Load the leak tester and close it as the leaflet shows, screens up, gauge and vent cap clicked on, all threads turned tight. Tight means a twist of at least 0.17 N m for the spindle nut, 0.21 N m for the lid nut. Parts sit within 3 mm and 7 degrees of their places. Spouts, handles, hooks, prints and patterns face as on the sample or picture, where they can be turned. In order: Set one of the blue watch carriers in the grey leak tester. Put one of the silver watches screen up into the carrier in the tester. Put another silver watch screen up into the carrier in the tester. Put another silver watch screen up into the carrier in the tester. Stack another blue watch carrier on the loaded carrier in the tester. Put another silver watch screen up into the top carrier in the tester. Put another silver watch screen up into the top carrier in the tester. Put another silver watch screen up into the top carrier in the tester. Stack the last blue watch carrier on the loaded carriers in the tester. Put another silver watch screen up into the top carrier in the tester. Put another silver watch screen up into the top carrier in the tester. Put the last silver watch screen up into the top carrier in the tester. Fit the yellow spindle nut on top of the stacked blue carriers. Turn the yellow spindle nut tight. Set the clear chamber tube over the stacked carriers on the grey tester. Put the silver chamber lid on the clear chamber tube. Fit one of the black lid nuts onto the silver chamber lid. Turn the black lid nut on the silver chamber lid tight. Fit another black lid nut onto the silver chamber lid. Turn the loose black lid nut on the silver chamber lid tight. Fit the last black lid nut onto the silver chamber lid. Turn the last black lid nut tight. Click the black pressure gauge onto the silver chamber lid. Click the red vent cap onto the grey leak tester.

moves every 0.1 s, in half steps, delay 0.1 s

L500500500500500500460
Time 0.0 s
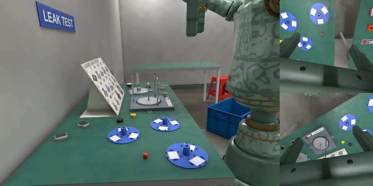C515 R563491441500600500473500404110e569437514 L528496355500600501474501403110e574463303

R500504518500504500500 L501512511500502497460
R501514545500512500500 L499530528498508496460
R499524581500522500500 L498554551497512492468
R499532609500528500500 L498574570495516488500
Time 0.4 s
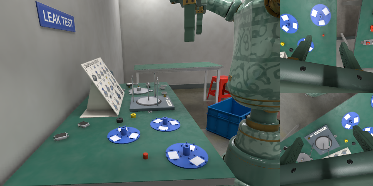C515 R562494450499600500465499406110e571439523 L528502360504600499470500405039e570460305

R499538625500532500500 L498586580495520485500e423466553
R499538628500534500500 L497588581495522485500e414478564
R502538628501534498500 L495590580495522485500
R503538629503534500500 L495590580493522486500
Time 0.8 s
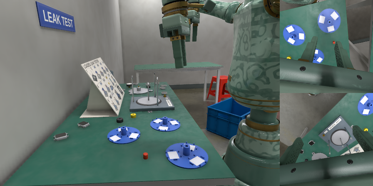C515 R561502476499600499444499417110e585446546 L526521377515599492456500410039e552454318

R507538627503534500500 L497590581493520486500
R513540629500536500500 L497590581493520486500
R523540627500536500500 L495590583492520488500
R531538624503534500500 L494590581492520488500
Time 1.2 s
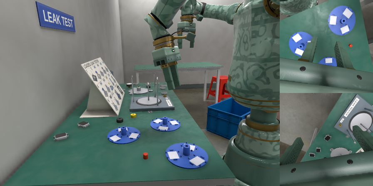C515 R563510503499600499425498434110e607454562 L525540394523596483443500418039e534459340

R541538622503534500500 L495590580492522488500
R548538620503534500500 L493590579491522489500
R551536609503532500500 L495584574489518491500
R549532600501528498500 L494574566491516492500
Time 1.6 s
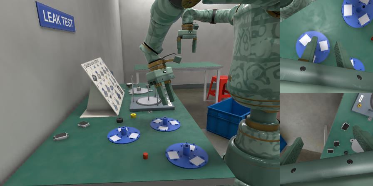C515 R572518528499600500411499454110e632464569 L524559411529592472431500427039e526472366

R540526579501522498500 L494558550494514495500
R527516555503516500500 L496538536495510496500
R514508530503510500500 L497520519
R505502512 L496508507
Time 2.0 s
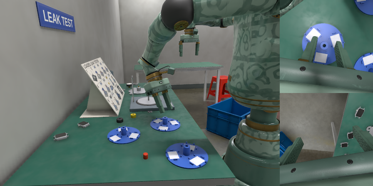C515 R578523541499600500406499466110e645469569 L523568419530589466426500433039e526481379

hold
L500500500
hold
hold
L500516500
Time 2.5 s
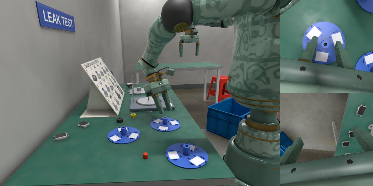C515 R578523541499600501406500466110e645469569 L523569419530589467426500433039e526481379

L497532500500502500500
L497540500
L500536500
L500530500
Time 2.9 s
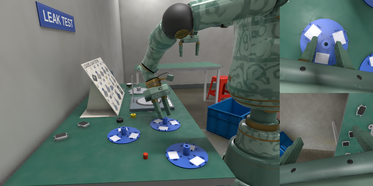C515 R578523541499600501406500466110e645469569 L522576419530589466425500433039e527487381

L500524500
hold
L501504498
hold
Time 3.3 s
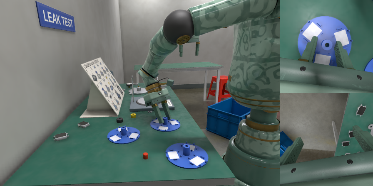C515 R578523541499600501406500466110e645469569 L522580419530589466425500433039e528489382

hold
L502498501500500500461
hold
hold
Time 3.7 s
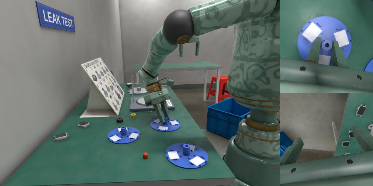C515 R578523541499600501406500466110e645469569 L522580419530589466425500433019e528489382

hold
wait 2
L500468500
L500434500
L498398499
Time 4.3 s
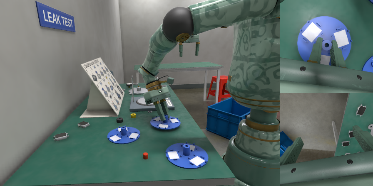C515 R578523541499600501406500466110e645469569 L522573419529590467425500433019e527484380

L500376497
L501364498
L501364498
L501374498
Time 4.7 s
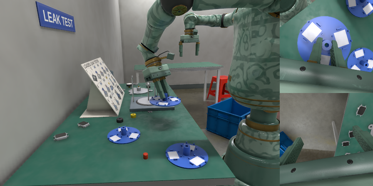C515 R578523541499600501406500466110e645469569 L522546419529590467425500434019e525466375

L500388500
L500416500
L501444498
L501474498
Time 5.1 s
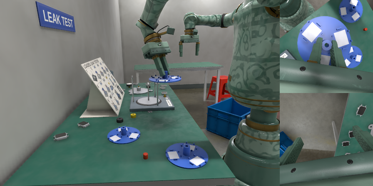C515 R578523541499600501406500466110e645469569 L522528419530590467425500433019e527453373

hold
hold
hold
B502500498
B505499494
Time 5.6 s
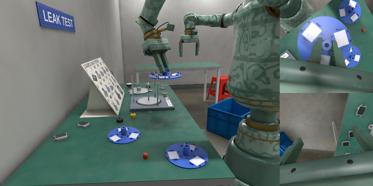C515 R578522541499600501406500466110e645469569 L522527419530589467425500434019e527453373

B510499489
B513498484
B517497480
L500498500 B520497477
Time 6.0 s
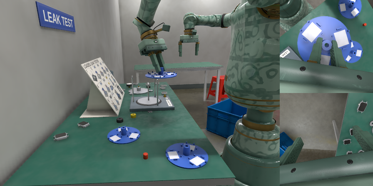C515 R578522546499600501404500471110e647469571 L517527426528589465422500437019e520453380

B523497474
B525496471
B526496469
B527496467
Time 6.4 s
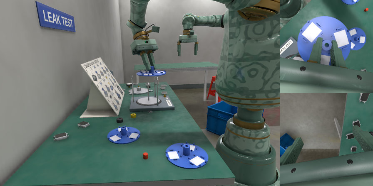C515 R578522554499600501402500479110e649469574 L508527440525589463417500444019e507453394

B528495466
B529495467
B529495467
B527496468
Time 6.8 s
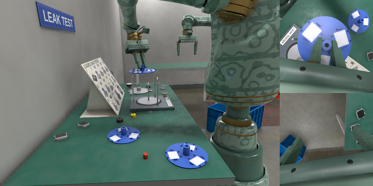C515 R580523565500600501401500488110e652469577 L498527458521589461412500452019e493453412

B525496470
B523496473
B521497476
B518498479
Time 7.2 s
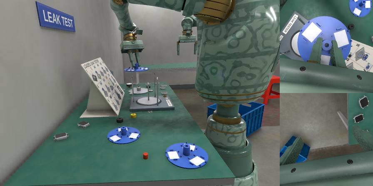C515 R582523573500600501400500497110e655469579 L492527474518589459409500459019e482453428

B515498483
B511498487
B507499492
hold
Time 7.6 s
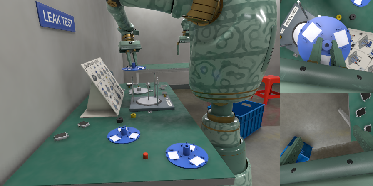C515 R583523577500600501400500501110e656469580 L489527481517589458407500463019e478453436

hold
hold
R501500498
hold
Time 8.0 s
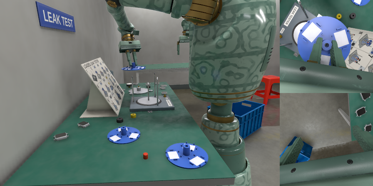C515 R583523577500600501400500501110e656469580 L489527481516589459407500463019e478453436

hold
hold
L526504504500494500500
L553512509500488500500
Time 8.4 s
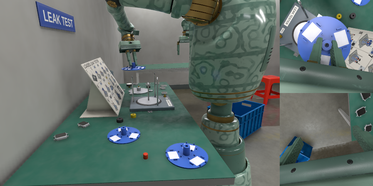C515 R583523577500600501400500501110e656469580 L491527482517589459408500462019e478453436

L576526512500482500500
L585540515500480500500
L566556509500486500500
L539566504501492498500
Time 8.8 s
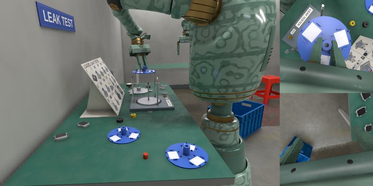C515 R583523577500600501400500501110e656469580 L506536484521589460413499451019e479456442

L514558502
L504538501
L502518501
L500506500
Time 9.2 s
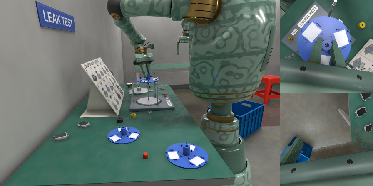C515 R583523577500600501400500501110e656469580 L508545485523589461414500450019e479462443

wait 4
L501498498
hold
hold
L500498500
hold
hold
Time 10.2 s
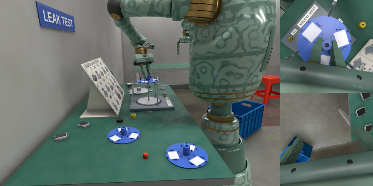C515 R583523577500600501400500501110e656469580 L508545485523589461414500450019e479463443

L501500498
L500506500500498500500
L500510500
L500512500
L501512498
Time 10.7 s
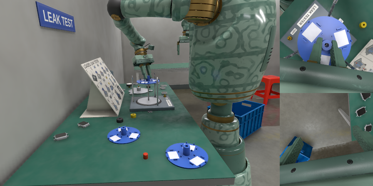C515 R583523577500600501400500501110e656469580 L508547485523589462414500449019e479464444

L501510498
L500510500
L500510500
L500510500
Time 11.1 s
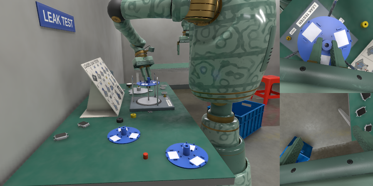C515 R583523577500600501400500501110e656469580 L508549485523589462414500449019e479466444

L500510500
L501510498
hold
hold
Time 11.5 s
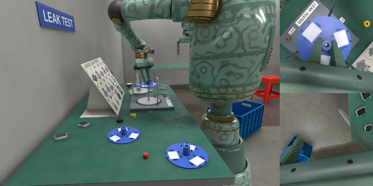C515 R583523577500600501400500501110e656469580 L508551485523589461414500449019e479467444

hold
L500522500
L500548500
L500564500
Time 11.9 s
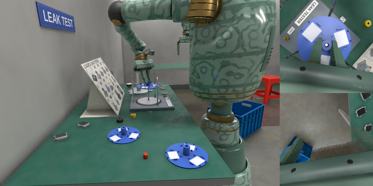C515 R583523577500600501400500501110e656469580 L508556485523589461414500449019e479471445

L500566500
L500566500
L500560500
L500544500
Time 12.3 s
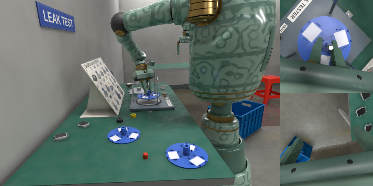C515 R583523577500600501400500501110e656469580 L508570485523589461414500449019e481481447

L501526498
hold
L501502498
L500500500
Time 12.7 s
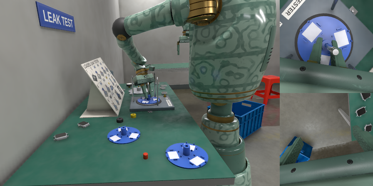C515 R583523577500600501400500501110e656469580 L508574485523589461414500449019e482484447

hold
L500500500500500500513
hold
L501498498
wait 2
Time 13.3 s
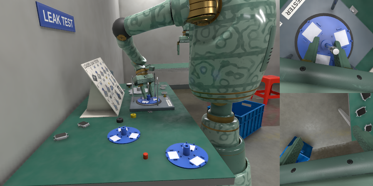C515 R583523577500600501400500501110e656469580 L508574485523589461414500449032e482484448

hold
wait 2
R483516483497518500460 L500468500
R463538463496540502460 L500432500
R442558445493560502460 L497396497
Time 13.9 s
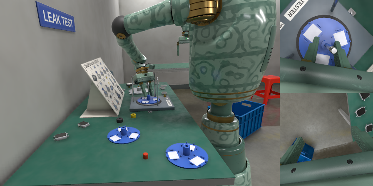C515 R581525574499600500400499509089e655469580 L508569485523589461414500449032e481482447

R430570435492574503479 L495378490502500501500
R422576428490580505500 L479382463507500504500
R419580426491584508500 L462398431513500506500
R417578424492584509500 L447426405516500509500
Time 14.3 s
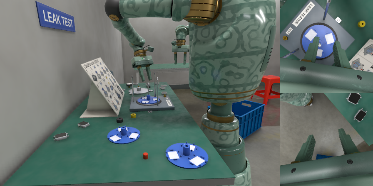C515 R566540561496600494419500558053e638470586 L505546480521592465414500449032e477464439

R416578423494584510500 L439444393519500511500
R418578427495584512500 L437456389521500513500
R419578431497584513500 L437458386521500513500
R425572436498576512500 L435458385521500513500
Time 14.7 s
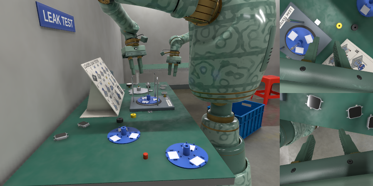C515 R547559543485599496475500597053e612485587 L491533455511598482414500449032e475455397

R435562444499566510500 L436458387521500513500
R450546457501550508500 L440460394521500513500
R470528474502532507500 L450466408517500511500
R486514488502518504500 L462474431511500509500
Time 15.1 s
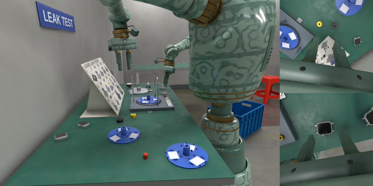C515 R536569533479598502512501599053e599497581 L479524432503600497414501449032e490463363

R495506496 L474482454506500505500
L485492477503500503500
L495498490
L500500497
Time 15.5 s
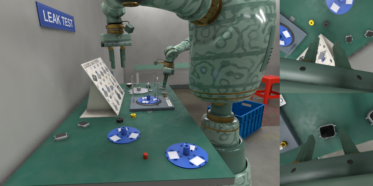C515 R535570533479598503515500599053e598498580 L475522426500600501414501449032e495467356

hold
R500502500
R500516500e498502499
R500532500499500502500
R500538500
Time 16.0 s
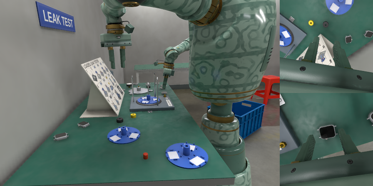C515 R535573533478598502515501599053e598499579 L475522426500600501414501449032e495467356

R502538501
R502530501
R501524498
R501512498
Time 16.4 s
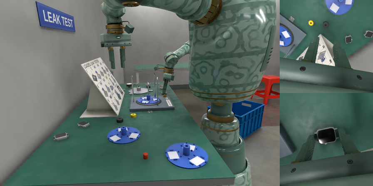C515 R535580533478598502515501599053e599503578 L475522426500600501414501449032e495467356

R500504500
hold
R500500500
R501500498500500500460
R501500498500500500460
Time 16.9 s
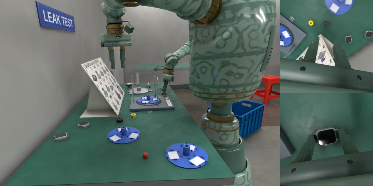C515 R535581533478598502515501599053e599504578 L475522426500600501414501449032e495467356

R500498500500500500460
hold
hold
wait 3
R500472500
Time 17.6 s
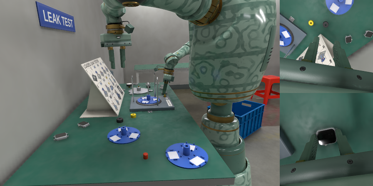C515 R535581533478598502515501599040e599504578 L475522426500600501414501449032e495467356

R500442500
R501410498
R500386497
R498376490500498500500
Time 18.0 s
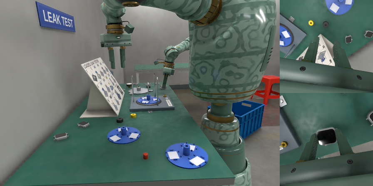C515 R535564533477597502515501599040e599495581 L475522426500600501414501449032e495467356

R493376481
R487384463500496497500
R478392442500494497500e434438488
R468414417500492500500
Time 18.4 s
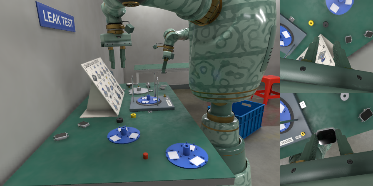C515 R533539526478598502512501599040e590482581 L475522426500600501414501449032e495467356

R462442399500492500500
R458470388500490500500
R455494386499488502500
R457518390499490502500
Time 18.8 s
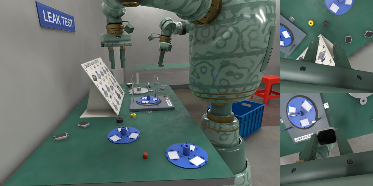C515 R525532503478598501505500600040e569478568 L475522426500600501414501449032e495467356

R462538399497492500500
R471562420499492502500
R480582443499494502500
R489594470
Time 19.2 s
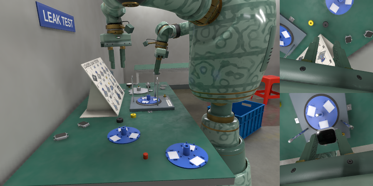C515 R519541486479598499500501600040e558483556 L475522426500600501414501449032e495467356

R495596490e501544483
R498594499e506540490
R502586501e509542492
R502570501e506532492
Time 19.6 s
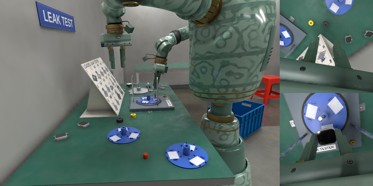C515 R517563484478598499499501600040e558495550 L475522426500600501414501449032e495467356

R502546501e500510494
R502522501e497498497
Re500498500
hold
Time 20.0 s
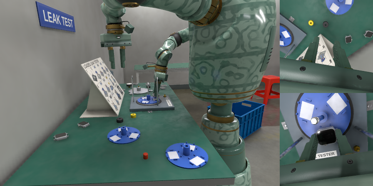C515 R517569484478598498499501600040e558496549 L475522426500600501414501449032e495467356

hold
R500510500
R500522500
R501524498
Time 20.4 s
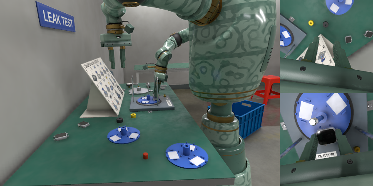C515 R517571484478598498499501600040e558498549 L475522426500600501414501449032e495467356

R501516498
R500508500
hold
hold
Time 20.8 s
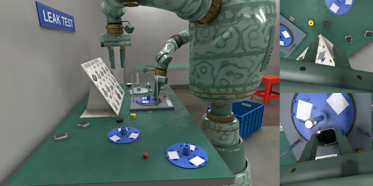C515 R517574484478598498499502600040e558499548 L475522426500600501414501449032e495467356

hold
R503500500500500500512
R502498501
R500498500
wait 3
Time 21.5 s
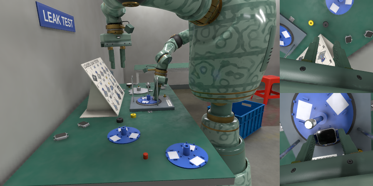C515 R517574484478598498499502600052e558499548 L475522426500600501414501449032e495467356

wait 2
R502470501 L480520499502514501521
R500436500 L459546499505532504500
R500402500 L436570498507548504500
R502382501 L420586498510558503500
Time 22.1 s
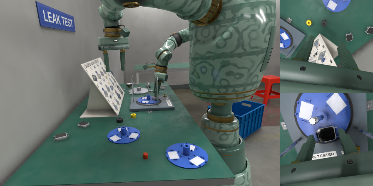C515 R517565484478598498499502600052e557492550 L470529426499600503407500462053e495468357

R506372508 L412596498513564503500
R513376522501500498500 L412598498514566502500
R528396553501500496500 L413596497514566502500
R545422583501500493500 L415596498513566500500
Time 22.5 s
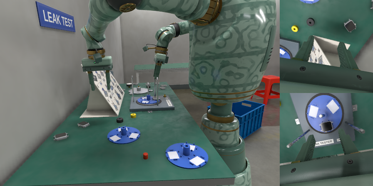C515 R519542486478598499499501600052e557479554 L454546425502599510400502501053e490469361

R557452606499500492500 L422586499511560499500
R562472616499500492500 L432576500510552501500
R563482617501500493500 L452556498509538502500
R566486617502500491500 L469536497504524501500
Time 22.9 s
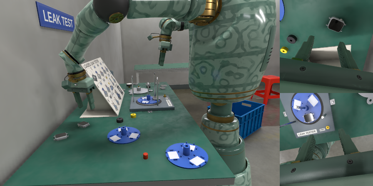C515 R530530510483598499499501600052e578469576 L436566424509598516411501546053e480477377

R566488620501500490500 L483516499503512500500
R568488618501500490500 L493504502502504501500
R573486618502500491500 L500500500
R576486612502500491500
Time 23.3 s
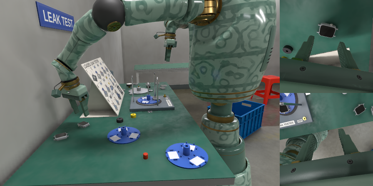C515 R544527535488599499499500600052e605466587 L433570424511598517416500554053e479478380

R582488607499502492500
R589488605499502492500
R597488599502500491500
R599488590502500491500
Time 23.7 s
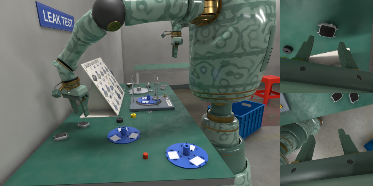C515 R560524557493600500499500600052e634465587 L433570424510598518415499553053e479478380

R596488579501500493500
R583490569501500493500
R564494552501500493500
R541496535
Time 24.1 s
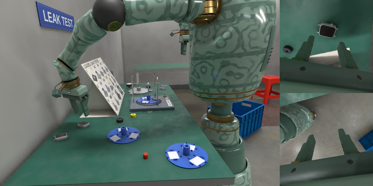C515 R578522573497600501499499600052e653468581 L433570424510598518415499553053e479478380

R521498518
hold
hold
hold
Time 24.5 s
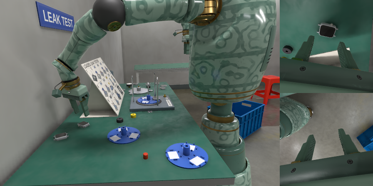C515 R582522577499600501499499600052e656469580 L433570424510598517415499553053e479478380

L500518500
L500536500
L501542498500502500500
L500538500
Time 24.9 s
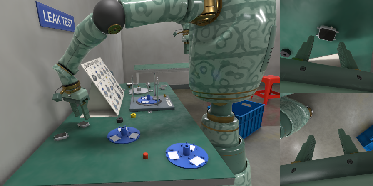C515 R582522577499600501499499600052e656469580 L433576424510598517416499554053e479482382

L501532498
L502524501
L500512500
hold
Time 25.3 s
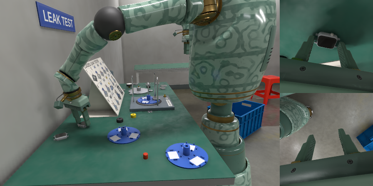C515 R582522577499600501499499600052e656469580 L433581424510598517416499554053e478485385

hold
hold
L501500498500500500460
L501500498500500500460
L500500500500500500460
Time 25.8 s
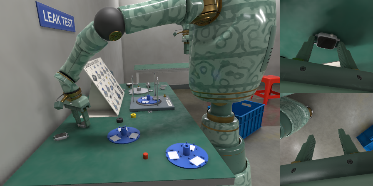C515 R582522577499600501499499600052e656469580 L433581424510598517416499554041e478485384

L500498500500500500490
L500498500500500500490
L500500500500500500490
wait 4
L501470498
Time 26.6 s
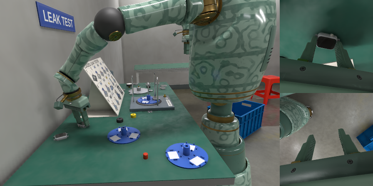C515 R582522577499600501499499600052e656469580 L433581424510598517416499554040e478485385

L500438500e502460476
L500404500e504448467
L503382500e511446459
L501370498e518446457
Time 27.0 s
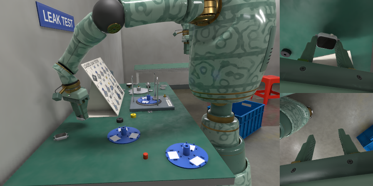C515 R582522577499600501499499600052e656469580 L433567424510598517416499554040e480475377

L504370501
L518376513
L536384526
L563412546500498497500
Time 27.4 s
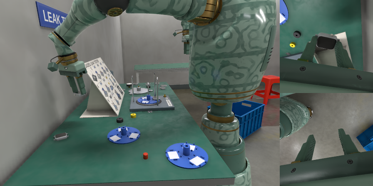C515 R582522577499600501499499600052e656469580 L435540426510598518416499554040e484467370

L586442563
L601476573500498497500e501486498
L605498577501498498500e491486511
L605514577501498498500
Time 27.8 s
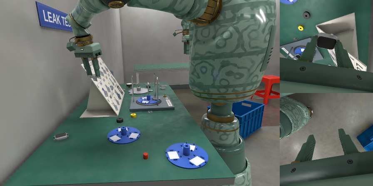C515 R582522577499600501499499600052e656468580 L453530439510598517415500552040e485464369

L605522577
L604526575501498498500
L605528574
L604532575501498498500
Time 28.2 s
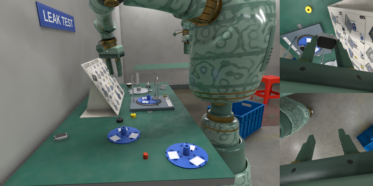C515 R582522577499600501499499600052e656469580 L474535456510598518414500551040e480463378

L599536572e469496586
L593544566500498500500e471502593
L584554559e477516598
L568570547501498498500e483532585
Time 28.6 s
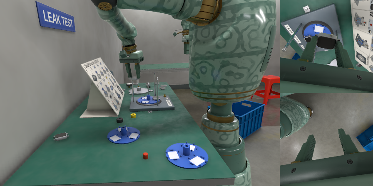C515 R582522577499600501499499600052e656469580 L492542469509598517413499550040e475463392

L547582535e490546567
L527590518e497560547
L510588506
L503570500
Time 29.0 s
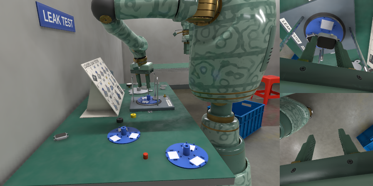C515 R582522577499600501499499600052e656469580 L502559477510598517413500549040e472472407

L501548498
L501524498
hold
L500500500
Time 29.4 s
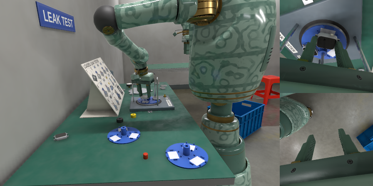C515 R582522577499600501499499600052e656469580 L502570477510598518413499549040e472479409

hold
L500502500
L501512498
L503522500
L503524500
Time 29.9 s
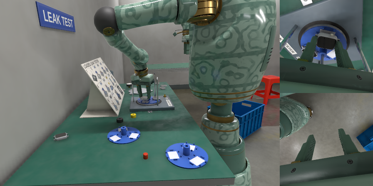C515 R582522577499600501499499600052e656469580 L502572477510598518413500549040e473481410

L500518500500498500500
L498510499
hold
hold
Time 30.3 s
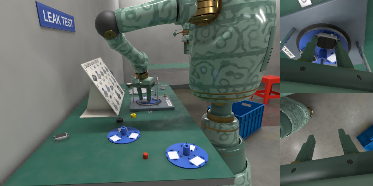C515 R582522577499600501499499600052e656469580 L502575477510598518413500549040e473482410

hold
L500500500500500500512
L500498500
hold
hold
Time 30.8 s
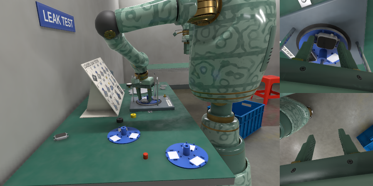C515 R582522577499600501499499600052e656469580 L502575477510598518413500549052e473482410

hold
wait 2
L498470496
L492438491499498502500
L473410477496492502500
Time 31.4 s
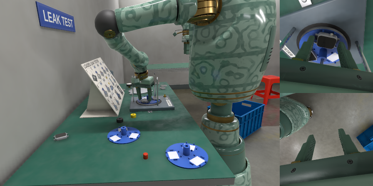C515 R582522577499600501499499600052e656469580 L502570477509598518413500548052e472478408

L453400460493484502500
L433410440492478503500
L417430424489472504500
L405450414486468504500
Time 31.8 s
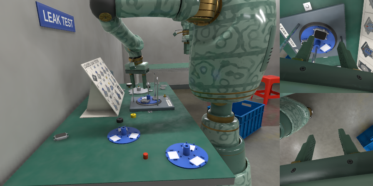C515 R582522577499600501499499600052e656469580 L493553469506599515408500539052e473468397

L399466412486466504500
L396478409483466504500e528504427
L395486405483466504500e526506438
L396494403485466503500
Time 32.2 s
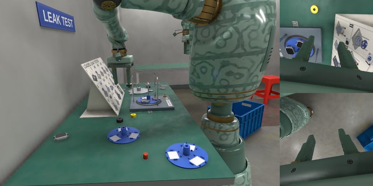C515 R582522577499600501499499600052e656469580 L470544448501600505401500514052e481465376

L397498405483464501500
L397500405484464500500
L397502405484464500500
L397504405483466499500
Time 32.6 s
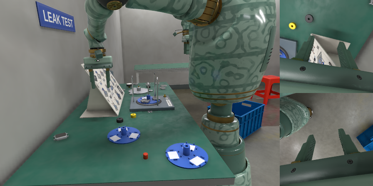C515 R582522577499600501499499600052e656469580 L452544430501600497400501492052e483466371

L399506406483466499500
L405514411486468498500
L411526416486468498500
L423546427488474498500
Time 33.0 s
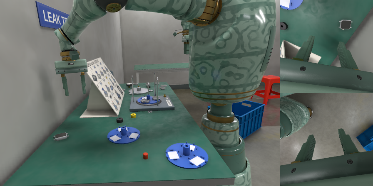C515 R582522577499600501499499600052e656469580 L429546408506599486406501465052e480468376

L442566445490480499500
L465584467494488500500
L486590488
L497576497
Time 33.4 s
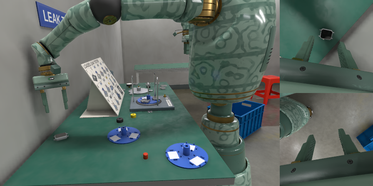C515 R582522577499600501499499600052e656469580 L419560399510598482412501453052e476478387

L500550497
L500526500
hold
hold
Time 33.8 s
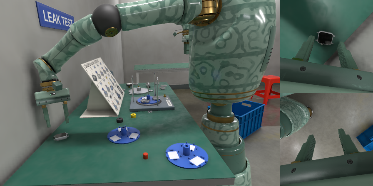C515 R582522577499600501499499600052e656469580 L419570399509598482411500453052e476482390

hold
L500516497
L500534497500498500500
L501542498
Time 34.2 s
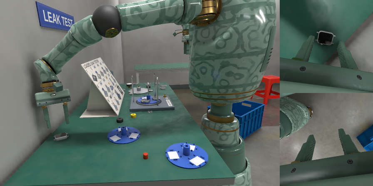C515 R582522577499600501499499600052e656469580 L419572399509598482412500453052e476485392

L501540498
L501532498
L502524501
L500514500
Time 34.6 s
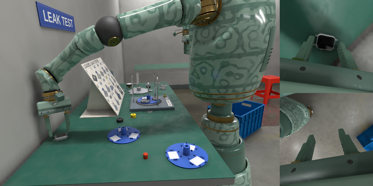C515 R582522577499600501499499600052e656469580 L419580398509598482412500453052e476491396

hold
hold
hold
L501498498500498500460
L500498500500498500460
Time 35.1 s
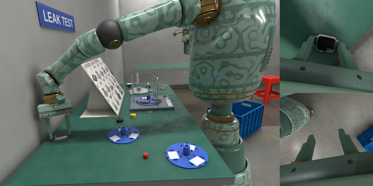C515 R582522577499600501499499600052e656469580 L419581398509598482412500453052e476491396

L500498500500500500460
L502500501500502500490
L501500498500500500490
L501498498500500500490
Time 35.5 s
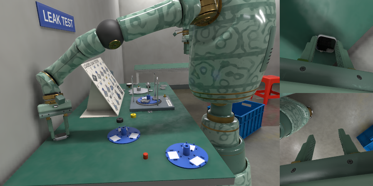C515 R582522577499600501499499600052e656469580 L419581399509598482412500453040e476491396

L500498500
hold
hold
hold
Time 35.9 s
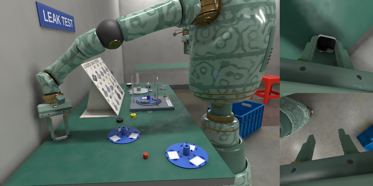C515 R582522577499600501499499600052e656469580 L419581399509598482412500453040e476491396

hold
L500468500
L500434500e497440466
L504398501
L508376506
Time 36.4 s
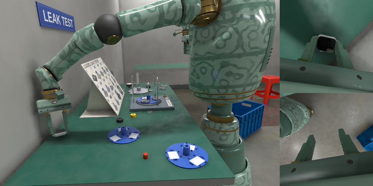C515 R582522577499600501499499600052e656469580 L419572399509598482412499453040e476481390

L520370520
L533374536
L553392555498498499500
L568410574
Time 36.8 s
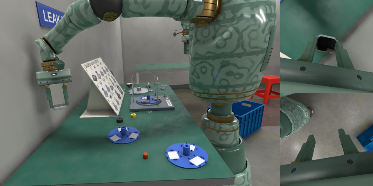C515 R582522577499600501499499600052e656469580 L424546404509598482412499453040e479467379

L581434587
L586452594500498497500
L590468601
L592480602
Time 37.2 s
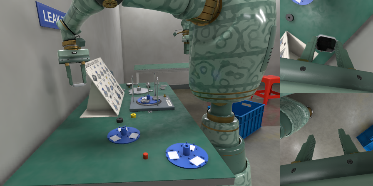C515 R582522577499600501499499600052e656469580 L440533423509598482413499451040e480462379

L595490605501498498500
L593496603
L595498605
L596500603
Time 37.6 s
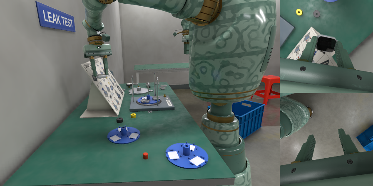C515 R582522577499600501499499600052e656469580 L459531445509598482413499451040e476458390

L595500605501498498500
L595500605
L595500605501498498500
L595504605
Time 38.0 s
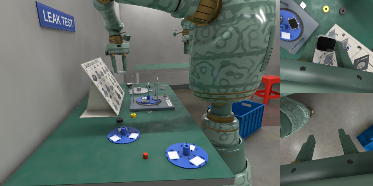C515 R582522577499600501499499600052e656469580 L476531464510598482413499450040e474455405

L592514602501498498500
L589528597
L576554580
L557576562e518546584
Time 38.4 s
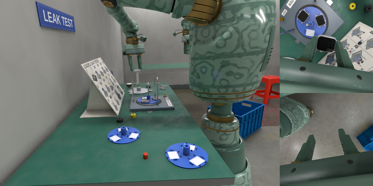C515 R582522577499600501499499600052e656469580 L496535487510598482414499449040e476457433

L536594538
L517602517
L506604505
L503598503
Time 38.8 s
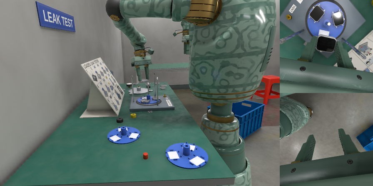C515 R582522577499600501499499600052e656469580 L502552494510598482414499449040e478466442

L503578503
L502554501
L502526501
L501510498
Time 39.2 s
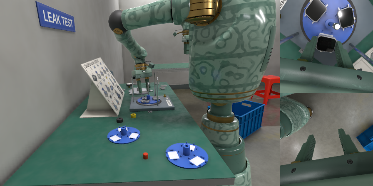C515 R582522577499600501499499600052e656469580 L502570494510598482414500449040e479479444

hold
L501500498
hold
L501510498
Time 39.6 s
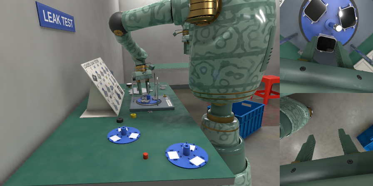C515 R582522577499600501499499600052e656469580 L503570494510598482414500449040e479479444

L501520498
L501522498
L501516498
hold
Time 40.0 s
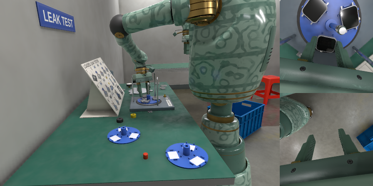C515 R582522577499600501499499600052e656469580 L503574494510598482414500449041e480482445

L500502500
hold
hold
L500500500500498500512
L500498500
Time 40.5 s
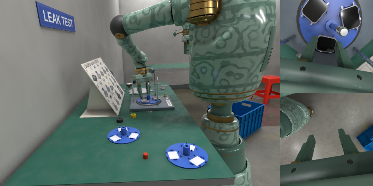C515 R582522577499600501499499600052e656469580 L503575494511598482414500448052e480482445

L500498500500500500500
hold
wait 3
L501466498
L500430500
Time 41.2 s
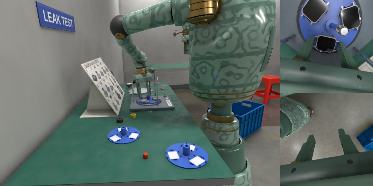C515 R582522577499600501499499600052e656469580 L503574494511598482414500448052e480480444

L500394500
L503374500
L501372498
L501382498
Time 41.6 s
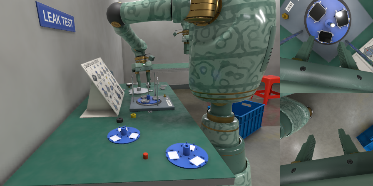C515 R582522577499600501499499600052e656469580 L503551494510598483414500448052e478464441

L501410498
L501440498
L500472500
L500490500
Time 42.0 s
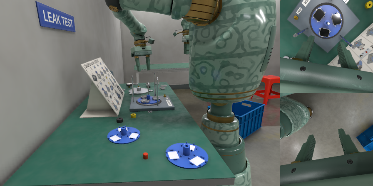C515 R582522577499600501499499600052e656469580 L503535494511598483414500448052e478455438

hold
hold
B500500505
B499500519
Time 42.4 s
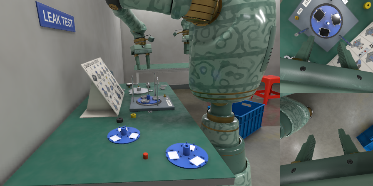C515 R582522577499600501498499600052e655469580 L503534494511598482415500448052e478454438

B499500538
B499500552
B499500556
B498499551
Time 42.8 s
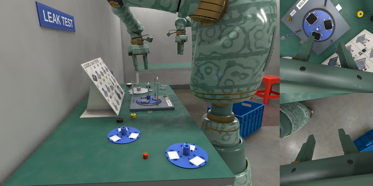C515 R566522573499600501485499599052e638469587 L498534481513598484422500437052e482454422

B499499538
B499500518
hold
hold
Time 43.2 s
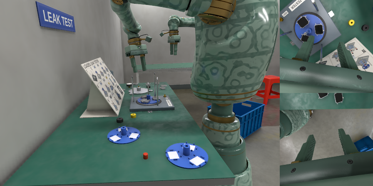C515 R558522571499600501478499598052e629469589 L497534474514598485427500432052e485454414

hold
hold
hold
L493512471498506499486
L485526440497512497500
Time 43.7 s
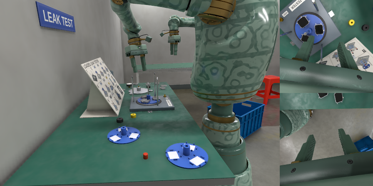C515 R558522571499600501478499598052e629469589 L497534473514598485426500432052e484455413

L477542410497520497500
L471550389497524497500
L470556378495526496500
L470556378493526496500
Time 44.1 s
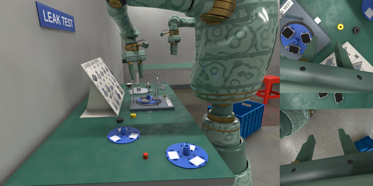C515 R558522571499600501478499598052e629469589 L492544453514597480417500444038e483462395

L470556378491526498500
L469556376494526498500
L467556375494526498500
L469554379493526499500
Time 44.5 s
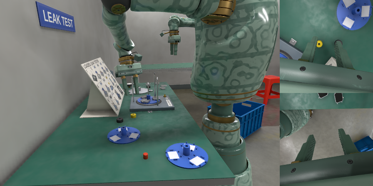C515 R558522571499600501478499598052e629469589 L487555430512596474409500458038e486468380

L471552386493524499500
L474546401493522499500
L480532428494516500500
L486520451497510500500e521520466
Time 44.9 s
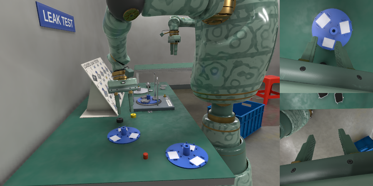C515 R558522571499600501478499598052e629469589 L480567404508594467403500477038e493475363

L494510476499504502500e513518482
hold
hold
hold
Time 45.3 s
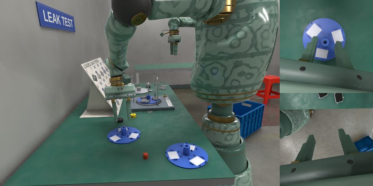C515 R558522571499600501478499598052e629469589 L479569399507594466402500479038e495477360

hold
L500516500
L500534500
L500542500
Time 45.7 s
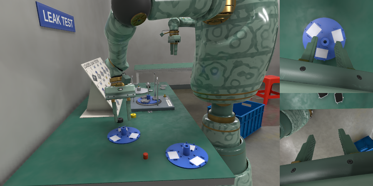C515 R558522571499600501478499598052e629469589 L479571399507594466402499479038e494479361

L500538500
L501532498
L501524498500502500500
hold
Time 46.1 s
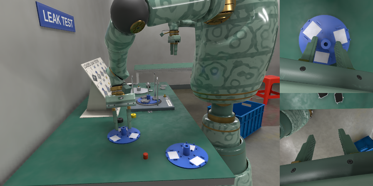C515 R558522571499600501478499598052e629469589 L479579399507594466402500479038e494483364

L500504500
L500500500
hold
L500498500500500500462
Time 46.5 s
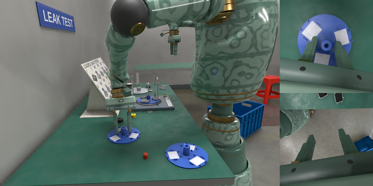C515 R558522571499600501478499598052e629469589 L479580399507594466402500480038e494483364

hold
hold
hold
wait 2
L500472500
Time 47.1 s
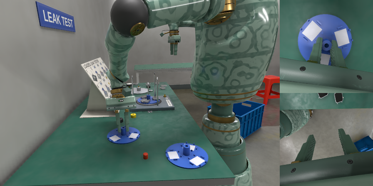C515 R558522571499600501478499598052e629469589 L479580399507594466402500480019e494483364

L502440501
L502406507500498500500
L507386516
L513380534500496500500
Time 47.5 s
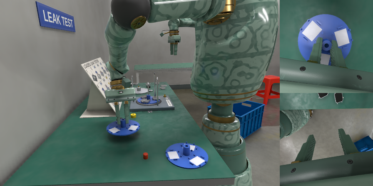C515 R558522571499600501478499598052e629469589 L479566400506594467402499480019e496475359

L521386552498492499500
L527402573498490499500
L533418591498490499500e465442572
L538438606498488499500
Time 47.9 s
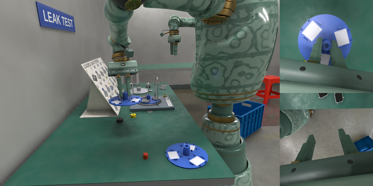C515 R558522571499600501478499598052e629469589 L484543413508594467403499475019e491463367

L540454613500486497500
L542468617501486498500
L544476621501486498500
L544484624500486500500
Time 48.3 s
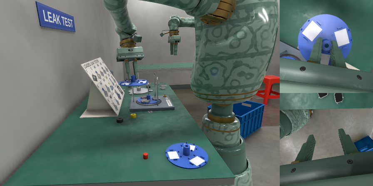C515 R558522571499600501478499598052e629469589 L492534437512594468406500466019e485456391

L544488624502486501500
L545492623503486500500
L543496619501486498500
L542504614501486498500
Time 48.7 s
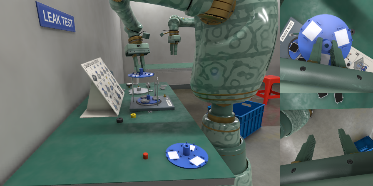C515 R558522571499600501478499598052e629469589 L501532463515594469410500457019e485454416

L540514607503486500500
L529538583503490500500
L520558554503494500500
L510560525
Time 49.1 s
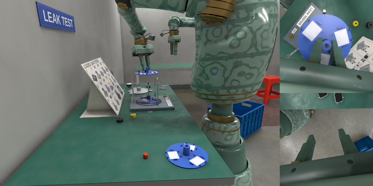C515 R558522571499600501478499598052e629469589 L507537483518594470414500450019e489460433

L503544508
L502524501
hold
hold
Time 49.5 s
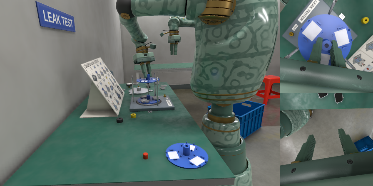C515 R558522571499600501478499598052e629469589 L508545485518594471414501449019e489464435

L500500500
hold
L500504500
L501508498
L501512498
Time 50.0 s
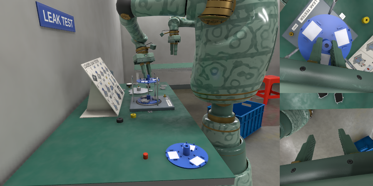C515 R558522571499600501478499598052e629469589 L508545485518594471414501449019e489465435

L502510501499500502500
L502510501
L501510498
L501512498
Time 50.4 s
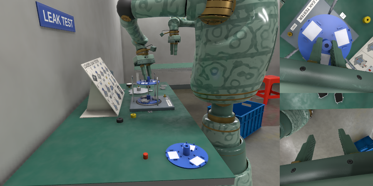C515 R558522571499600501478499598052e629469589 L508548485517594470414500449019e489466436

L500512500
L500510500
L500510500
L501508498
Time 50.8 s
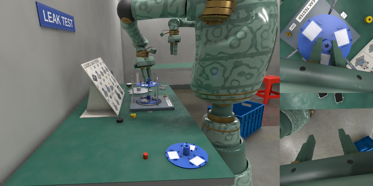C515 R558522571499600501478499598052e629469589 L508551485517594471414500449019e490468436

hold
hold
hold
L500522500
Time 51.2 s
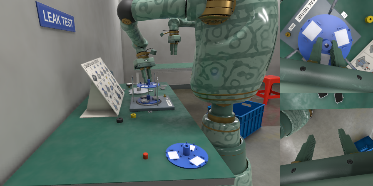C515 R558522571499600501478499598052e629469589 L508551485517594471414500449019e490469436

L500546500
L500558500
L500554500
L501540498
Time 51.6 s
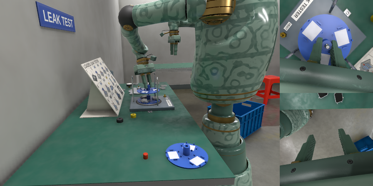C515 R558522571499600501478499598052e629469589 L508562485518594470414500449019e490477438

L501524498
L500512500
hold
hold
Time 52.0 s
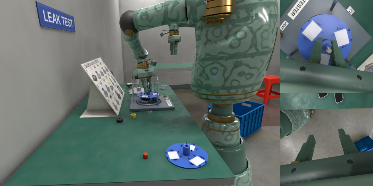C515 R558522571499600501478499598052e629469589 L508565485517594471414500449019e491479438

L501500498500498500513
L501498498
hold
hold
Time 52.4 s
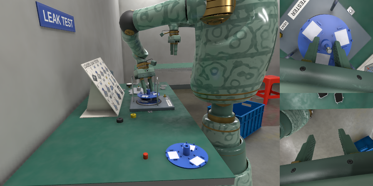C515 R558522571499600501478499598052e629469589 L508565485518594471414500448032e491479438

hold
hold
R489522517500502503500 L500470500
R475546539499506504500 L498436496
R461572558498508509500 L493406481503500500500
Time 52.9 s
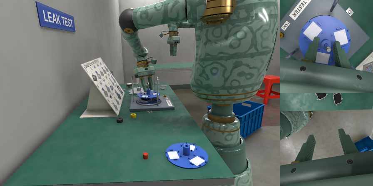C515 R555526575498600500480499598052e628470589 L508559485518594471414500448032e490474437

R451588573498510512500 L487396457504500501500
R447596578500512513500 L478406424507500504500
R445596580501512514500 L471428399510500506500
R445596580500512516500 L467448385510500506500
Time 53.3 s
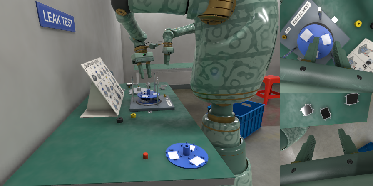C515 R544546590490599499488500599052e620472591 L504540471514596477414500448032e484459417

R445596580500512516500 L465462378510500506500
R451590576501512514500 L465468375510500506500
R457576566501510511500 L465470375510500506500
R468558549501506508500e453522497 L465470375510500506500
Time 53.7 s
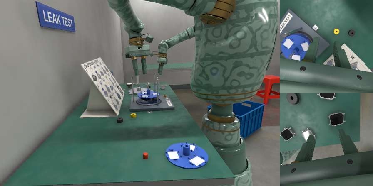C515 R533565605481598498496501600052e608479591 L496533445509598485414500448032e486454385

R478538532502504507500 L465470375512500508500
R489516517 L463470374512500508500
L466470376510500506500
L468472383510500506500
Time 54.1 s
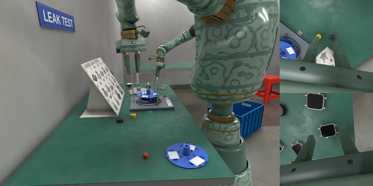C515 R530570610478598499498501600052e603481591 L490527422505600494414501448032e497457359

L472478400508500506500
L479484427505500504500
L485488450503500503500
L492494475
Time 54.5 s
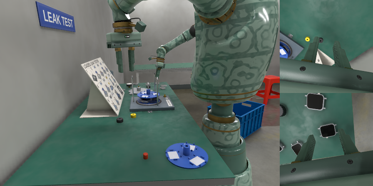C515 R530570609478598499498500600052e603481591 L485522402501600501414501449032e518467337

R500500500 L498498490
hold
hold
R500518500
R499536502
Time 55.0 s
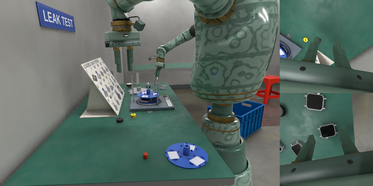C515 R530570610478598499498500600052e603481591 L484522401501600501414501448032e518468337

R499542502
R499538502
R500532500
R500524500
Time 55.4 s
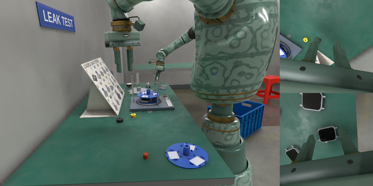C515 R530579610478598499498500600052e599486590 L484522401501600500414501448032e518468337

R501512498
hold
hold
R502500501
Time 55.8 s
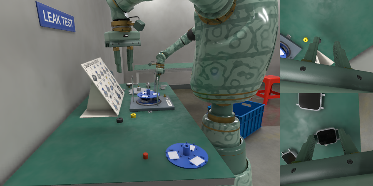C515 R530581610478598499498500600052e599487589 L484522401501600500414501448032e518468337

hold
R500500500500500500460
R500498500500500500460
R500498500500500500460
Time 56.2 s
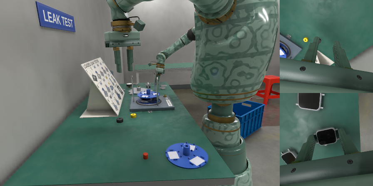C515 R530581610478598499498500600040e599487589 L484522401501600500414501448032e518468337

R501498498500500500490
R501500498500500500490
R500500500500500500490
hold
hold
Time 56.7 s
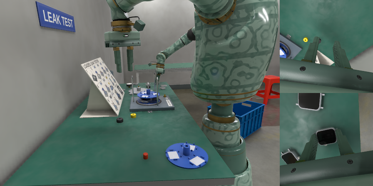C515 R530581610478598499498500600040e598487589 L484522401501600500414501448032e518468337

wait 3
R501468498
R501434498
R501398490
R498382475
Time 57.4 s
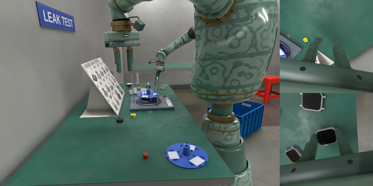C515 R530572609478598499498500600040e603481591 L484522401501600500414501448032e518468337

R495380451
R493390428
R490408407
R487426389
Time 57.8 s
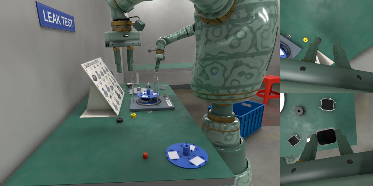C515 R529548598478598500498500600040e611473592 L484522401501600500414501448032e518468337

R484446376e489478501
R484460371
R485472366500500500500
R485480364
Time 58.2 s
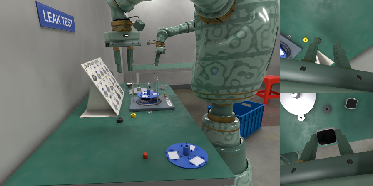C515 R526537572478598500498499600040e606470592 L484522401501600500414501448032e518468337

R484486365498502499500
R483490362
R485494364e402494479
R485494364e389494466
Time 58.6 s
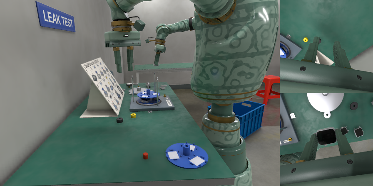C515 R523535543479598500499500600040e587469589 L484522401501600500414501448032e518467337

R485492364e383496455
R485492364499500502500e382500444
R485492366
R484496365
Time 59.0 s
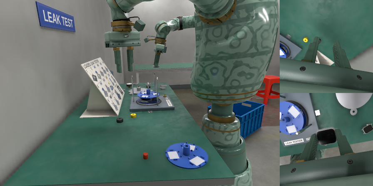C515 R521534518479598500499500600040e569468581 L484522401501600500414501448032e518468337

R486512372
R485530385
R490560416
R494584445499502502500
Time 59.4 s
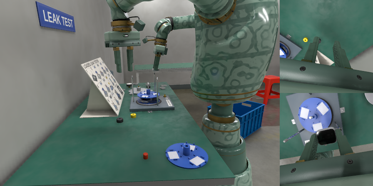C515 R518537489479598500499500600040e545474558 L484522401501600500414501448032e518468337

R498596475
R500592494
R500576503
R502552504
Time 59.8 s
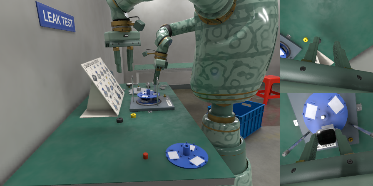C515 R518557483478598499500501600040e543486553 L484522401501600500414501448032e518468337

R502526504
R500510503
hold
hold
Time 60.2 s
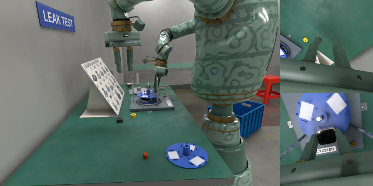C515 R518562484478598499500501600040e544489553 L484522401501600500414501448032e518468337

R502508501
R502520501
R500522500
R500516500
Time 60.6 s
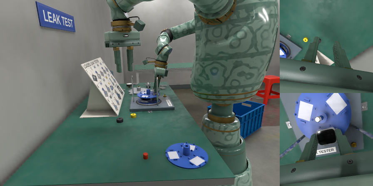C515 R518565484478598499500501600040e544491553 L484522401501600500414501448032e518468337

R500508500500498500500
hold
hold
hold
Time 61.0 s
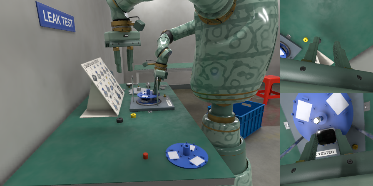C515 R517566484478598499499501600040e545492553 L484522401501600500414501448032e518468337

R500500500500500500512
R500498500
hold
hold
hold
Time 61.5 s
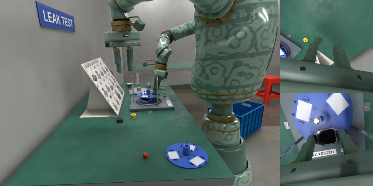C515 R517566484478598499499501600052e545491553 L484522401501600500414501448032e518468337

hold
R503472500
R502440501
R500406500
R502388504
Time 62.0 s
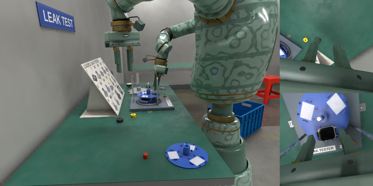C515 R518558484478598499499501600052e544488554 L484522401501600500414501448032e518468337

R507386529501496498500
R515402560501492498500
R524434592498488499500
R530468613498486499500
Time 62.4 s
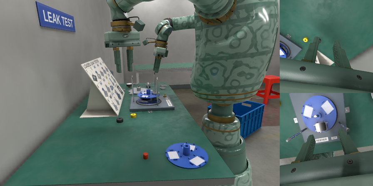C515 R520535495478598498493501600052e551471566 L484522401501600501414501448032e518468337

R531490624501484498500
R533500625501482498500
R534504624501482498500
R533506625500484500500
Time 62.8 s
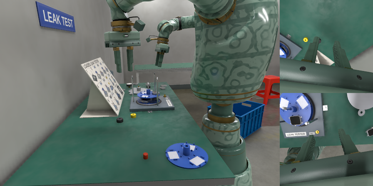C515 R526534522479598495481500598052e577468585 L484522401501600501414501448032e518468337

R532508622500484500500e631494541
R531512621501482498500
R530518615501484498500
R529530611501484498500
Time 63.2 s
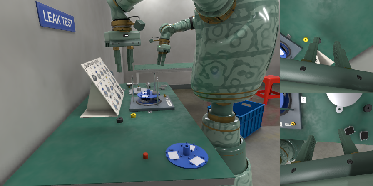C515 R531536544480598493470500595052e597468591 L484522401501600500414501448032e518467337

R525546600502486501500
R524562583502488501500
R517578554501492498500
R508588528
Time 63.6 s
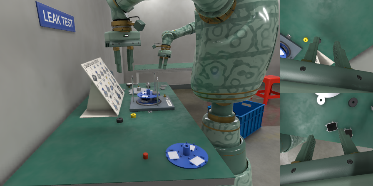C515 R536549565480598491461500592052e613473592 L484522401501600500414501448032e518467337

R502592510
R500586503502500501500
R500568500
R501544498e482512500
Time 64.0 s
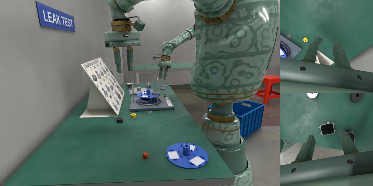C515 R536567566481598492461500592052e608479591 L484522401501600500414501448032e518467337

R500522497
hold
hold
hold
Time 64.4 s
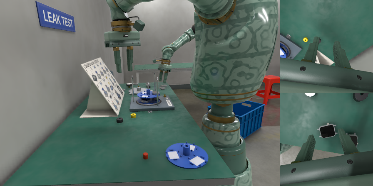C515 R536570566480598492461500592052e607479591 L484522401501600500414501448032e518468337

R500516500
R499534502
R500542500
R502538501
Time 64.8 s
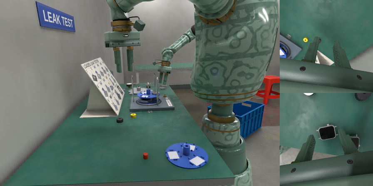C515 R536576566480598492461500592052e604482591 L484522401501600500414501448032e518468337

R500532500
R501524498
R501512498
R500504500
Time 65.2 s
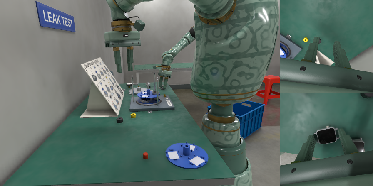C515 R536581566480598492461500592052e602484590 L484522401501600500414501448032e518468337

hold
hold
R501498498499500502460
R501498498499500502460
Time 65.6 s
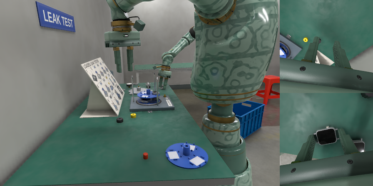C515 R536581566480598491461500592043e603484590 L484522401501600500414501448032e518468337

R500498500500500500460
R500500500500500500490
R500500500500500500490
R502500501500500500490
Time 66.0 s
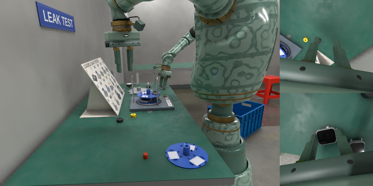C515 R536581566480598491461500592040e603484590 L484522401501600500414501448032e518468337

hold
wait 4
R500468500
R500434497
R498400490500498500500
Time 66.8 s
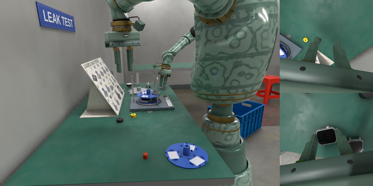C515 R536575566480598491461500592040e605481591 L484522401501600500414501448032e518468337

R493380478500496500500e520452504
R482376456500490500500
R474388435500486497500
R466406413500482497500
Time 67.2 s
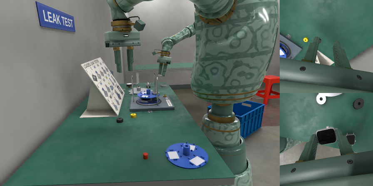C515 R533550558480598491455499589041e607473592 L484522401501600500414501448032e518468337

R460422395500478500500
R457442384500476500500
R452456378500476500500
R452470375498474499500e378480461
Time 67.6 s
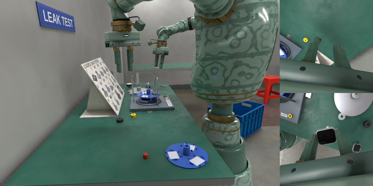C515 R525537534483598489441499581040e587468589 L484522401501600500414501448032e518468337

R450480373498474499500e375484449
R452486372499474502500e380490440
R452490372499474502500
R450492373499474502500
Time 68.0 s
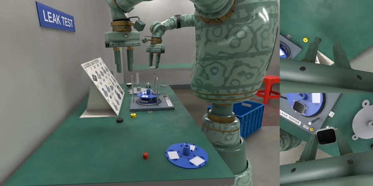C515 R515534508486598485427500568040e562465576 L484522401501600500414501448032e518468337

R450500376499474502500
R454514382499476502500
R457530390499478502500
R465554415499482502500
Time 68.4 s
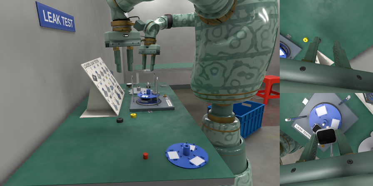C515 R507535485489598484417500556040e547466561 L484522401501600500414501448032e518468337

R477578444499488502500
R488592474
R497594492
R499578502
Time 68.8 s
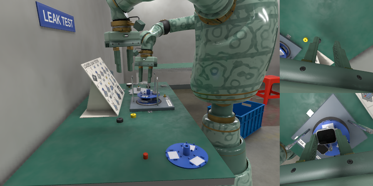C515 R503554474490598482413500549040e539479547 L484522401501600500414501448032e518468337

R500552503
R499526502
hold
R500500503
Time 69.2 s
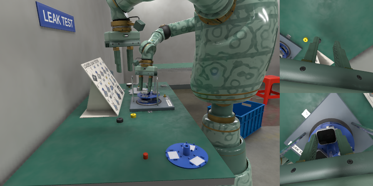C515 R503561474489598482413500550040e539484546 L484522401501600500414501448032e518468337

hold
hold
hold
R500512500
R500524500500498500500
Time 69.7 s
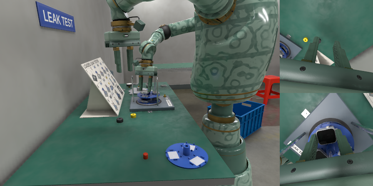C515 R503561474489598482413500550040e539484546 L484522401501600500414501448032e518468337

R500524500
R500518500
hold
hold
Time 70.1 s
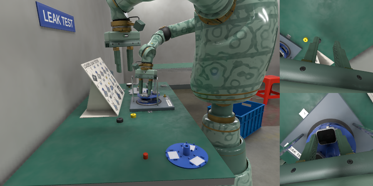C515 R503566474490598482413500549040e539487545 L484522401501600500414501448032e518468337

hold
hold
R500500500500500500512
hold
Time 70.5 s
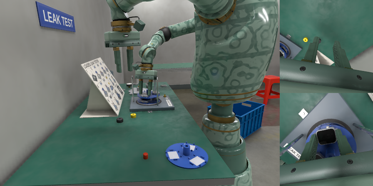C515 R503566474490598482413500549040e539487545 L484522401501600500414501448032e518468337

R500498500
hold
hold
hold
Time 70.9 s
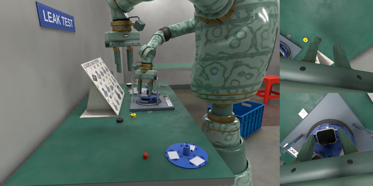C515 R503566474490598482413500549052e539487545 L484522401501600500414501448032e518468337

R502470501
R503436503
R505402512500498500500
R511388528500494500500
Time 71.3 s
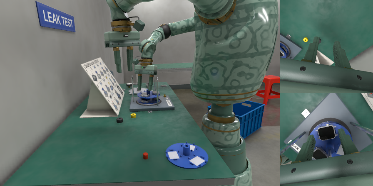C515 R503554476489598482413499548052e539479548 L484522401501600500414501448032e518468337

R523394559500488500500
R535416588498482499500
R543444610500476497500
R547468621501474498500
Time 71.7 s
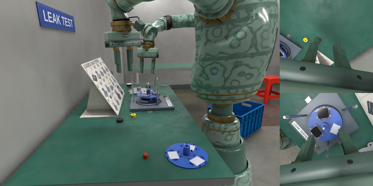C515 R509536492491598481407499538052e550466564 L484522401501600501414501448032e518468337

R550490627501474498500
R551502628498472499500
R550508629498472499500
R550510629501472498500
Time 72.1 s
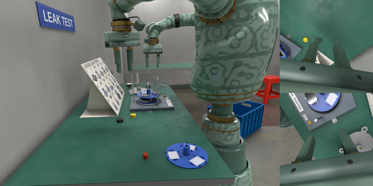C515 R518535519495598479402499519052e571464581 L484522401501600501414501448032e518468337

R550510627501474498500
R550510627501474498500
R550510629501472498500
R550512629501472498500
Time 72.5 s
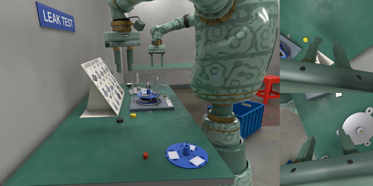C515 R528537546499598479400498499052e591464590 L484522401501600501414501448032e518468337

R548516625501474498500
R548522622501474498500e557502507
R546534616501476498500
R541548606501478498500
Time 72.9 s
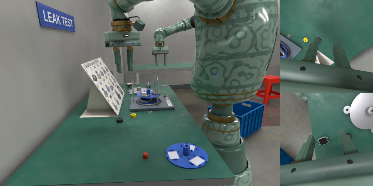C515 R537541571503598480402499481052e604466591 L484522401501600501414501448032e518468337

R532570583501484498500
R523588556501488498500
R512596529
R505592510
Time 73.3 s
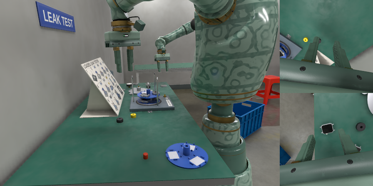C515 R541558584505598480404499472052e603472592 L484522401501600500414501448032e518468337

R502574501
R502552501
R502526501
hold
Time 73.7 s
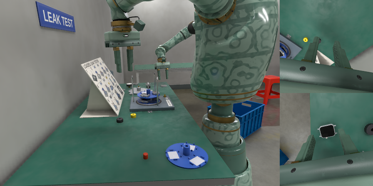C515 R541570584505598480404500472052e599477591 L484522401501600500414501448032e518468337

hold
hold
hold
R498518499
R498534499
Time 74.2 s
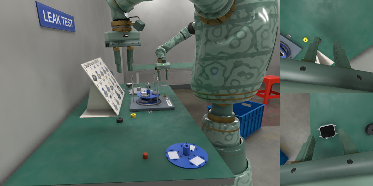C515 R541571584505598480404499472052e599477591 L484522401501600500414501448032e518468337

R500540497
R500538500
R500532500
R501524498
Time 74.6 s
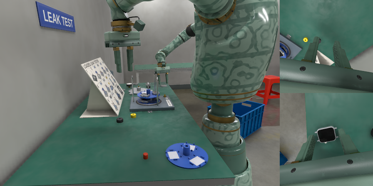C515 R541580584505598480404499472052e596481590 L484522401501600500414501448032e518468337

R501512498
hold
R500500500
hold
R500500500500500500460
R500498500500500500460
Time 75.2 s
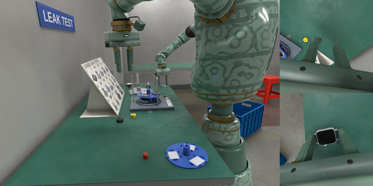C515 R541581584505598480404499472052e595482590 L484522401501600500414501448032e518468337

R501498498500500500460
R501498498500500500490
R502500501500500500490
R502500501500500500490
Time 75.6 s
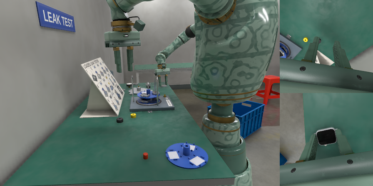C515 R541581584505598480404499472040e595482590 L484522401501600500414501448032e518468337

hold
hold
R500498500
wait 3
R500470500e507478504
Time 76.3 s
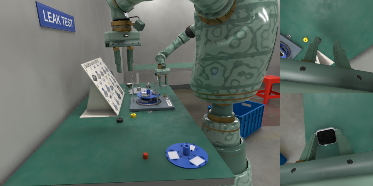C515 R541581584505598480404499472040e595482590 L484522401501600500414501448032e518468337

R500438500
R500406497
R496386489
R489378472500498500500
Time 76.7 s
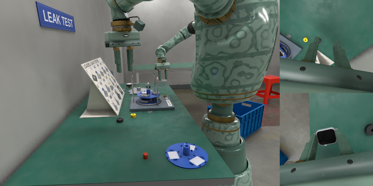C515 R541563583504598481404499472040e601473591 L484522401501600500414501448032e518468337

R482384453498496499500
R470398430498494499500
R461414414498492499500e467462496
R455434399498492499500e447464491
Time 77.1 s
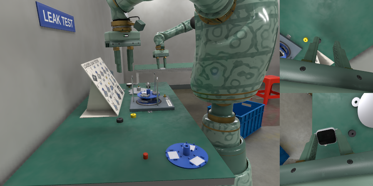C515 R535542570505598481405499468040e601465591 L484522401501600500414501448032e518468337

R452450390500492500500
R451466385500490500500
R450478383499490502500
R448486382497492500500
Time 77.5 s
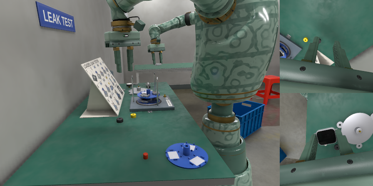C515 R525534546507598482407500462040e585460587 L484522401501600500414501448032e518467337

R448490379497492500500
R448494379499490502500
R448496379499490502500
R447498381499492502500
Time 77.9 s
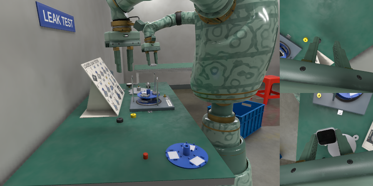C515 R515532521509598482410500456040e564460577 L484522401501600500414501448032e518467337

R448504385499492502500
R452520390499492502500
R458542404499492502500
R469566432
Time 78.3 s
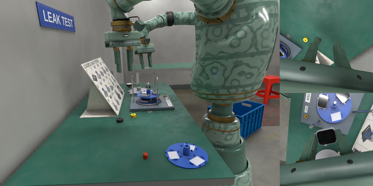C515 R506536498510598482413500451040e547464560 L484522401501600500414501448032e518467337

R480586459499498502500
R491594482
R498590496
R502572501
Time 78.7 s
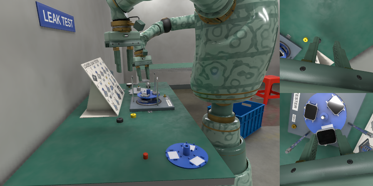C515 R503555492510598482413500450040e542476554 L484522401501600500414501448032e518467337

R500548503
R500524500
R500508500
hold
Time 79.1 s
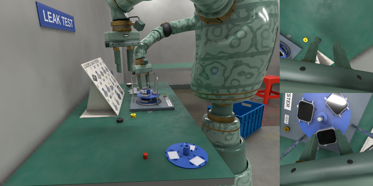C515 R503561492510598482413499450040e542480553 L484522401501600500414501448032e518467337

hold
R502512501
R502522501500498500500
R500524500
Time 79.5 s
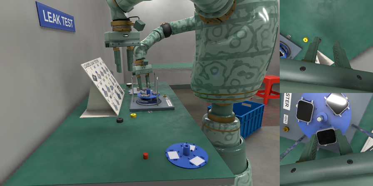C515 R503564492510598481414499449040e542482552 L484522401501600500414501448032e518467337

R500518500
hold
hold
hold
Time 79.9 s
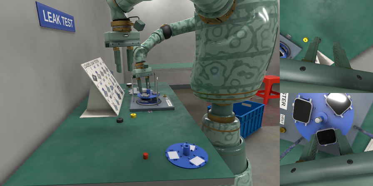C515 R503566492510598482414499449040e542483552 L484522401501600500414501448032e518467337

hold
R500500500500500500512
hold
R500498500
hold
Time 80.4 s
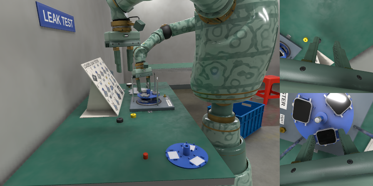C515 R503566492510598482414499449052e542483552 L484522401501600500414501448032e518467337

hold
hold
R502470501
R502438501
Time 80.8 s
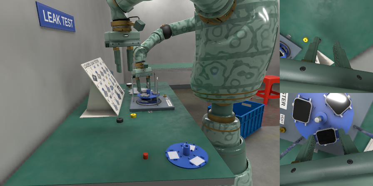C515 R503564492510598482414499449052e542482552 L484522401501600500414501448032e518467337

R505402504
R509386511
R528390535502502501500
R549406563506504502500
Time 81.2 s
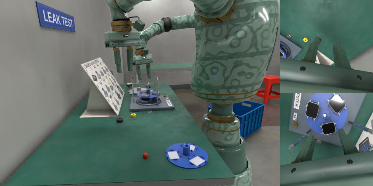C515 R505543496509598482414499450052e546468559 L484522401501600501414501448032e518467337

R567434588506504502500
R575458600506504502500
R578472606507504501500
R581478608509504502500e605468568
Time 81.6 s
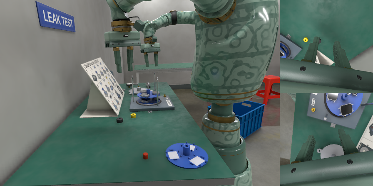C515 R519532516505599487412498452052e563458576 L484522401501600501414501448032e518467337

R582480607509504502500
R582480607509504502500
R581480608509504502500
R581482608507504501500
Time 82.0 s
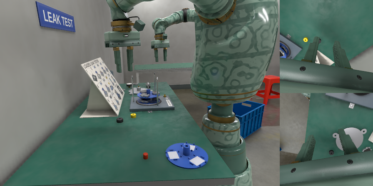C515 R536528539502600492411498455052e590455588 L484522401501600501414501448032e518468337

R582482607507504501500
R581482606510504501500
R574482598510504501500
R563484583507504501500
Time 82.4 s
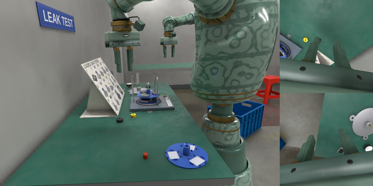C515 R550524559500600497409498458052e612459591 L484522401501600501414501448032e518468337

R547490561506502500500
R532494543
R517498523
hold
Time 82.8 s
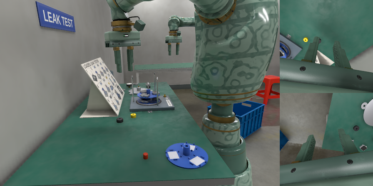C515 R558522571499600500409499459052e629467589 L484522401501600500414501448032e518468337

hold
hold
B500498503
B501493512
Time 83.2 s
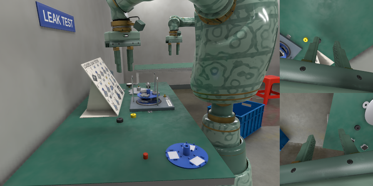C515 R558522571499600500409500458052e629467589 L484522401501600500414501448032e519468337

B502486526
B503478540
B504471551
B506466560
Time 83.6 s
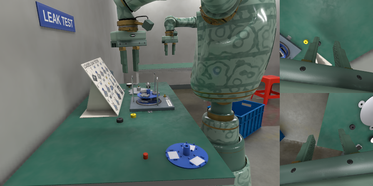C515 R548522574499600500414500449052e617467600 L493522397501600501420501439032e533468337

B507461569
R499500502 B507458575
B508457578
B508457577
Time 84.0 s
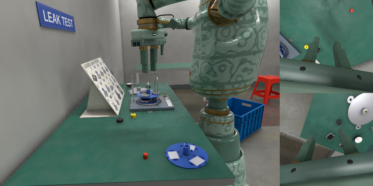C515 R527522579499600500427500432052e588467618 L511522394500600501435501424032e563468344

B507459573
B506461570
B506466561
B505471551
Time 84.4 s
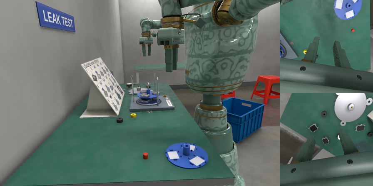C515 R506522578499600500442500418052e558467629 L528522394500600501452501412032e589468355

B503478539
B502485527
B501493513
hold
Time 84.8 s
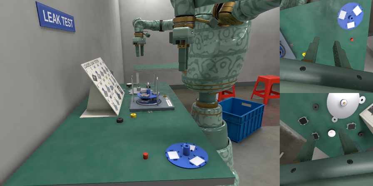C515 R497522577499600500449500414052e545467632 L534522395500600501460501408032e599468362

hold
L500528482497504495507 B500500500
L497558463493508489500
L493588444491510482500
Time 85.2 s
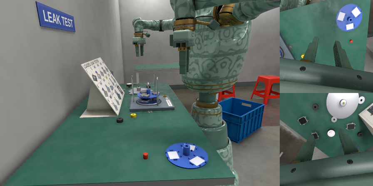C515 R498522576499600500449500414052e545467632 L534528391504600498457500410039e598468362

L492606430488514480500
L492618423487516478500
L492616423486516480500
L492606430486514483500
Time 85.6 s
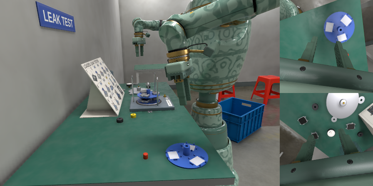C515 R498522576499600500449500414052e545467632 L533552376519598489448501414039e586470362

L492596435487514484500
L493570452491510489500e460534510
L496546468492506494500
L500522484
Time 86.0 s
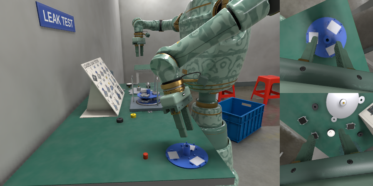C515 R497522576499600500449500414052e545467632 L532568365528594481442501418039e576476364

L498506496
hold
hold
L502516501
L500534503500502500500
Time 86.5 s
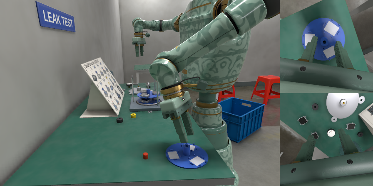C515 R498522576499600500449500414052e545467632 L531569364527594480442500419039e575477365

L500540503
L500536500
L501532498
L502524501
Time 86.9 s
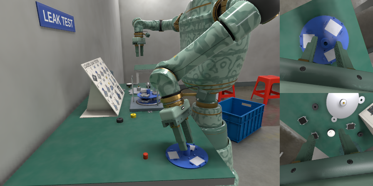C515 R497522576499600500449500414052e545467632 L531576364528594480441500419039e572480366

L502512501
L500504500
L500500500
hold
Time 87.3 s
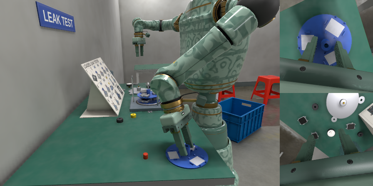C515 R498522576499600500449500414052e545467632 L531580365527594480441500419039e571481366

L500498500500500500461
hold
hold
hold
hold
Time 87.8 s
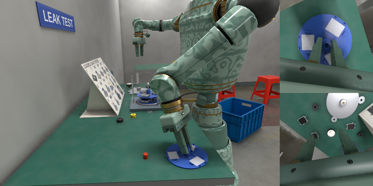C515 R498522576499600500449500414052e545467632 L531580365527594480441500419020e571481366

hold
L502470501
L502438501
L499406510500498500500
L497386521500494500500
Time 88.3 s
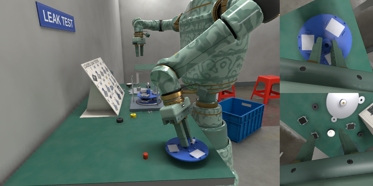C515 R498522576499600500449500414052e545467632 L531569365527594480442499419020e576477364

L492380543500488500500
L490390565500484497500e494458500
L486408588500480497500e469458508
L483424604501476498500
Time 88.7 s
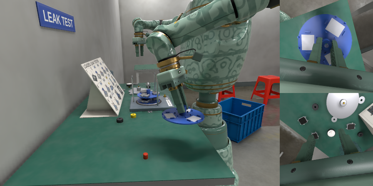C515 R498522576499600500449500414052e545467632 L529546378529594483451499413020e577468364

L482442616501472498500
L480454625501470498500
L479468629501470498500
L476476632501468498500
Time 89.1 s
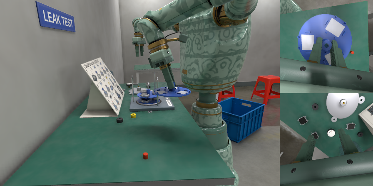C515 R498522576499600500449500414052e545467632 L525536400532594488467499406020e567462368

L478484634501468498500
L478488634503468500500
L478490634502468501500
L477492635502468501500
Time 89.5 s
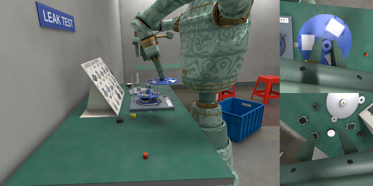C515 R498522576499600500449500414052e545467632 L519533431534594497492499400020e545456382

L477492635503468500500
L477492635503468500500
L478494634502470501500
L478498631502470501500
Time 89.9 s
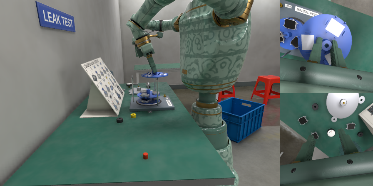C515 R497522576499600500449500414052e545467632 L514531455534594504511500401020e534454394

L479506627503470500500
L480516619503472500500
L484538589502478501500
L490558558502486501500
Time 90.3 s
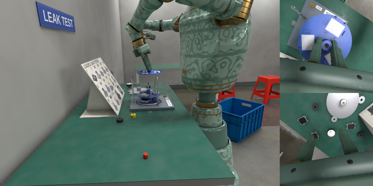C515 R497522577499600500449500414052e545467632 L509535482533594511532500405020e522456416

L495560527502492501500
L499546510
L500524503
L502508501
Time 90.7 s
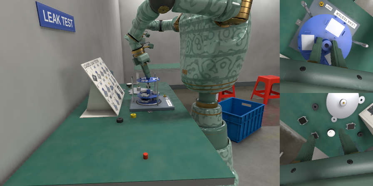C515 R497522576499600500449500414052e545467632 L508545485532594512535500406020e521462420

hold
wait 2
L500504500
L500508500
L500510500
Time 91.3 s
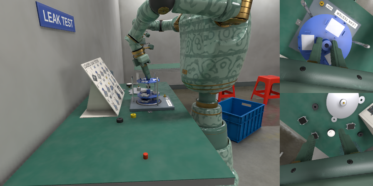C515 R497522576499600500449500414052e545467632 L508546486532594512535501406020e520464420

L500512500
L500512500
L500510500
L501510498
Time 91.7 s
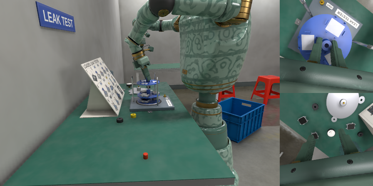C515 R497522576499600500449500414052e545467632 L508548486532594513535501406020e520465420

L501510498
L501510498
L500510500
L502508501
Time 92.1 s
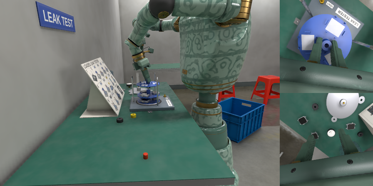C515 R497522576499600500449500414052e545467632 L508550485532594512535501406020e520467420

hold
hold
L500516500
L500530500
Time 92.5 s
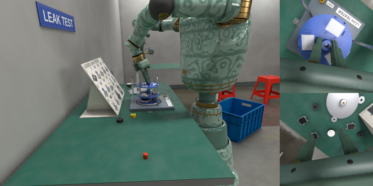C515 R497522576499600500449500414052e545467632 L508552486532594512535501406020e520468421

L500532500
L501520498
L501510498
hold
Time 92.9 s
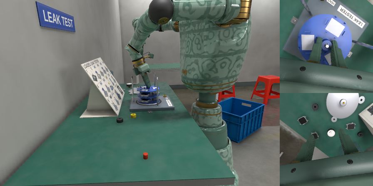C515 R497522576499600500449500414052e545467632 L508557485532594513535501406020e520472421

hold
L500500500500500500512
L500498500
hold
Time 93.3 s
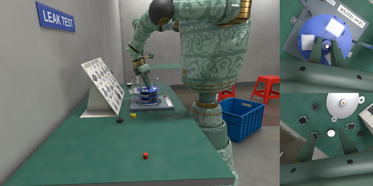C515 R497522576499600500449500414052e545467632 L508557485532594512535501406032e520472421

hold
hold
hold
hold
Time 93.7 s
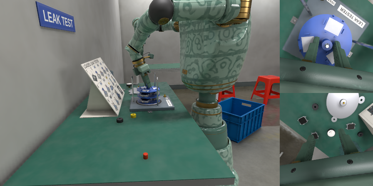C515 R498522576499600500449500414052e545467632 L508557485532594513535501406032e520472421

hold
hold
R485520495500502497500 L502470494
R465546489497504495500 L505438485
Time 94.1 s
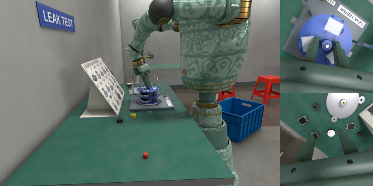C515 R497522576499600500449500414052e544466631 L508557485532594512535500406032e520470421

R447570481495506493500 L510414461499500504500e518422457
R434586475494508492500e425494462 L517406433496500507500e533414434
R428596473492508491500 L527416407495500509500e546422413
R426600473492508491500 L531436390497500510500
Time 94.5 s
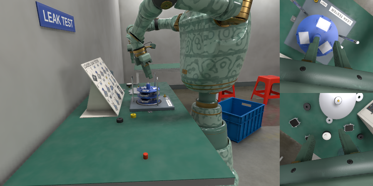C515 R487535573505600497446500416052e533464626 L510541478528595511535501406032e524458412

R426596473494508492500 L532454380497500510500
R427596475492510494500 L535466372494500510500
R434588475492508494500 L537476371494500510500
R442578479494506495500 L536480368494500513500
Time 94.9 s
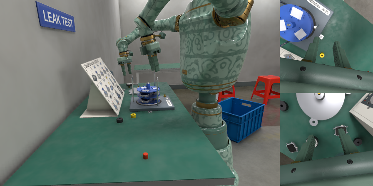C515 R470559566513599491440500420052e513473609 L517530450519598508536501407032e545447385

R456556484494506498500 L536482368494502513500
R472534489 L535482370492502512500e626536413
R485516495 L535482370492500512500e637554422
L535484370492500512500e638566439
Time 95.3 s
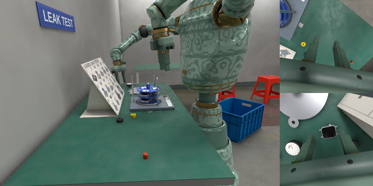C515 R462570563516598487438500422052e507479602 L525526422509599505535501406032e572454367

R500500500500500500500 L533486381494500510500
L530486394495500509500
L522490422495500506500
L514494449495500503500
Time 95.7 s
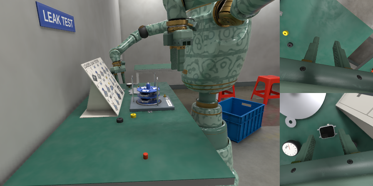C515 R462570563516598487438500422052e507479602 L532523399501600502535502406032e596465362

L506498474
L503498490
hold
hold
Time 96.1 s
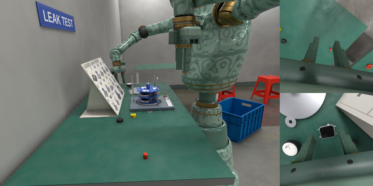C515 R462570563516598487438500422052e507479602 L533522394500600500535500406032e598467362

R500516500
R500534500 L500500500
R500542500
R500538500
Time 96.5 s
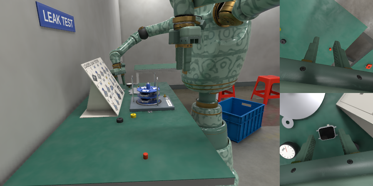C515 R462576563516598487438500422052e507483600 L533522394500600500535500406032e598467362

R500530500499502502500
R502524501
R502514501500500500500
hold
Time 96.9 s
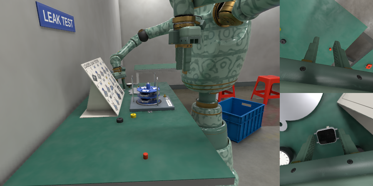C515 R462581563516598486437499422052e506486598 L533522394500600500535500406032e598467362

hold
hold
hold
R500500500500500500460
R500500500500500500460
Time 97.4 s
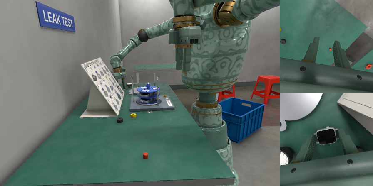C515 R462581563516598486437499422052e506486598 L533522394501600500535500406032e598467362

R501500498500500500460
R503500500500500500490
R502500501500500500490
R500498500500500500490
hold
R500500500
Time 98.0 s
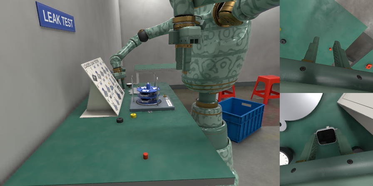C515 R462581563516598486437499422040e506486598 L533522394501600500535500406032e598467362

hold
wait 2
R500472500
R501440498
R509408489500498500500
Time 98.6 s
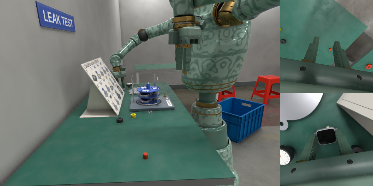C515 R461575563515598486437499422040e507482600 L533522394501600500535500406032e598467362

R518392479500494500500
R529386459500490500500
R540396444500486497500
R551410428500482497500e497448495
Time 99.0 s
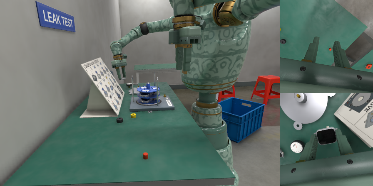C515 R466556557515598487441499419040e509473605 L533522394501600500535500406032e598467362

R560424414501480498500
R566442407501478498500
R569456401498476499500
R571466398498474499500
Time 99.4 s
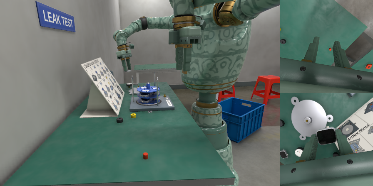C515 R481540537517598491456500410040e507462601 L533522394501600500535500406032e598467362

R573474396498474499500
R574480395498474499500
R574484395498476499500
R574484395500474500500
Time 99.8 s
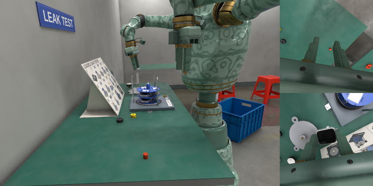C515 R497536515519598495474500404040e500460586 L533522394501600500535500406032e598467362

R573486396500474500500
R571492398498476499500
R570502399498476499500
R562524411498478499500
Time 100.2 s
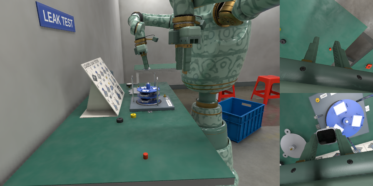C515 R512534494520598499492500400040e495460564 L533522394501600500535500406032e598467362

R549548427498484499500
R529570457498490499500
R511580483
R503568497
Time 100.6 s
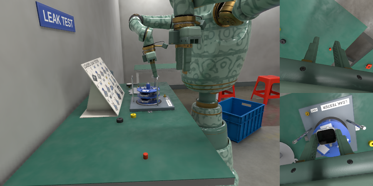C515 R519547484521598500500500400040e494469551 L533522394501600500535500406032e598467362

R500546500
R500522500
hold
hold
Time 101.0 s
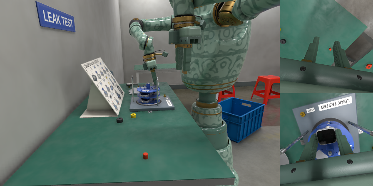C515 R519553484521598500500500400040e494473550 L533522394500600500535500406032e598467362

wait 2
R500510503
R500522503
R502524501
R502518501499500502500
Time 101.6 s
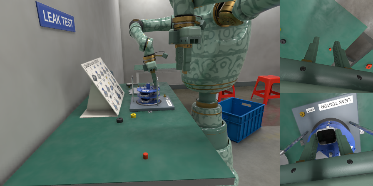C515 R519556484521598500500500400040e494475550 L533522394501600500535500406032e598467362

R502510501
hold
hold
R500498500500500500512
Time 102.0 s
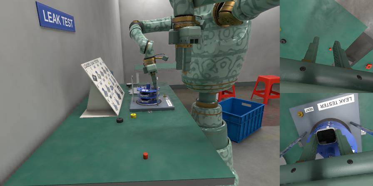C515 R519558484520598499500499400040e494476550 L533522394501600500535500406032e598467362

hold
hold
hold
R502468501
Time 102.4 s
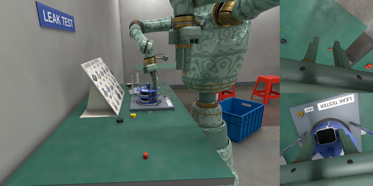C515 R519558484520598499500499400052e494476550 L533522394501600500535500406032e598467362

R500434503
R497404516500508500500
R492394538500518500500
R483412575500534500500
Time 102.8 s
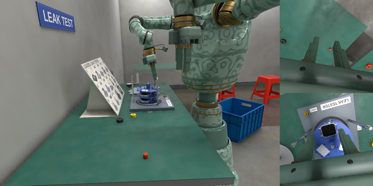C515 R518540488520598498494499400052e494464557 L533522394500600500535500406032e598467362

R476446608501550498500
R472476626501560498500
R469494632501562498500
R469504632501562498500
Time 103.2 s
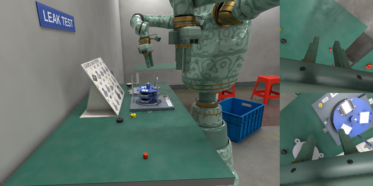C515 R512533512518598490456499410052e500461588 L533522394500600500535500406032e598467362

R469504632501562498500e582506641
R468506636501564498500e598510631
R468506636500564500500
R468504633502562501500
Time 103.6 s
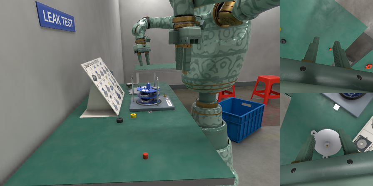C515 R504534540512598482421499439052e520463617 L533522394500600500535500406032e598466362

R468506633503562500500
R467506635503562500500
R467506635503562500500
R467506635501562498500
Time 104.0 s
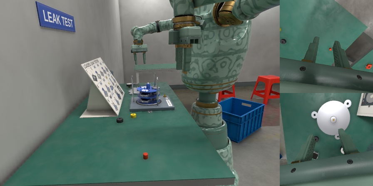C515 R497535567503598479402499479052e544470631 L533522394500600500535500406032e598466362

R467508635501562498500
R468516633503562500500e569524514
R469524629503560500500e550522509
R473540619503554500500e533518504
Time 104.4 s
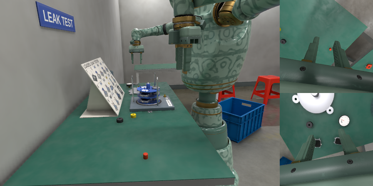C515 R489537594495598479403500523052e558475635 L533522394500600500535500406032e598467362

R476558605502546501500
R482578577502534501500
R489592546503522500500
R496600523
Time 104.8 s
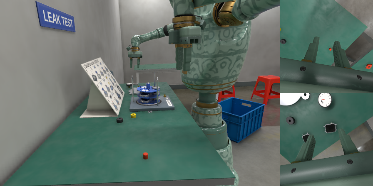C515 R485552610490598481411500546052e558476635 L533522394500600500535500406032e598467362

R499596510
R502578504
R502554504
R500526503
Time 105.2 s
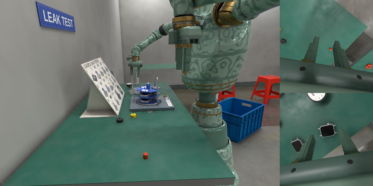C515 R484569611490598481412500547052e550475633 L533522394500600500535500406032e598467362

R502508501
hold
hold
R500518500
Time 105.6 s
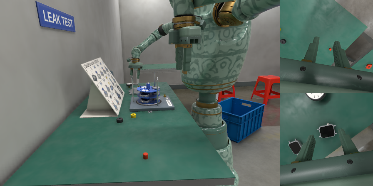C515 R484570611489598482412499548052e549475633 L533522394500600500535500406032e598467362

R500536500500502500500
R500542500
R502538501e479512490
R502532501e490514494
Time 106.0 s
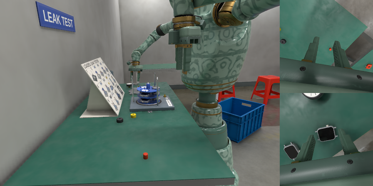C515 R484578611489598482412500548052e544476631 L533522394501600500535500406032e598467362

R503524500e488510495
R500512500e493504496
hold
hold
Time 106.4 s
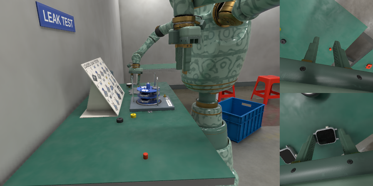C515 R484581611490598481412500548052e543477631 L533522394500600500535500406032e598467362

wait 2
R500500500
R500500500502500501460
R500500500500500500460
R500498500500500500460
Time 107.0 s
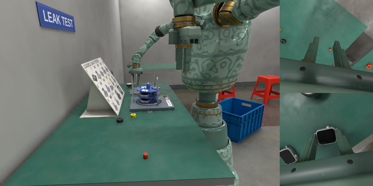C515 R484581611489598482412499548040e543477631 L533522394501600500535500406032e598467362

hold
hold
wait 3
R502472494
R503440484
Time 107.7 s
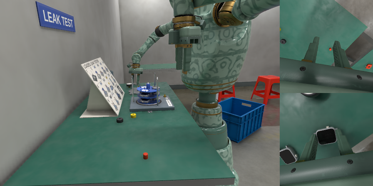C515 R484581611489598482412499548040e544477631 L533522394501600500535500406032e598467362

R507416458
R510408430
R511418404
R512432387
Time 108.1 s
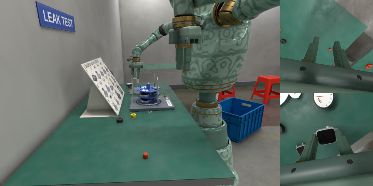C515 R486563600489598482413499548040e552474634 L533522394500600500535500406032e598467362

R514448378
R516458374
R515468371
R515474368
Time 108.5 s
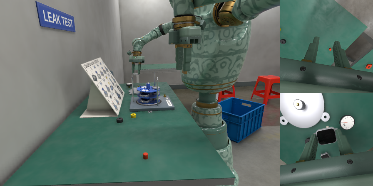C515 R489553575489598482413499548040e543474631 L533522394501600500535500406032e598467362

R515480371
R515480371497502500500e406498446
R517480370
R515482371
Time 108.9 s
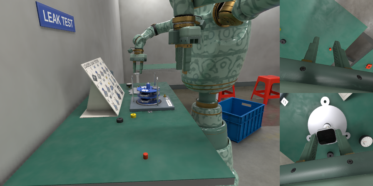C515 R493548547489598482413499549040e523474620 L533522394501600500535500406032e598467362

R515482368500500500500
R515480368e406496391
R515480368e417492382 L501500498502500501500
R517482370e429490377
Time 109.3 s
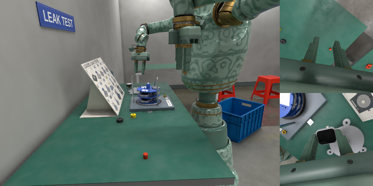C515 R497545519489598482413500549040e504473597 L533522394500600500535500406032e598467362

R517482372
R514484373
R514490373
R515502381497502500500
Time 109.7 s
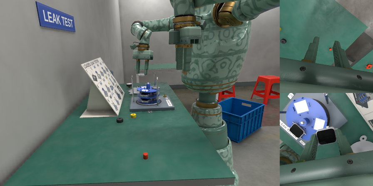C515 R501541492490598482413500549040e494473569 L533522394500600501535500406032e599467362

R511528410
R507554440
R502558473
R500546494
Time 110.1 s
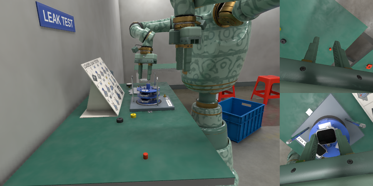C515 R504549474490598481413501550040e494480554 L533522393500600501535501406032e599467362

R497524503
hold
hold
hold
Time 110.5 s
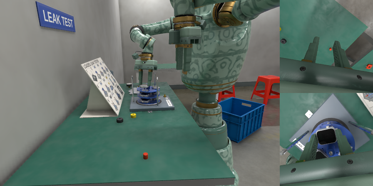C515 R504553474490598481413501550040e495482554 L533522394500600501535501406032e599467362

R500512503
R500524503503498500500
R499526502
R500518500500500500500
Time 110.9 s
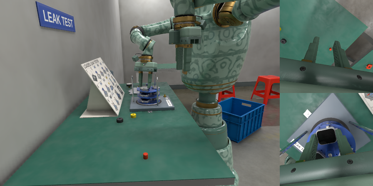C515 R503557475490598482413500549040e495484554 L533522394500600501535501406032e599467362

hold
R502502501
hold
hold
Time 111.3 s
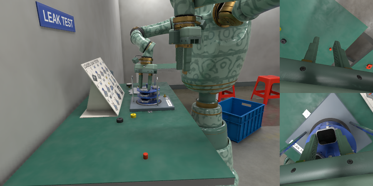C515 R503558475490598481413500550040e495485554 L533522394500600501535501406032e599467362

R500500500
hold
R500500500500500500512
hold
hold
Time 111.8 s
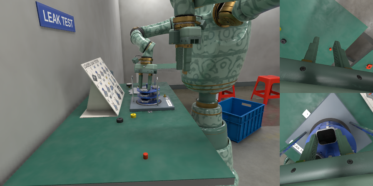C515 R503558475490598482413500550052e495485554 L533522394500600501535501406032e599467362

hold
hold
hold
R500470503
R501440511500504500500
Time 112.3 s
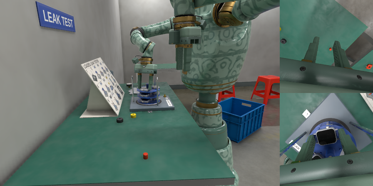C515 R503556475490598481413500550052e495484554 L533522394500600501535501406032e599467362

R498428546504514498500
R495438583507524495500
R493466613508532494500 L500498503
R492496630509538492500
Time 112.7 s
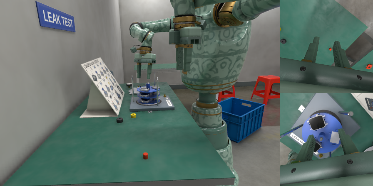C515 R502544489490599486422500562052e494475567 L533522394500600501535501406032e599467362

R492518635511540491500
R494526634509540489500
R494528634509540489500
R494528634509540489500
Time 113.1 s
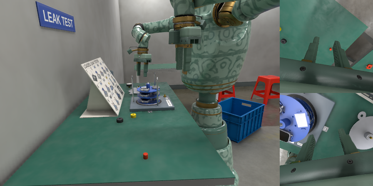C515 R500548517494600495443501582052e501477591 L533522394500600501535501406032e599467362

R496528634508540488500
R501526632506540490500
R508526633506540490500
R513528632505540488500e585496583
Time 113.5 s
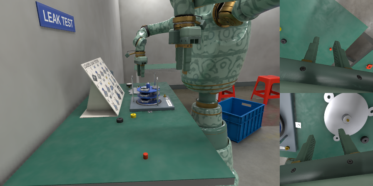C515 R499554545501600500469501595052e516478613 L533522394500600501535501406032e599467362

R519526629503540487500e588494572
R523524627502538488500e595492568
R530526625502538488500
R533524625502538488500
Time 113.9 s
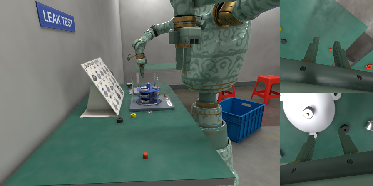C515 R503560572509600499497501600052e536476628 L533522394500600501535501406032e599467362

R537524621502536488500
R536526618501536490500
R534526605499532492500
R530524591499528492500
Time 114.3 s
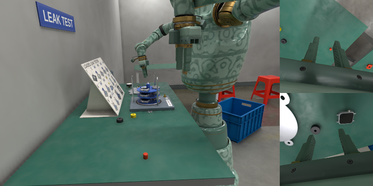C515 R509565597516599495523501597052e553475634 L533522394500600501535501406032e599467362

R519526561500518494500
R510526532500510497500
R502516510
R500504503
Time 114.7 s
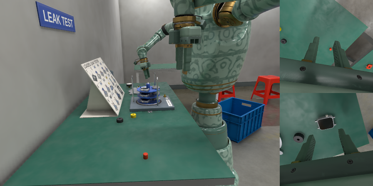C515 R512570605519598493532501595052e556474635 L533522394500600501535501406032e599467362

R500500500
hold
R500502500
R501516498
R501534498
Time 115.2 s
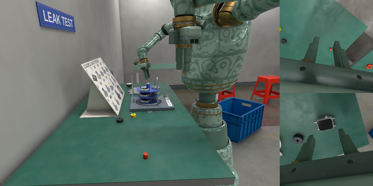C515 R512570606519598493532500595052e555474635 L533522394500600501535501406032e599467362

R500542500
R500538500
R500532500
R501524498
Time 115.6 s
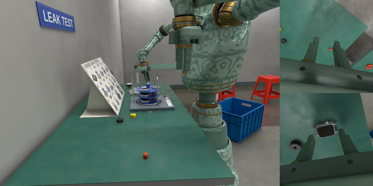C515 R512578605519598493532500595052e551476634 L533522394500600501535501406032e599467362

R500512500
R502504501
hold
hold
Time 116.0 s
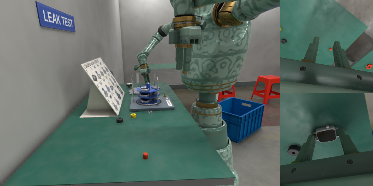C515 R512582605519598493532501595052e549477633 L533522394500600501535501406032e599467362

R500498500500500500460
R500500500500500500460
R500500500500500500460
R501500498500500500490
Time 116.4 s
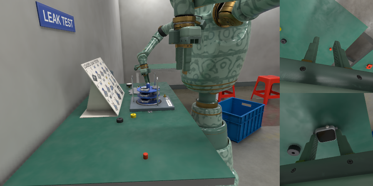C515 R512582605519598493532500595040e549477633 L533522394500600501535501406032e599467362

R501500498500500500490
R500500500500500500490
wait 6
R500478482500504500500
R497458458500508500500
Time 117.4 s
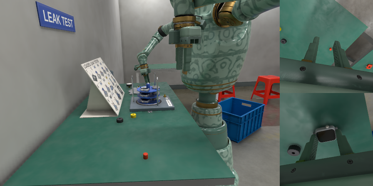C515 R512580604519598493533500594040e549477633 L533522394500600501535501406032e599467362

R492448423500514500500
R490450394498518499500
R487456376498522499500
R488462372498524499500e439506477
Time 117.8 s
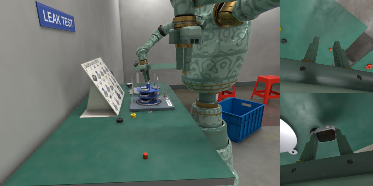C515 R510570584518598491545500590040e545477632 L533522394500600501535501406032e599467362

R487466371500524500500e424504466
R488468372500524500500
R488472369498524499500
R487474371498524499500
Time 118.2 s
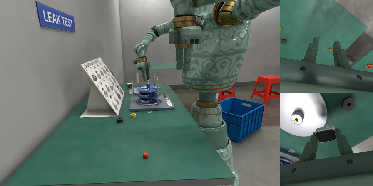C515 R508563556516598488559500580040e528479623 L533522394500600501535500406032e598467362

R488474369497524500500
R488474369499524502500e416512420
R487474371499524502500
R485474369500524500500
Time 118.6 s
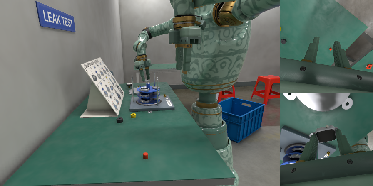C515 R506557528514598485572500569040e510482605 L533522394500600501535500406032e599467362

R487476373498524499500
R489478377497524500500
R490480389497520500500
R491484403499518502500e470504412
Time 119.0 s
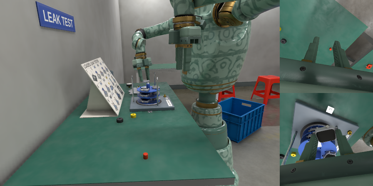C515 R505553502512598482583500556040e499486584 L533522394500600501535500406032e598467362

R493498431499514502500
R494508461499508502500
R497508485
R500502497
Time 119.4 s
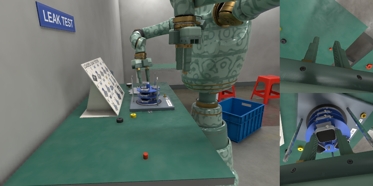C515 R504553492511598481586501551040e497487574 L533522394500600501535501406032e599467362

hold
hold
R500512503
R500524503
R500524500
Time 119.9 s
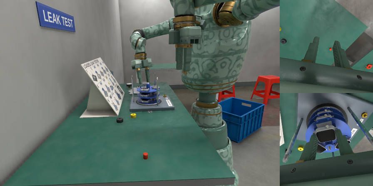C515 R504555492510598481586501551040e497488574 L533522394500600501535501406032e599467362

R500518500
hold
hold
hold
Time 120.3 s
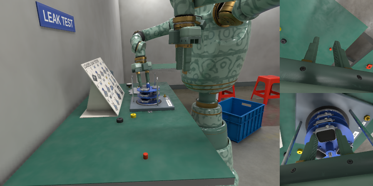C515 R504558492510598481586501551040e498490574 L533522394500600501535501406032e599467362

hold
R500500500501500498512
hold
hold
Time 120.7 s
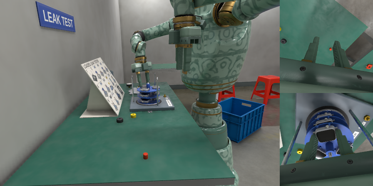C515 R504558492511598481586500551052e498490574 L533522394500600501535501406032e599467362

hold
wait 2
R500476518 L483518520500500500509
R498454540502500501500 L463540540
R493442573505502504500 L444560560
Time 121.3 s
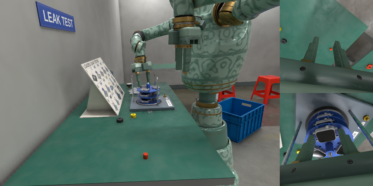C515 R503555494511598481586500551052e498487578 L531525396500600501535501406041e592465362

R494442600507500504500 L432572574
R494444615507500504500 L426580584
R494448621507500504500 L425580585
R493450625507500504500e559448600 L423582584
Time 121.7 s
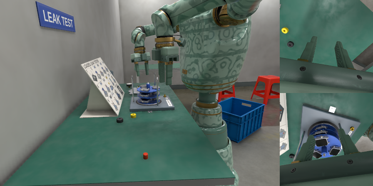C515 R501543515507599485586501550052e505477598 L516540411501600500535500406041e565462368

R493454625510500503500 L424582583
R493456625510500503500 L424582583
R493456625510500503500 L424580583
R493458625510500503500 L429574577
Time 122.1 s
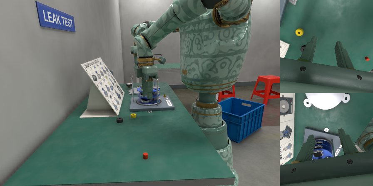C515 R499534542503600491586501550052e521469618 L500558428501600500535499406041e542471383

R493458625510500503500 L436566569
R495460614507500504500 L453548552
R497466600507500504500 L469532534
R497474574 L484516515
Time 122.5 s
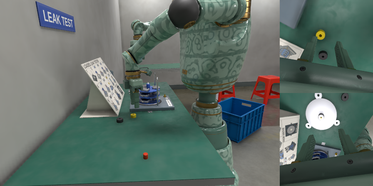C515 R497525566500600497586502550052e539469630 L488570441501600500535500406041e531480396

R497482547504500501500
R498490524504500501500
hold
hold
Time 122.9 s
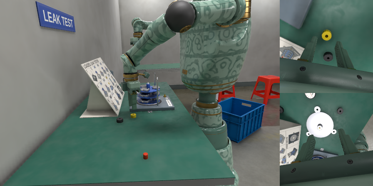C515 R496522575499600499586501550052e544469631 L487572442500600500535500406041e531481397

hold
L500516500
L500534500
L503542500e497522513
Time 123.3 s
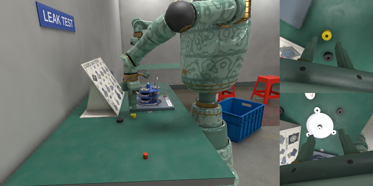C515 R496522575499600500586501550052e544469631 L487574442500600500535500406041e531483398

L501538498499500502500
L500532500
L502526501
L500512500
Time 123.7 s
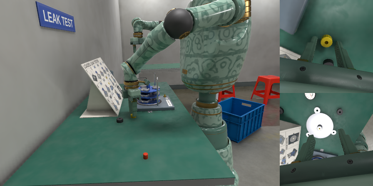C515 R496522575499600500586501550052e544469631 L487582442500600500535500406041e530487400

hold
L503500500
hold
L501500498500500500460
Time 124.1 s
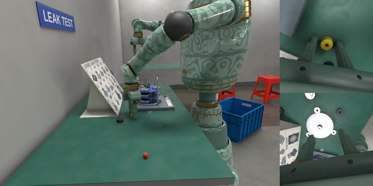C515 R496522575499600500586501550052e544469631 L487583442499600500535500406041e530487400

hold
hold
hold
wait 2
L502474504
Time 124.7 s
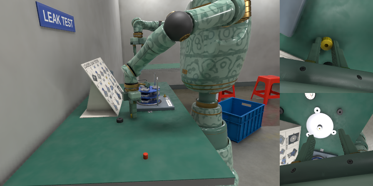C515 R496522575499600500586501550052e544469631 L487583442499600500535500406024e531487400

L503444508500498500500
L510416522500496500500
L520404538500494500500
L530406560500490500500
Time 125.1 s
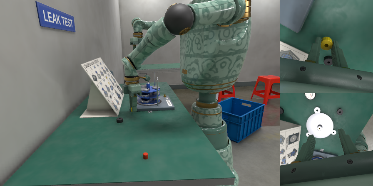C515 R496522575499600500586501550052e544469631 L488570445499600500537500407024e530477398

L537414576501486498500
L544428590500484497500
L547438596500482497500e472442560
L549448597500482500500e473450569
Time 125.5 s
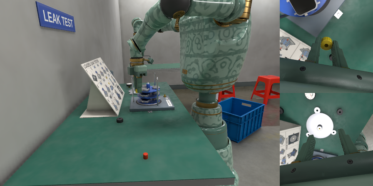C515 R496522575499600500586501550052e543469631 L496553462499600500546500411024e526465406

L549456594500484500500e477458570
L545468586500486500500
L539482575501488498500
L522506545501492498500
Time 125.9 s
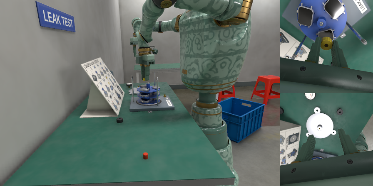C515 R496522575499600500586501550052e543469631 L505545481499600499556500417024e521458420

L507522516
L502520501
L500508497502500501500
L501500498
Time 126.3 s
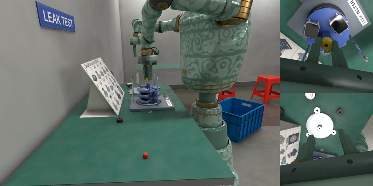C515 R496522575499600500586501550052e543469631 L507548485500600500558500419024e520460422

hold
hold
L500506500
L500512500
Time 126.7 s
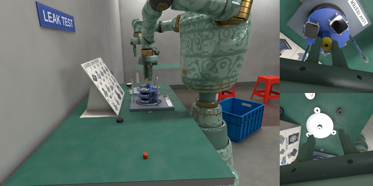C515 R496522575499600500586501550052e544469631 L507548485499600500558500419024e520460422

L500514500
L501510498
L501506498
hold
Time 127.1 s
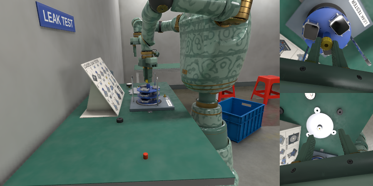C515 R496522575499600500586501550052e544469631 L507551485499600500558500419024e520462422

hold
hold
L502500501500530500500
L502500501500562500500
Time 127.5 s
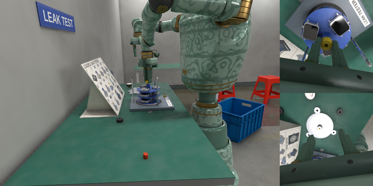C515 R496522575499600500586501550052e544469631 L507551485499600500552500414024e520462422

L500500500500590500500
L500500500500610500500
L500500500500620500500
L500500500500620500500
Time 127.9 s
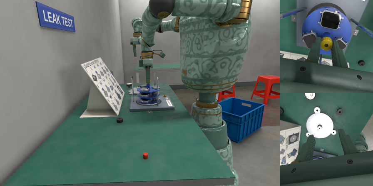C515 R496522575499600500586501550052e544469631 L507552485500600500480500402024e520468419

L500498500500620500500
L500498500500620500500
L500498500500620500500
L500498500500620500500e504532493
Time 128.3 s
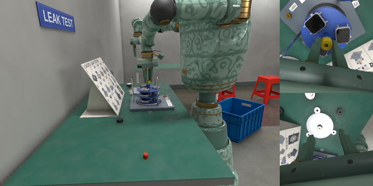C515 R496522575499600500586501550052e544469631 L507552485500600500412500453024e521474417

L500498500499622502500
L500498500499620502500
L500498500500620500500
L500498500500620500500
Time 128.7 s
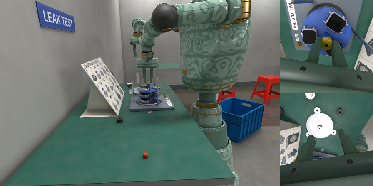C515 R496522575499600500586501550052e544469631 L507552485500600500408500539024e522480416

L500498500499620502500
L500498500499620502500e507530495
L500498500500620500500
L500498500500620500500
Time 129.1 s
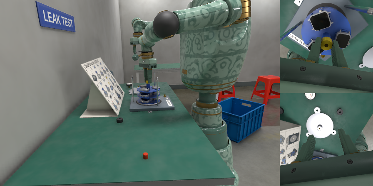C515 R496522575499600500586501550052e544469631 L508552485500600500471500596024e523486415

L500498500500622500500
L500498500500622500500
L500498500500620500500
L500498500500620500500
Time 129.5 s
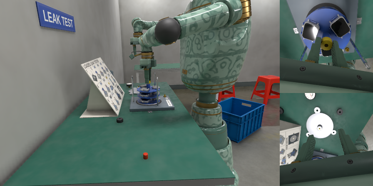C515 R496522575499600500586501550052e544469631 L508552485501600500555500583024e524491415

L500498500500620500500
L500498500500618500500e509530502
L500498500500600500500
L500498500500580500500
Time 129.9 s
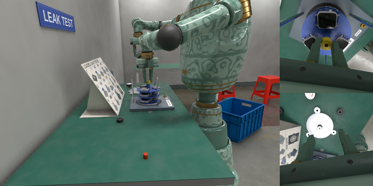C515 R496522575499600500586501550052e543469631 L508552485501600500599499516024e526497415

L500498500502546501500
hold
L500498500500502500500
hold
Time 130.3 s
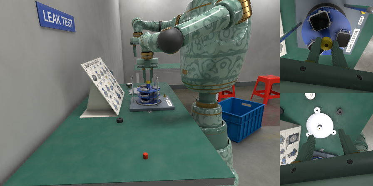C515 R496522575499600500586501550052e544469631 L508552485501600500600499496024e527498415

hold
L500498500499492502511
L500498500499480502500
L502498501500456500500
L502500501502428501500
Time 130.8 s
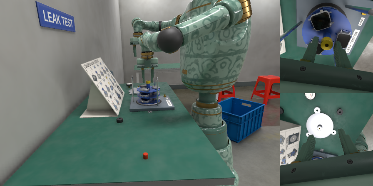C515 R496522575499600500586501550052e544469631 L507552485500600499600500506035e526497415

L500500500502404501500
L501500498500388500500
L501498498500382500500
L502498501500380500500
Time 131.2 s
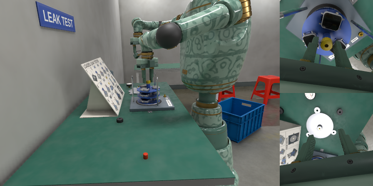C515 R496522575499600500586501550052e544469631 L507552485500600500571500570035e524491415

L502498501500378500500e494480500
L502500501500378500500
L501500498500380500500
L500498500502378501500
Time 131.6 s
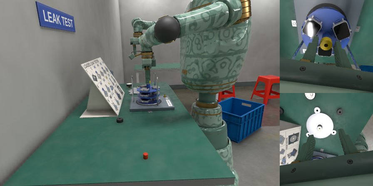C515 R496522575499600500586501550052e543469631 L507552485500600499502501600035e523488415

L500498500500378500500
L503498500500380500500
L503498500500380500500
L500500500500378500500
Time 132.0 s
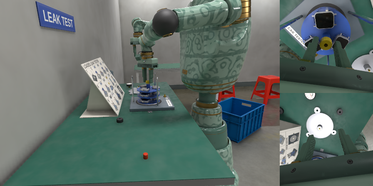C515 R496522575499600500586501550052e544469631 L507552485500600500417500556035e522480416

L500500500500378500500
L500498500500378500500
L502498501502380501500
L501500498502378501500
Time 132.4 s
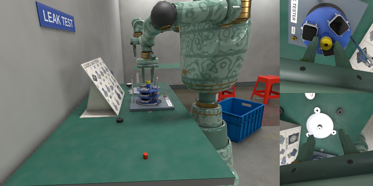C515 R496522575499600500586501550052e543469631 L507552485500600499404500471035e521474418

L501500498500378500500e499480502
L500498500501378498500
L500498500500380500500
L502498501500382500500
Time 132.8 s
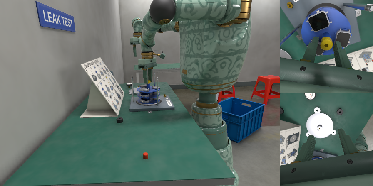C515 R496522575499600500586501550052e544469631 L507552485500600500462500408035e520469419

L502498501500380500500
L501500498500380500500
L501500498502378501500
L502498501502382501500
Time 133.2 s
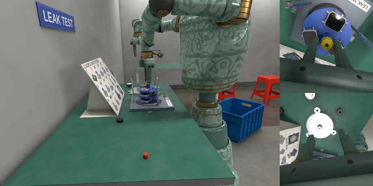C515 R496522575499600500586501550052e543469631 L507552485500600500546500411035e520463422

L500498500500398500500
L500500500500422500500
L501500498500456500500
L501498498500484500500
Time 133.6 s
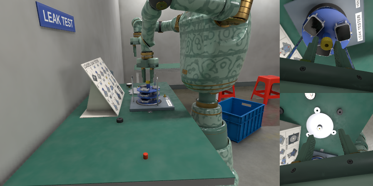C515 R496522575499600500586501550052e543469631 L507552485499600500591500460035e520458425

hold
hold
L502500501500502500465
hold
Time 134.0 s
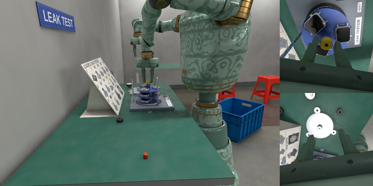C515 R496522575499600500586501550052e544469631 L507552485500600500593500462034e520458425

hold
hold
L500500500500504500500
L500500500500528500500
L500500500500556500500
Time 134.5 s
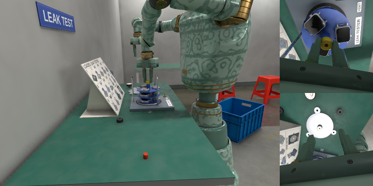C515 R496522575499600500586501550052e544469631 L507552485500600500591500459024e520458425

L500500500500584500500
L502500501500602500500
L502500501500612500500
L502500501500614500500
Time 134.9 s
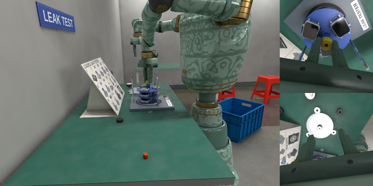C515 R496522575499600500586501550052e544469631 L507552485499600500549500413024e520464422

L502500501500614500500
L502500501500614500500
L502500501500614500500
L502500501500612500500e503534487
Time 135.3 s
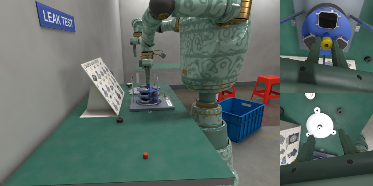C515 R496522575499600500586501550052e544469631 L507552485499600500468500405024e520469419

L502500501500614500500
L502500501500614500500
L502500501500612500500
L502500501500614500500
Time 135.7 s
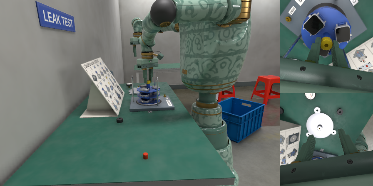C515 R496522575499600500586501550052e544469631 L507552485500600500409500460024e521476417

L502500501500614500500
L502500501500614500500
L502500501500614500500
L502500501499614502500
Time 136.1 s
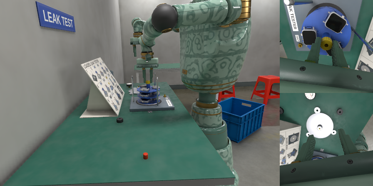C515 R496522575499600500586501550052e544469631 L507552485500600500405500530024e522480416

L502500501499614502500e505530497
L502500501500614500500
L502500501500614500500
L502500501500614500500
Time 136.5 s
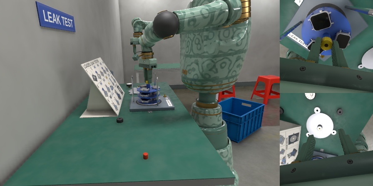C515 R496522575499600500586501550052e544469631 L507552485500600500468500595024e523487415

L502500501500614500500
L502500501500614500500
L500500500500612500500
L500500500500612500500e510528501
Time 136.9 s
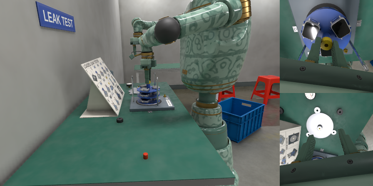C515 R496522575499600500586501550052e544469631 L508552485500600500549500587024e524491414

L500500500500614500500
L500500500500610500500
L500500500500594500500
L500500500500576500500
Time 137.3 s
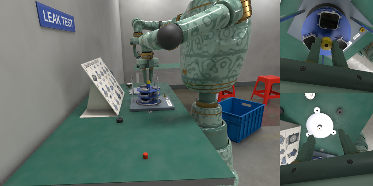C515 R496522575499600500586501550052e544469631 L508552485501600500597499526024e526496415

L500500500500544500500
hold
hold
hold
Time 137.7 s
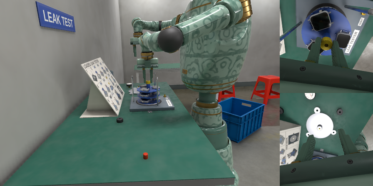C515 R496522575499600500586501550052e544469631 L508552485501600500600499499024e527497415

L500500500500492500511
L500500500500480500500
L502500501500456500500
L502498501500428500500
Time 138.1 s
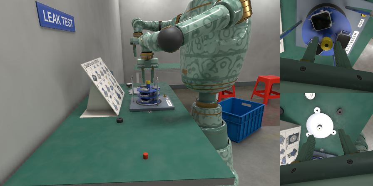C515 R496522575499600500586501550052e544469631 L507552485501600500600499510035e526496415

L501498498500404500500e494484498
L501500498500388500500
L500500500500382500500
L502498501500380500500
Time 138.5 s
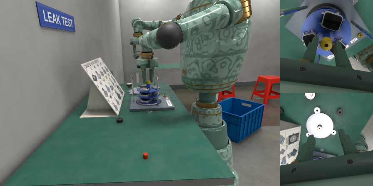C515 R496522575499600500586501550052e544469631 L508552485500600500569500573035e525492415

L502498501500378500500
L500498500500378500500
L500500500500380500500
L503500500500380500500
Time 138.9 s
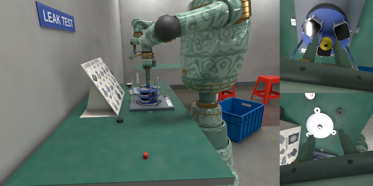C515 R496522575499600500586501550052e544469631 L507552485500600500487500599035e523486415

L503498500500378500500e496480502
L500498500500380500500
L500500500500378500500
L500500500500380500500
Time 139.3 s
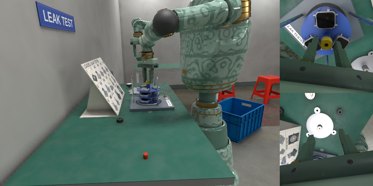C515 R496522575499600500586501550052e544469631 L507552485500600500415500553035e522481416

L501500498500378500500
L501498498500380500500
L502498501500380500500
L502498501501380498500
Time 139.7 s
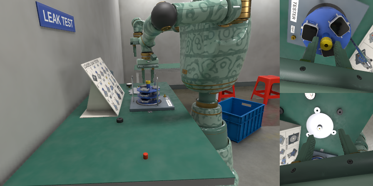C515 R496522575499600500586501550052e544469631 L507552485500600500405500468035e521475418

L500498500502380501500
L501498498502378501500
L503500500500380500500
L502500501501380498500
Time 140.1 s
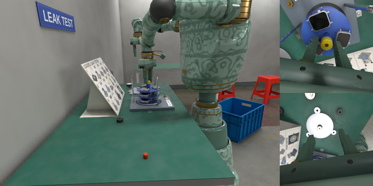C515 R496522575499600500586501550052e544469631 L507552485499600500465500406035e520469419

L500498500500378500500
L500498500500380500500
L501500498500380500500e500474513
L501500498500382500500
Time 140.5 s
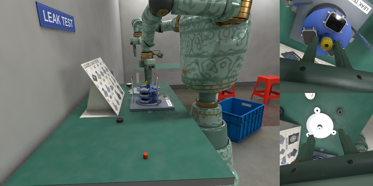C515 R496522575499600500586501550052e544469631 L507552485499600500540500408035e520464422

L500498500500398500500
L502498501502422501500e501468517
L500498500502456501500
L501500498500484500500
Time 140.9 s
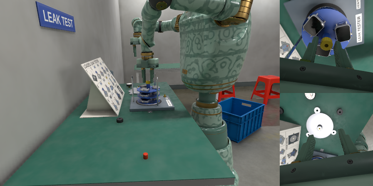C515 R496522575499600500586501550052e543469631 L507552485499600500593501463035e520457426

hold
hold
L502498501500502500465
hold
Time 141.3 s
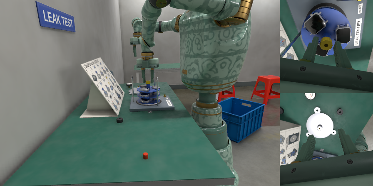C515 R496522575499600500586501550052e544469631 L507552485499600500594501466035e520457426

hold
hold
L502498501500504500500
L502498501500526500500
L502498501500556500500
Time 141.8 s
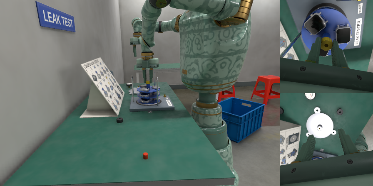C515 R496522575499600500586501550052e543469631 L507552485499600500593501462023e520458426

L502498501500584500500
L502498501500604500500
L502498501500612500500
L502498501500616500500
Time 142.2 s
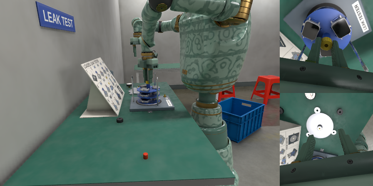C515 R496522575499600500586501550052e544469631 L507552485499600500552501414023e520463422

L502498501500614500500
L502498501498614499500
L502498501498616499500
L502498501500614500500
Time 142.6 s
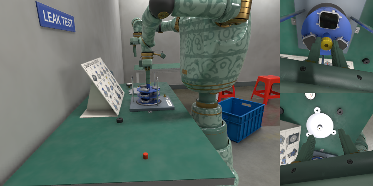C515 R496522575499600500586501550052e544469631 L507552485500600500472500404023e520469420

L502498501500614500500
L502498501500614500500
L502498501500614500500
L502498501500616500500
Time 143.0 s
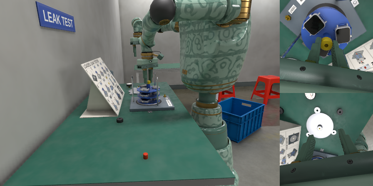C515 R496522575499600500586501550052e544469631 L507552485500600500410500456023e521474418

L502498501500616500500
L502498501500616500500
L502498501500614500500
L502498501500614500500e506532492
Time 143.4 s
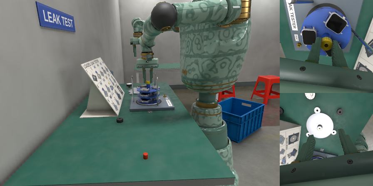C515 R496522575499600500586501550052e544469631 L507552485500600500407500537023e522479416

L502498501500614500500
L502498501500614500500
L502498501500614500500
L500498500500614500500
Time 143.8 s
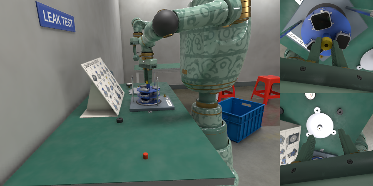C515 R496522575499600500586501550052e544469631 L507552485500600500465500594023e523485415

L500498500500612500500
L500498500500614500500
L500498500500614500500
L500498500500614500500
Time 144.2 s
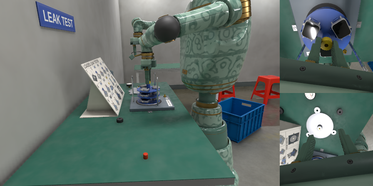C515 R496522575499600500586501550052e544469631 L508553485500600500546500589023e524490415

L500498500500614500500e510530501
L502498501500610500500
L502498501500594500500
L502498501500574500500
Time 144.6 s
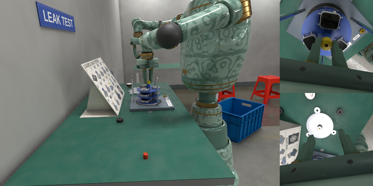C515 R496522575499600500586501550052e544469631 L508553485500600500596500528023e526495415

L502498501500542500500
hold
hold
hold
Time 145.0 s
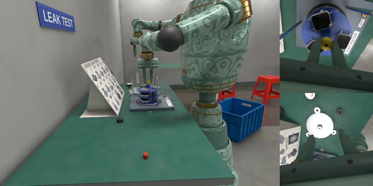C515 R496522575499600500586501550052e544469631 L508553485500600500600500503023e526496415

L502498501500492500512
L502498501500482500500
L500498500500456500500
L500500500500430500500
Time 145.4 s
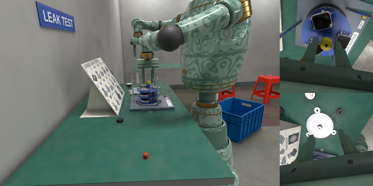C515 R496522575499600500586501550052e544469631 L508552485500600500599500512035e526495415

L501500498500404500500
L501500498501390498500
L500498500500384500500
L500500500500382500500
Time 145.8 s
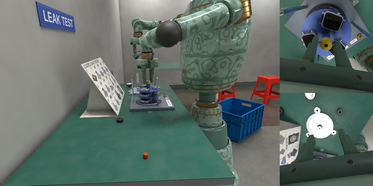C515 R496522575499600500586501550052e544469631 L508553485500600500567500574035e524490415

L500498500500384500500
L501498498500382500500
L503498500500382500500
L502498501500382500500e495482503
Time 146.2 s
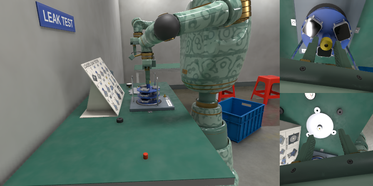C515 R496522575499600500586501550052e544469631 L507552485500600500487500599035e523485415

L502500501500384500500
L500500500500382500500
L500498500500380500500
L501498498500380500500
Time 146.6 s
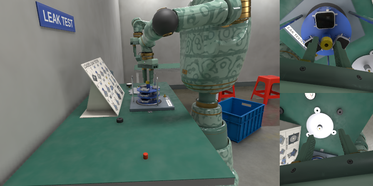C515 R496522575499600500586501550052e544469631 L507552485500600500417500555035e522480416

L501498498500382500500
L500500500500382500500
L500500500500382500500
L502498501500382500500
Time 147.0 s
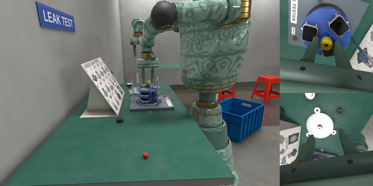C515 R496522575499600500586501550052e544469631 L507552485500600500401500483035e521476417

L503498500500382500500
L501500498500384500500
L500500500500382500500
L500498500502384501500
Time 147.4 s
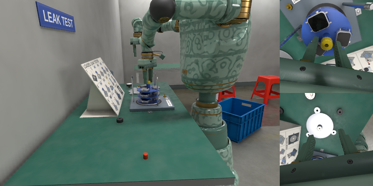C515 R496522575499600500586501550052e544469631 L507553485500600500458500409035e520468420

L500498500502402501500
L501498498501424498500
L503500500501456498500
L500500500
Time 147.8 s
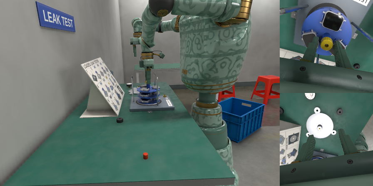C515 R496522575499600500586501550052e544469631 L507552485500600500522500402035e520464422

hold
hold
L503498500500500500465
hold
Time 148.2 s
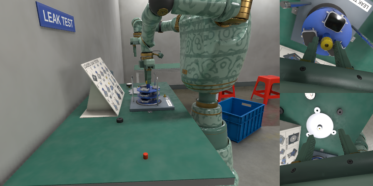C515 R496522575499600500586501550052e544469631 L507552485500600501525501403035e520464422

hold
L500500500
L500500500500506500500
L500500500500528500500
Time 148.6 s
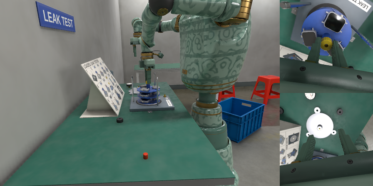C515 R496522575499600500586501550052e544469631 L507552485500600500524500403024e520464422

L500500500500556500500
L500500500500582500500
L500500500500602500500
L500500500500610500500e502534488
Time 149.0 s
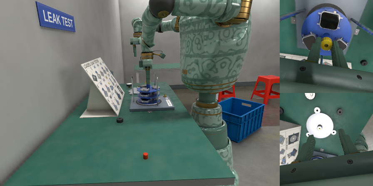C515 R496522575499600500586501550052e544469631 L507552485500600500478500402024e520468420

L500500500499612502500
L500500500499612502500
L500500500500614500500
L502500501500614500500
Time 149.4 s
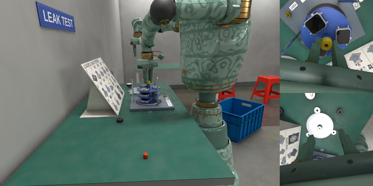C515 R496522575499600500586501550052e544469631 L507552485500600500414500449024e521474417

L502500501500614500500
L502500501500612500500
L502500501500612500500
L502500501500614500500
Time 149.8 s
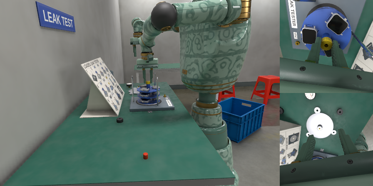C515 R496522575499600500586501550052e544469631 L507553485500600500404500529024e522479416

L502500501500612500500
L502500501500612500500
L502500501500612500500e507532495
L502500501500614500500
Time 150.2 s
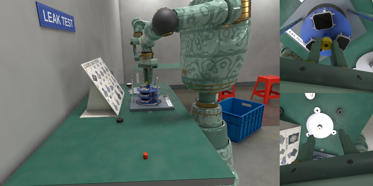C515 R496522575499600500586501550052e544469631 L507553485500600500456500590024e523485415

L502500501500612500500
L502500501500612500500
L502500501500612500500
L502500501498612499500
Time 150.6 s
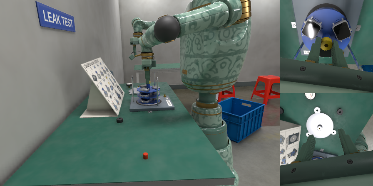C515 R496522575499600500586501550052e544469631 L507553485500600500536500593024e524490415

L502500501498614499500
L500500500500614500500
L500500500500612500500
L500500500500596500500e510526501
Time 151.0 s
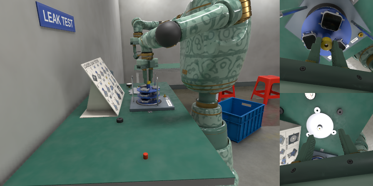C515 R496522575499600500586501550052e544469631 L508553485500600500593500537023e525494415

L500500500500492500500
hold
hold
hold
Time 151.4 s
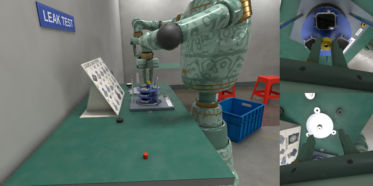C515 R496522575499600500586501550052e544469631 L508553485501600500595500531023e526495415

hold
L500500500500508500500
L500500500500520500500
L500500500500528500500
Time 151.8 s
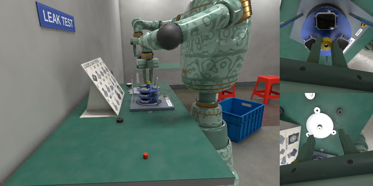C515 R496522575499600500586501550052e544469631 L508553485501600500597499525023e526495415

L500500500500528500500
L500500500500520500500
hold
hold
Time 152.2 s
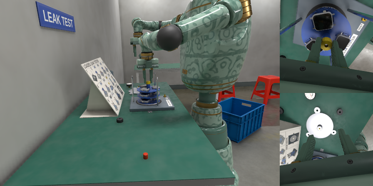C515 R496522575499600500586501550052e544469631 L508553485501600500599499514023e526496415

L500500500500504500513
L500498500
hold
hold
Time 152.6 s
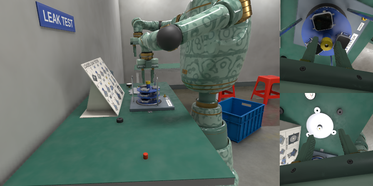C515 R496522575499600500586501550052e544469631 L507553485501600500599499512036e526496415

hold
hold
R476504506500506500474 L503472490500496500500
R447510516500514500500 L507446477500490500500
R417516524500522500500 L514430446500476500500
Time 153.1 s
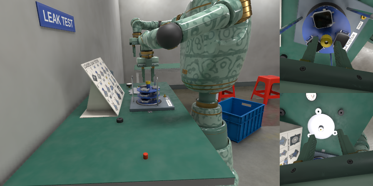C515 R493523576499600500588501548031e543469631 L508549484501600500599500514036e526494414

R399520529500528500500 L523432417500464500500
R389522532502532501500 L530440394500454500500
R385522533502532501500 L533454381500448500500
R385524533502532501500 L534466377500446497500
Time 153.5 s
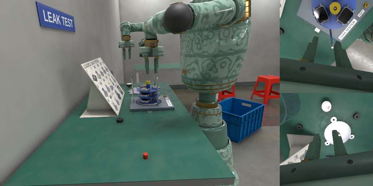C515 R468528583500600500596500526026e529468624 L514535463499600500590500545036e534479393

R386522532500532503500 L535472375500446497500
R396520530500528503500 L535478375498446499500
R413516525502524501500 L535480375498444499500
R436512519503518503500 L537480374498444499500
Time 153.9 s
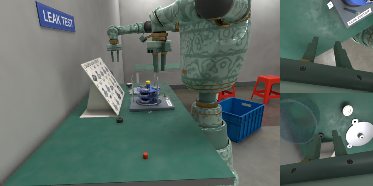C515 R446532588500600499600500506026e515470612 L521529437500600501565500576036e556473373

R458506512502512504500 L535480375498446499500
R481504507500506503500 L537478374500444500500
R495500503 L536480378500446500500
L532482388498450499500
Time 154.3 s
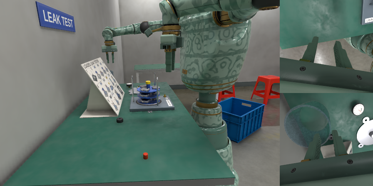C515 R441534590499600500600501501026e512471608 L529525411499600501531499595036e584471362

L528484400498456499500
L521488426498468499500
R500500500 L515492452498480499500
L507496477498490499500
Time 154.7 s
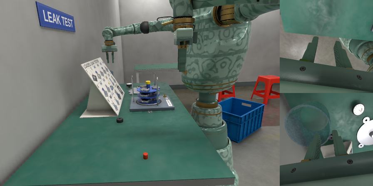C515 R441533590499600500600501501026e512471608 L533523395499600501508499600036e598470362

hold
hold
L500500500500500500500
R503502500
R504520498
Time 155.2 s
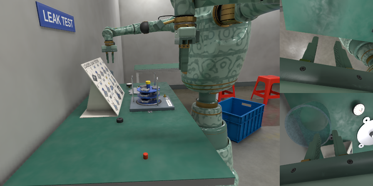C515 R441534590499600500600501501026e512471608 L533522394500600501506499600036e599470362

R507542498
R511556496
R513560498
R510558498
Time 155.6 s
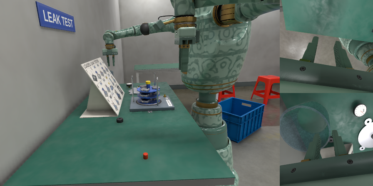C515 R442543589499600500600501501026e512476609 L533522394500600501506499600036e599470362

R507552498e500516497
R504544498
R503540500
R503534500
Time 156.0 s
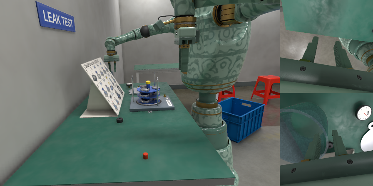C515 R443554589499600500600501501026e512479608 L533522394500600501506499600036e599471362

R500526500500500500500
R502516501
hold
hold
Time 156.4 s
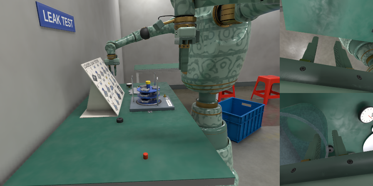C515 R444559589499600500600501500026e511481607 L533522394500600501506499600036e599471362

R500498500
R500498500500500500474
hold
hold
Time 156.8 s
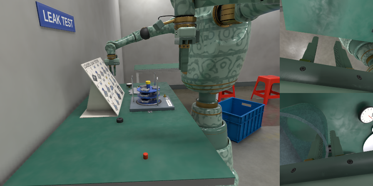C515 R444558589499600500600501501004e511481607 L533522394500600501506499600036e599471362

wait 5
R502498501
hold
hold
R502468501
R502434501
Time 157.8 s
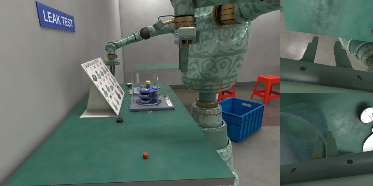C515 R444557589500600500600500501005e511480607 L533523394500600501506499600036e599471362

R498400499 L503498500
R498384499
R498376499
R500374500
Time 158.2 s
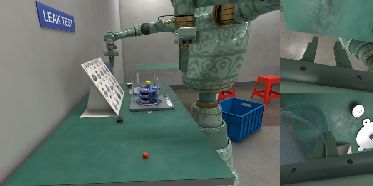C515 R444534589500600500600500500005e513470610 L533522394500600501506499600036e599471362

R500376500
R500378497
R504378493
R511382483500496503500
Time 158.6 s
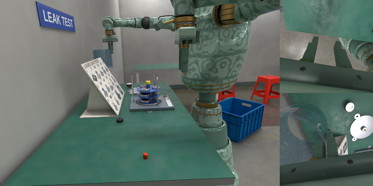C515 R444510589500600500600500500005e514460610 L533522394500600501506499600036e599471362

R526392464500490503500
R544408443500486503500
R558432426500482500500
R567454415500480500500
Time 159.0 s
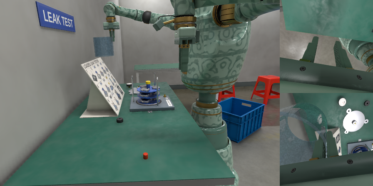C515 R453491579499600501600500509004e517451610 L534522394500600501506499600036e599471362

R571474408499478502500
R573486405499478502500e507492504
R575498406497478500500e500494497
R576502405497478500500
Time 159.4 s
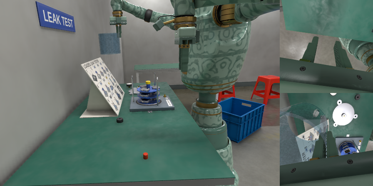C515 R468488560499600501597501525004e518449611 L533522394500600501506499600036e599471362

R576504405498476499500
R577502403500476500500
R575504403499478502500
R573504405499478502500
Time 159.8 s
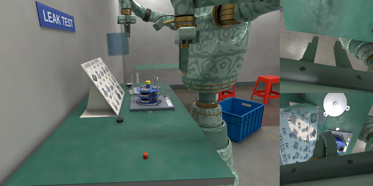C515 R484490540499600501591500540004e513449605 L533522394500600501506499600036e599471362

R575504406497478500500
R575504406497478500500
R576508405497476500500
R575510406499476502500
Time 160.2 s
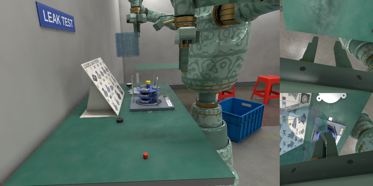C515 R500492521500600500584500555004e505448593 L533522394500600501506499600036e599471362

R572518409499478502500
R570526412497480500500
R566542420498482499500
R558558429497484500500
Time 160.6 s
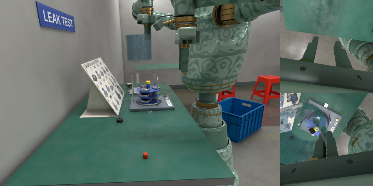C515 R515498503500600501575500566004e498450574 L534522394500600501506499600036e599471362

R540578450497488500500
R525590471497492500500
R512598489
R505592497
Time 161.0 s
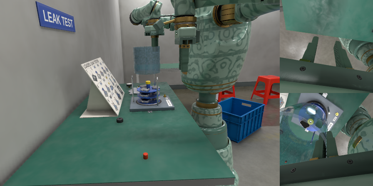C515 R520516496500600500571500571004e495461565 L533522394500600501506499600036e599471362

R503572500
R503548500
R501524498
hold
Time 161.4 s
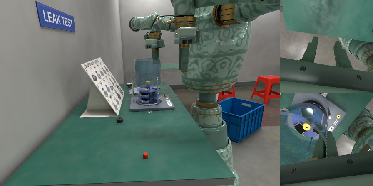C515 R521528496500600500570500571004e494469564 L533522394500600501506499600036e599471362

hold
hold
R502508501
R502520501
R502524501497500503500
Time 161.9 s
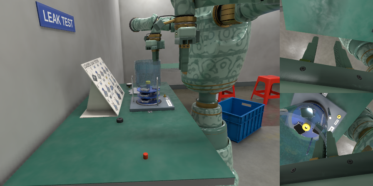C515 R521531496500600499571500571004e494470564 L534522394500600501506499600036e599471362

R500518500
R500514500
R502514501
R501514498
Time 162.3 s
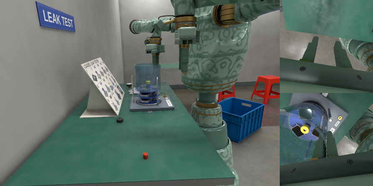C515 R521535496499600499571501571004e494473564 L534522394500600501506499600036e599471362

R501512498
hold
hold
hold
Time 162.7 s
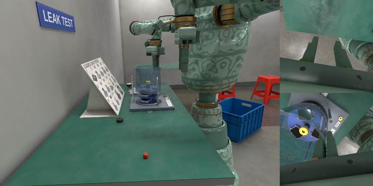C515 R521537496499600499571501571004e494474564 L533522394500600501506499600036e599471362

R500514500
R500532500e501514498
R502540501e501518498
R502538501
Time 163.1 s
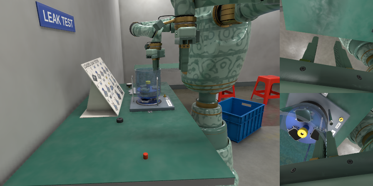C515 R521543496499600499571501571004e494477563 L533522394500600501506499600036e599471362

R500540500
R500538500
R500532500
R500522500
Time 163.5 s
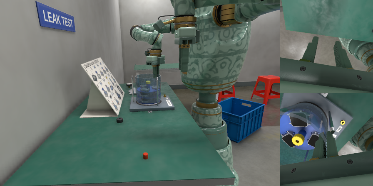C515 R521550496499600499571501571004e495481563 L533522394500600501506499600036e599471362

R500516500
R502512501
R502510501
R500510500500498500500
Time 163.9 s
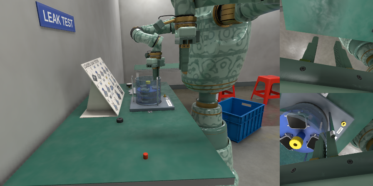C515 R521553496499600498571502571004e495483563 L534522394500600501506499600036e599471362

R500510500
hold
R502508501
R502498501
R502490501
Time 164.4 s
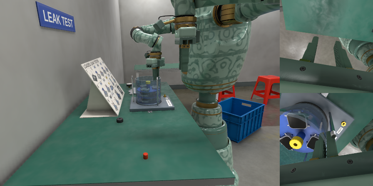C515 R520553496500600499570501571004e495483563 L534522394500600501506499600036e599471362

R502486501
hold
hold
hold
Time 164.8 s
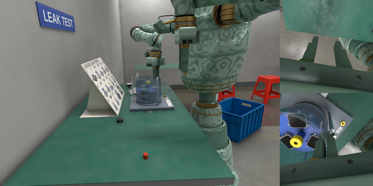C515 R521551496500600499570501571004e495482563 L533522394500600501506499600036e599471362

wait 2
R500504500
R501512498499502502500
R501512498
R500510500
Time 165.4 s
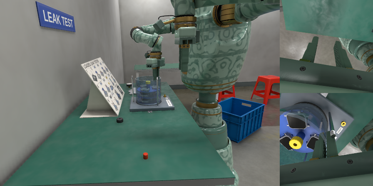C515 R521553496500600499571501571004e495483563 L534522394500600501506499600036e599471362

hold
hold
hold
R502500501
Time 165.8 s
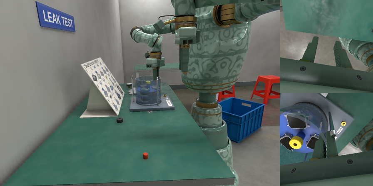C515 R521553496500600499570501571004e495484563 L534522394500600501506499600036e599471362

R502490501
R502488501
R500490500
hold
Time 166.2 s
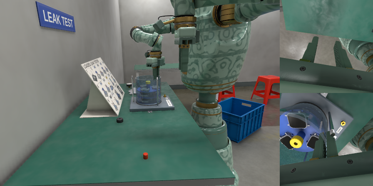C515 R521552496500600499571501571004e495483563 L534522394500600501506499600036e599471362

hold
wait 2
R500504500
R497510500
R497512500
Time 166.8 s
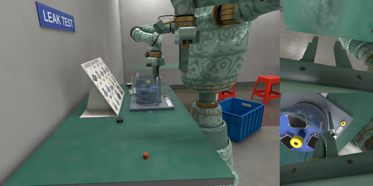C515 R520552496500600499571501571004e495484563 L534522394500600501506499600036e599471362

R499510502
hold
hold
R499500502
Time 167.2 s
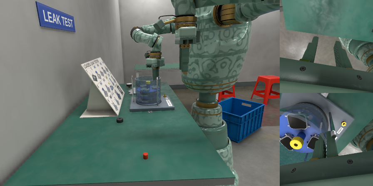C515 R520553496500600499571501571004e495484563 L534522394500600501506499600036e599471362

R500490503
R502488501
hold
hold
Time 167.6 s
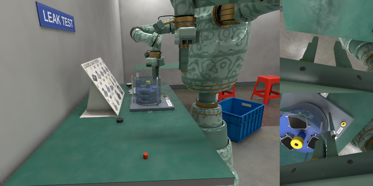C515 R520552496500600499571501571004e495483564 L533522394500600501506499600036e599471362

R500496500
hold
hold
R503504500
R505510497
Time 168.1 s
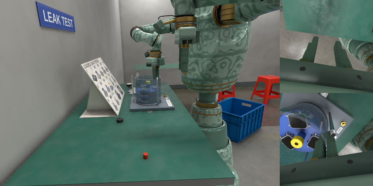C515 R520552496500600499571501571004e495483563 L534522394500600501506499600036e599471362

R504512498
R503508500
R502510501
hold
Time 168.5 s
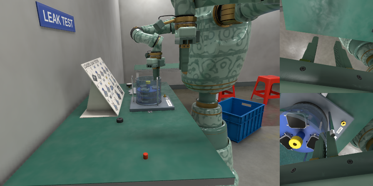C515 R521553496499600499571501571004e495484563 L534522394500600501506499600036e599471362

hold
R502498501
R502490501
R500488500
hold
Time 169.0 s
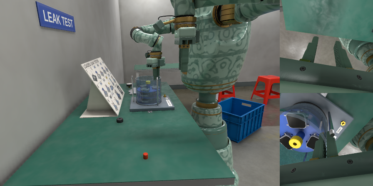C515 R521552496500600499571501571004e495483563 L533522394500600501506499600036e599471362

hold
R500496500
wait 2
R498504499
R497510497
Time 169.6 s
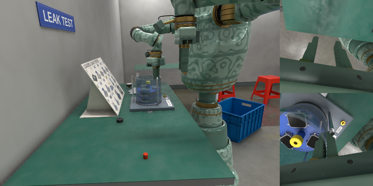C515 R521552496500600499571501571004e495483563 L534522394500600501506499600036e599471362

R498510499
R501508498
R500510500
hold
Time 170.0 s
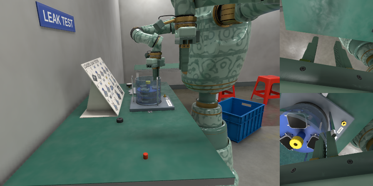C515 R520553495500600499571501571004e495484563 L534522394500600501506499600036e599471362

hold
R500498500
R500490500
R500488500
R503490500
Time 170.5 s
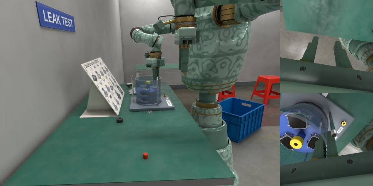C515 R520552495500600499571501571004e495483563 L533522394500600501506499600036e599471362

hold
hold
hold
hold
R500504503
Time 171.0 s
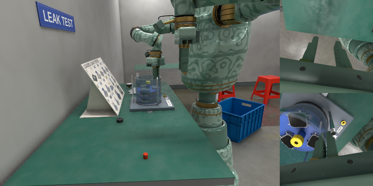C515 R521551495500600499571501571004e495483563 L533522394500600501506499600036e599471362

R500510506
R500512506
R500510503
hold
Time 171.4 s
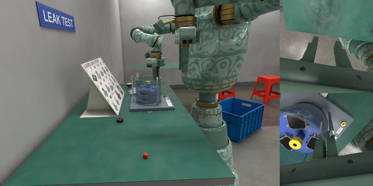C515 R521553496499600498571502571004e495484564 L534522394500600501506499600036e599471362

hold
hold
R502498501
R502490501
R500488500
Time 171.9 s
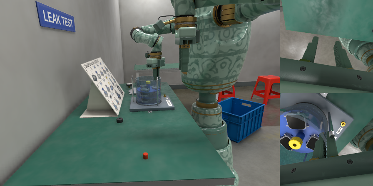C515 R521552496500600499571501571004e495484564 L533522394500600501506499600036e599471362

R500490500499498502500
hold
hold
R498504499
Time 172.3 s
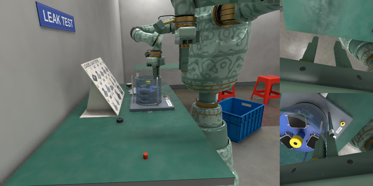C515 R521551496500600499570501571004e495483564 L533522394500600501506499600036e599471362

R498510499
hold
hold
R500502500500500500521
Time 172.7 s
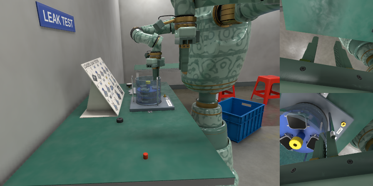C515 R520553496499600499570501571004e495484563 L534522394500600501506499600036e599471362

R500500500
hold
hold
hold
hold
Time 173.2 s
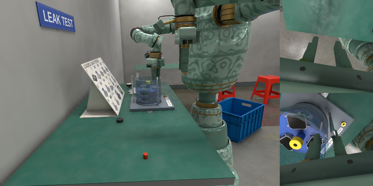C515 R520553496500600499570501571025e495484563 L534522394500600501506499600036e599471362

hold
R500472500500500500521e496476499
R499442504
R488424524502492501500
R473424550503484503500
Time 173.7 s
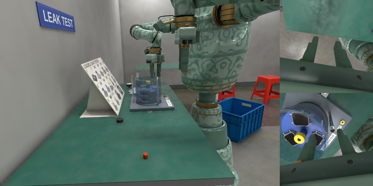C515 R520545497499600499569501572046e494480564 L533522394500600501506499600036e599471362

R455460580505474504500
R446502601505468504500
R440532607505466507500
R442544608505464507500
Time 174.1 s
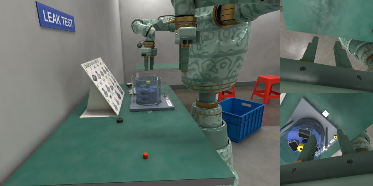C515 R508541517495600501551502586046e499470586 L533522394500600501506499600036e599471362

R446546604505466507500
R449548606505466507500
R456548610503466508500e559500585
R465550609503466508500
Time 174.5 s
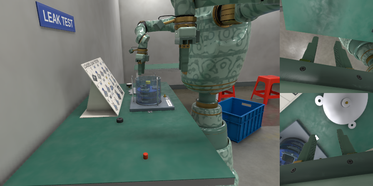C515 R497551539490599502528501596046e510470606 L533522394500600501506499600036e599471362

R478552594502472507500
R490556570502478504500
R496550539502488504500
R500540513
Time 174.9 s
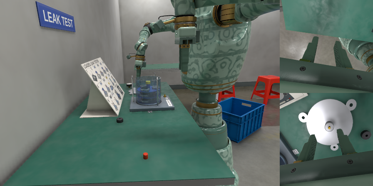C515 R493562554486599500512501599046e519474616 L534522394500600501506499600036e599471362

R502522501
hold
hold
R500498500
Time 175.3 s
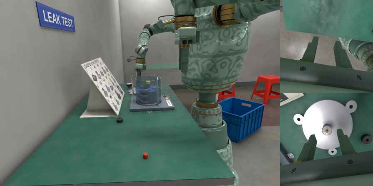C515 R493565554485599501512501599046e518475615 L534522394500600501506499600036e599471362

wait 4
R498500499
hold
hold
R502498501
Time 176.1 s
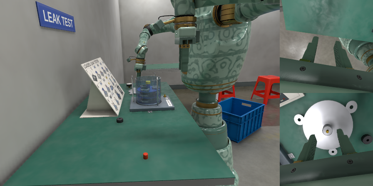C515 R493565554485599501512501599046e518475615 L534522394500600501506499600036e599471362

R502510501
R502534501
R502550501
R503552500e486522483
R503546500
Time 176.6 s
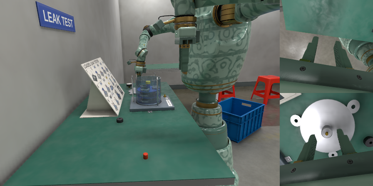C515 R493572554486599501512501599046e516480613 L534522394500600501506499600036e599471362

R502538501
R500524500
R500510500
hold
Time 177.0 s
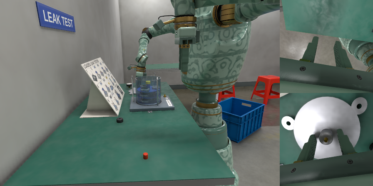C515 R493579554486599501512501599046e515482611 L534522394500600501506499600036e599471362

hold
R500498500500500500460
R500500500500500500460
R500500500500500500460
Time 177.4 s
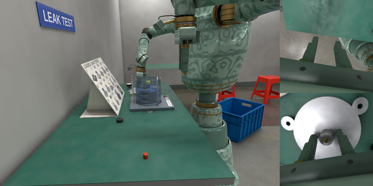C515 R493579554485599501512501599027e515482611 L534522394500600501506499600036e599471362

R500500500500500500490
R500500500500500500490
R500500500500500500490
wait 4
R500468500
R500434500
R498400499
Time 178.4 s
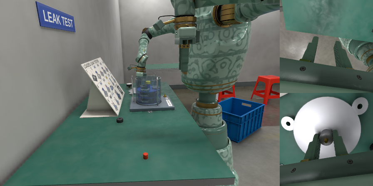C515 R493578554486599501512501599027e515482611 L533522394500600501506499600036e599471362

R501378498e525444526
R502370494500498500500e525440524
R502376486500494500500e518446516
R504386464499482502500e500454494
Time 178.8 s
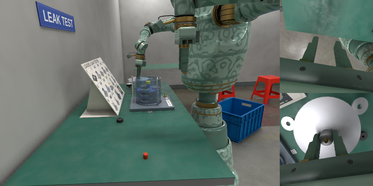C515 R493552554486599501511500599027e521468618 L533522394500600501506499600036e599470362

R509400440499472502500e478454476
R516420414500460500500e453454450
R519440395500452500500e439458427
R522462385499446502500e435466413
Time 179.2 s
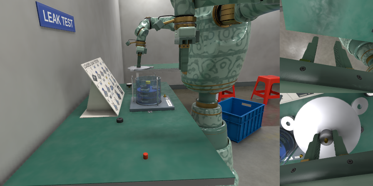C515 R496534540486599498488500599027e513459608 L533522394500600501506499600036e599471362

R523476380499442502500e435476400
R523488380499442502500e439484393
R524494379499444502500e449490388
R524496379499444502500e457494390
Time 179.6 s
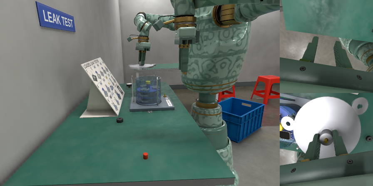C515 R501531519488599494454500589027e503456592 L533522394500600501506499600036e599471362

R526498383497444500500e468498389
R524500386497446500500e477500394
R522502398499452502500e487500402
R517506425499466502500
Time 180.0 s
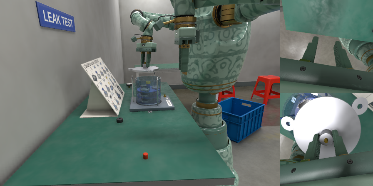C515 R507532492492599489421500561027e495456563 L533522394500600501506499600036e599471362

R511510457499478502500
R506508484
hold
hold
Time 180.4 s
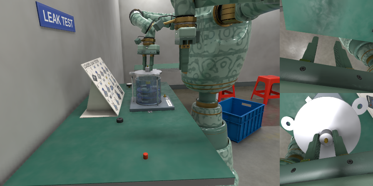C515 R509535484493599488413500550027e495458558 L534523394500600501506499600036e599470362

hold
hold
hold
hold
hold
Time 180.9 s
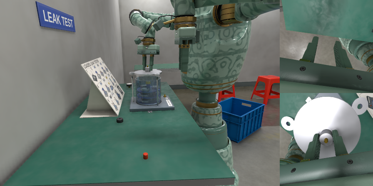C515 R509535484493599487413500550027e495458558 L533522394500600501506499600036e599470362

hold
R503504500
R503512500
R502512501498498499500
R502506501
hold
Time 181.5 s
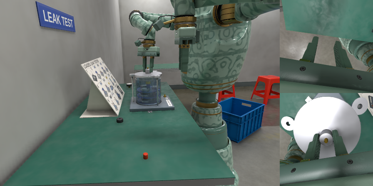C515 R509538484493599487413501549027e495460558 L533522394500600501506499600036e599470362

R502498501
hold
hold
R502502501
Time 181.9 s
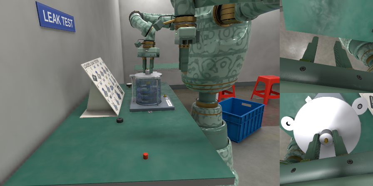C515 R509538484493599487413501549027e495460557 L533522394500600501506499600036e599470362

R502508501500502503500
R502510501
R503508500500500500500
hold
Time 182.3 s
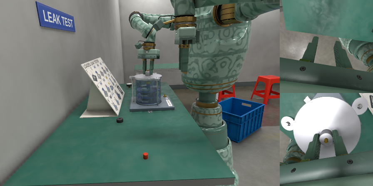C515 R509541484492599487413500550027e494462557 L533522394500600501506499600036e599470362

hold
hold
R500500500500500500512
R500498500
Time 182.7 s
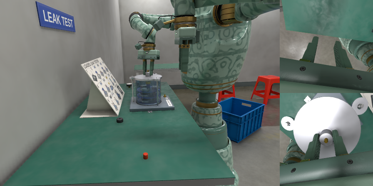C515 R509541483493599487413500549039e494462557 L534522394500600501506499600036e599470362

hold
hold
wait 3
R500470513 L481514513500482500509
R498442530 L460532526500460500500
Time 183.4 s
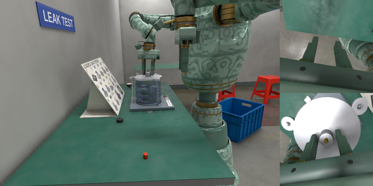C515 R509541483493599487413500549039e494462557 L534522394500600501506499600036e599470362

R491434569504500498500 L438550539500438500500
R487440605505500497500 L422562549500422500500
R486454627505500497500 L415568554500414500500
R487470639505500497500 L412570557499412502500e390522530
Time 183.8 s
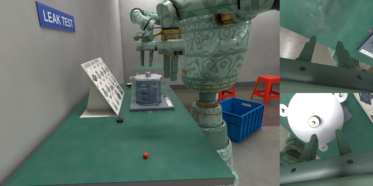C515 R506527500493599489413500549039e499452579 L519534402501600501458500591045e577474364

R487484641507500495500 L412570557499412502500e394522538
R487490641507500495500 L411568555499412502500e396522548
R486492643508500497500 L412570554499412502500
R487494641508500497500 L414570555500412503500
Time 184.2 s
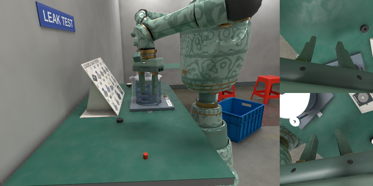C515 R502524529495600492413500549039e514452607 L500549414501600500412501548045e555479374

R487494641507500495500 L414572555500412503500
R487496639507500495500 L413570552499414502500
R488496631508500497500 L420562550499420502500
R488496619508500497500e579552552 L432552542500432503500
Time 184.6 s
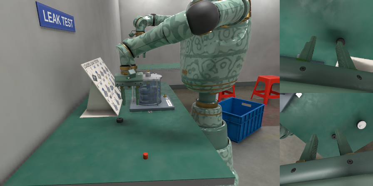C515 R498523558497600496413500549039e535460626 L482564425501600500401501487045e538487389

R492496590 L451540529500450503500
R496498560505502497500 L466526518500466503500
R498500530 L482512509500482503500
R499500510503500500500
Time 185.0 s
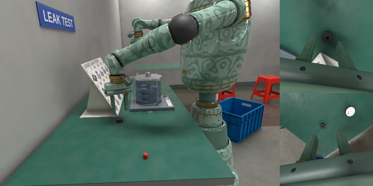C515 R496522574499600499413500550039e543466631 L473571430501600500410501457045e533491398

hold
hold
L500516500
L500534500
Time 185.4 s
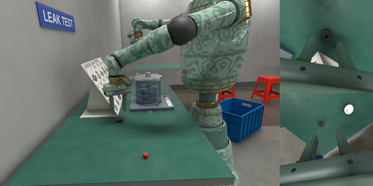C515 R496522575499600500413499550039e544466631 L472572430500600500411500455045e532492399

L501542498
L501538498
L502532501
L500524500
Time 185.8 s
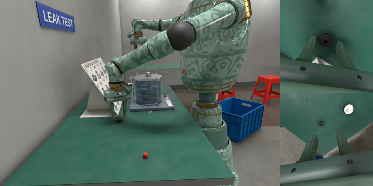C515 R496522575499600500413499550039e544466631 L472580430500600500411500455045e532497402

L500512500
hold
hold
L500500500500500500460
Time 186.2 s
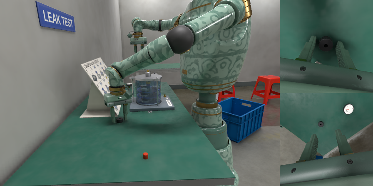C515 R496522575499600500413499550039e543466631 L472583430500600500411500455045e532498402

L500500500500500500460
L502498501500500500471
hold
hold
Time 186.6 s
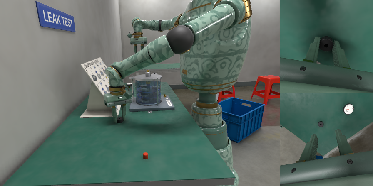C515 R496522575499600500413499550039e543466631 L472583430500600500411500455029e532498402

L501500498
hold
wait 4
L500472500e497478492
L500440503
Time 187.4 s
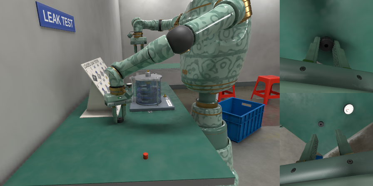C515 R496522575499600500413499550039e544466631 L472581430500600500411500455029e532496401

L502408507500496500500
L505390515498488499500
L510380532500478497500
L514386549501468498500
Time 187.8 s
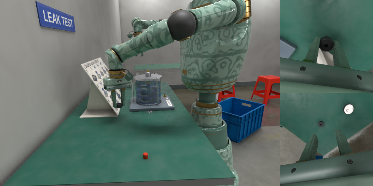C515 R496522575499600500413499550039e543466631 L473559434499600500415500448029e532483396

R502500501 L520400569501452498500e481426513
L525416587500438500500
L530438604498428499500
L532458614501422498500
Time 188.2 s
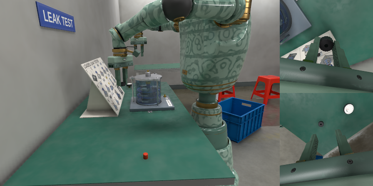C515 R496522575499600500413499550039e544467631 L477543449499600500438499421029e529472399

L534472618501418498500
L535478616501418498500
L531484605500426500500
L526490590502436501500
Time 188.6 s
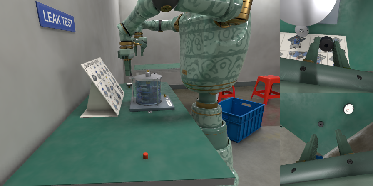C515 R496522575499600500413499550039e544467631 L484537476500600500498500400029e521460418

L516500561502456501500
L511510533502476501500
L505508512503490500500
hold
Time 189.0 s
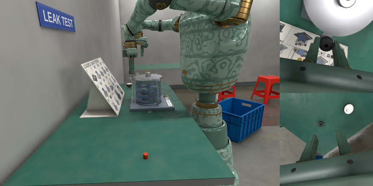C515 R496522575499600500413499550039e544467631 L486538485499600500520500402029e520459425

L500500500500500500500
hold
hold
L501506498
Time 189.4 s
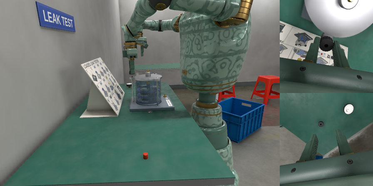C515 R496522575499600500413499550039e544467631 L486538485499600500520500402029e520459425

L500512497
L498514499
L500510500
L500506500
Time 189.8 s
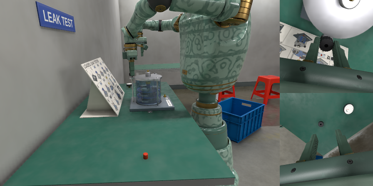C515 R496522575499600500413499550039e544467631 L486541485499600500520500402029e519461425

hold
hold
hold
L500500500500526500500
L500500500500556500500
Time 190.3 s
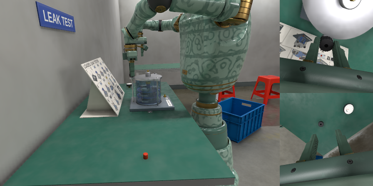C515 R496522575499600500413499550039e544467631 L486541485500600500518500402029e519461425

L500500500500584500500
L500500500500604500500
L500500500500612500500
L500500500500612500500
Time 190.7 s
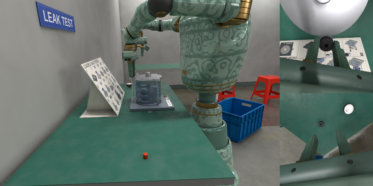C515 R496522575499600500413499550039e544467631 L486541485500600500455500411029e519468423

L500500500500612500500
L500500500500612500500
L500500500500612500500
L500500500500612500500
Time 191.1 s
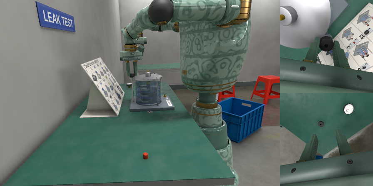C515 R496522575499600500413499550039e544467631 L486541485500600500404500472029e520475421

L500500500500614500500
L500500500500614500500
L500500500500612500500
L500500500500612500500
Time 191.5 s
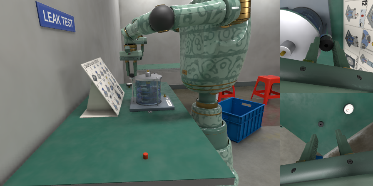C515 R496522575499600500413499550039e544467631 L486541485500600501415500552029e520481421

L502500501500612500500
L502500501499612502500
L503500500500612500500
L501500498500612500500
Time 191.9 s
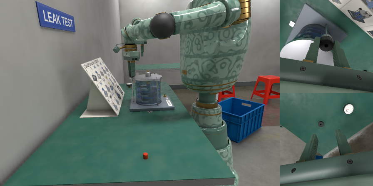C515 R496522575499600500413499550039e544467631 L486542485500600500480500598029e521487421

L501500498500612500500
L501500498500612500500
L501500498500614500500
L501500498500614500500
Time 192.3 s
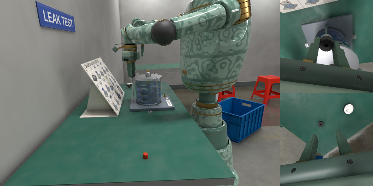C515 R496522576499600500413499550039e544467631 L486542485501600500558499582029e522492422

L501500498500614500500
L501500498500610500500
L501500498500594500500
L501500498500574500500
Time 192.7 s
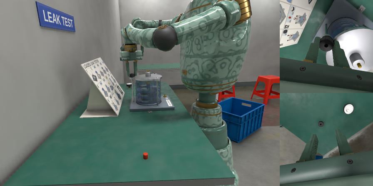C515 R496522576499600500413499550039e544467631 L486542485501600500599499515029e524497423

L501500498500542500500
hold
L500500497500502500500
hold
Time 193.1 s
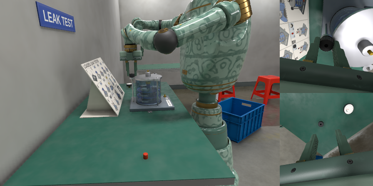C515 R496522575499600500413499550039e544467631 L486542485501600500599499488029e524499424

hold
L500500497500492500511
L501500498500480500500
L501500498500454500500
L502500501500426500500
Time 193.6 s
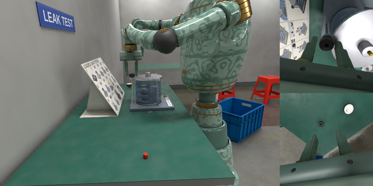C515 R496522575499600500413499550039e544467631 L486542484501600500600499498040e524497423

L502500501500402500500
L500498500500388500500
L500498500500382500500
L502498501500378500500e495476496
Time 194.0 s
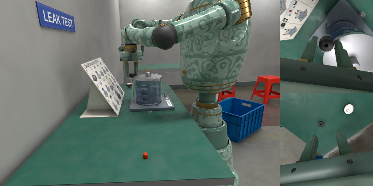C515 R496522575499600500413499550039e544467631 L486542485501600500576499565040e522492422

L503498500500378500500
L501498498500380500500
L500500500500380500500
L500500500500380500500
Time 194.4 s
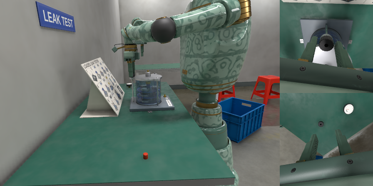C515 R496522575499600500413499550039e544467631 L486542485501600500497500600040e521486421

L500498500500380500500
L501498498500378500500
L503498500500380500500
L502500501500378500500
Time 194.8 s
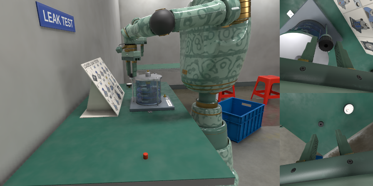C515 R496522575499600500413499550039e544467631 L486542485500600500421500561040e520479421

L500500500500380500500
L500498500500380500500
L503498500500380500500
L503498500500378500500
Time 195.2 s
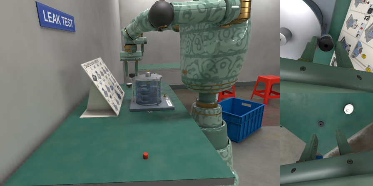C515 R496522575499600500413499550039e544467631 L486542485500600500402500478040e520473422

L500498500500378500500
L500498500500380500500
L500500500500378500500
L503500500501380498500
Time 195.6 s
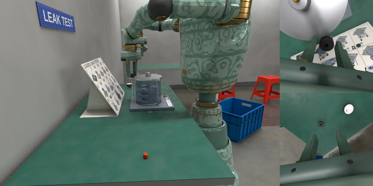C515 R496522575499600500413499550039e544467631 L486541485500600500455500410040e519465424

L501498498502382501500
L501498498500378500500
L500498500500378500500
L502498501500384500500
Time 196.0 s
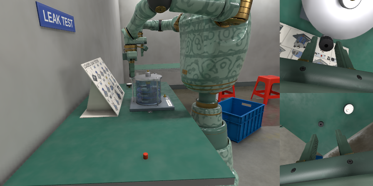C515 R496522575499600500413499550039e544467631 L486541485500600500541500409040e520458427

L502500501500400500500
L500500500500422500500
L500498500502456501500
L501498498502484501500
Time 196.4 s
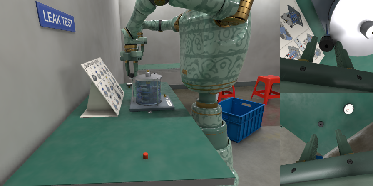C515 R496522575499600500413499550039e544467631 L486541485500600500588500453040e520453430

L501498498500498500500
hold
hold
L502500501500500500461
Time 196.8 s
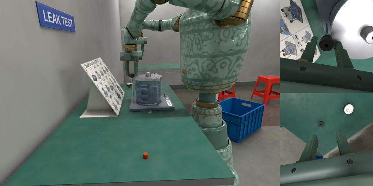C515 R496522575499600500413499550039e544467631 L486541485499600500590501456040e520453430

hold
L501500498
hold
L500500500500506500500
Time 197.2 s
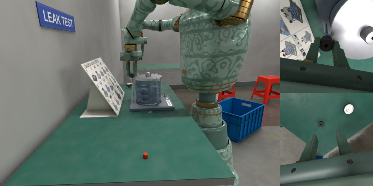C515 R496522575499600500413499550039e544467631 L486541485500600500590501456028e520453430

L500500500500528500500
L500500500500556500500
L500500500500584500500
L500500500500602500500
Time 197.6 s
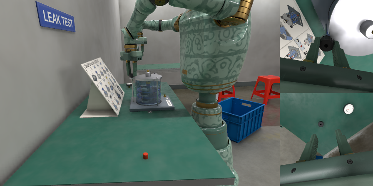C515 R496522575499600500413499550039e544467631 L486541485500600500579500438028e520455429

L500500500500612500500
L500500500500614500500
L500500500500614500500
L500500500500614500500
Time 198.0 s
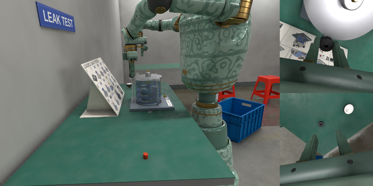C515 R496522575499600500413499550039e544467631 L486541485500600500502500400028e519464424

L500500500500614500500
L499500502500614500500e501526493
L499500502500614500500
L500500503500614500500
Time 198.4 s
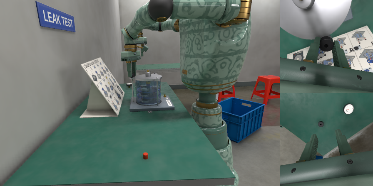C515 R496522575499600500413499550039e544467631 L486542485500600500428500431028e519471422

L500500503500614500500
L500500503500614500500
L502500501500614500500
L502500501500614500500
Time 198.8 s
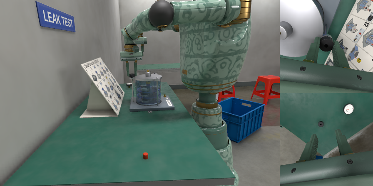C515 R496522575499600500413499550039e544467631 L486542485500600500400500507028e520477421

L502500501500614500500
L502500501500614500500
L502500501500614500500
L502500501500614500500
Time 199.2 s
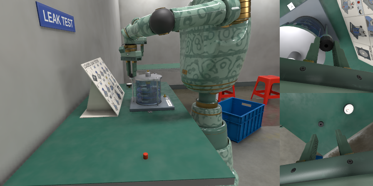C515 R496522575499600500413499550039e544467631 L486542485500600500438500578028e521483421

L502500501500614500500
L502500501500614500500
L502500501500614500500
L502500501500612500500
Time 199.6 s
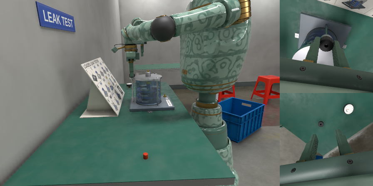C515 R496522575499600500413499550039e544467631 L486542485500600500506500600028e522488421

L503500500500614500500
L503500500500614500500
L503500500500612500500
L503500500500612500500
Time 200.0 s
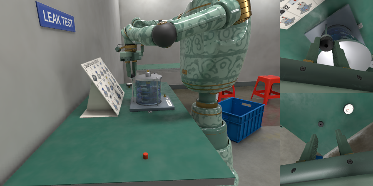C515 R496522575499600500413499550039e544467631 L486542485501600500584499555028e523495422

L501500498500596500500e508528509
L501500498500574500500
L500500500500542500500
L500500500500516500500
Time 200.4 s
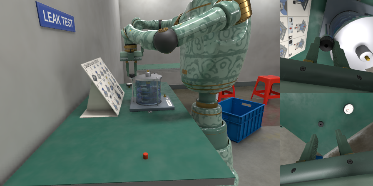C515 R496522575499600500413499550039e544467631 L486542485501600500600499495028e524499424

hold
hold
L501500498500492500512
L501500498500480500500
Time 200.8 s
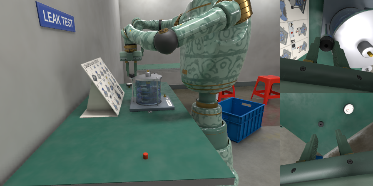C515 R496522575499600500413499550039e544467631 L486542485501600500600499492028e524499424

L500500500500454500500
L500500500500428500500
L502498501500404500500
L503498500500388500500
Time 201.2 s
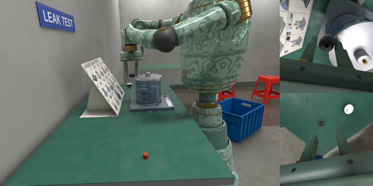C515 R496522575499600500413499550039e544467631 L486542485501600500595499532040e523495423

L500498500500382500500
L500500500500380500500
L500498500500380500500
L503498500500378500500
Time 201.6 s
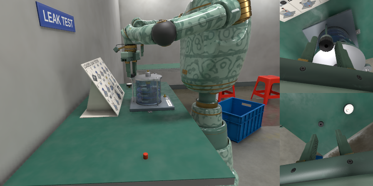C515 R496522575499600500413499550039e544467631 L486542485501600500537499593040e522489421

L503498500500378500500
L500500500500380500500
L500498500500380500500
L500498500500380500500
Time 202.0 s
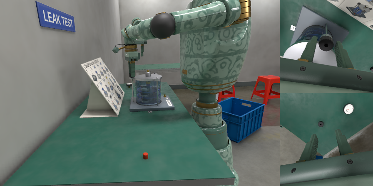C515 R496522575499600500413499550039e544467631 L486542485500600500452500588040e521482421

L500498500500378500500
L500498500500380500500
L503498500500380500500
L503500500500380500500
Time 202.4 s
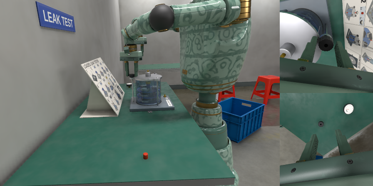C515 R496522575499600500413499550039e544467631 L486542485500600500402500518040e520476421

L502500501501380498500
L500498500501378498500
L500498500500378500500
L500498500500380500500
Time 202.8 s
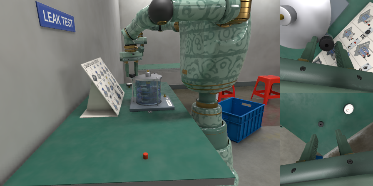C515 R496522575499600500413499550039e544467631 L486542485500600501424500435040e519469423

L503498500500380500500
L503500500500380500500
L500500500500380500500
L500498500500378500500
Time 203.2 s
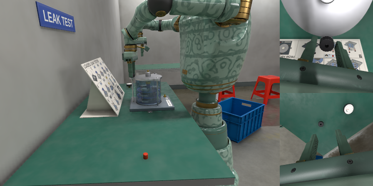C515 R496522575499600500413499550039e544467631 L486542485500600500490500401040e519464425

L500498500500378500500
L503498500500382500500
L501498498500398500500
L500498500500422500500
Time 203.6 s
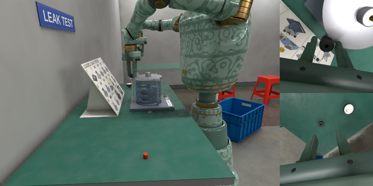C515 R496522575499600500413499550039e544467631 L486542485500600500577500436040e520455429

L500500500502456501500
hold
hold
hold
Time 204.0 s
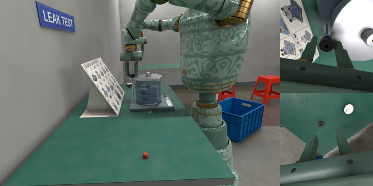C515 R496522575499600500413499550039e544467631 L486542485499600501591501459040e520453430

L500498500500500500460
hold
L500498500
hold
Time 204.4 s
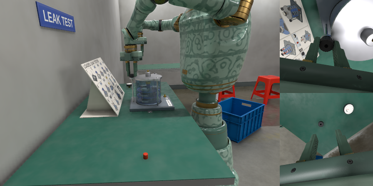C515 R496522575499600500413499550039e544467631 L486542485499600501591501459029e520453430

L500498500500516500500
L500498500500544500500
L500498500500574500500
L500498500500598500500
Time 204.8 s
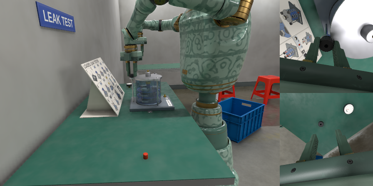C515 R496522575499600500413499550039e544467631 L486542485500600501580501441029e520456428

L500498500500614500500
L500498500500618500500
L500498500500620500500
L500498500500618500500
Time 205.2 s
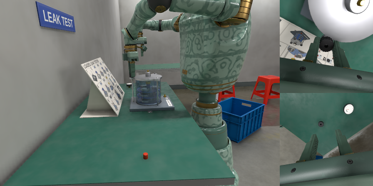C515 R496522575499600500413499550039e544467631 L486542485500600501511501401029e519464424

L499498502500618500500
L500498503500618500500
L500498503500620500500
L500498503500618500500
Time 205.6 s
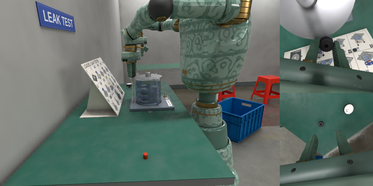C515 R496522575499600500413499550039e544467631 L486542485500600500440500420029e519470423

L500498503500620500500
L500498503500618500500
L500498503500618500500
L500498503500620500500
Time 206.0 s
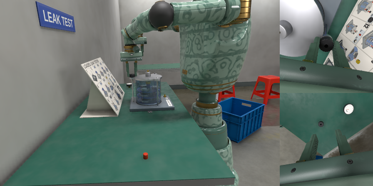C515 R496522575499600500413499550039e544467631 L486542485500600500400500504029e520478421

L502498501500620500500
L502498501500618500500
L502498501500620500500
L502498501501620498500
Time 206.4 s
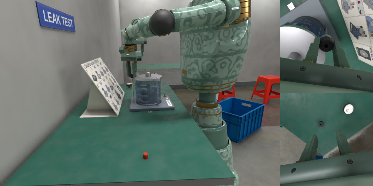C515 R496522575499600500413499550039e544467631 L486542485500600500438500579029e521484421

L502498501501620498500
L502498501500618500500
L502498501500618500500
L503498500500620500500
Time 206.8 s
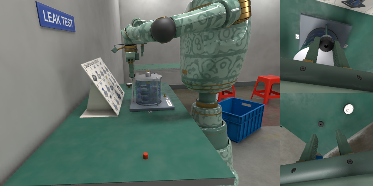C515 R496522575499600500413499550039e544467631 L486542485501600500521500598029e522490422

L503498500500620500500
L503498500500618500500
L503498500500608500500
L503498500500590500500
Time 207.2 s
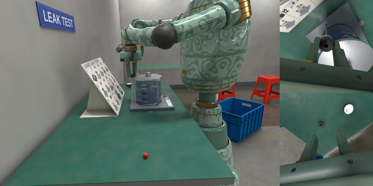C515 R496522575499600500413499550039e544467631 L486543485501600500583499556029e523495423

L501498498500562500500
L501498498500528500500
hold
L501498498500500500500
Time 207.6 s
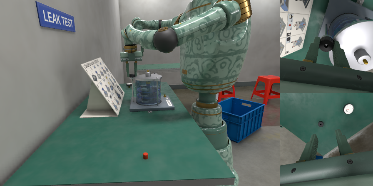C515 R496522575499600500413499550039e544467631 L486543485501600500599499513029e524497423

hold
L501498498500496500511
L501498498500490500500
L501498498500470500500
L502500501500442500500
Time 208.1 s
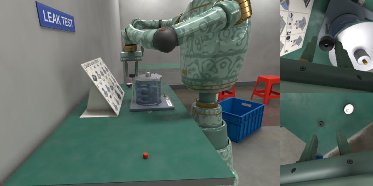C515 R496522575499600500413499550039e544467631 L486542485501600500597499523040e524497423

L502500501500414500500
L500498500500394500500
L501498498500384500500
L501498498500380500500
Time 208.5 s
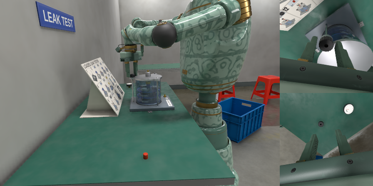C515 R496522575499600500413499550039e544467631 L486542485501600500557500582040e522491422

L502498501500380500500e495478496
L500498500500378500500
L502500501500380500500
L500498500500380500500
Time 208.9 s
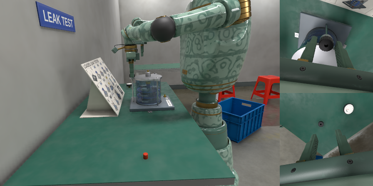C515 R496522575499600500413499550039e544467631 L486542485501600500473500596040e521486421

L501498498500380500500
L501498498500380500500
L502500501500380500500
L502498501500378500500
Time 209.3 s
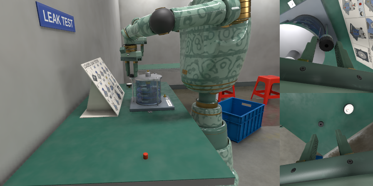C515 R496522575499600500413499550039e544467631 L486542485501600500409500540040e520479421

L500498500500380500500
L501498498500380500500
L501500498500380500500
L500498500500380500500
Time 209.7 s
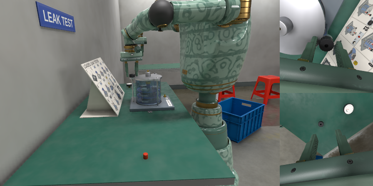C515 R496522575499600500413499550039e544467631 L486542485500600500411500455040e520473422

L502498501500378500500
L502498501500380500500
L501500498500380500500
L501500498500378500500
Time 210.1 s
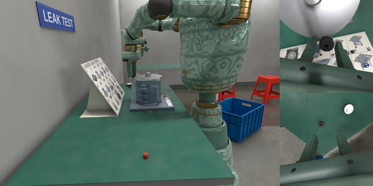C515 R496522575499600500413499550039e544467631 L486542485500600500478500402040e519466424

L500498500500380500500
L502498501500380500500
L500498500500380500500
L502498501502380501500
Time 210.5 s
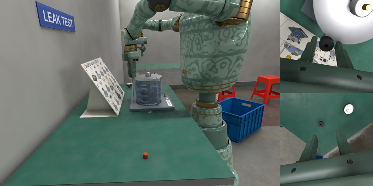C515 R496522575499600500413499550039e544467631 L486542485500600500561500421040e519458427

L501498498502388501500
L501500498500410500500
L500500500500440500500
L500498500500472500500
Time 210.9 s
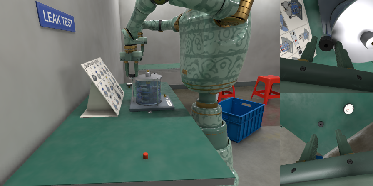C515 R496522575499600500413499550039e544467631 L486542485499600500597501475040e520453431

hold
hold
L503500500500502500460
hold
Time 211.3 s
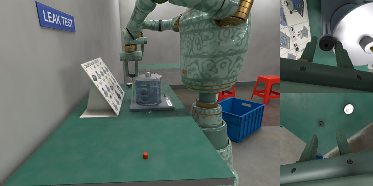C515 R496522575499600500413499550039e544467631 L486542485500600500598500479038e520452431

L500500500500500500500
hold
L501498498500504500500
L501498498500528500500
L501498498500556500500
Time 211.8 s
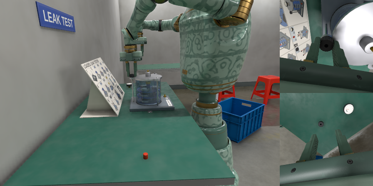C515 R496522575499600500413499550039e544467631 L486542485499600501597501478027e520452431

L503500500500584500500
L503500500500604500500
L502500501500612500500
L500500500500612500500
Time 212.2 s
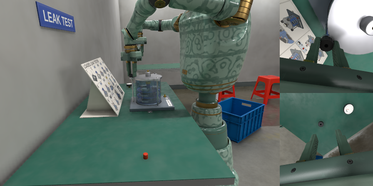C515 R496522575499600500413499550039e544467631 L486542485500600500563501422027e519460426

L500500500500614500500
L501500498500614500500e499528489
L500500500500614500500
L500500500500614500500
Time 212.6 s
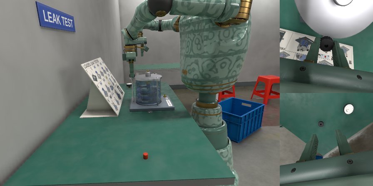C515 R496522575499600500413499550039e544467631 L486542485500600500485500401027e519466423

L500500500500612500500
L502500501500614500500
L502500501500614500500
L502500501500614500500
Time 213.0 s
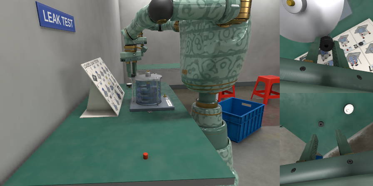C515 R496522575499600500413499550039e544467631 L486542485500600500423500436027e519471422

L502500501500612500500
L502500501500614500500
L502500501500614500500
L502500501500614500500
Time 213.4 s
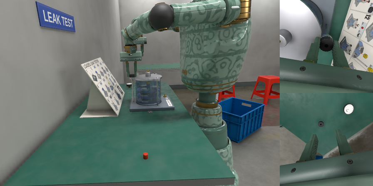C515 R496522575499600500413499550039e544467631 L486542485500600500403500524027e520480421

L502500501500612500500
L503500500500614500500
L503500500500616500500
L503500500500614500500
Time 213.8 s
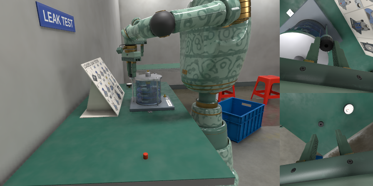C515 R496522575499600500413499550039e544467631 L486543485500600500452500588027e521485421

L503500500500614500500
L503498500500476500500
hold
hold
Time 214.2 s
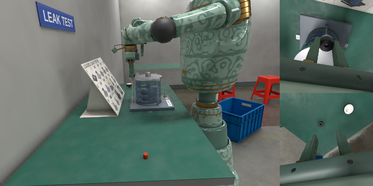C515 R496522575499600500413499550039e544467631 L486543485500600500475500597027e521486421

hold
L501498498500498500500
L501498498500502500500
L501498498500512500500
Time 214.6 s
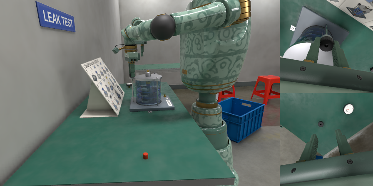C515 R496522575499600500413499550039e544467631 L486543485500600500472500596027e521486421

L501498498500522500500
L501498498500530500500
L501498498500528500500
L501498498500520500500
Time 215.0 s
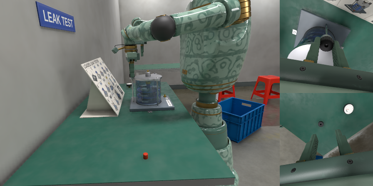C515 R496522575499600500413499550039e544467631 L486543485501600500487500599027e521487421

hold
hold
L501500498500500500500
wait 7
L501500498500500500514
L501498498
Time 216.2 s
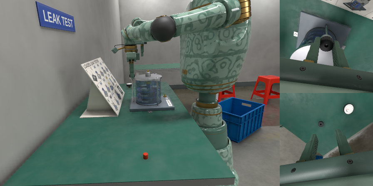C515 R496522575499600500413499550039e544467631 L486543485501600500490500600027e521487421

L500498500500502500500
L502498501
L502498501500502500500
hold
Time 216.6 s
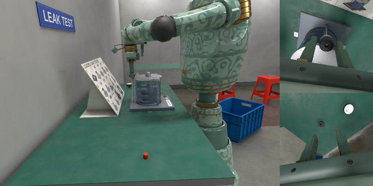C515 R496522575499600500413499550039e544467631 L486542485501600500491500600041e521487421

hold
L509474487
L516452469
L532442435
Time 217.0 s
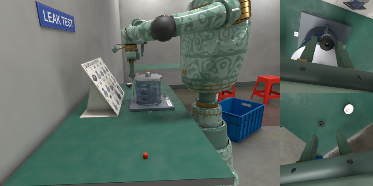C515 R496522576499600500413499550039e544467631 L487539483501600500492500600042e522484417

L549448405
L559460387
L560472383
L560482383
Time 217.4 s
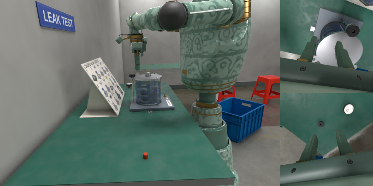C515 R496522575499600500413499550039e544467631 L497530463500600501492499600041e532478395

L561486379
L561488379
L563488380
L563488380
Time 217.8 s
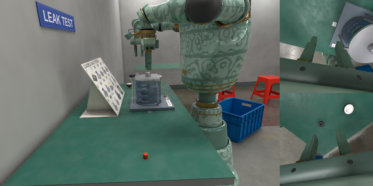C515 R496522575499600500413499550039e544467631 L510527438500600501492499600041e553476375

L562488382
L563488380
L560488380
L557490391
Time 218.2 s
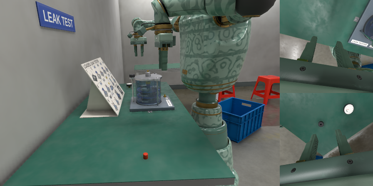C515 R496522575499600500413499550039e544467631 L523524414500600501492499600041e580474363

L551492404
L537492429
L523494451
L511498475
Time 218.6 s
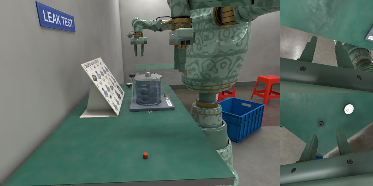C515 R496522575499600500413499550039e544467631 L533522396500600501492499600041e598472362

hold
hold
hold
hold
B500500501
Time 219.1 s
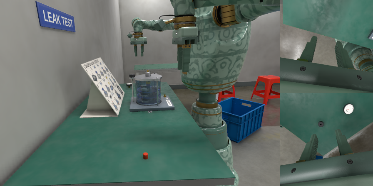C515 R496522575499600500413499550039e544467631 L533522394500600501492499600041e599472362

B496501511
B490502528
B485504545
B481505555
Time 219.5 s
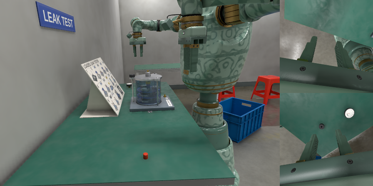C515 R495522568499600500410499543039e538467627 L545522390500600501484499599041e612472362

B480505557
B483504551
B489502536
B495501516
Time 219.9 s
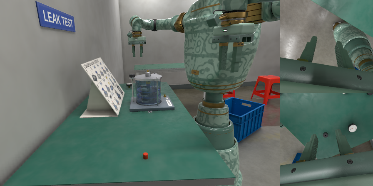C515 R494522552499600500405499530039e528466617 L570522383500600501470499595041e640472366

hold
hold
hold
hold
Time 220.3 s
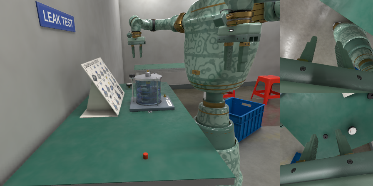C515 R494522552499600500404499529039e527467617 L570522383500600501470499595041e641472366

R510522513500486500505
R518548528500472500500
R529574546500456500500
R536588554500444500500
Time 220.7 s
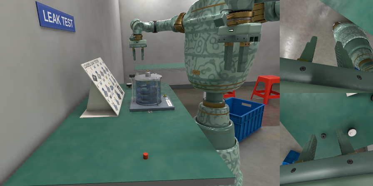C515 R497531557499600500401499511044e533472620 L570522383500600501470499595041e641472366

R540598561500438500500e568534531
R540600561500438500500e566516527
R541600563502438501500e558504521
R539598562502438501500e544492516
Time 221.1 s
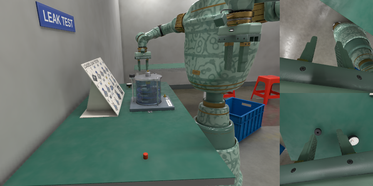C515 R505552570499600500406499466044e547477626 L570522383500600501470499595041e641472366

R536590557500444500500e525484511
R531576547500452500500e507484504
R521554534500466500500e499488502
R513534522500478500500e499494502
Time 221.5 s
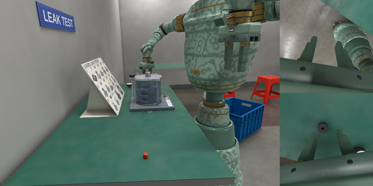C515 R511569580499600500424499436044e550474627 L570522383500600501470499595041e641471366

R507516511500488500500e500498500
Re502500501
R500500500
hold
R500502500
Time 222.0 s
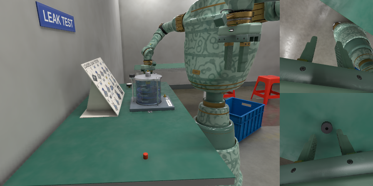C515 R512571581499600500427499432044e549474627 L570522383500600501470499595041e641471366

R500516500
R500532497e465502491
R500540497e461502488
R500540500e464504490
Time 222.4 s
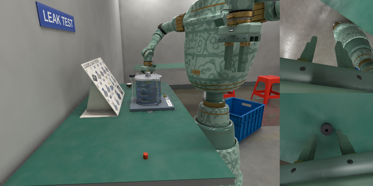C515 R512576581499600500427499432044e544474625 L570522383500600501470499595041e641471366

R500532500
R501524498
R500512500
R502504501
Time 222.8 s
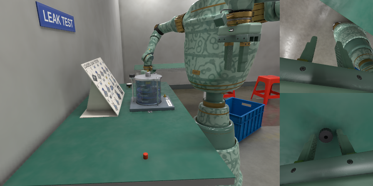C515 R512583580499600500427499432044e539475623 L570522383500600501470499595041e641472366

hold
hold
R500500500500500500460
R500500500500500500460
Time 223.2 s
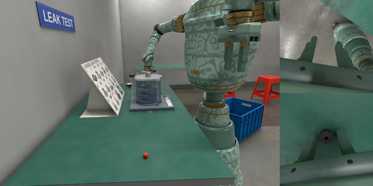C515 R512583581499600500427499432044e539475623 L570522383500600501470499595041e641472366

R500498500500500500461
hold
hold
hold
R500470497
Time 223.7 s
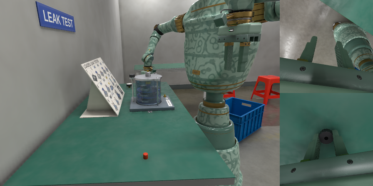C515 R512583581499600500427499432027e540475623 L570522383500600501470499595041e641472366

R498434496500498500500
R495400488500492500500
R491382474500482500500
R482382450500468500500
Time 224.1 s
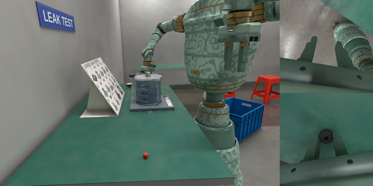C515 R511567579499600499430499429027e549471627 L570522383500600501470499595041e641472366

R473396427501452498500
R464424401501436498500
R461450383500424500500
R470466372500416500500
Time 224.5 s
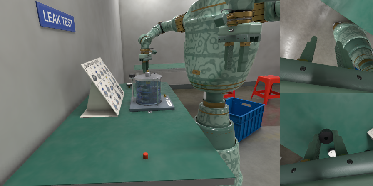C515 R506549565499600500455499411027e542471624 L570522383500600501470499595041e641472366

R487470368500412500500e379520420
R509472369500412500500
R525472372500414500500
R541474375498416499500
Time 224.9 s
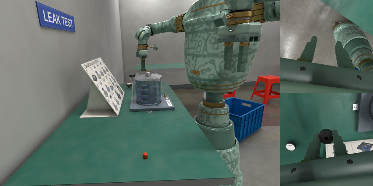C515 R505542534499600500525500403027e512476602 L570522383500600501470499595041e640472366

R550474380498418499500
R551478388498422499500
R546484406498434499500
R533498434498454499500
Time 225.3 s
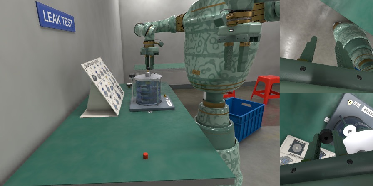C515 R515537510499600500574501433027e497475578 L570522383500600501470499595041e640472366

R520508462497474500500
R507510485497490500500
hold
hold
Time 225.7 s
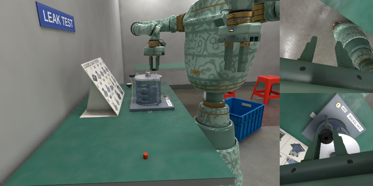C515 R519538502499600499585500447027e496475572 L570522383500600501470499595041e641472366

hold
R502506501
R502514501501500498500
R502514501
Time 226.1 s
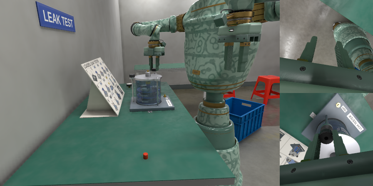C515 R519539502499600499584500446027e496476572 L570522383500600501470499595041e641472366

R502510501
R500506500
R500502500
hold
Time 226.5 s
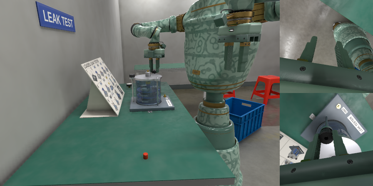C515 R519541502500600499585500447027e496477571 L570522383500600501470499595041e641472366

hold
R500498500500528500500
R500498500500560500500
R500500500500590500500
R500500500500608500500
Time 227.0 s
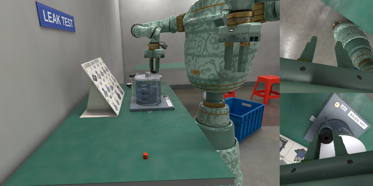C515 R519541502500600499566500425027e496480572 L570522383500600501470499595041e641472366

R500500500500616500500
R501500498500618500500
R501500498500618500500e509540502
R501500498500616500500
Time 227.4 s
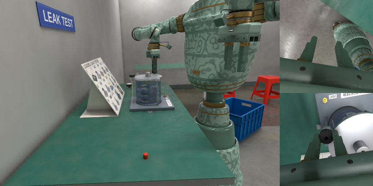C515 R519541503500600499487499401027e497487573 L570522383500600501470499595041e641471366

R501500498500618500500
R501500498500618500500
R501500498500618500500
R501500498500620500500
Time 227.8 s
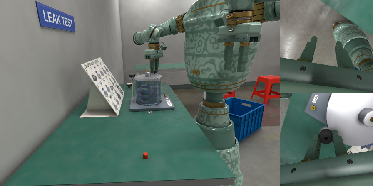C515 R519541503500600499416499446027e499494573 L570522383500600501470499595041e641471366

R501500498500618500500e504518498
R500500497500618500500e500506497
R500500497500620500500e500502497
R500500497500618500500e500500500
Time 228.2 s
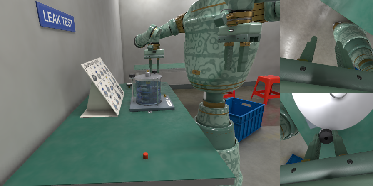C515 R519541503500600499405500530027e500496573 L570522383500600501470499595041e641472366

R498500499500616500500e500498500
R498500499500618500500e498498499
R498500499500618500500e498498499
R498500499500618500500e498498499
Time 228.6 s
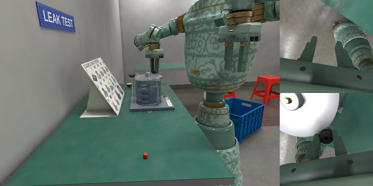C515 R519541503500600499451501587027e500496573 L570522383500600501470499595041e641472366

R498500499500618500500e501504498
R498500499500618500500e501504498
R497500500500618500500e501502498
R497500500500618500500e500498500
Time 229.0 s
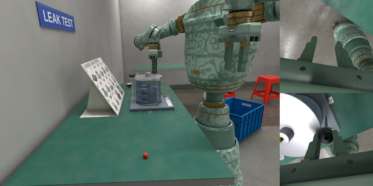C515 R519541502500600499544501590027e500497573 L570522383500600501470499595041e641472366

R497500500500620500500e500496500
R497502500500614500500
R499502502500598500500
R499502502500578500500
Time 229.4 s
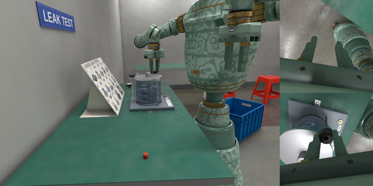C515 R519541502500600499596501526027e501499573 L570522383500600501470499595041e641472366

R499502502500544500500
hold
hold
R500500500500500500500
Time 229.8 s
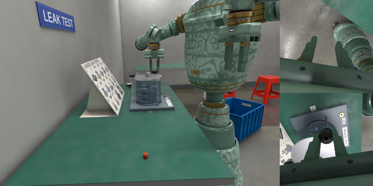C515 R519541502500600499600500499027e502501573 L570522383500600501470499595041e641472366

hold
hold
hold
R499500502500492500513
R499500502500480500500
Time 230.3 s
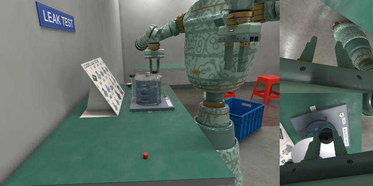C515 R519541502500600499600500501035e502501573 L570522383500600501470499595041e641472366

R500502500500454500500
R503500500500428500500
R503498500500404500500
R502498501500386500500
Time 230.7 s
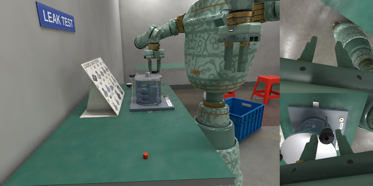C515 R519541502500600499588501548040e500496573 L570522383500600501470499595041e641472366

R500500500500382500500
R500500500500380500500
R500498500500380500500
R502498501500380500500
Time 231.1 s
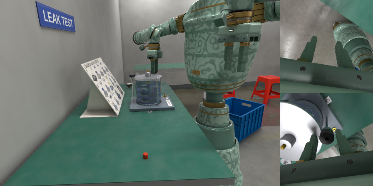C515 R519541502500600499519501598040e498489572 L570522383500600501470499595041e641472366

R502498501500380500500
R500498500500380500500
R500498500500380500500
R500500500500380500500
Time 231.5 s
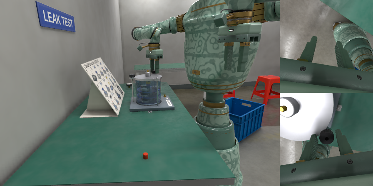C515 R519541502499600499437500577040e496481572 L570522383500600501470499595041e641472366

R502500501501380498500
R502498501501378498500
R500498500498378499500
R500500500498380499500
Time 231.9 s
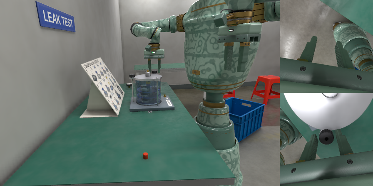C515 R519541502500600499400500500040e495474571 L570522383500600501470499595041e641472366

R500500500500380500500
R500498500500378500500
R500498500500380500500
R500498500500380500500
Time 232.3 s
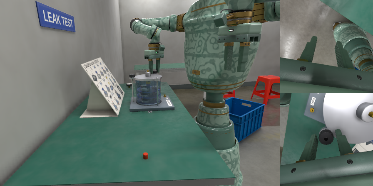C515 R519542502500600499436499423040e495468569 L570522383500600501470499595041e641472366

R500500500500378500500
R502500501501380498500
R500498500501380498500
R500498500498380499500
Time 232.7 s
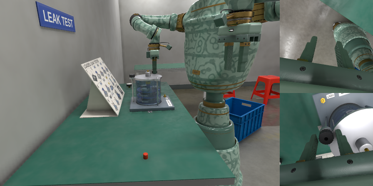C515 R519542503500600500519500402040e495461566 L570522383500600501470499595041e641472366

R500500500498380499500
R502500501500382500500
R500498500500398500500
R500498500500420500500
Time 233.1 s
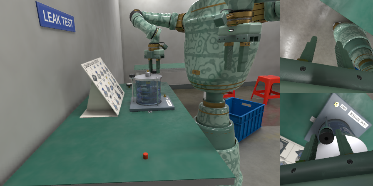C515 R519542503500600499585500447040e495456565 L570522383500600501470499595041e641472366

R502500501500454500500
hold
hold
R500498500
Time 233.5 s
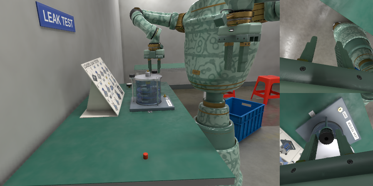C515 R519542503500600499594500466040e496454564 L570522383500600501470499595041e641472366

R500498500500500500460
hold
hold
hold
R500500500500506500500
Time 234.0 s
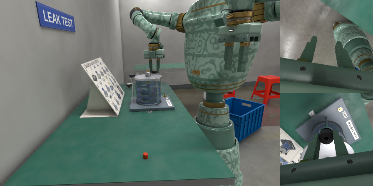C515 R519542503500600499594500466029e496454564 L570522383500600501470499595041e641472366

R500500500500528500500
R500500500500556500500
R500500500500584500500
R500500500500602500500
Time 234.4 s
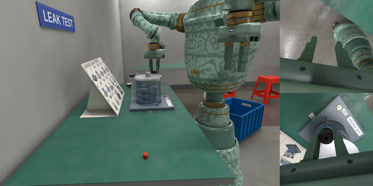C515 R519542503500600499581500441029e495457565 L570522383500600501470499595041e641472366

R500500500500612500500
R501500498500614500500
R501500498500614500500
R501500498500614500500
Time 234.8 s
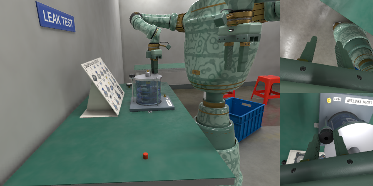C515 R519542503500600499513499401029e495463567 L570522383500600501470499595041e641472366

R501500498500614500500
R501500498500612500500
R501500498500612500500e500522503
R501500498500614500500
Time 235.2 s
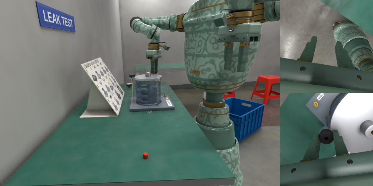C515 R519542503500600499435499424029e495469569 L570522383500600501470499595041e641472366

R501498498500614500500
R501498498500614500500
R500498497500614500500
R500498497500612500500
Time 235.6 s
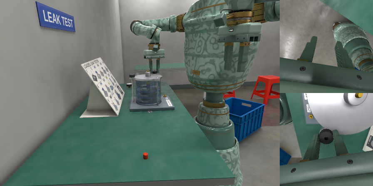C515 R519542503500600499401499486029e495473571 L570522383500600501470499595041e641472366

R500498497500612500500
R500498497500614500500
R500498497500614500500
R500498497500614500500
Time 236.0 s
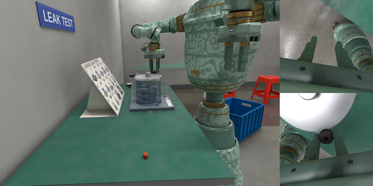C515 R519542503500600499430500571029e496482572 L570522383500600501470499595041e641472366

R500498497500614500500
R500498497500614500500
R500498497500614500500
R498498499500614500500
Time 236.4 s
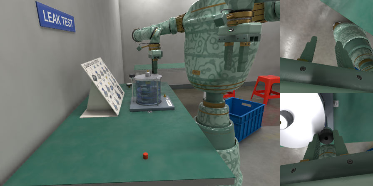C515 R519542503500600499506501600029e498489573 L570522383500600501470499595041e641472366

R498498499500612500500
R498498499502614501500
R498498499502614501500
R500498500500610500500
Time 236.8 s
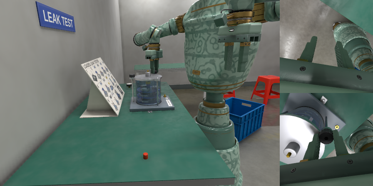C515 R519542502500600499577501563029e500496573 L570522383500600501470499595041e641472366

R500498500500596500500
R500498500500574500500
R500498500500542500500
hold
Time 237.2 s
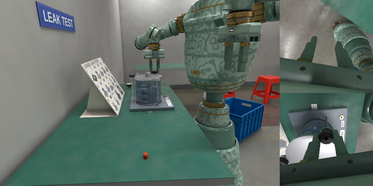C515 R519542502500600499600500505029e502501572 L570522383500600501470499595041e641472366

hold
R500498500500492500511
R500498500500480500500
R500498500500456500500
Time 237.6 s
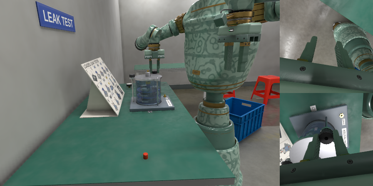C515 R519542502500600499600500507040e501500572 L570522383500600501470499595041e641472366

R502500501500428500500
R502500501500402500500
R502500501500388500500
R500498500500382500500
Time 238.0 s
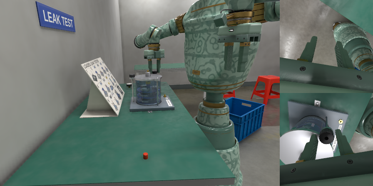C515 R519542502500600499580501560040e499494573 L570522383500600501470499595041e641472366

R500498500500380500500
R502498501500380500500
R502500501500380500500
R500498500501382498500
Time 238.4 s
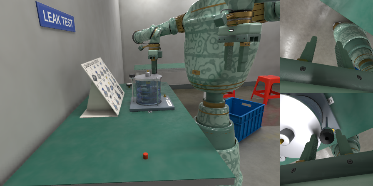C515 R519542502499600499505501600040e497486572 L570522383500600501470499595041e641472366

R500498500501380498500
R500498500498378499500
R502500501498378499500
R502500501500382500500
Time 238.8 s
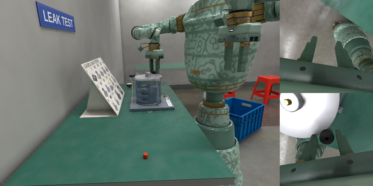C515 R519542502500600499426501567040e496479572 L570522383500600501470499595041e641472366

R500498500500380500500
R500498500500380500500
R500498500500378500500
R503500500498380499500
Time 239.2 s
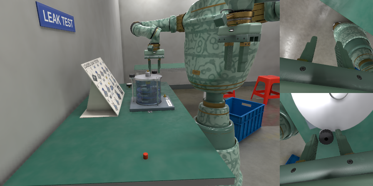C515 R519542502499600500401499486040e495472570 L570522383500600501470499595041e641472366

R500500500498380499500
R500498500501380498500
R500498500500380500500
R500498500500380500500
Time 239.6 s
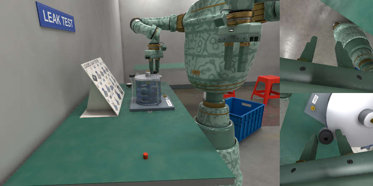C515 R519542502500600500448499415040e495466568 L570522383500600501470499595041e641472366

R502500501500378500500
R502500501500378500500
R500498500500380500500
R500498500500380500500e503462484
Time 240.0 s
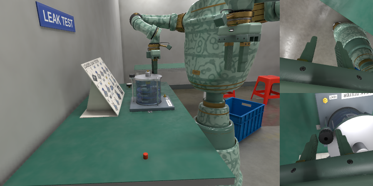C515 R519542502500600499522499403040e495461567 L570522383500600501470499595041e641472366

R500500500500382500500
R502500501501400498500
R502498501501422498500
R500498500500456500500
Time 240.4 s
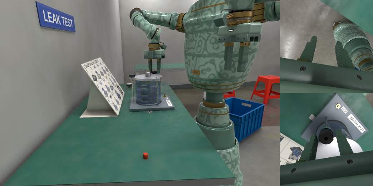C515 R519542503500600500590500456040e496454563 L570522383500600501470499595041e641472366

R500500500500484500500
hold
hold
R500498500500500500460
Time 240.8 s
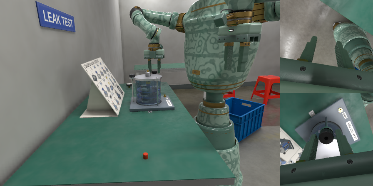C515 R519542502500600500595500469040e496453563 L570522383500600501470499595041e641472366

hold
hold
hold
R502498501499506502500
R502498501499528502500
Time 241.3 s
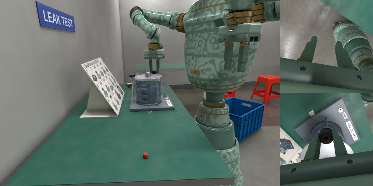C515 R519542502500600500595500469027e496453563 L570522383500600501470499595041e641472366

R502498501500556500500
R502498501500584500500
R502498501502602501500
R502498501502610501500
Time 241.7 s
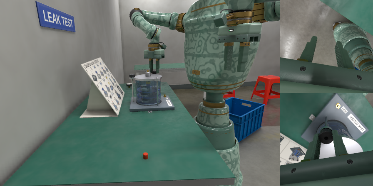C515 R519542502500600499577499436027e495456564 L570522383500600501470499595041e641472366

R502498501502614501500
R503498500502614501500
R503498500502612501500
R503498500502614501500
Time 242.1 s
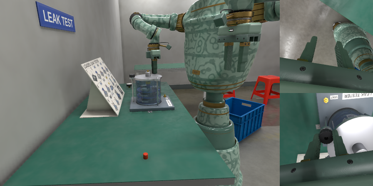C515 R519542503500600499496499400027e495463568 L570522383500600501470499595041e641472366

R501498498502614501500
R501498498502614501500
R501498498500612500500
R501498498500614500500
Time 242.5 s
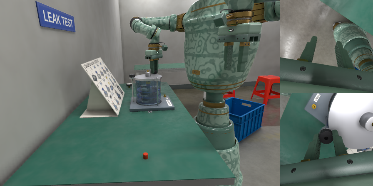C515 R519542503500600499423499436027e495470570 L570522383500600501470499595041e641472366

R503498497500614500500
R503498497500614500500
R501498496500612500500
R500498497500614500500
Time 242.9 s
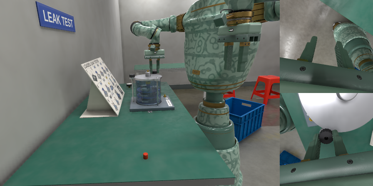C515 R519542503500600499401500513027e496476571 L570522383500600501470499595041e641472366

R500498497500614500500
R500498497500614500500
R500498497500614500500
R500498497500614500500
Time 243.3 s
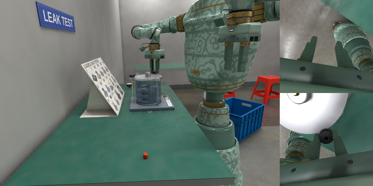C515 R519542503500600499443500582027e497483572 L570522383500600501470499595041e641472366

R500498497500612500500
R498498499500614500500
R498498499500616500500
R498498499500614500500
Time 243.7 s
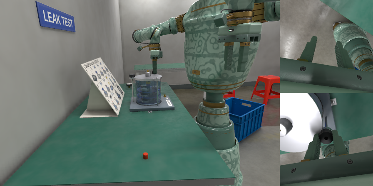C515 R519542502500600499523501597027e498490573 L570522383500600501470499595041e641472366

R498498499499612502500
R498498499499612502500
R500498500500610500500
R500498500500594500500
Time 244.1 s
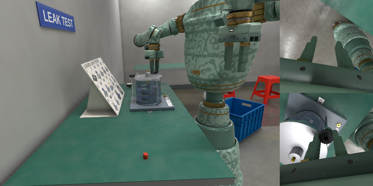C515 R519542502500600499587501549027e501497573 L570522383500600501470499595041e641472366

R500498500502574501500
R500498500500544500500
hold
hold
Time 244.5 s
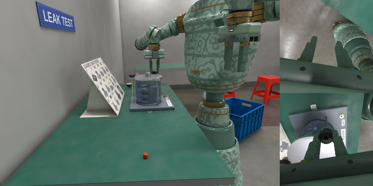C515 R519542502500600499600500507027e502501572 L570522383500600501470499595041e641472366

R502498501500492500513
R502498501500480500500
R500498500500456500500
R500498500500430500500
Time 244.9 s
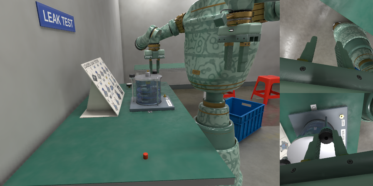C515 R519542502500600499599500516027e501499572 L570522383500600501470499595041e641472366

R500498500500408500500
R500498500500392500500
R500498500500386500500
R502498501500384500500
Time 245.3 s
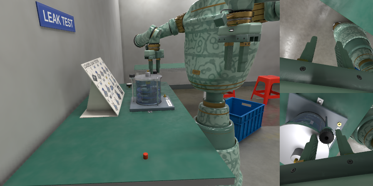C515 R519542502500600499565501576040e499492572 L570522383500600501470499595041e641472366

R500498503500386500500
R500500503500384500500
R500500500500386500500
R500498500500386500500
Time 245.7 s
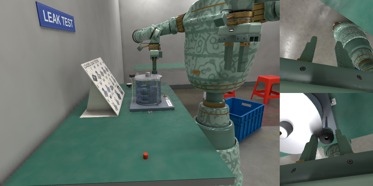C515 R519542502500600499486501599040e497485572 L570522383500600501470499595041e641472366

R500498500500384500500
R502498501500384500500
R502500501500386500500
R502500501500384500500
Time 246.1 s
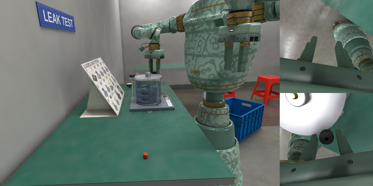C515 R519542502499600499417500555040e496478571 L570522383500600501470499595041e641472366

R500498500501386498500
R500498500501384498500
R500498500500384500500
R500500500500384500500
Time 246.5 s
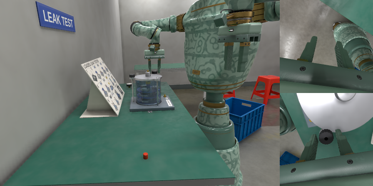C515 R519542502500600500403499474040e495472570 L570522383500600501470499595041e641472366

R500500500500386500500
R502498501501388498500
R502498501501404498500
R500498500500424500500
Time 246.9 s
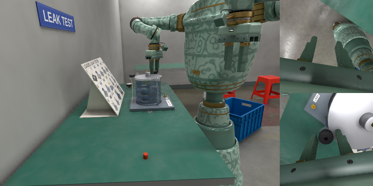C515 R519542503499600500453500412040e495466568 L570522383500600501470499595041e641472366

R500500500500458500500
R500500500500486500500
hold
hold
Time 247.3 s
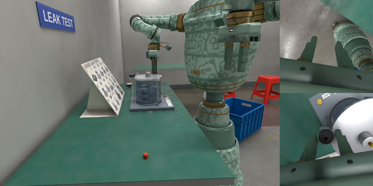C515 R519542502499600500478499402040e495464567 L570522383500600501470499595041e641472366

R502498501500500500460
hold
hold
hold
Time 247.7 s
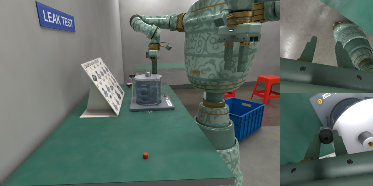C515 R519542503499600500478500402027e495464568 L570522383500600501470499595041e641472366

R500500500500516500500
R500500500500540500500
R501500498498568499500
R501500498500590500500e499520507
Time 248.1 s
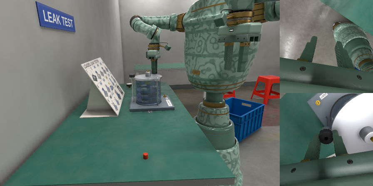C515 R519542503500600500452500412027e495467568 L570522383500600501470499595041e641472366

R501500498500604500500
R501500498499608502500
R501500498499608502500
R501500498499608502500
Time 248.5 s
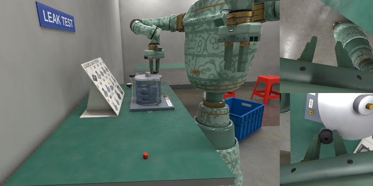C515 R519542503500600500405500470027e495472570 L570522383500600501470499595041e641472366

R501500498499610502500
R501500498499610502500
R501500498499610502500
R501500498499608502500
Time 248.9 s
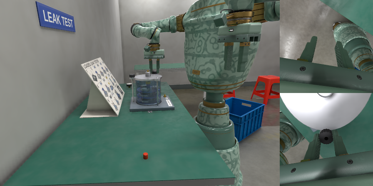C515 R519542503500600499412500548027e496479571 L570522383500600501470499595041e641472366

R501500498499598502500
R501500498499582502500
R501500498499566502500
R501500498502556501500
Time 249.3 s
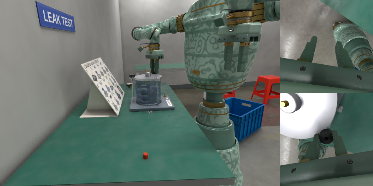C515 R519542503500600499456501590027e497484573 L570522383500600501470499595041e641471366

R501500498502548501500
R501500498502546501500
R500500500502544501500
R500500500502546501500
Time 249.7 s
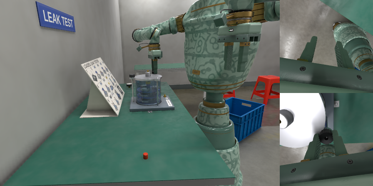C515 R519542503500600499490501599027e497487573 L570522383500600501470499595041e641472366

R500500500502546501500
R501500498502546501500e500506497
R501500498502546501500
R501500498502546501500
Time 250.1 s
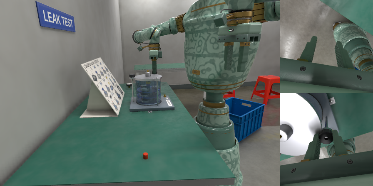C515 R519542502500600498524502597027e498489573 L570522383500600501470499595041e641471366

R500500500502544501500
R500500500502544501500
R500500500500546500500
R501500498500546500500
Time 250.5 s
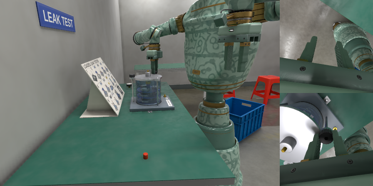C515 R519542502500600498554502584027e499492573 L570522383500600501470499595041e641471366

R501500498500546500500
R501500498501546498500
R501500498501546498500
R501500498501548498500
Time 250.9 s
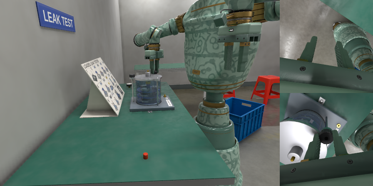C515 R519542502499600498576501565027e499494573 L570522383500600501470499595041e641471366

R501500498501542498500
R500500500500490500500
hold
hold
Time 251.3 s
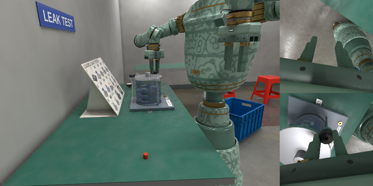C515 R519542502500600499582501557027e500495573 L570522383500600501470499595041e641471366

hold
hold
R500500500500510500500
R500500500500522500500
R500500500500528500500
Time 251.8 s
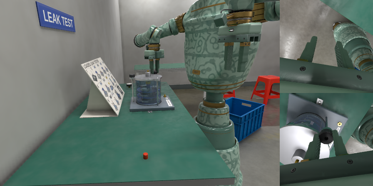C515 R519542502500600499584501554027e500496573 L570522383500600501470499595041e641471366

R500500500500528500500
R500500500500520500500
hold
hold
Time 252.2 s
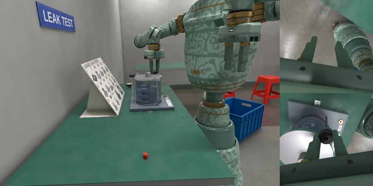C515 R519542502499600499591501542027e500497573 L570522383500600501470499595041e641471366

R500500500500504500514
hold
R500498500
hold
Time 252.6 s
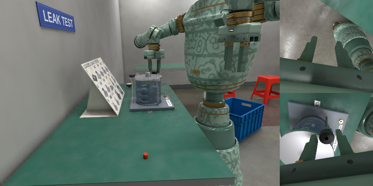C515 R519542502499600499592501540041e500497573 L570522383500600501470499595041e641471366

hold
hold
R491476508498502499504
R475454520497504500500
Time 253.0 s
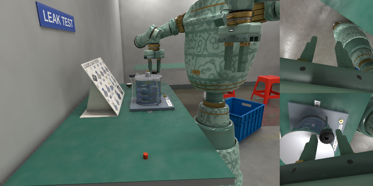C515 R518540503500600498592501539045e500496574 L570522383500600501470499595041e641471366

R447446544496510499500
R421454564493516496500
R404466576493520496500
R400478577491520498500
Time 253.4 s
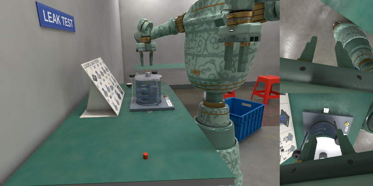C515 R503531514501600494595501530045e505488590 L570522383500600501470499595041e641471366

R400488577491520498500
R400492577491520498500
R398492579492520501500
R398494579492520501500
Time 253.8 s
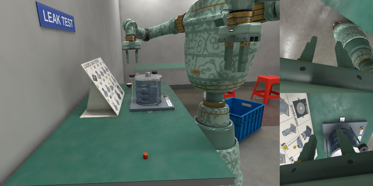C515 R481528531502599487599500516045e513484602 L570522383500600501470499595041e641471366

R397494578492522501500
R397494578492522501500
R398502576492520501500
R402514574492518501500
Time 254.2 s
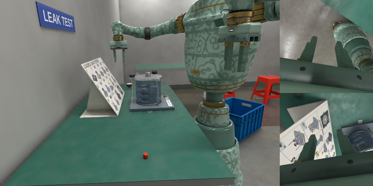C515 R459528547500598480600500501045e514482604 L570522383500600501470499595041e641471366

R412536567493518502500
R426560553496516502500
R448584537496510502500
R469596521499506502500
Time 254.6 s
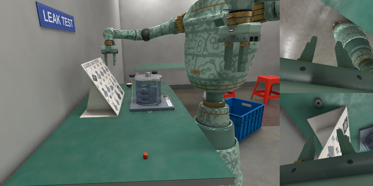C515 R443539559498597475600500490045e512486600 L570522383500600501470499595041e641471366

R488600508
R498602499
R501600496
R501592496
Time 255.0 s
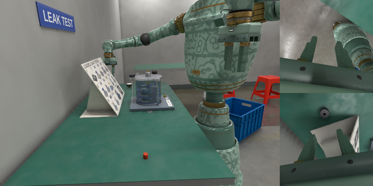C515 R441560560497597475599500489045e511495595 L570522383500600501470499595041e641471366

R501570498
R503546500
R501522498
hold
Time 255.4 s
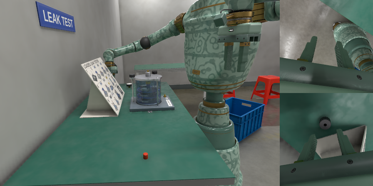C515 R441571559497597475599500489045e511499592 L570522383500600501470499595041e641471366

R500500500
hold
R500502500
R500516500
R500532500
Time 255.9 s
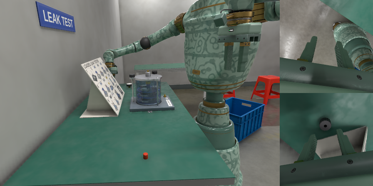C515 R441572559497597475599500489045e511500591 L570522383500600501470499595041e641471366

R502540501
R502538501
R500532500
R500524500
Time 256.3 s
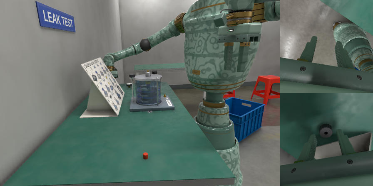C515 R441579559497597475599500489045e510503589 L570522383500600501470499595041e641471366

R500512500
R502504501
hold
hold
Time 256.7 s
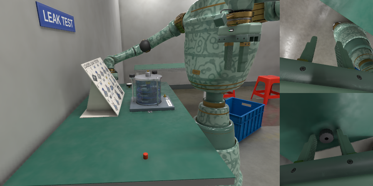C515 R441583559497597475599500489045e510505587 L570522383500600501470499595041e641471366

R500498500499500502460
R500498500499500502460
R500498500500500500467
hold
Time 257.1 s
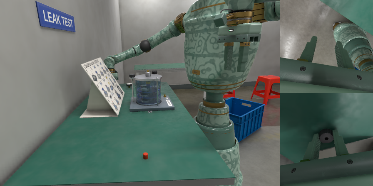C515 R441583559497597475599501489029e510505587 L570522383500600501470499595041e641471366

hold
hold
R502470501
R500434500
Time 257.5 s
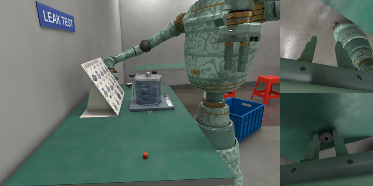C515 R441582559497597475599500489029e510504588 L570522383500600501470499595041e641471366

R502398501
R503380500
R502366501
R501366498
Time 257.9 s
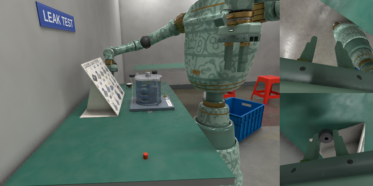C515 R441560559496597475599501489029e511493597 L570522383500600501470499595041e641471366

R505364494498494499500
R514372483500484500500
R538394456500456500500
R562424427501428498500
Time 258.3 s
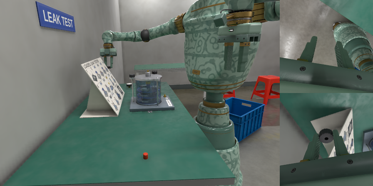C515 R443533557498597475600502497029e511483600 L570522383500600501470499595041e641471366

R578458409500408497500
R583482403500402497500
R583496403500400497500
R583498403498400499500
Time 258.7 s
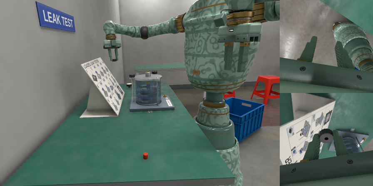C515 R458525541511597479586501551029e508481597 L570522383500600501470499595041e641471366

R583500403498400499500
R580500403500400500500
R579500404500400500500
R578500406500400500500
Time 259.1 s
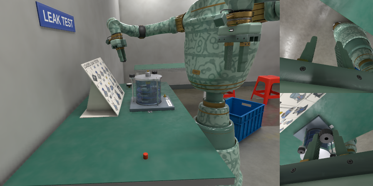C515 R475525522522597492530501595029e502480587 L570522383500600501470499595041e640471366

R578498406501402498500
R576498407500402500500
R575498406498402499500
R574500408498404499500
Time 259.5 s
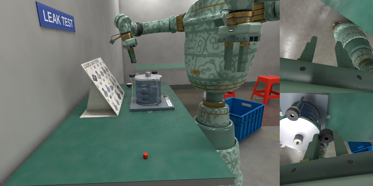C515 R494525499519597512450499587029e494475562 L570522383500600501470499595041e640471366

R572500406500404500500
R571502408500404500500
R568506408498408499500
R564514413498414499500
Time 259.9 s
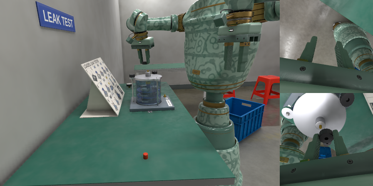C515 R509526480507597523406499533029e494469536 L570522383500600501470499595041e640471366

R551532428498428499500
R538550446498446499500
R520552470497470500500
R506544490e505534488
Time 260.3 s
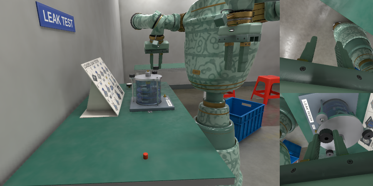C515 R520533466496597524401499486029e499471521 L570522383500600501470499595041e640471366

R500524500
hold
hold
hold
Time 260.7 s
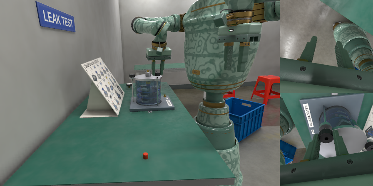C515 R520538466495597522401499485029e499474522 L570522383500600501470499595041e641471366

R499506502
R499514502501500498500
R500514500
R500510500
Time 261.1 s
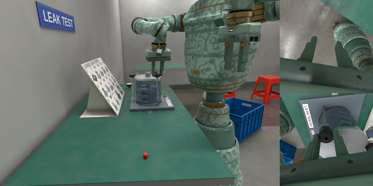C515 R520540466496597523401499485029e499475521 L570522383500600501470499595041e641471366

hold
R500502500
hold
hold
R500500500500500500511
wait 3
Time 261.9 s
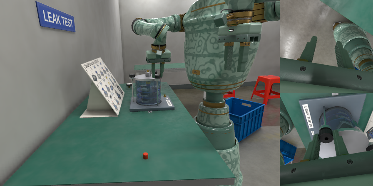C515 R520541466496597523401500485029e499476521 L570522383500600501470499595041e641471366

hold
hold
R502498501
hold
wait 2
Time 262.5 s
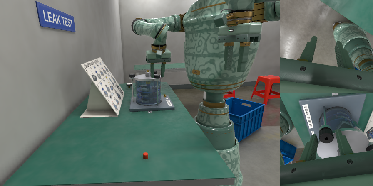C515 R520541466496597523401500485040e499476521 L570522383500600501470499595041e641471366

R500500500483500499500
R501502498469500497500
R502502501465500494500
R500500500473500495500
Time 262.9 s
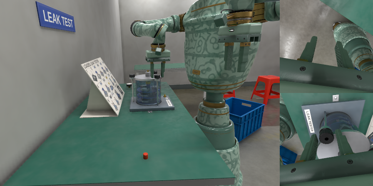C515 R520541465498600506401499485040e496480531 L570522383500600501470499595041e641471366

R500500500484500497500
R501500498
hold
hold
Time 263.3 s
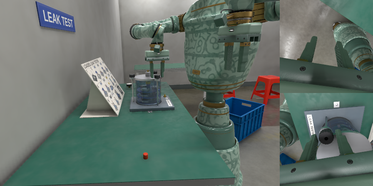C515 R520541465500600499401500485040e496482534 L570522383500600501470499595041e641471366

R502498501500500500460
hold
hold
hold
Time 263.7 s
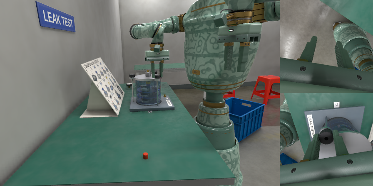C515 R520541465500600499401500485029e496482534 L570522383500600501470499595041e641471366

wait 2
R502500501500528500500
R500500500500558500500
R500500500500582500500e505532504
R500500500500598500500
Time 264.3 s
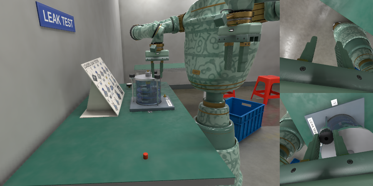C515 R520541465500600499402500520029e496485535 L570522383500600501470499595041e641471366

R500500500500608500500
R502500501500610500500
R500500500500610500500e506524502
R500500500500608500500e503510500
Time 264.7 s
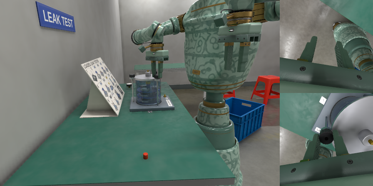C515 R520541465500600499438501579029e497490535 L570522383500600501470499595041e641471366

R500500500500608500500e502506501
R500500500500610500500e500502500
R500500500500610500500e500498500
R500500500500610500500e500498500
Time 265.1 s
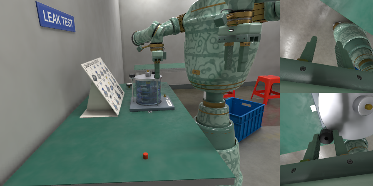C515 R520541465500600499523501597029e498492535 L570522383500600501470499595041e641471366

R500500500500610500500e500500500
R500500500500610500500e500502500
R500500500500610500500e500500500
R500500500500606500500
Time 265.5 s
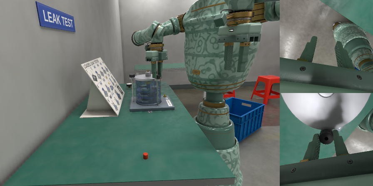C515 R520541465500600499586501551029e498492535 L570522383500600501470499595041e641471366

R499500502500592500500
R499500502500570500500
R500500500500542500500
hold
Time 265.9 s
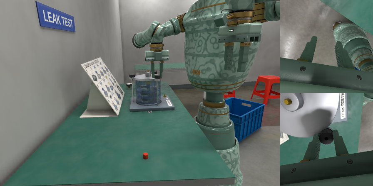C515 R520541465500600499600500502029e499496535 L570522383500600501470499595041e641471366

hold
hold
R500500500500492500511
R500500500500482500500
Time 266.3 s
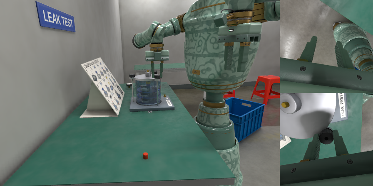C515 R520541465500600499600500503039e499496535 L570522383500600501470499595041e641471366

R500500500500456500500
R502500501500430500500
R502498501500406500500
R502498501500392500500
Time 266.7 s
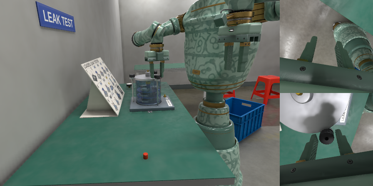C515 R520541465500600499588501548040e497491535 L570522383500600501470499595041e641471366

R500498500500386500500
R500500500500382500500
R500498500500382500500
R502498501500384500500
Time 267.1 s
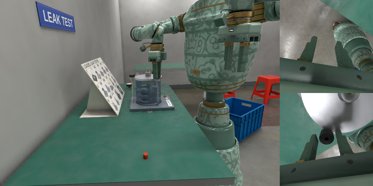C515 R520541465500600499522501597040e496483535 L570522383500600501470499595041e641471366

R502498501500384500500
R500500500500384500500
R500498500500384500500
R502498501500382500500
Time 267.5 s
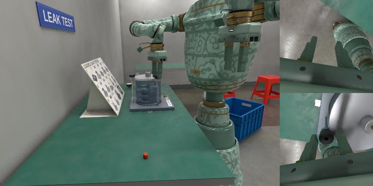C515 R520541465500600499441500581040e495476533 L570522383500600501470499595041e641471366

R502498501500384500500
R500500500500382500500
R500500500500384500500
R502498501501384498500
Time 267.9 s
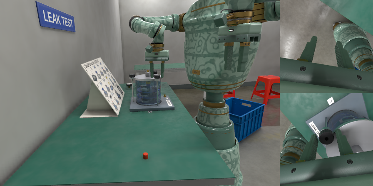C515 R520541465499600499400499508040e495469532 L570522383500600501470499595041e641471366

R502498501501384498500
R500498500500382500500
R499500502500382500500
R500500500500382500500
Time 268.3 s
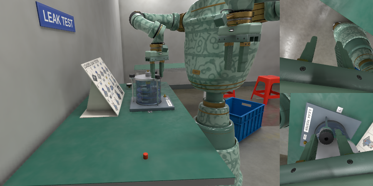C515 R520541465499600499429499430040e496463531 L570522383500600501470499595041e641471366

R500498500500384500500
R502498501500382500500
R502498501501384498500
R502500501501382498500
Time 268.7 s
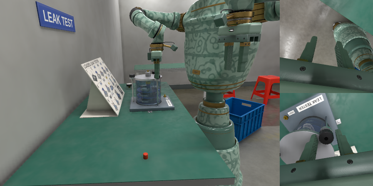C515 R520541465500600499506499400040e497459529 L570522383500600501470499595041e641471366

R500500500500382500500
R500500500500386500500
R500498500500402500500
R500498500500424500500
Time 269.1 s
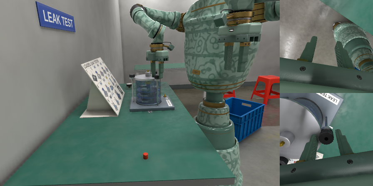C515 R520542465500600499576500435040e498455528 L570522383500600501470499595041e641471366

R502498501500456500500
hold
hold
hold
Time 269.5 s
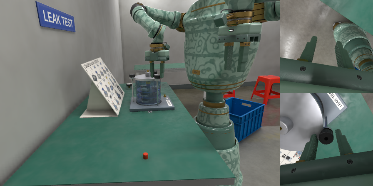C515 R520541465500600499587500451040e498455528 L570522383500600501470499595041e641471366

R500500500500500500460
hold
hold
hold
R500500500500516500500
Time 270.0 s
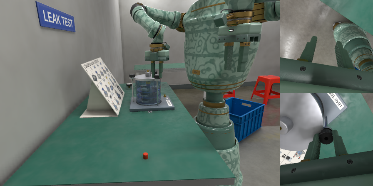C515 R520541465500600499587500451027e498455528 L570522383500600501470499595041e641471366

R500500500500544500500e496512505
R500500500500574500500
R500500500500600500500
R500500500500612500500
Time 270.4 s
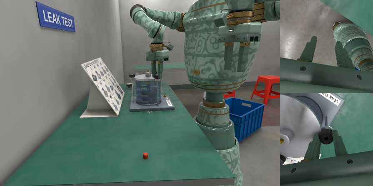C515 R520541465500600499554499416027e498457529 L570522383500600501470499595041e641471366

R500500500500618500500
R500500500500618500500
R500500500500618500500
R500500500500620500500
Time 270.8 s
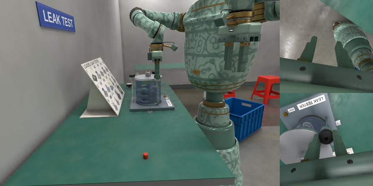C515 R520541465500600499471499404027e497461530 L570522383500600501470499595041e641471366

R500500500500618500500
R500500500500620500500
R500500500500618500500
R500500500499620502500e496532507
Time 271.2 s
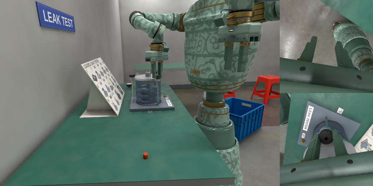C515 R520541465500600499408500461027e496466531 L570522383500600501470499595041e641471366

R500500500499618502500
R500500500500618500500
R500500500500618500500
R500500500499620502500
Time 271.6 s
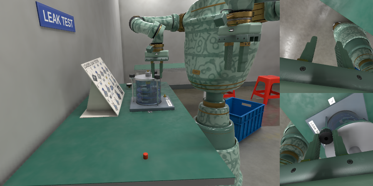C515 R520541465500600499410500544027e495472533 L570522383500600501470499595041e641471366

R500500500500620500500
R500500500500618500500
R500500500500618500500
R500500500500618500500
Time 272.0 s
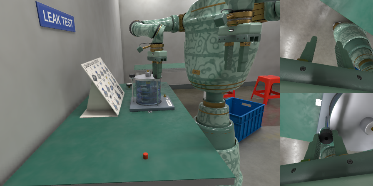C515 R520541465500600499476501597027e495479534 L570522383500600501470499595041e641471366

R500500500500618500500
R500500500500618500500
R500500500500618500500
R500500500500618500500e509542502
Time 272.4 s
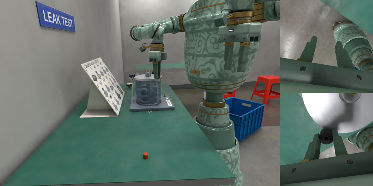C515 R520541465500600499559501581027e496486535 L570522383500600501470499595041e641471366

R500500500500618500500
R500500500500608500500
R500500500500590500500
R500500500500560500500
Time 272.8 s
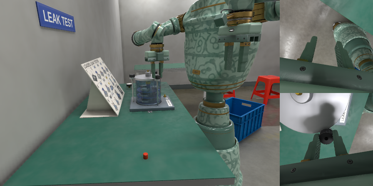C515 R520541465500600499599500517027e498494535 L570522383500600501470499595041e641471366

R500500500500528500500
hold
hold
R500500500500492500513
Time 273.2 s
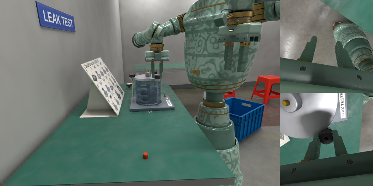C515 R520541465500600499600500504027e499495535 L570522383500600501470499595041e641471366

R500500500500482500500
R500500500500456500500
R502498501500430500500
R502498501500406500500
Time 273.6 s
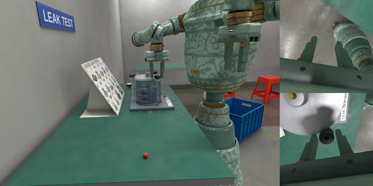C515 R520542465500600499594500534040e498492535 L570522383500600501470499595041e641471366

R500498500500390500500
R500500500500384500500
R502500501500382500500
R502498501500384500500
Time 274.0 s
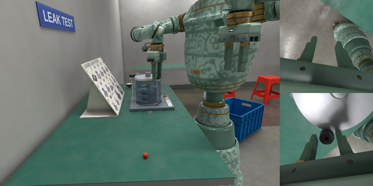C515 R520542465500600499539501592040e496484535 L570522383500600501470499595041e641471366

R502498501500382500500
R500498500500384500500
R500498500500382500500
R500498500500382500500
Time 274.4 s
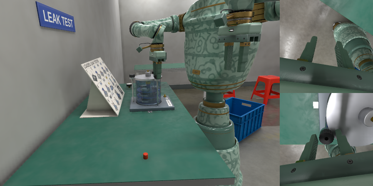C515 R520542465500600499466501594040e495478534 L570522383500600501470499595041e641471366

R502500501500384500500
R500500503500384500500
R499498502500384500500
R500498500500382500500e501478496
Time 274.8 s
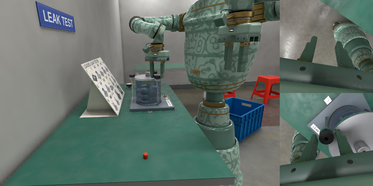C515 R520542465499600499403500526040e495470532 L570522383500600501470499595041e641471366

R500498500500382500500
R502500501501382498500
R500498500501384498500
R500498500500384500500
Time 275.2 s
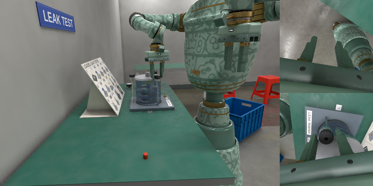C515 R520542465500600499418500443040e496465531 L570522383500600501470499595041e641471366

R500500500500384500500
R502500501500384500500
R502500501500384500500
R500498500500382500500
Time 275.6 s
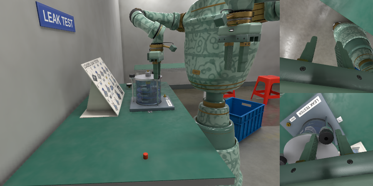C515 R520542465500600499478499403040e497461530 L570522383500600501470499595041e641471366

R500498500500382500500
R500498500500382500500
R500500500500388500500
R502500501501404498500
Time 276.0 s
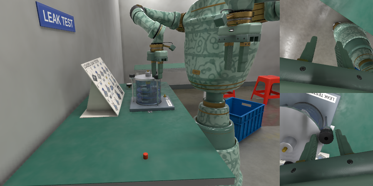C515 R520542465500600499566499425040e498456528 L570522383500600501470499595041e641471366

R502500501502422501500
R500498500500456500500
R500498500500484500500
hold
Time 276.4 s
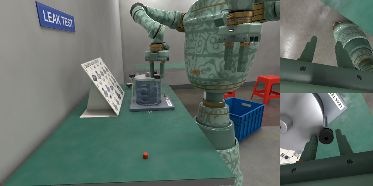C515 R520542465500600499589500454040e498455528 L570522383500600501470499595041e641471366

hold
R502500501500502500460
hold
R500500503500500500500
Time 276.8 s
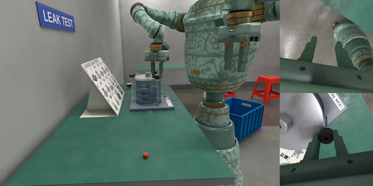C515 R520542465500600499589500454028e498455528 L570522383500600501470499595041e641471366

hold
R500500503500516500500
R502500501500544500500
R502500501500574500500
R502500501500598500500
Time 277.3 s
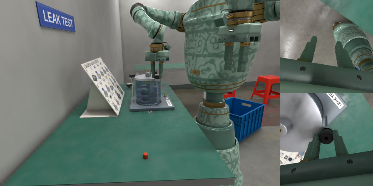C515 R520542465500600499577500436028e498456528 L570522383500600501470499595041e641471366

R502500501500612500500
R502500501500620500500
R502500501500620500500e494528508
R502500501500620500500
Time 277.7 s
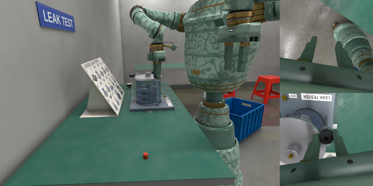C515 R520542465500600499506499400028e497460530 L570522383500600501470499595041e641471366

R502500501500618500500
R500500500500618500500
R500500500500620500500
R500500500500618500500
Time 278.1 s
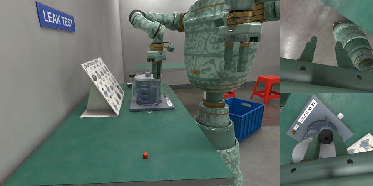C515 R520542465500600499436499424028e496464531 L570522383500600501470499595041e641471366

R500500500500620500500
R500500500500618500500
R500500500500618500500
R500500500500618500500
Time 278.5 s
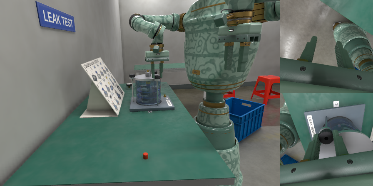C515 R520542465500600499401500510028e495470533 L570522383500600501470499595041e641471366

R500500500500618500500
R500500500500618500500
R498500499500620500500
R498500499500620500500
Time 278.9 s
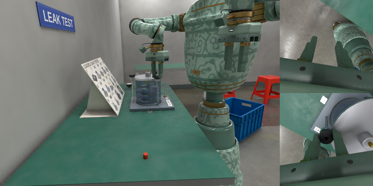C515 R520542465500600499443501582028e495476534 L570522383500600501470499595041e641471366

R498500499502620501500
R500500500502618501500e505540504
R499500502502620501500
R499500502500620500500
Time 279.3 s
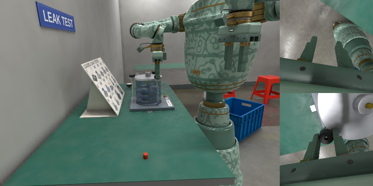C515 R520542465500600499515501599028e496482535 L570522383500600501470499595041e641471366

R499500502500618500500
R499500502500618500500
R499500502500608500500
R499500502500590500500
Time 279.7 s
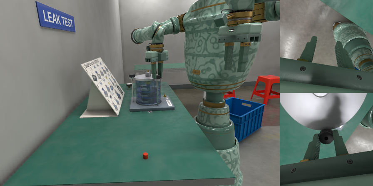C515 R520542465500600499590501543028e498492535 L570522383500600501470499595041e641471366

R499500502500562500500
R499500502500528500500
hold
hold
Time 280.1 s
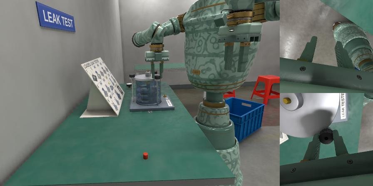C515 R520542465500600499600500507028e498494535 L570522383500600501470499595041e641471366

R499500502500500500500
hold
hold
hold
R499500502500490500511
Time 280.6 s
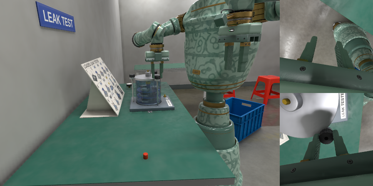C515 R520542465500600499600500506028e498494535 L570522383500600501470499595041e641471366

R500500503500478500500
R502500501500454500500
R503498500500430500500
R503498500500406500500
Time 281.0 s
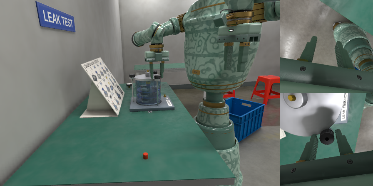C515 R519542465500600499596500529039e497491535 L570522383500600501470499595041e640471366

R502500501500390500500
R500500500500384500500
R500498500500384500500
R502498501500382500500
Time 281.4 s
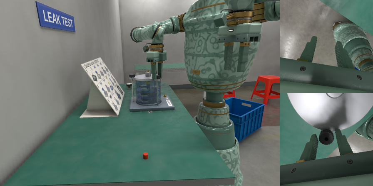C515 R520542465500600499546501589039e496483535 L570522383500600501470499595041e641471366

R502498501500382500500
R500498500500382500500
R500498500500384500500
R500500500500384500500
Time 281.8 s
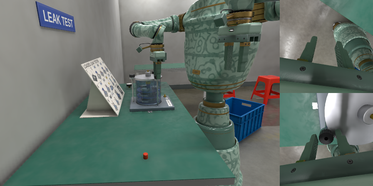C515 R520542465500600499462501593039e495476534 L570522383500600501470499595041e641471366

R502500501500384500500
R502498501500384500500
R500498500500382500500
R500498500500384500500
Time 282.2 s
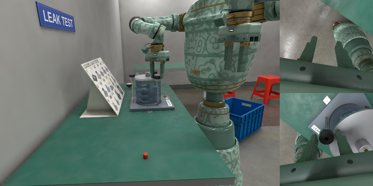C515 R520542465500600499405500532039e495469532 L570522383500600501470499595041e641471366

R500498500501384498500
R502498501500382500500
R502500501500382500500
R502500501500384500500
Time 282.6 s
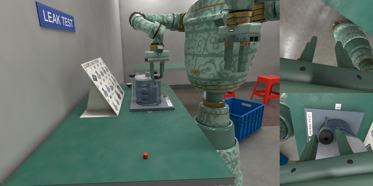C515 R520542465500600499413499450039e496464531 L570522383500600501470499595041e641471366

R500498500500384500500
R500500500500382500500
R500500500500384500500
R500498500501382498500
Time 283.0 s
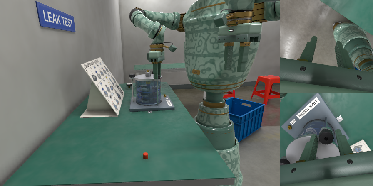C515 R520542465500600499481499402039e497459529 L570522383500600501470499595041e641471366

R500498500502382501500
R500500500500384500500
R502500501500386500500
R502498501500402500500
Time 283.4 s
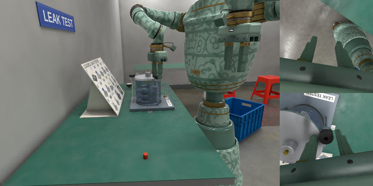C515 R520542465500600499562499421039e498456528 L570522383500600501470499595041e641471366

R502498501500424500500
R500498500500456500500
R500500500
hold
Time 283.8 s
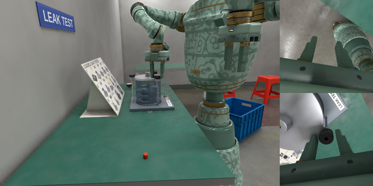C515 R520542465500600499590500457039e499454527 L570522383500600501470499595041e641471366

hold
R502498501500500500461
hold
hold
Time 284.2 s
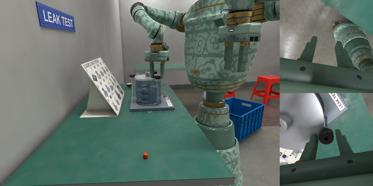C515 R520542465500600499590500457029e499454527 L570522383500600501470499595041e641471366

hold
R500500500500504500500
R500500500500530500500
R500500500500558500500
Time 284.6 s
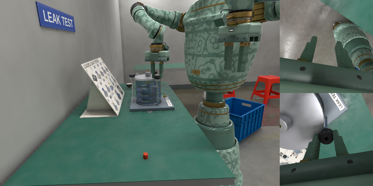C515 R520542465500600499586500450029e499454527 L570522383500600501470499595041e641471366

R500500500500588500500e494520508
R500500500500608500500
R500500500500616500500
R500500500500618500500
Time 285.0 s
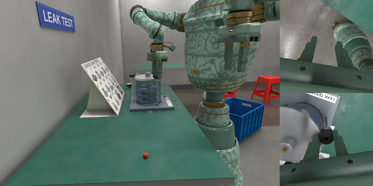C515 R520542465500600499531499405029e497458529 L570522383500600501470499595041e641471366

R500500500500620500500
R500500500500618500500
R500500500500620500500
R500500500500620500500
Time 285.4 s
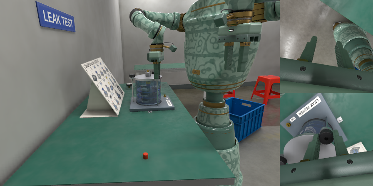C515 R520542465500600499458499409029e497461530 L570522383500600501470499595041e641471366

R500500500500620500500
R500500500500618500500
R500500500500620500500
R500500500500620500500
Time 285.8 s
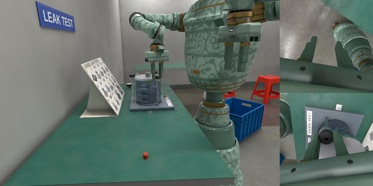C515 R520542465500600499401500486029e496467532 L570522383500600501470499595041e641471366

R500500500500618500500
R500500500500620500500
R500500500500618500500
R500500500502618501500
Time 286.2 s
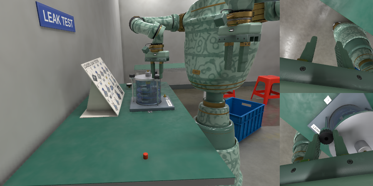C515 R520542465500600499425501566029e495473533 L570522383500600501470499595041e641471366

R500500500502618501500
R500500500502620501500e502538504
R500500500502618501500
R500500500502618501500
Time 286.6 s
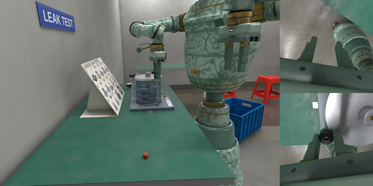C515 R520542465500600499502501600029e495481534 L570522383500600501470499595041e641471366

R500500500500618500500
R500500500500620500500
R500500500500620500500
R500500500500614500500
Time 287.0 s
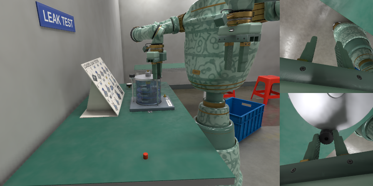C515 R520542465500600499577501564029e497488535 L570522383500600501470499595041e641471366

R500500500500600500500
R500500500500576500500
R500500500500544500500
hold
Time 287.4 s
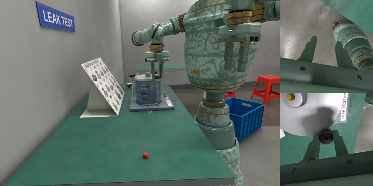C515 R520542465500600499599500512029e498493535 L570522383500600501470499595041e641471366

R500500500500502500500
hold
R500500500500498500511
R500500500500494500500
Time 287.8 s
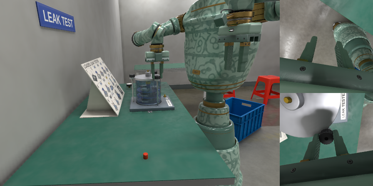C515 R520542465500600499599500511031e498493535 L570522383500600501470499595041e641471366

R502498501500484500500
R502498501500462500500
R502498501500440500500
R502500501500420500500
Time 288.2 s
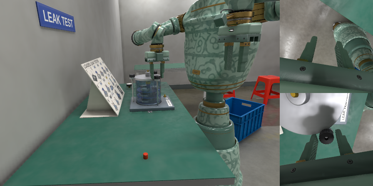C515 R520542465500600499593501537040e497490535 L570522383500600501470499595041e641471366

R500500500500406500500
R500500500500400500500
R502498501500398500500
R502498501500400500500
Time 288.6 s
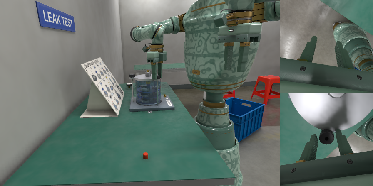C515 R520542465500600499547501588040e496484535 L570522383500600501470499595041e641471366

R502498501500398500500
R500498500500398500500
R500498500500402500500
R500500500500416500500
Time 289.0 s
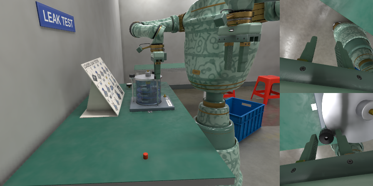C515 R520542465500600499475501597040e495477534 L570522383500600501470499595041e641471366

R502500501500434500500
R502498501500464500500
R500498500500486500500
hold
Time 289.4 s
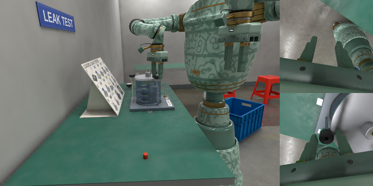C515 R520542465500600499446500584040e495475533 L570522383500600501470499595041e641471366

hold
R502500501500502500460
hold
hold
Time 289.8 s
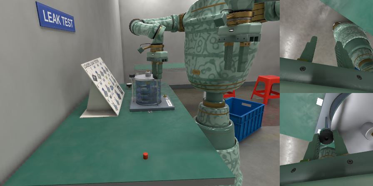C515 R520542465500600499447500585028e495475533 L570522383500600501470499595041e641471366

hold
R500500500500502500500
R500500500500518500500
R500500500500536500500
R500500500500546500500
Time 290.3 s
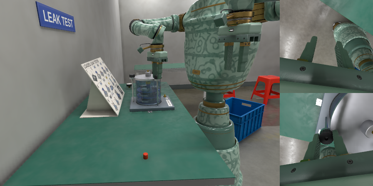C515 R520542465500600500454500589028e495475533 L570522383500600501470499595041e641471366

R500500500500548500500
R502500501500548500500
R503500500499548502500
R503500500500546500500
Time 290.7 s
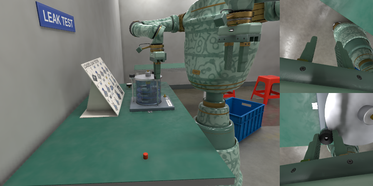C515 R520542465499600499491501600027e495478534 L570522383500600501470499595041e641471366

R503500500500544500500
R500500500500490500500
hold
hold
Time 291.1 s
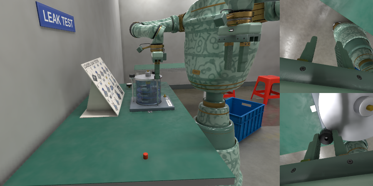C515 R520542465500600499496501600027e495479534 L570522383500600501470499595041e641471366

hold
hold
R500500500500508500500
R500500500500518500500
R500500500500526500500
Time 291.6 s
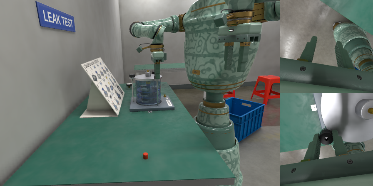C515 R520542465500600499499501600027e495479534 L570522383500600501470499595041e641471366

R500500500500526500500
R500500500500518500500
hold
hold
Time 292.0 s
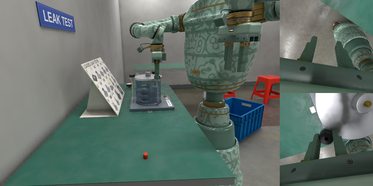C515 R520542465500600499511501599027e495480534 L570522383500600501470499595041e641471366

R500498500500504500514
hold
hold
hold
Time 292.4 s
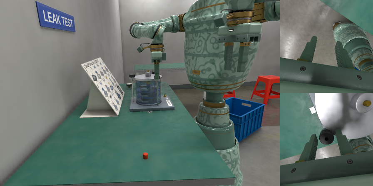C515 R519542465500600499513501599041e495480534 L570522383500600501470499595041e641471366

hold
hold
R498472512
R492444530
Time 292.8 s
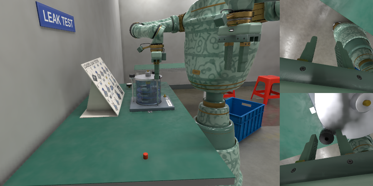C515 R519540466500600500513501599041e495479535 L570522383500600501470499595041e641471366

R477438567
R464450604
R457470624
R457486631
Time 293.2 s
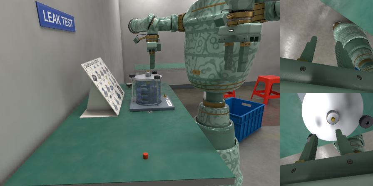C515 R512530485499600499513501599041e493472556 L570522383500600501470499595041e641471366

R458498632
R458504632
R455508633
R454508634
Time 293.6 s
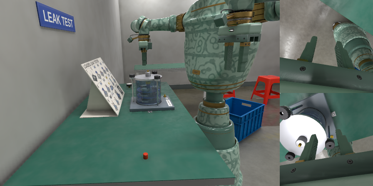C515 R502530512499600499513501599041e500470585 L570522383500600501470499595041e641471366

R455508635
R457508634
R455508633
R455510633
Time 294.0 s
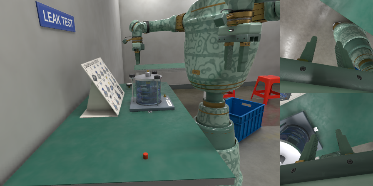C515 R492532539499600499513501599041e517471608 L570522383500600501470499595041e641471366

R455510633
R457512631
R457518631
R459526625500500500500
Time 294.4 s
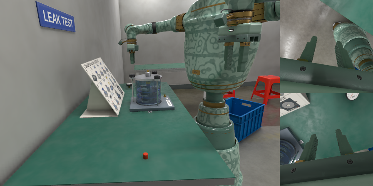C515 R482534566499600499513501599041e532472620 L570522383500600501470499595041e641471366

R462542615
R467558601
R477578573
R485594545
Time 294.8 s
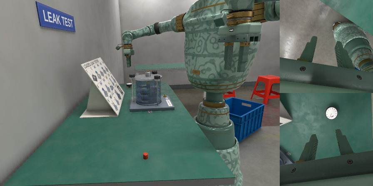C515 R475546586500600499513501599041e537472622 L570522383500600501470499595041e641471366

R493600520
R496596507
R502576501
R502552501
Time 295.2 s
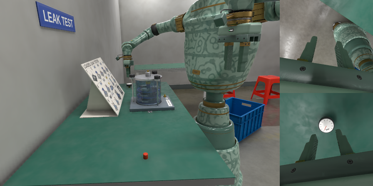C515 R474564589500600499513501599041e532474620 L570522383500600501470499595041e641471366

R500528500
hold
hold
hold
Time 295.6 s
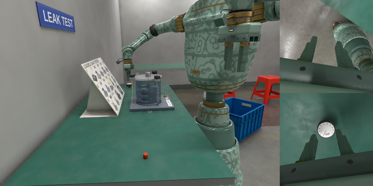C515 R474569589499600499513501599041e530476618 L570522383500600501470499595041e641471366

R502498501500500500519
hold
hold
hold
R500508500
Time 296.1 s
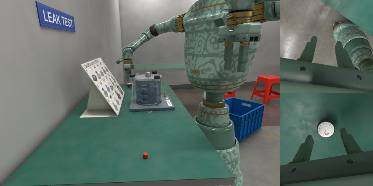C515 R474569589499600499513501599060e530476618 L570522383500600501470499595041e641471366

R501526498502500501500
R501536498
R500538500
R500534500
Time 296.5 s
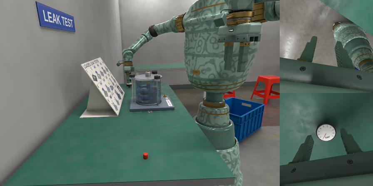C515 R474575589499600500513501599060e527478616 L570522383500600501470499595041e641471366

R501530498
R500520500
hold
hold
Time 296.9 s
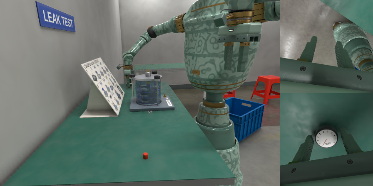C515 R474580588499600500513501599060e525479615 L570522383500600501470499595041e641471366

hold
R500500500500500500460
R500500500500500500460
R502500501500500500460
R502500501500500500490
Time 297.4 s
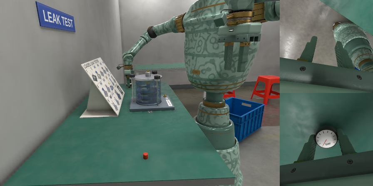C515 R474580588499600500513501599045e525479615 L570522383500600501470499595041e641471366

R502500501500500500490
R500500500500500500490
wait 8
R501470496
R502436491
R507404477
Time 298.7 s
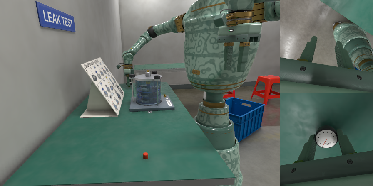C515 R474574588498600500513501599045e528477617 L570522383500600501470499595041e641471366

R514386459
R520386436
R526396414
R530414400
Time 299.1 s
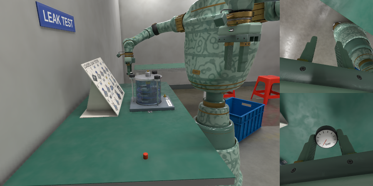C515 R478551576498600500513500599045e533473620 L570522383500600501470499595041e641471366

R534426387
R536440381500498497500
R537450376e435498455
R540460373498498499500e427490443
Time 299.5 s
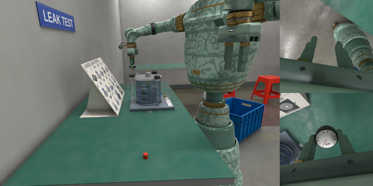C515 R486537552499600500512500599045e523473614 L570522383500600501470499595041e641471366

R539466371e422492431
R539470371
R541470369
R541470369498498499500
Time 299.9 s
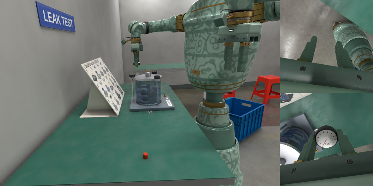C515 R495531525499600500512500599045e507472597 L570522383500600501470499595041e640471366

R541472369
R539472371
R538476375
R538484385498498499500
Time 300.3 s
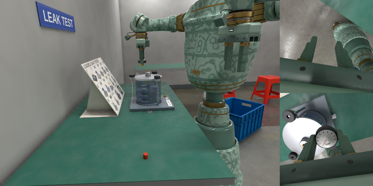C515 R504525498499600500511500599045e495471571 L570522383500600501470499595041e640471366

R533494399
R519514437
R508528475
R501524496
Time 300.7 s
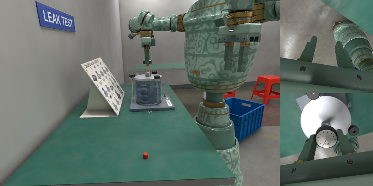C515 R509526484500600500510500599045e493472556 L570523382500600501470499595041e640471366

hold
hold
hold
hold
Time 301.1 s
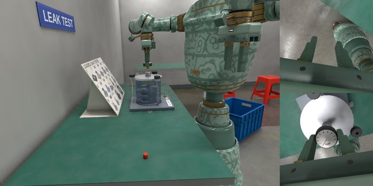C515 R509528483500600499510501599045e493474555 L570522383500600501470499595041e641471366

hold
R500498503
hold
R502498501
hold
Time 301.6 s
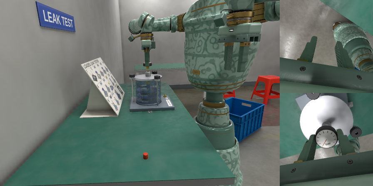C515 R509528484500600499510501599045e493474556 L570522383500600501470499595041e641471366

hold
R502508501
R502518501
R502520501
R502514501500500503500
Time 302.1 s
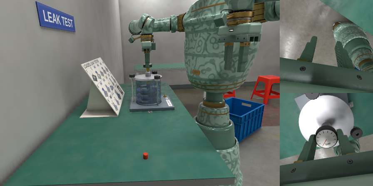C515 R509531484500600499510501599045e493475556 L570522383500600501470499595041e641471366

R502508501
hold
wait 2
R500502500
R500508500
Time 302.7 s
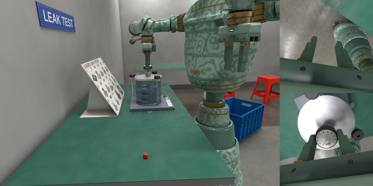C515 R509532484499600499510501599045e493476556 L570522383500600501470499595041e641471366

R500510500
R500514500
R500518500500500497500
R499518502
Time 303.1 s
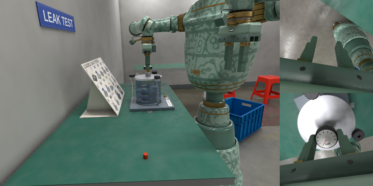C515 R509533484499600499510501599045e493476555 L570522383500600501470499595041e641471366

R499520502
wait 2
R499508502
R500498503
R500496503
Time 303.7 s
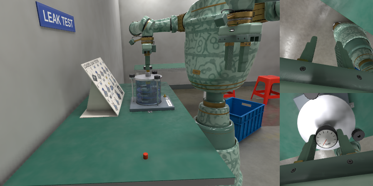C515 R509533484499600499510501599045e493476556 L570523383500600501470499595041e641472366

hold
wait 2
R500496500500500500513
R499498502
hold
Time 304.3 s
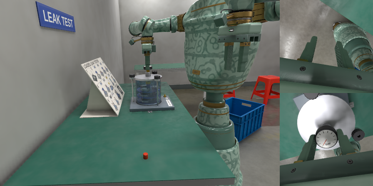C515 R509533484500600499510501599045e493476555 L570522383500600501470499595041e641471366

hold
hold
hold
hold
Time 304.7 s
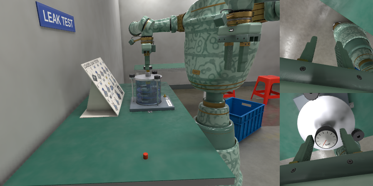C515 R509533484500600499510501599058e493476556 L570522383500600501470499595041e641471366

hold
hold
R499472507
R499444520
R491434553
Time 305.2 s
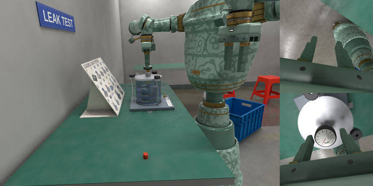C515 R508527486500600499510501599058e493473558 L570522383500600501470499595041e641471366

R484444589
R479466617
R476488627
R476502630
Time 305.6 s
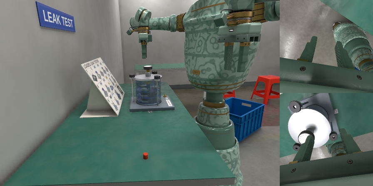C515 R504519507499600499510501599058e499468581 L570522383500600501470499595041e641471366

R478508631
R478508631
R476508630
R478508618
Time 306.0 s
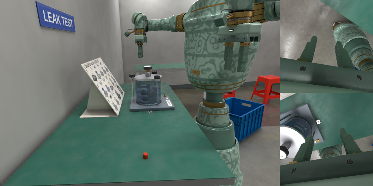C515 R499520531499600499510501599058e510468600 L570522383500600501470499595041e641471366

R484508602
R486506578
R490504552
R496502526
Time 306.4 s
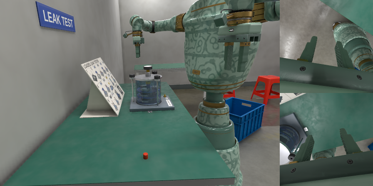C515 R494522551499600499510501599058e527470617 L570522383500600501470499595041e641471366

R499502507
hold
R500500500
hold
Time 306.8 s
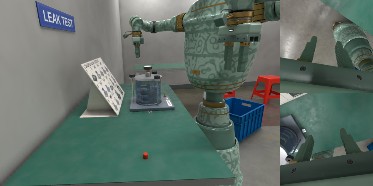C515 R494522552499600500510500599058e528470617 L570522383500600501470499595041e641471366

B499501493
B496504481
B493507467
B491510455
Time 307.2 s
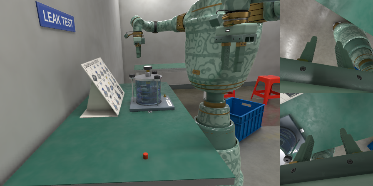C515 R499522557499600500515500599058e536470620 L566522384500600501475499597041e635471363

B490512445
B488514435
B487516428
B486517423
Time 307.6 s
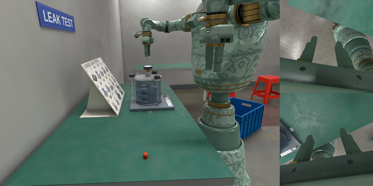C515 R517522573499600500533500594058e565470628 L552522390500600501493499600041e616471357

B485517422
B485516424
B486516427
B488515433
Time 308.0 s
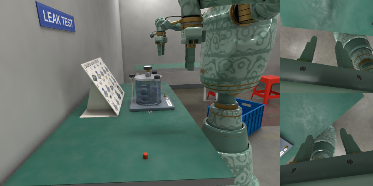C515 R544522587499600500553500585058e603470630 L537522402500600501515499599041e592471355

B489513441
B491510450
B493508462
B495505475
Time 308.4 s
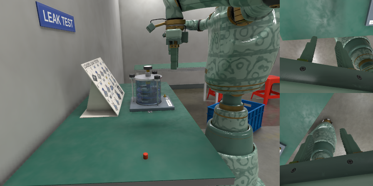C515 R563522593499600500565500576058e628470627 L528522411500600501530499595041e576471356

B497502489
hold
hold
hold
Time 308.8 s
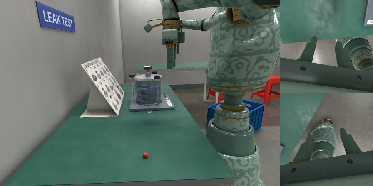C515 R565522593499600500567500574058e631470626 L527522412500600501532499595041e574471357

hold
hold
L490518484502494504488
L479538463503488508500
L466558442504482514500
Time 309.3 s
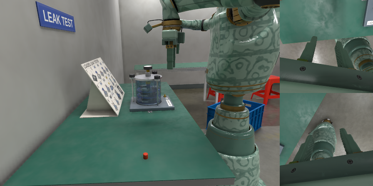C515 R565522594499600500567500574058e631470626 L525525410499600501529499596029e577471356

L456572428504478517500
L452580420503474518500
L449582417502474520500
L449584417502474523500
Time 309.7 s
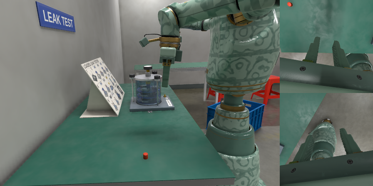C515 R565522593499600500567500574058e631470626 L516541395487599502513499599029e583471354

L451582416500474521500
L451580416500474521500
L452580417499474520500
L459572425497476519500
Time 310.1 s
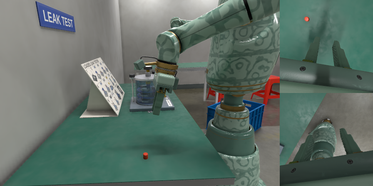C515 R565522593499600500567500574058e631470626 L506558376473596498494500600029e581473354

L464562438499480517500
L472546453500486513500
L480530468498490509500
hold
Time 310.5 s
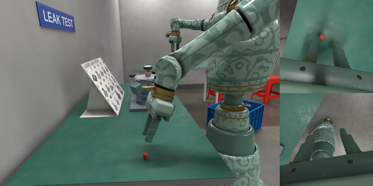C515 R565522593499600500567500574058e631470626 L500570364464593493482500598029e577477356

L497502495
hold
L500500500
L500502503
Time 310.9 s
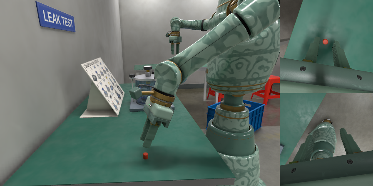C515 R565522593499600500567500574058e631470626 L499571363463593492480501598029e577477356

L502518501
L502534501
L500542500
L501538498500498500500
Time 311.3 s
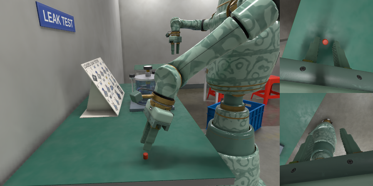C515 R565522593499600500567500574058e631470626 L499576363463593492480501598029e574480357

L502532501
L502524501
L500512500
hold
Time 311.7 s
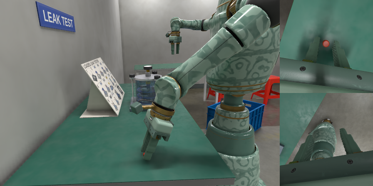C515 R565522593499600500567500574058e631470626 L499582363463593492479501598029e572483358

hold
L501498498500500500471
hold
L500500500
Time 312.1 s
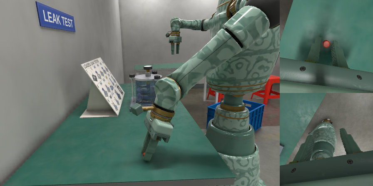C515 R565522593499600500567500574058e631470626 L499582363463593492479500598014e572483358

hold
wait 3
L500470500
L500438500
L502402501
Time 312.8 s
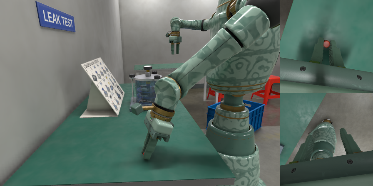C515 R565522593499600500567500574058e631470626 L499578363463593492479501598014e575480357

L502382504
L503372518
L504374535
L508386559
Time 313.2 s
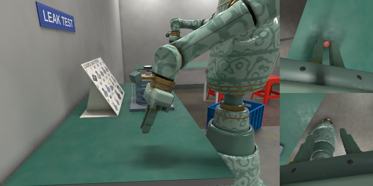C515 R565522593499600500567500574058e631470626 L499554366463593492479500598014e584471353

L511402583
L512426603
L514448617
L516470626
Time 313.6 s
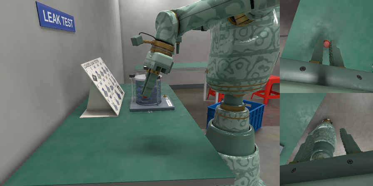C515 R565522593499600500567500574058e631470626 L501535384463593492479500598014e582470354

L516484632
L516494635e417524532
L518498633
L519498629
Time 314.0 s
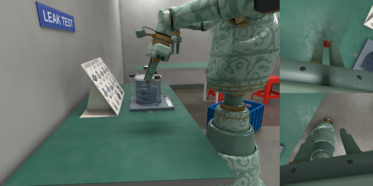C515 R565522593499600501567500574058e631470626 L504532412463593492479500598014e566476360

L524502629
L527500628
L532498629
L539500627
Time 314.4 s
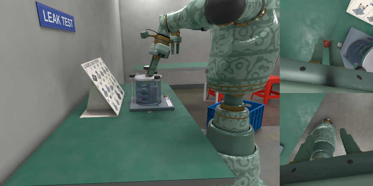C515 R565522593499600501567500574058e631470626 L509533439464593492480501598014e545480377

L541500624e418494612
L547500624
L550500624
L551502622
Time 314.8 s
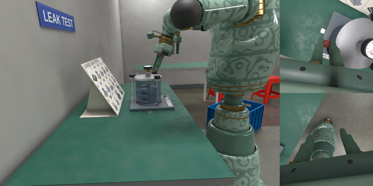C515 R565522593499600501567500574058e631470626 L517533466464593491479501598014e529478402

L552508618
L550520611
L546536603
L538558585e507550593
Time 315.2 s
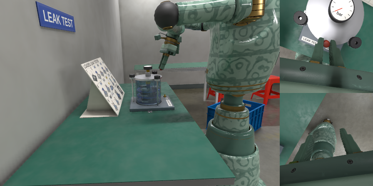C515 R565522593499600500567500574058e631470626 L527536491463593491479501598014e524477431

L528578566
L516590537503502500500
L508598515
L503598503
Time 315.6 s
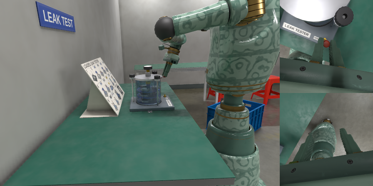C515 R565522594499600500567500574058e631470626 L532552503463593491480501598014e528492440

L501594498
L500572497
L500550497
L498526496
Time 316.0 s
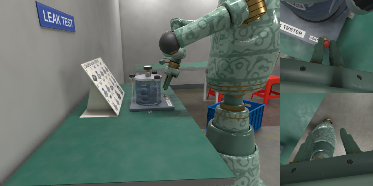C515 R565522593499600500567500574058e631470626 L533568503463593492480501598014e531501440

hold
hold
hold
L500510500
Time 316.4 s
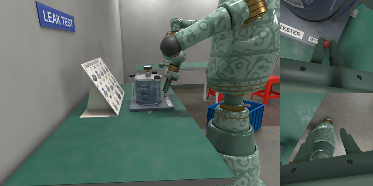C515 R565522593499600500567500574058e631470626 L532572503463593492480501598014e532504440

L500518500
L501520498
L503514500
L500508500
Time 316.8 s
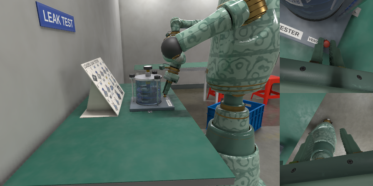C515 R565522593499600500567500574058e631470626 L533575503463593492480501598014e533506440

L500502500
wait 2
L500504500
L500508500
L500512500
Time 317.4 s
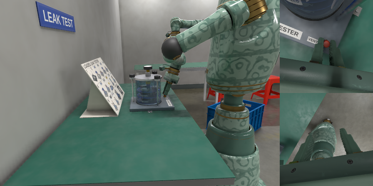C515 R565522593499600500567500574058e631470626 L532576503463593492480501598014e533506440

L500516500
L500520500
L500524500
hold
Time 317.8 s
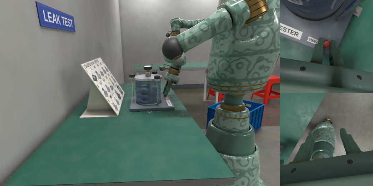C515 R566522593499600500567500574058e631470626 L532576503462592492480501598014e533506440

hold
hold
L500516500
L500510500
L500504500
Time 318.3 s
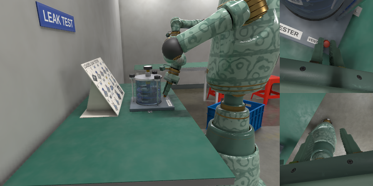C515 R566522593499600500567500574058e631470626 L532576503463592492480501598014e533506440

L500498500500500497500
hold
hold
L500496500500500500512
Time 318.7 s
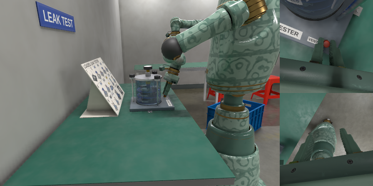C515 R565522593499600500567500574058e631470626 L532576503464593492480501598014e533506440

L500498500
hold
hold
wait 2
L500474500
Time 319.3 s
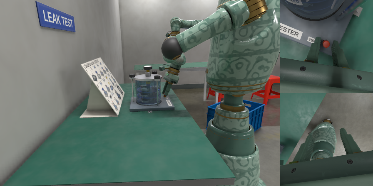C515 R565522593499600500567500574058e631470626 L532576503464593492480501598026e533506440

L500444500e487474497
L501414493
L500396484500500497500
L497386466501500496500
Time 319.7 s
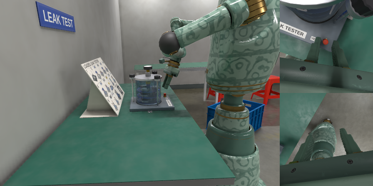C515 R565522593499600500567500574058e631470626 L532559501464593492480500598026e529496438

L496392446501500493500
L495406425501500490500
L494420408499500489500
L493434397500498487500e506456382
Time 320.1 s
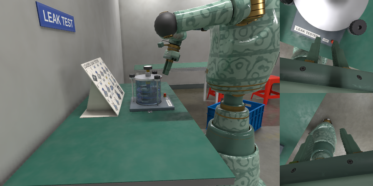C515 R565522593499600500567500574058e631470626 L531539487470595494480500598026e525480422

L493446391502498486500e522472372
L492452386502500486500e537476364
L494456387500500487500e549478371
L496462397500500487500
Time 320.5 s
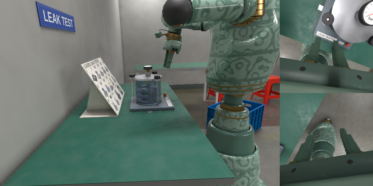C515 R565522593499600500567500574058e631470626 L530528464479598496480500598026e532475394

L494466411499500489500
L495476435499500492500
L497484458500498494500
L500494479
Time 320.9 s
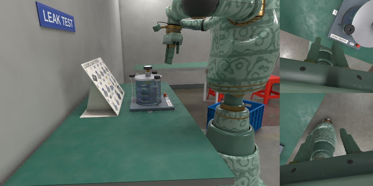C515 R565522593499600500567500574058e631470626 L529523450485599497480500598026e542473379

hold
L501500498
hold
hold
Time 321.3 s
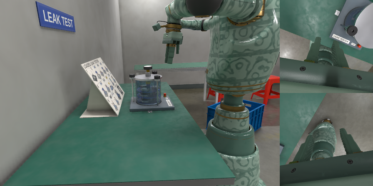C515 R565522593499600500567500574058e631470626 L529522449485599497480500598026e543472378

hold
hold
hold
hold
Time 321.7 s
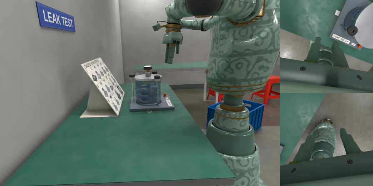C515 R565522593499600500567500574058e631470626 L529522449485599497480500598026e543472378

hold
hold
hold
hold
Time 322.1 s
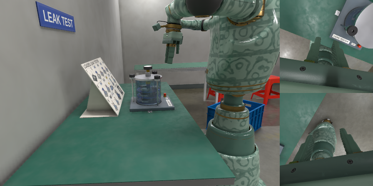C515 R565522593499600500567500574058e631470626 L529522449485599497480500598026e543472378

done
